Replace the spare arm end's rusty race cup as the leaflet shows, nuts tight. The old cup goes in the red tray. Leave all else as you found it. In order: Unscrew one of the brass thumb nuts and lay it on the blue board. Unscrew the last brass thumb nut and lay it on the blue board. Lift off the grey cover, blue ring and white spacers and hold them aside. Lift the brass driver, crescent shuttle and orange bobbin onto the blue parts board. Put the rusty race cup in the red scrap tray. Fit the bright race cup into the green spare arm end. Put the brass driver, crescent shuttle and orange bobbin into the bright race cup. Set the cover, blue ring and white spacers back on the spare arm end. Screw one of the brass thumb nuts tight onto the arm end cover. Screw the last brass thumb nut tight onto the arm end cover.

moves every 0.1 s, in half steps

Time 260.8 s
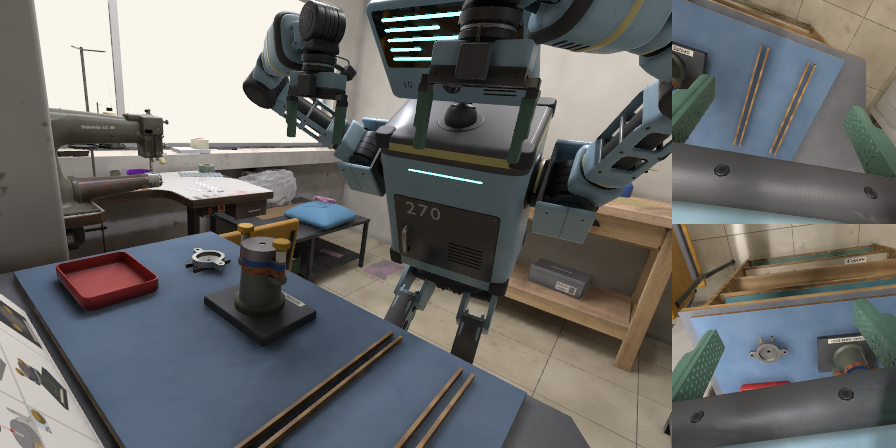C518 R490516440500600500583501445110e452487502 L543508365499600500583501444110e617476369

hold
B504497497
B513490490
B524482481
B533475474
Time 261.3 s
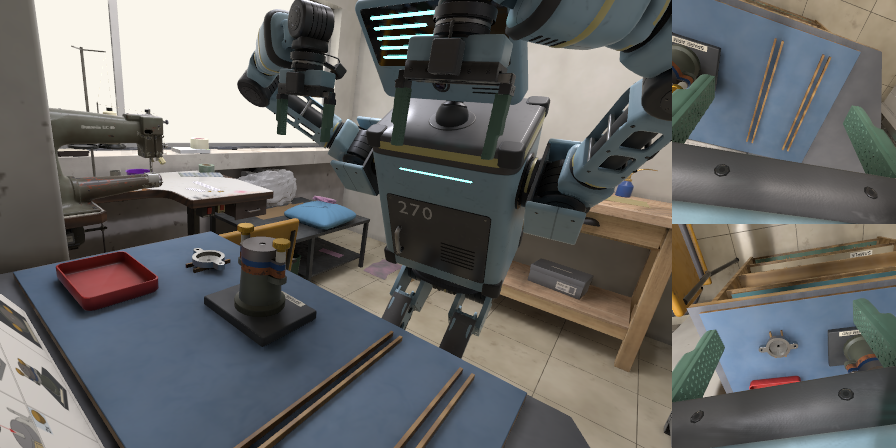C518 R481516442499600500581501442110e447487504 L532508364499600500581501441110e608476366

B536473472
B531477476
B520484484
B508494493
hold
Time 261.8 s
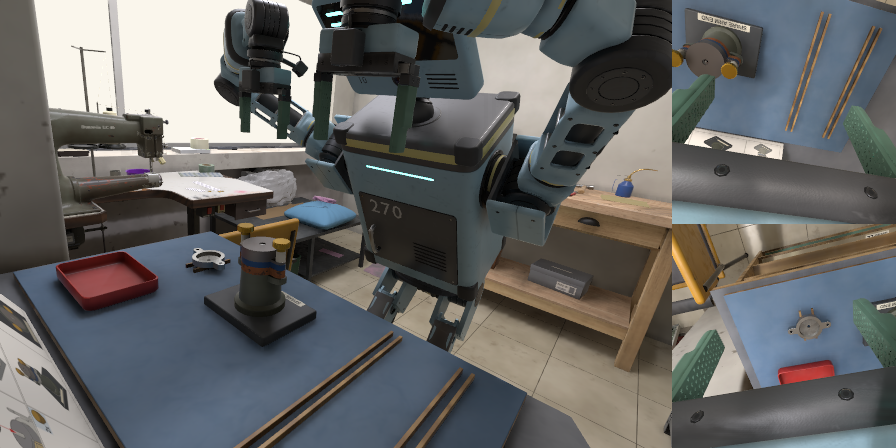C518 R463516444500600500577500437110e432487509 L509508364500600500577500436110e583476360

hold
hold
hold
hold
hold
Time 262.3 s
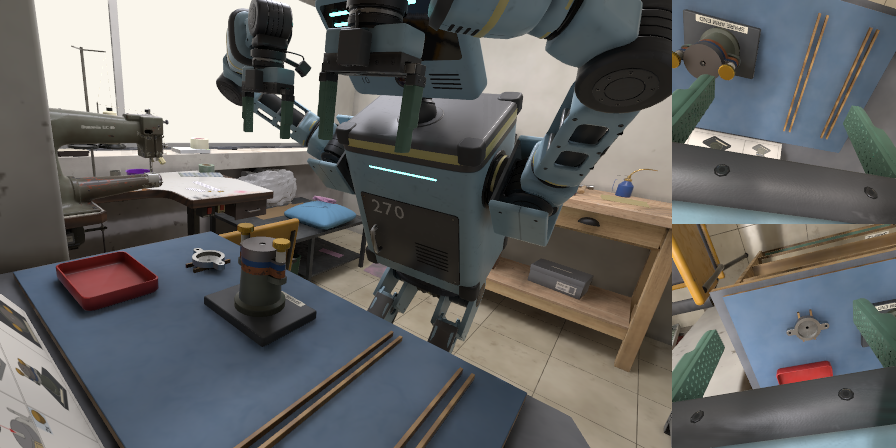C518 R464516444500600500578501437110e433487509 L510508364499600500577501436110e584476360

hold
hold
hold
L487512502500500500491
L475528504500502500469
L458550507
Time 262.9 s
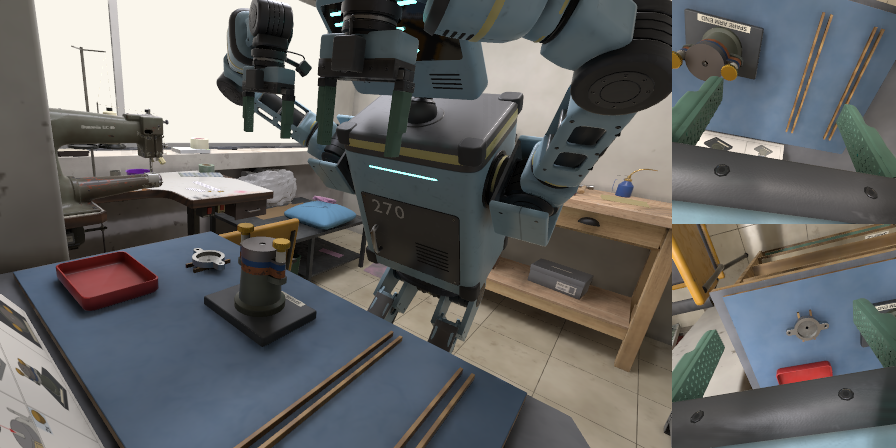C518 R465516444500600500578501437110e433487509 L507511364499600500577501436090e581477360

L442566509500502500466
L433578511500504500500
L431584510500504500477e439534507
L438584508500504500500e447534508
L448580509e454534506
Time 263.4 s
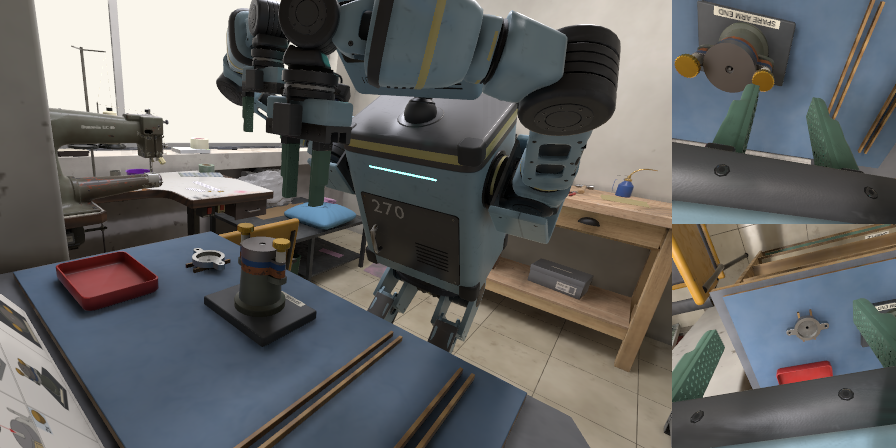C518 R464516444500600500578501437110e433487509 L491531366500600500575500433042e567485361

L465566506
L482544502499502501500
L494522500
hold
hold
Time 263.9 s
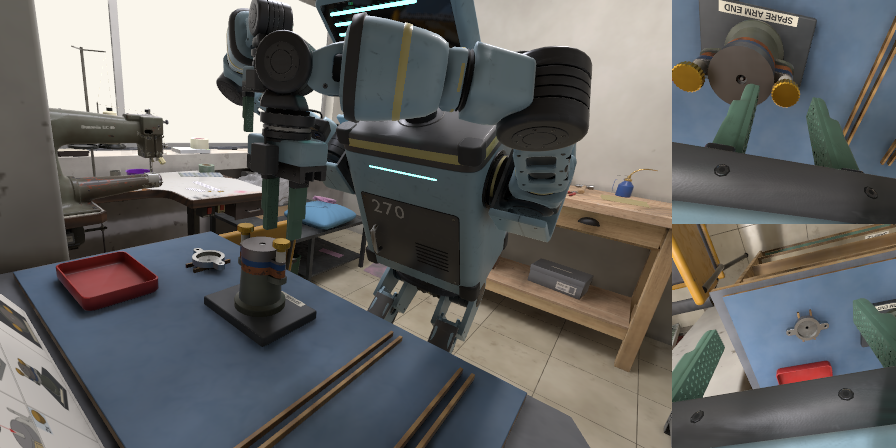C518 R465516444500600500578501437110e433487509 L486541367499600500574500432042e562490361

L500500500
L500502500
L501514499
L501526499503500500500
L501530499
L500524500500500500474
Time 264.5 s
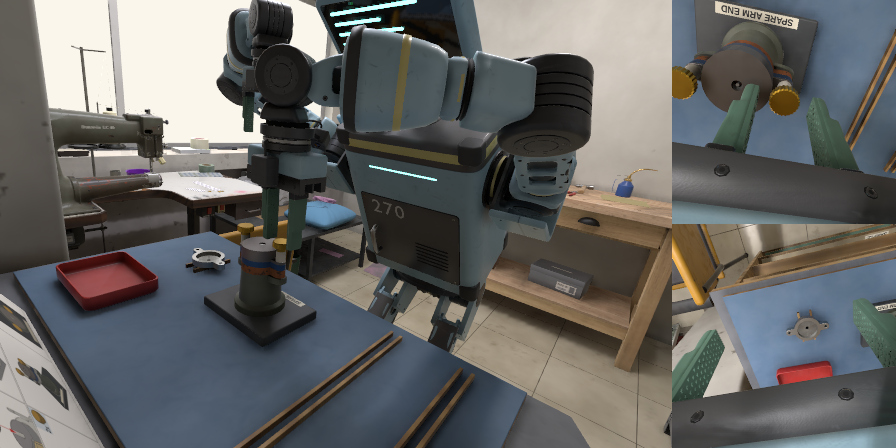C518 R465516444500600500578501437110e433487509 L486546367499600501574501432042e563493359

L500514500
hold
hold
L500500500500492500500
L500500500500450500500
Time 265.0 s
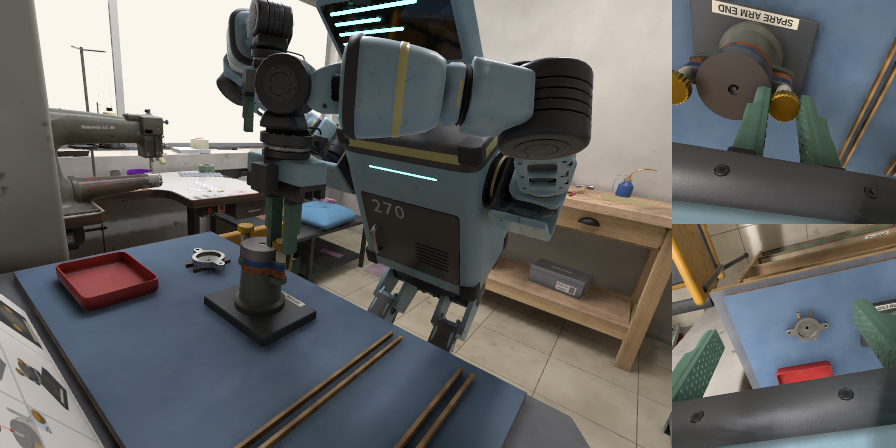C518 R465516444500600500578501437110e433487509 L486547367499600500574501433023e562493359

L500500500500404500490e502480510
L500500500500384500500
L500500500500378500500
L500500500500378500500e499474516
L500500500500378500500
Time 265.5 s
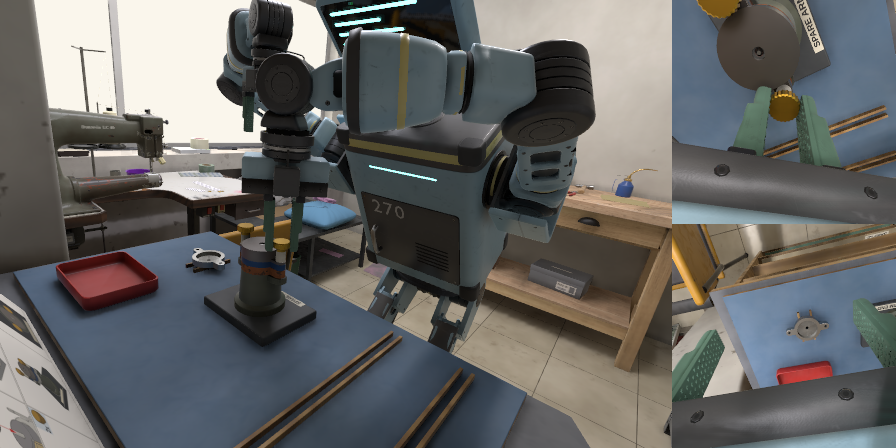C518 R465516444500600500578501437110e433487509 L486547367499600501596501528023e563488362

L500500500499380499500
L500500500499380499500e495476520
L500500500500378500500
L500500500500378500500e495472523
L500500500500378500500
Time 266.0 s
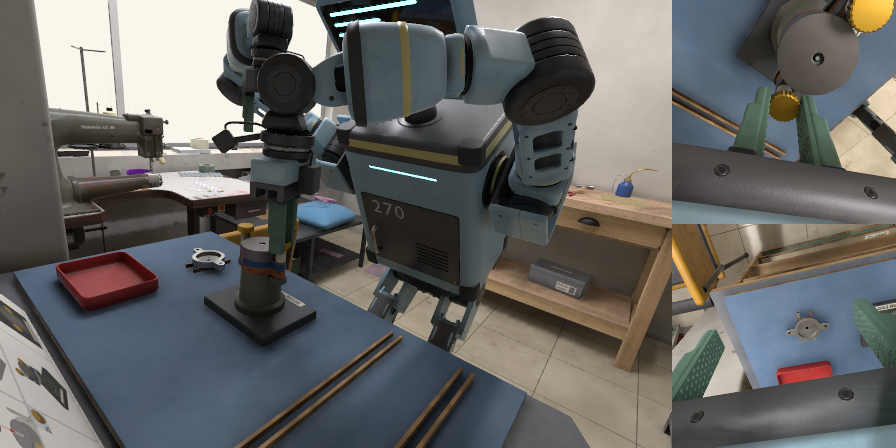C518 R465516444500600500578501437110e433487509 L486547367499600501516500599023e562481367

L500500500500378500500
L500500500500378500500e491474530
L500500500500380500500
L500500500500380500500
L500500500501380499500
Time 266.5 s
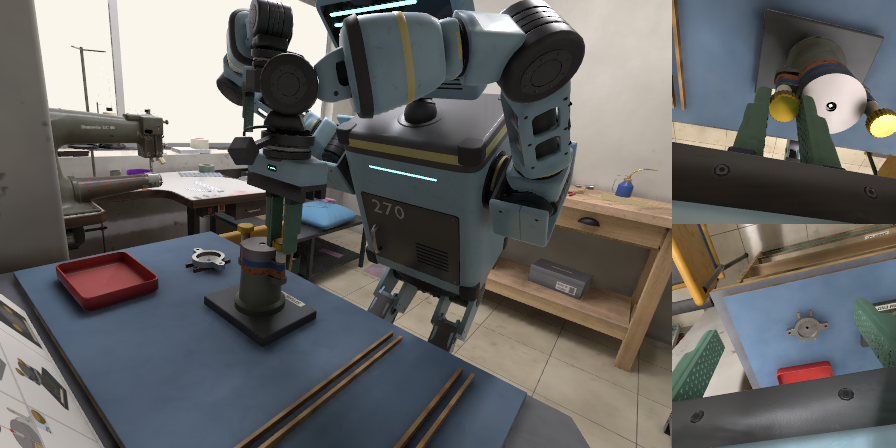C518 R465516444500600500578501437110e433487509 L486547367499600501418499558023e561474375

L500500500501378499500e486476539
L500500500499378499500
L500500500499378499500
L500500500499378499500
L500500500500380497500e490492526
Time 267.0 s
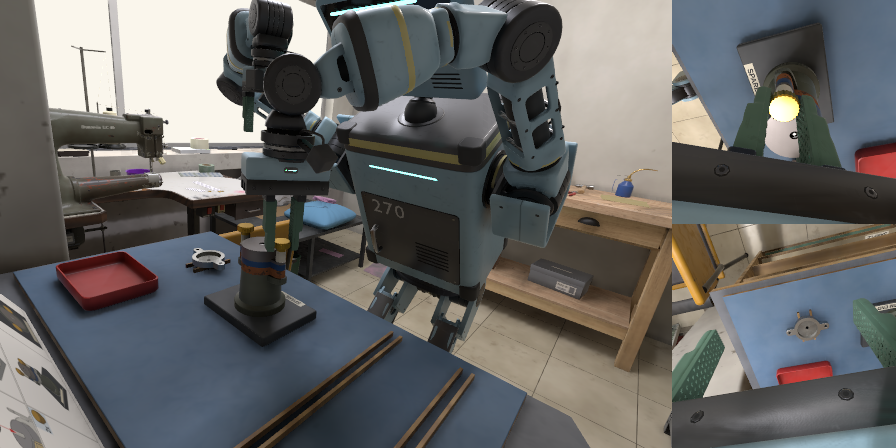C518 R465516444500600500578501437110e433487509 L486547367499600501413499451023e557469385

L500500500501392499510e496500507
L500500500500446500500e506508481
L500500500500510500500e514518458
L501500501501566499500e521540427
L500502500501602499500e525566406
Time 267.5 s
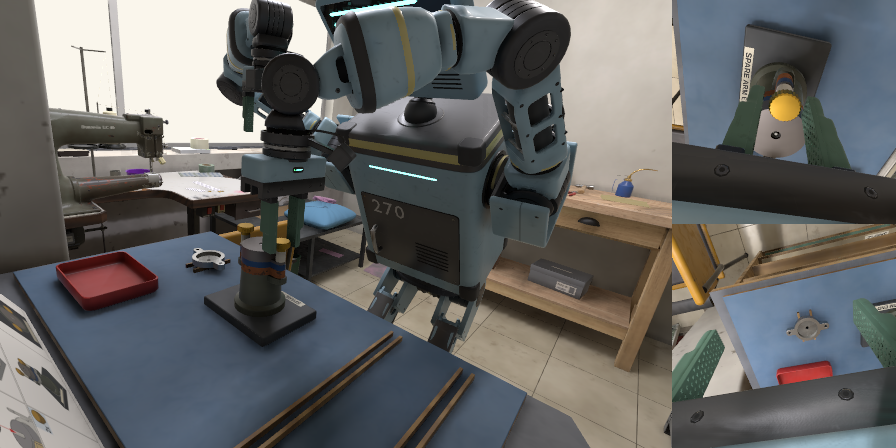C518 R465516444500600500578501437110e433487509 L486547367499600500434500425033e559473377

L500500497500616500500e522572414
L498500496499618501500
L499500499500620500500
L500500503500620500500
L500500500501620501500
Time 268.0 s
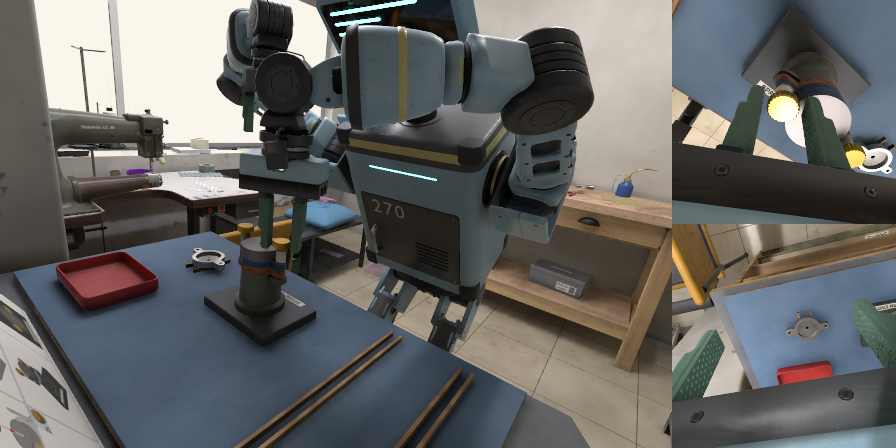C518 R465516444500600500578501437110e433487509 L486547367500600500402500522033e562486364

L501500499501620501500
L500502500500620500500
L499502501500620500500
L499500501500620500500e500518492
L500500500500620500500
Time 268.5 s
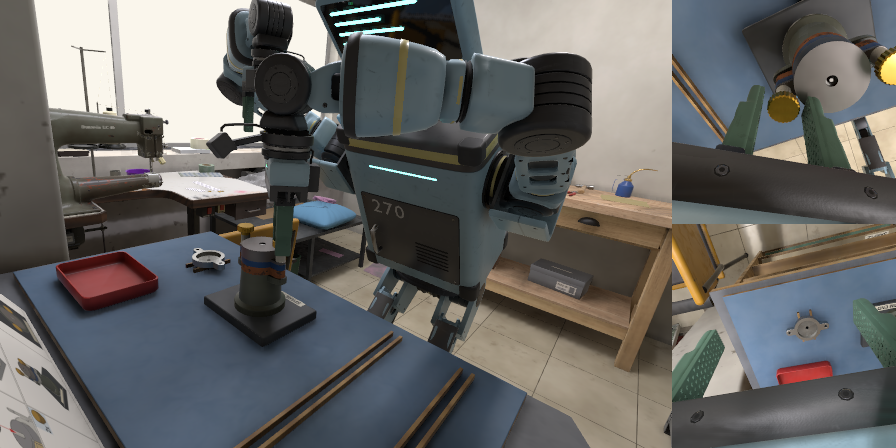C518 R464516444500600500578501437110e433487509 L486547367499600501487499599033e563492360

L500500500500622500500
L500500500500620500500
L500500500501616501500e501514493
L500500500500610500500e501502499
L500500500500614500500
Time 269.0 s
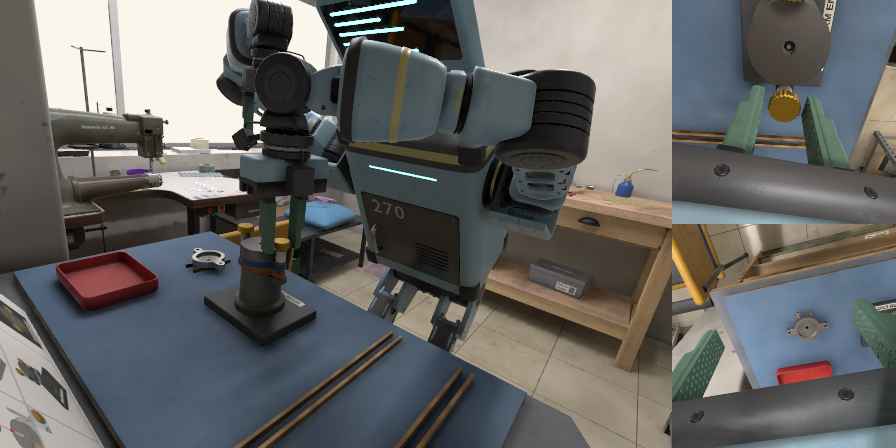C518 R465516444500600500578501437110e433487509 L486547367499600500582500558033e562496358

L500500500500616500500
L500502500500620500500e500516494
L500500500500620500500
L500500500500620500500
L500500500500620500500
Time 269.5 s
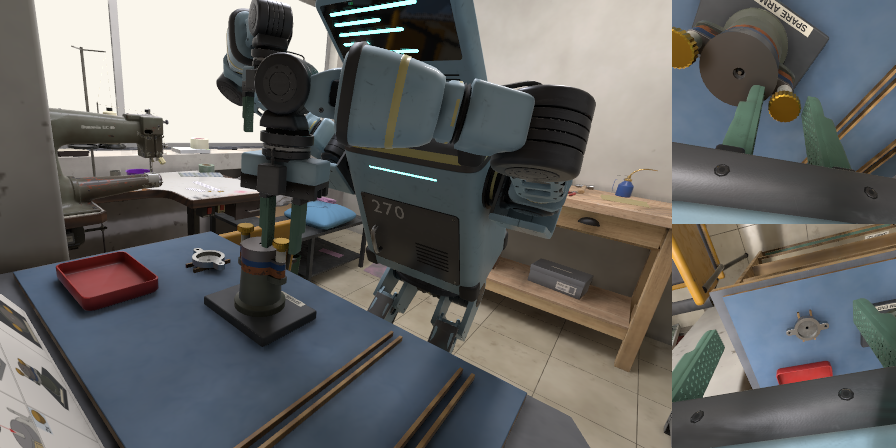C518 R465516444500600500578501437110e433487509 L486547367499600500588501453033e562501356

L500500500500620500500e500510497
L500502500501618499486
L500500500500570500500
L500500500500504500500
L500500500500442500500
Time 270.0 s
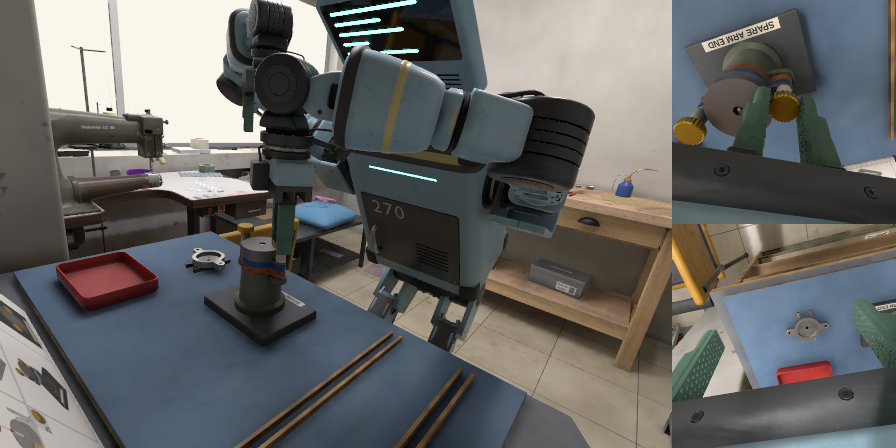C518 R465516444500600500578501437110e433487509 L486547367499600501536501407024e562503356

L500500500500402500500
L500500500500384500495e504482504
L500500500500380500500
L500500500500380500500
L500500500499378499500
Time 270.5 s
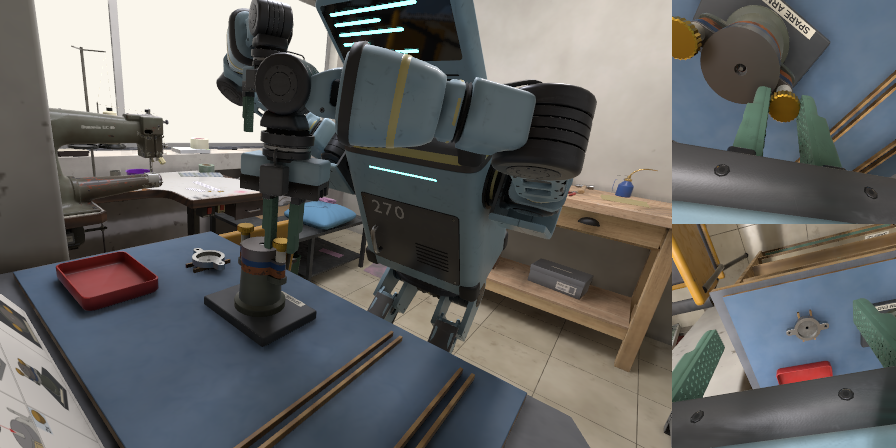C518 R465516444500600500578501437110e433487509 L486547367499600501596501471024e562499357

L500500500499378499500e500478508
L500500500500378500500
L500500500500378500500
L500500500500378500500
L500500500500378500500e500476511
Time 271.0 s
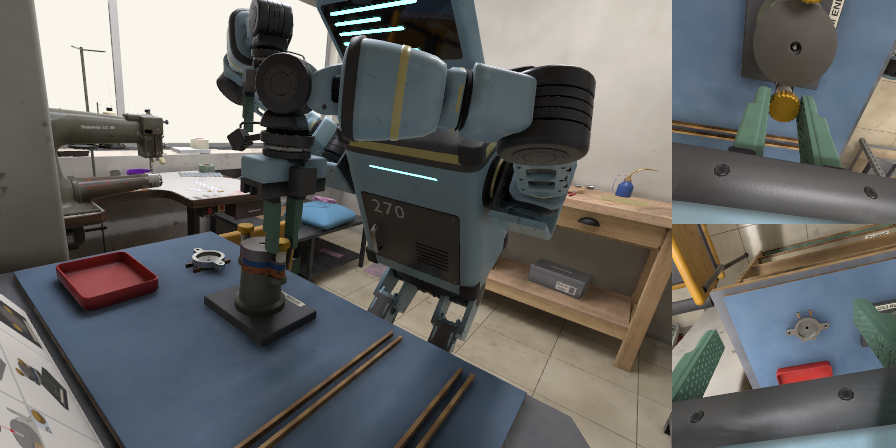C518 R465516444500600500578501437110e433487509 L486547367499600500559500581024e563495358

L500500500500378500500
L500500500500378500500
L500500500500378500500
L500500500500378500500e499474516
L500500500500378500500
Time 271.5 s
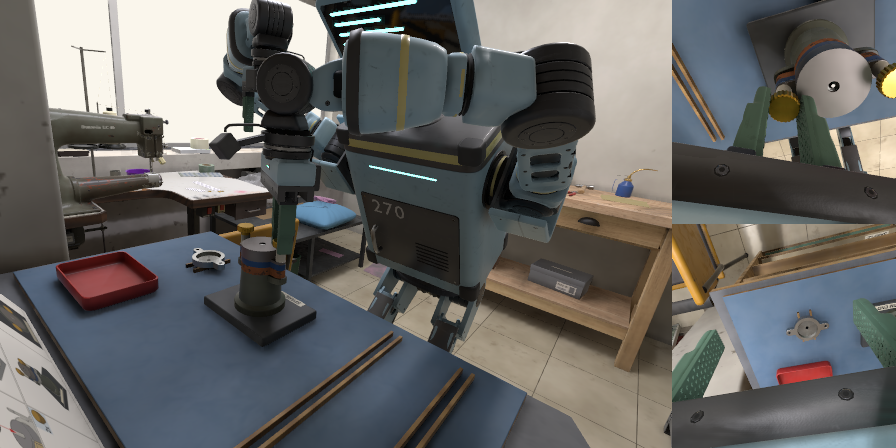C518 R465516444500600500578501437110e433487509 L486547367499600500452499588024e563488362

L500500500500380500500
L500500500500380500500
L500498500500378500500e497472521
L500498500501378499500
L500498500501378499500
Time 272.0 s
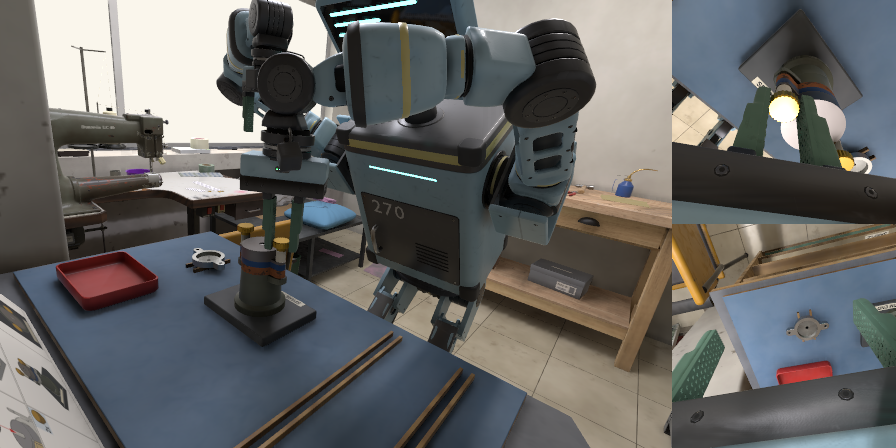C518 R465516444500600500578501437110e433487509 L486547367499600501400499507024e562482366

L500498500499378499500
L500498500499378499500e491470530
L500498500500380500500
L500498500500416500500
L500498500500462500500
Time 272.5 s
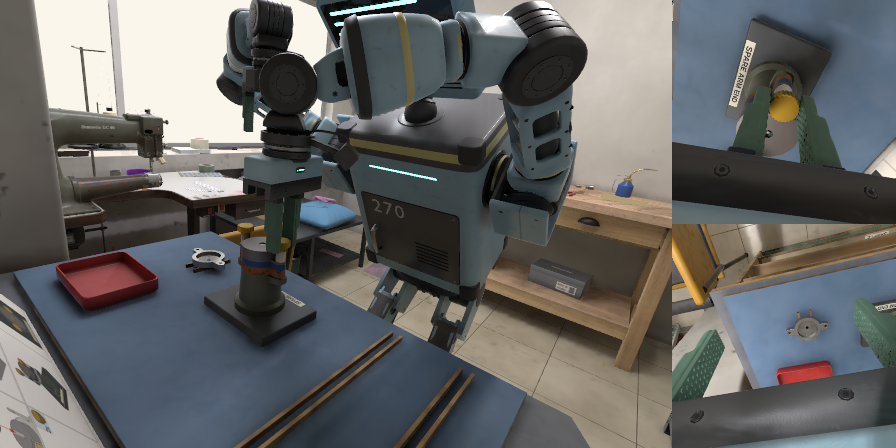C518 R464516444500600500578501437110e433487509 L486547367499600501452500412024e561476373

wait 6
L500496500
hold
hold
L500496500500520500510e502514486
L500498500500544500500e507532466
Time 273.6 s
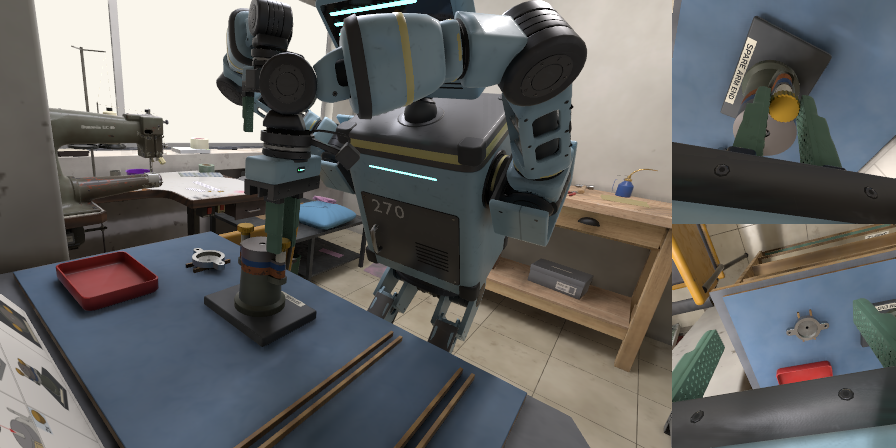C518 R464516444500600500578501437110e433487509 L486547367499600501451500413027e561476372

L501498501500578500500e508552450
L501502499500604500500
L501504499500618500500
L500500500500620500500
L500500500500622500500
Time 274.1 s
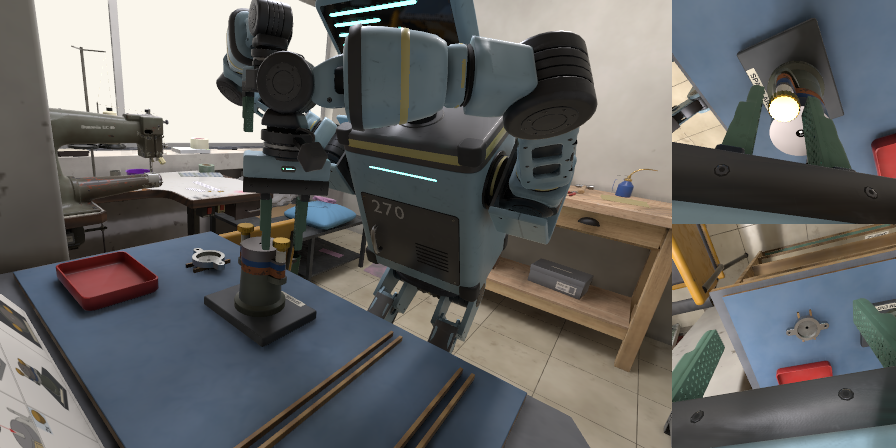C518 R465516444500600500578501437110e433487509 L486547367499600501403499476034e563487363

L500500500500622500500
L500502500500622500500
L500502500500622500500
L500500500500620500500
L499500501500620500500e497514494
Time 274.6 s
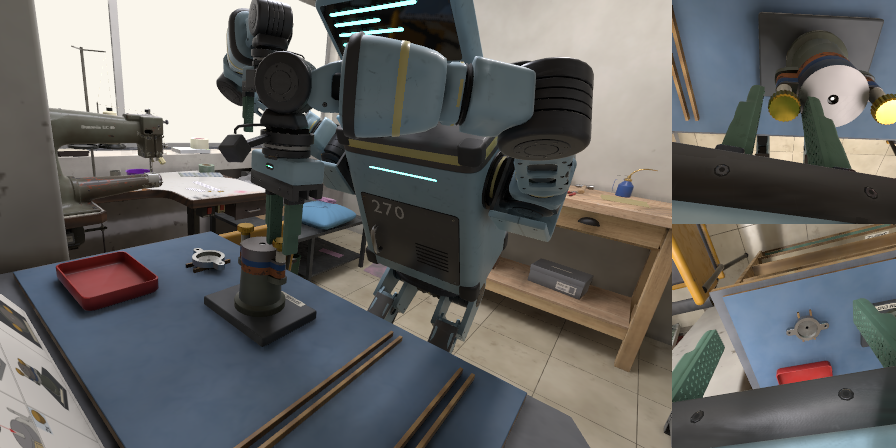C518 R465516444500600500578501437110e433487509 L486547367500600501446499584034e563494359

L500500500500614500500
L500500500501610501500e501506496
L500500500501612501500
L500500500500616500500
L500502500500620500500
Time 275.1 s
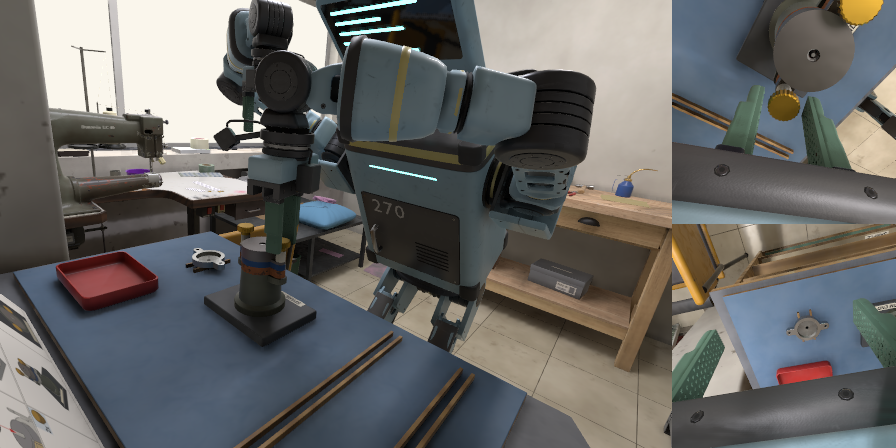C518 R465516444500600500578501437110e433487509 L486547367500600501546500589034e562497358

L500500500500622500500
L500500500500622500500e500510497
L500500500500620500500
L500500500501622501500
L500500500501622501500
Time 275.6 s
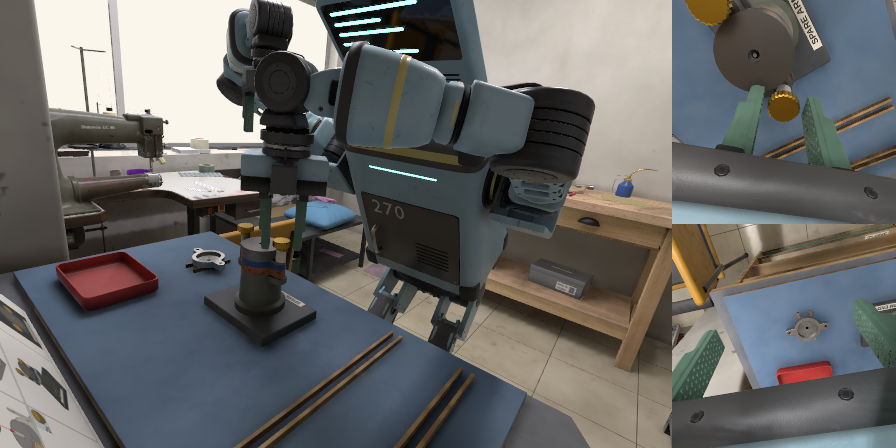C518 R465516444500600500578501437110e433487509 L486547367499600501600501498034e562501356

L500502500500622500500
L500500500500622500500
L499500501500622500500e499510499
L500500500500618500486
L500500500500570500500
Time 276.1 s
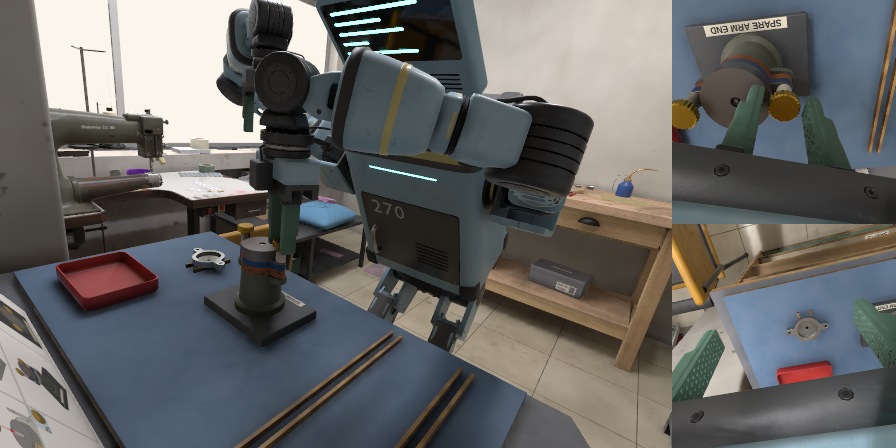C518 R464516444500600500578501437110e433487509 L486547367499600501551501414034e561505355

L500500500500504500500
L500500500500444500500
L500500500500402500500
L500500500500382500496e503484503
L500500500500380500500
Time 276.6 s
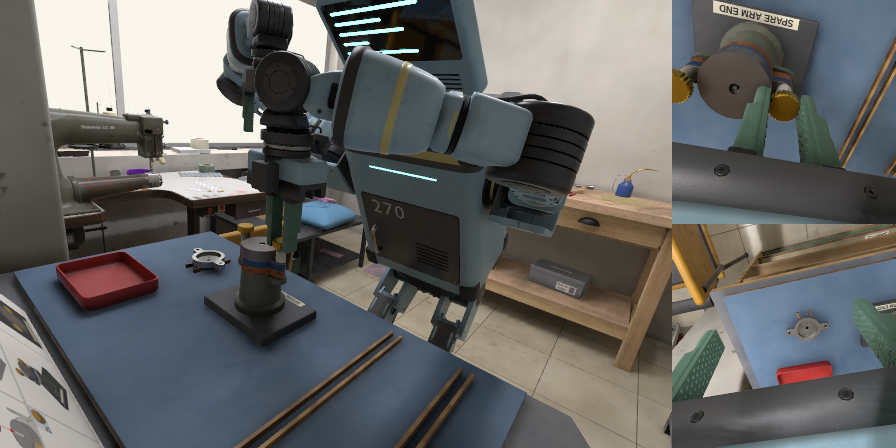C518 R465516444500600500578501437110e433487509 L486547367499600501581501442023e562503356

L500500500499380499500
L500500500499378499500e500484506
L500500500500378500500
L500500500500378500500
L500500500500380500500e502478507
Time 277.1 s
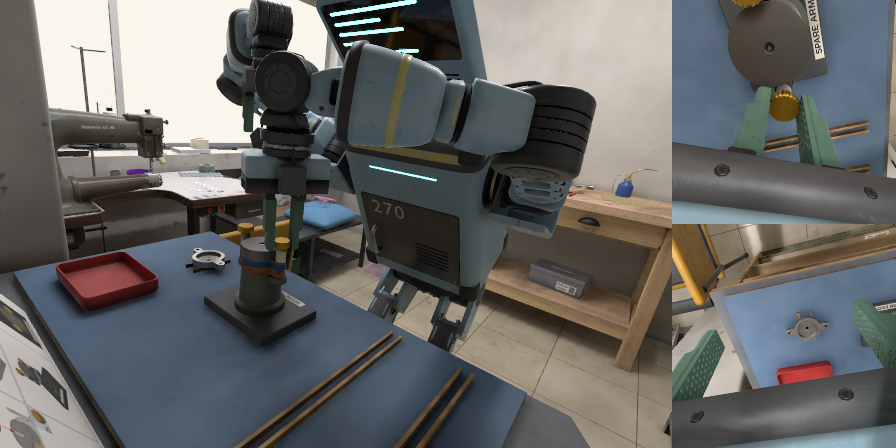C518 R465516444500600500578501437110e433487509 L486547367499600500593501537023e562500357

L500500500500378500500
L500500500500376500500
L500500500500378500500
L500500500501378499500
L500500500501380499500e499480510
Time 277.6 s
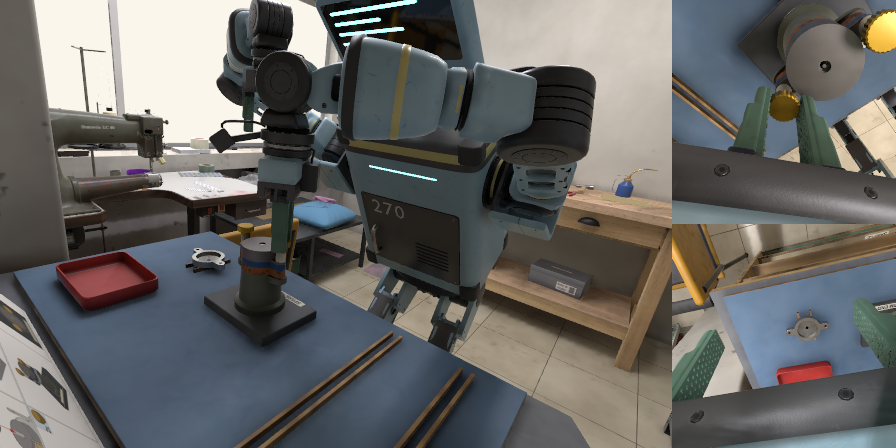C518 R465516444500600500578501437110e433487509 L486547367499600500506500600023e563495358

L500500500500380500500
L500500500499380499500
L500500500499378499500
L500500500500378500500e499472516
L500500500500378500500
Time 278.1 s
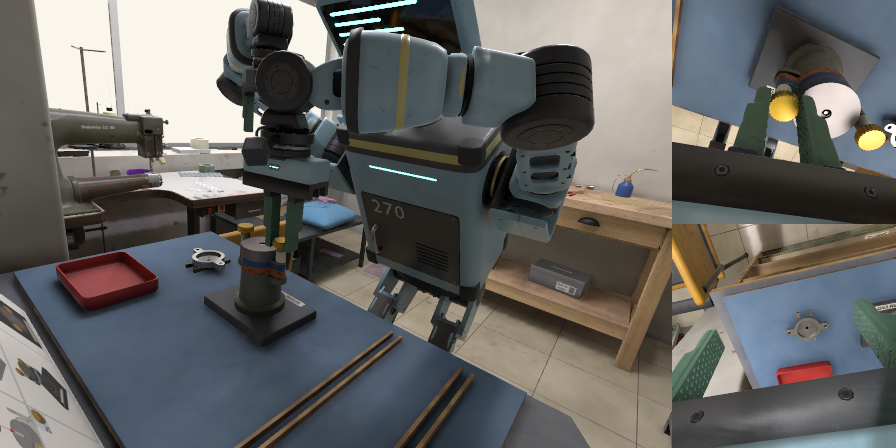C518 R465516444500600500578501437110e433487509 L486547367499600501408499540023e563489361

L500500500499378499500
L500500500499378499500
L500500500500378500500
L500500500500378500500
L500500500500380500510e497472524
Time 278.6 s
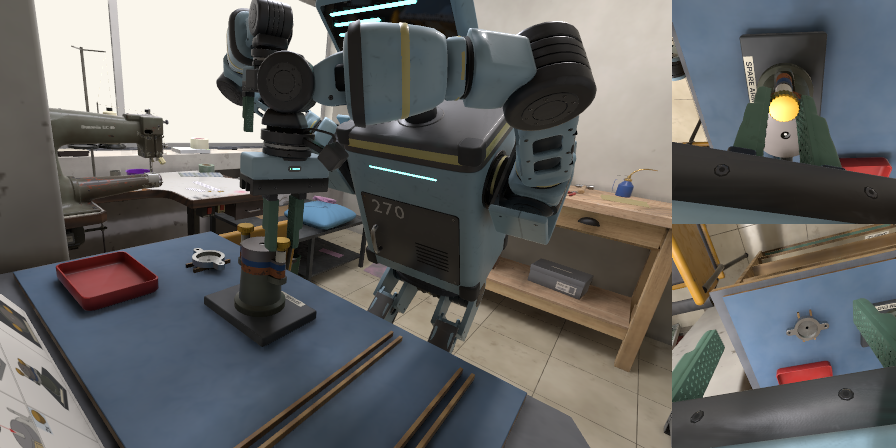C518 R465516444500600500578501437110e433487509 L486547367499600500425500434023e562483366

L500500500500428500500
L500498500500496500500
L500500500500558500500
L500500500500598500500
L500500500500618500500
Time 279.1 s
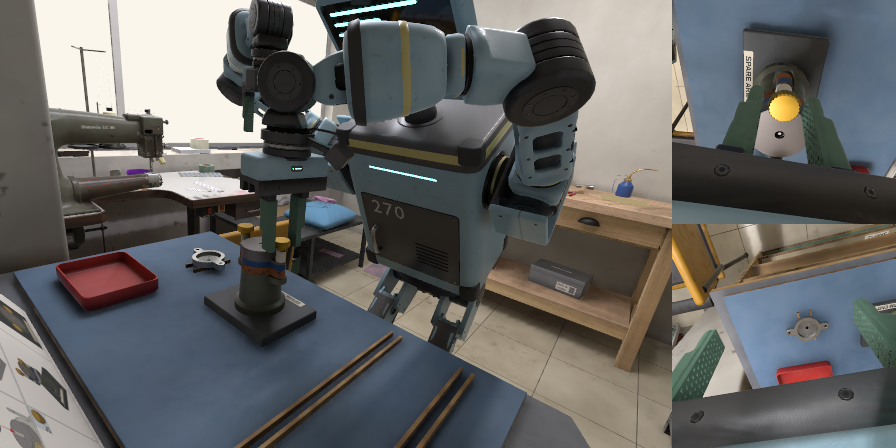C518 R465516444500600500578501437110e433487509 L486547367499600501420500440033e562483366

L500500500500620500500
L500500500500622500500
L500500500500622500500e501520487
L500500500500620500500
L499500499500622500500
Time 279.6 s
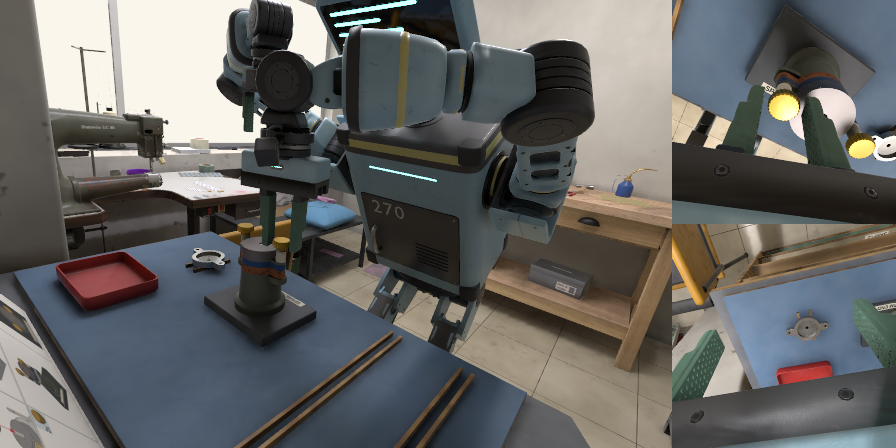C518 R465516444500600500578501437110e433487509 L486546367499600501411499546033e563489361

L500502497500622500500
L500502500500620500500
L501500501501620501500e500514492
L501500501501622501500
L500500500500622500500
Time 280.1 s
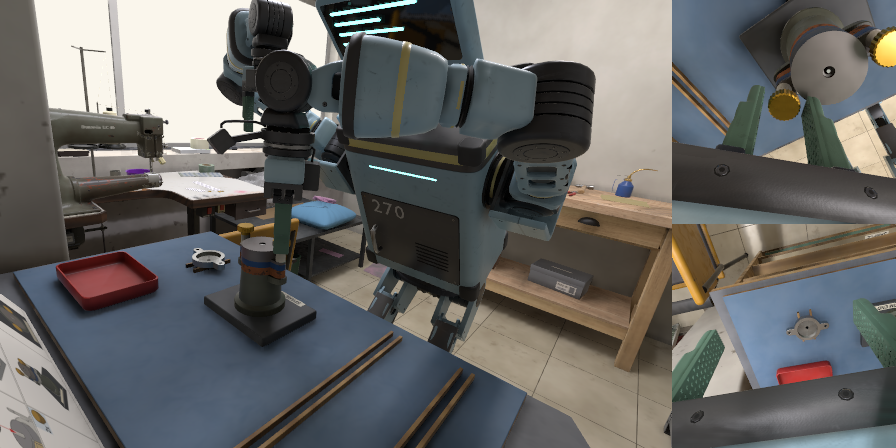C518 R465516444500600500578501437110e433487509 L486546367499600501491499600033e563495358

L500502500500622500500
L499500499500622500500
L500500500500622500500
L499500501500622500500e497512497
L500500500500622500500
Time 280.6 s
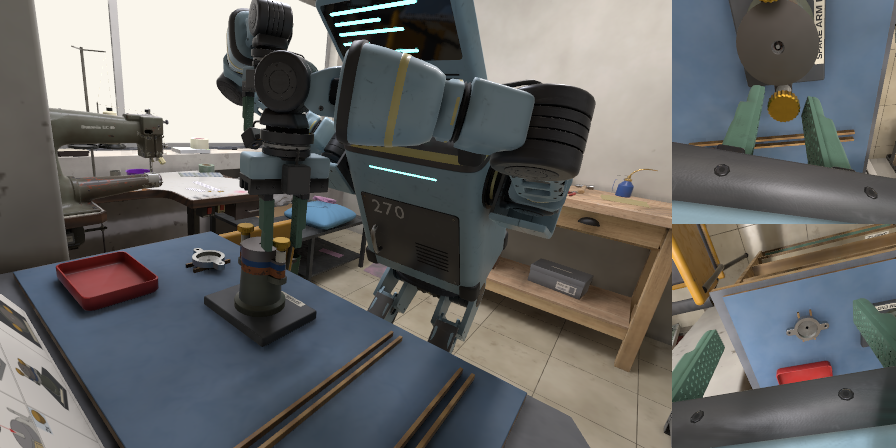C518 R465516444500600500578501437110e433487509 L486547367500600500591500541033e562500357

L500500500501622501500
L500502500501622501500
L500500500500622500500
L500500500500620500500e499508499
L500500500500622500500
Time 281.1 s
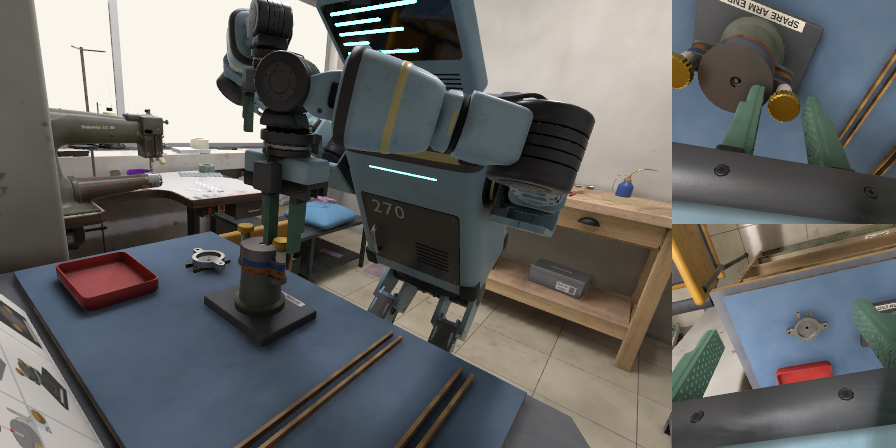C518 R465516444500600500578501437110e433487509 L486547367499600501583501445033e561504355

L500500500500620500500
L500500500500586500500
L500500500500536500500
L500500500500508500500
hold
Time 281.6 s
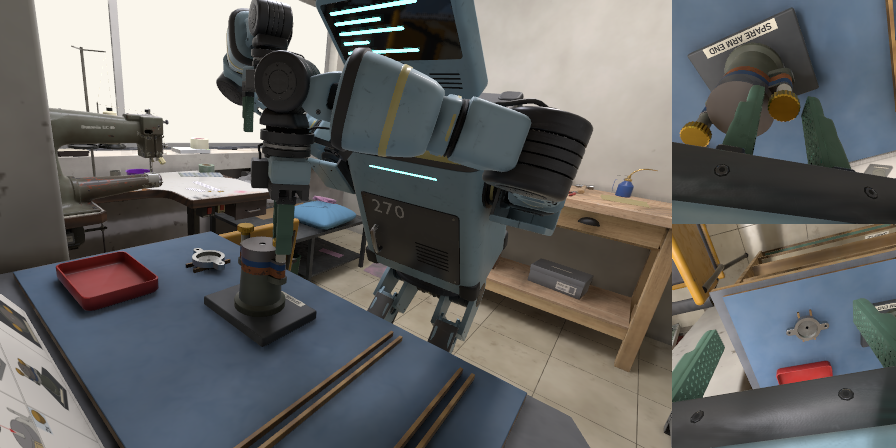C518 R464516444500600500578501437110e433487509 L486547367499600501526501403033e561506355

L500500500500500500486
L500500500500486500500
L500500500500466500500
L500500500500434500500
L500500500499402499500e502484504
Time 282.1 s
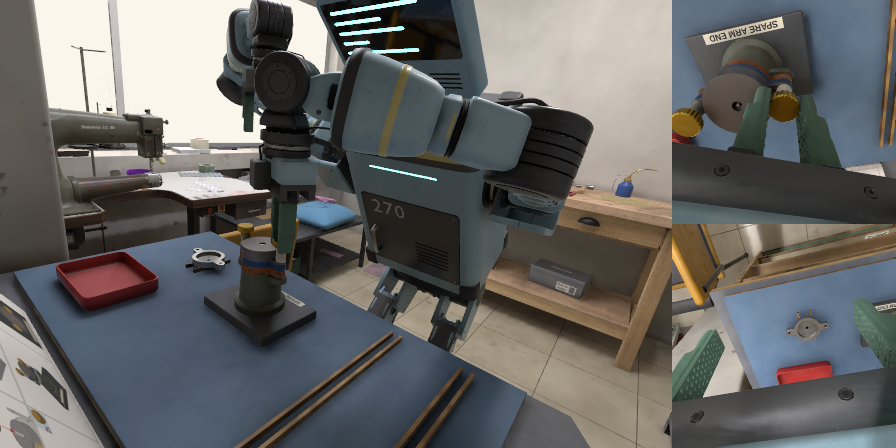C518 R465516444500600500578501437110e433487509 L486547367499600501549501413023e561505355

L500500500499384499495
L500500500500378500500
L500500500500378500500
L500498500500378500500
L500498500500378500500e503480506
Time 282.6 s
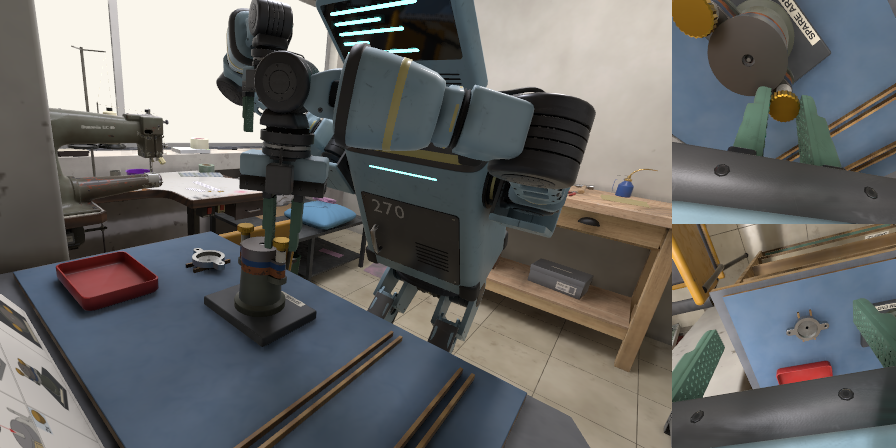C518 R465516444500600500578501437110e433487509 L486547367499600501600501504023e562502356

L500498500500378500500
L500498500499380499500
L500498500499378499500
L500498500500378500500e499480507
L500498500500378500500
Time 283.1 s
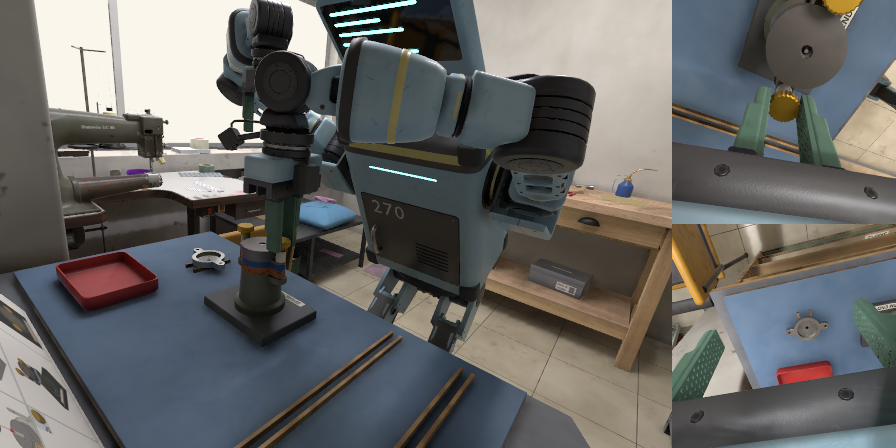C518 R465516444500600500578501437110e433487509 L486547367499600500549500587023e562497358

L500498500500378500500
L500498500500380500500e500480508
L500498500500380500500
L500498500500378500500
L500498500500378500500e501472514
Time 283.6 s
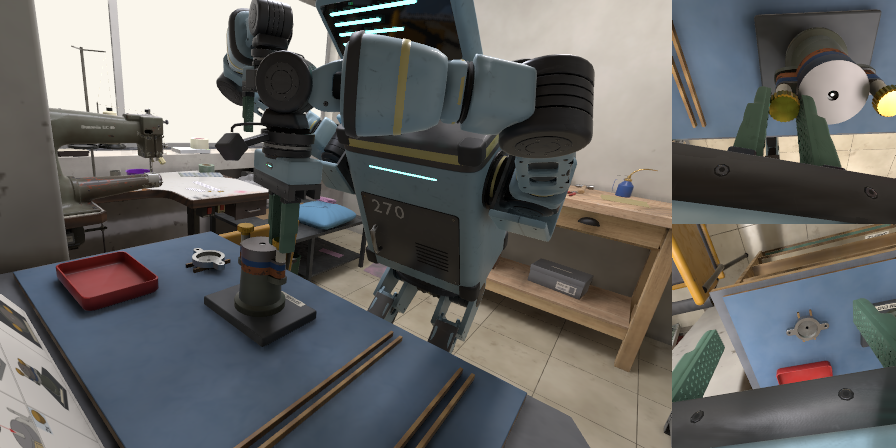C518 R465516444500600500578501437110e433487509 L486547367499600501434499576023e563492360

L500498500500378500500
L500498500500378500500
L500498500501378499500
L500498500501378499500
L500498500499380499500
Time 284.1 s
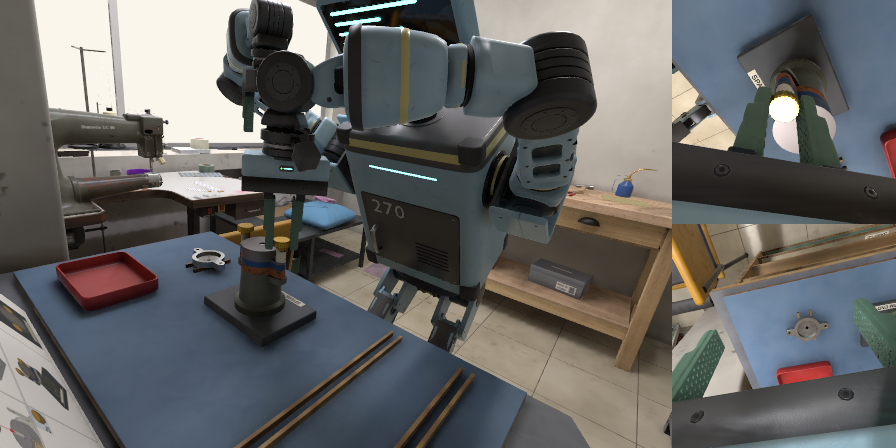C518 R465516444500600500578501437110e433487509 L486547367499600501404499473023e563486363

L500498500499380499500e497470524
L500498500499380499510
L500498500500428500500
L500498500500494500500
L501500499501556499500
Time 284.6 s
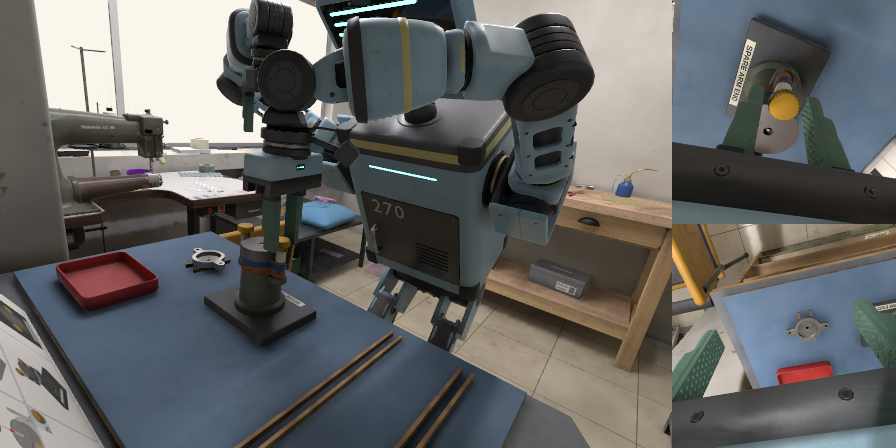C518 R464516444500600500578501437110e433487509 L486546367499600500445500416033e562481367

L500502500500598500500
L500502500500616500500
L500500500500620500500
L500500500500622500500
L500500500500620500500e501520487
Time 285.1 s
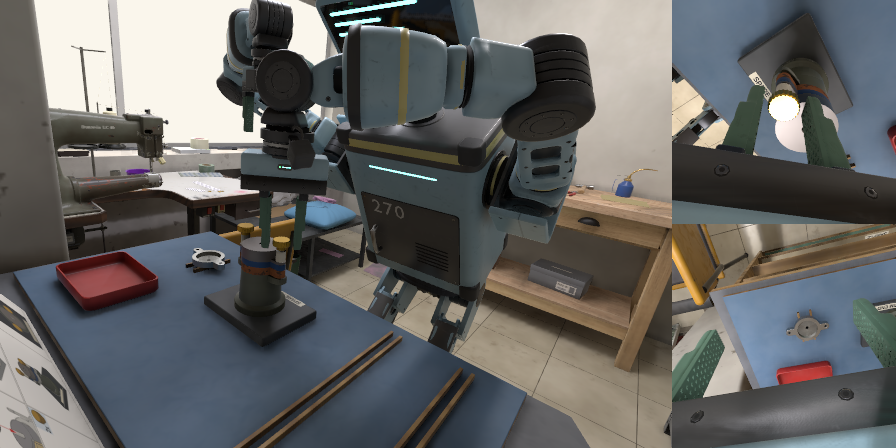C518 R465516444500600500578501437110e433487509 L486546367499600500400499502033e563488362

L500500500500622500500
L500500500500622500500
L500502500500620500500
L500502500500620500500e500518492
L500500500500620500500
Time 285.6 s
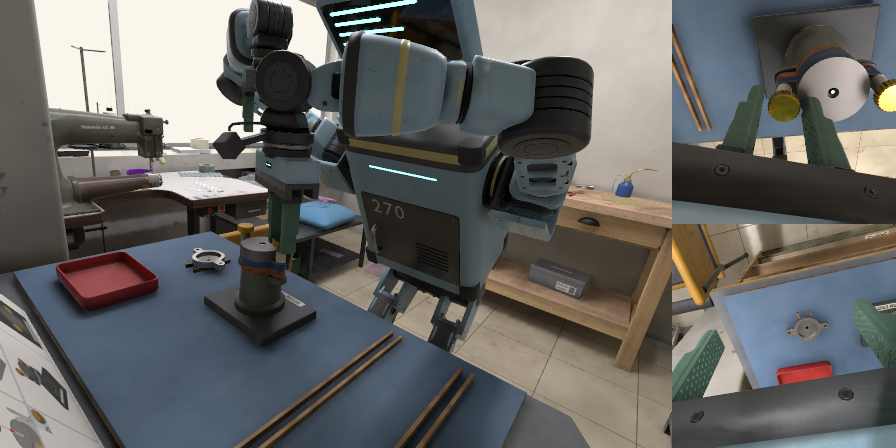C518 R465516444500600500578501437110e433487509 L486547367499600500458500591033e563493359

L500498500501622501500
L500500500501622501500
L500502500500622500500
L500500500500622500500e496514496
L500500500500620500500
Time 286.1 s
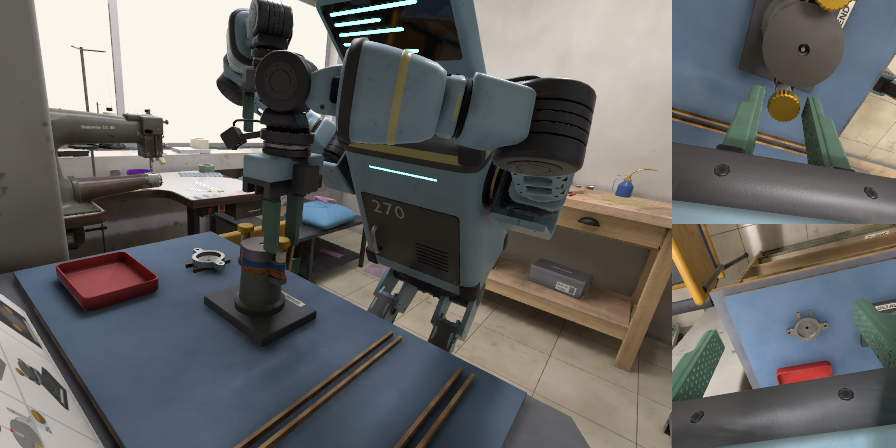C518 R465516444500600500578501437110e433487509 L486547367499600501554500584033e562498357

L500500500500620500500
L500502500500622500500
L500500500500620500500e500510497
L500500500500622500500
L500500500500620500500
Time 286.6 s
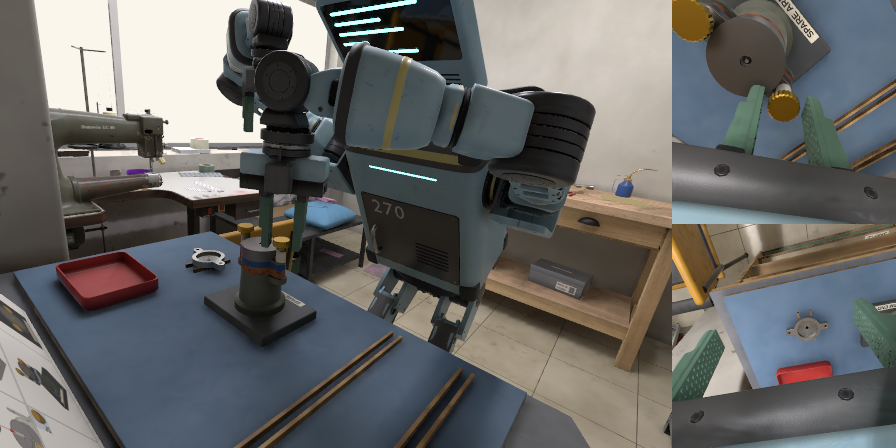C518 R465516444500600500578501437110e433487509 L486546367499600500597501477033e562502356

L500500500500620500500
L500500500500620500500
L500500500500620500486
L500502500500572500500
L500500500500504500500e499494501
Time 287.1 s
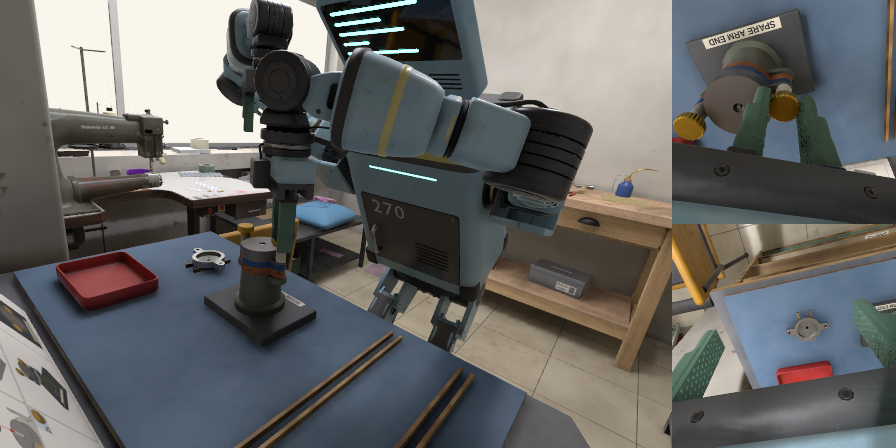C518 R465516444500600500578501437110e433487509 L486546367499600500535501406023e561506355

L500500500500444500500e504490501
L500500500500404500500
L500500500500382500496
L500500500500380500500e502480504
L500500500500380500500
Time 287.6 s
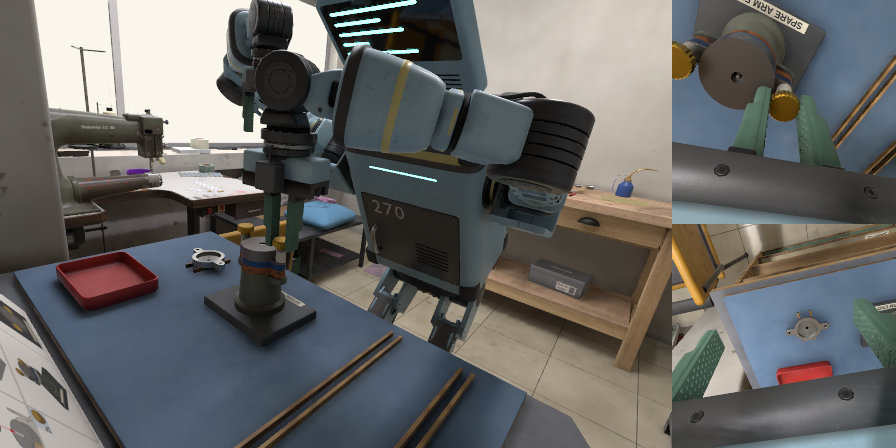C518 R465516444500600500578501437110e433487509 L486546367499600500593501462023e562503356

L500500500500378500500
L500500500501378499500
L500500500501378499500
L500500500500380500500e500482506
L500500500499378499500
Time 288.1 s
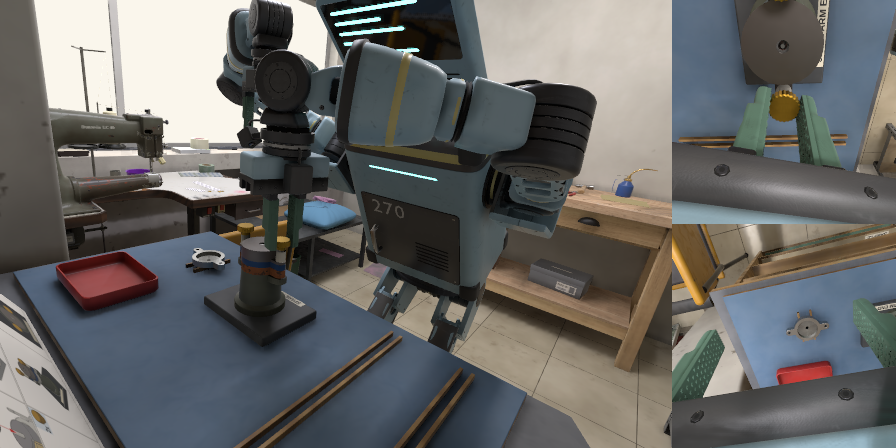C518 R465516444500600500578501437110e433487509 L486546367499600501575500567023e562499357

L500500500499378499500
L500500500500380500500
L500500500500380500500e503478508
L500500500500378500500
L500500500500378500500
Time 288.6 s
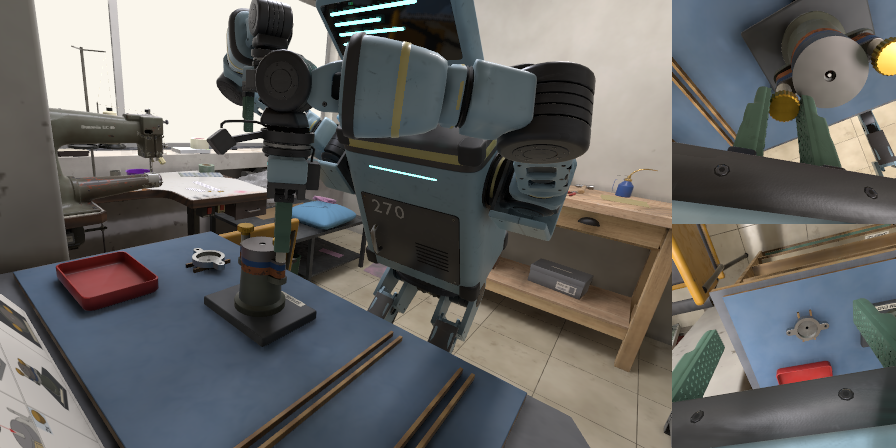C518 R465516444500600500578501437110e433487509 L486546367499600501472499596023e563494359

L500500500500380500500
L500500500500380500500e499476513
L500500500501380499500
L500500500501380499500
L500500500499380499500
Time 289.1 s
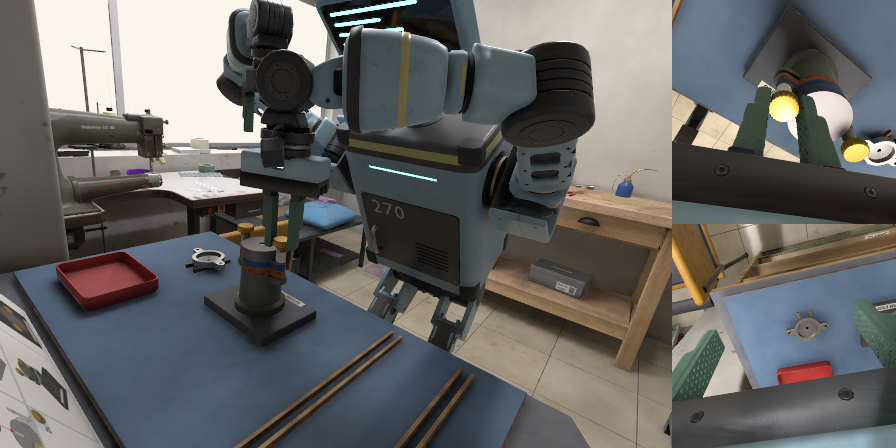C518 R465516444500600500578501437110e433487509 L486546367499600501402499518023e563489362

L500500500499378499500e498472520
L500498500500378500500
L500498500500378500500
L500500500500380500500
L500498500500414500500
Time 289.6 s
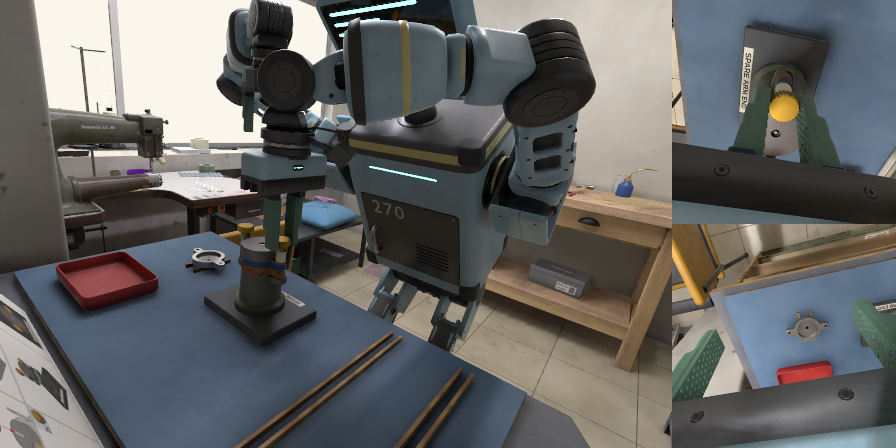C518 R465516444500600500578501437110e433487509 L486546367499600500441500419023e562482366

L500494500500464500500
L500494500500492500500
hold
L500500500
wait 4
L500502500
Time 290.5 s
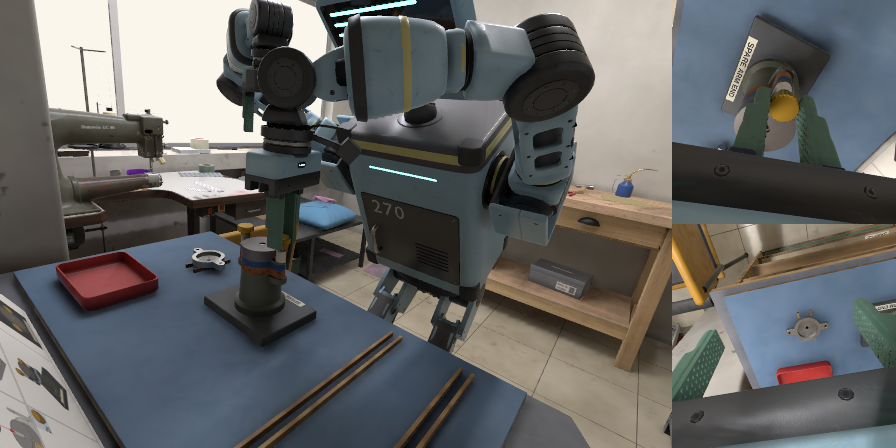C518 R465516444500600500578501437110e433487509 L486546367499600500455500411023e562481367

hold
hold
hold
R500502492500516500497 L500484500
R502506480500534500490 L504468496500506500500
R504512466500558500500e499498472 L522462485500536500500
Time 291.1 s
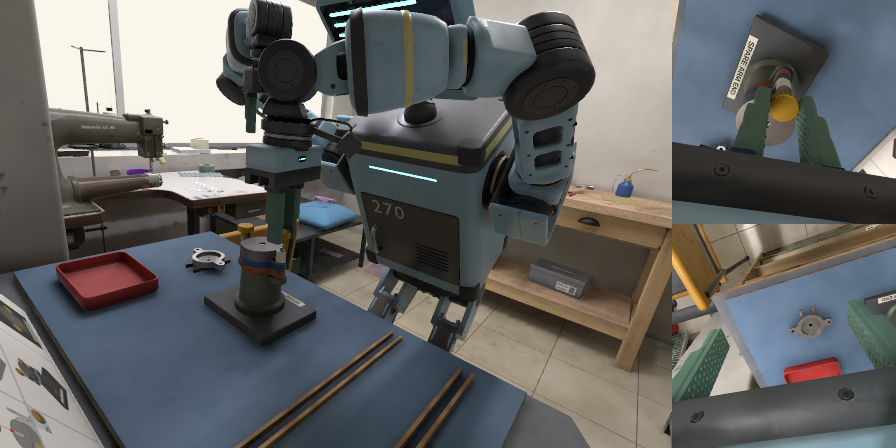C518 R465516442500600500569500428100e433487507 L486543366499600500454500411023e563480368

R504516455500578500493 L544468473501570499500
R505518447500592500500 L558478464501592499500e558518452
R506516443500598500492 L564488461500600500500e563528447
R505516442500602500500e512484457 L573494453500602500500e573524450
R503518443499602501492e505500450 L580498449500602500500e580520457
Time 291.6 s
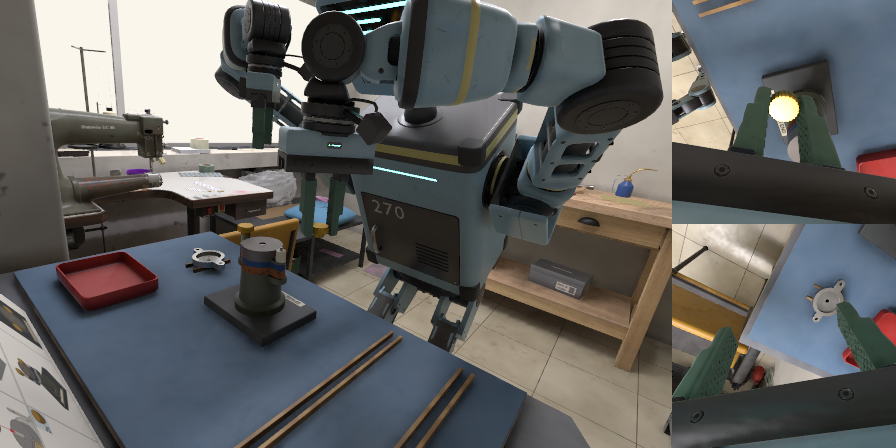C518 R466521428500600501494501400085e436483497 L501537357499600500404499472023e578483357

R505520445499602501500e507500452 L586502446500604500500
R506518443499602501492e514490456 L587504447501604499500
R506518443499602501500e515492454 L580514452501604499500
R505518445499600499495e514498453 L569530458500602500500
R503518443499600499500 L552546467500604500500
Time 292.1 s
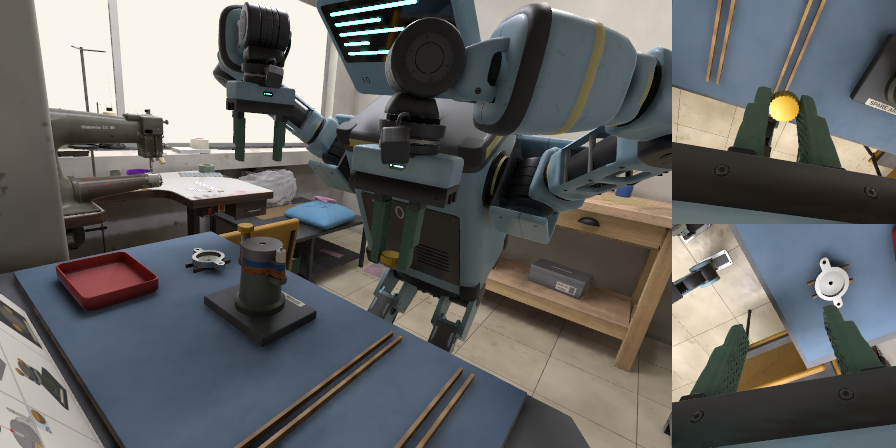C518 R468526413500600501416500446064e439482483 L523541344499600501421499562023e600492348

R502518445500602500495 L537556477500604500500
R505518447499600501500e515504454 L521570486500602500500
R505518450499600501495e515504457 L511584494500602500500
R502518453499602501500e523494461 L504596498500602500500
R503516456497602500494e527486468 L500598500500600500500
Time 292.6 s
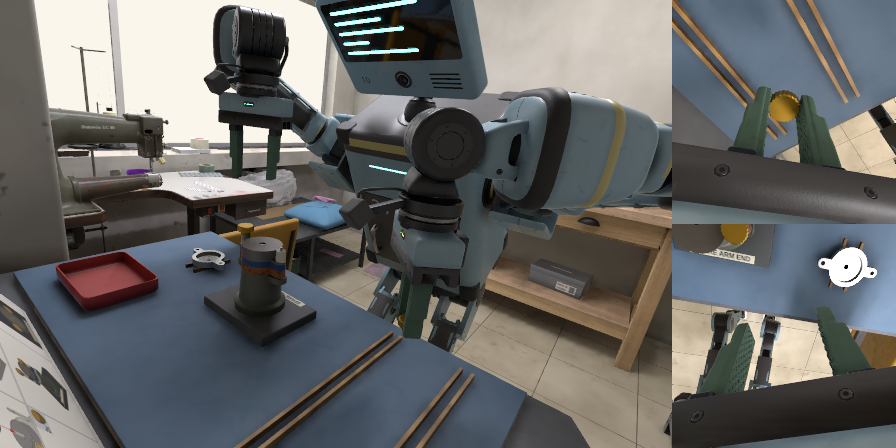C518 R469530400500600501404499527054e444481472 L529558340500600500495500600023e605505343

R504516457497600500500e520498467 L501588501500592500500
R503514462499600499495e516506465 L501570501501576501500
R501516466500600500500e517502470 L500546500501544501500
R503518467500600500500e523496472 L500528500500516500500
R504526455499594501500e530498462 L500510500
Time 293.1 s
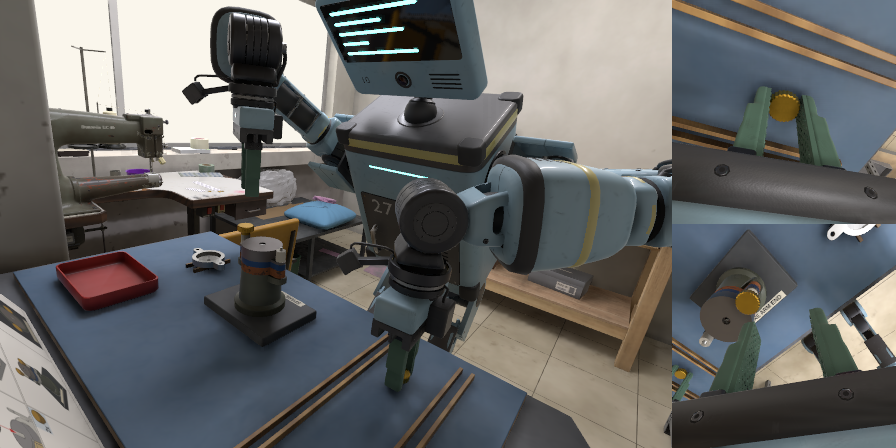C518 R469535390500600501464499593043e450480463 L529577340500600501556500583023e605513341

R505538445499584501500e531508452
R504536457499562499500e523508464
R501528479499544499500e511506483
R500514494500524500500 L500502500500500500500
hold
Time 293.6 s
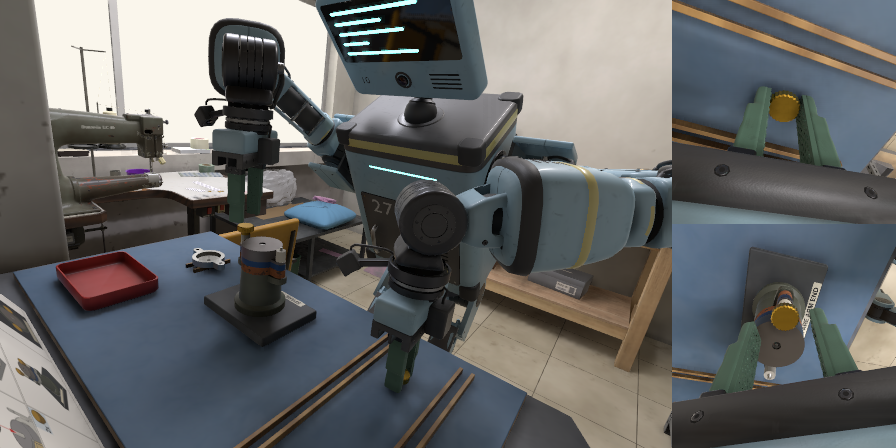C518 R470543380500600501525499597043e455482455 L529578341500600500556500583023e605513341

hold
hold
R500516500
R500530500
R499532501
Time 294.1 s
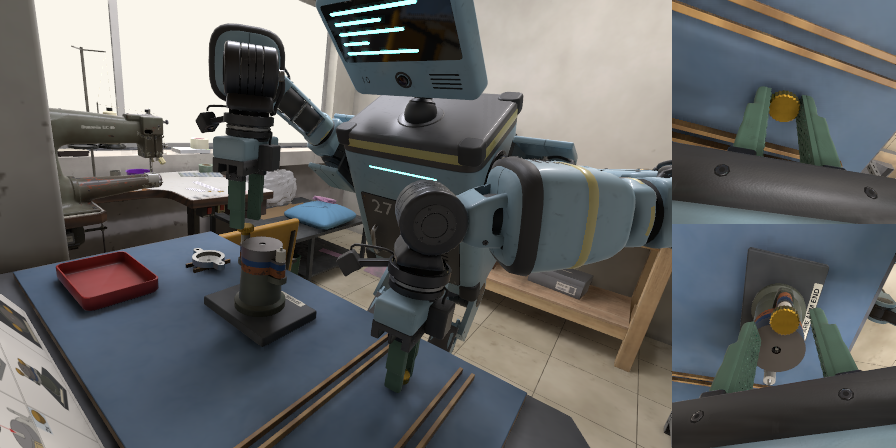C518 R471546380500600501525499597043e454483455 L529578341499600501556500583023e605513341

R499524501499500499473
hold
R500504500
hold
R501500499500492500500
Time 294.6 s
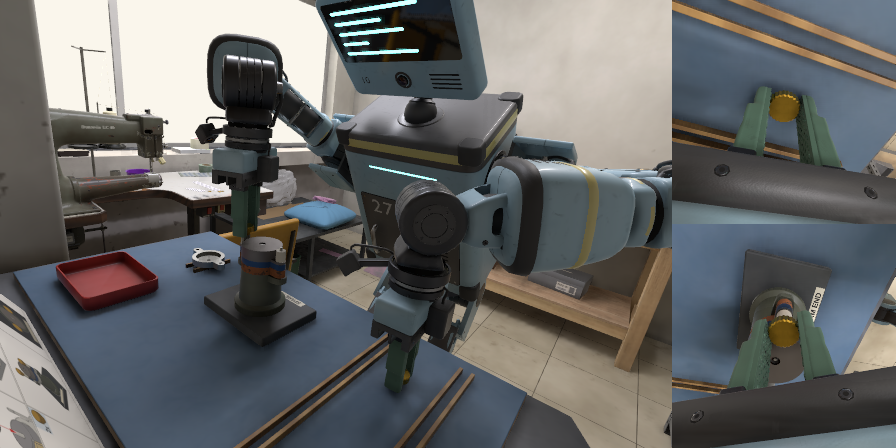C518 R470549381500600500525500597023e453484455 L529578341500600500556500583023e605513341

R500500500500450500500
R500500500500404500500
R500500500500382500500
R500500500500378500500
R500500500500378500500e490520496
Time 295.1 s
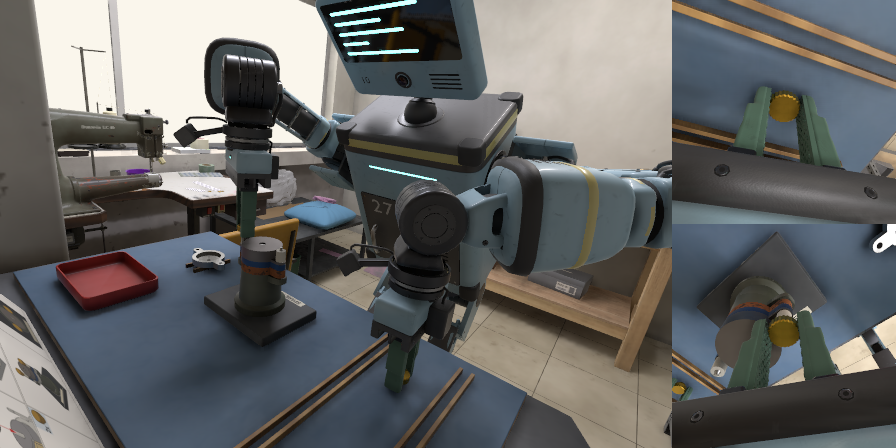C518 R470549380500600500448500585023e450490455 L529578341500600501556500583023e605513341

R500500500501378501500
R500500500501380501500
R500502500500380500490
R500502500500378500500e493516499
R499502501500378500500
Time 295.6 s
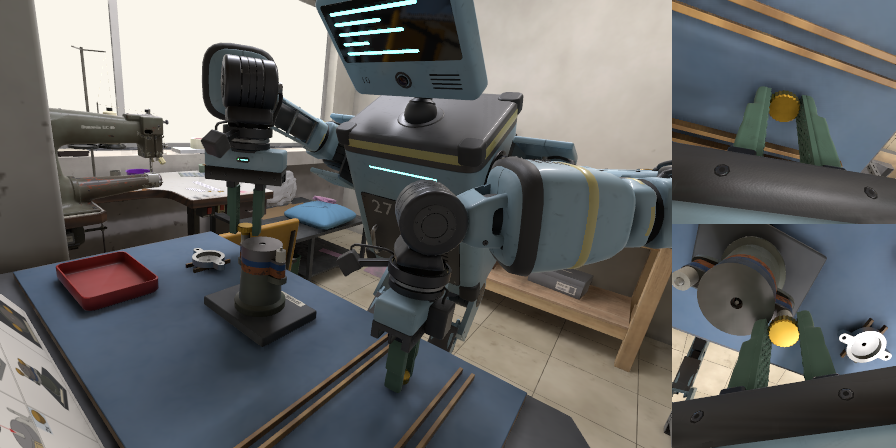C518 R470549380500600500401500490023e448495454 L529578341499600501556500583023e605513341

R499502501500380500500
R499502501500378500500
R499502501500378500500
R499502501500378500500e496512499
R499502501500380500500
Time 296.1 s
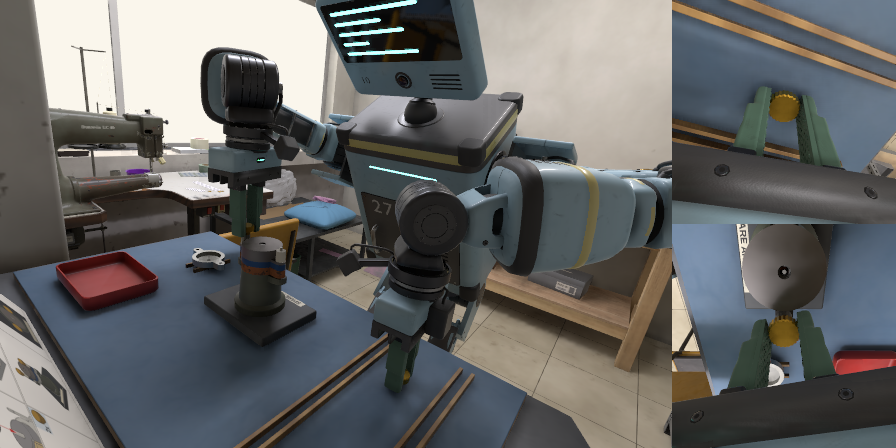C518 R471549380500600500466500406023e446500453 L529578341499600501556500583023e605513341

R499502501500380500500
R499502501500378500500
R499502501500378500500
R500502500500380500500e497510500
R500502500500378500500
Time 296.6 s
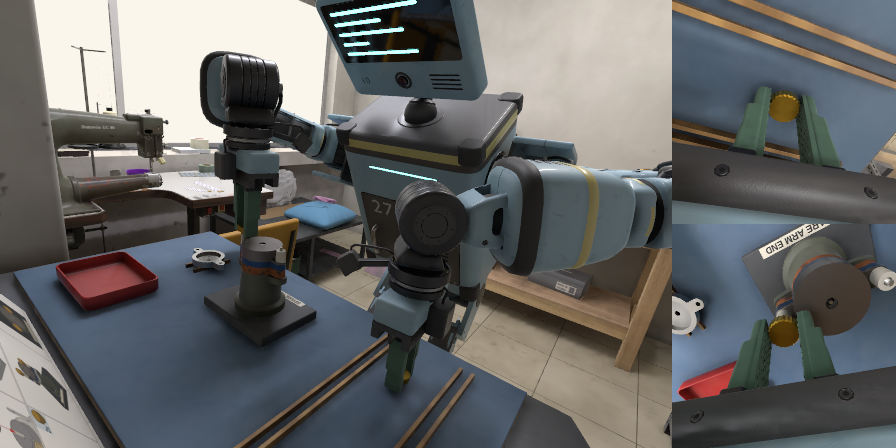C518 R471549380500600500570500428023e445504453 L529578341499600501556500583023e605513341

R500502500500378500500
R500502500500390500510
R500502500500448500500
R500502500500516500500
R499500499500572500500e503488500
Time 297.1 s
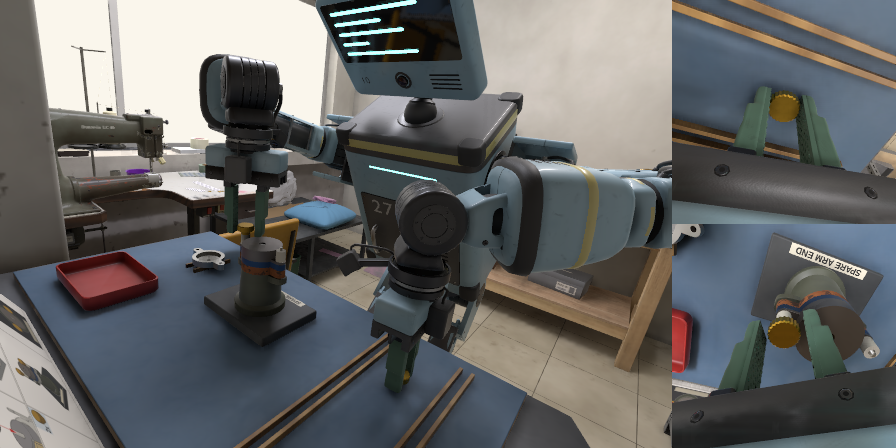C518 R470549381500600500598500482033e445506452 L529578341499600500556500583023e605513341

R499500499500604500500
R501500499500618500500
R500500500500620500500
R500498500500622500500e504482501
R500500500500622500500
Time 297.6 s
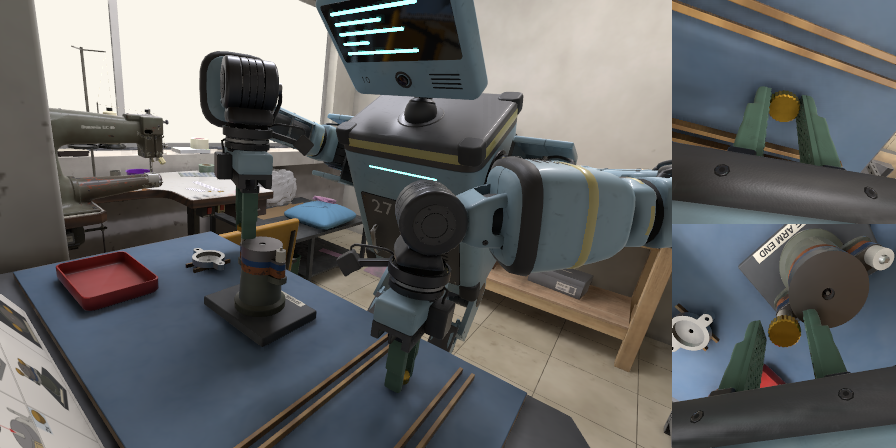C518 R470549381500600501534501406033e445502453 L529578341500600501556500583023e605513341

R500500500500620500500
R500500500500620500500
R499500499500620500500e506480503
R500500500500620500500
R500498500500620500500
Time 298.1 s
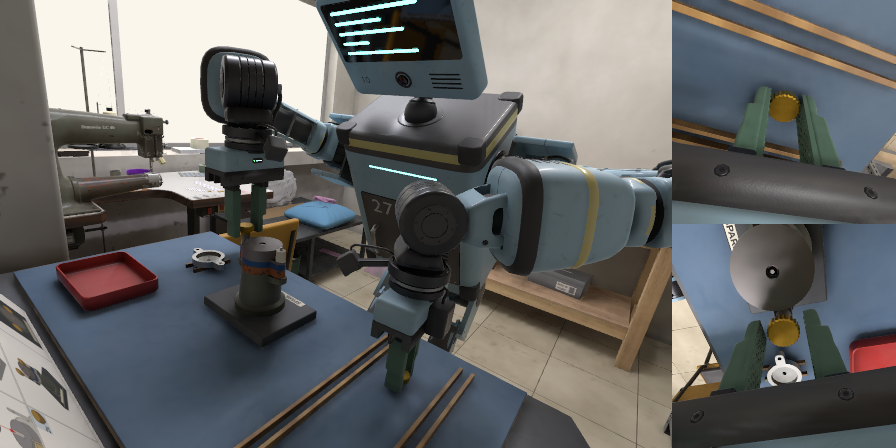C518 R470549380500600501431501428033e447498454 L529578341499600501556500583023e605513341

R500500500500622500500
R500500497499622501500
R500500500500620500500e510474504
R500498500500620500500
R500500500500622500500
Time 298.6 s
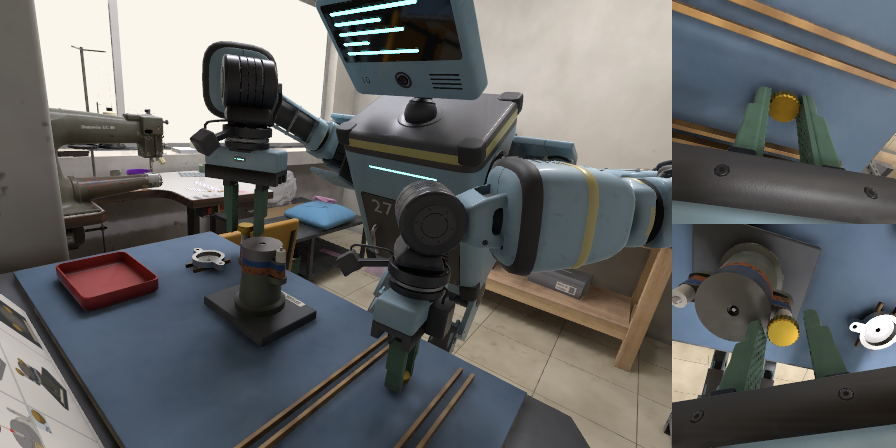C518 R470549381500600500405500530033e449493455 L529578341499600500556500583023e605513341

R501502499500622500500
R500500500500622500500
R500498500500622500500
R499500499500622500500e516474501
R499500499500620500500
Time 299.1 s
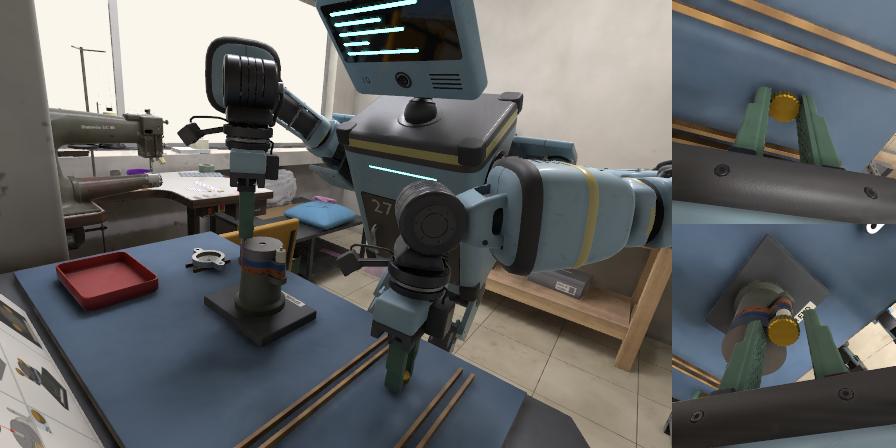C518 R470549381500600500486500599033e451487455 L529578341499600501556500583023e605513341

R500498500500622500500
R500500500500620500500
R500500500500608500486
R500500500500552500500
R500500500500486500500e501498501
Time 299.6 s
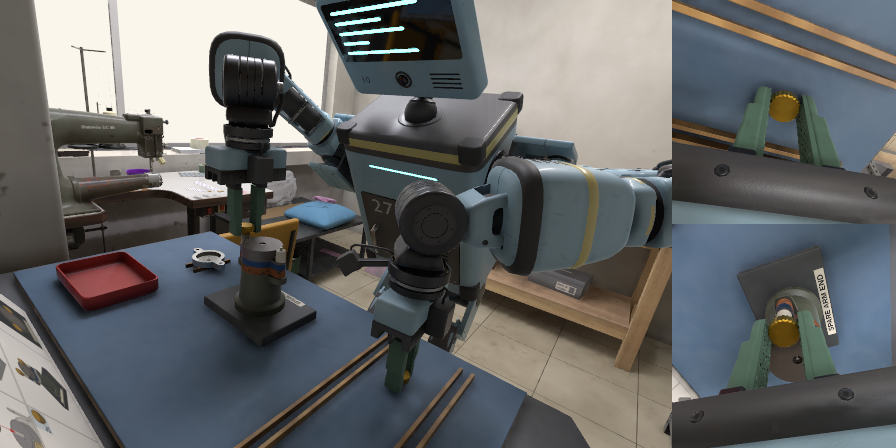C518 R470549381500600501570500572024e455482455 L529578341499600501556500583023e605513341

R500500497500430500500
R501500499500394500500
R500500500500380500495
R500500500500378500500
R500500500500380500500
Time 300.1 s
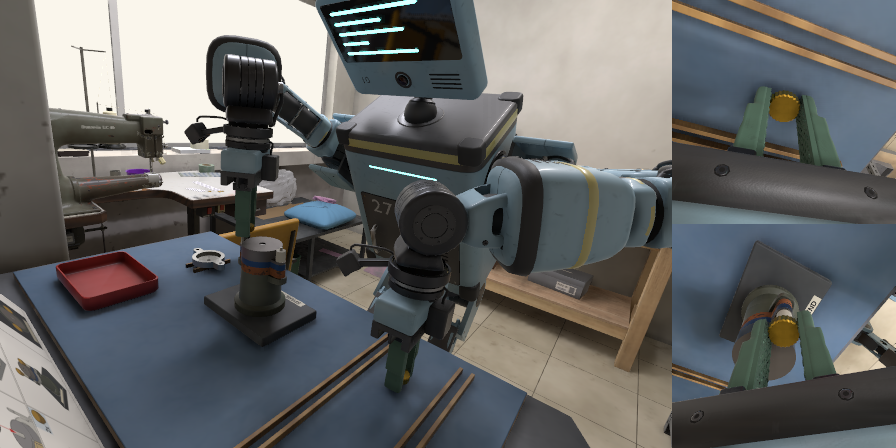C518 R470549381500600500499500600024e451487455 L529578341500600501556500583023e605513341

R500500500501378499500e490520496
R500500500501376499500
R500500500500378500500
R500500500500378500500
R500502500500378500500
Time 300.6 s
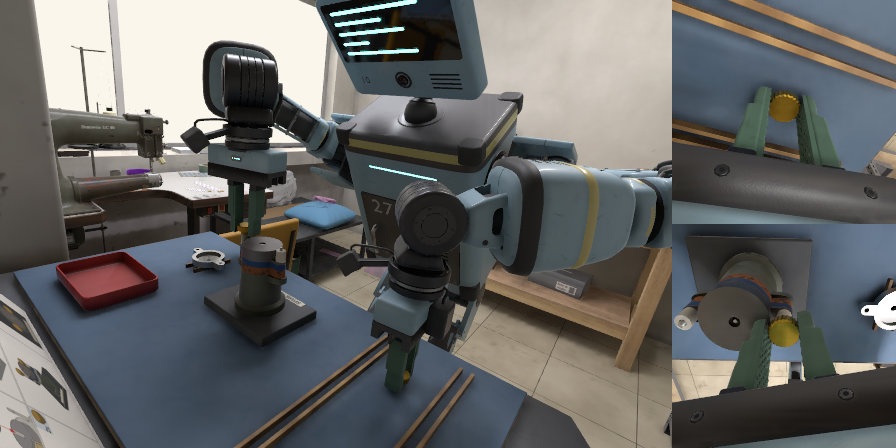C518 R470549380500600501405500532024e448493454 L529578341499600501556500583023e605513341

R500502500500378500500e493516499
R500502500500380500500
R499502501500378500500
R499502501500378500500
R499502501500378500500
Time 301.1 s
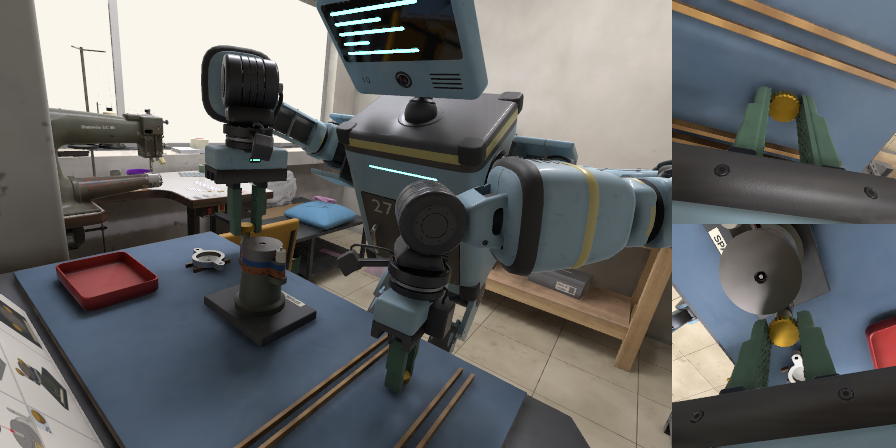C518 R471549380500600500430500428024e446498453 L529578341499600501556500583023e605513341

R499502501500378500500e496512499
R499502501500378500500
R499502501500380500500
R499502501500378500500
R500502500500378500500
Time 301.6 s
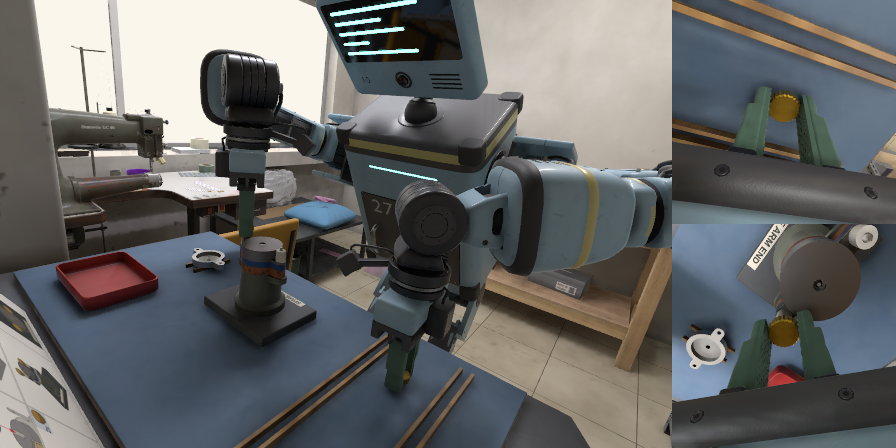C518 R471549380500600500534500406024e445503453 L529578341499600501556500583023e605513341

R500502500500378500500e497510500
R500502500500380500500
R500502500500378500500
R500502500500386500500
R500502500500428500500
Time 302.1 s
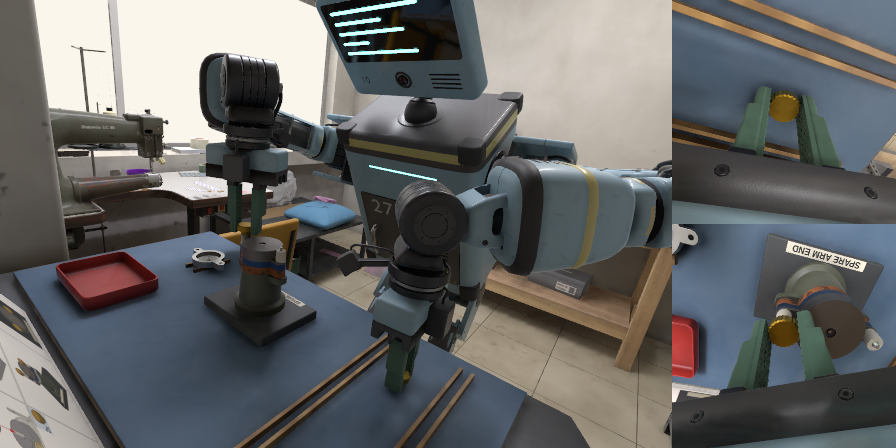C518 R470549380500600500599500487024e445506452 L529578341499600501556500583023e605513341

hold
hold
hold
R500502500500518500510
R500502500500544500500
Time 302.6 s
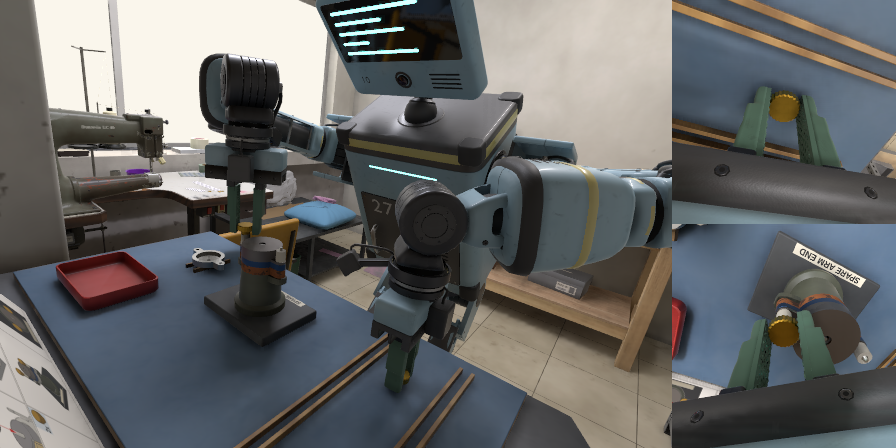C518 R470549380500600500600500495024e445506452 L529578341499600501556500583023e605513341

R500502500500578500500e501490501
R500500500500606500500
R500500500500620500500
R500500500500620500500e504482501
R500498497500622500500
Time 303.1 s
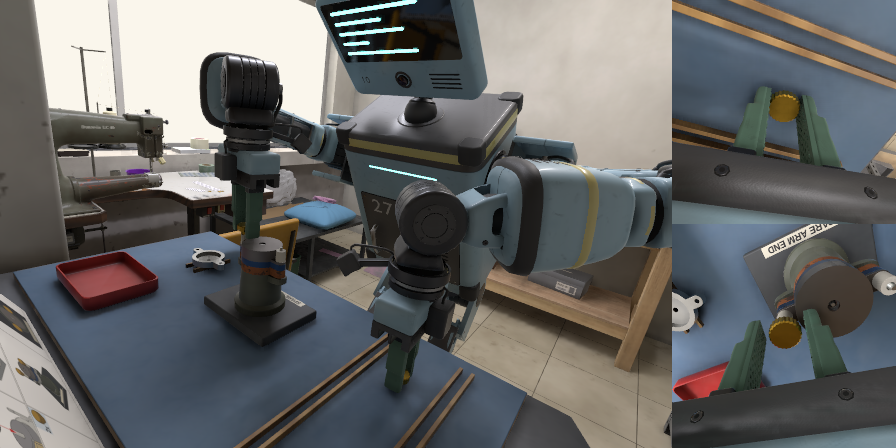C518 R470549381500600500564500424034e445503453 L529578341499600501556500583023e605513341

R500498497500622500500
R500500500500622500500
R500500500500622500500e503484506
R500500500500622500500
R499500499500622500500
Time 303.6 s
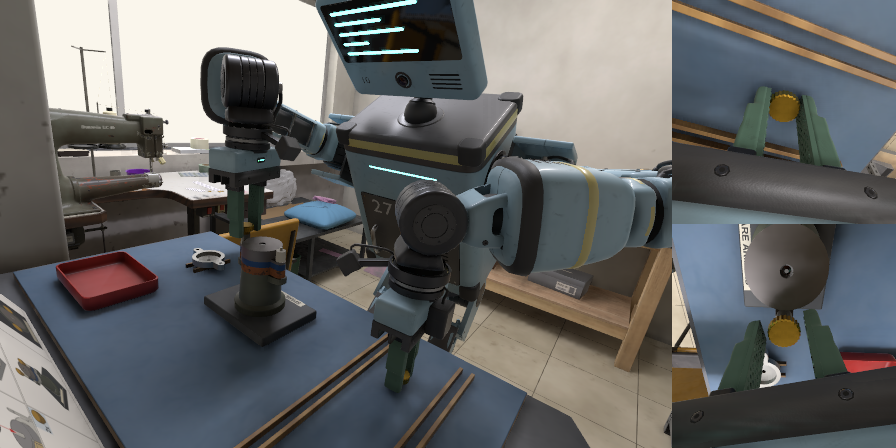C518 R470549380500600501449501414034e446499453 L529578341499600501556500583023e605513341

R500500500500622500500
R500500500500622500500e506478505
R500500500500622500500
R500500500499620501500
R500500500500622500500
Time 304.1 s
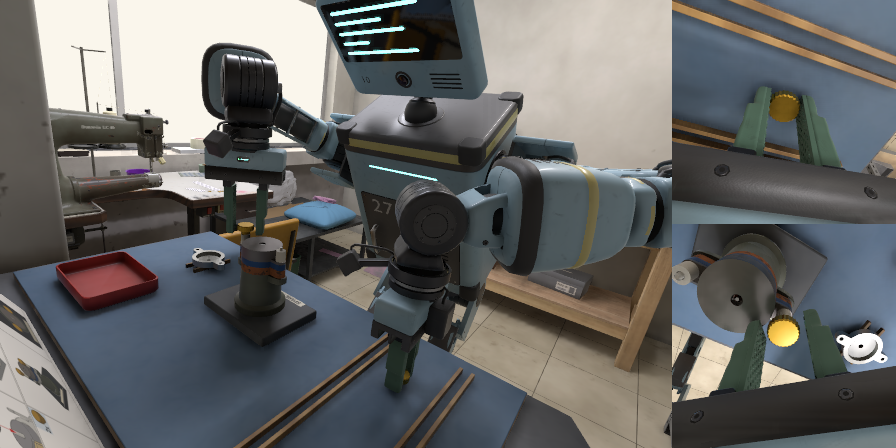C518 R470549381500600500400500508034e448495454 L529578341499600501556500583023e605513341

R501500499500622500500e510478504
R499500499500620500500
R500500500500622500500
R500500500500622500500
R501500499500622500500e516474501
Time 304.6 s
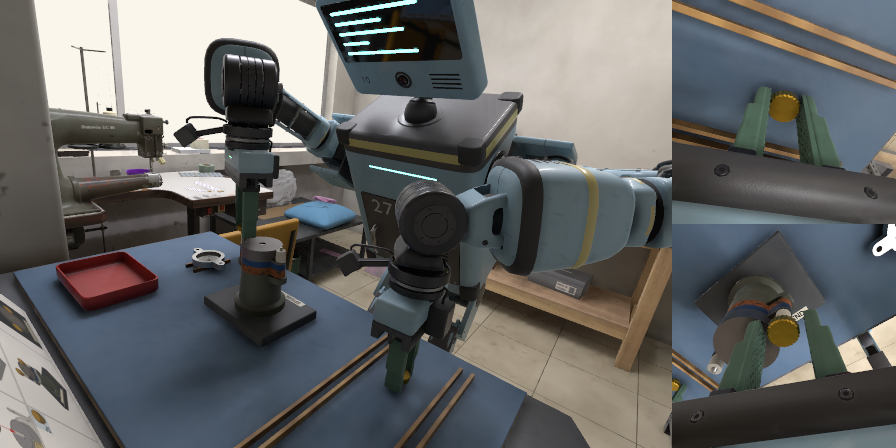C518 R470549381500600500464500593034e450489455 L529578341499600501556500583023e605513341

R499498499500620500500
R499498499500620500500
R500500500500620500500
R500500500500612500486e521474501
R500500500500552500500
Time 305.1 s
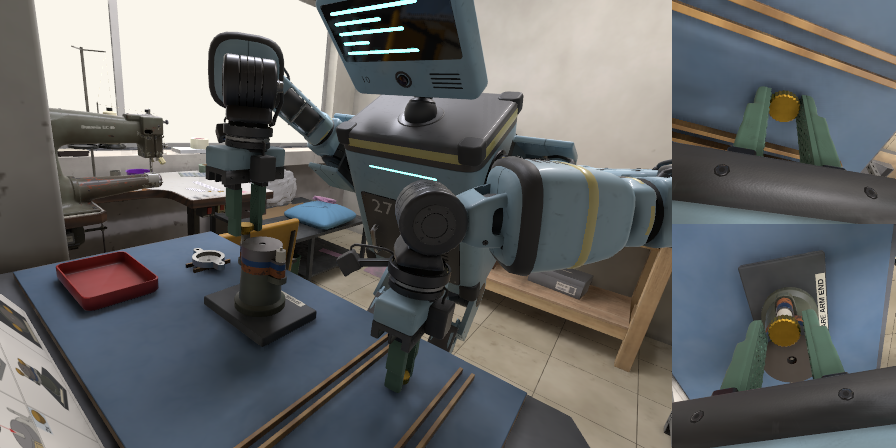C518 R470549381500600501567499575024e455482455 L529578341499600501556500583023e605513341

R500500500500484500500
R499500499500428500500
R500500500500394500495
R500500500500380500500
R500500500500378500500
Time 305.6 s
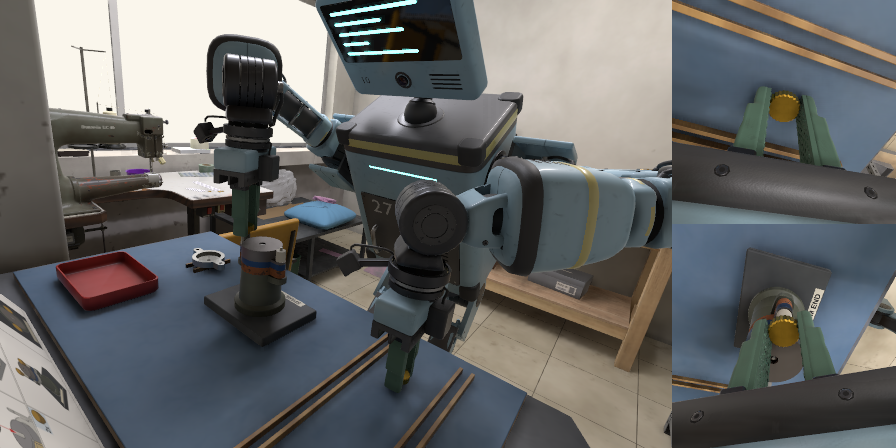C518 R470549381500600500521500598023e452486455 L529578341499600501556500583023e605513341

R500500500500380500500e489518498
R500500500500380500500
R500500500500378500500
R500500500500378500500
R500500500500378500500
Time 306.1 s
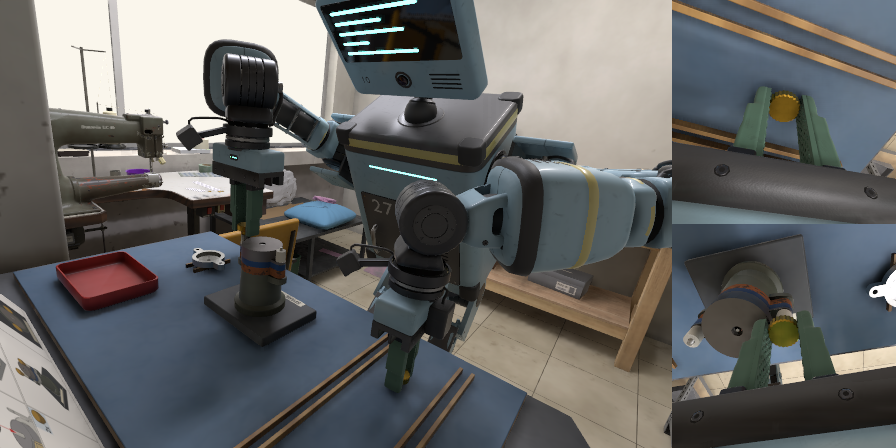C518 R470549380500600500421500562023e449492455 L529578341499600501556500583023e605513341

R500500500500378500500
R500500500500378500500e494518495
R500502500501378501500
R500502500501378501500
R499502501500380500500e494512500
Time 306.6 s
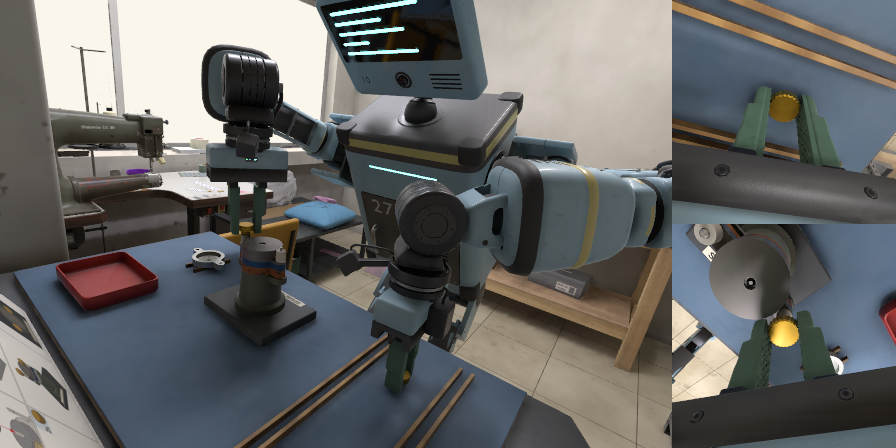C518 R470549380500600500410500456023e447498453 L529578341499600501556500583023e605513341

R499502501500378500500
R499502501500378500500
R500502500500380500500
R500502500500378500500
R500502500500378500500
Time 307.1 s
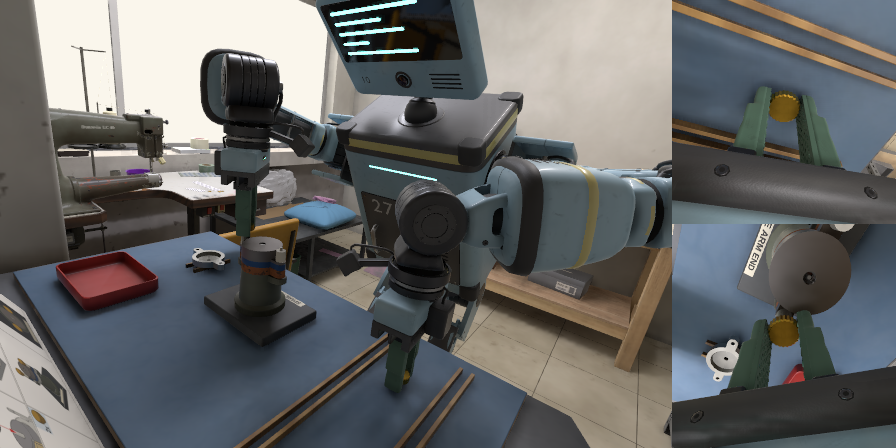C518 R471549380500600500501500400023e445502453 L529578341499600501556500583023e605513341

R500502500500378500500e499506499
R500502500500378500500
R500502500500380500500
R500502500500378500500
R500502500500388500510
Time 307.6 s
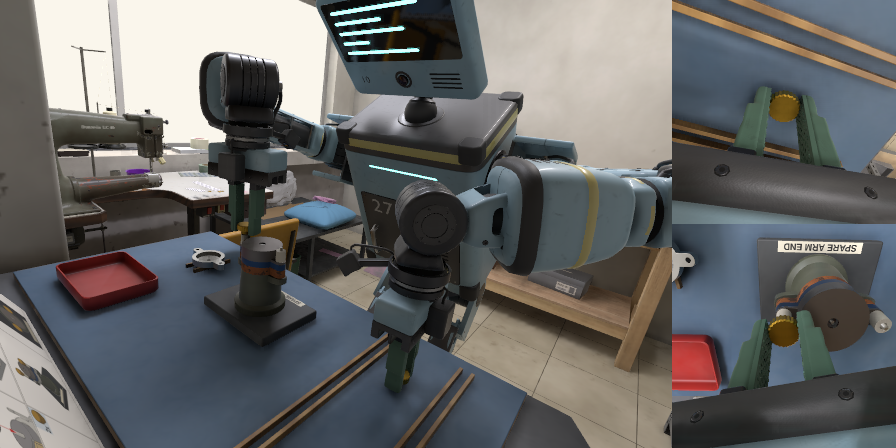C518 R470548380500600500595500468023e445505452 L529578341499600501556500583023e605513341

R500502500500448500500
R500502500500514500500
R500500500501572501500
R500500500501606501500e504484501
R500498500500618500500
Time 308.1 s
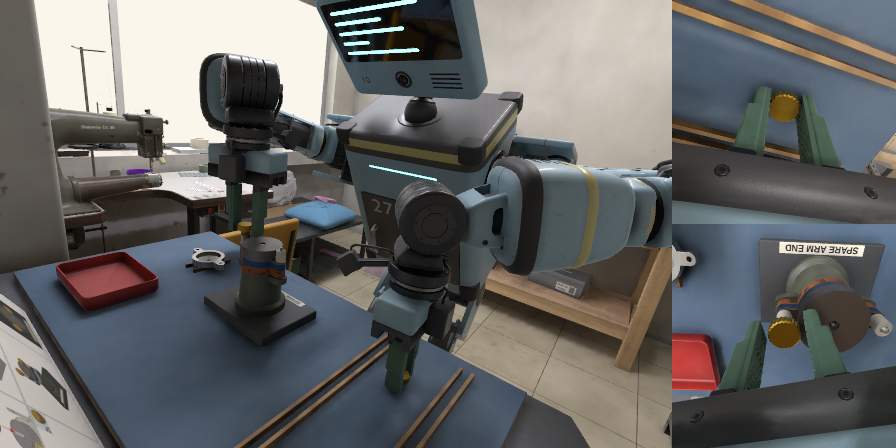C518 R470549381500600501591500459033e445505452 L529578341499600501556500583023e605513341

R499500499500622500500
R499500499500622500500
R501500499500622500500e503484506
R500500500500622500500
R500500500500622500500
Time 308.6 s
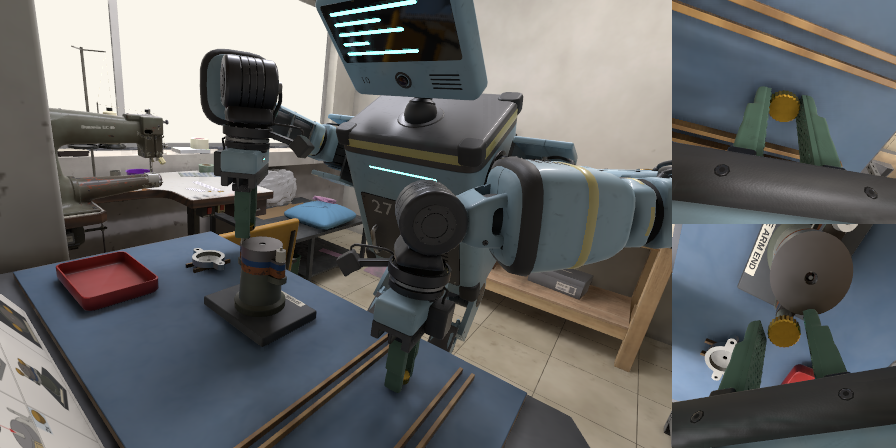C518 R470549381500600501492501400033e446501453 L529578341499600501556500583023e605513341

R500500500500622500500
R500500500499622501500e504480504
R500498500500622500500
R501498499500620500500
R499500499500622500500
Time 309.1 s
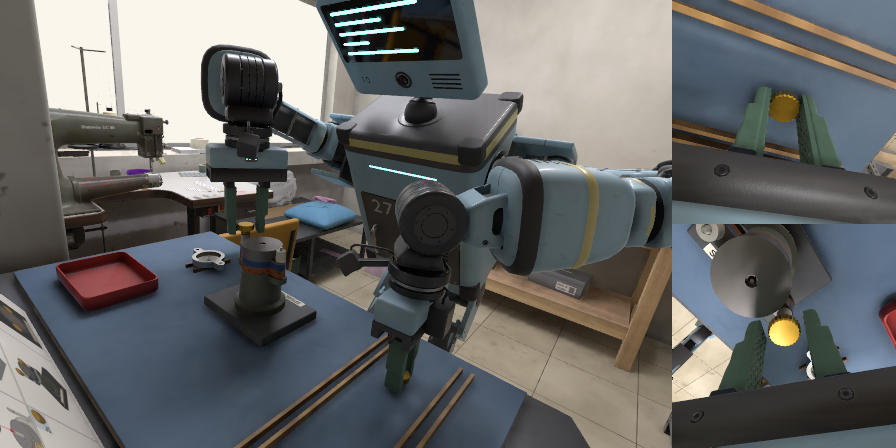C518 R470549381501600501411501454033e447497454 L529578341499600501556500583023e605513341

R499500499500622500500e509478502
R500500500500622500500
R500500500500622500500
R500500500500622500500
R500500500500622500500e513476501
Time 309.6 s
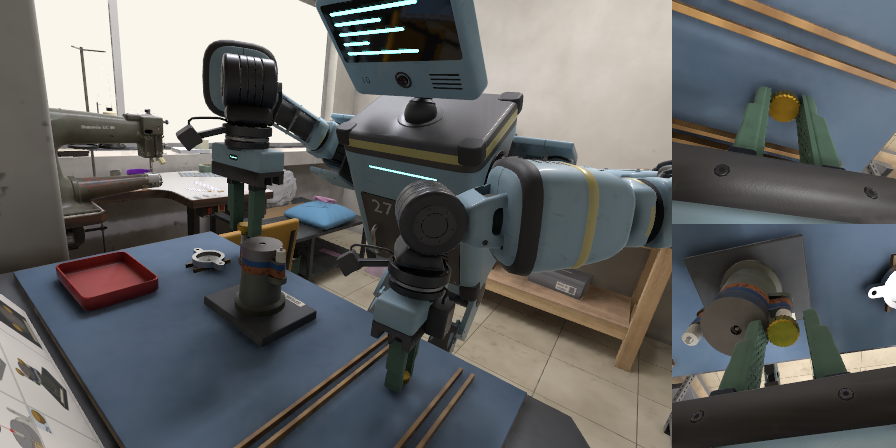C518 R470549381501600500427500569033e449492455 L529578341499600501556500583023e605513341

R501500499500622500500
R501500499500620500500
R499500499500620500500
R499500499500622500500e518472501
R500498500500622500500
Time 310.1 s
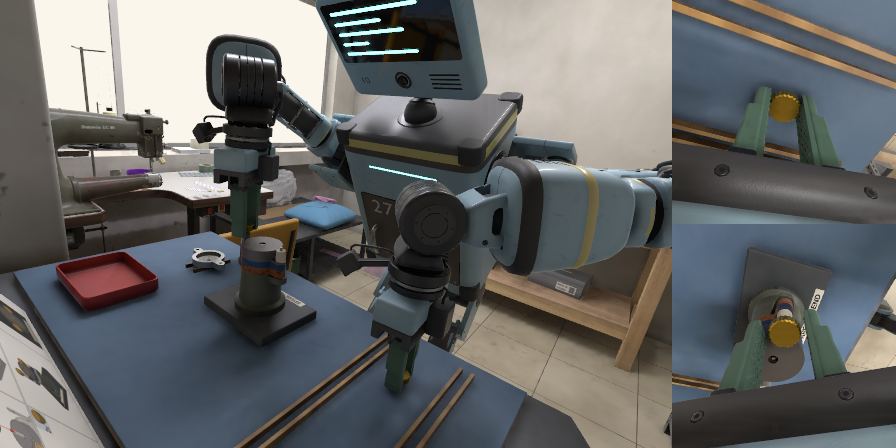C518 R470549380500600500530500595033e453485455 L529578341499600501556500583023e605513341

R500498500500614500500
R500500500500572500500
R499500499500526500500
hold
hold
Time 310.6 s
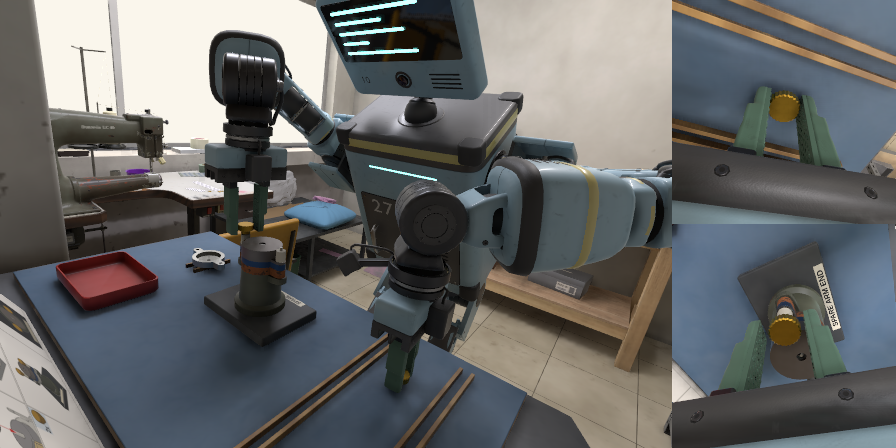C518 R470549380500600500575500566033e455482455 L529578341499600501556500583023e605513341

R500500500500480500486
R500500500500456500500
R500502500500424500500
R500502500500396500500
R500502500500380500500
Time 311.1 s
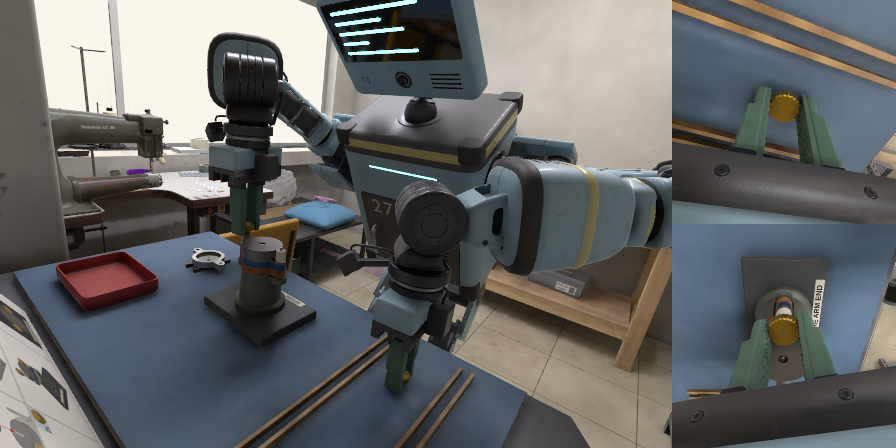C518 R471549381500600500543500590023e453485455 L529578341499600501556500583023e605513341

R499502499500376500500e487522496
R499502499500378500500
R499502499500378500500
R499502499500380500500
R499502499500378500500
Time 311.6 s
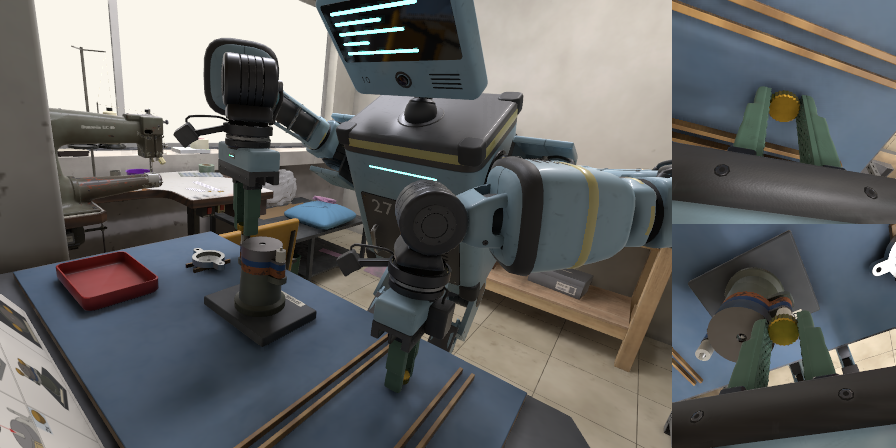C518 R471548381500600501437500577023e449492454 L529578341499600501556500583023e605513341

R500502500500378500500
R500502500500378500500e493516499
R500502500500380500500
R500502500500378500500
R500504500500378500500
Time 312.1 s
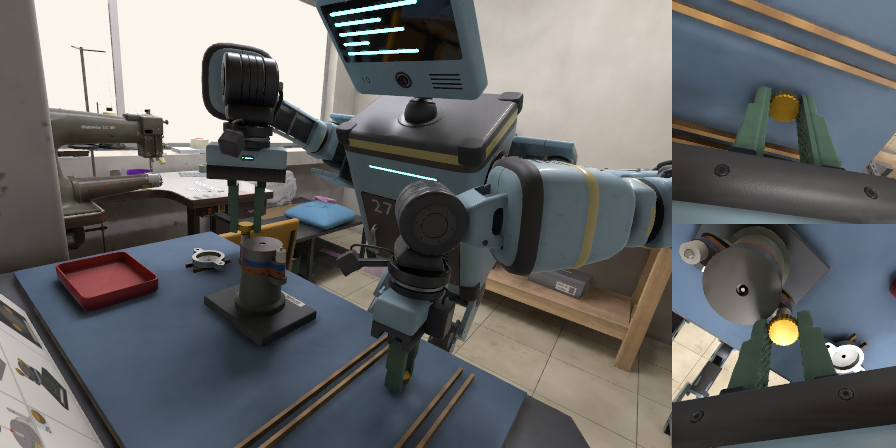C518 R470548381500600500406500466023e447497454 L529578341499600501556500583023e605513341

R500504500500378500500e494516497
R500504500500378500500
R500504500500378500500
R500504500501378499500
R500504500501378499500e498512496
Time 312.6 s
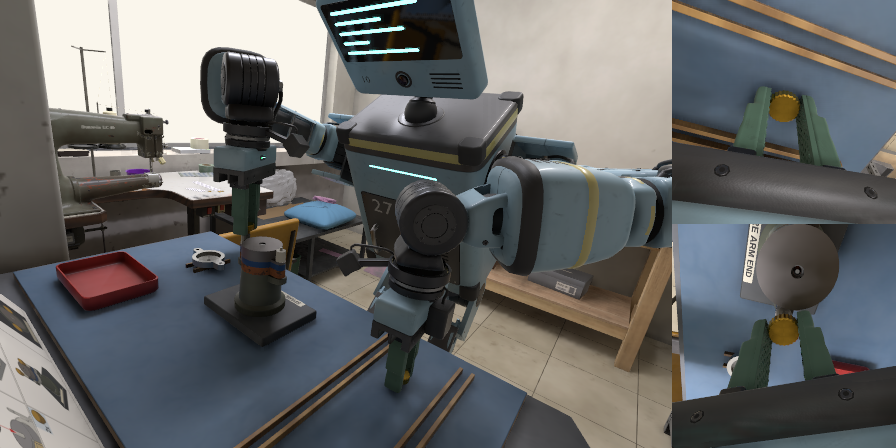C518 R470548380500600500490500401023e446501453 L529578341499600501556500583023e605513341

R500504500500378500500
R500504500500378500500
R501504501500378500500
R501504501500378500500
R501504501501378499500
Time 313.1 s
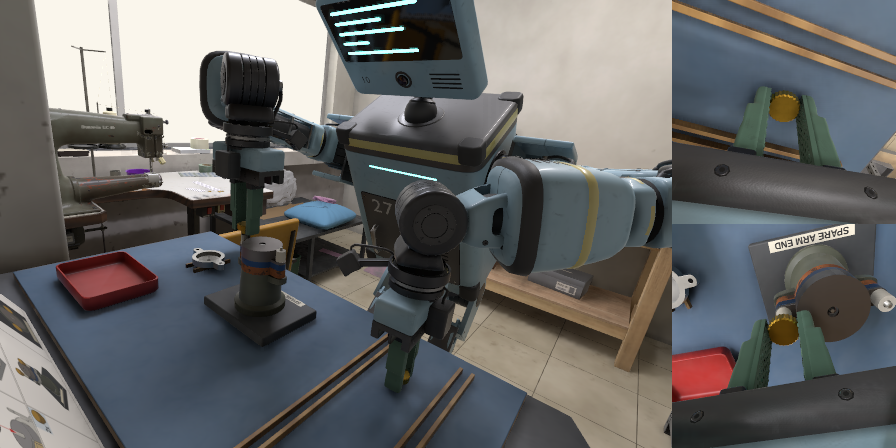C518 R470548380500600500579500438023e445505452 L529578341499600501556500583023e605513341

R501504501501390499510e500506497
R501504501501448501500
R500504500501514501500
R500500500500572500500
R500500500500606500500
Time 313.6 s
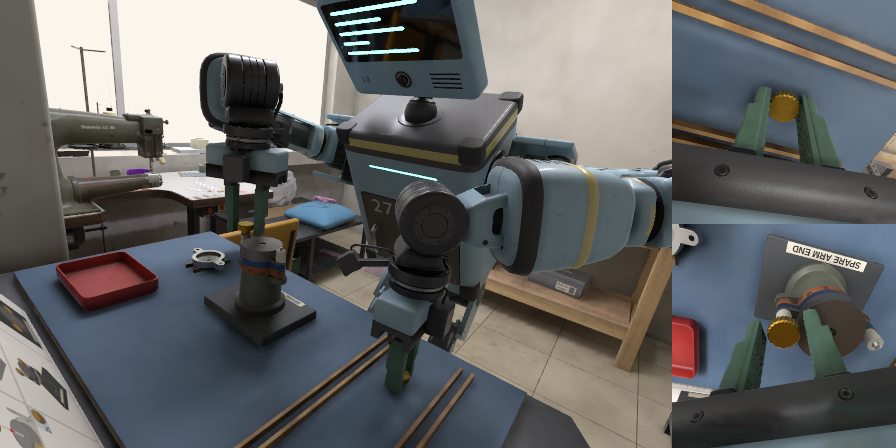C518 R470549380500600501597500478033e445505452 L529578341499600501556500583023e605513341

R500500500500618500500
R499500499500622500500
R499498499500620500500e503482506
R500498500500620500500
R500500500500620500500
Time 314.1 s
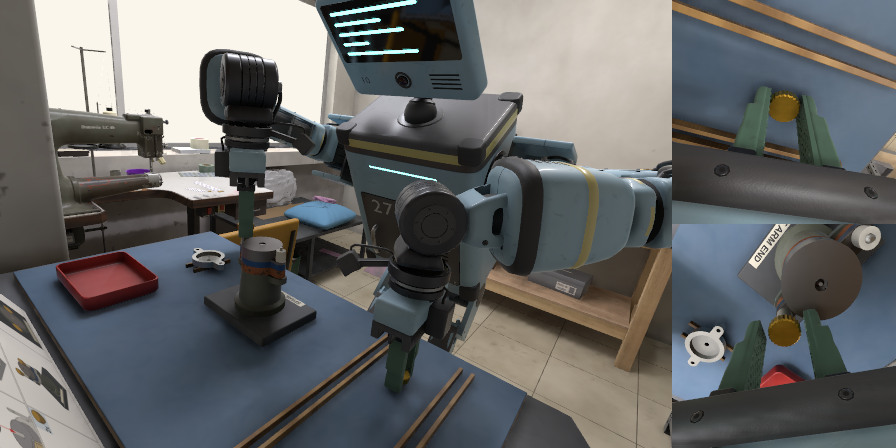C518 R470549381500600501515501401033e446502453 L529578341499600501556500583023e605513341

R500500500500622500500
R500500500500622500500
R500500500499620501500e504480504
R501500499499620501500
R500500500500622500500
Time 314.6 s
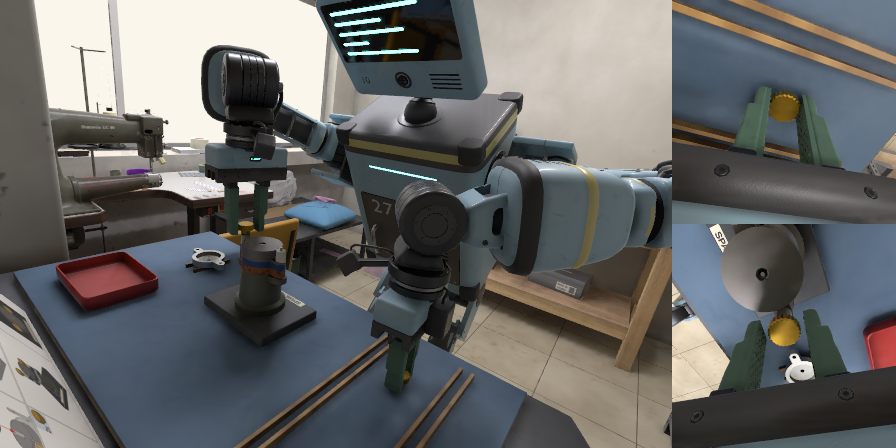C518 R471548381500600500418500443033e447498454 L529578341499600501556500583023e605513341

R499500499500622500500
R499500499500622500500e509478502
R500500500500622500500
R500498500500622500500
R501500499500620500500
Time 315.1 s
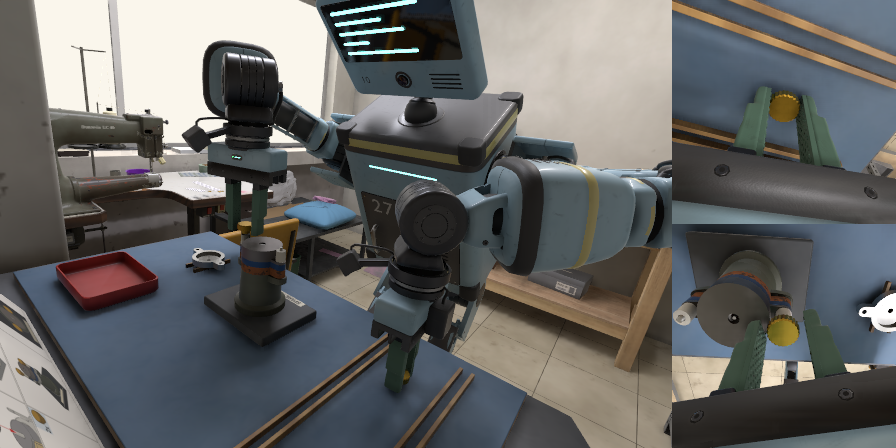C518 R470549381500600501413500549033e448493454 L529578341499600501556500583023e605513341

R501500499500622500500e511478502
R500500500500620500500
R499500499500620500500
R499500499500620500500
R500500500500622500500e517472502
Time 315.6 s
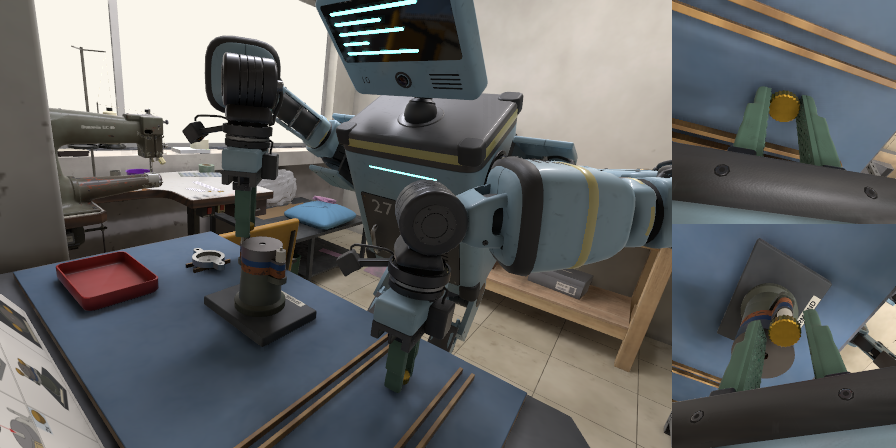C518 R470549380500600501495499600033e451488455 L529578341499600501556500583023e605513341

R500500500500622500500
R500500500500610500486
R500500500500554500500
R500500500500486500500
R500500500500428500500
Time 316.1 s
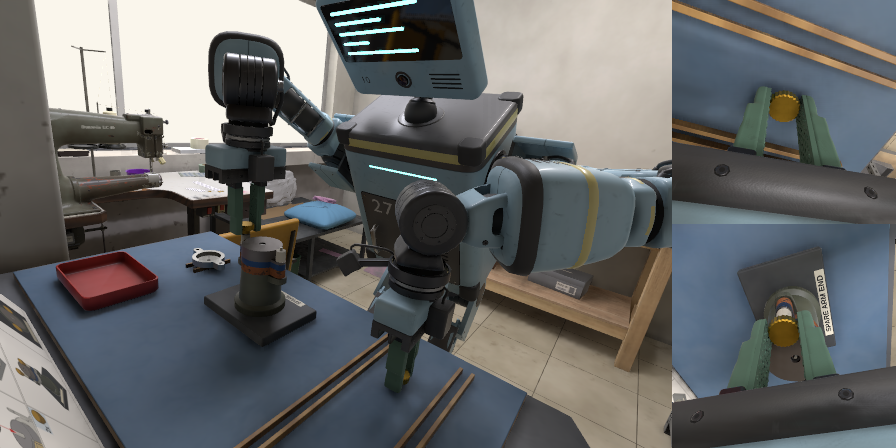C518 R470549381500600501567500574024e454483455 L529578341499600501556500583023e605513341

R500500500500394500500
R500500500500380500495
R500500500500380500500e489520498
R500500500500380500500
R500500500500378500500
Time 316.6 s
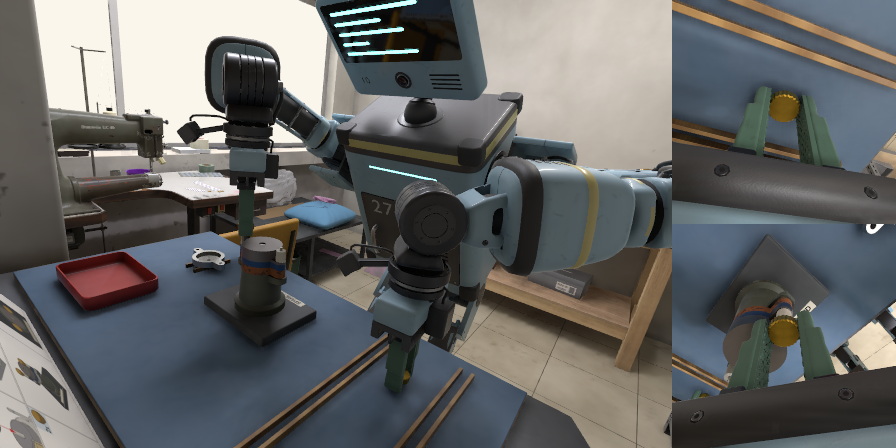C518 R470549380500600500464500593023e450489455 L529578341499600501556500583023e605513341

R500500500500378500500
R500500500500378500500
R500500500500378500500e493516496
R500500500500380500500
R500500500500380500500
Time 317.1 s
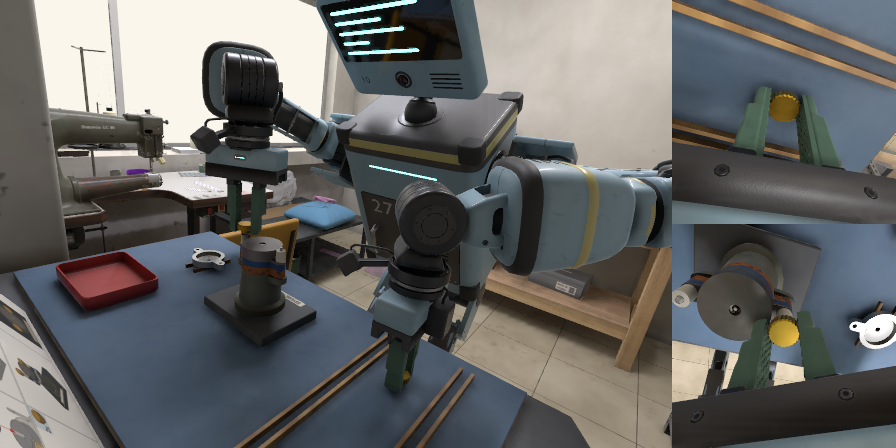C518 R470548380500600500400500509023e447495454 L529578341499600501556500583023e605513341

R500500500500378500500
R500502500500378500500
R500502500500378500500e497512497
R500502500500380500500
R500502500500378500500
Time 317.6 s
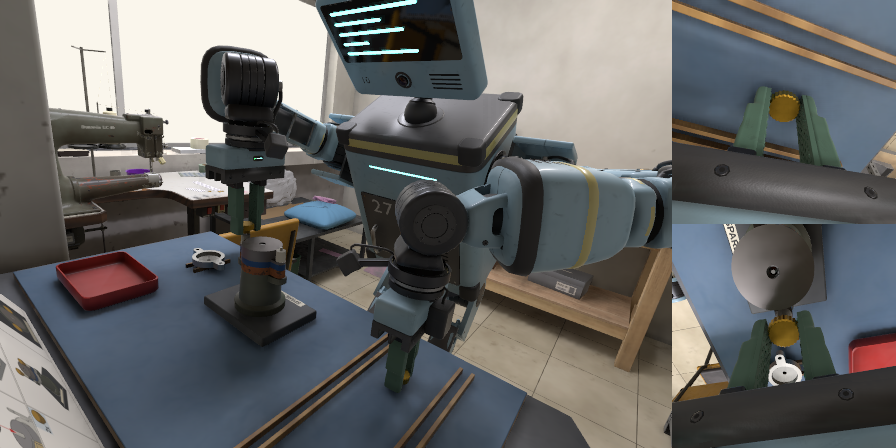C518 R470548380500600500448500415023e446500453 L529578341499600501556500583023e605513341

R500502500500378500500
R500502500500378500500
R500502500500378500500e498510496
R500502500500378500500
R500502500500378500500
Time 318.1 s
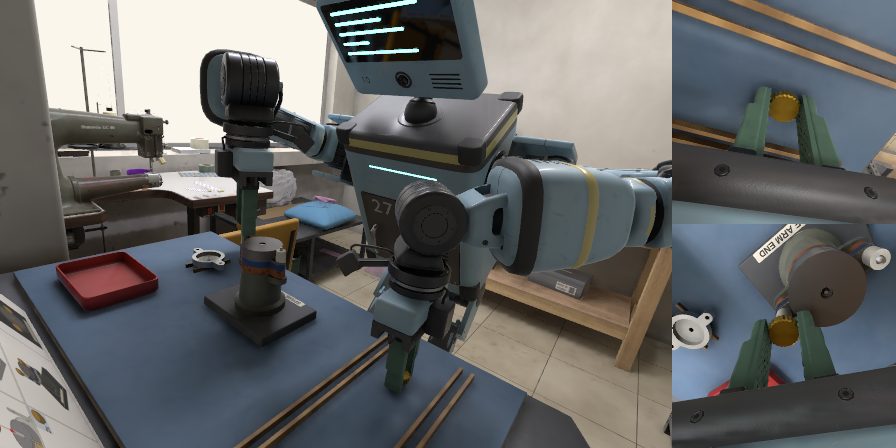C518 R470548380500600500554500416023e445503452 L529578341499600501556500583023e605513341

R500502500500378500500
R500502500500378500500
R500502500500386500500e499508499
R500500500500430500500
R500498500500474500500
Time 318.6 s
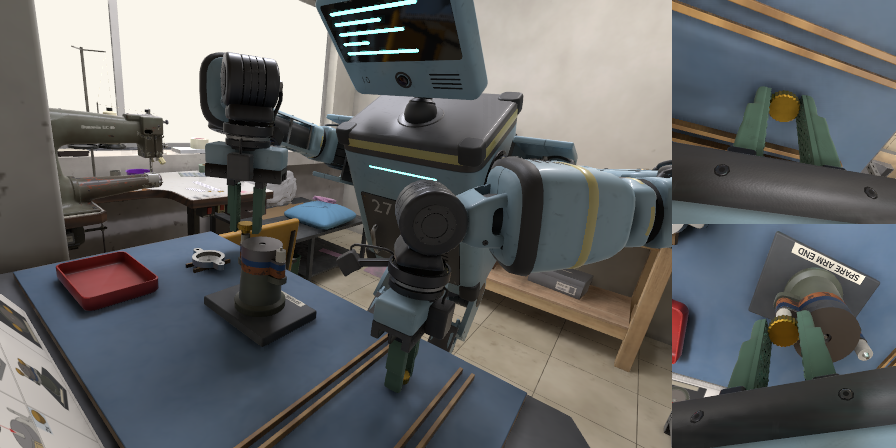C518 R470548380500600500600500498023e445506452 L529578341499600501556500583023e605513341

R500496500
hold
hold
hold
L500502500500500500513
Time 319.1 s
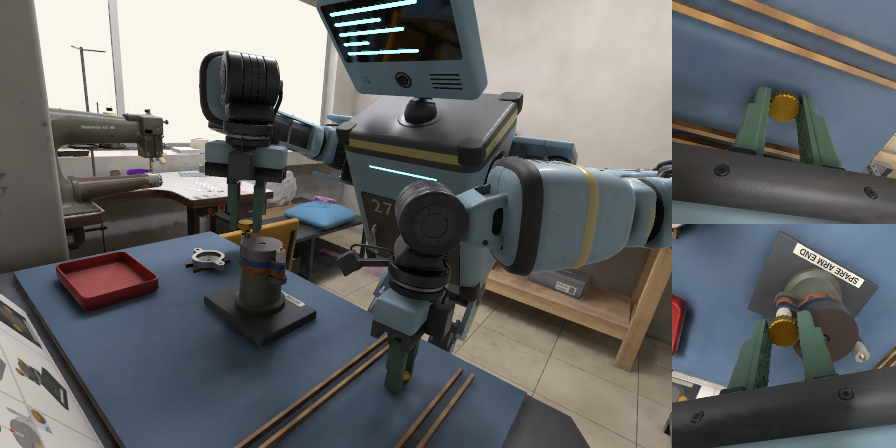C518 R470548381500600500600500500023e445506452 L529578341499600501556500583023e605513341

hold
hold
hold
R500494500 L500490500
R500482500 L500474500
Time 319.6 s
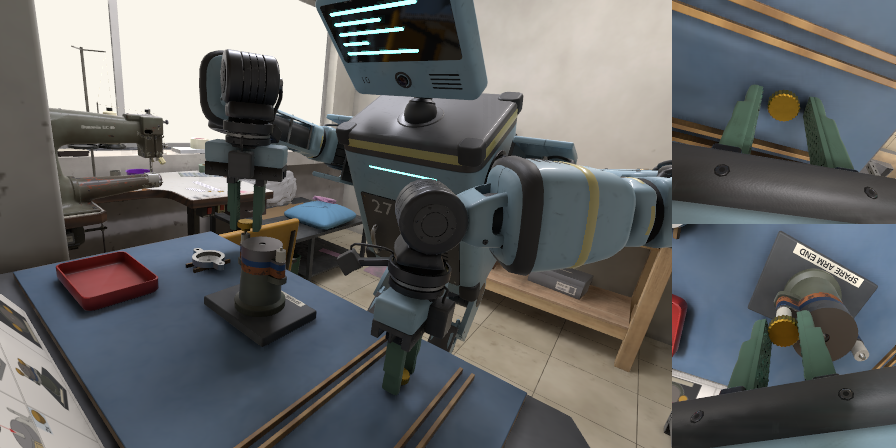C518 R470547380500600500600500499023e445506452 L529577341500600501556500583036e605513341

R492478509500508500500 L489456506500500500503
R477486525500524500500 L471444517500502500500
R462500541500546500500 L450438533500504500511e451464509
R455514548501568499500 L432438544500504500500e435458514
R451526553501582499500 L423442551500504500508
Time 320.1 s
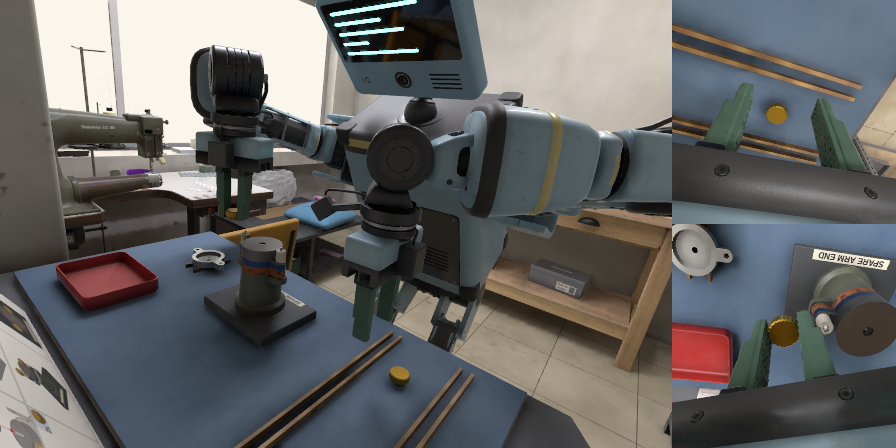C518 R464546388500600500595500468023e440505460 L519563347499600501558500582050e596506343

R446536559500590500500 L417446554500506500500
R443542565500588500500e459514574 L417452554500506500506
R440546567501582499500e463512578 L417452554500504500500
R438548568501578499500e468518576 L416454556500504500506
R438550568501580501500 L416456556500504500500
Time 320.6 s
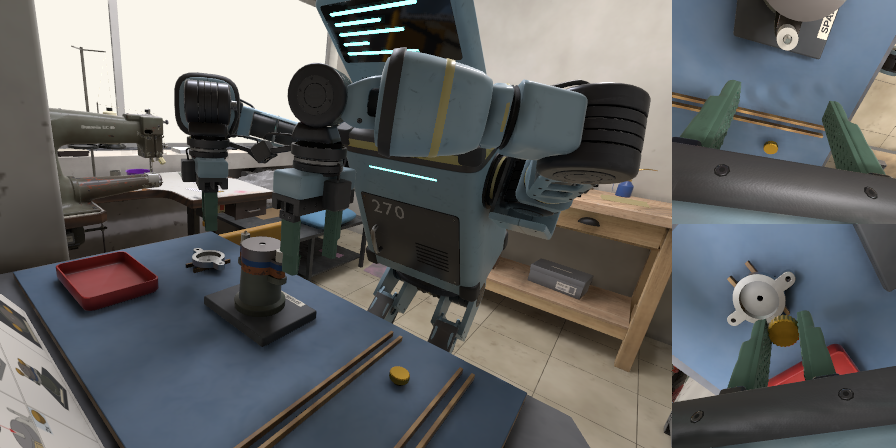C518 R446558407501600501538500407023e429509479 L495548363500600501562499579070e573499351

R440548565501582501500 L417460554499506501505
R444548563500588500500 L423470551
R446548559500588500500 L435484544500504500500
R451550553500578500500 L457504529
R458550546501562501500 L479514514
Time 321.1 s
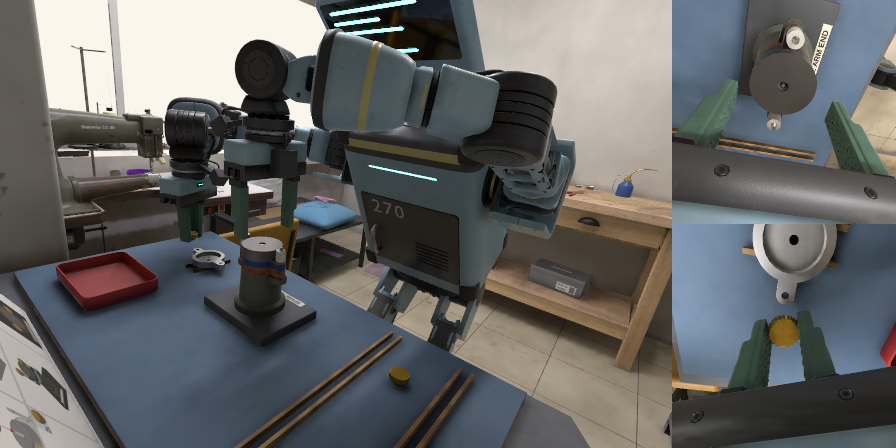C518 R433570421501600500470501405023e424516497 L479543373500600501564499577075e554497363

R469550534501546501500e496514540 L494508503500500503500
R480540522499528501500
R491528510500512500500
R499514501
hold
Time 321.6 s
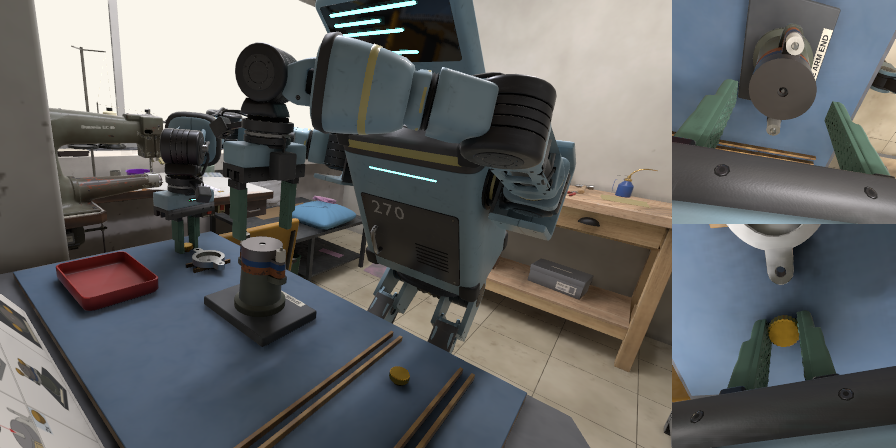C518 R428579426500600501448501414023e424519503 L478544374499600501564500577075e554498363

R501504499 L499502499
hold
hold
L500512500
L499526499e500504497
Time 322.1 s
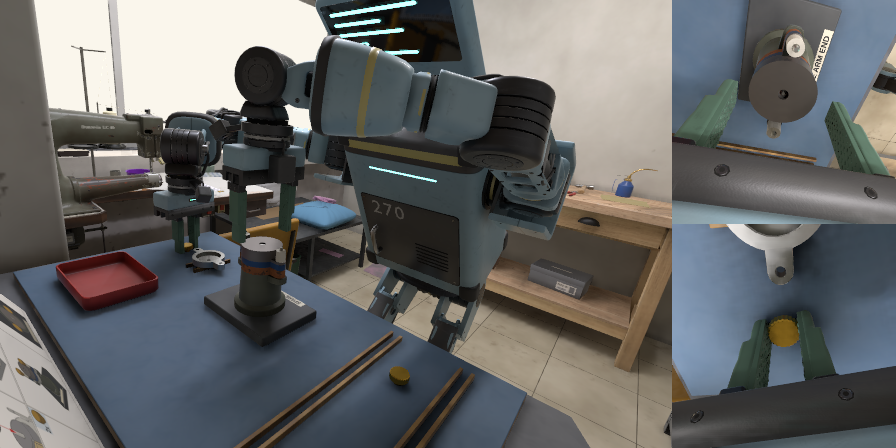C518 R428579426500600501448501414023e424519503 L478546374499600500564500577075e554498363

L499538499
L500542500
L501538499
L499522499
L499510499
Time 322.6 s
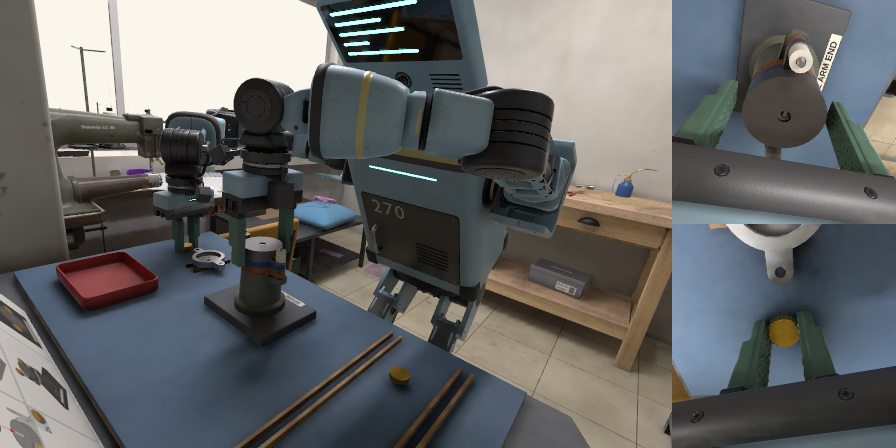C518 R428579426500600501448501414023e424519503 L478554373499600501564500577075e554502361

hold
hold
R500504500500498500513 L500500500500500500475
hold
R500504500500500500500
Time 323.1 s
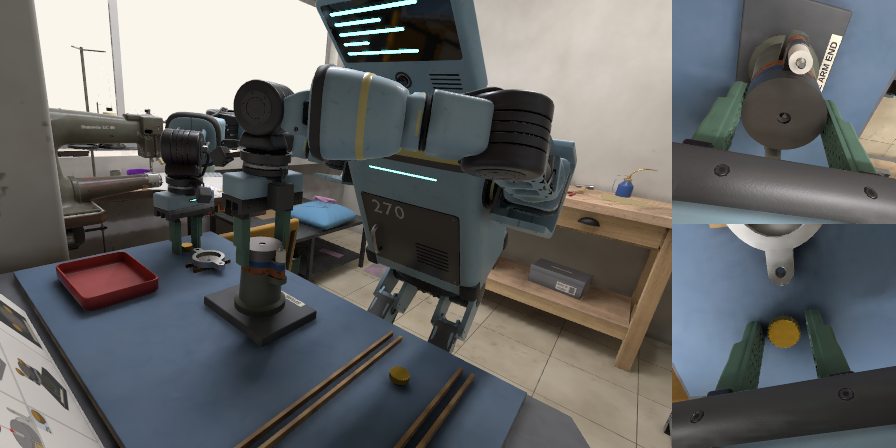C518 R428579426500600500449501414036e424519503 L478555373499600501564500577060e554502361

hold
L500498500
L500490500
R500500500 L500478500
R500486500 L497458500
R503468497 L499442501
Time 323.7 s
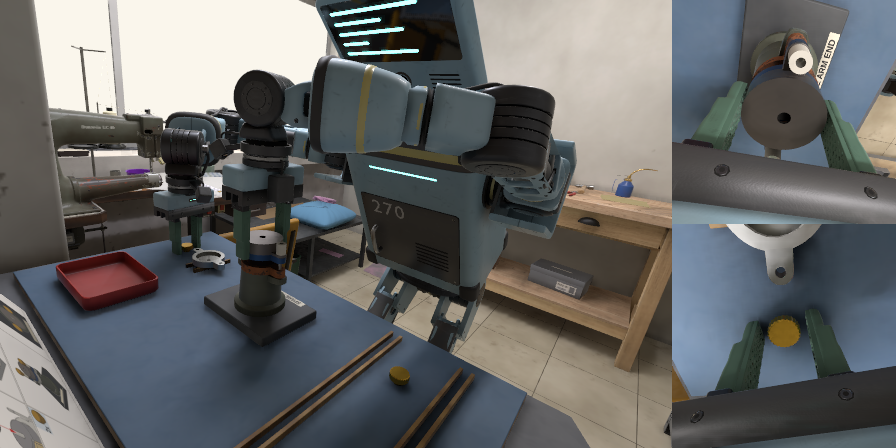C518 R428579426500600501448501414036e424519503 L478552373499600501564500577061e554500362

R516450482 L500436500
R533444468500502500506 L504442496
R550444448500504500500 L523454478
R561446437500506500504 L546468459
R566450428500506500500 L567482442
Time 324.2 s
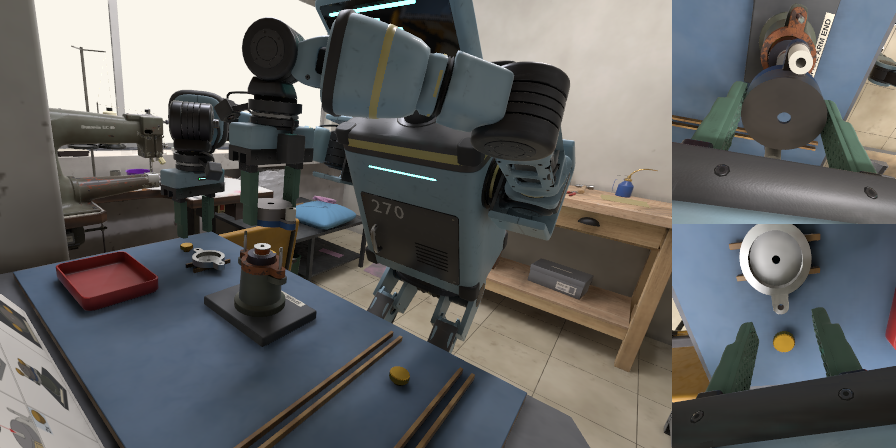C518 R438564416500600500446500416046e425513492 L483537369499600500564500576061e559494361

R571454426500506500504e524466418 L578490433
R571456426500506500500 L584498430
R569458428500506500500 L584502430e582500461
R569460428500506500500 L582506432
R569460425500504500506 L581504430
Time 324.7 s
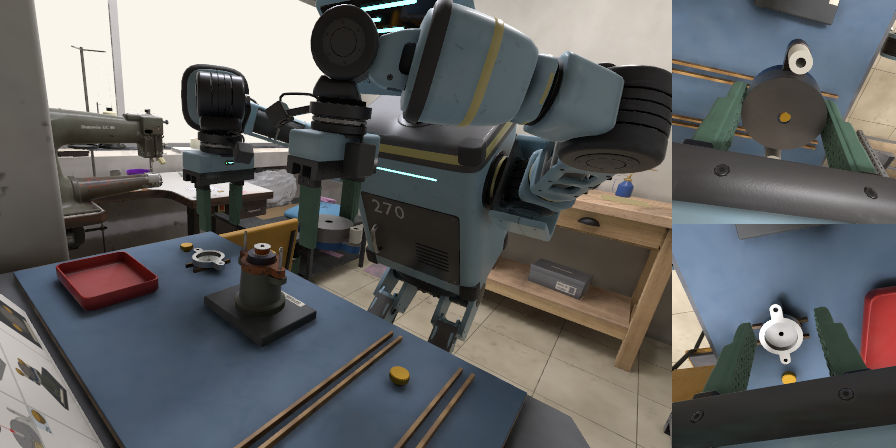C518 R457553397500600501441501419050e434505470 L504537351499600501564500576061e580495350

R572460425500504500500 L582504429
R571464426499506501500 L582506432
R568472429497508500500e561478428 L579506435
R563482435499506499500e560484438 L573504439
R543498453 L553502454500500497500
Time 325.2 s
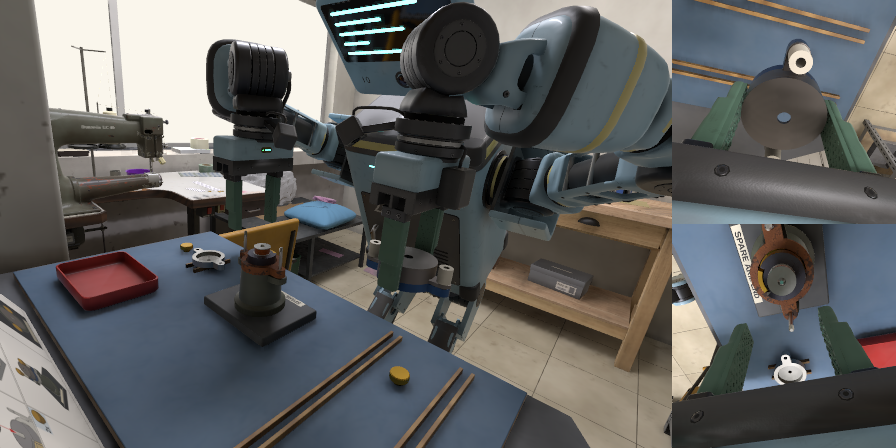C518 R475544377500600501437501422056e450499449 L526539333499600501565501576061e600499345

R524514474500502500500 L536502470
R508512488 L516500485
hold
hold
hold
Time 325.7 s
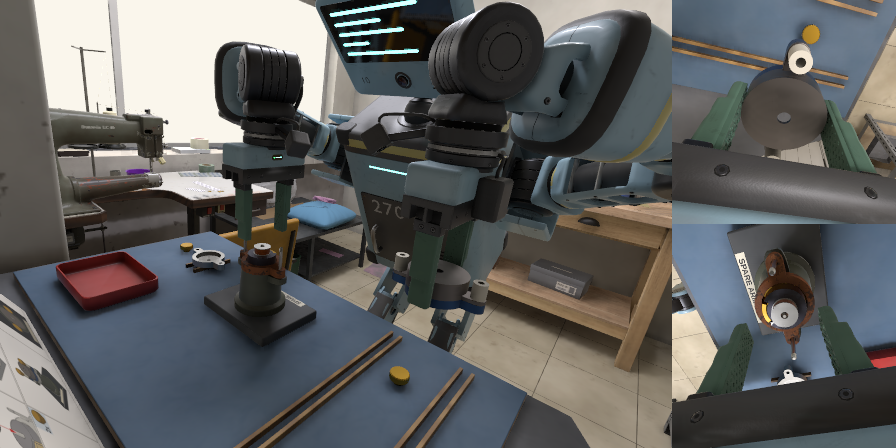C518 R479546374500600501437501423056e453500446 L530540329500600500564500576061e604500344

R499512501
R499526501500502500500
R499538501
R500542500
R500534500
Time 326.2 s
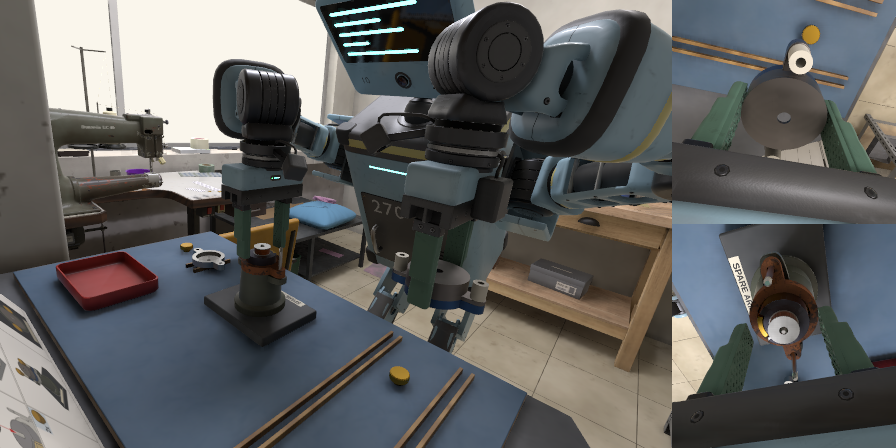C518 R478554374501600501436501423056e452504446 L530540329500600500564500576061e604500344

R500522500
R500510500
hold
hold
R500500500500500500482
hold
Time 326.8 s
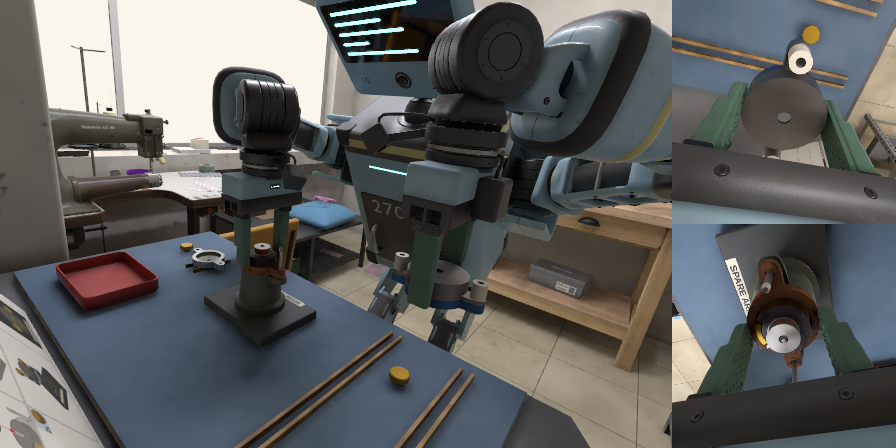C518 R478556374501600501436501423056e451505446 L530540329500600500564500576061e604500344

hold
hold
R500498500
R500490500
R500478500499500501507
R500460500
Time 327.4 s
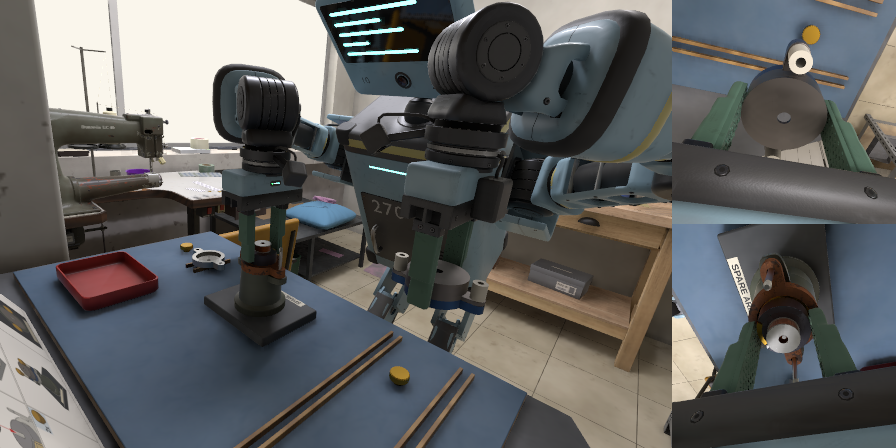C518 R478554374500600501436501423042e451504446 L530540329500600500564500576061e604500344

R500446500
R500444500
R496448504
R474462517
R450474530
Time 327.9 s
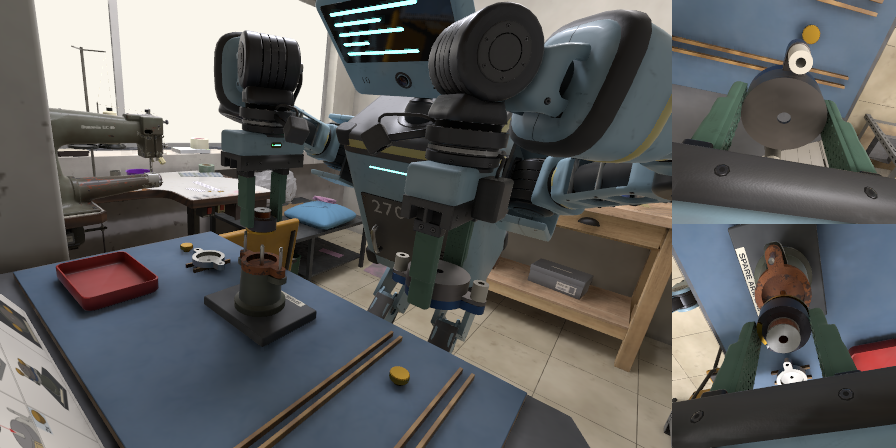C518 R476542375500600500436500423042e452498447 L531540329500600500564500576061e604500344

R439486536
R442494536
R452498529
R460506526
R454526529e472508534
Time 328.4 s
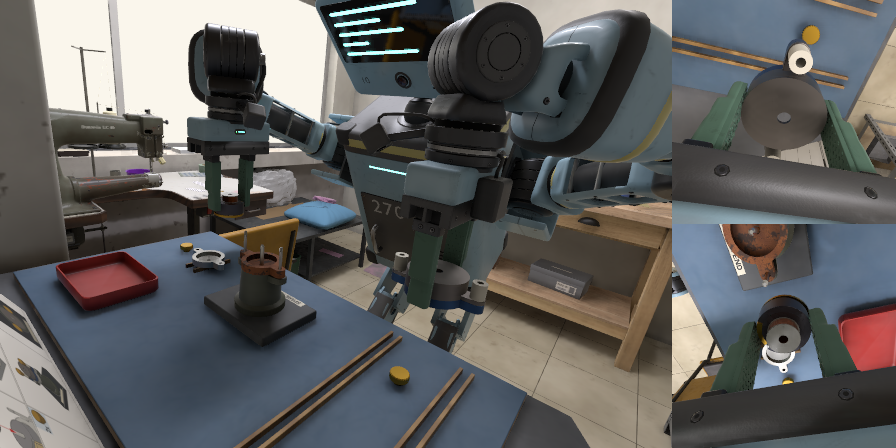C518 R462540383500600500436500423042e444499457 L530540329500600500564500576061e604500344

R446550532
R453572527
R465592520
R479602511
R489600506
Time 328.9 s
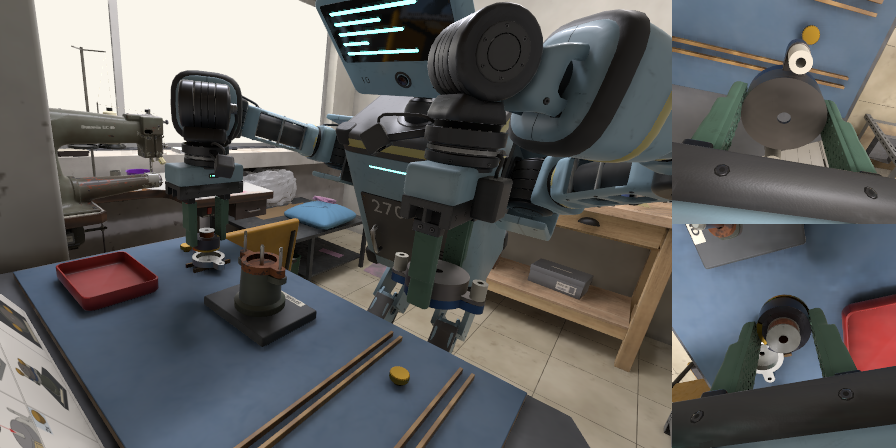C518 R452561389500600500436500423042e435509465 L530540329500600500564500576061e604500344

R494586503
R499570501
R501546499
R500526500
R500510500
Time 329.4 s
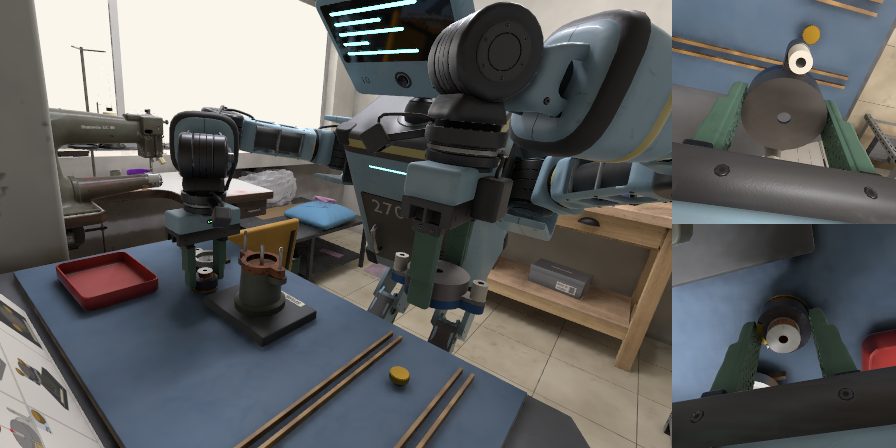C518 R451577390500600500436500423042e434517465 L530540329500600500564500576061e604500344

R501502501
hold
hold
R501502501500500500514
hold
hold
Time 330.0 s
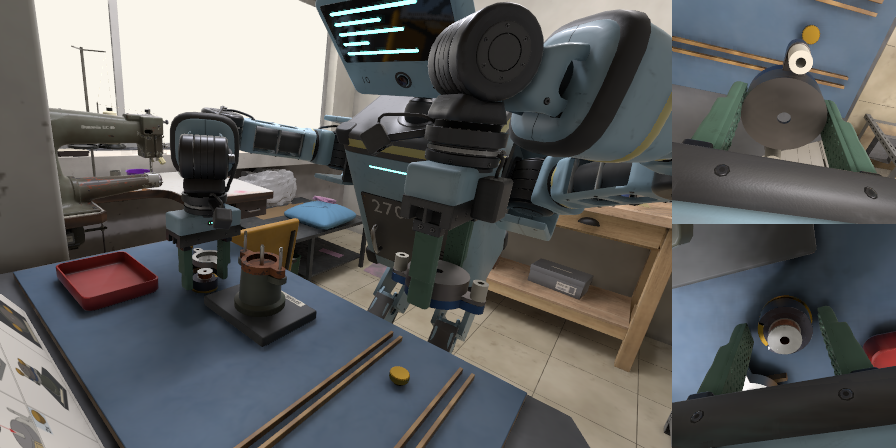C518 R451577390500600500436500423056e434517465 L530540329500600500564500576061e604500344

hold
R499492501
R500478500
R500460500e503476500
R500446500500500500503e506466500 Le499494501
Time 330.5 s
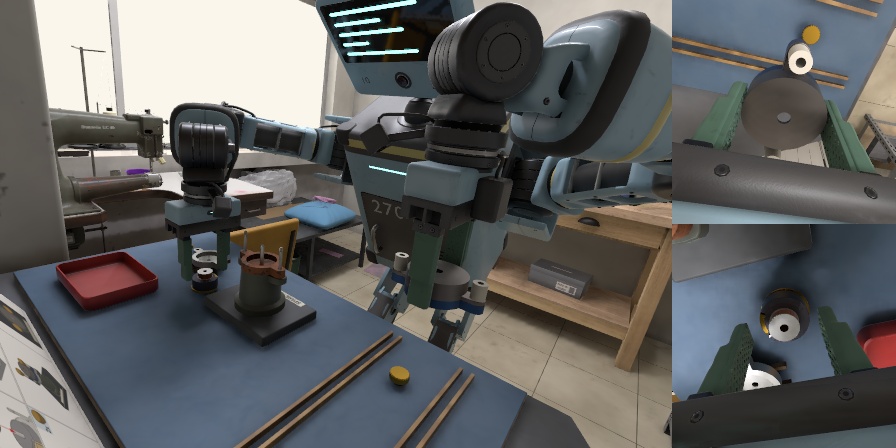C518 R451572390500600500436500423057e434515465 L530540329500600500564500576061e604500344

R517434491500500500507
R546428474
R561434466500498500504
R557444468
R543456474
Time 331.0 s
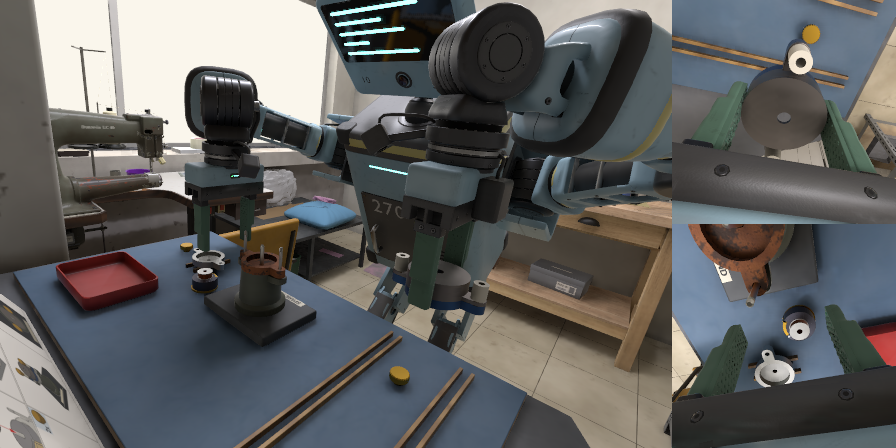C518 R463555383500600500436500423067e440506458 L531540329500600500564500576061e604500344

R530468482
R529472483500500500504
R540466477
R548462471500500500503
R553468470
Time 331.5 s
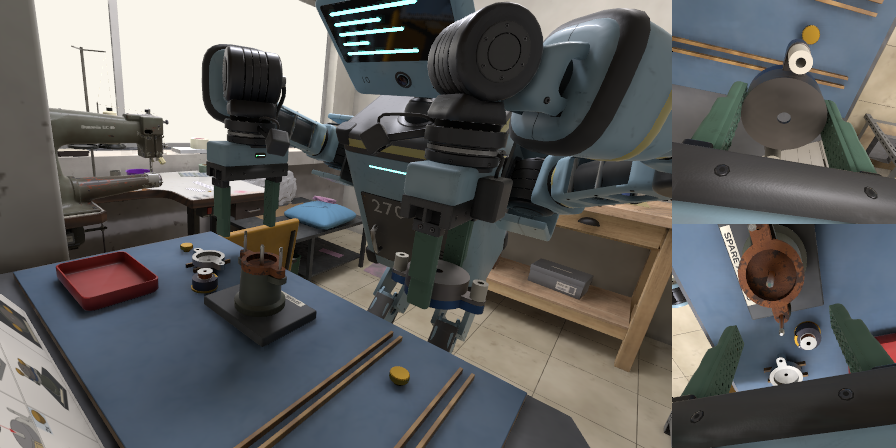C518 R473546377500600500436500423074e448501450 L530540329500600500564500576061e604500344

R544484476
R528502485
R511510494
R504508498
hold
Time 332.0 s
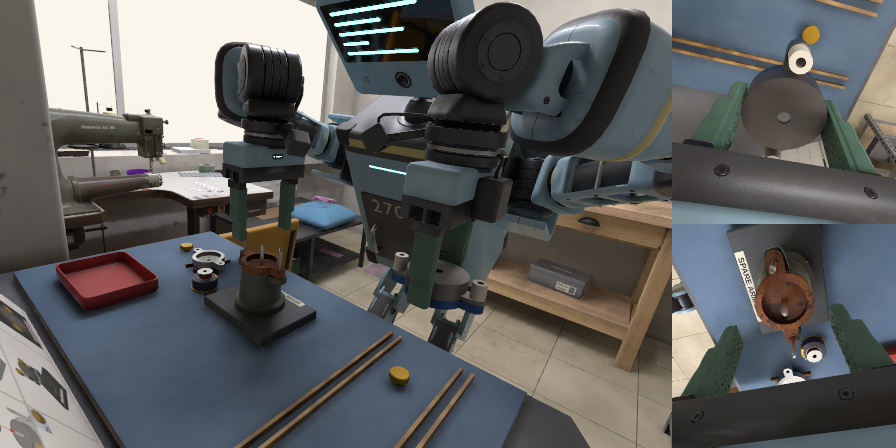C518 R478546374500600500436500423074e453501446 L530540329500600500564500576061e604500344

hold
hold
R499516499
R499534499
R499550499
R499552499
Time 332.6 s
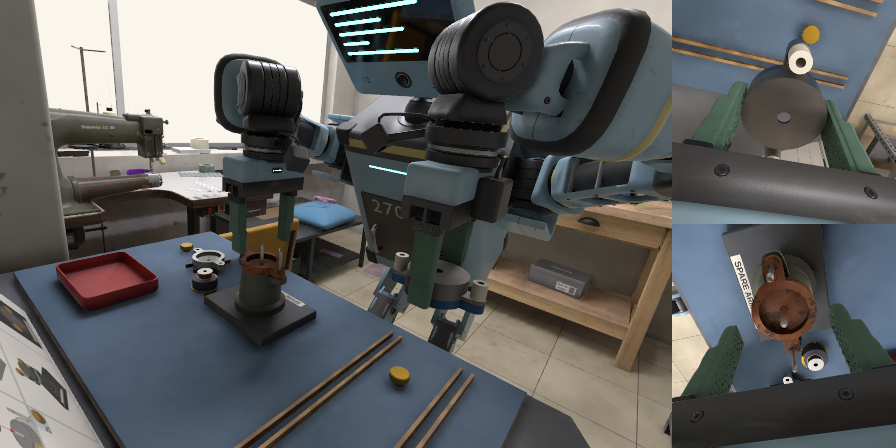C518 R478552374500600500436500423074e452504446 L530540329500600500564500576061e604500344

R500544500
R500528500e497508500
R500514500
hold
L500496500
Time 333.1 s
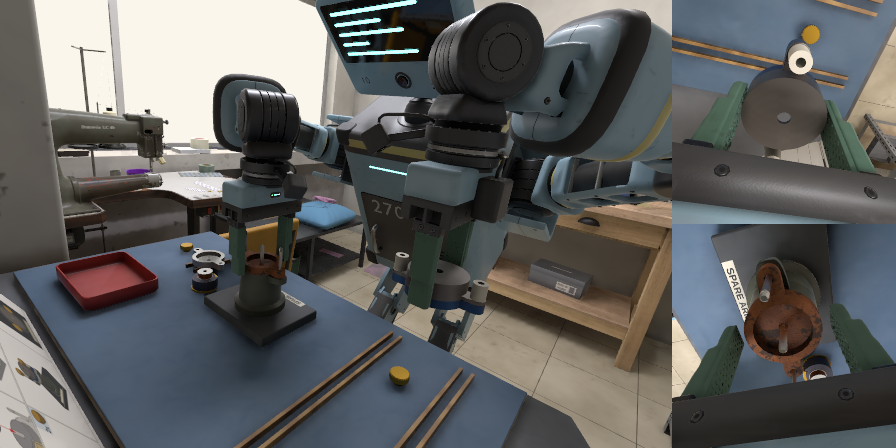C518 R478559374500600500436500423074e451507445 L530540329500600500564500576061e604500344

R500500500500500500476
hold
hold
hold
hold
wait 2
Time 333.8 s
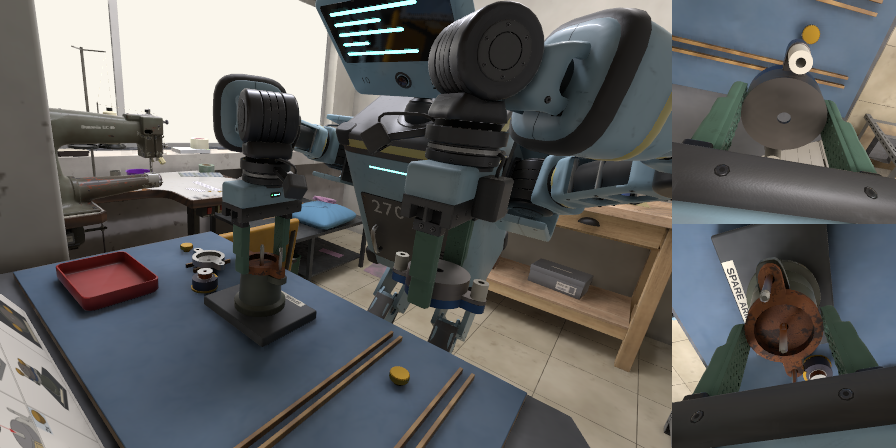C518 R478559374500600500436500423060e451507445 L530539329500600500564500576061e604500344

hold
R500494500
R500484500
R500466500
R501448501
R501438501
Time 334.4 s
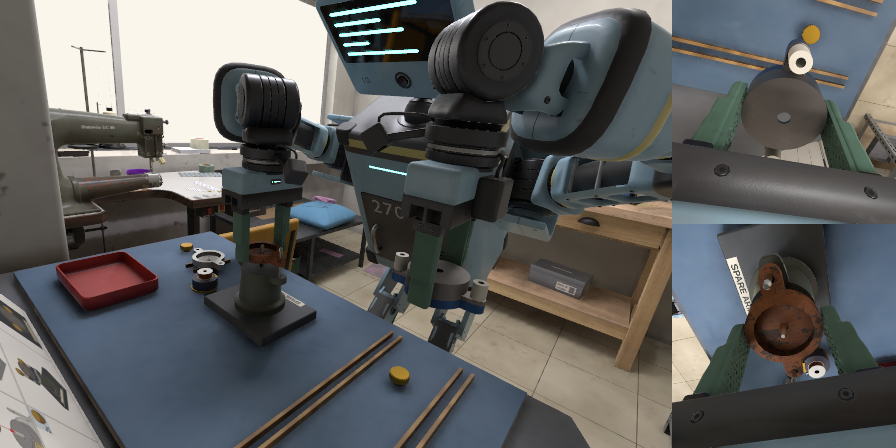C518 R478553374500600500436500423060e452504446 L530539329500600500564500576061e604500344

R501436501
R500442500
R500456500
R485474502
R458494507
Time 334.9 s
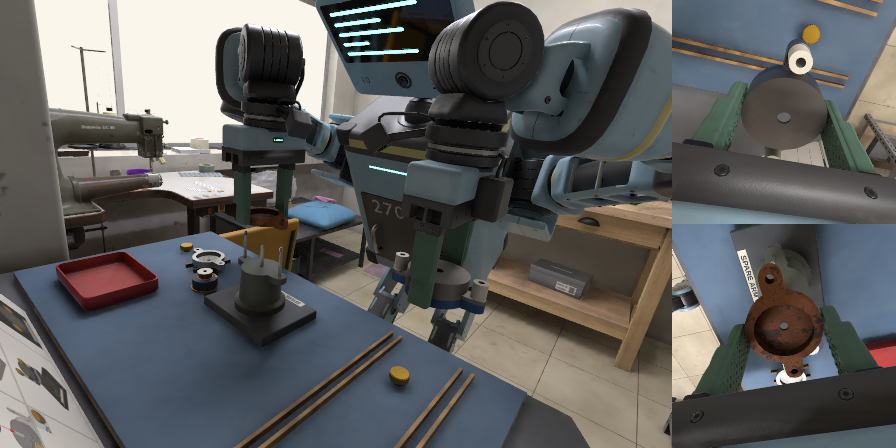C518 R478540374500600500437500423060e454498446 L530539329500600500564500576061e604500344

R435506511
R431508513
R425512513
R411522513
R399530515
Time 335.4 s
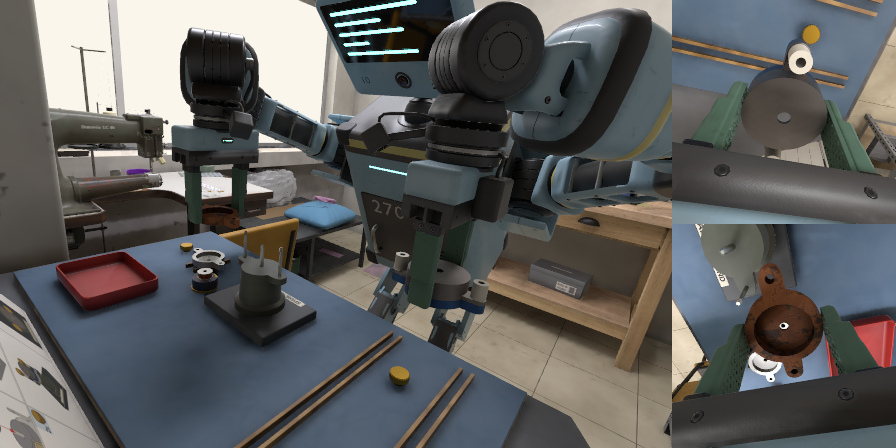C518 R461543376500600500437500423060e447501452 L530539329500600500564500576061e604500344

R393534516
R396536515e480516519
R399538515
R402542515
R404550515
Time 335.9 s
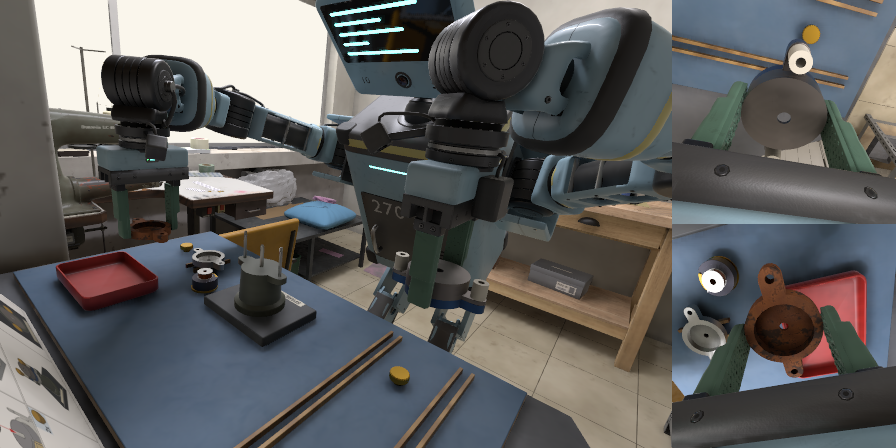C518 R430554380500600500437501423060e441508456 L530539329500600500564500576061e604500344

R411562513
R424572511
R444576508
R466570504
R483556501
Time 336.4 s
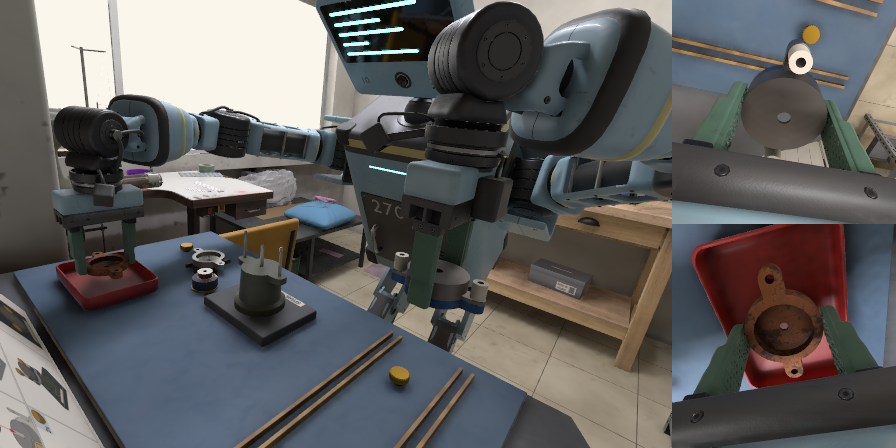C518 R412573383500600501436501423060e440518455 L530540329500600500564500576061e604500344

R494538500
R500518500
hold
hold
R501500501500500500510
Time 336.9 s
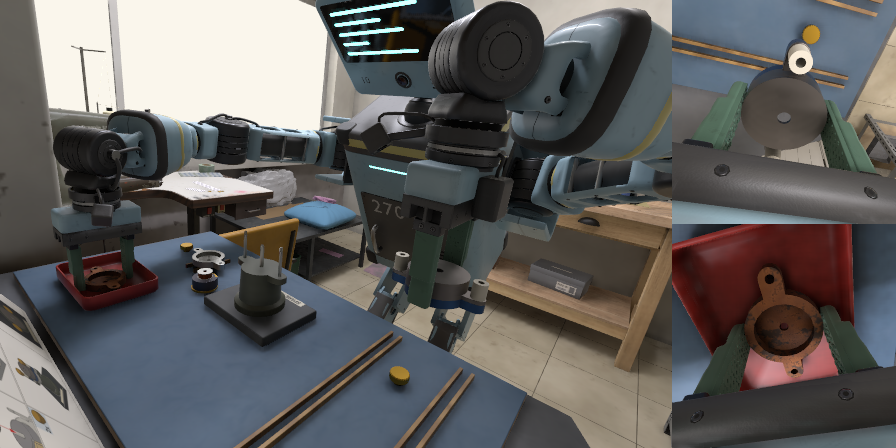C518 R412578383500600500436500423060e440521454 L530539329500600500564500576061e604500344

R501500501500500500508
hold
hold
R500498500
R500484500
R500466500
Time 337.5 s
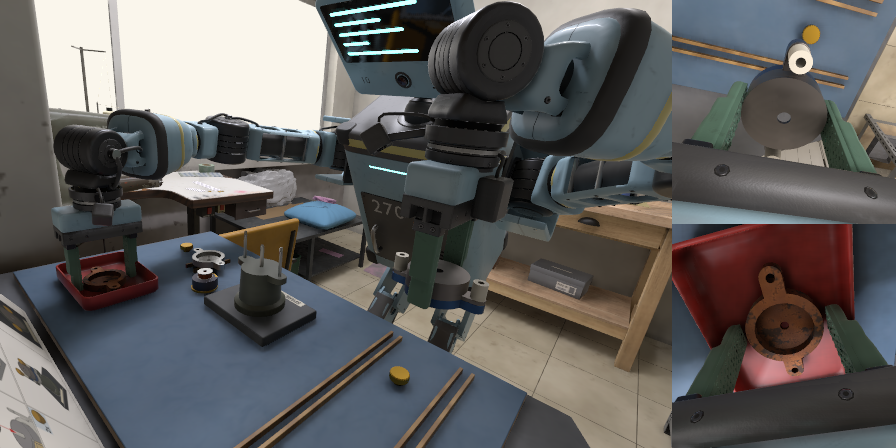C518 R412577383500600501436501423068e440521454 L530540329500600500564500576061e604500344

R500452500
R504448504
R522456518
R541470535
R556480549500500500503
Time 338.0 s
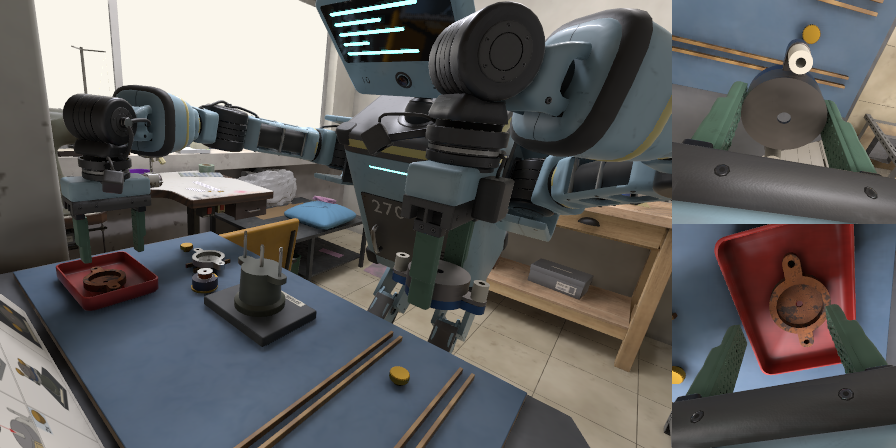C518 R416566386500600500436500423068e437514461 L530540329500600501564500576061e604500344

R569488561
R579496568501500499504e465488579
R585502570e476490573
R582510568e480496563
R575526564e484508550
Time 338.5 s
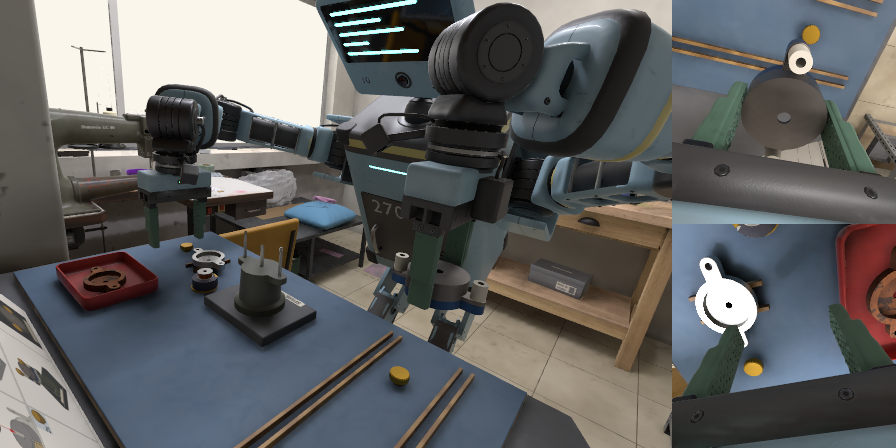C518 R436565404499600500437500423073e428512481 L531540329500600501564500576061e604500344

R560534550e487512540
R537540531e492514523
R516536515
hold
R500504500
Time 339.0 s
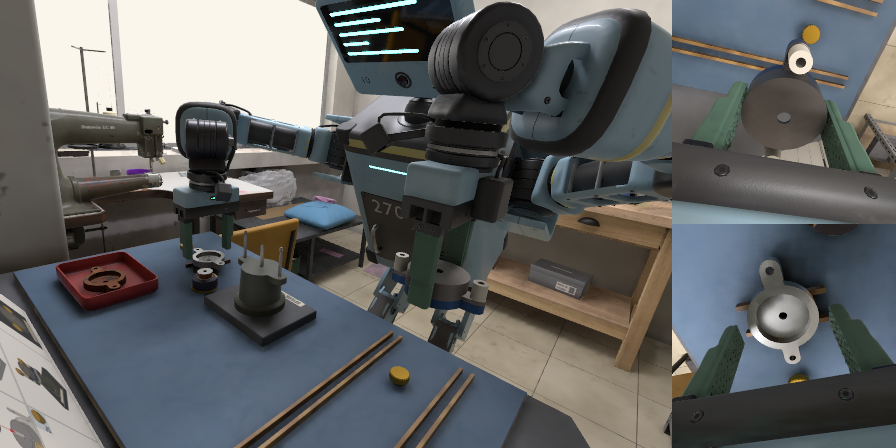C518 R445573412500600501437500423073e426514486 L530540329500600500564500576061e604500344

hold
hold
R503510500
R503518500
R503520500
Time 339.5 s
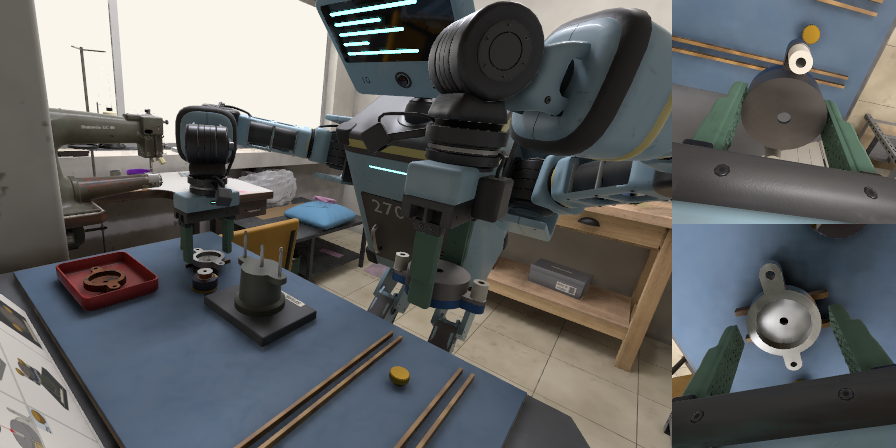C518 R445575412500600501437501423073e426515486 L530539329500600500564500576061e604500344

R500516500
hold
hold
R501500501500500500477
hold
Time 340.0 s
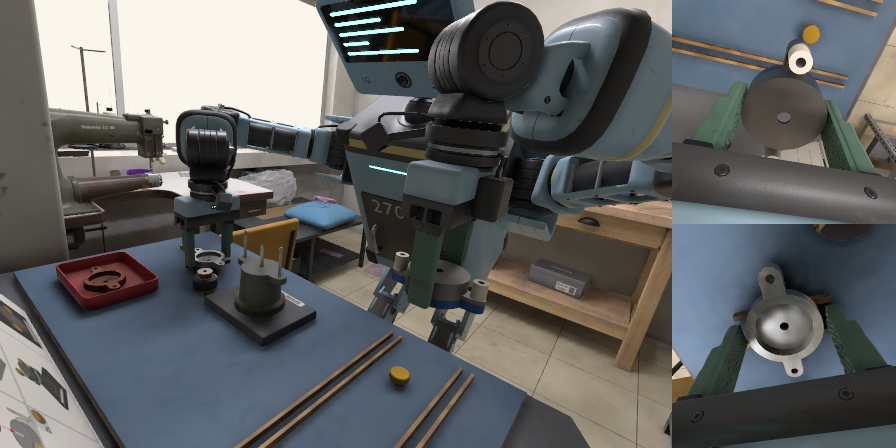C518 R445577412500600501437501423061e426516486 L530539329500600500564500576061e604500344

R500500500
hold
R500498500
R500490500
R500476500
R500452500
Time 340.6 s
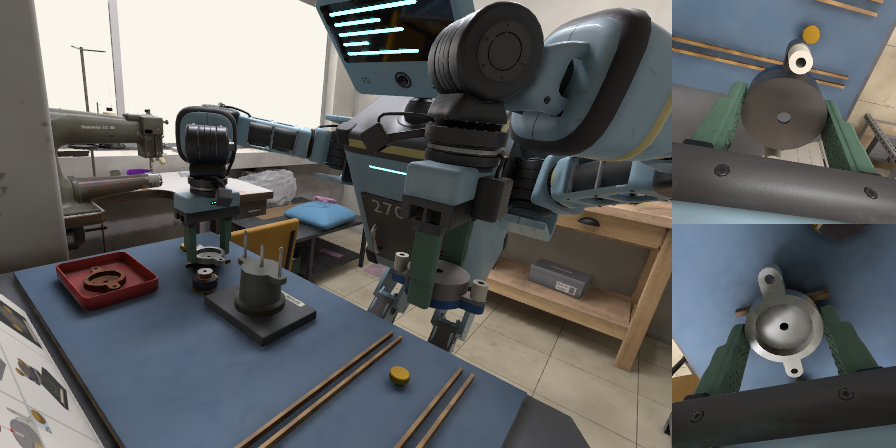C518 R445575412500600501437501423060e426516486 L530540329500600500564500576061e604500344

R500426500
R501406501
R504396498e511448497
R512394487
R526404472
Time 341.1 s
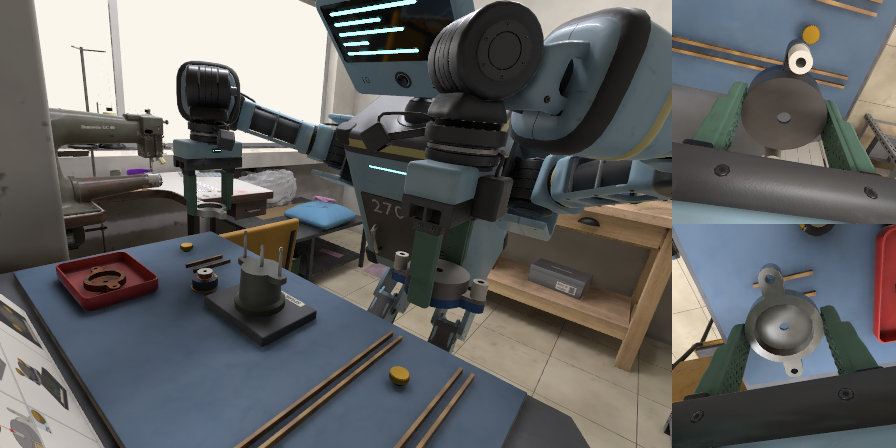C518 R447549410500600501436501423060e429505485 L530539329500600500564500576061e604500344

R545426452
R558450434
R566474422
R570492418e546486417
R572500419e552490417
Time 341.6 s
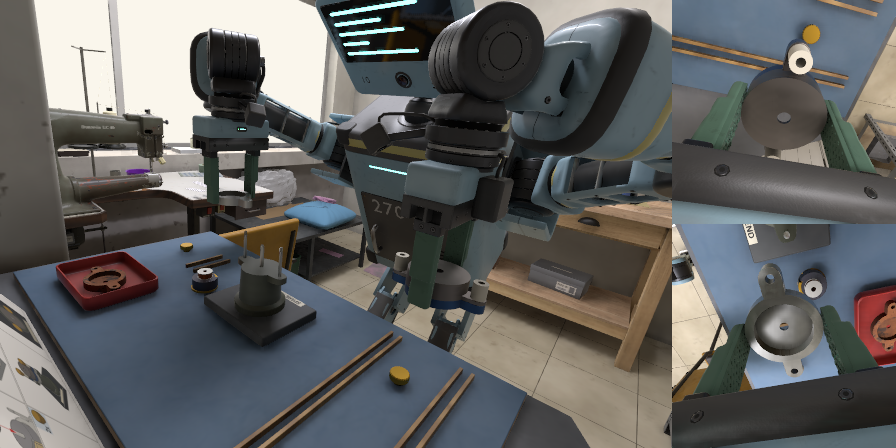C518 R461540393500600501437501423060e439498465 L530540329500600500564500576061e604500344

R572502419e558492420
R568510424
R558518431
R541526453
R522528476
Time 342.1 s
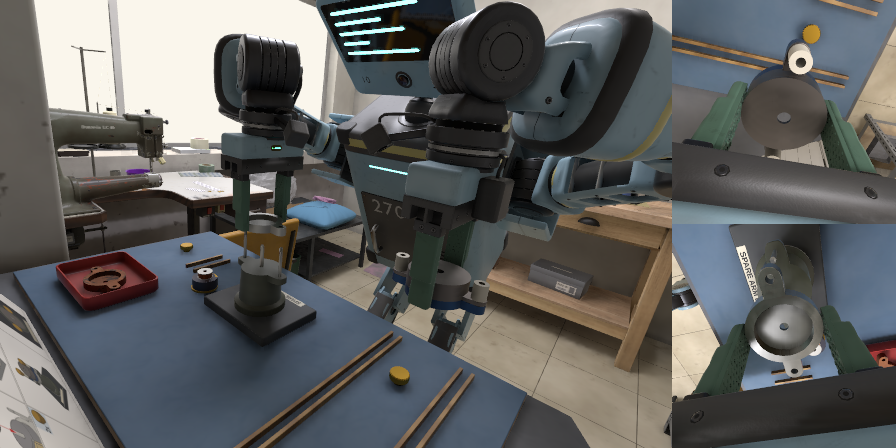C518 R478544374500600501437501423060e453498447 L531540329500600500564500576061e604500344

R507518493
hold
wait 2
R500500500
R500504500
R500506500
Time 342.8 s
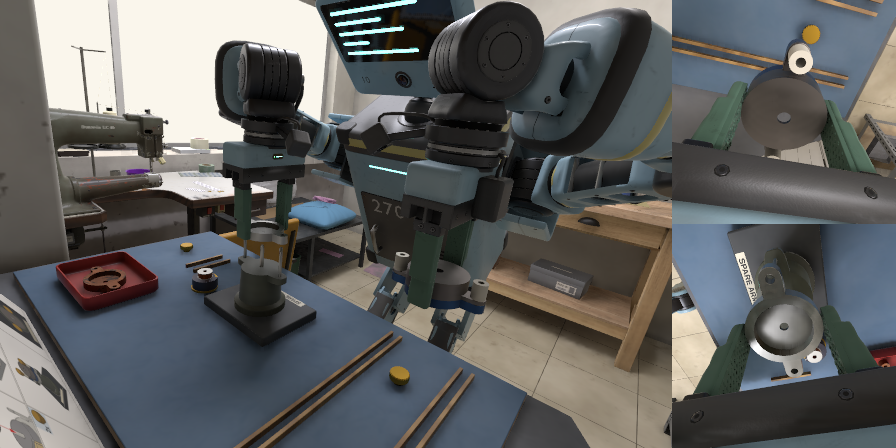C518 R479546374500600501437501423060e453500446 L530539329500600500564500576061e604500344

R499506501
R499506501
R500508500
R500508500
R501506501
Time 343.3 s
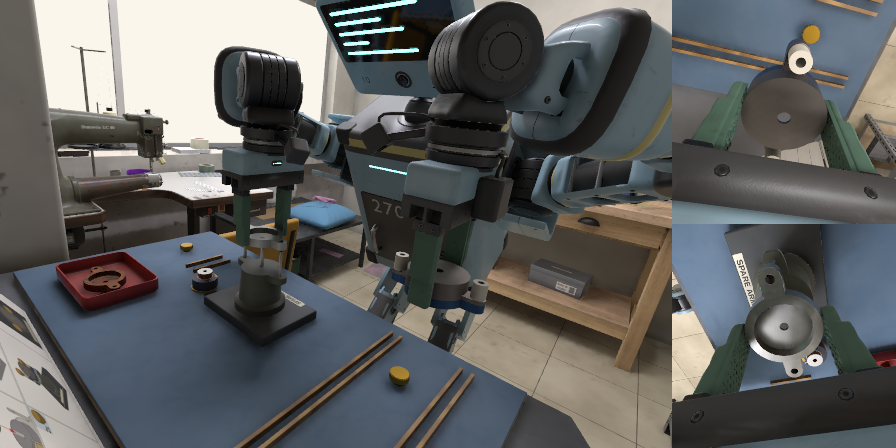C518 R478548374500600501436501423060e453501446 L530539329500600500564500576061e604500344

R501504501
R500504500
R500504500
R500502500
R500502500
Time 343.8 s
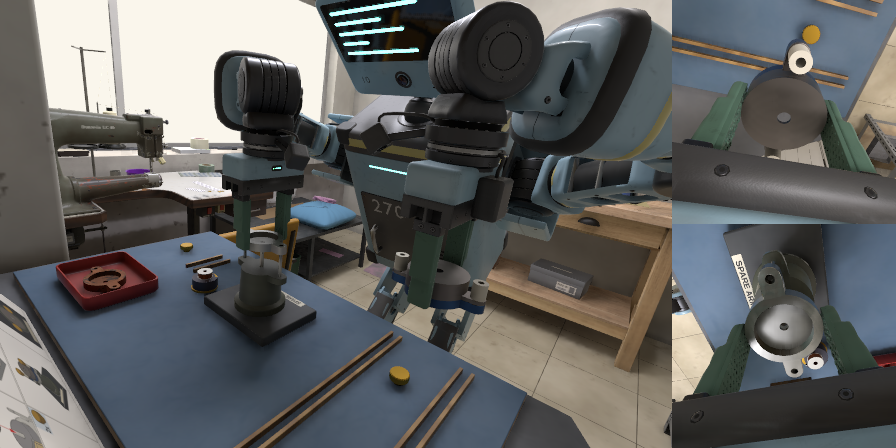C518 R478550374500600501437501423060e452502445 L530539329500600500564500576061e604500344

R500502500
R501504501
R501508501
R500510500
R500510500
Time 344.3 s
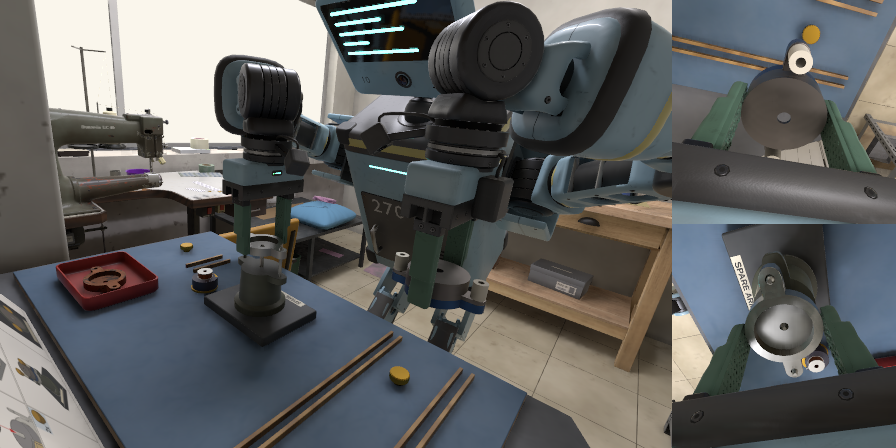C518 R479552374500600501437501423060e452503445 L530539329500600500564500576061e604500344

R499510501
R499512501
R500512500
R500510500
R501510501
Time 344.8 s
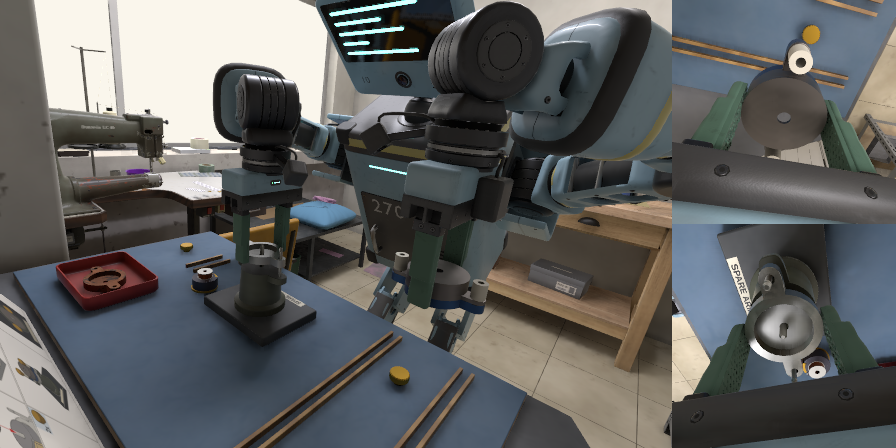C518 R478555374500600501437501423060e452504445 L530539329500600500564500576061e604500344

R500510500
R500510500
R500510500
R500510500
R500510500
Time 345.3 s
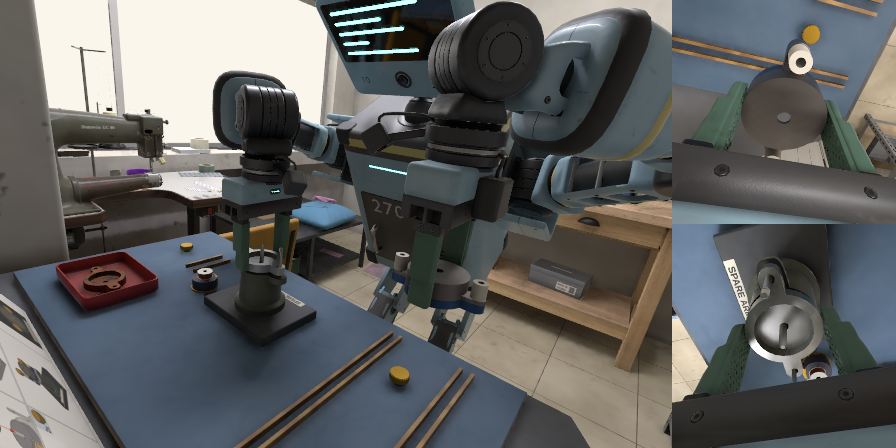C518 R478558374500600501437501423060e451506445 L530539329500600500564500576061e604500344

R500508500
hold
hold
R500498500
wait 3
R500500500500500500512
hold
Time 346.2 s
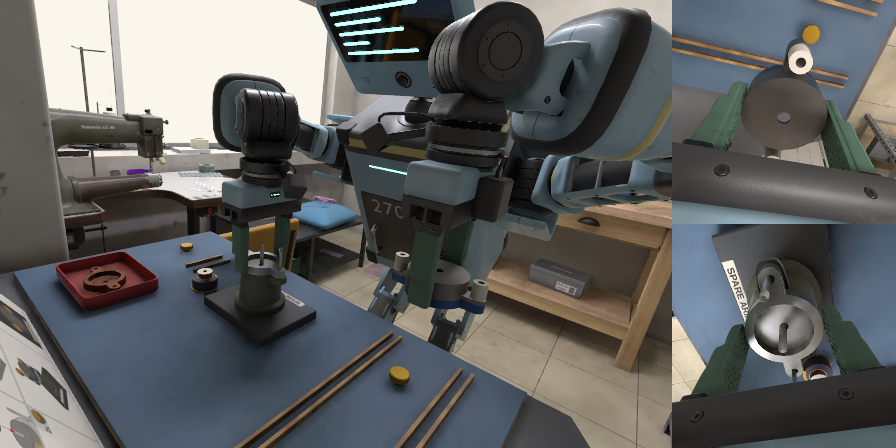C518 R478559374500600501437501423070e451506445 L530539329500600500564500576061e604500344

hold
hold
R500496500
R500482500
R500466500
R501454501
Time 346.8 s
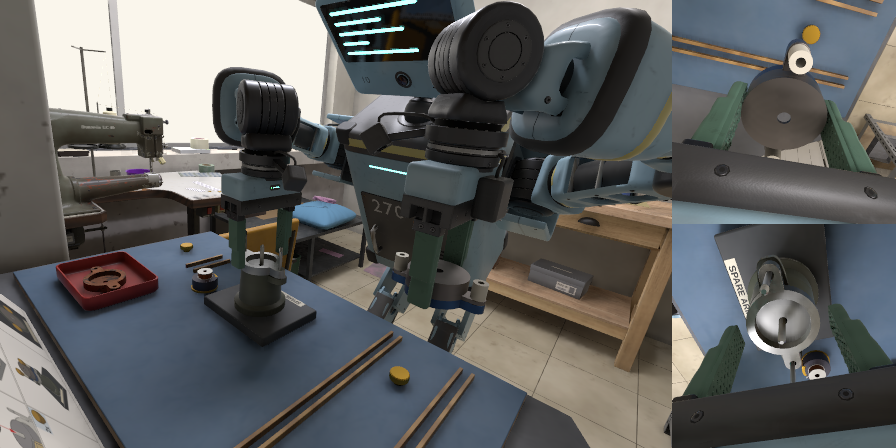C518 R478557373500600501436501423072e452505445 L530540329500600500564500576061e604500344

R496452504500500500496
R478468515
R459494524500500500494
R446516532
R443528535
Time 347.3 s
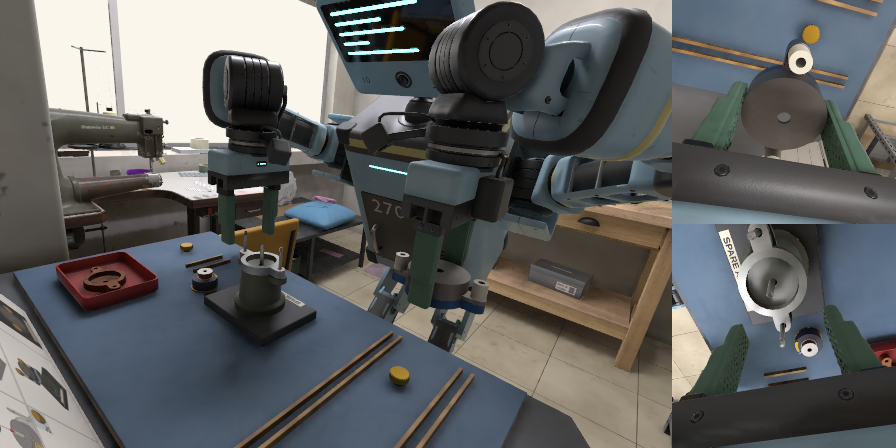C518 R471550378500600501437501423064e447503450 L530539329500600500564500576061e604500344

R454530529
R463526523500502500496
R460530523
R452542529
R448556533
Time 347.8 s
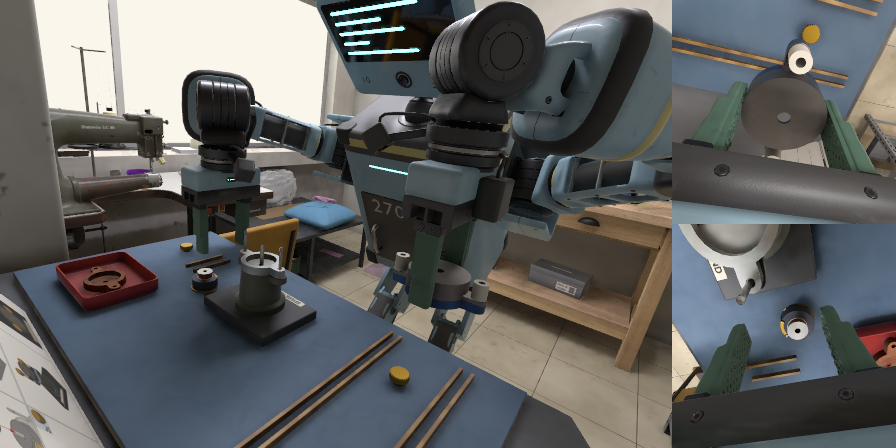C518 R460558384500600501436500423060e439508459 L531539329500600500564500576061e604500344

R450558530
R467550521e481518523
R483534509500500500497
R494516503
hold
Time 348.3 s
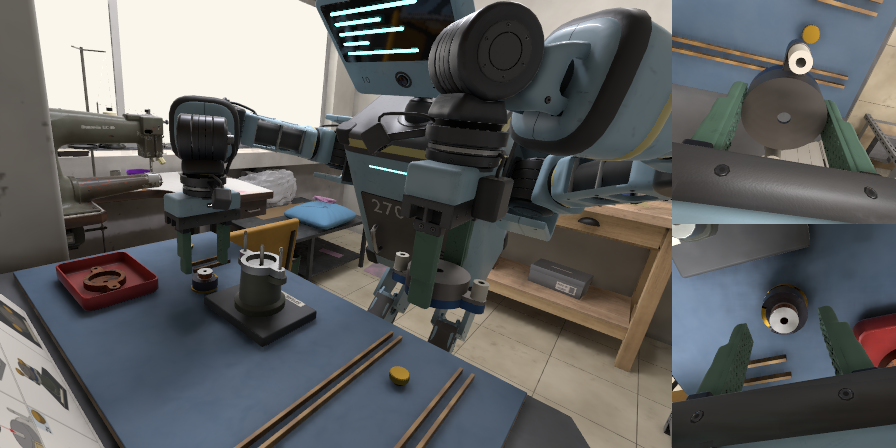C518 R451570390500600501436501423057e435513465 L530539329500600500564500576061e604500344

hold
hold
hold
R501516499
R501532499500498500500
R500536500
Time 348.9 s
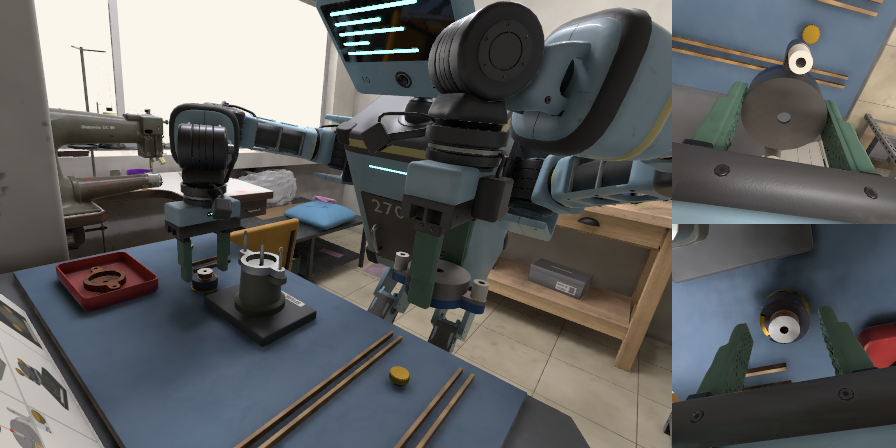C518 R451574390500600501437501423057e434514464 L530539329500600500564500576061e604500344

R500526500
R500514500
hold
R500500500
R501500501500500500482
hold
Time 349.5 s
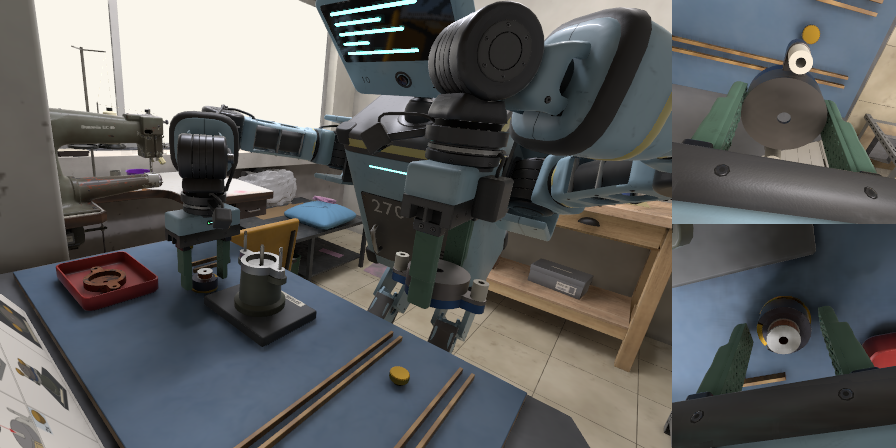C518 R451577389500600501437501423053e434516464 L530539329500600500564500576061e604500344

hold
hold
R500498500
R500490500
R500480500500500500507
R500458500
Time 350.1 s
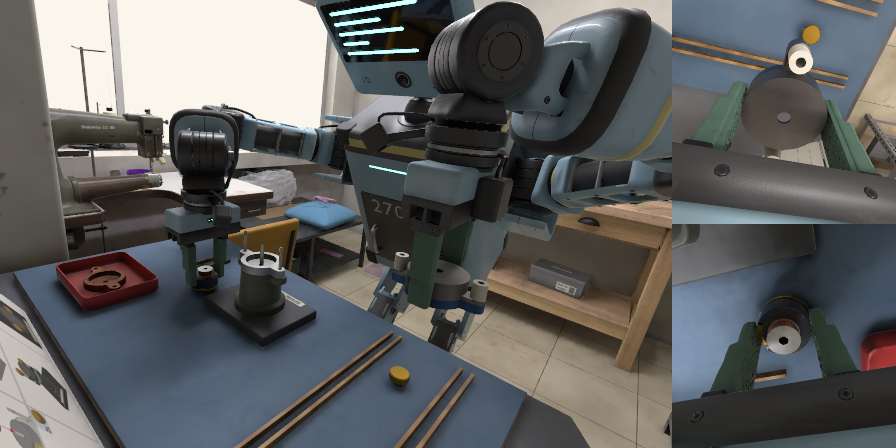C518 R451575390500600501437501423042e434516464 L530539329500600500564500576061e604500344

R500438500
R504418498
R508406497
R515400492
R526404486e526446483
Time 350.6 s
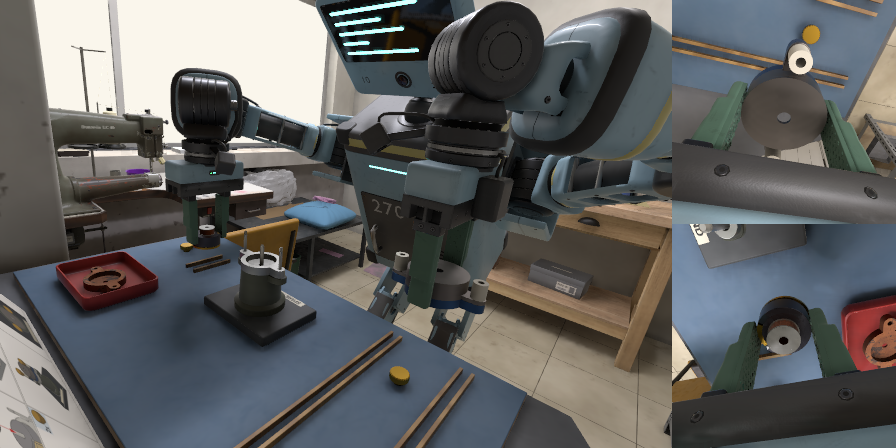C518 R453554389500600501437501423042e437506463 L530539329500600500564500576061e604500344

R540418477e533452473
R551436471
R548462471
R541484476
R540498477
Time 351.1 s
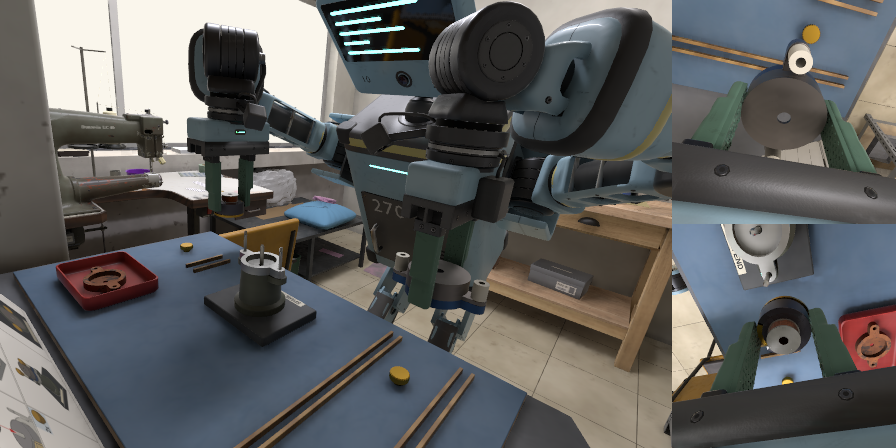C518 R464540382500600501437501423042e445498455 L530540329500600500564500576061e604499344

R546502474
R554510468
R559520465
R543526474
R524528486
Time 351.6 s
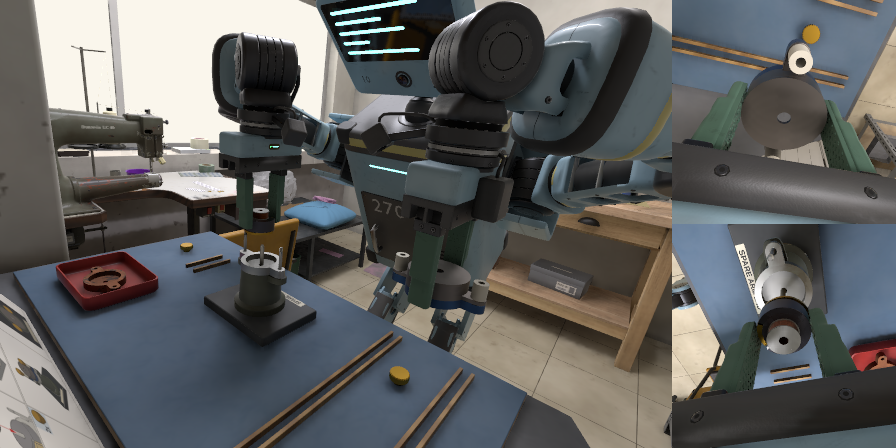C518 R478544374500600501437501423042e453499446 L531540329500600500564500576061e604499344

R507516495
hold
hold
hold
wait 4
R500500503
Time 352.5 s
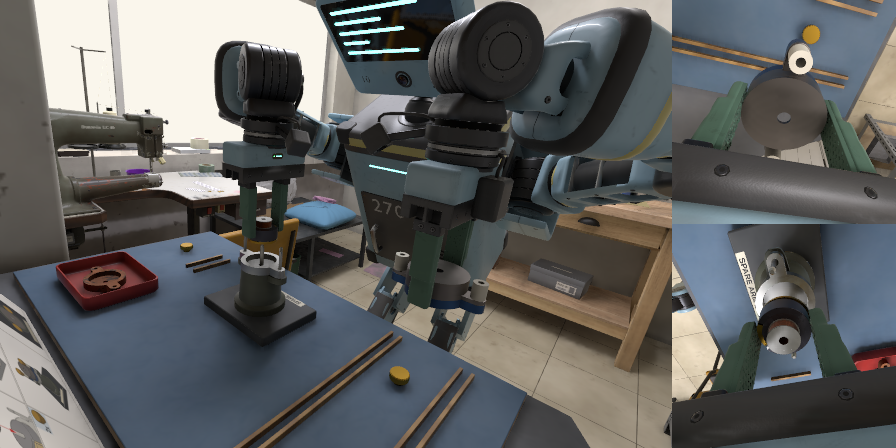C518 R479546374500600501437501423042e453500445 L530539329500600500564500576061e604499344

R500504503
R500506500
R501508499500498500500
R503510500
R501512501
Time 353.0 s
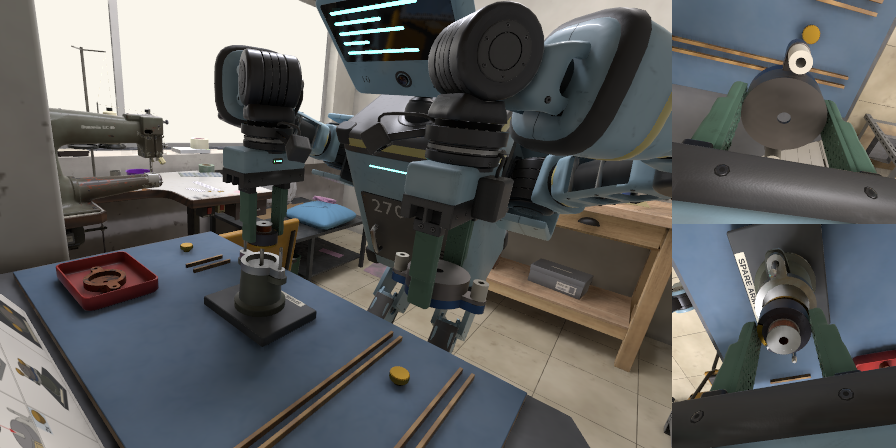C518 R479548374500600501437501422042e453501445 L530539329500600500564500576061e604499344

R499510501
R499510501
R500510500
R500510500
R500510500
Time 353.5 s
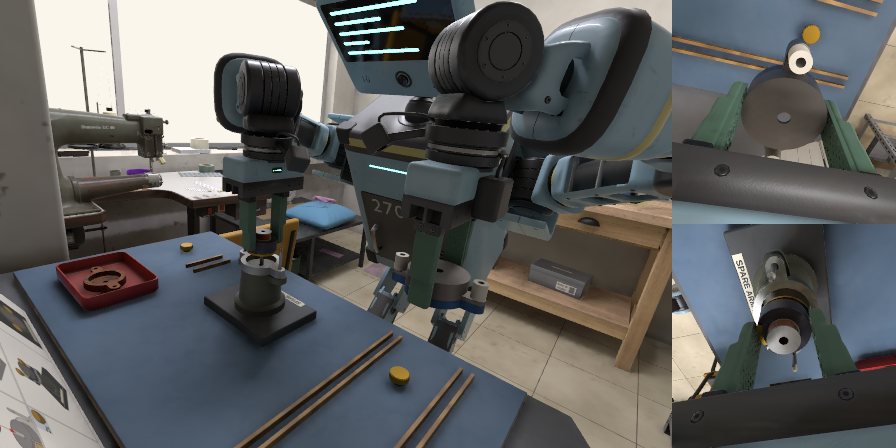C518 R479551374500600501437501422042e452503446 L530539329500600500564500576061e604499344

R500510500
R500510500
R500510500
R500508500
R500506500
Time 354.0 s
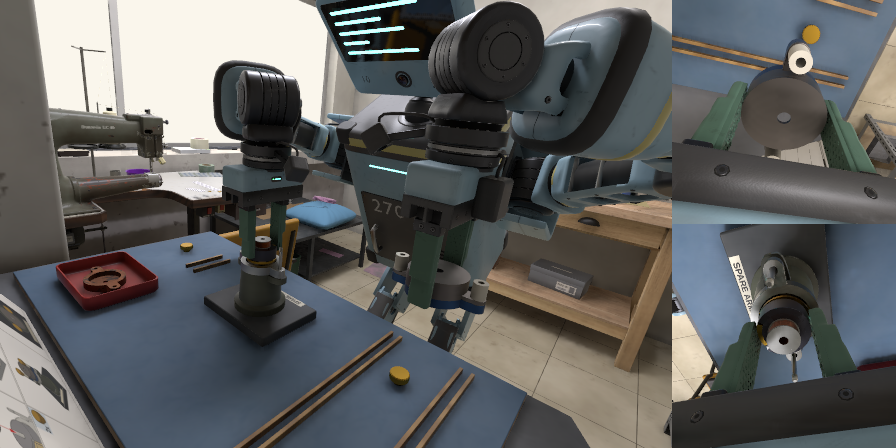C518 R479554374500600501437501422042e452504445 L530539329500600500564500576061e604499344

R500504500
R500504500
R500504500
hold
R500504500
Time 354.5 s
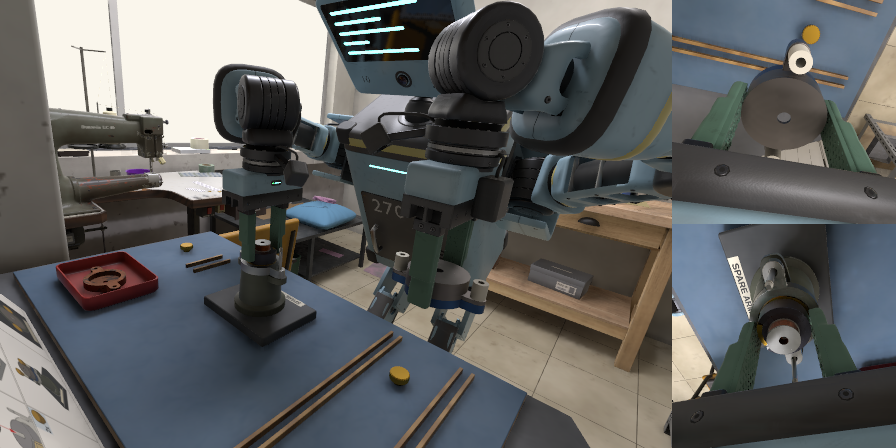C518 R479555374500600501437501422042e451505445 L530539329500600500564500576061e604499344

R500508500
R500510500
hold
hold
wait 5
R501500499500500500514
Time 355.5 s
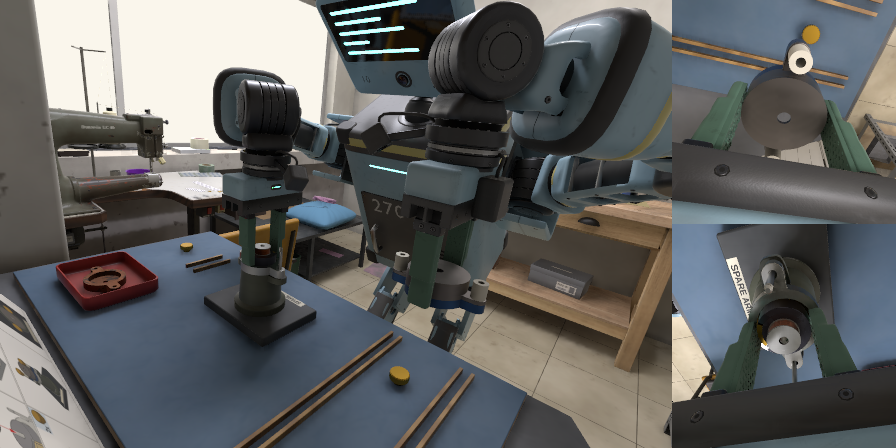C518 R479556374500600501437501422042e451506445 L530539329500600500564500576061e604499344

hold
hold
hold
R499492501
R499476501
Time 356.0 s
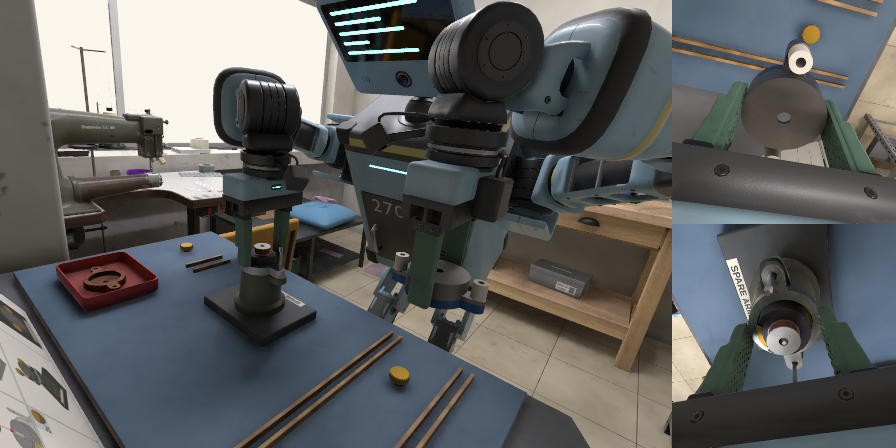C518 R479556374500600501437501422056e451505445 L530539329500600500564500576061e604499344

R500458500
R501448501
R491452513500496500500 L495498506
R467468535500490500500e474480534 L484498515
R450484552500480500495e457488553 L464496530
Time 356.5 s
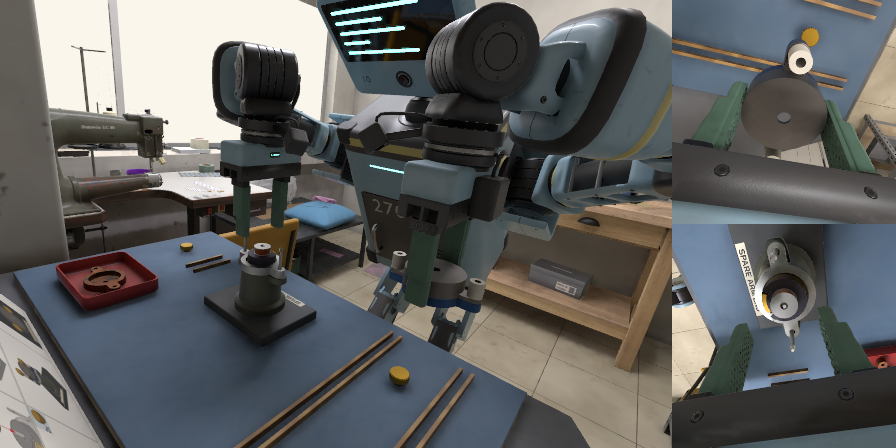C518 R477546375500600501439501421056e450500449 L530540329500600500564500577061e603499345

R446496556500470500500 L445496547
R444504560500464500495 L432496559
R439512566500462500500 L426496565
R432516573501462499497 L422496567
R428518578501464499500 L421496568e427488523
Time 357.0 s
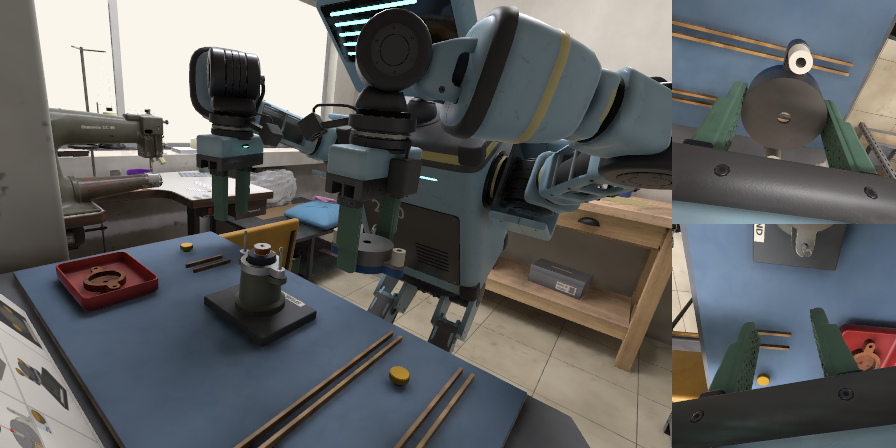C518 R462546391500600500465500406044e436503466 L514539343500600500564500576061e587497347

R424520579500466500497 L422496567e428484528
R424522579500466500500 L422496567e426488533
R428526578500464500497 L423498568e422492537
R435532571500464500500 L422502567
R440538565500464500500 L425506564500500503500
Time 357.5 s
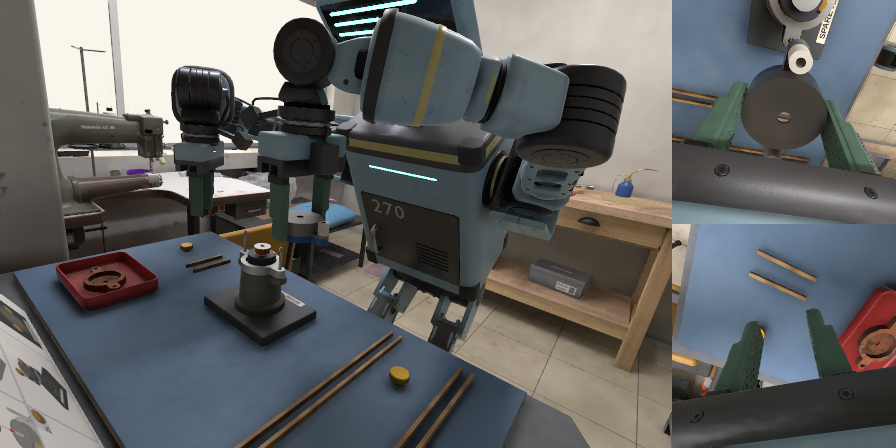C518 R440553414500600500500500400038e427510489 L490539363500600501564499577061e566495356

R447546557500464500500 L430512561
R457560547500464500500e491528554 L447518546
R462576538501466501500e495526544 L467522530
R474574525501472501497e497528530 L486520512
R488556513500482500500
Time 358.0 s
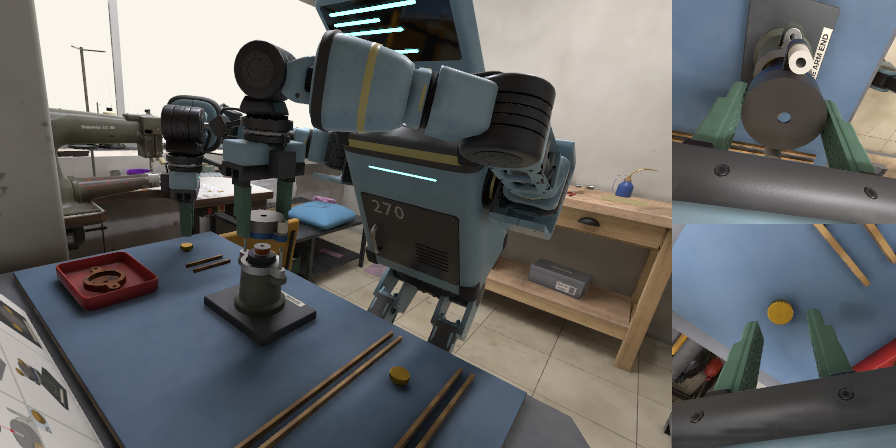C518 R429570426500600501531500405038e424518502 L478544373499600501564500577061e554497363

R497534503500488500500 L500498500
R500518503
hold
hold
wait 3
L500500500
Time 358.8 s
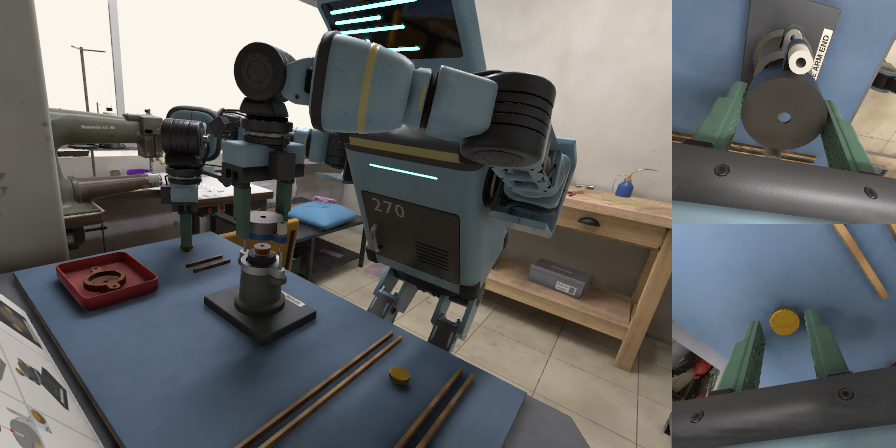C518 R428574426500600501536500407035e424520503 L478544373499600501564500577061e554497363

L500502500
L500506500
L500506500
L500506500
L500506500
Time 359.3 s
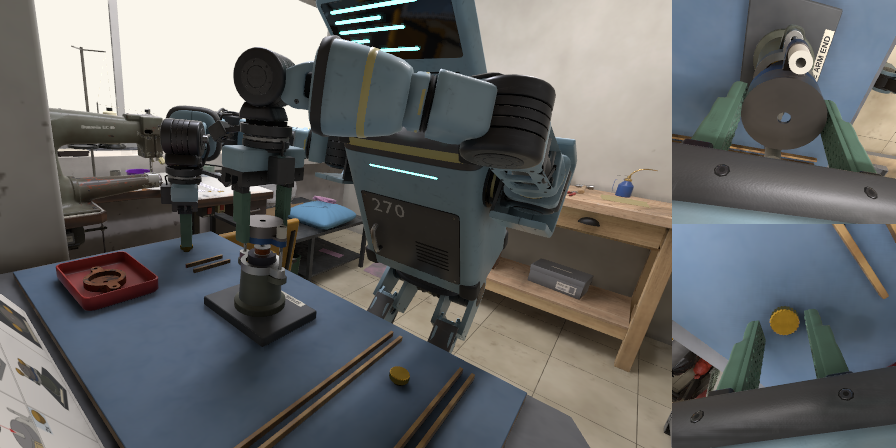C518 R428574426500600501536500407035e424520503 L478546373499600501564500577061e554498363

L500508500
L500508500
L501506501
hold
L500502500
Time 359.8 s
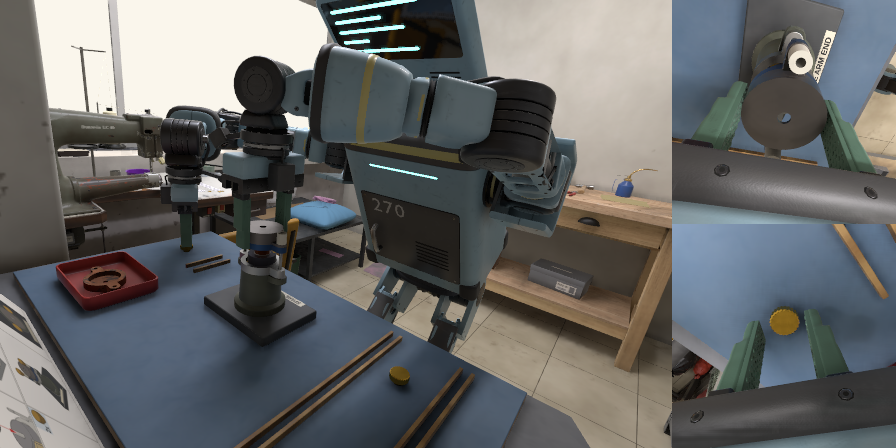C518 R428574426500600501536500407035e424520503 L478548373499600501564500577061e554499362

hold
L500502500
L500502500
L500504500
L500506500
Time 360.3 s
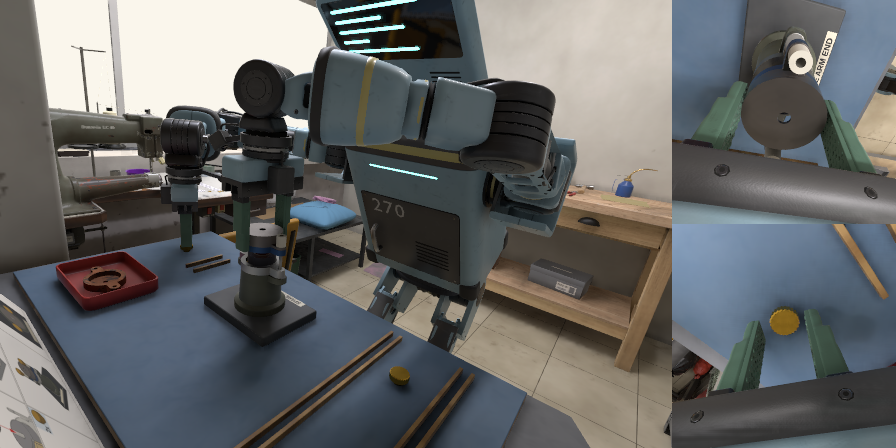C518 R428574426500600501536500407035e424520503 L478549373499600501564500577061e554499362

L501510501
L501510501
L500510500
L500508500
L500508500
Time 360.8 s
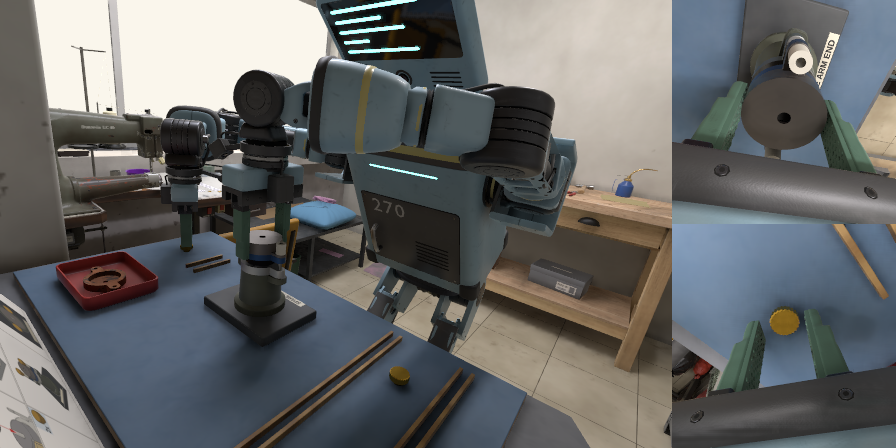C518 R428574426500600501536500407035e424520503 L478552373499600501564500577061e554501362

L500508500
L500508500
L500510500
L500508500
hold
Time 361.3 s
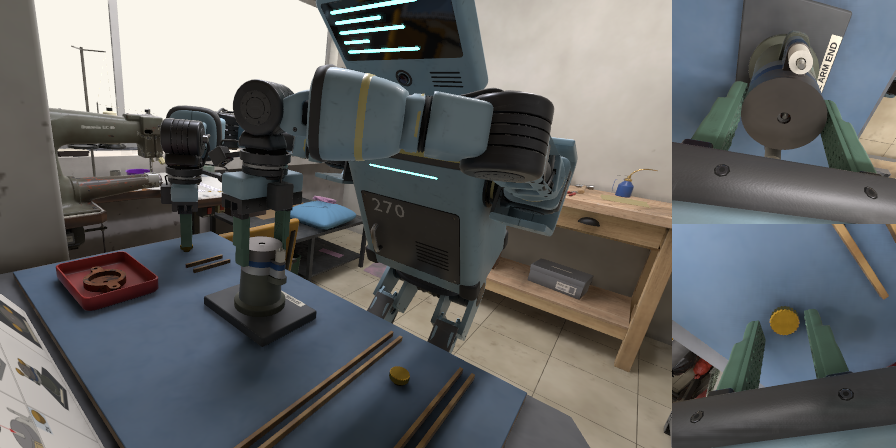C518 R428574426500600501536500407035e424520503 L478555373499600501564500577061e554502361

hold
R499510499
R499520499
R500524500
R500518500500500500484 L500502500500500500512
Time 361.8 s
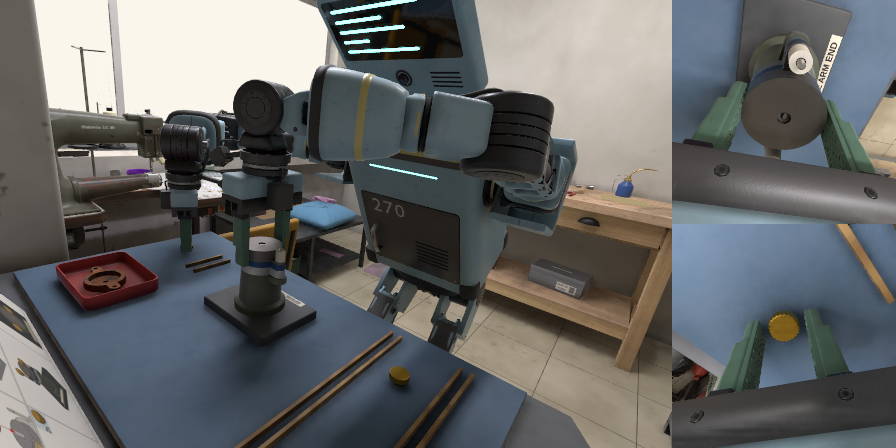C518 R428578426500600501536500407035e424521503 L478555373499600501564500577061e554502361

R499510499
hold
hold
R500500500 L500498500
R500492500 L500484500
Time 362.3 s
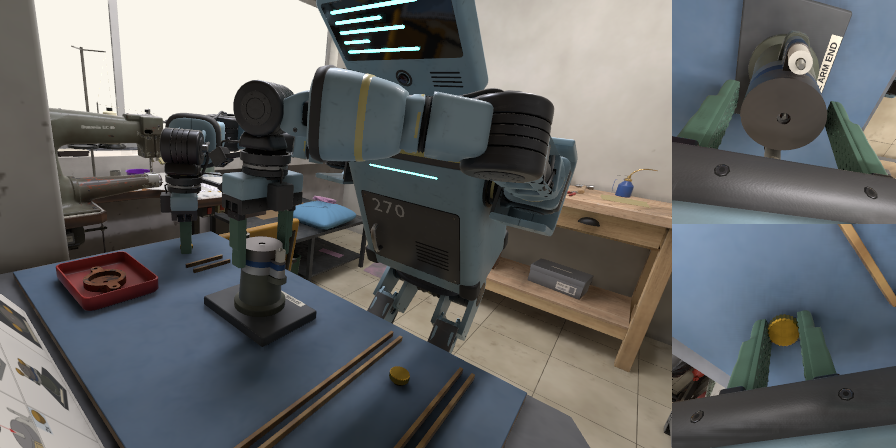C518 R428579426500600501536500407024e424522503 L478555373499600501564500577073e554502361

R501480499 L500468500
R512462487500494500500 L501454501
R524450474500484500500 L504452498500498500497
R539440457500472500500 L521464486500482500500
R550438446500462500500 L539484473500462500492
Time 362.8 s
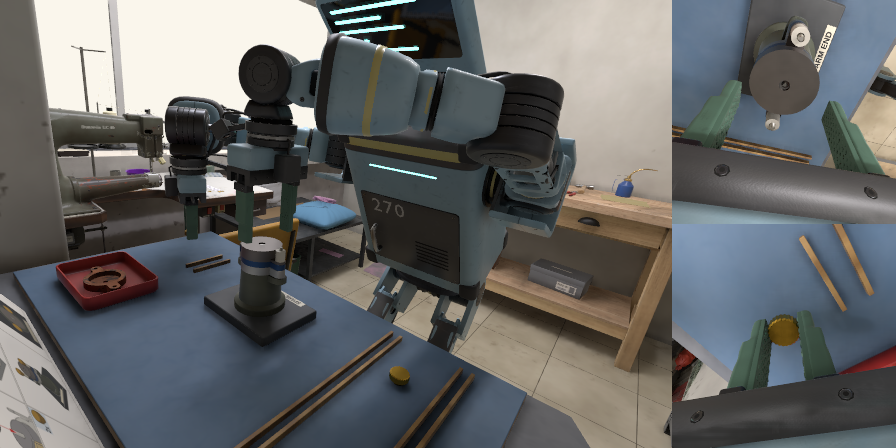C518 R434567420500600500549500413024e424518497 L481544372499600500557500582063e556498362

R557440438500456500500 L552502464500438500500
R561440434500454500500e518464427 L558516461500418500492e560488468
R560444435500458500500e523462426 L563524458500408500500e565490468
R560446435500462500500e528468425 L570530453500404500494e572494466
R558446434500464500500e532472424 L577534449500406500500e578498466
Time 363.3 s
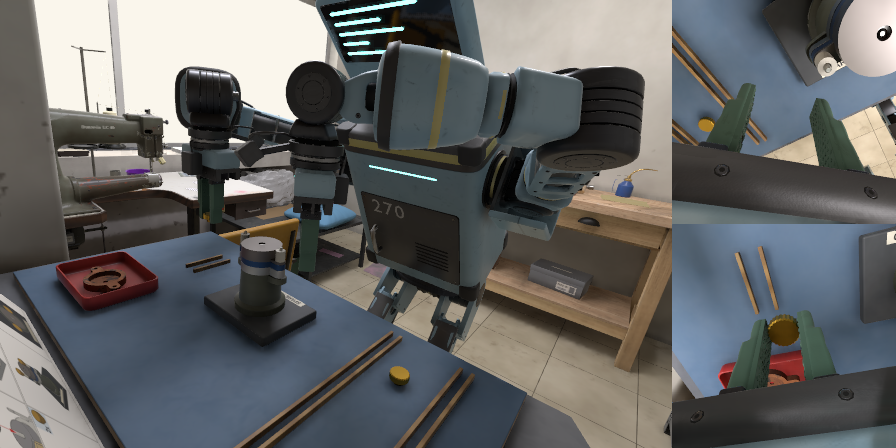C518 R450552402500600501579500439024e430509478 L498550361499600500482500598048e572495353

R560448433500462500500e538472423 L581542447501408499495e581504468
R562450432500456500500e544472426 L581544447501408499500e578504474
R561454434499454499500 L577542449500408500495
R558460437499456499500 L573540453499404499500
R552474444500464500500 L566542458499404499500
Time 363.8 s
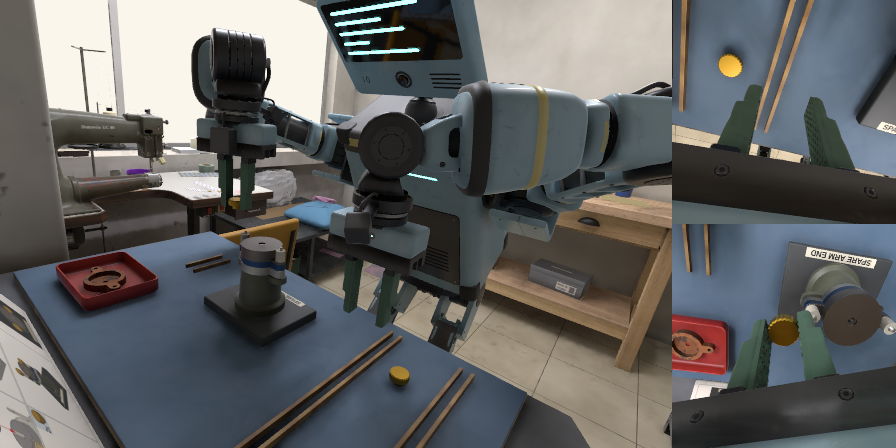C518 R466540385501600501597499474024e442503458 L518562347499600500414499550038e593497346

R537492460499474501500 L559544462500420500500
R520506475499484501500 L554546465500440500500
R507510490 L539542476501460499500
L521534486500472500500e514510497
L508520494499486499500e503500500
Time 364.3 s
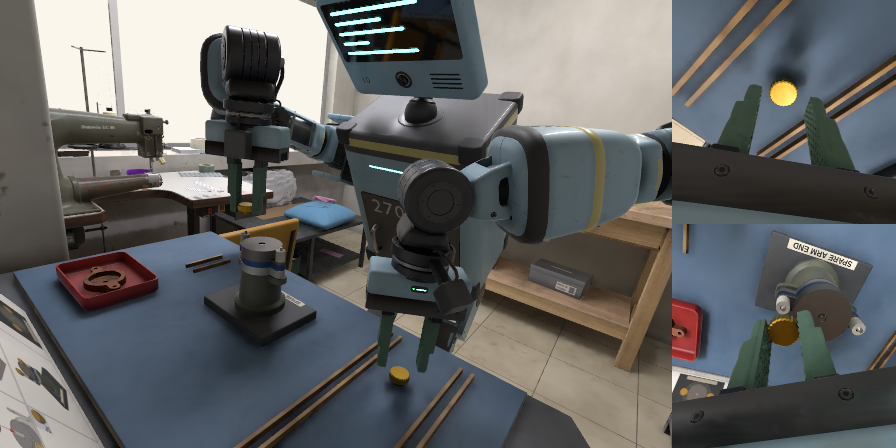C518 R470540380500600500599500484024e447502451 L529572341499600501400499508038e604501344

L501506499
L500500500500500500500
hold
R500502500
R500512500
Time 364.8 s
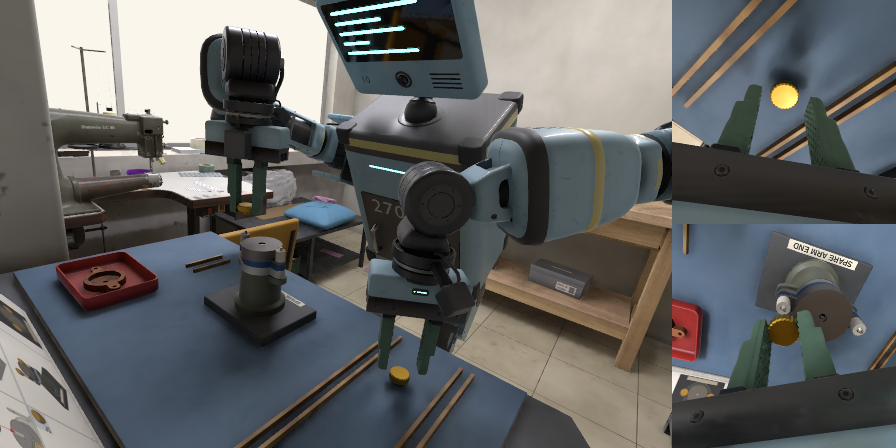C518 R470540380500600500599500483024e446502451 L529572341499600500400499507038e604501344

R499522499
R499528499
R501528499
R501522499
R500512500
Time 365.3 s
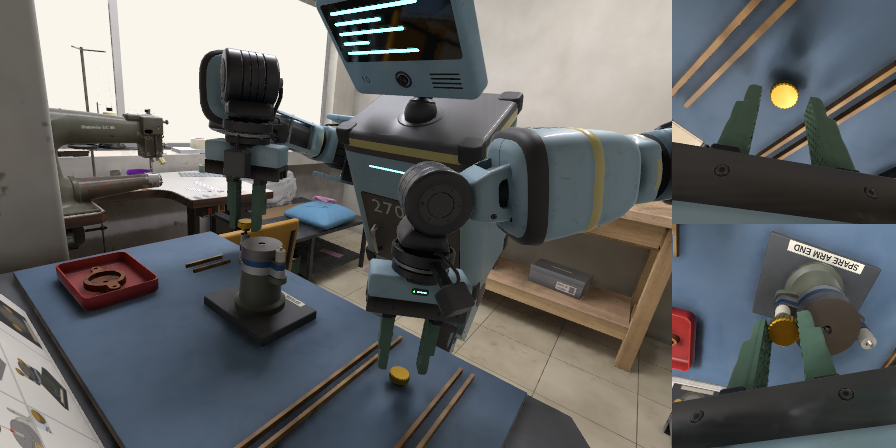C518 R470547380500600500599500483024e445506451 L529572341499600500400499508038e604501344

R500506500
R500506500500508500500
R500504500500548500500
R500502500500594500500e501490501
R500502500500616500500
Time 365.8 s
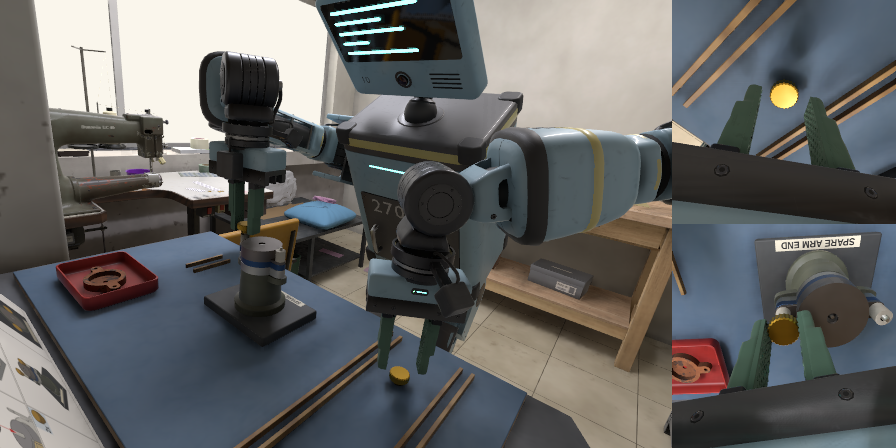C518 R470548380500600501587500451024e445505452 L529572341499600500400499508038e604501344

R500502500500622500500
R500502500500622500500e502486504
R501502499500622500500
R501502499500622500500
R501502499500622500500
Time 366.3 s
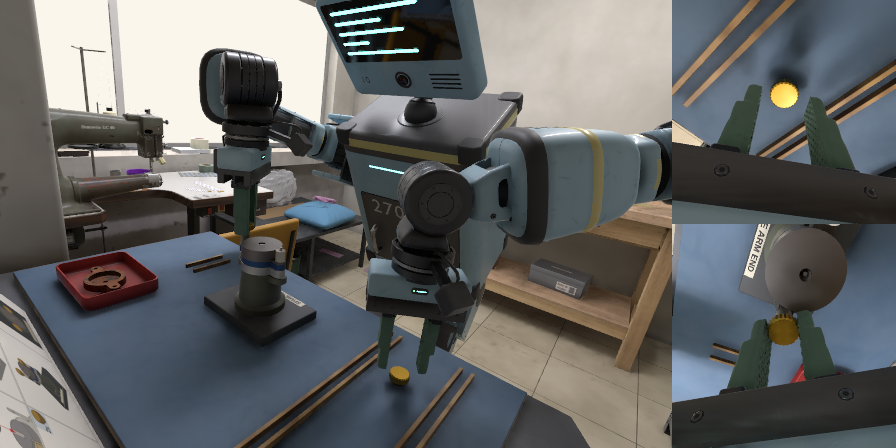C518 R470548380500600501482501402024e446502453 L529572341499600500400499508038e604501344

R501502499500622500500e503486503
R501502499500620500500
R500502497500622500500
R500502497500622500500e506482503
R500502497500622500500
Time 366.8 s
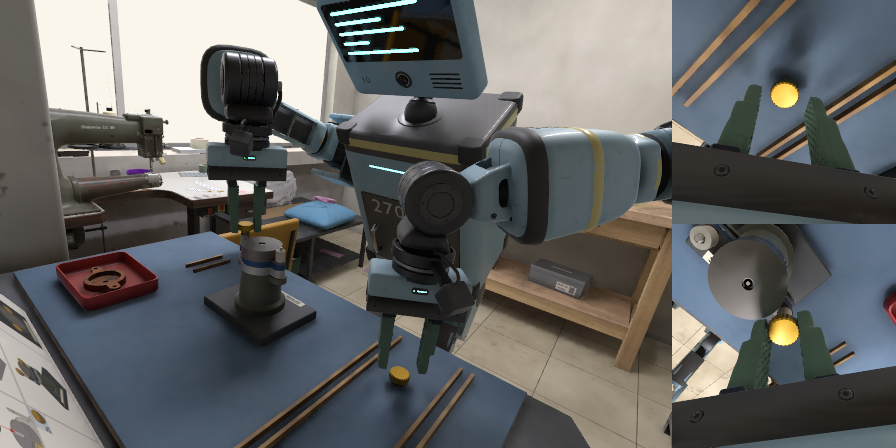C518 R470548381501600500404501473024e447498453 L529572341499600500400499508038e604501344

R500500497500622500500
R500500497500622500500
R500500497500622500500e510478501
R498500496500622500500
R498500496500622500500
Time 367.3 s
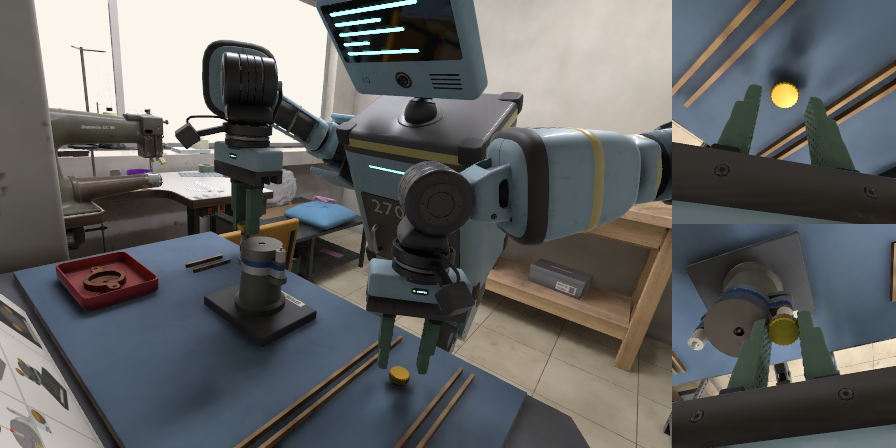C518 R471548381501600501426500567024e448493454 L529572341499600500400499508038e604501344

R497500497500622500500
R497500497501622501500
R497500497501620501500e516474501
R497500497499622501500
R497500497499622501500
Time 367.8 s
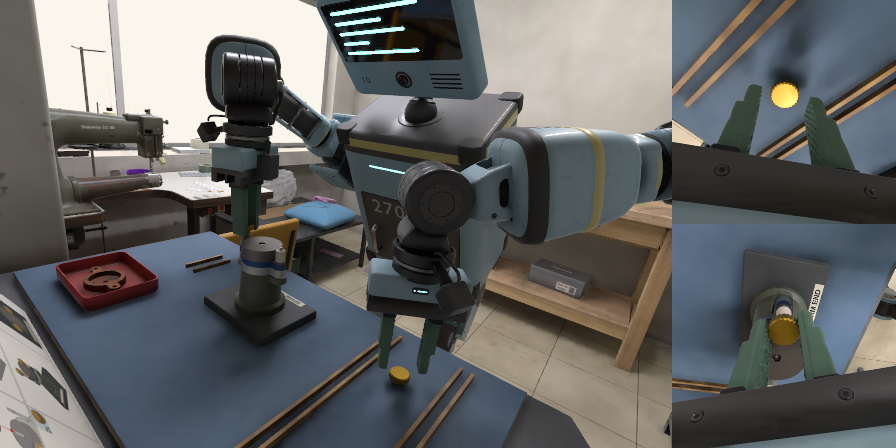C518 R471548380501600500539499592024e451487455 L529572341499600500400499508038e604501344

R497498497500612500500
R499496499500570500500
R499492499500528500500
hold
hold
hold
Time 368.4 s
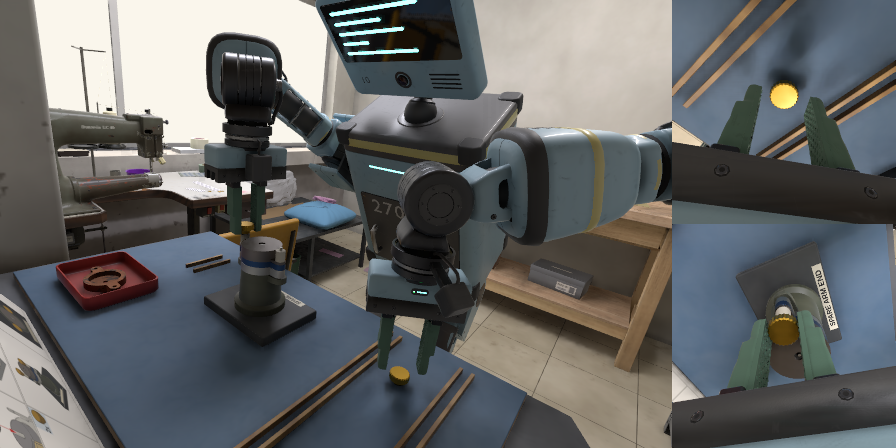C518 R471549380501600501574499567024e453485455 L529572341499600500400499508038e604501344

R499496499499480501510
R499498499499456501509
R500500500500422500500
R500502500501394501500e491516498
R500502500501382501500
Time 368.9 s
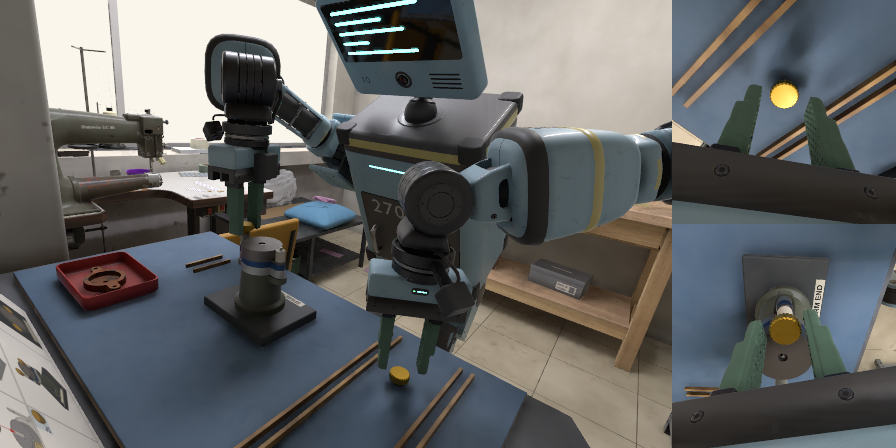C518 R470548380500600501530499595033e451487455 L529572341499600500400499508038e604501344

R500500500500378500500
R500502500500380500500
R500500500500380500500
R500502500500378500500
R500500500500380500500e494514497
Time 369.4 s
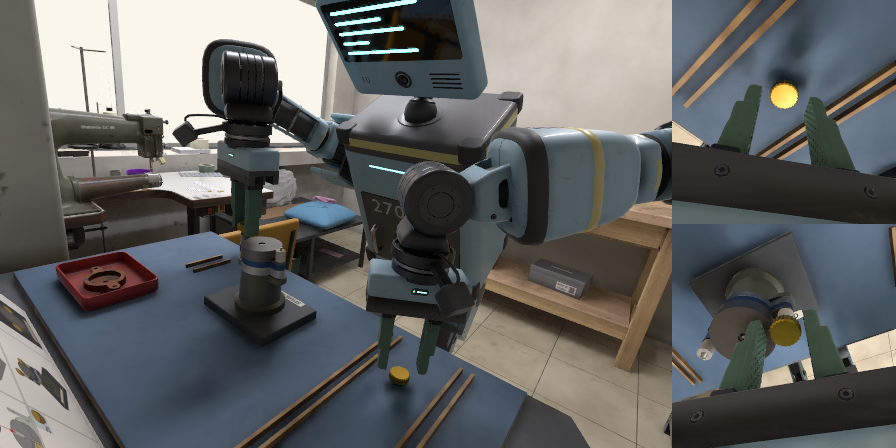C518 R470548380500600501436500577033e448494454 L529572341499600500400499508038e604501344

R500500500500378500500
R501500501500378500500
R499502501500378500500
R500500500500378500500
R500500500500378500500e496512499
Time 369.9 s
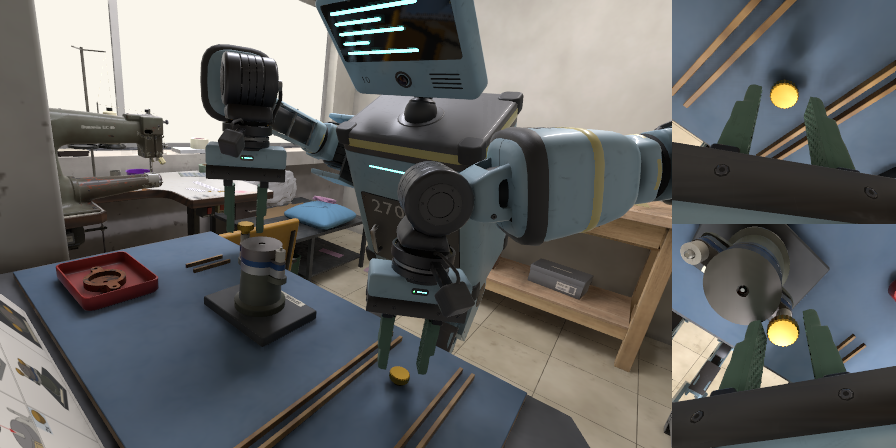C518 R470548380500600501403500476033e447499453 L529572341499600500400499508038e604501344

R500500500500378500500
R500502500501378499500
R500502500501378499500
R500500500500378500500
R500500500499380499500e497508500
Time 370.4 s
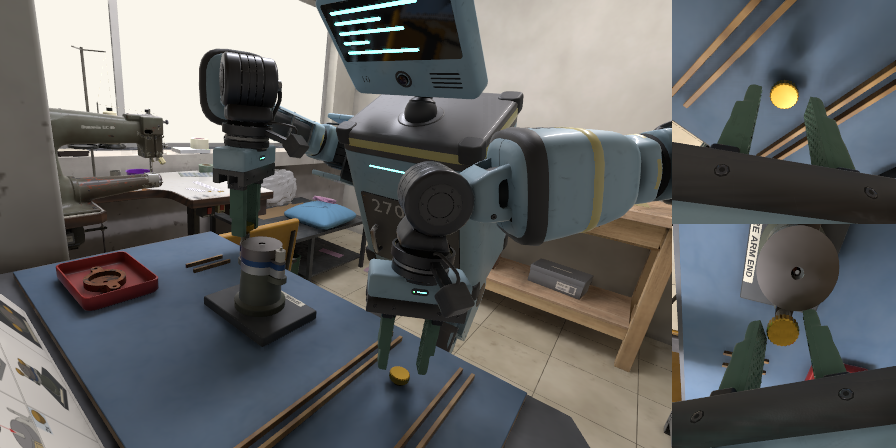C518 R470548380500600501480501402033e446503452 L529572341499600500400499508038e604501344

R501500501499380499500
R500500500500380500500
R500500500500378500500
R500500500500380500500
R500500500500380500500
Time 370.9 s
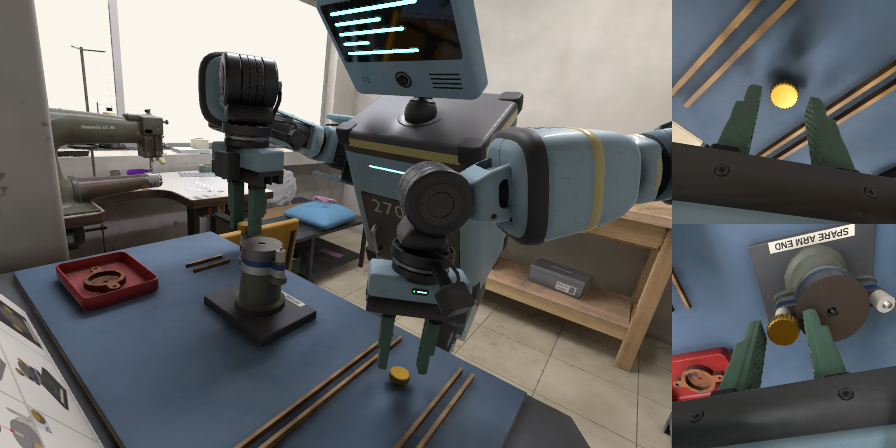C518 R470548380501600500585500448033e445506452 L529572341499600500400499508038e604501344

R500500500500390500486e501504496
R500500500500448500500
R500500500500514500500
R500500500500572500500
R500500500500606500500
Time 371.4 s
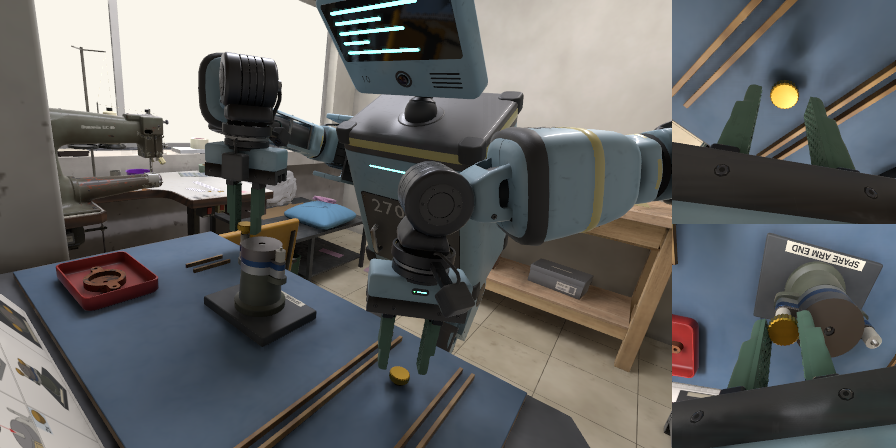C518 R470548380501600500595500468023e445506452 L529572341499600500400499508038e604501344

R500500500500618500500
R500500500501622501500e504484501
R500500500501620501500
R500500500500622500500
R500500500500622500500
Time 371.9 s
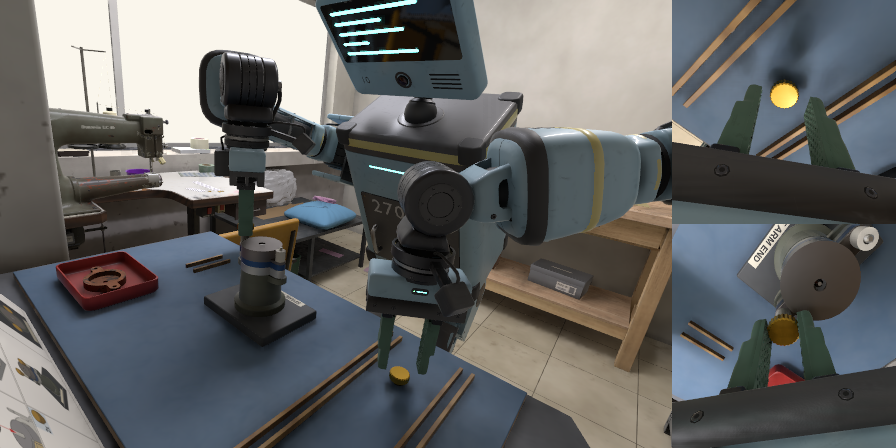C518 R470548380500600501526500403023e445503452 L529572341499600500400499508038e604501344

R501500499500622500500
R501500499500622500500e504484501
R501500499500622500500
R501500499500622500500
R500500497500622500500e507480501
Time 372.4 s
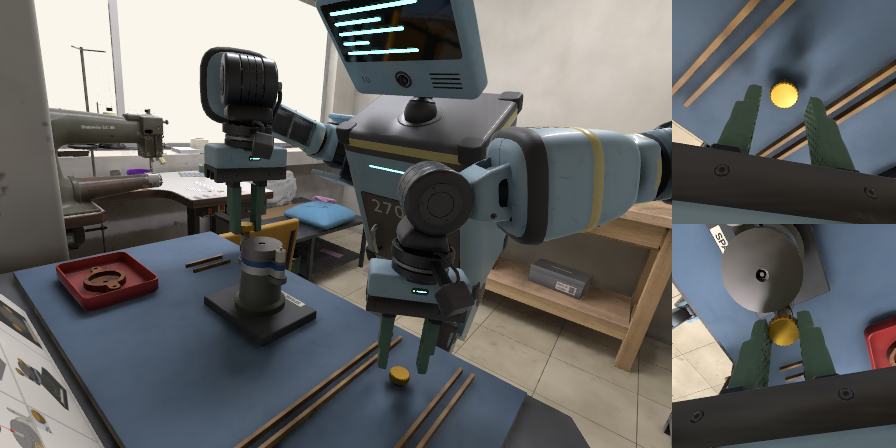C518 R470548380501600500417501444023e446500453 L529572341499600500400499508038e604501344

R500500497500622500500
R500500497500624500500
R500500497500622500500
R500500497500622500500
R500498497500620500500e511474502
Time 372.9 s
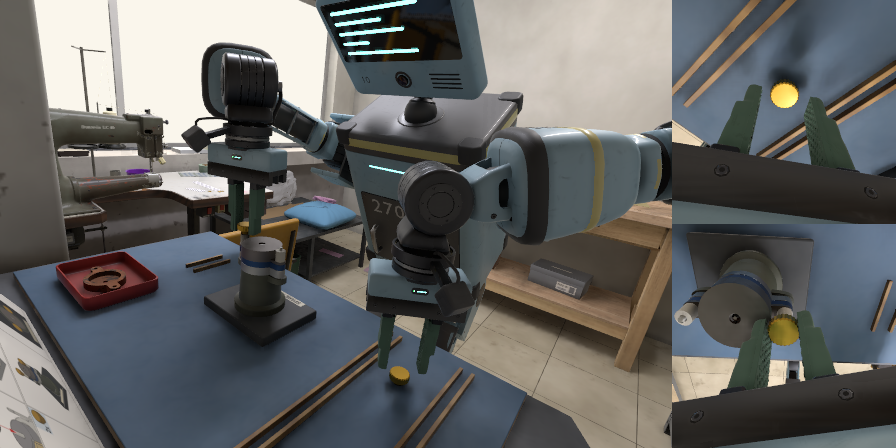C518 R471548381501600500414500550023e447495454 L529572341499600500400499508038e604501344

R500498497500622500500
R499498499500622500500
R499498499500622500500
R499498499501622501500
R499498499501622501500
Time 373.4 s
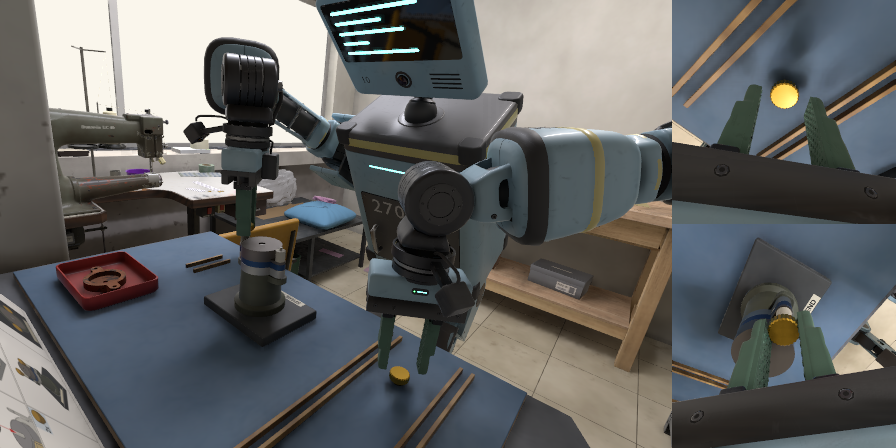C518 R471549380501600500508500600023e450489455 L529572341499600500400499508038e604501344

R499498499500622500500e518472501
R499498499500610500510
R499498499500552500500
R499498499500486500500
R500500500500428500500
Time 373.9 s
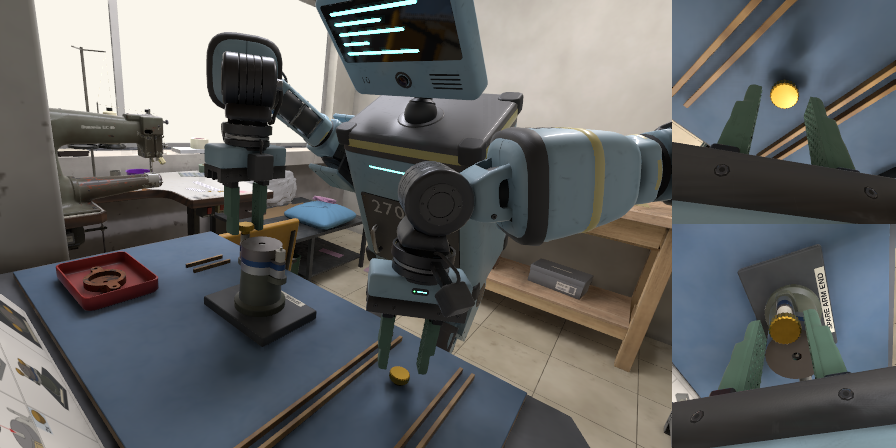C518 R470548380500600500565499576033e453485455 L529572341499600500400499508038e604501344

R500500500500394500500
R500502500500382500500
R500502500500380500500
R500502500500378500500e490518499
R500500500500378500500
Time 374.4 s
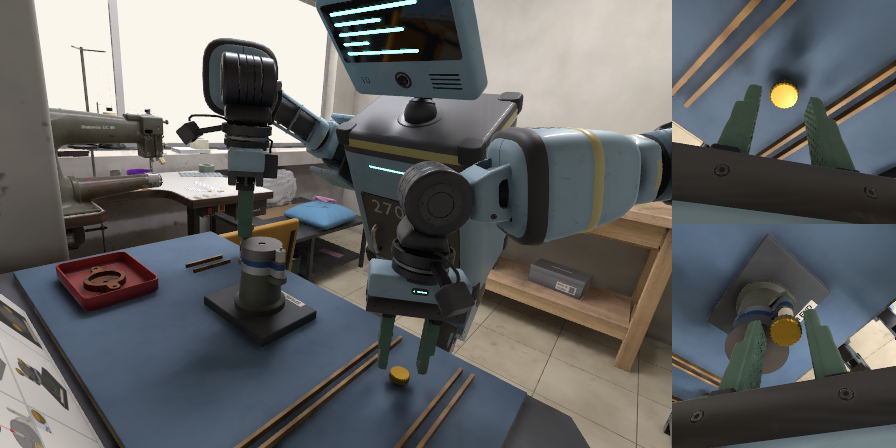C518 R470549380501600501466500594033e449492454 L529572341499600500400499508038e604501344

R500500500500378500500
R500502500500378500500
R500500500499378501500
R501500501500378500500
R501500501500378500500e496512499
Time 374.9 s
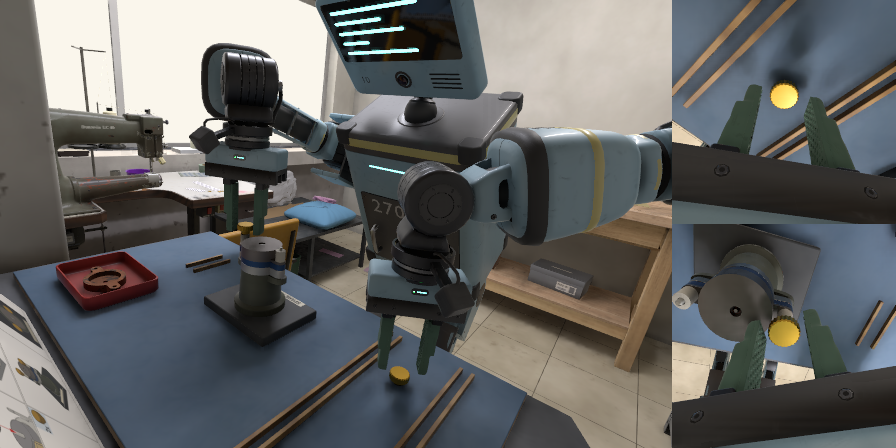C518 R470548380500600500402500521033e447497453 L529572341499600500400499508038e604501344

R500502500500378500500
R500500500499378499500
R500500500500380500500
R499500501500378500500
R500500500500378500500e498510496
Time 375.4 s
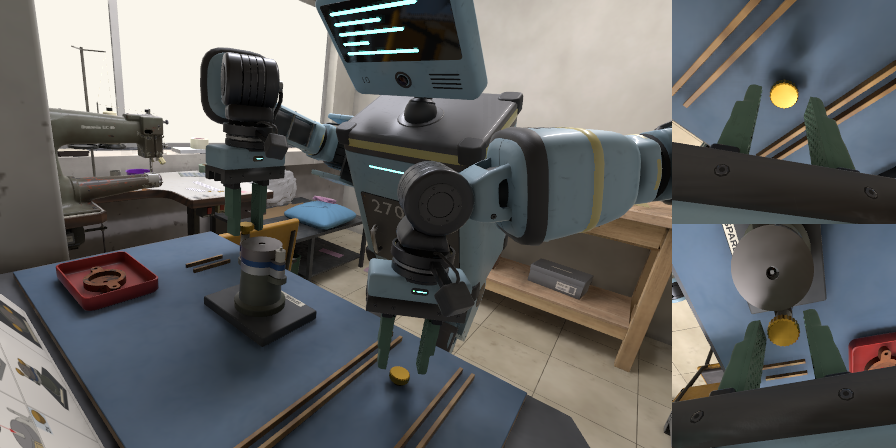C518 R470548380500600500448500415033e446501453 L529572341499600500400499508038e604501344

R500502500501378499500
R500500500500380500500
R500500500500380500500
R500500500500378500500
R500500500500376500500e500506497
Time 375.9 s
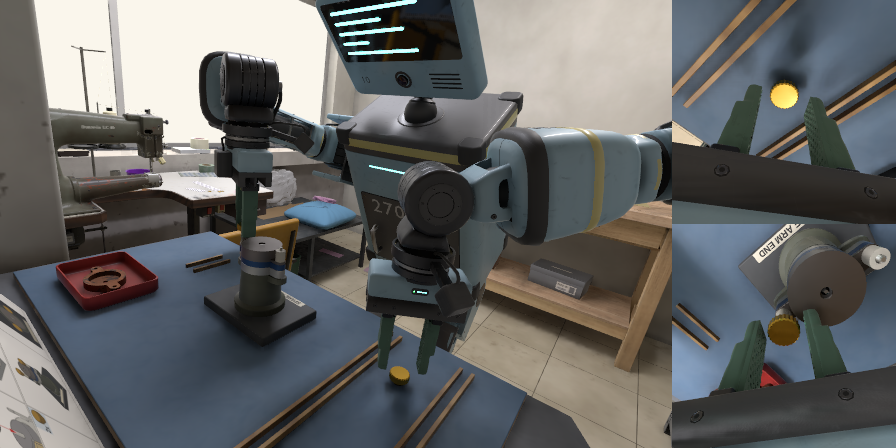C518 R470548380500600501544500410033e445505452 L529572341499600500400499508038e604501344

R500502500500378500500
R500500500500380500500
R500500500500386500500
R500500500500428500500
hold
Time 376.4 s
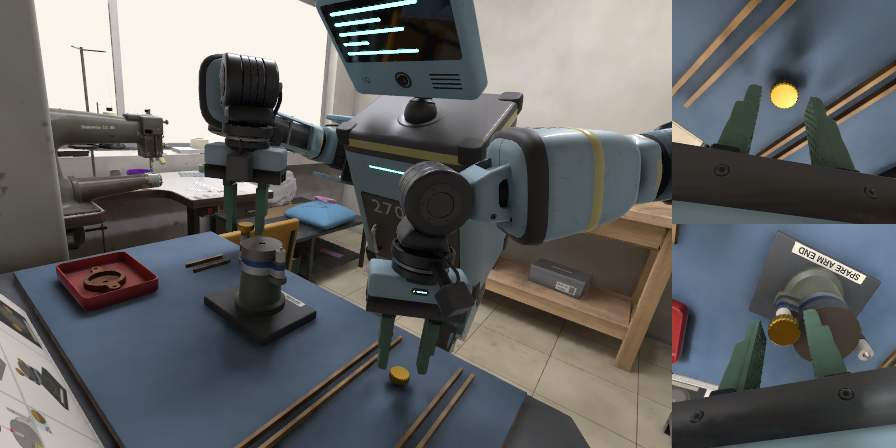C518 R470548380500600500600500495033e445507452 L529572341499600500400499508038e604501344

R500500500500496500500
hold
hold
R500500500500520500486
R500500500500544500500
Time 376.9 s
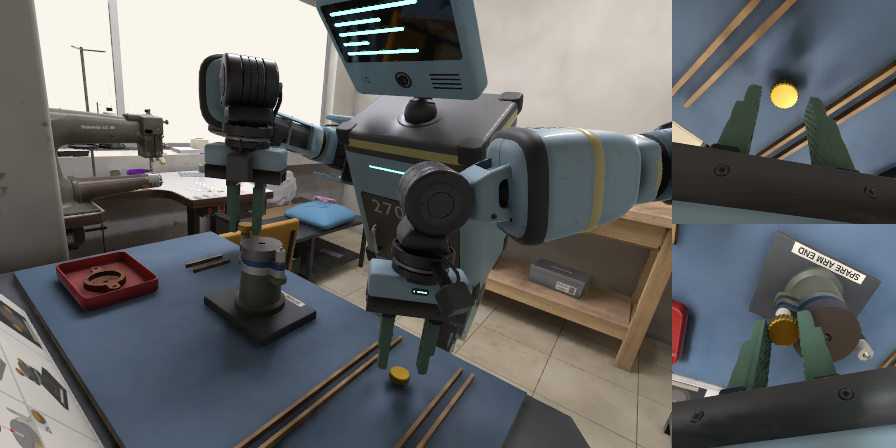C518 R470548380500600500600500494024e445507452 L529572341499600500400499508038e604501344

R500500500500578500500e503486500
R500500500500604500500
R500500500500618500496
R500500500500622500500
R500500500500622500500
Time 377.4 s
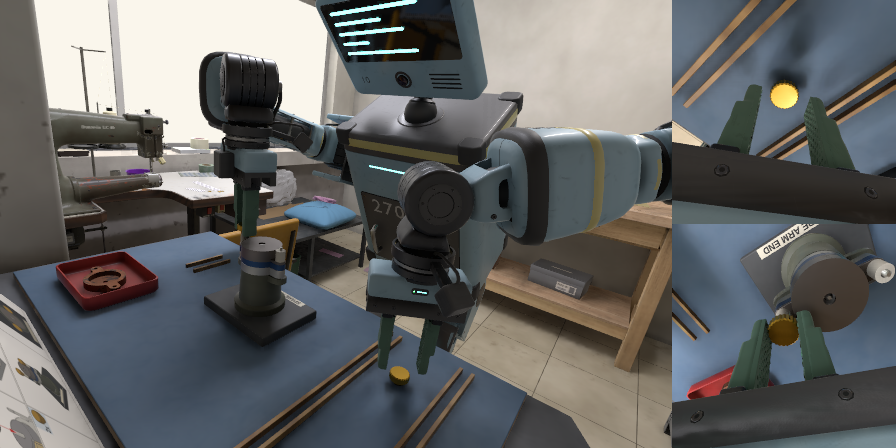C518 R470548380500600500546500411023e445505452 L529572341499600500400499508038e604501344

R500500500500622500500
R500500500500622500500e504482501
R500500500500622500500
R501500499500622500500
R501500499500622500500
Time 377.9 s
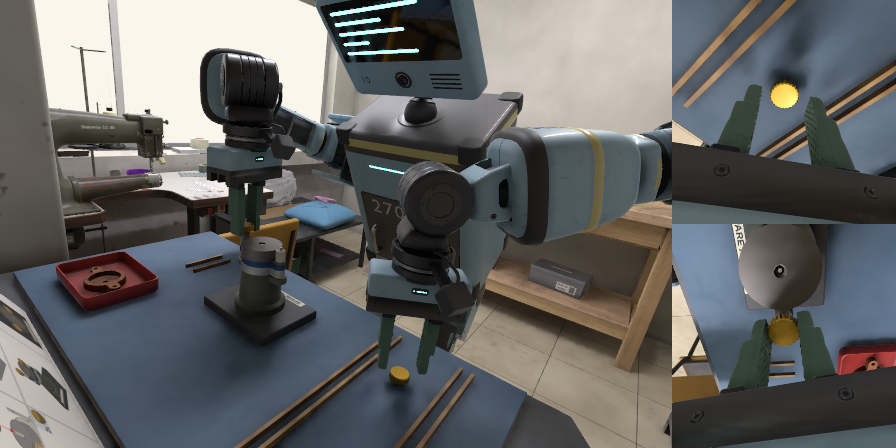C518 R470549380500600500450500414023e446501453 L529572341499600500400499508038e604501344

R501500499500622500500
R500500497500622500500e506482503
R500500497500622500500
R500500497500622500500
R500498497500622500500e507480504
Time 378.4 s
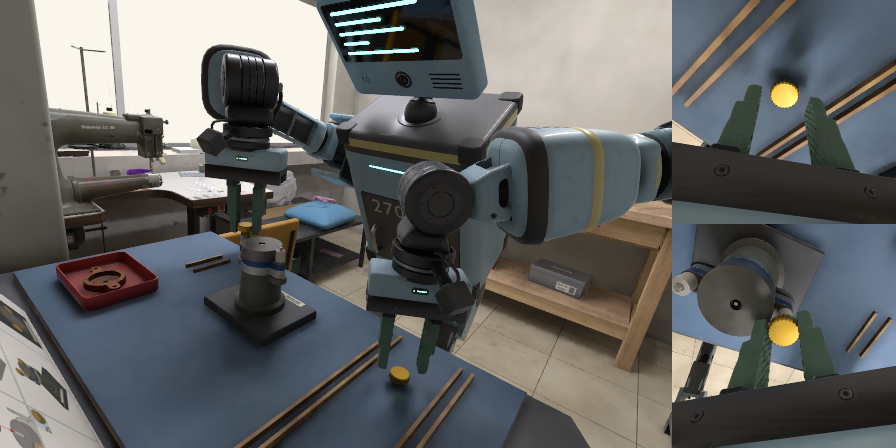C518 R470549380500600501402500519023e447497454 L529572341499600500400499508038e604501344

R500498497500622500500
R500498497500622500500
R499498499500622500500
R499498499500620500500e511474502
R499498499500622500500
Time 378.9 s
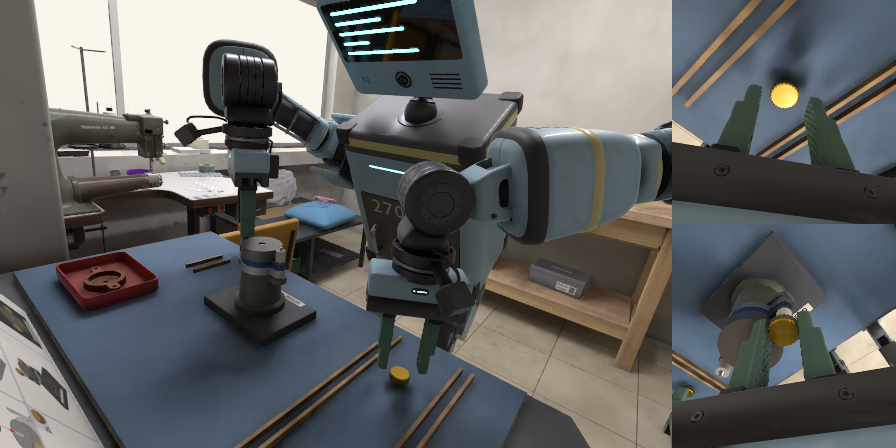C518 R471549380501600501464500593023e449492454 L529572341499600500400499508038e604501344

R499498499500622500500
R499498499501620501500
R499498499501622501500
R499498499500610500510
R499498499500554500500
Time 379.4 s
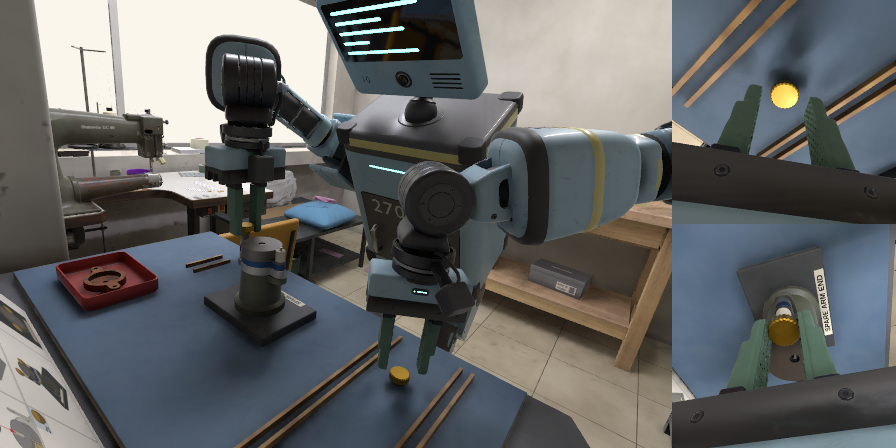C518 R470549380501600500570499571031e452486455 L529572341499600500400499508038e604501344

R499498499500486500500
R500500500500428500500e496508499
R500500500500394500500
R500500500499380501500
R500502500500380500500
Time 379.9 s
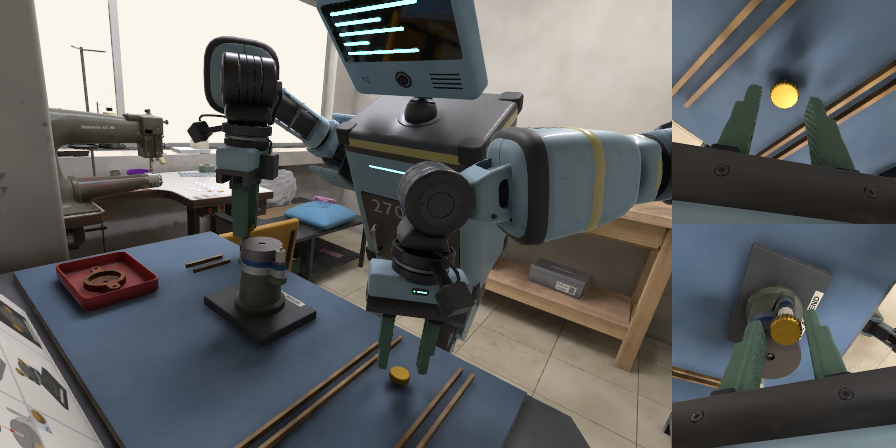C518 R470549380501600500498500600033e450489455 L529572341499600500400499508038e604501344

R500502500500380500500
R500500500500378500500
R500500500500376500500
R501502501500378500500e494514497
R500502500500378500500
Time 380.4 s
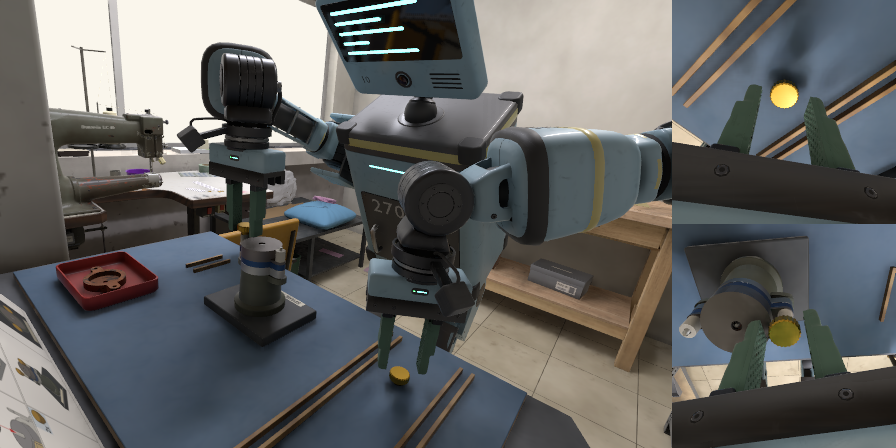C518 R470549380501600501409500542033e448495454 L529572341499600500400499508038e604501344

R500500500499380501500
R500500500499380499500
R500500500500378500500
R500500500500380500500
R500500500500378500500e498510496
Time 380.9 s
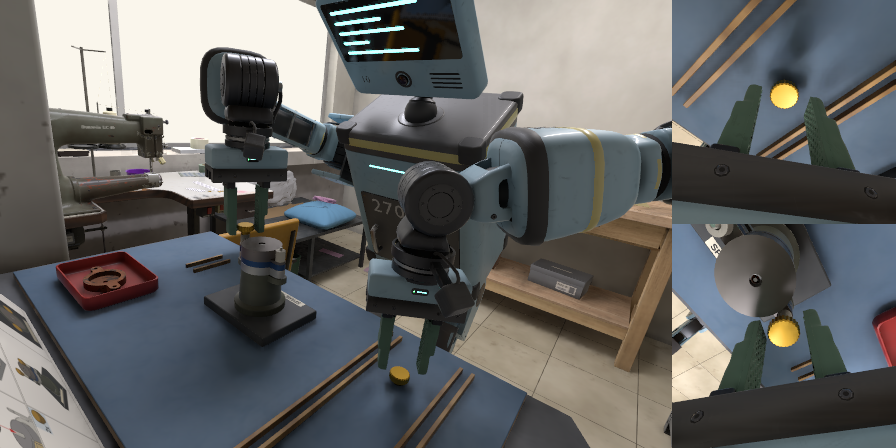C518 R470549380500600500423501437033e446500453 L529572341499600500400499508038e604501344

R500500500500378500500
R500500500500378500500
R500502500500378500500
R499500501500378500500
R501500501501378499500e499510499
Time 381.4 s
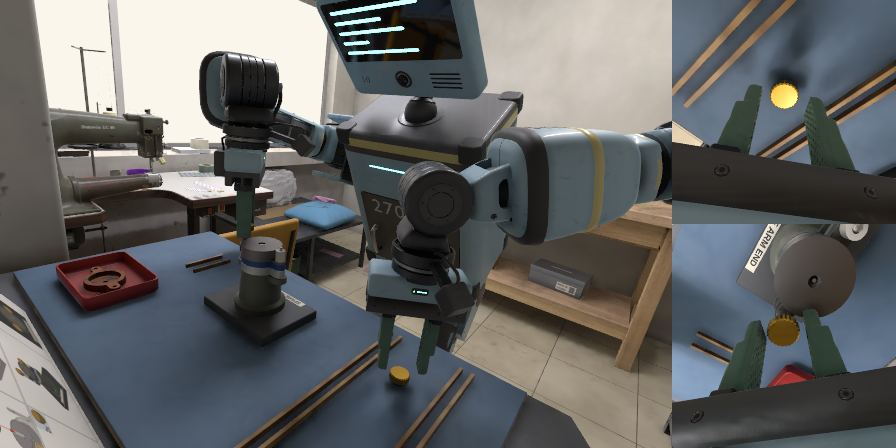C518 R470549380500600500524500403033e445504452 L529572341499600500400499508038e604501344

R500500500500380500500
R501500499500378500500
R500500500500380500500
R500500500500378500500
R500500500500390500486e499504501
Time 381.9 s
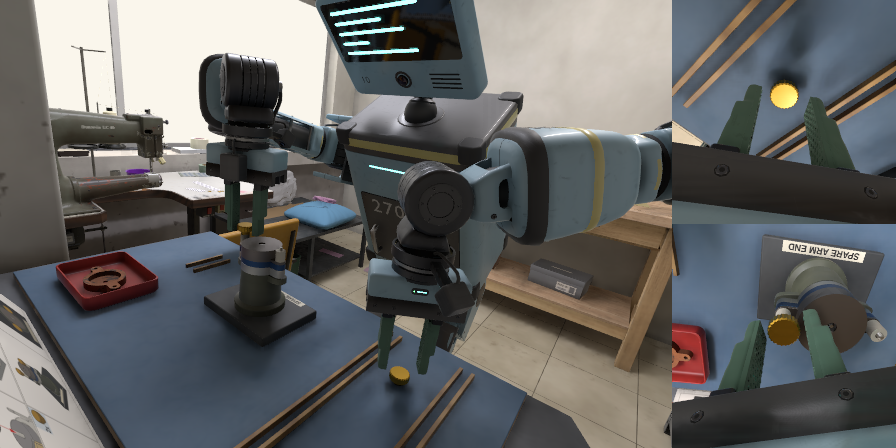C518 R470548380500600500595500468033e445507452 L529572341499600500400499508038e604501344

R500502500500448500500
R500500500500514500500
R500500500500572500500
R500500500500606500500
R500500500500620500495
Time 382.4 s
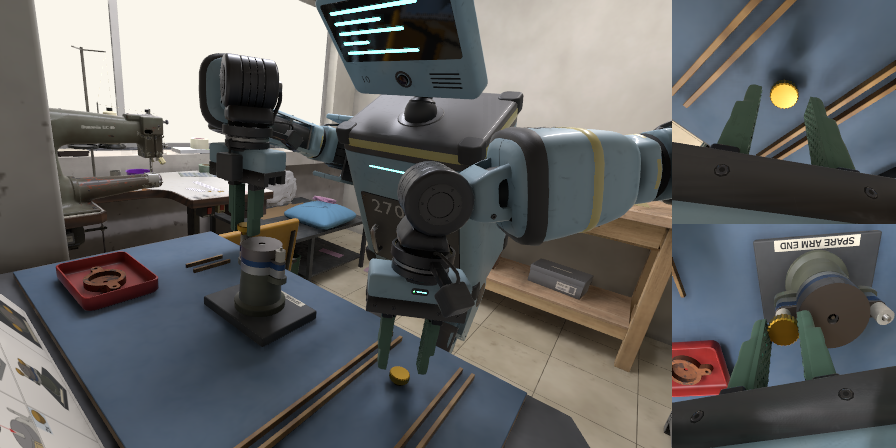C518 R470549380500600500580500440023e445506452 L529572341499600500400499508038e604501344

R500500500500622500500e502486504
R500500500500620500500
R500500500500622500500
R500500500500622500500
R500500500500622500500e503484503
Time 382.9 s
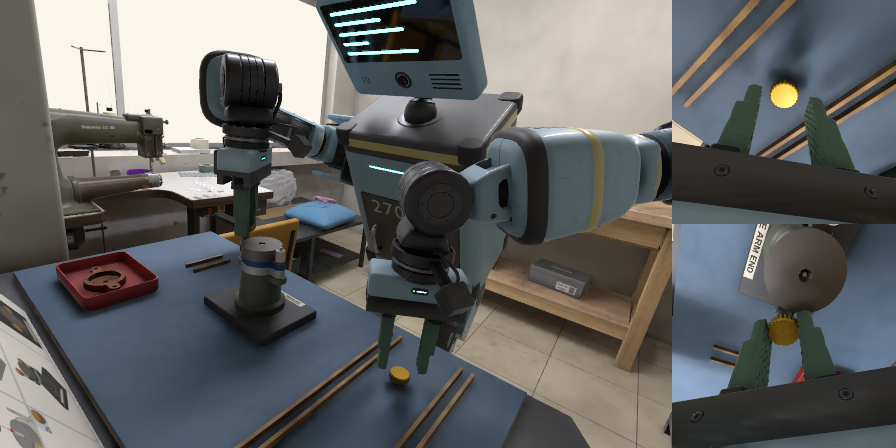C518 R470549380500600500492500400023e445503453 L529572341499600500400499508038e604501344

R501500499500622500500
R501500499500620500500
R501500499500622500500
R500500497500622500500e506482503
R500500497500622500500
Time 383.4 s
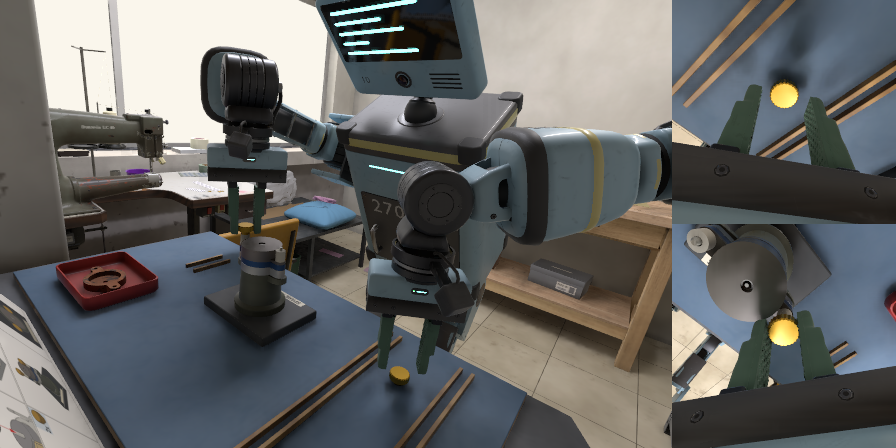C518 R470549380500600500403500475023e446499453 L529572341499600500400499508038e604501344

R500500497500620500500
R500500497500622500500
R500500497500622500500e509478502
R499500499500622500500
R499500499500620500500
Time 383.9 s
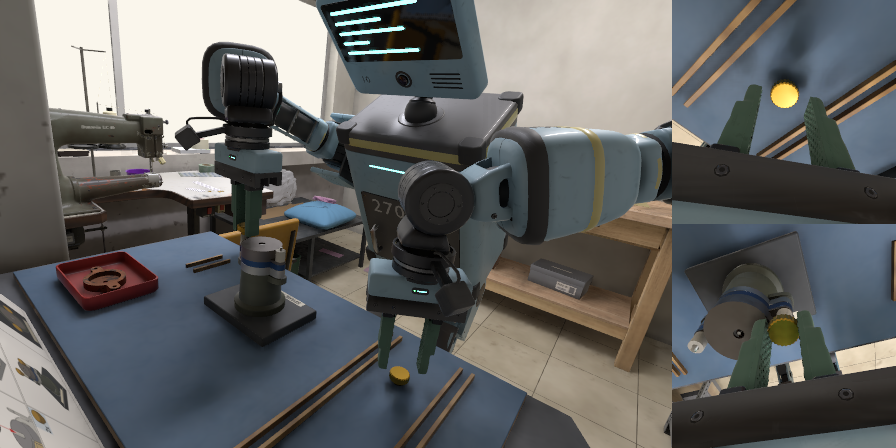C518 R471549380501600501435500576023e448494454 L529572341499600500400499508038e604501344

R499500499500620500500
R499498499500624500500
R499498499500622500500e514474499
R499498499501622501500
R499498499501622501500
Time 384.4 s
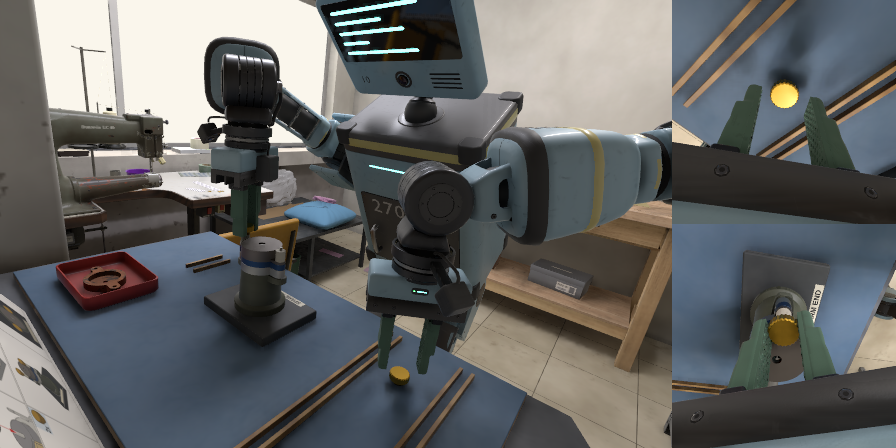C518 R471549380501600501541499591023e451489455 L529572341499600500400499508038e604501344

R499498499500614500500
R499498499500572500500
hold
hold
hold
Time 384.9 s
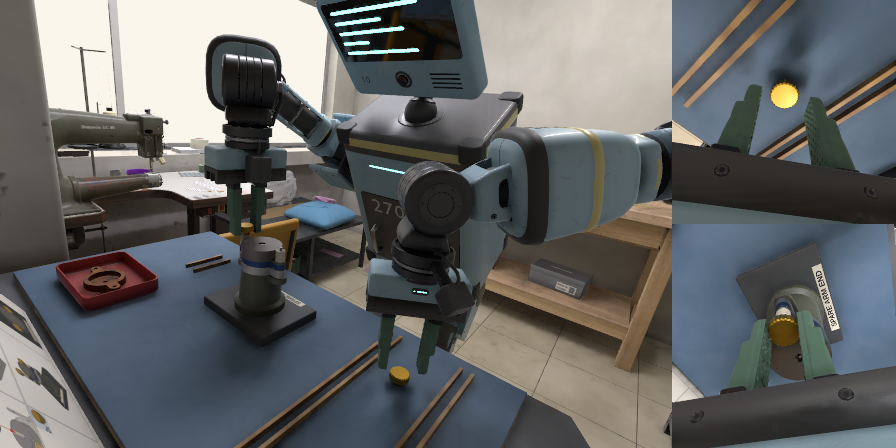C518 R471549380501600501575499566023e452486455 L529572341499600500400499508038e604501344

R499498499500470500510
R499498499500436500500
R499498499500406500500
R499498499500386500500e491516498
R499498499500378500500
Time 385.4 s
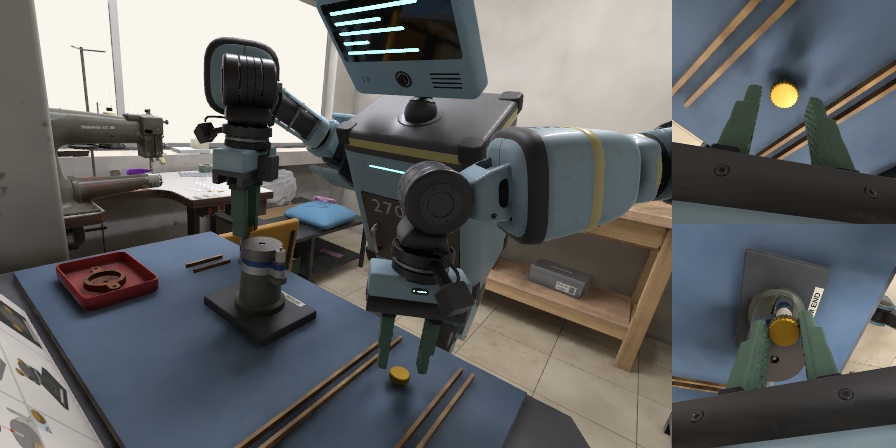C518 R470549380500600501512499599032e450489454 L529572341499600500400499508038e604501344

R499500499500376500500
R500502500500378500500
R500500500500378500500
R501500501500378500500
R501502501499378499500e492516500
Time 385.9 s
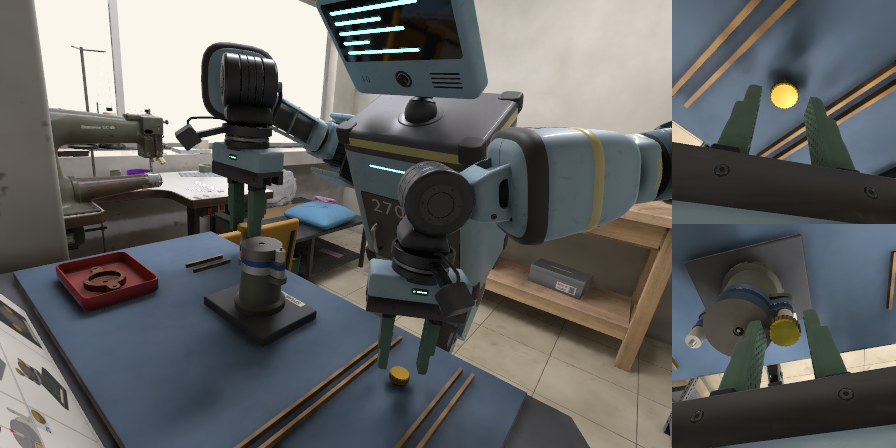C518 R470549380500600501422500563033e448495454 L529572341499600500400499508038e604501344

R500502500500378500500
R500500500500378500500
R500500500500378500500
R500500500500380500500
R500502500500380500500e497512497
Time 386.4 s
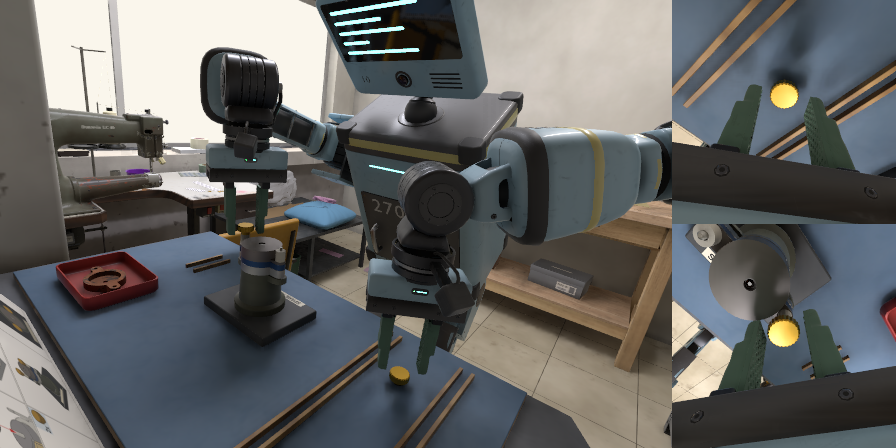C518 R470549380500600501415500447033e446500453 L529572341499600500400499508038e604501344

R500500500500378500500
R500500500500378500500
R500500500501378499500
R500500500501378499500
R500500500499378499500e496510502
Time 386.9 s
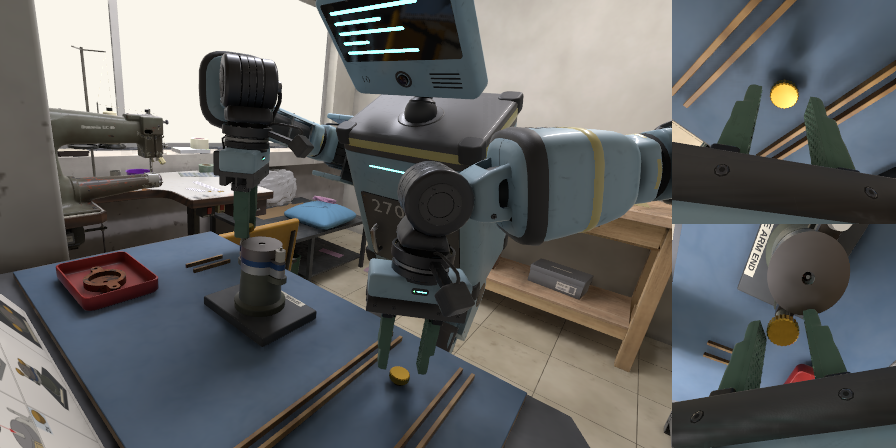C518 R470549380500600501500501400033e445504452 L529572341499600500400499508038e604501344

R500500500499378499500
R500500500500380500500
R500502500500380500500
R500502500500388500482
R500500500500446500500
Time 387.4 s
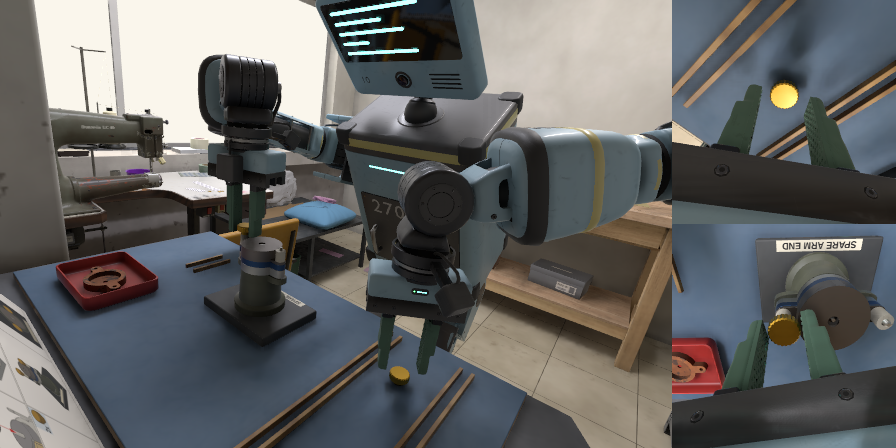C518 R470549380500600500591500459024e445507452 L529572341499600500400499508038e604501344

R500500500500514500500e500494503
R500500500500570500500
R500500500500602500500
R500500500500616500492
R500500500501618501500e504484501
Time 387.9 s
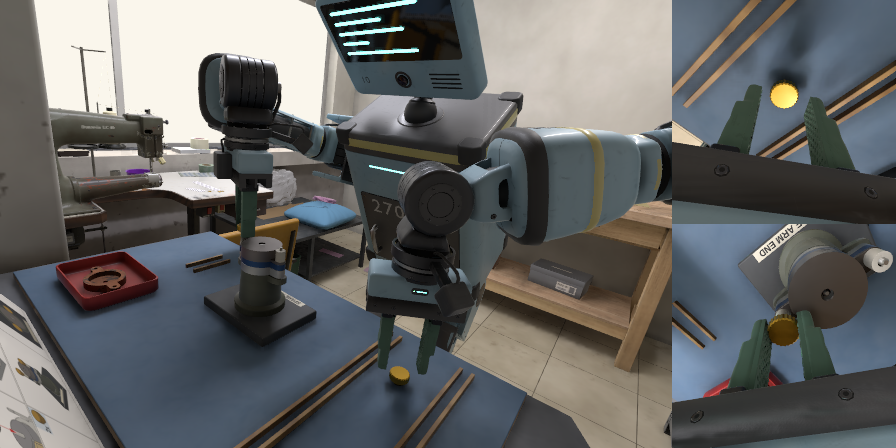C518 R470549380501600500547500412023e445506452 L529572341499600500400499508038e604501344

R500500500501618501500
R501500499500618500500
R501498499500618500500
R501498499500618500500
R501498499500618500500e506480503
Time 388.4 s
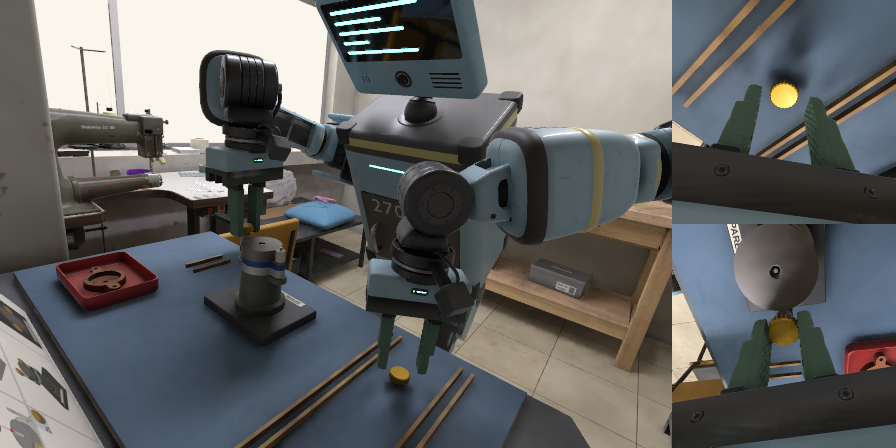C518 R470549380500600500435501424023e445502453 L529572341499600500400499508038e604501344

R501498499500616500500
R500498497500618500500
R500498497500618500500
R500498497500618500500
R500498497500618500500e507478504
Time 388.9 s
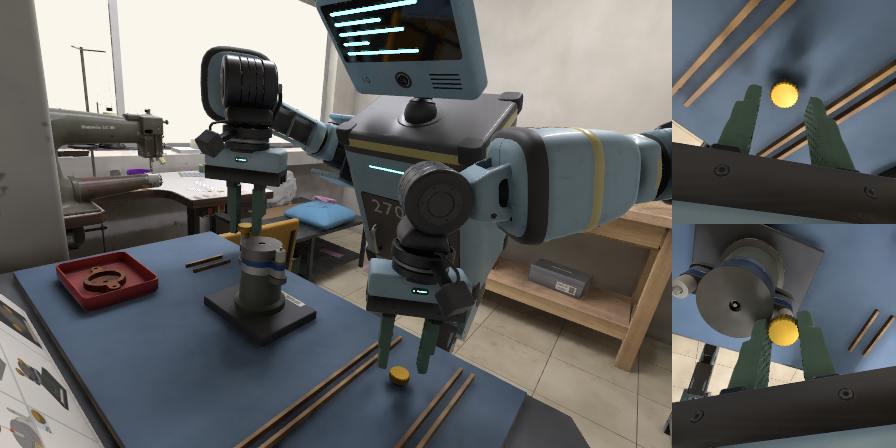C518 R470549381501600501402500521023e447498453 L529572341499600500400499508038e604501344

R500498497500618500500
R500498497500618500500
R498498496500618500500
R497498497500614500500
R497498497500600503500
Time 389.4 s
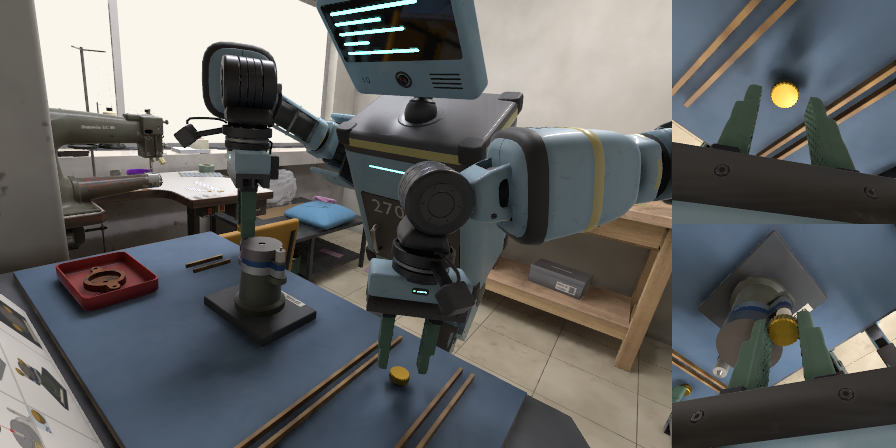C518 R471549380501600500470500596023e448493454 L529572341499600500400499508038e604501344

R497498497500580503500
R497498497500554500500e510482501
R499498499500532500500
R499498499500516500500
hold
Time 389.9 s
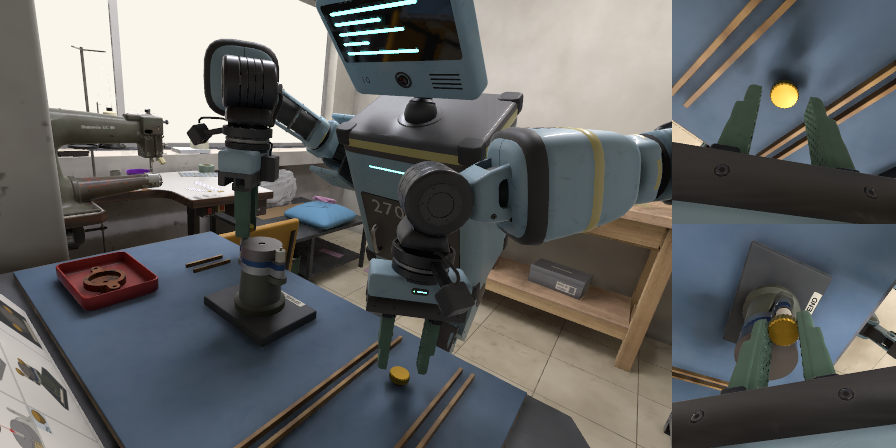C518 R471549380501600501506499600023e450490455 L529572341499600500400499508038e604501344

hold
R499498499500518500500
R499498499500536500500
R499498499500536500500
R499498499500528500500
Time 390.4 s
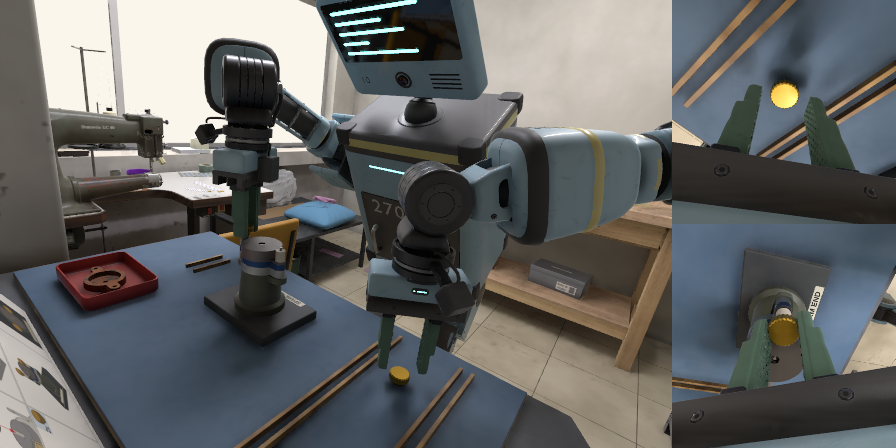C518 R471549380501600500527499596023e450489455 L529572341499600500400499508038e604501344

R499498499500520500500
R499498499500512500500
R499498499500506500500
hold
hold
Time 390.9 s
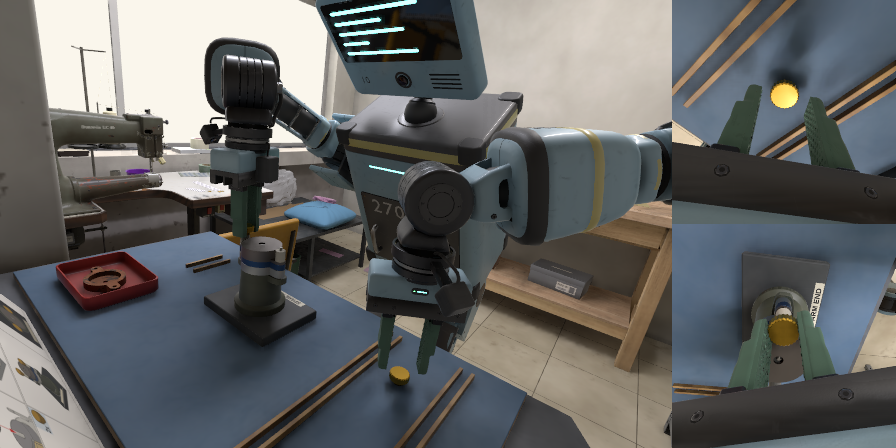C518 R471549380501600500534499594023e451489455 L529572341499600500400499508038e604501344

L500514500
L500526500
L500528500
R499498499500502500513 L499520499500500500482
L500512500
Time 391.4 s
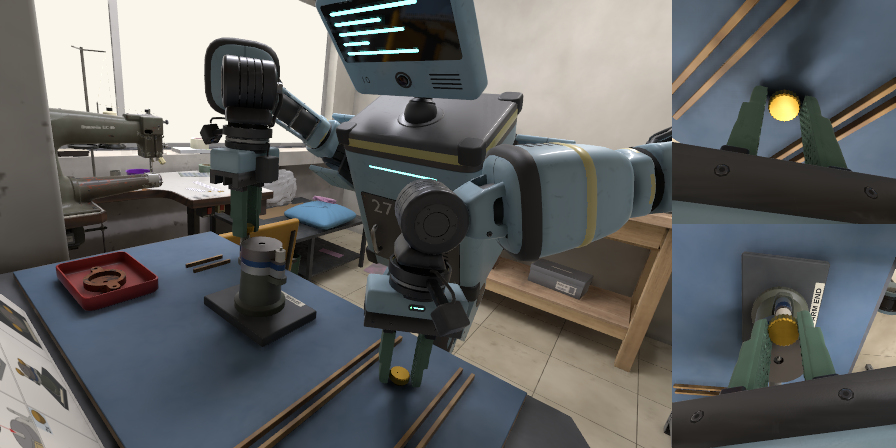C518 R471549380501600500534499594023e451489455 L529577341499600500400499507029e603503343

hold
R500500500
R500498500 L500500500
R500484500 L500492500500500500496
R497470503 L497480503
R488460516 L485460511500494500500
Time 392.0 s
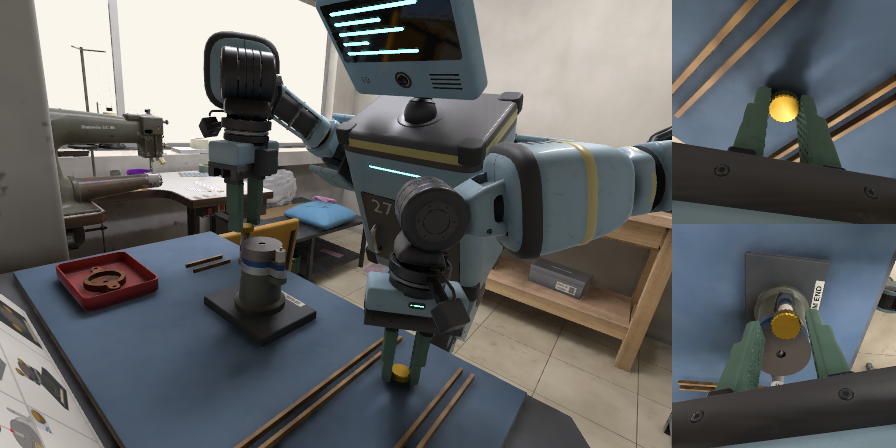C518 R470546380501600500535499594036e451487455 L529576341499600500400499507023e603502344

R476458532 L470446518500486500500
R458466554 L452432529500474500500e457456517
R447480566 L438430538500464500500e444454522
R450488560 L431430542500458500500
R464496545 L431434542500460500500
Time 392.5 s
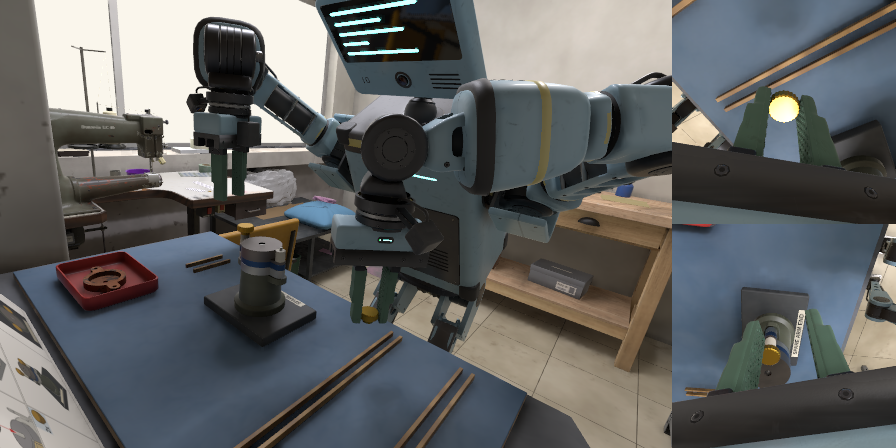C518 R460538393501600500535500594036e444484469 L516559349500600501402500482023e592493348

R469498539 L429436541500464500500
R465498544 L428438543500464500500
R454498556 L427438547500460500500
R447498563 L427442547500458500500
R457498553 L430452544499462501500
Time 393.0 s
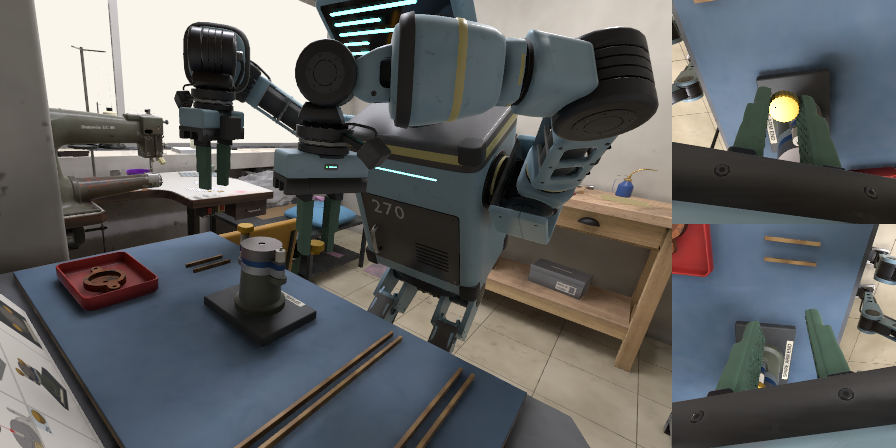C518 R449538407501600500535500594036e437486483 L496542360500600501415500448023e573485358

R470498535 L438466538499466501500
R486500515 L457488526500476500500
R496500504 L475504515500486500500
L490508505500492500500
L497504500
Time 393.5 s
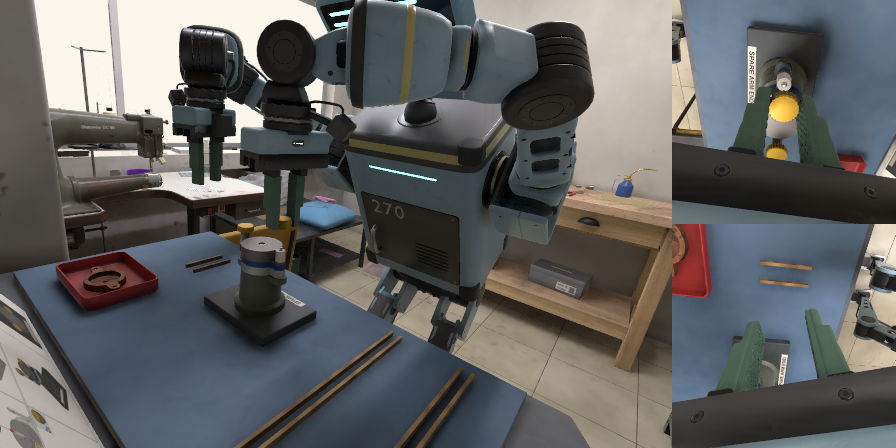C518 R445537411501600500535499594036e435487488 L486539367500600500427500432023e563483365

hold
L500500500
L500502500
L501510501e501496501
L501522501
L500528500
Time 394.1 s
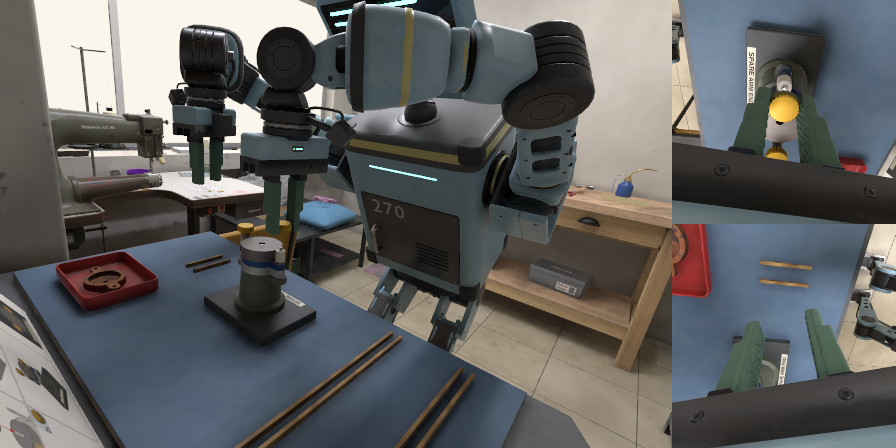C518 R445537411501600500535499594036e435486488 L486540367500600500427500432023e563483365

L501530499
L500520500
L500510500
L500506500
L500506500501508501500
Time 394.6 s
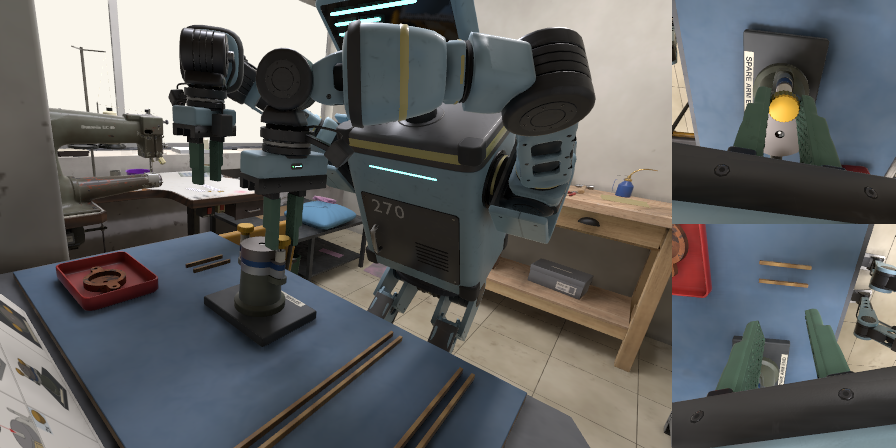C518 R445537411501600500535499594036e435487488 L486546367500600500427500432023e562485364

L500504500501550501500
L500502500500594500500
L500502500500614500500
L500502500500618500500
L500502500500618500500
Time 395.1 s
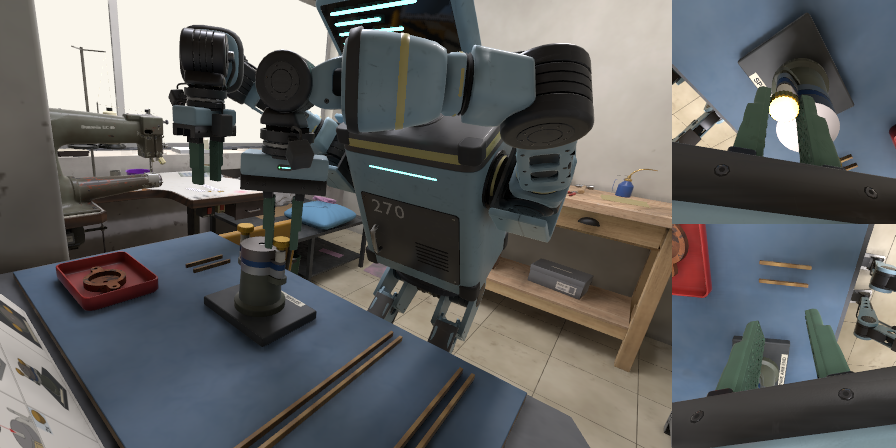C518 R445537411501600500535499594036e435487488 L486546367500600500400500504023e563490361

L500502500500618500500e500516492
L500502500500618500500
L500502500500620500500
L500502500500618500500
L500502500501620501500
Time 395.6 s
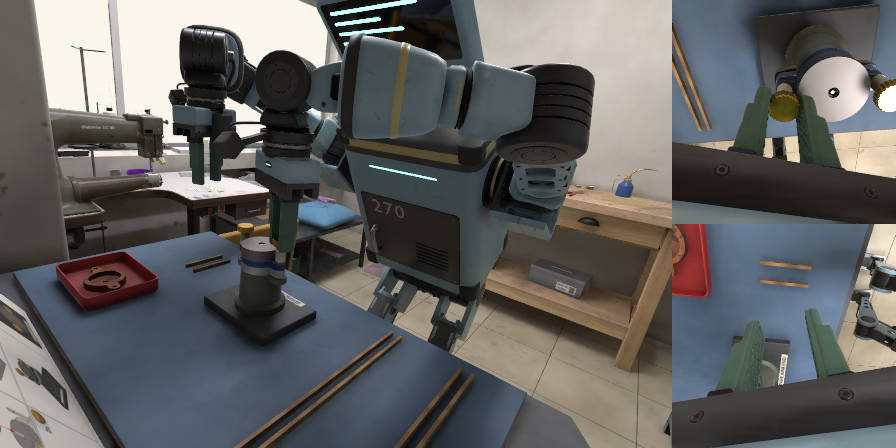C518 R445537411501600500535499594036e435486488 L486546367499600500458500591023e562495358

L500502500500618500500
L500502500500620500500
L500502500501620499500e497512497
L500502500500620500500
L500502500500620500500
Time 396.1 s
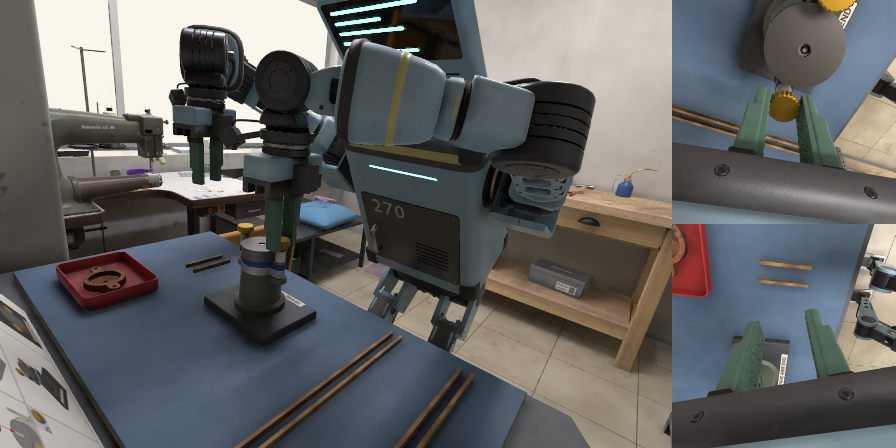C518 R445537411501600500535499594036e435486488 L486547367499600500552500585023e562500357

L500502500500618500500
L500502500500618500500
L500502500500618500500
L500502500500620500500
L500502500500620500500e499506499
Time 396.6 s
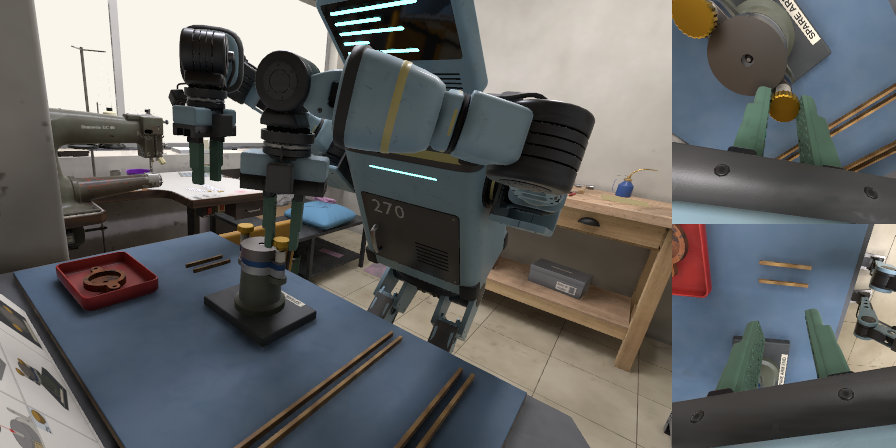C518 R445537411501600500535499594036e435486488 L486547367499600500598501482023e561504355

L500502500500620500500
L500502500500620500500
L500502500500620500500
L500502500500612500500
L500500500500570500500
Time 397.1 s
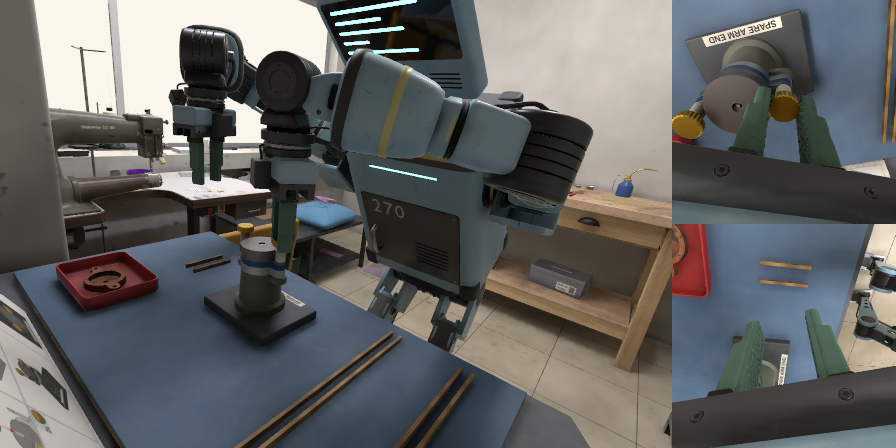C518 R445537411501600500535499594036e435486488 L486547367499600500530500405023e561507355

L500496500
L500496500500504500500
hold
hold
L500498500500480500510
L500500500500456500500
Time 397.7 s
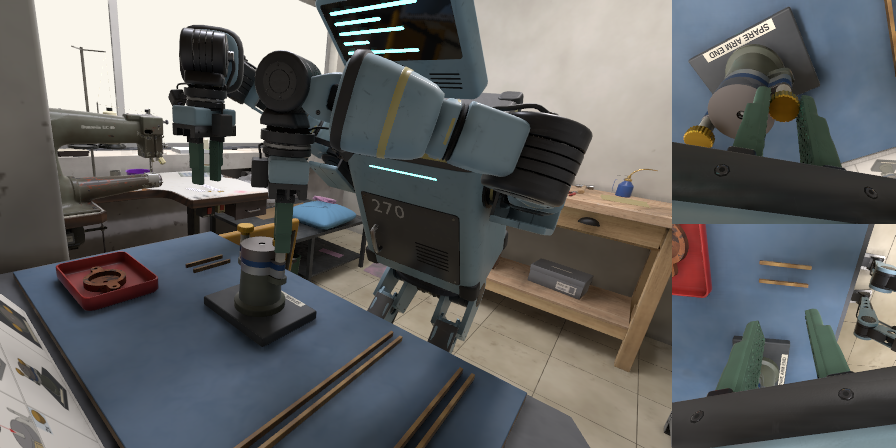C518 R445537411501600500535499594036e435486488 L486546367499600500524500403030e561507355

L500502500500422500500
L500502500501394499500e503486503
L500502500501382499500
L500500500500380500500
L500500500500378500500
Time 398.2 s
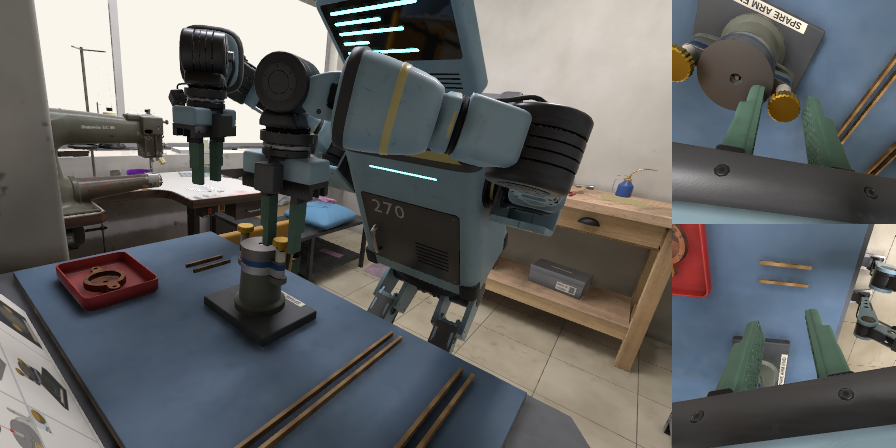C518 R445537411501600500535499594036e435486488 L486547367499600501592501461033e561504355

L500500500500380500500
L500500500500378500500
L500500500500378500500e502482504
L500500500500378500500
L500500500500380500500
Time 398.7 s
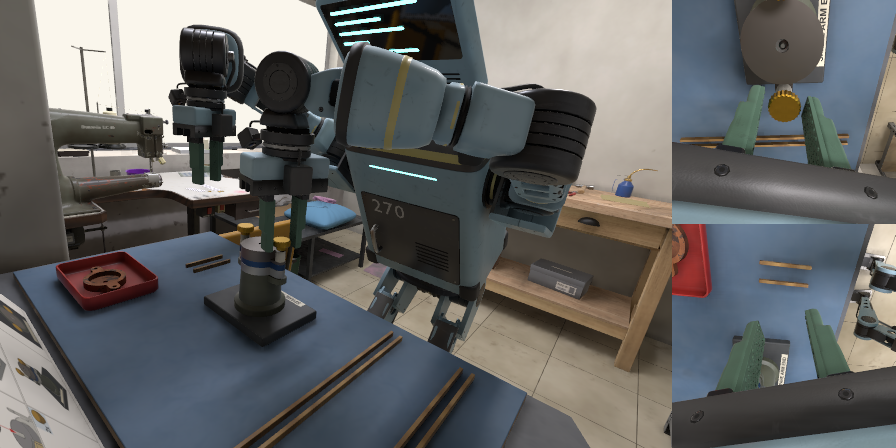C518 R445537411501600500535499594036e435486488 L486547367499600500575500566033e562501356

L500500500500380500500
L500500500500378500500e499480507
L500500500500378500500
L500498500500378500500
L500498500500378500500
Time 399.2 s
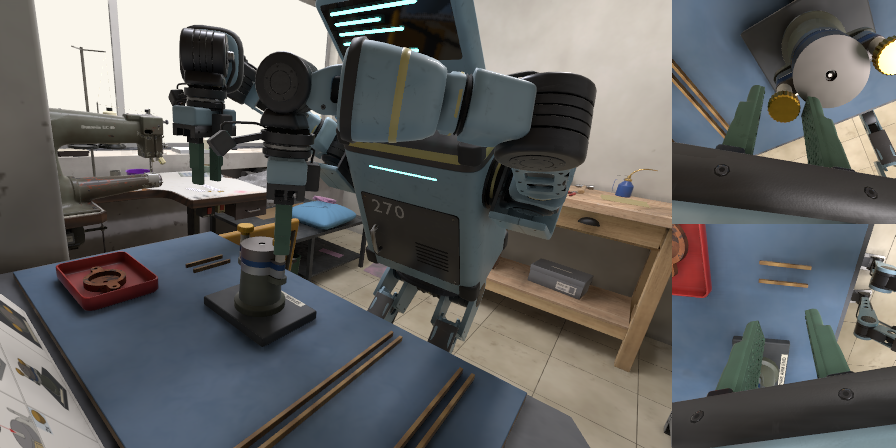C518 R445537411501600500535499594036e435487488 L486547367499600500474499596033e562496358

L500500500500378500500e502476510
L500500500500380500500
L500500500500378500500
L500500500500378500500
L500500500500380500500
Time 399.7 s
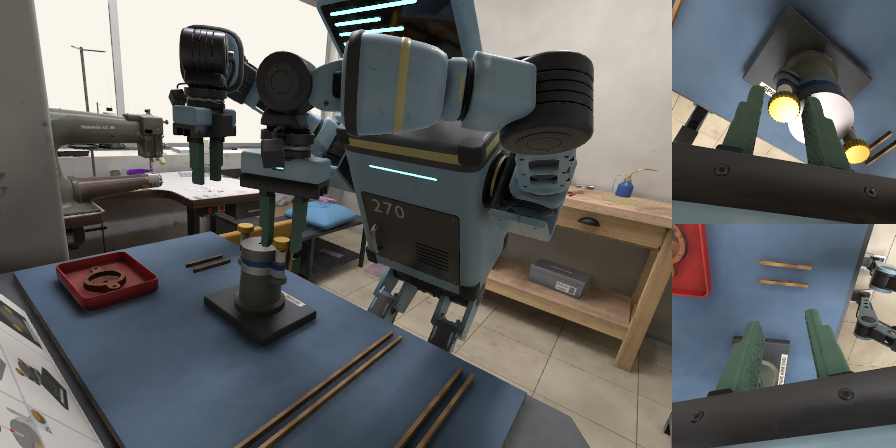C518 R445537411501600500535499594036e435486488 L486547367499600500402499518033e563491360

L500500500500380500500e498476514
L500500500500378500500
L500498500500378500500
L500500500500390500486
L500500500500446500500
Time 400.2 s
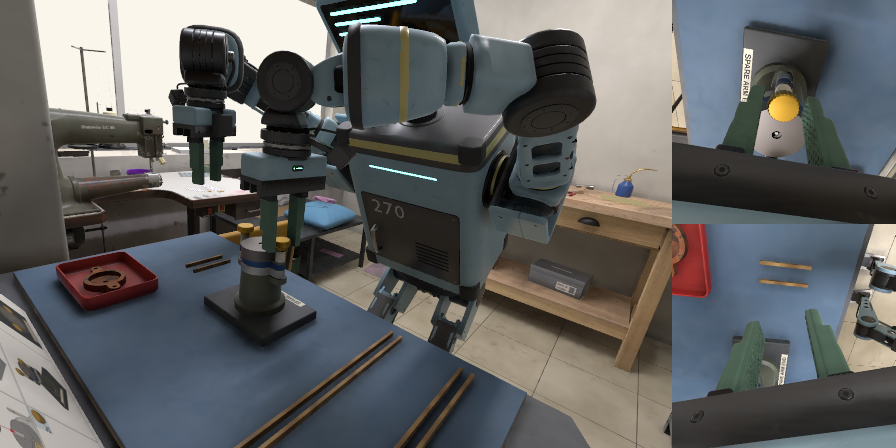C518 R445537411501600500535499594036e435486488 L486547367499600500438499421029e563485364

L500500500500514500500
L500500500500572500500
L500500500500606500500
L500500500500618500495e500518489
L500500500501622499500
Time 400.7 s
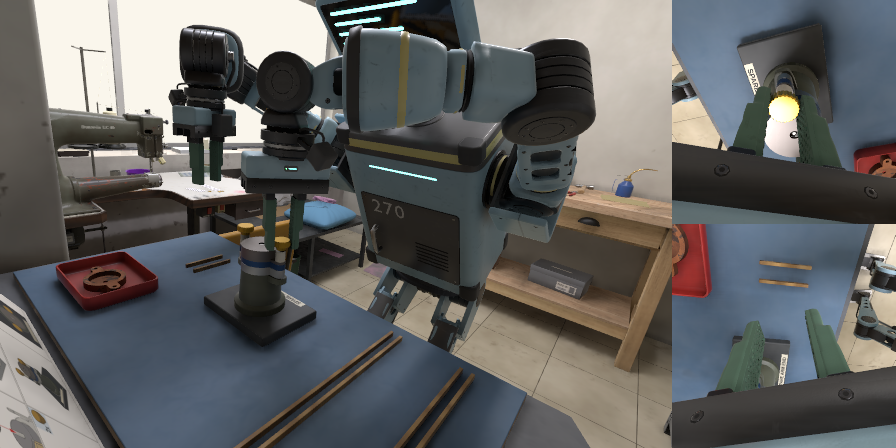C518 R445537411501600500535499594036e435486488 L486547367499600500404499471024e563489361

L500500500501622499500
L500500500500622500500
L500500500500622500500
L500500500500620500500
L500500500500622500500e498516493
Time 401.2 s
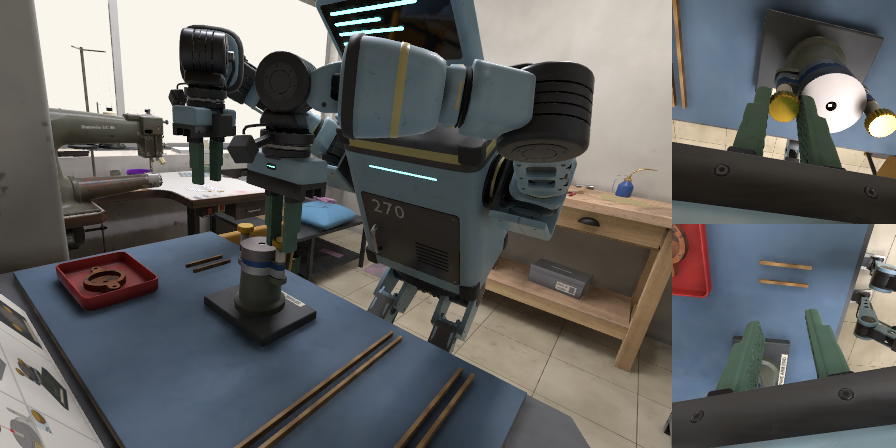C518 R445537411501600500535499594036e435486488 L486547367499600500433500574024e562495358

L500500500500622500500
L500500500500622500500
L500500500500622500500
L500500500501622499500
L500500500501622499500e500512497
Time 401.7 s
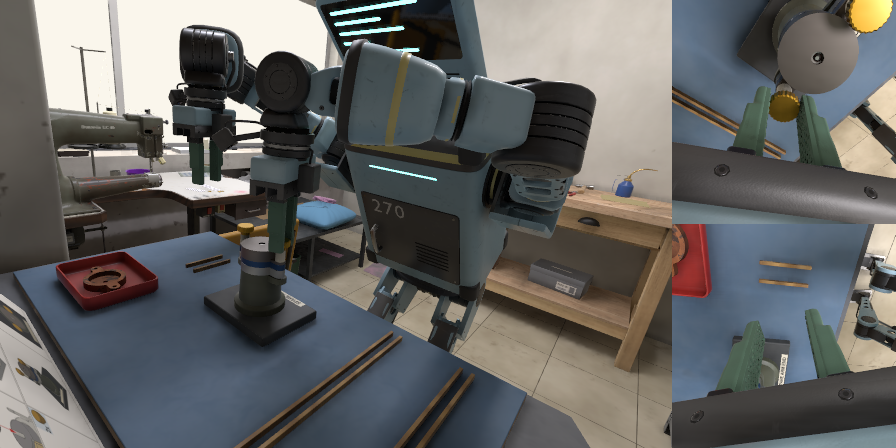C518 R445537411501600500535499594036e435486488 L486547367499600500538500593024e562500357

L500500500501620501500
L500500500501622501500
L500500500500622500500
L500500500500622500500
L500500500500622500500
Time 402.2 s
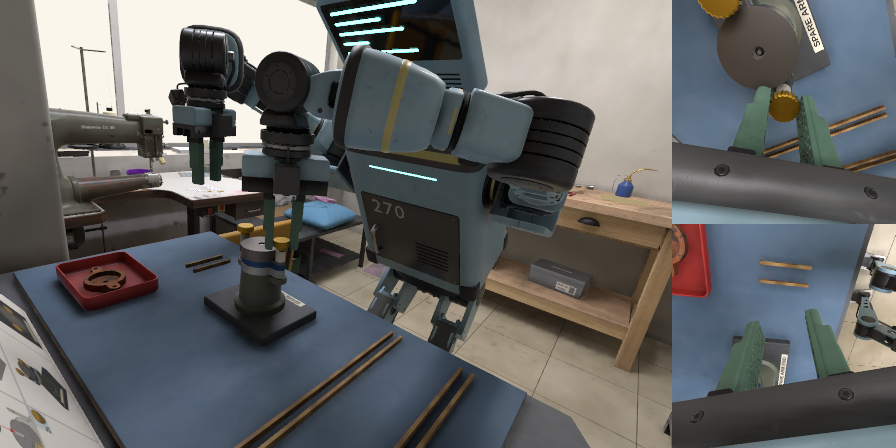C518 R445537411501600500535499594036e435487488 L486547367499600500598501518024e562503356

L500500500500622500500
L500500500500620500500e501506499
L500500500500622500500
L500500500500622500500
L500500500500610500510
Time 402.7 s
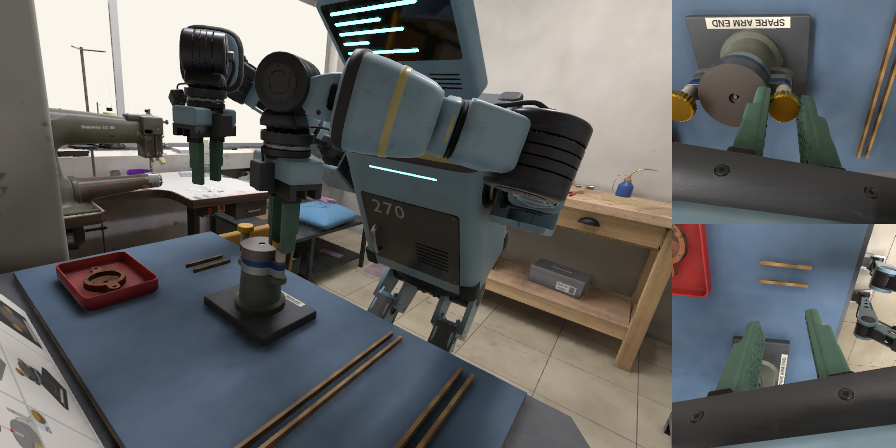C518 R445537411501600500535499594036e435487488 L486547367499600500550501413024e561506355

L500500500500554500509
L500502500500486500500
L500502500500428500500
L500500500500394500500e504488501
L500500500500380500500
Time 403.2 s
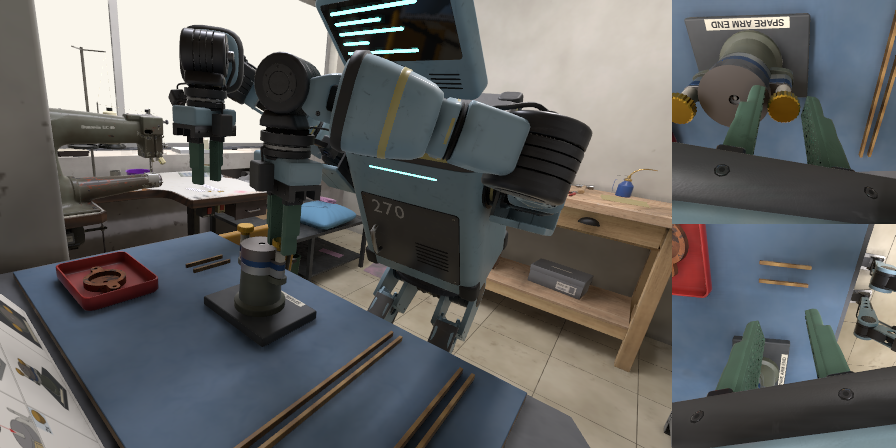C518 R445537411501600500535499594036e435487488 L486547367499600500566501425033e561506355

L500500500500378500500
L500500500500378500500
L500500500500378500500e502482504
L500500500500380500500
L500498500500378500500
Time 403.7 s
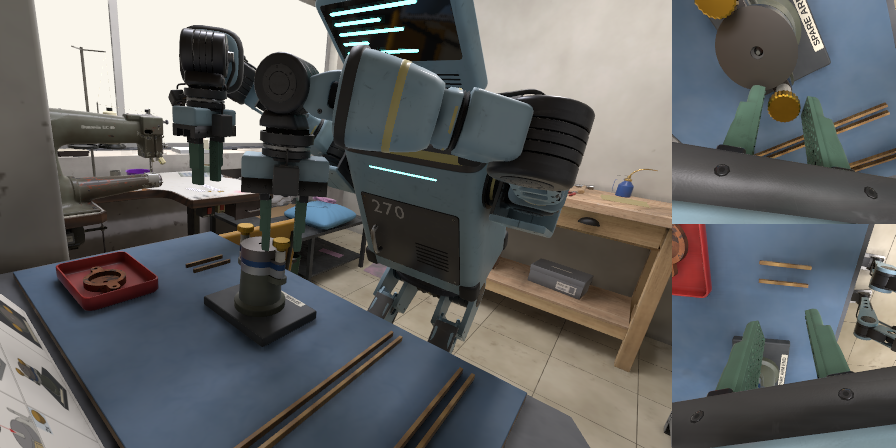C518 R445538411501600500535499594036e435487488 L486547367499600500599501515033e562502356

L500500500500378500500
L500500500500378500500
L500500500500378500500e503480506
L500500500500378500500
L500498500500378500500
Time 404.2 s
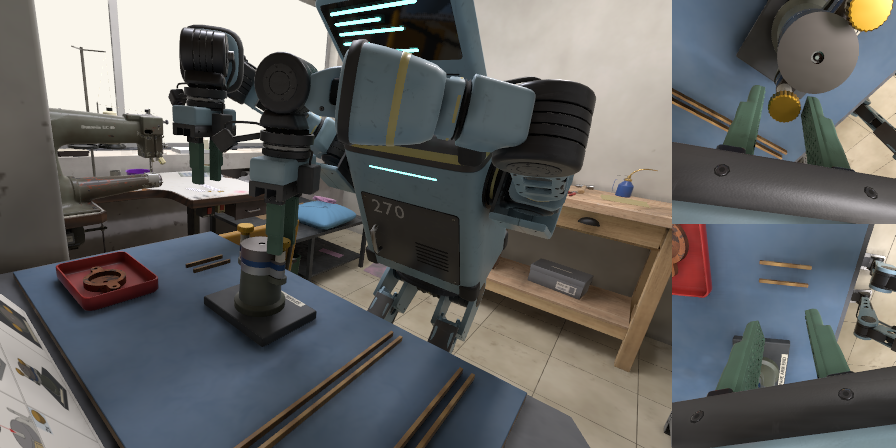C518 R445537411501600500535499594036e435486488 L486547367499600500529500596033e562498357

L500500500500380500500
L500500500500378500500
L500500500500378500500e502476510
L500500500500378500500
L500498500500380500500
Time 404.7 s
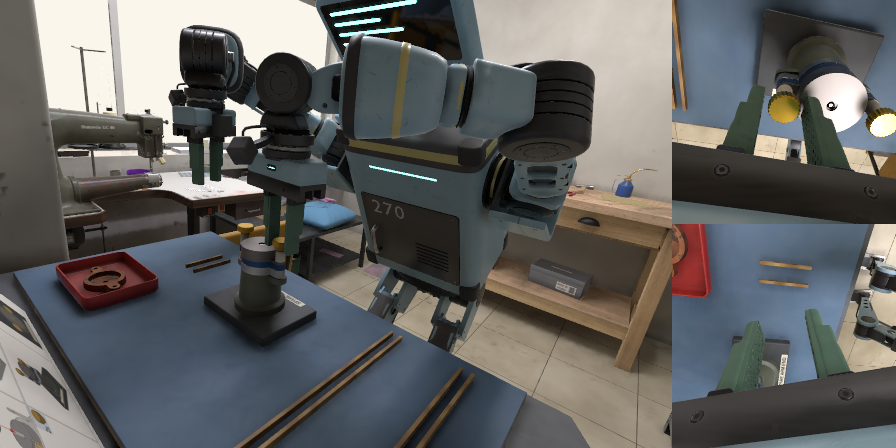C518 R445538411501600500535499594036e435487488 L486547367499600501419499558033e563493359

L500500500500380500500
L500500500500378500500
L500500500500378500500
L500498500500378500500e498472517
L501500501501378499500
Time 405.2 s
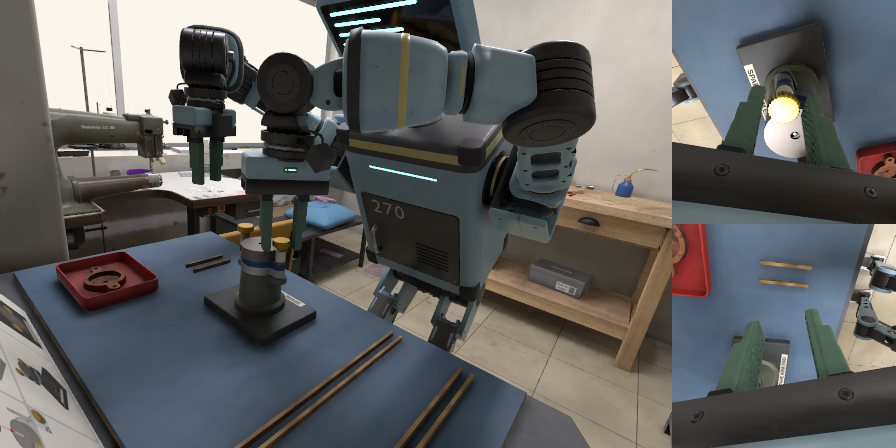C518 R445537411501600500535499594036e435487488 L486547367499600500407499463033e563488362

L500498500500386500500
L500500500500428500500
L500500500500474500500
hold
hold
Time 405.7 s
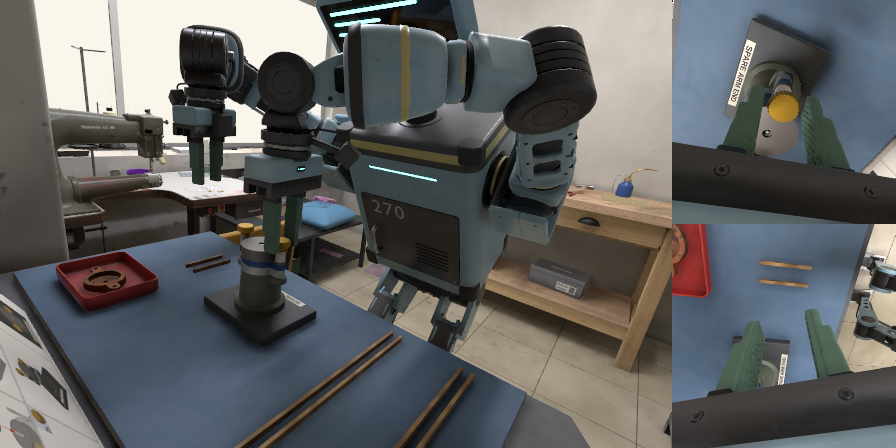C518 R445537411501600500535499594036e435487488 L486547367499600500449500414033e563485364

L500500500500520500487
L500500500500544500500
L500500500500578500500
L500500500500604500500
L500500500500618500500
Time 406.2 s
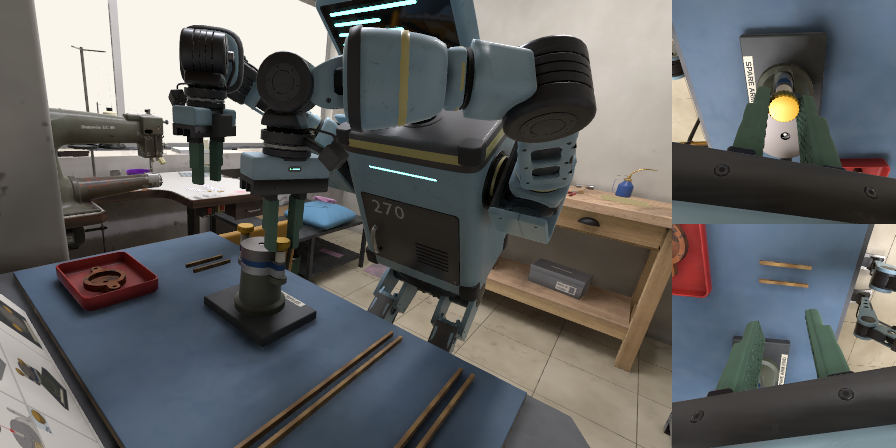C518 R445537411501600500535499594036e435487488 L486547367499600500418499442024e563488362

L500500500500622500495
L500500500500622500500e498518490
L500502500500620500500
L500502500500622500500
L500502500500620500500
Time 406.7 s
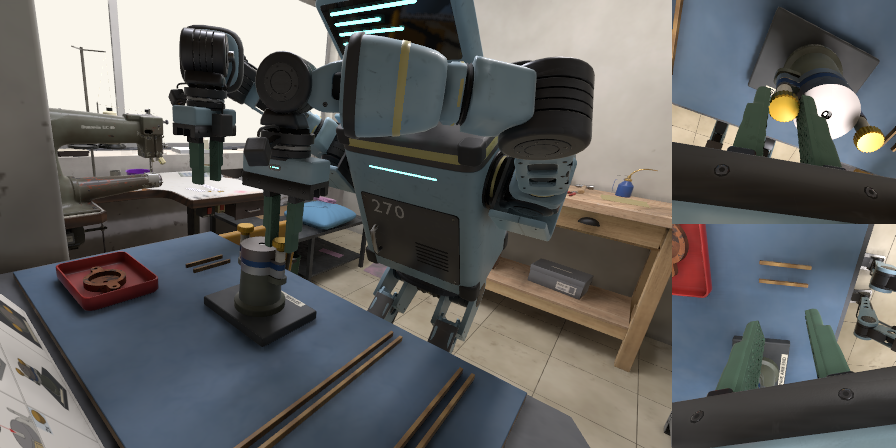C518 R445537411501600500535499594036e435487488 L486547367499600500412499548024e563494359

L500502500500622500500
L500502500500622500500
L500502500500622500500e497516494
L500502500500622500500
L500502500500622500500
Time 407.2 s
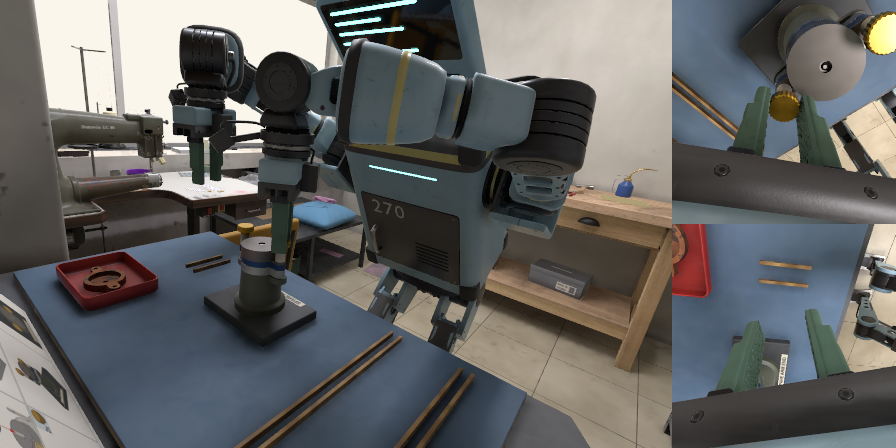C518 R445537411501600500535499594036e435487488 L486547367499600500505500600024e562499357

L500502500500622500500
L500502500500620500500e497510497
L500502500500622500500
L500502500500624500500
L500502500500622500500
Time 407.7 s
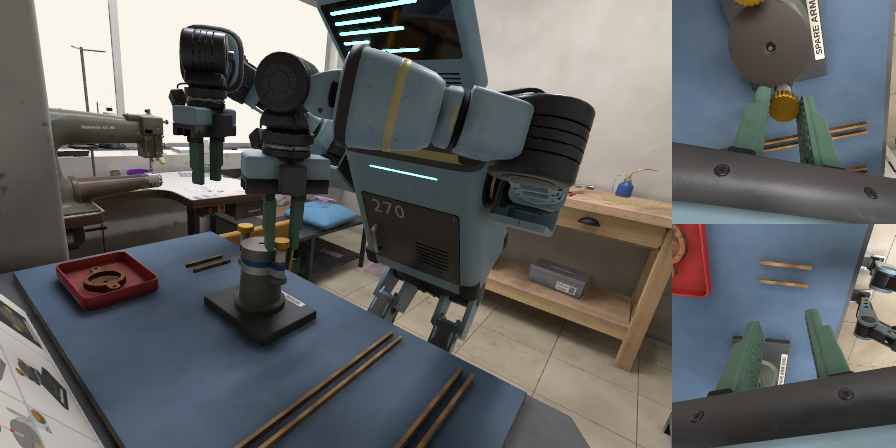C518 R445537411501600500535499594036e435486488 L486547367499600500592501539024e562503356

L500502500500620500500
L500502500500620500500
L500502500500622500500
L500502500500622500500
L500502500500622500500e501506499
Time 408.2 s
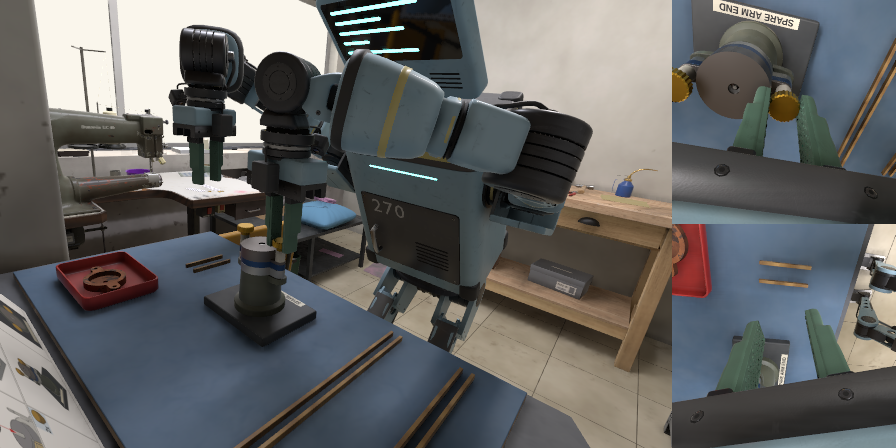C518 R445537411501600500535499594036e435486488 L486547367499600500575501434024e561507355

L500502500500610500510
L500502500500554500509
L500500500500486500500
L500500500500428500500
L499500501500394500500
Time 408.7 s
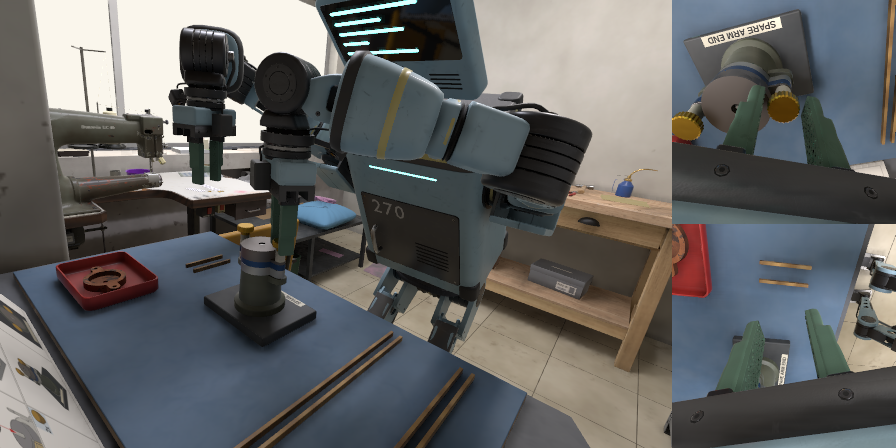C518 R445537411501600500535499594036e435487488 L486547367499600500548500413033e561507355

L500500500500382500500
L500500500500380500500e503484503
L500498500500378500500
L500498500500378500500
L500500500500378500500
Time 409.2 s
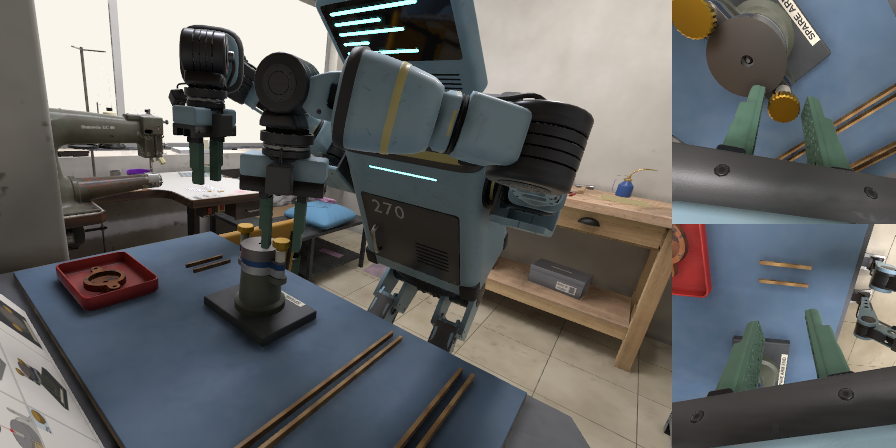C518 R445537411501600500535499594036e435487488 L486547367499600500600501493033e561504356

L500500500500378500500e503486503
L500500500500378500500
L500500500500378500500
L500500500500380500500e503480506
L500500500500378500500
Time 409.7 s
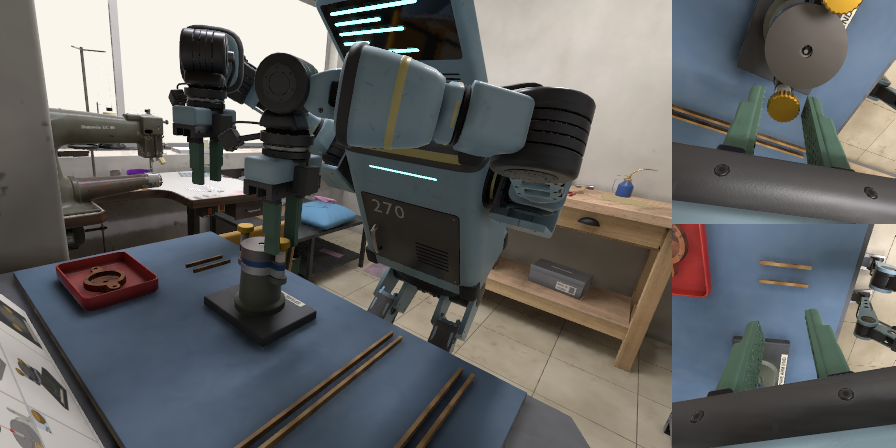C518 R445537411501600500535499594036e435487488 L486547367499600501539500592033e562500357

L500500500500378500500
L500500500500380500500
L500500500500378500500
L500498500499378499500
L500500500499378499500e500476511
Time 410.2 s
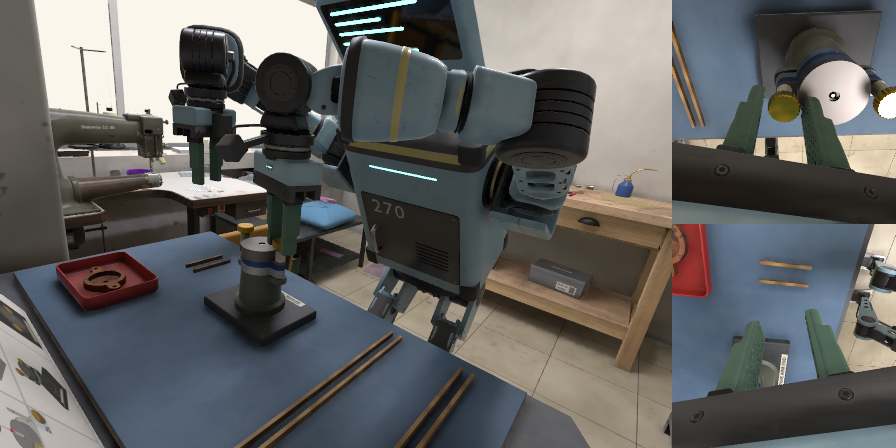C518 R445537411501600500535499594036e435487488 L486547367499600501434499575033e562496358

L500500500500380500500
L500500500500380500500
L500500500500378500500
L500500500500380500500
L500500500500380500500e499472516
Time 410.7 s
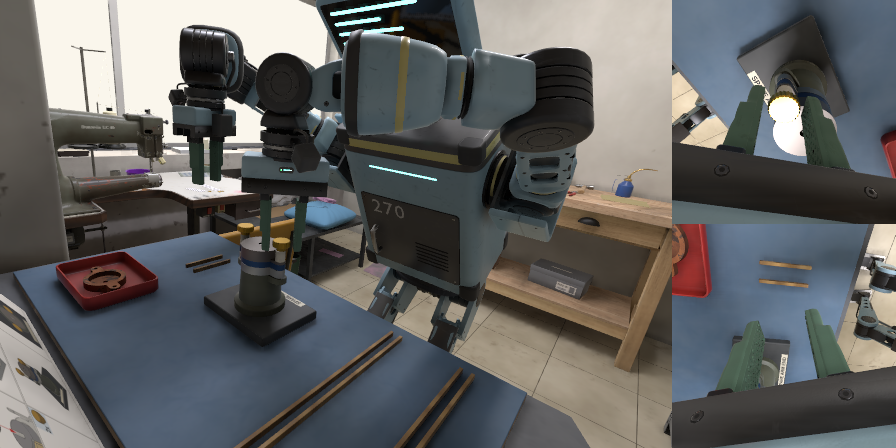C518 R445537411501600500535499594036e435486488 L486547367499600501404499473033e563490361

L500500500500380500500
L500498500500390500487
L500500500500446500500
L500500500500514500500
L500500500500572500500
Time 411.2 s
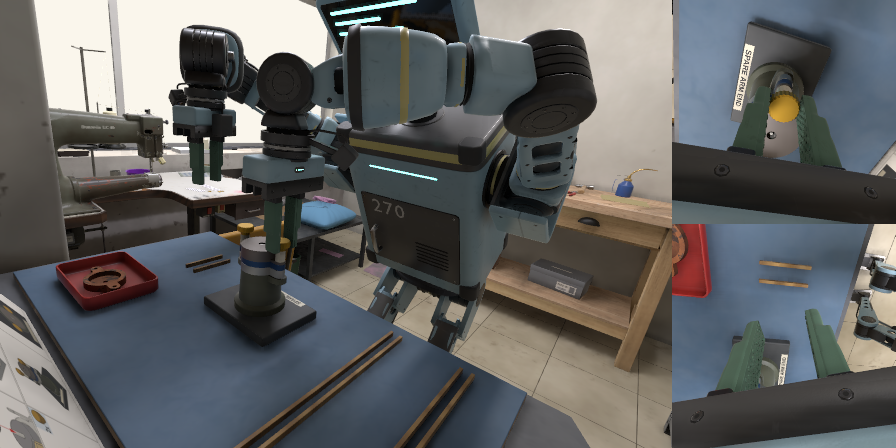C518 R445537411501600500535499594036e435486488 L486547367499600500441500419024e563486363

L500500500500606500500
L500500500500618500495
L500500500500620500500
L500500500500622500500
L500500500500624500500
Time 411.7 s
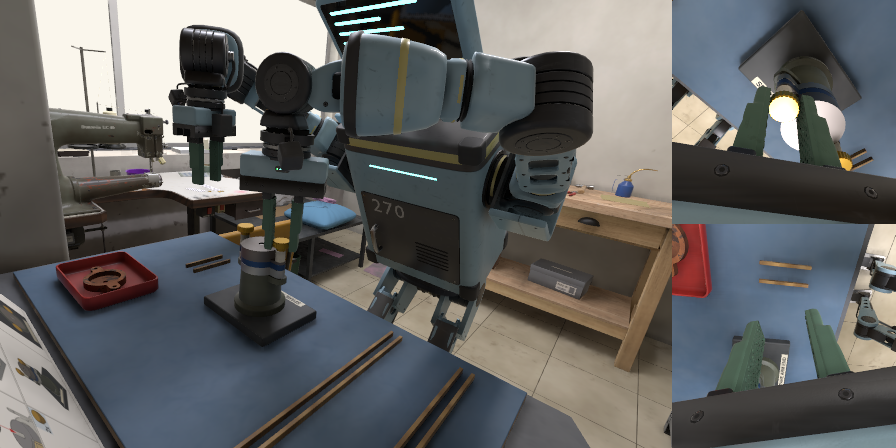C518 R445537411501600500535499594036e435486488 L486547367499600500401499516024e563492359

L500500500500622500500e498516493
L500500500500620500500
L500500500500622500500
L500500500500622500500
L500500500500622500500
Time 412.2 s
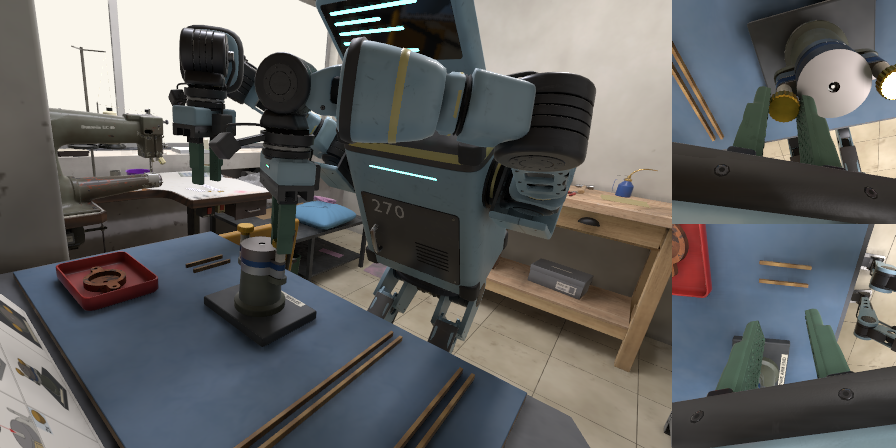C518 R445537411501600500535499594036e435486488 L486547367499600500461500592024e562497357

L500500500500622500500
L500500500500622500500e498514496
L500500500500622500500
L500500500500622500500
L500500500500620500500
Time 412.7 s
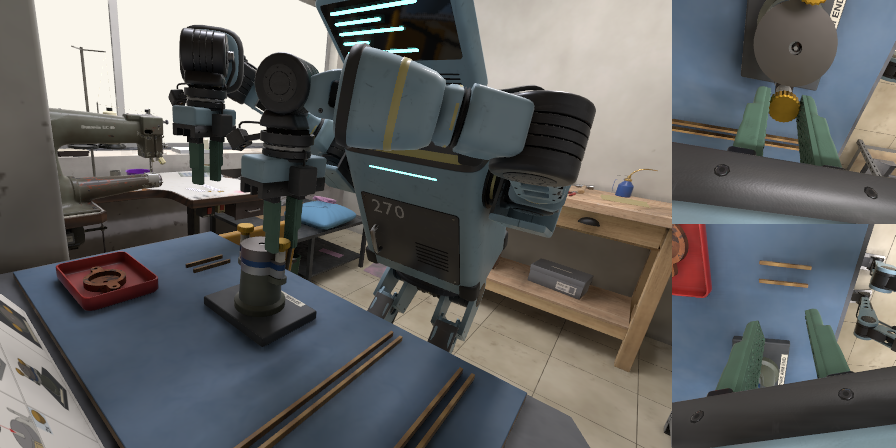C518 R445537411501600500535499594036e435486488 L486547367499600500574501567024e562502356

L500500500500622500500e500510497
L500500500500622500500
L500500500500622500500
L500500500500620500500
L500500500500620500500
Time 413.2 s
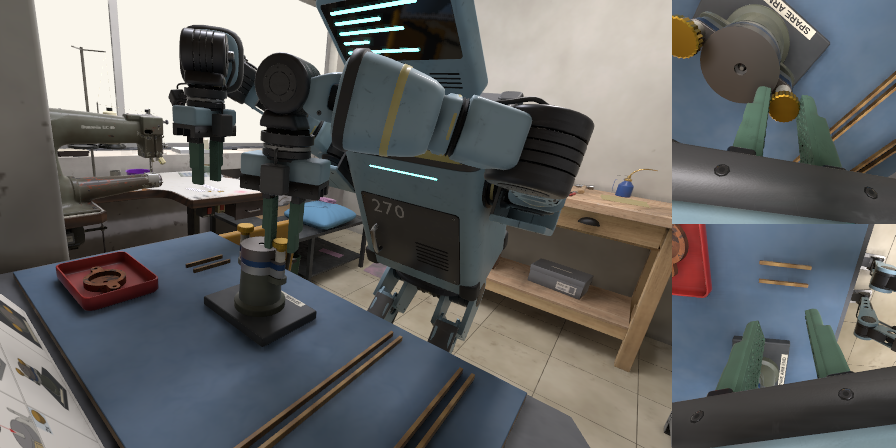C518 R445537411501600500535499594036e435486488 L486547367499600500593501463024e561505355

L500500500500622500500
L500500500500624500500e497504500
L500500500500614500500
L500500500500572500500
hold
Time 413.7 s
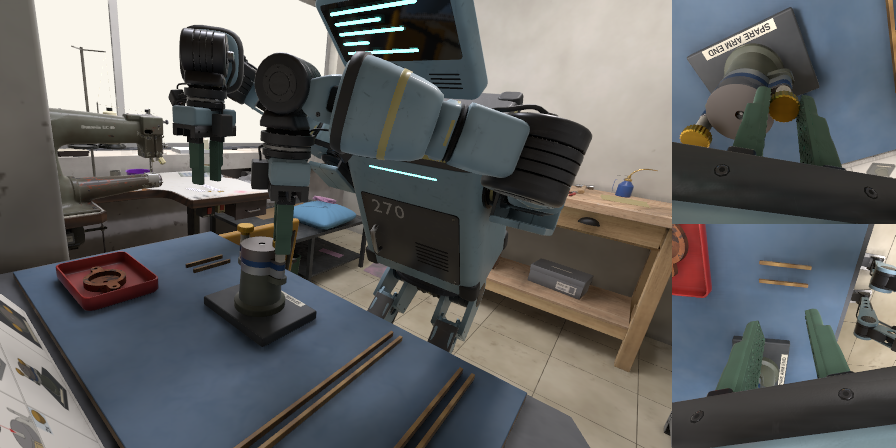C518 R445537411501600500535499594036e435487488 L486547367499600500524500403024e561507355

hold
hold
L500500500500480500510
L500500500500456500509
L500500500500426500500
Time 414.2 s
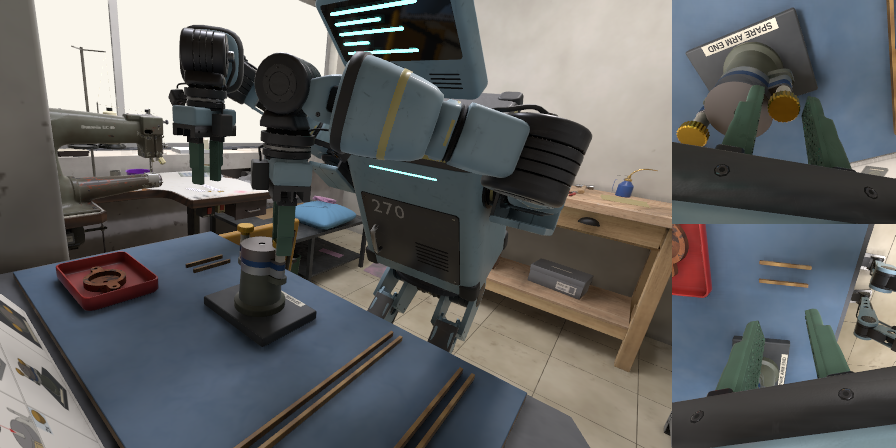C518 R445537411501600500535499594036e435487488 L486547367499600500534500406032e561507355

L500500500500400500500
L500500500500388500500
L500500500500384500500e500486503
L500500500500384500500
L500500500500382500500
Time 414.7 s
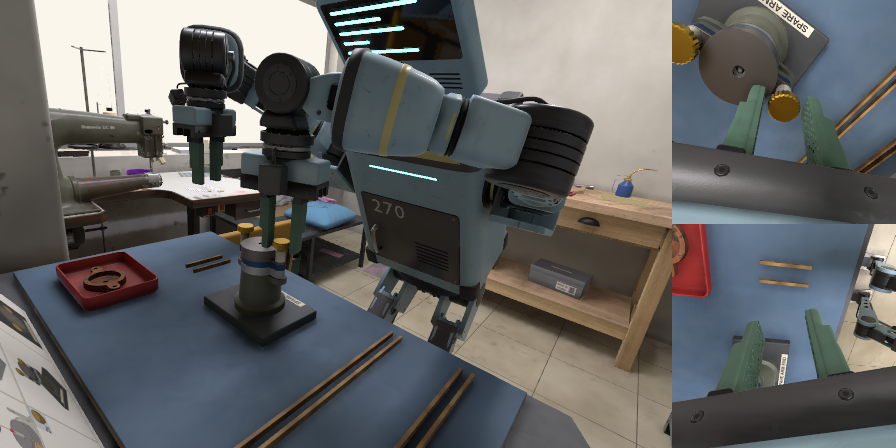C518 R445537411501600500535499594036e435486488 L486547367499600500594501467033e561504355

L500502500500384500500
L500500500500384500500e504482504
L500500500500384500500
L500498500500384500500
L500498500500384500500
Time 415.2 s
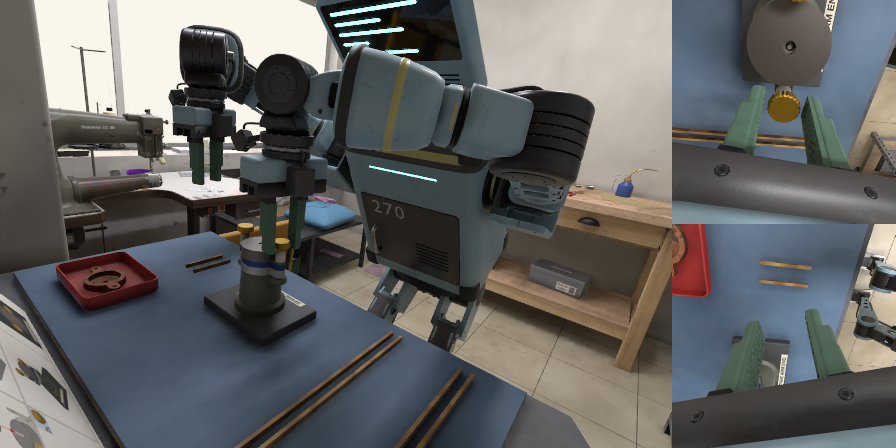C518 R445537411501600500535499594036e435487488 L486547367500600500566500575033e562501356

L500500500500384500500
L500500500500384500500
L500500500500384500500e503480506
L500500500500384500500
L500500500500384500500
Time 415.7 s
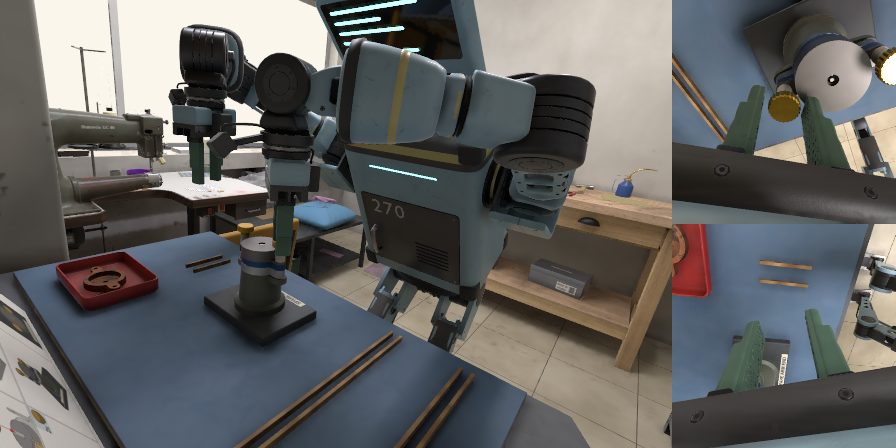C518 R445537411501600500535500594036e435486488 L486547367499600501466499594033e562497357

L500500500500384500500
L500500500500384500500
L500500500499384499500e500478511
L500500500499384499500
L500498500500384500500
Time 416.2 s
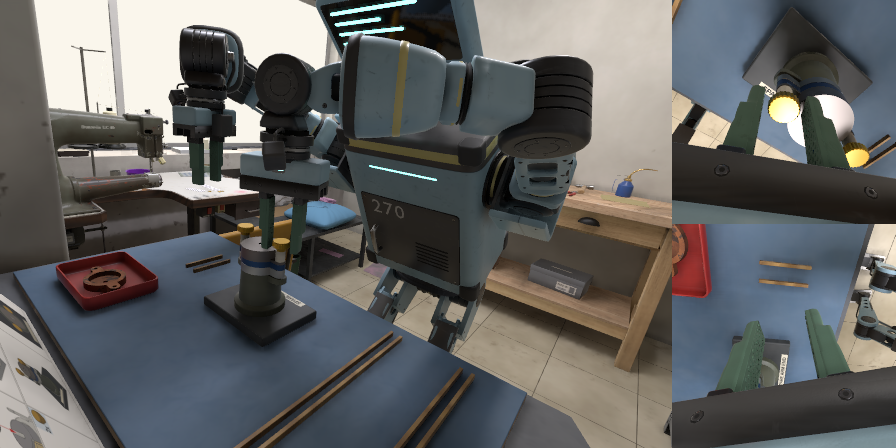C518 R445537411501600500535499594036e435487488 L486547367500600500401500515033e562492360

L500498500500384500500
L500500500500384500500e501474514
L500500500500394500483
L500500500500452500500
L500500500500516500500
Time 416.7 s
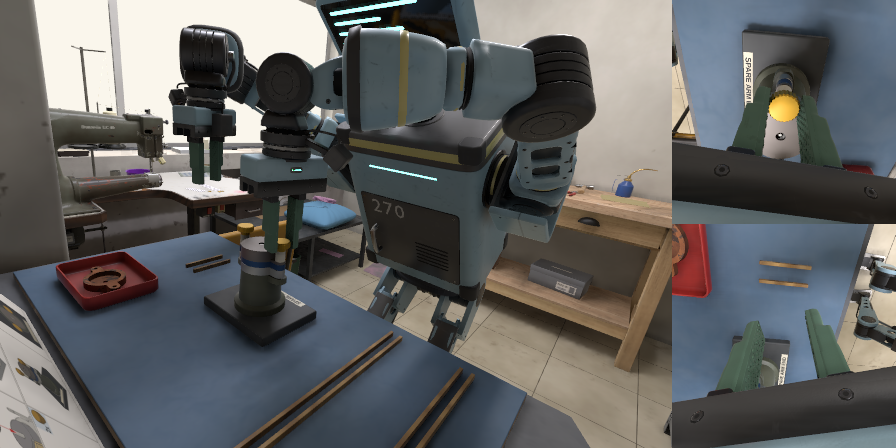C518 R445537411501600500535499594036e435486488 L486547367499600500425500434024e563487362

L500502500500572500500
L500502500500604500500
L500502500500618500500
L500502500500622500490
L500502500500622500500
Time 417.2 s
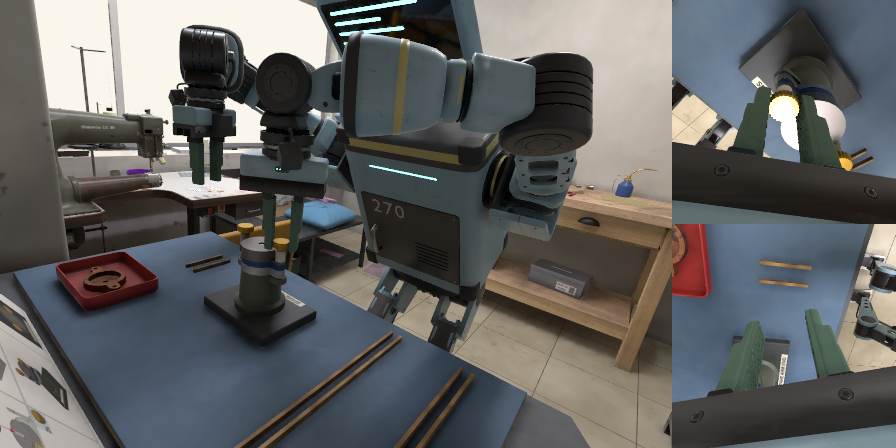C518 R445537411501600500535499594036e435486488 L486547367499600500401499517023e563493359

L500502500500622500500
L500502500500620500500e501516493
L500502500500622500500
L500502500500622500500
L500502500500620500500
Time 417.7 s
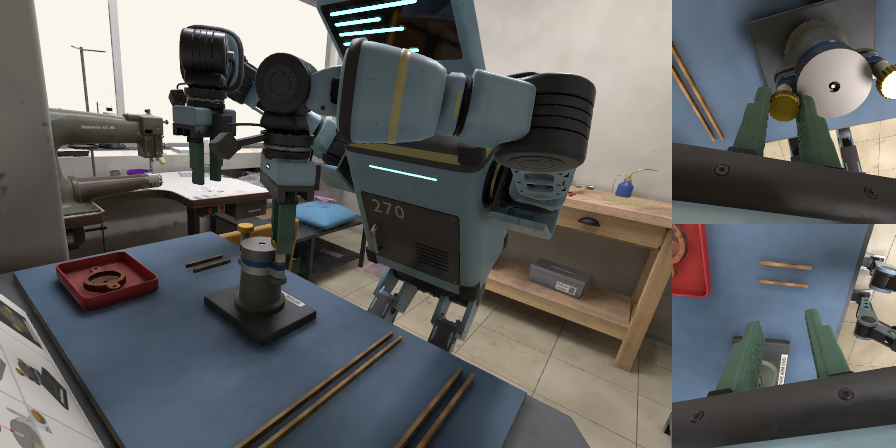C518 R445537411501600500535499594036e435487488 L486547367499600500472500596023e562498357

L500502500500620500500
L500502500500622500500
L500502500500620500500e497510497
L500502500500620500500
L500502500500622500500
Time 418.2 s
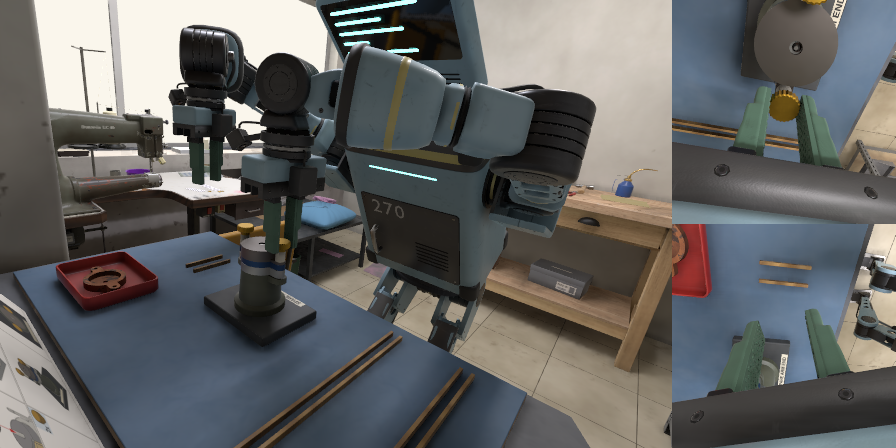C518 R445537411501600500535499594036e435486488 L486547367499600500574501567023e562502356

L500502500500620500500
L500502500500620500500
L500502500500618500500
L500502500500602500500
L500502500500578500500
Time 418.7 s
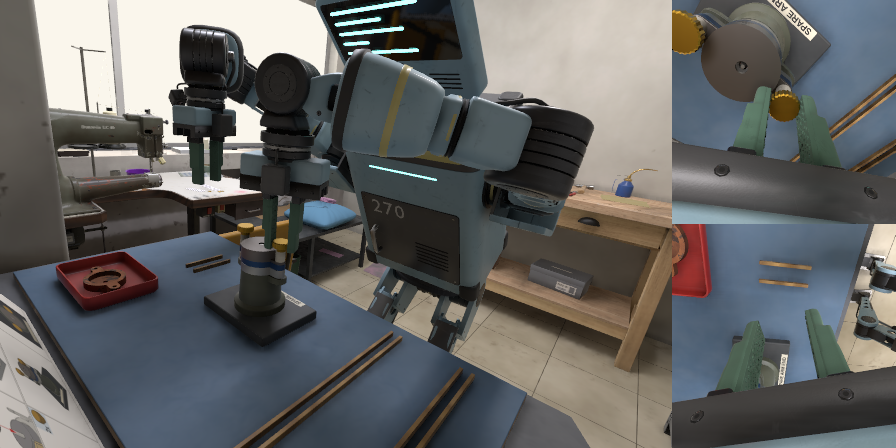C518 R445537411501600500535499594036e435487488 L486547367499600500595501470023e561506355

L500502500500554500500
L500502500500534500500
L500502500500518500500
hold
hold
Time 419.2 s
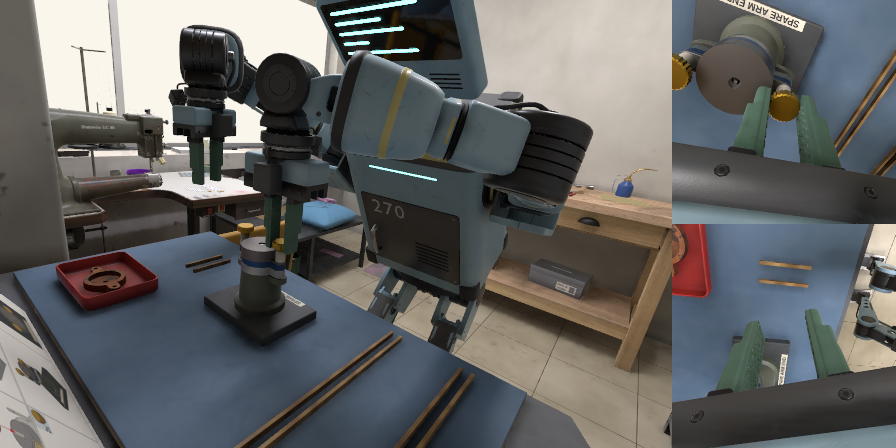C518 R445537411501600500535499594036e435487488 L486547367499600500583501444023e561506355

L501502501501504499500
L501502501501508499500e501494501
L500502500500514500500
L500502500500520500500
L500502500500518500500
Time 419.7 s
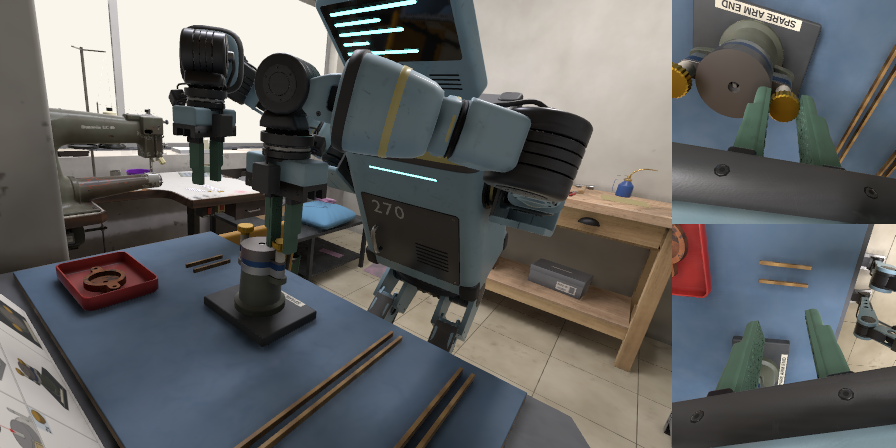C518 R445537411501600500535499594036e435487488 L486547367499600500579501438023e561506355

L500502500500512500500
hold
L500502500500504500500
hold
hold
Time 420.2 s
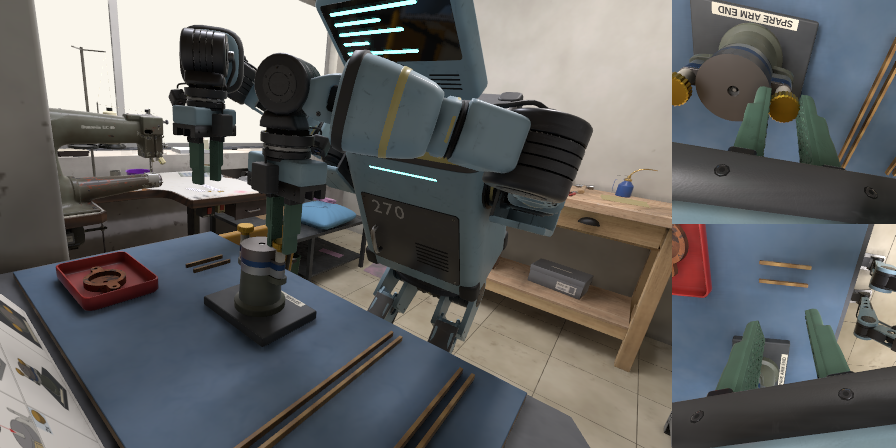C518 R445537411501600500535499594036e435487488 L486547367499600500574501432023e561506355

L500502500500500500513
hold
hold
hold
L499496499
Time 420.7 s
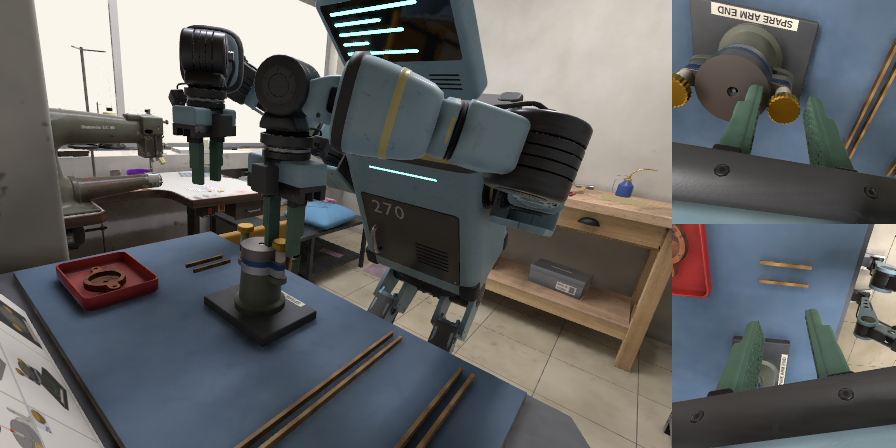C518 R445537411501600500535499594036e435487488 L486548367500600500574501432036e561506355

L499484499
L500470500
L500456500
L507448498
L540454483
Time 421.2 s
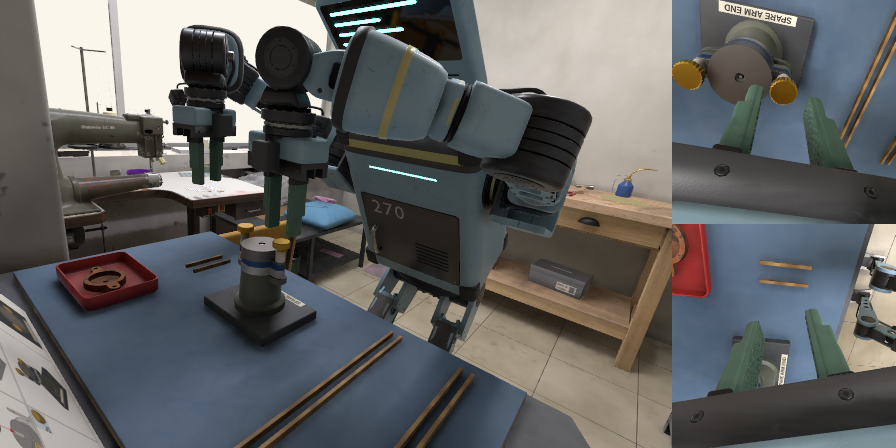C518 R445537411501600500535499594036e435487488 L486539367499600500574501432036e561502357

L571466467e570476469
L568480468e570470475
L547488478
L543490483
L550484478
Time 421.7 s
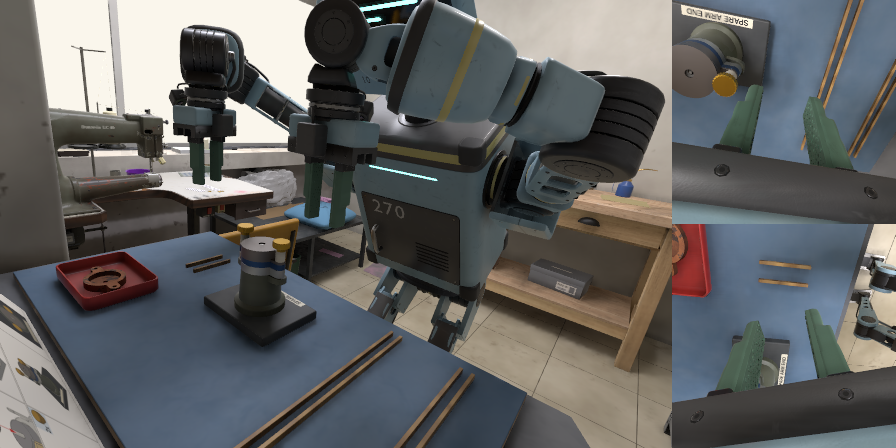C518 R445537411501600500535499594036e435487488 L502533360499600500574501432036e576497351

L549486477
L538490483
L518496492
hold
hold
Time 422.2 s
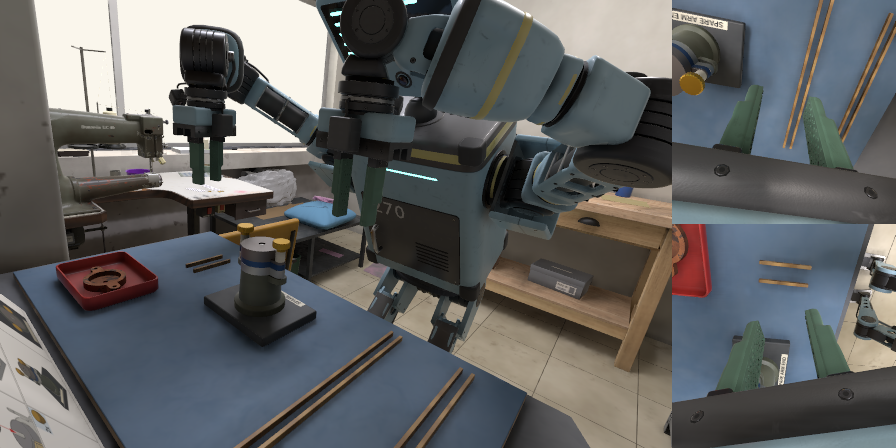C518 R445537411501600500535499594036e435487488 L510531356499600500574501432036e583497348

hold
L500500500
hold
hold
hold
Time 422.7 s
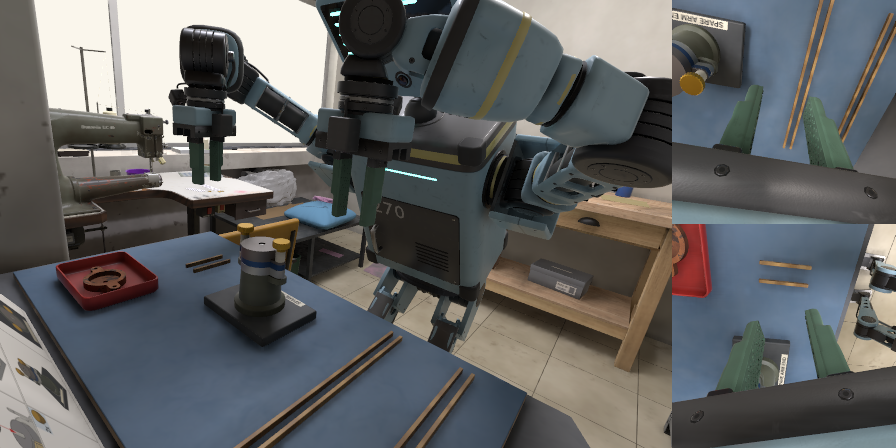C518 R445537411501600500535499594036e435487488 L510531356499600500574501432036e583497348

hold
hold
hold
hold
hold
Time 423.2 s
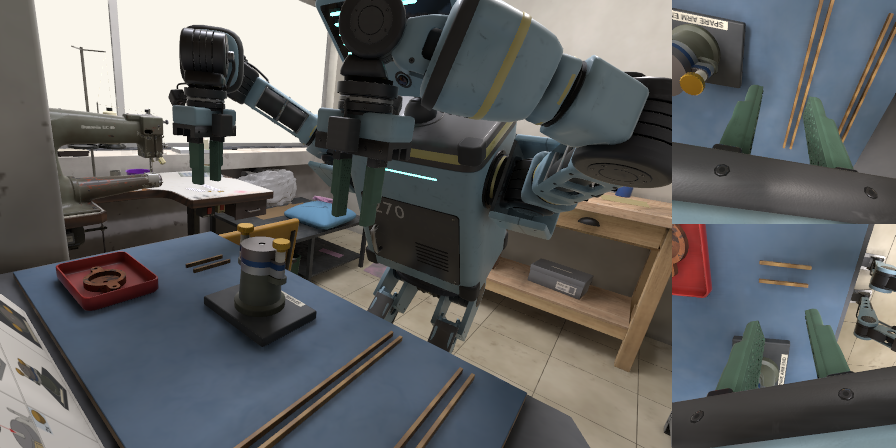C518 R445537411501600500535499594036e435487488 L509531356499600500574501432036e583497348

done
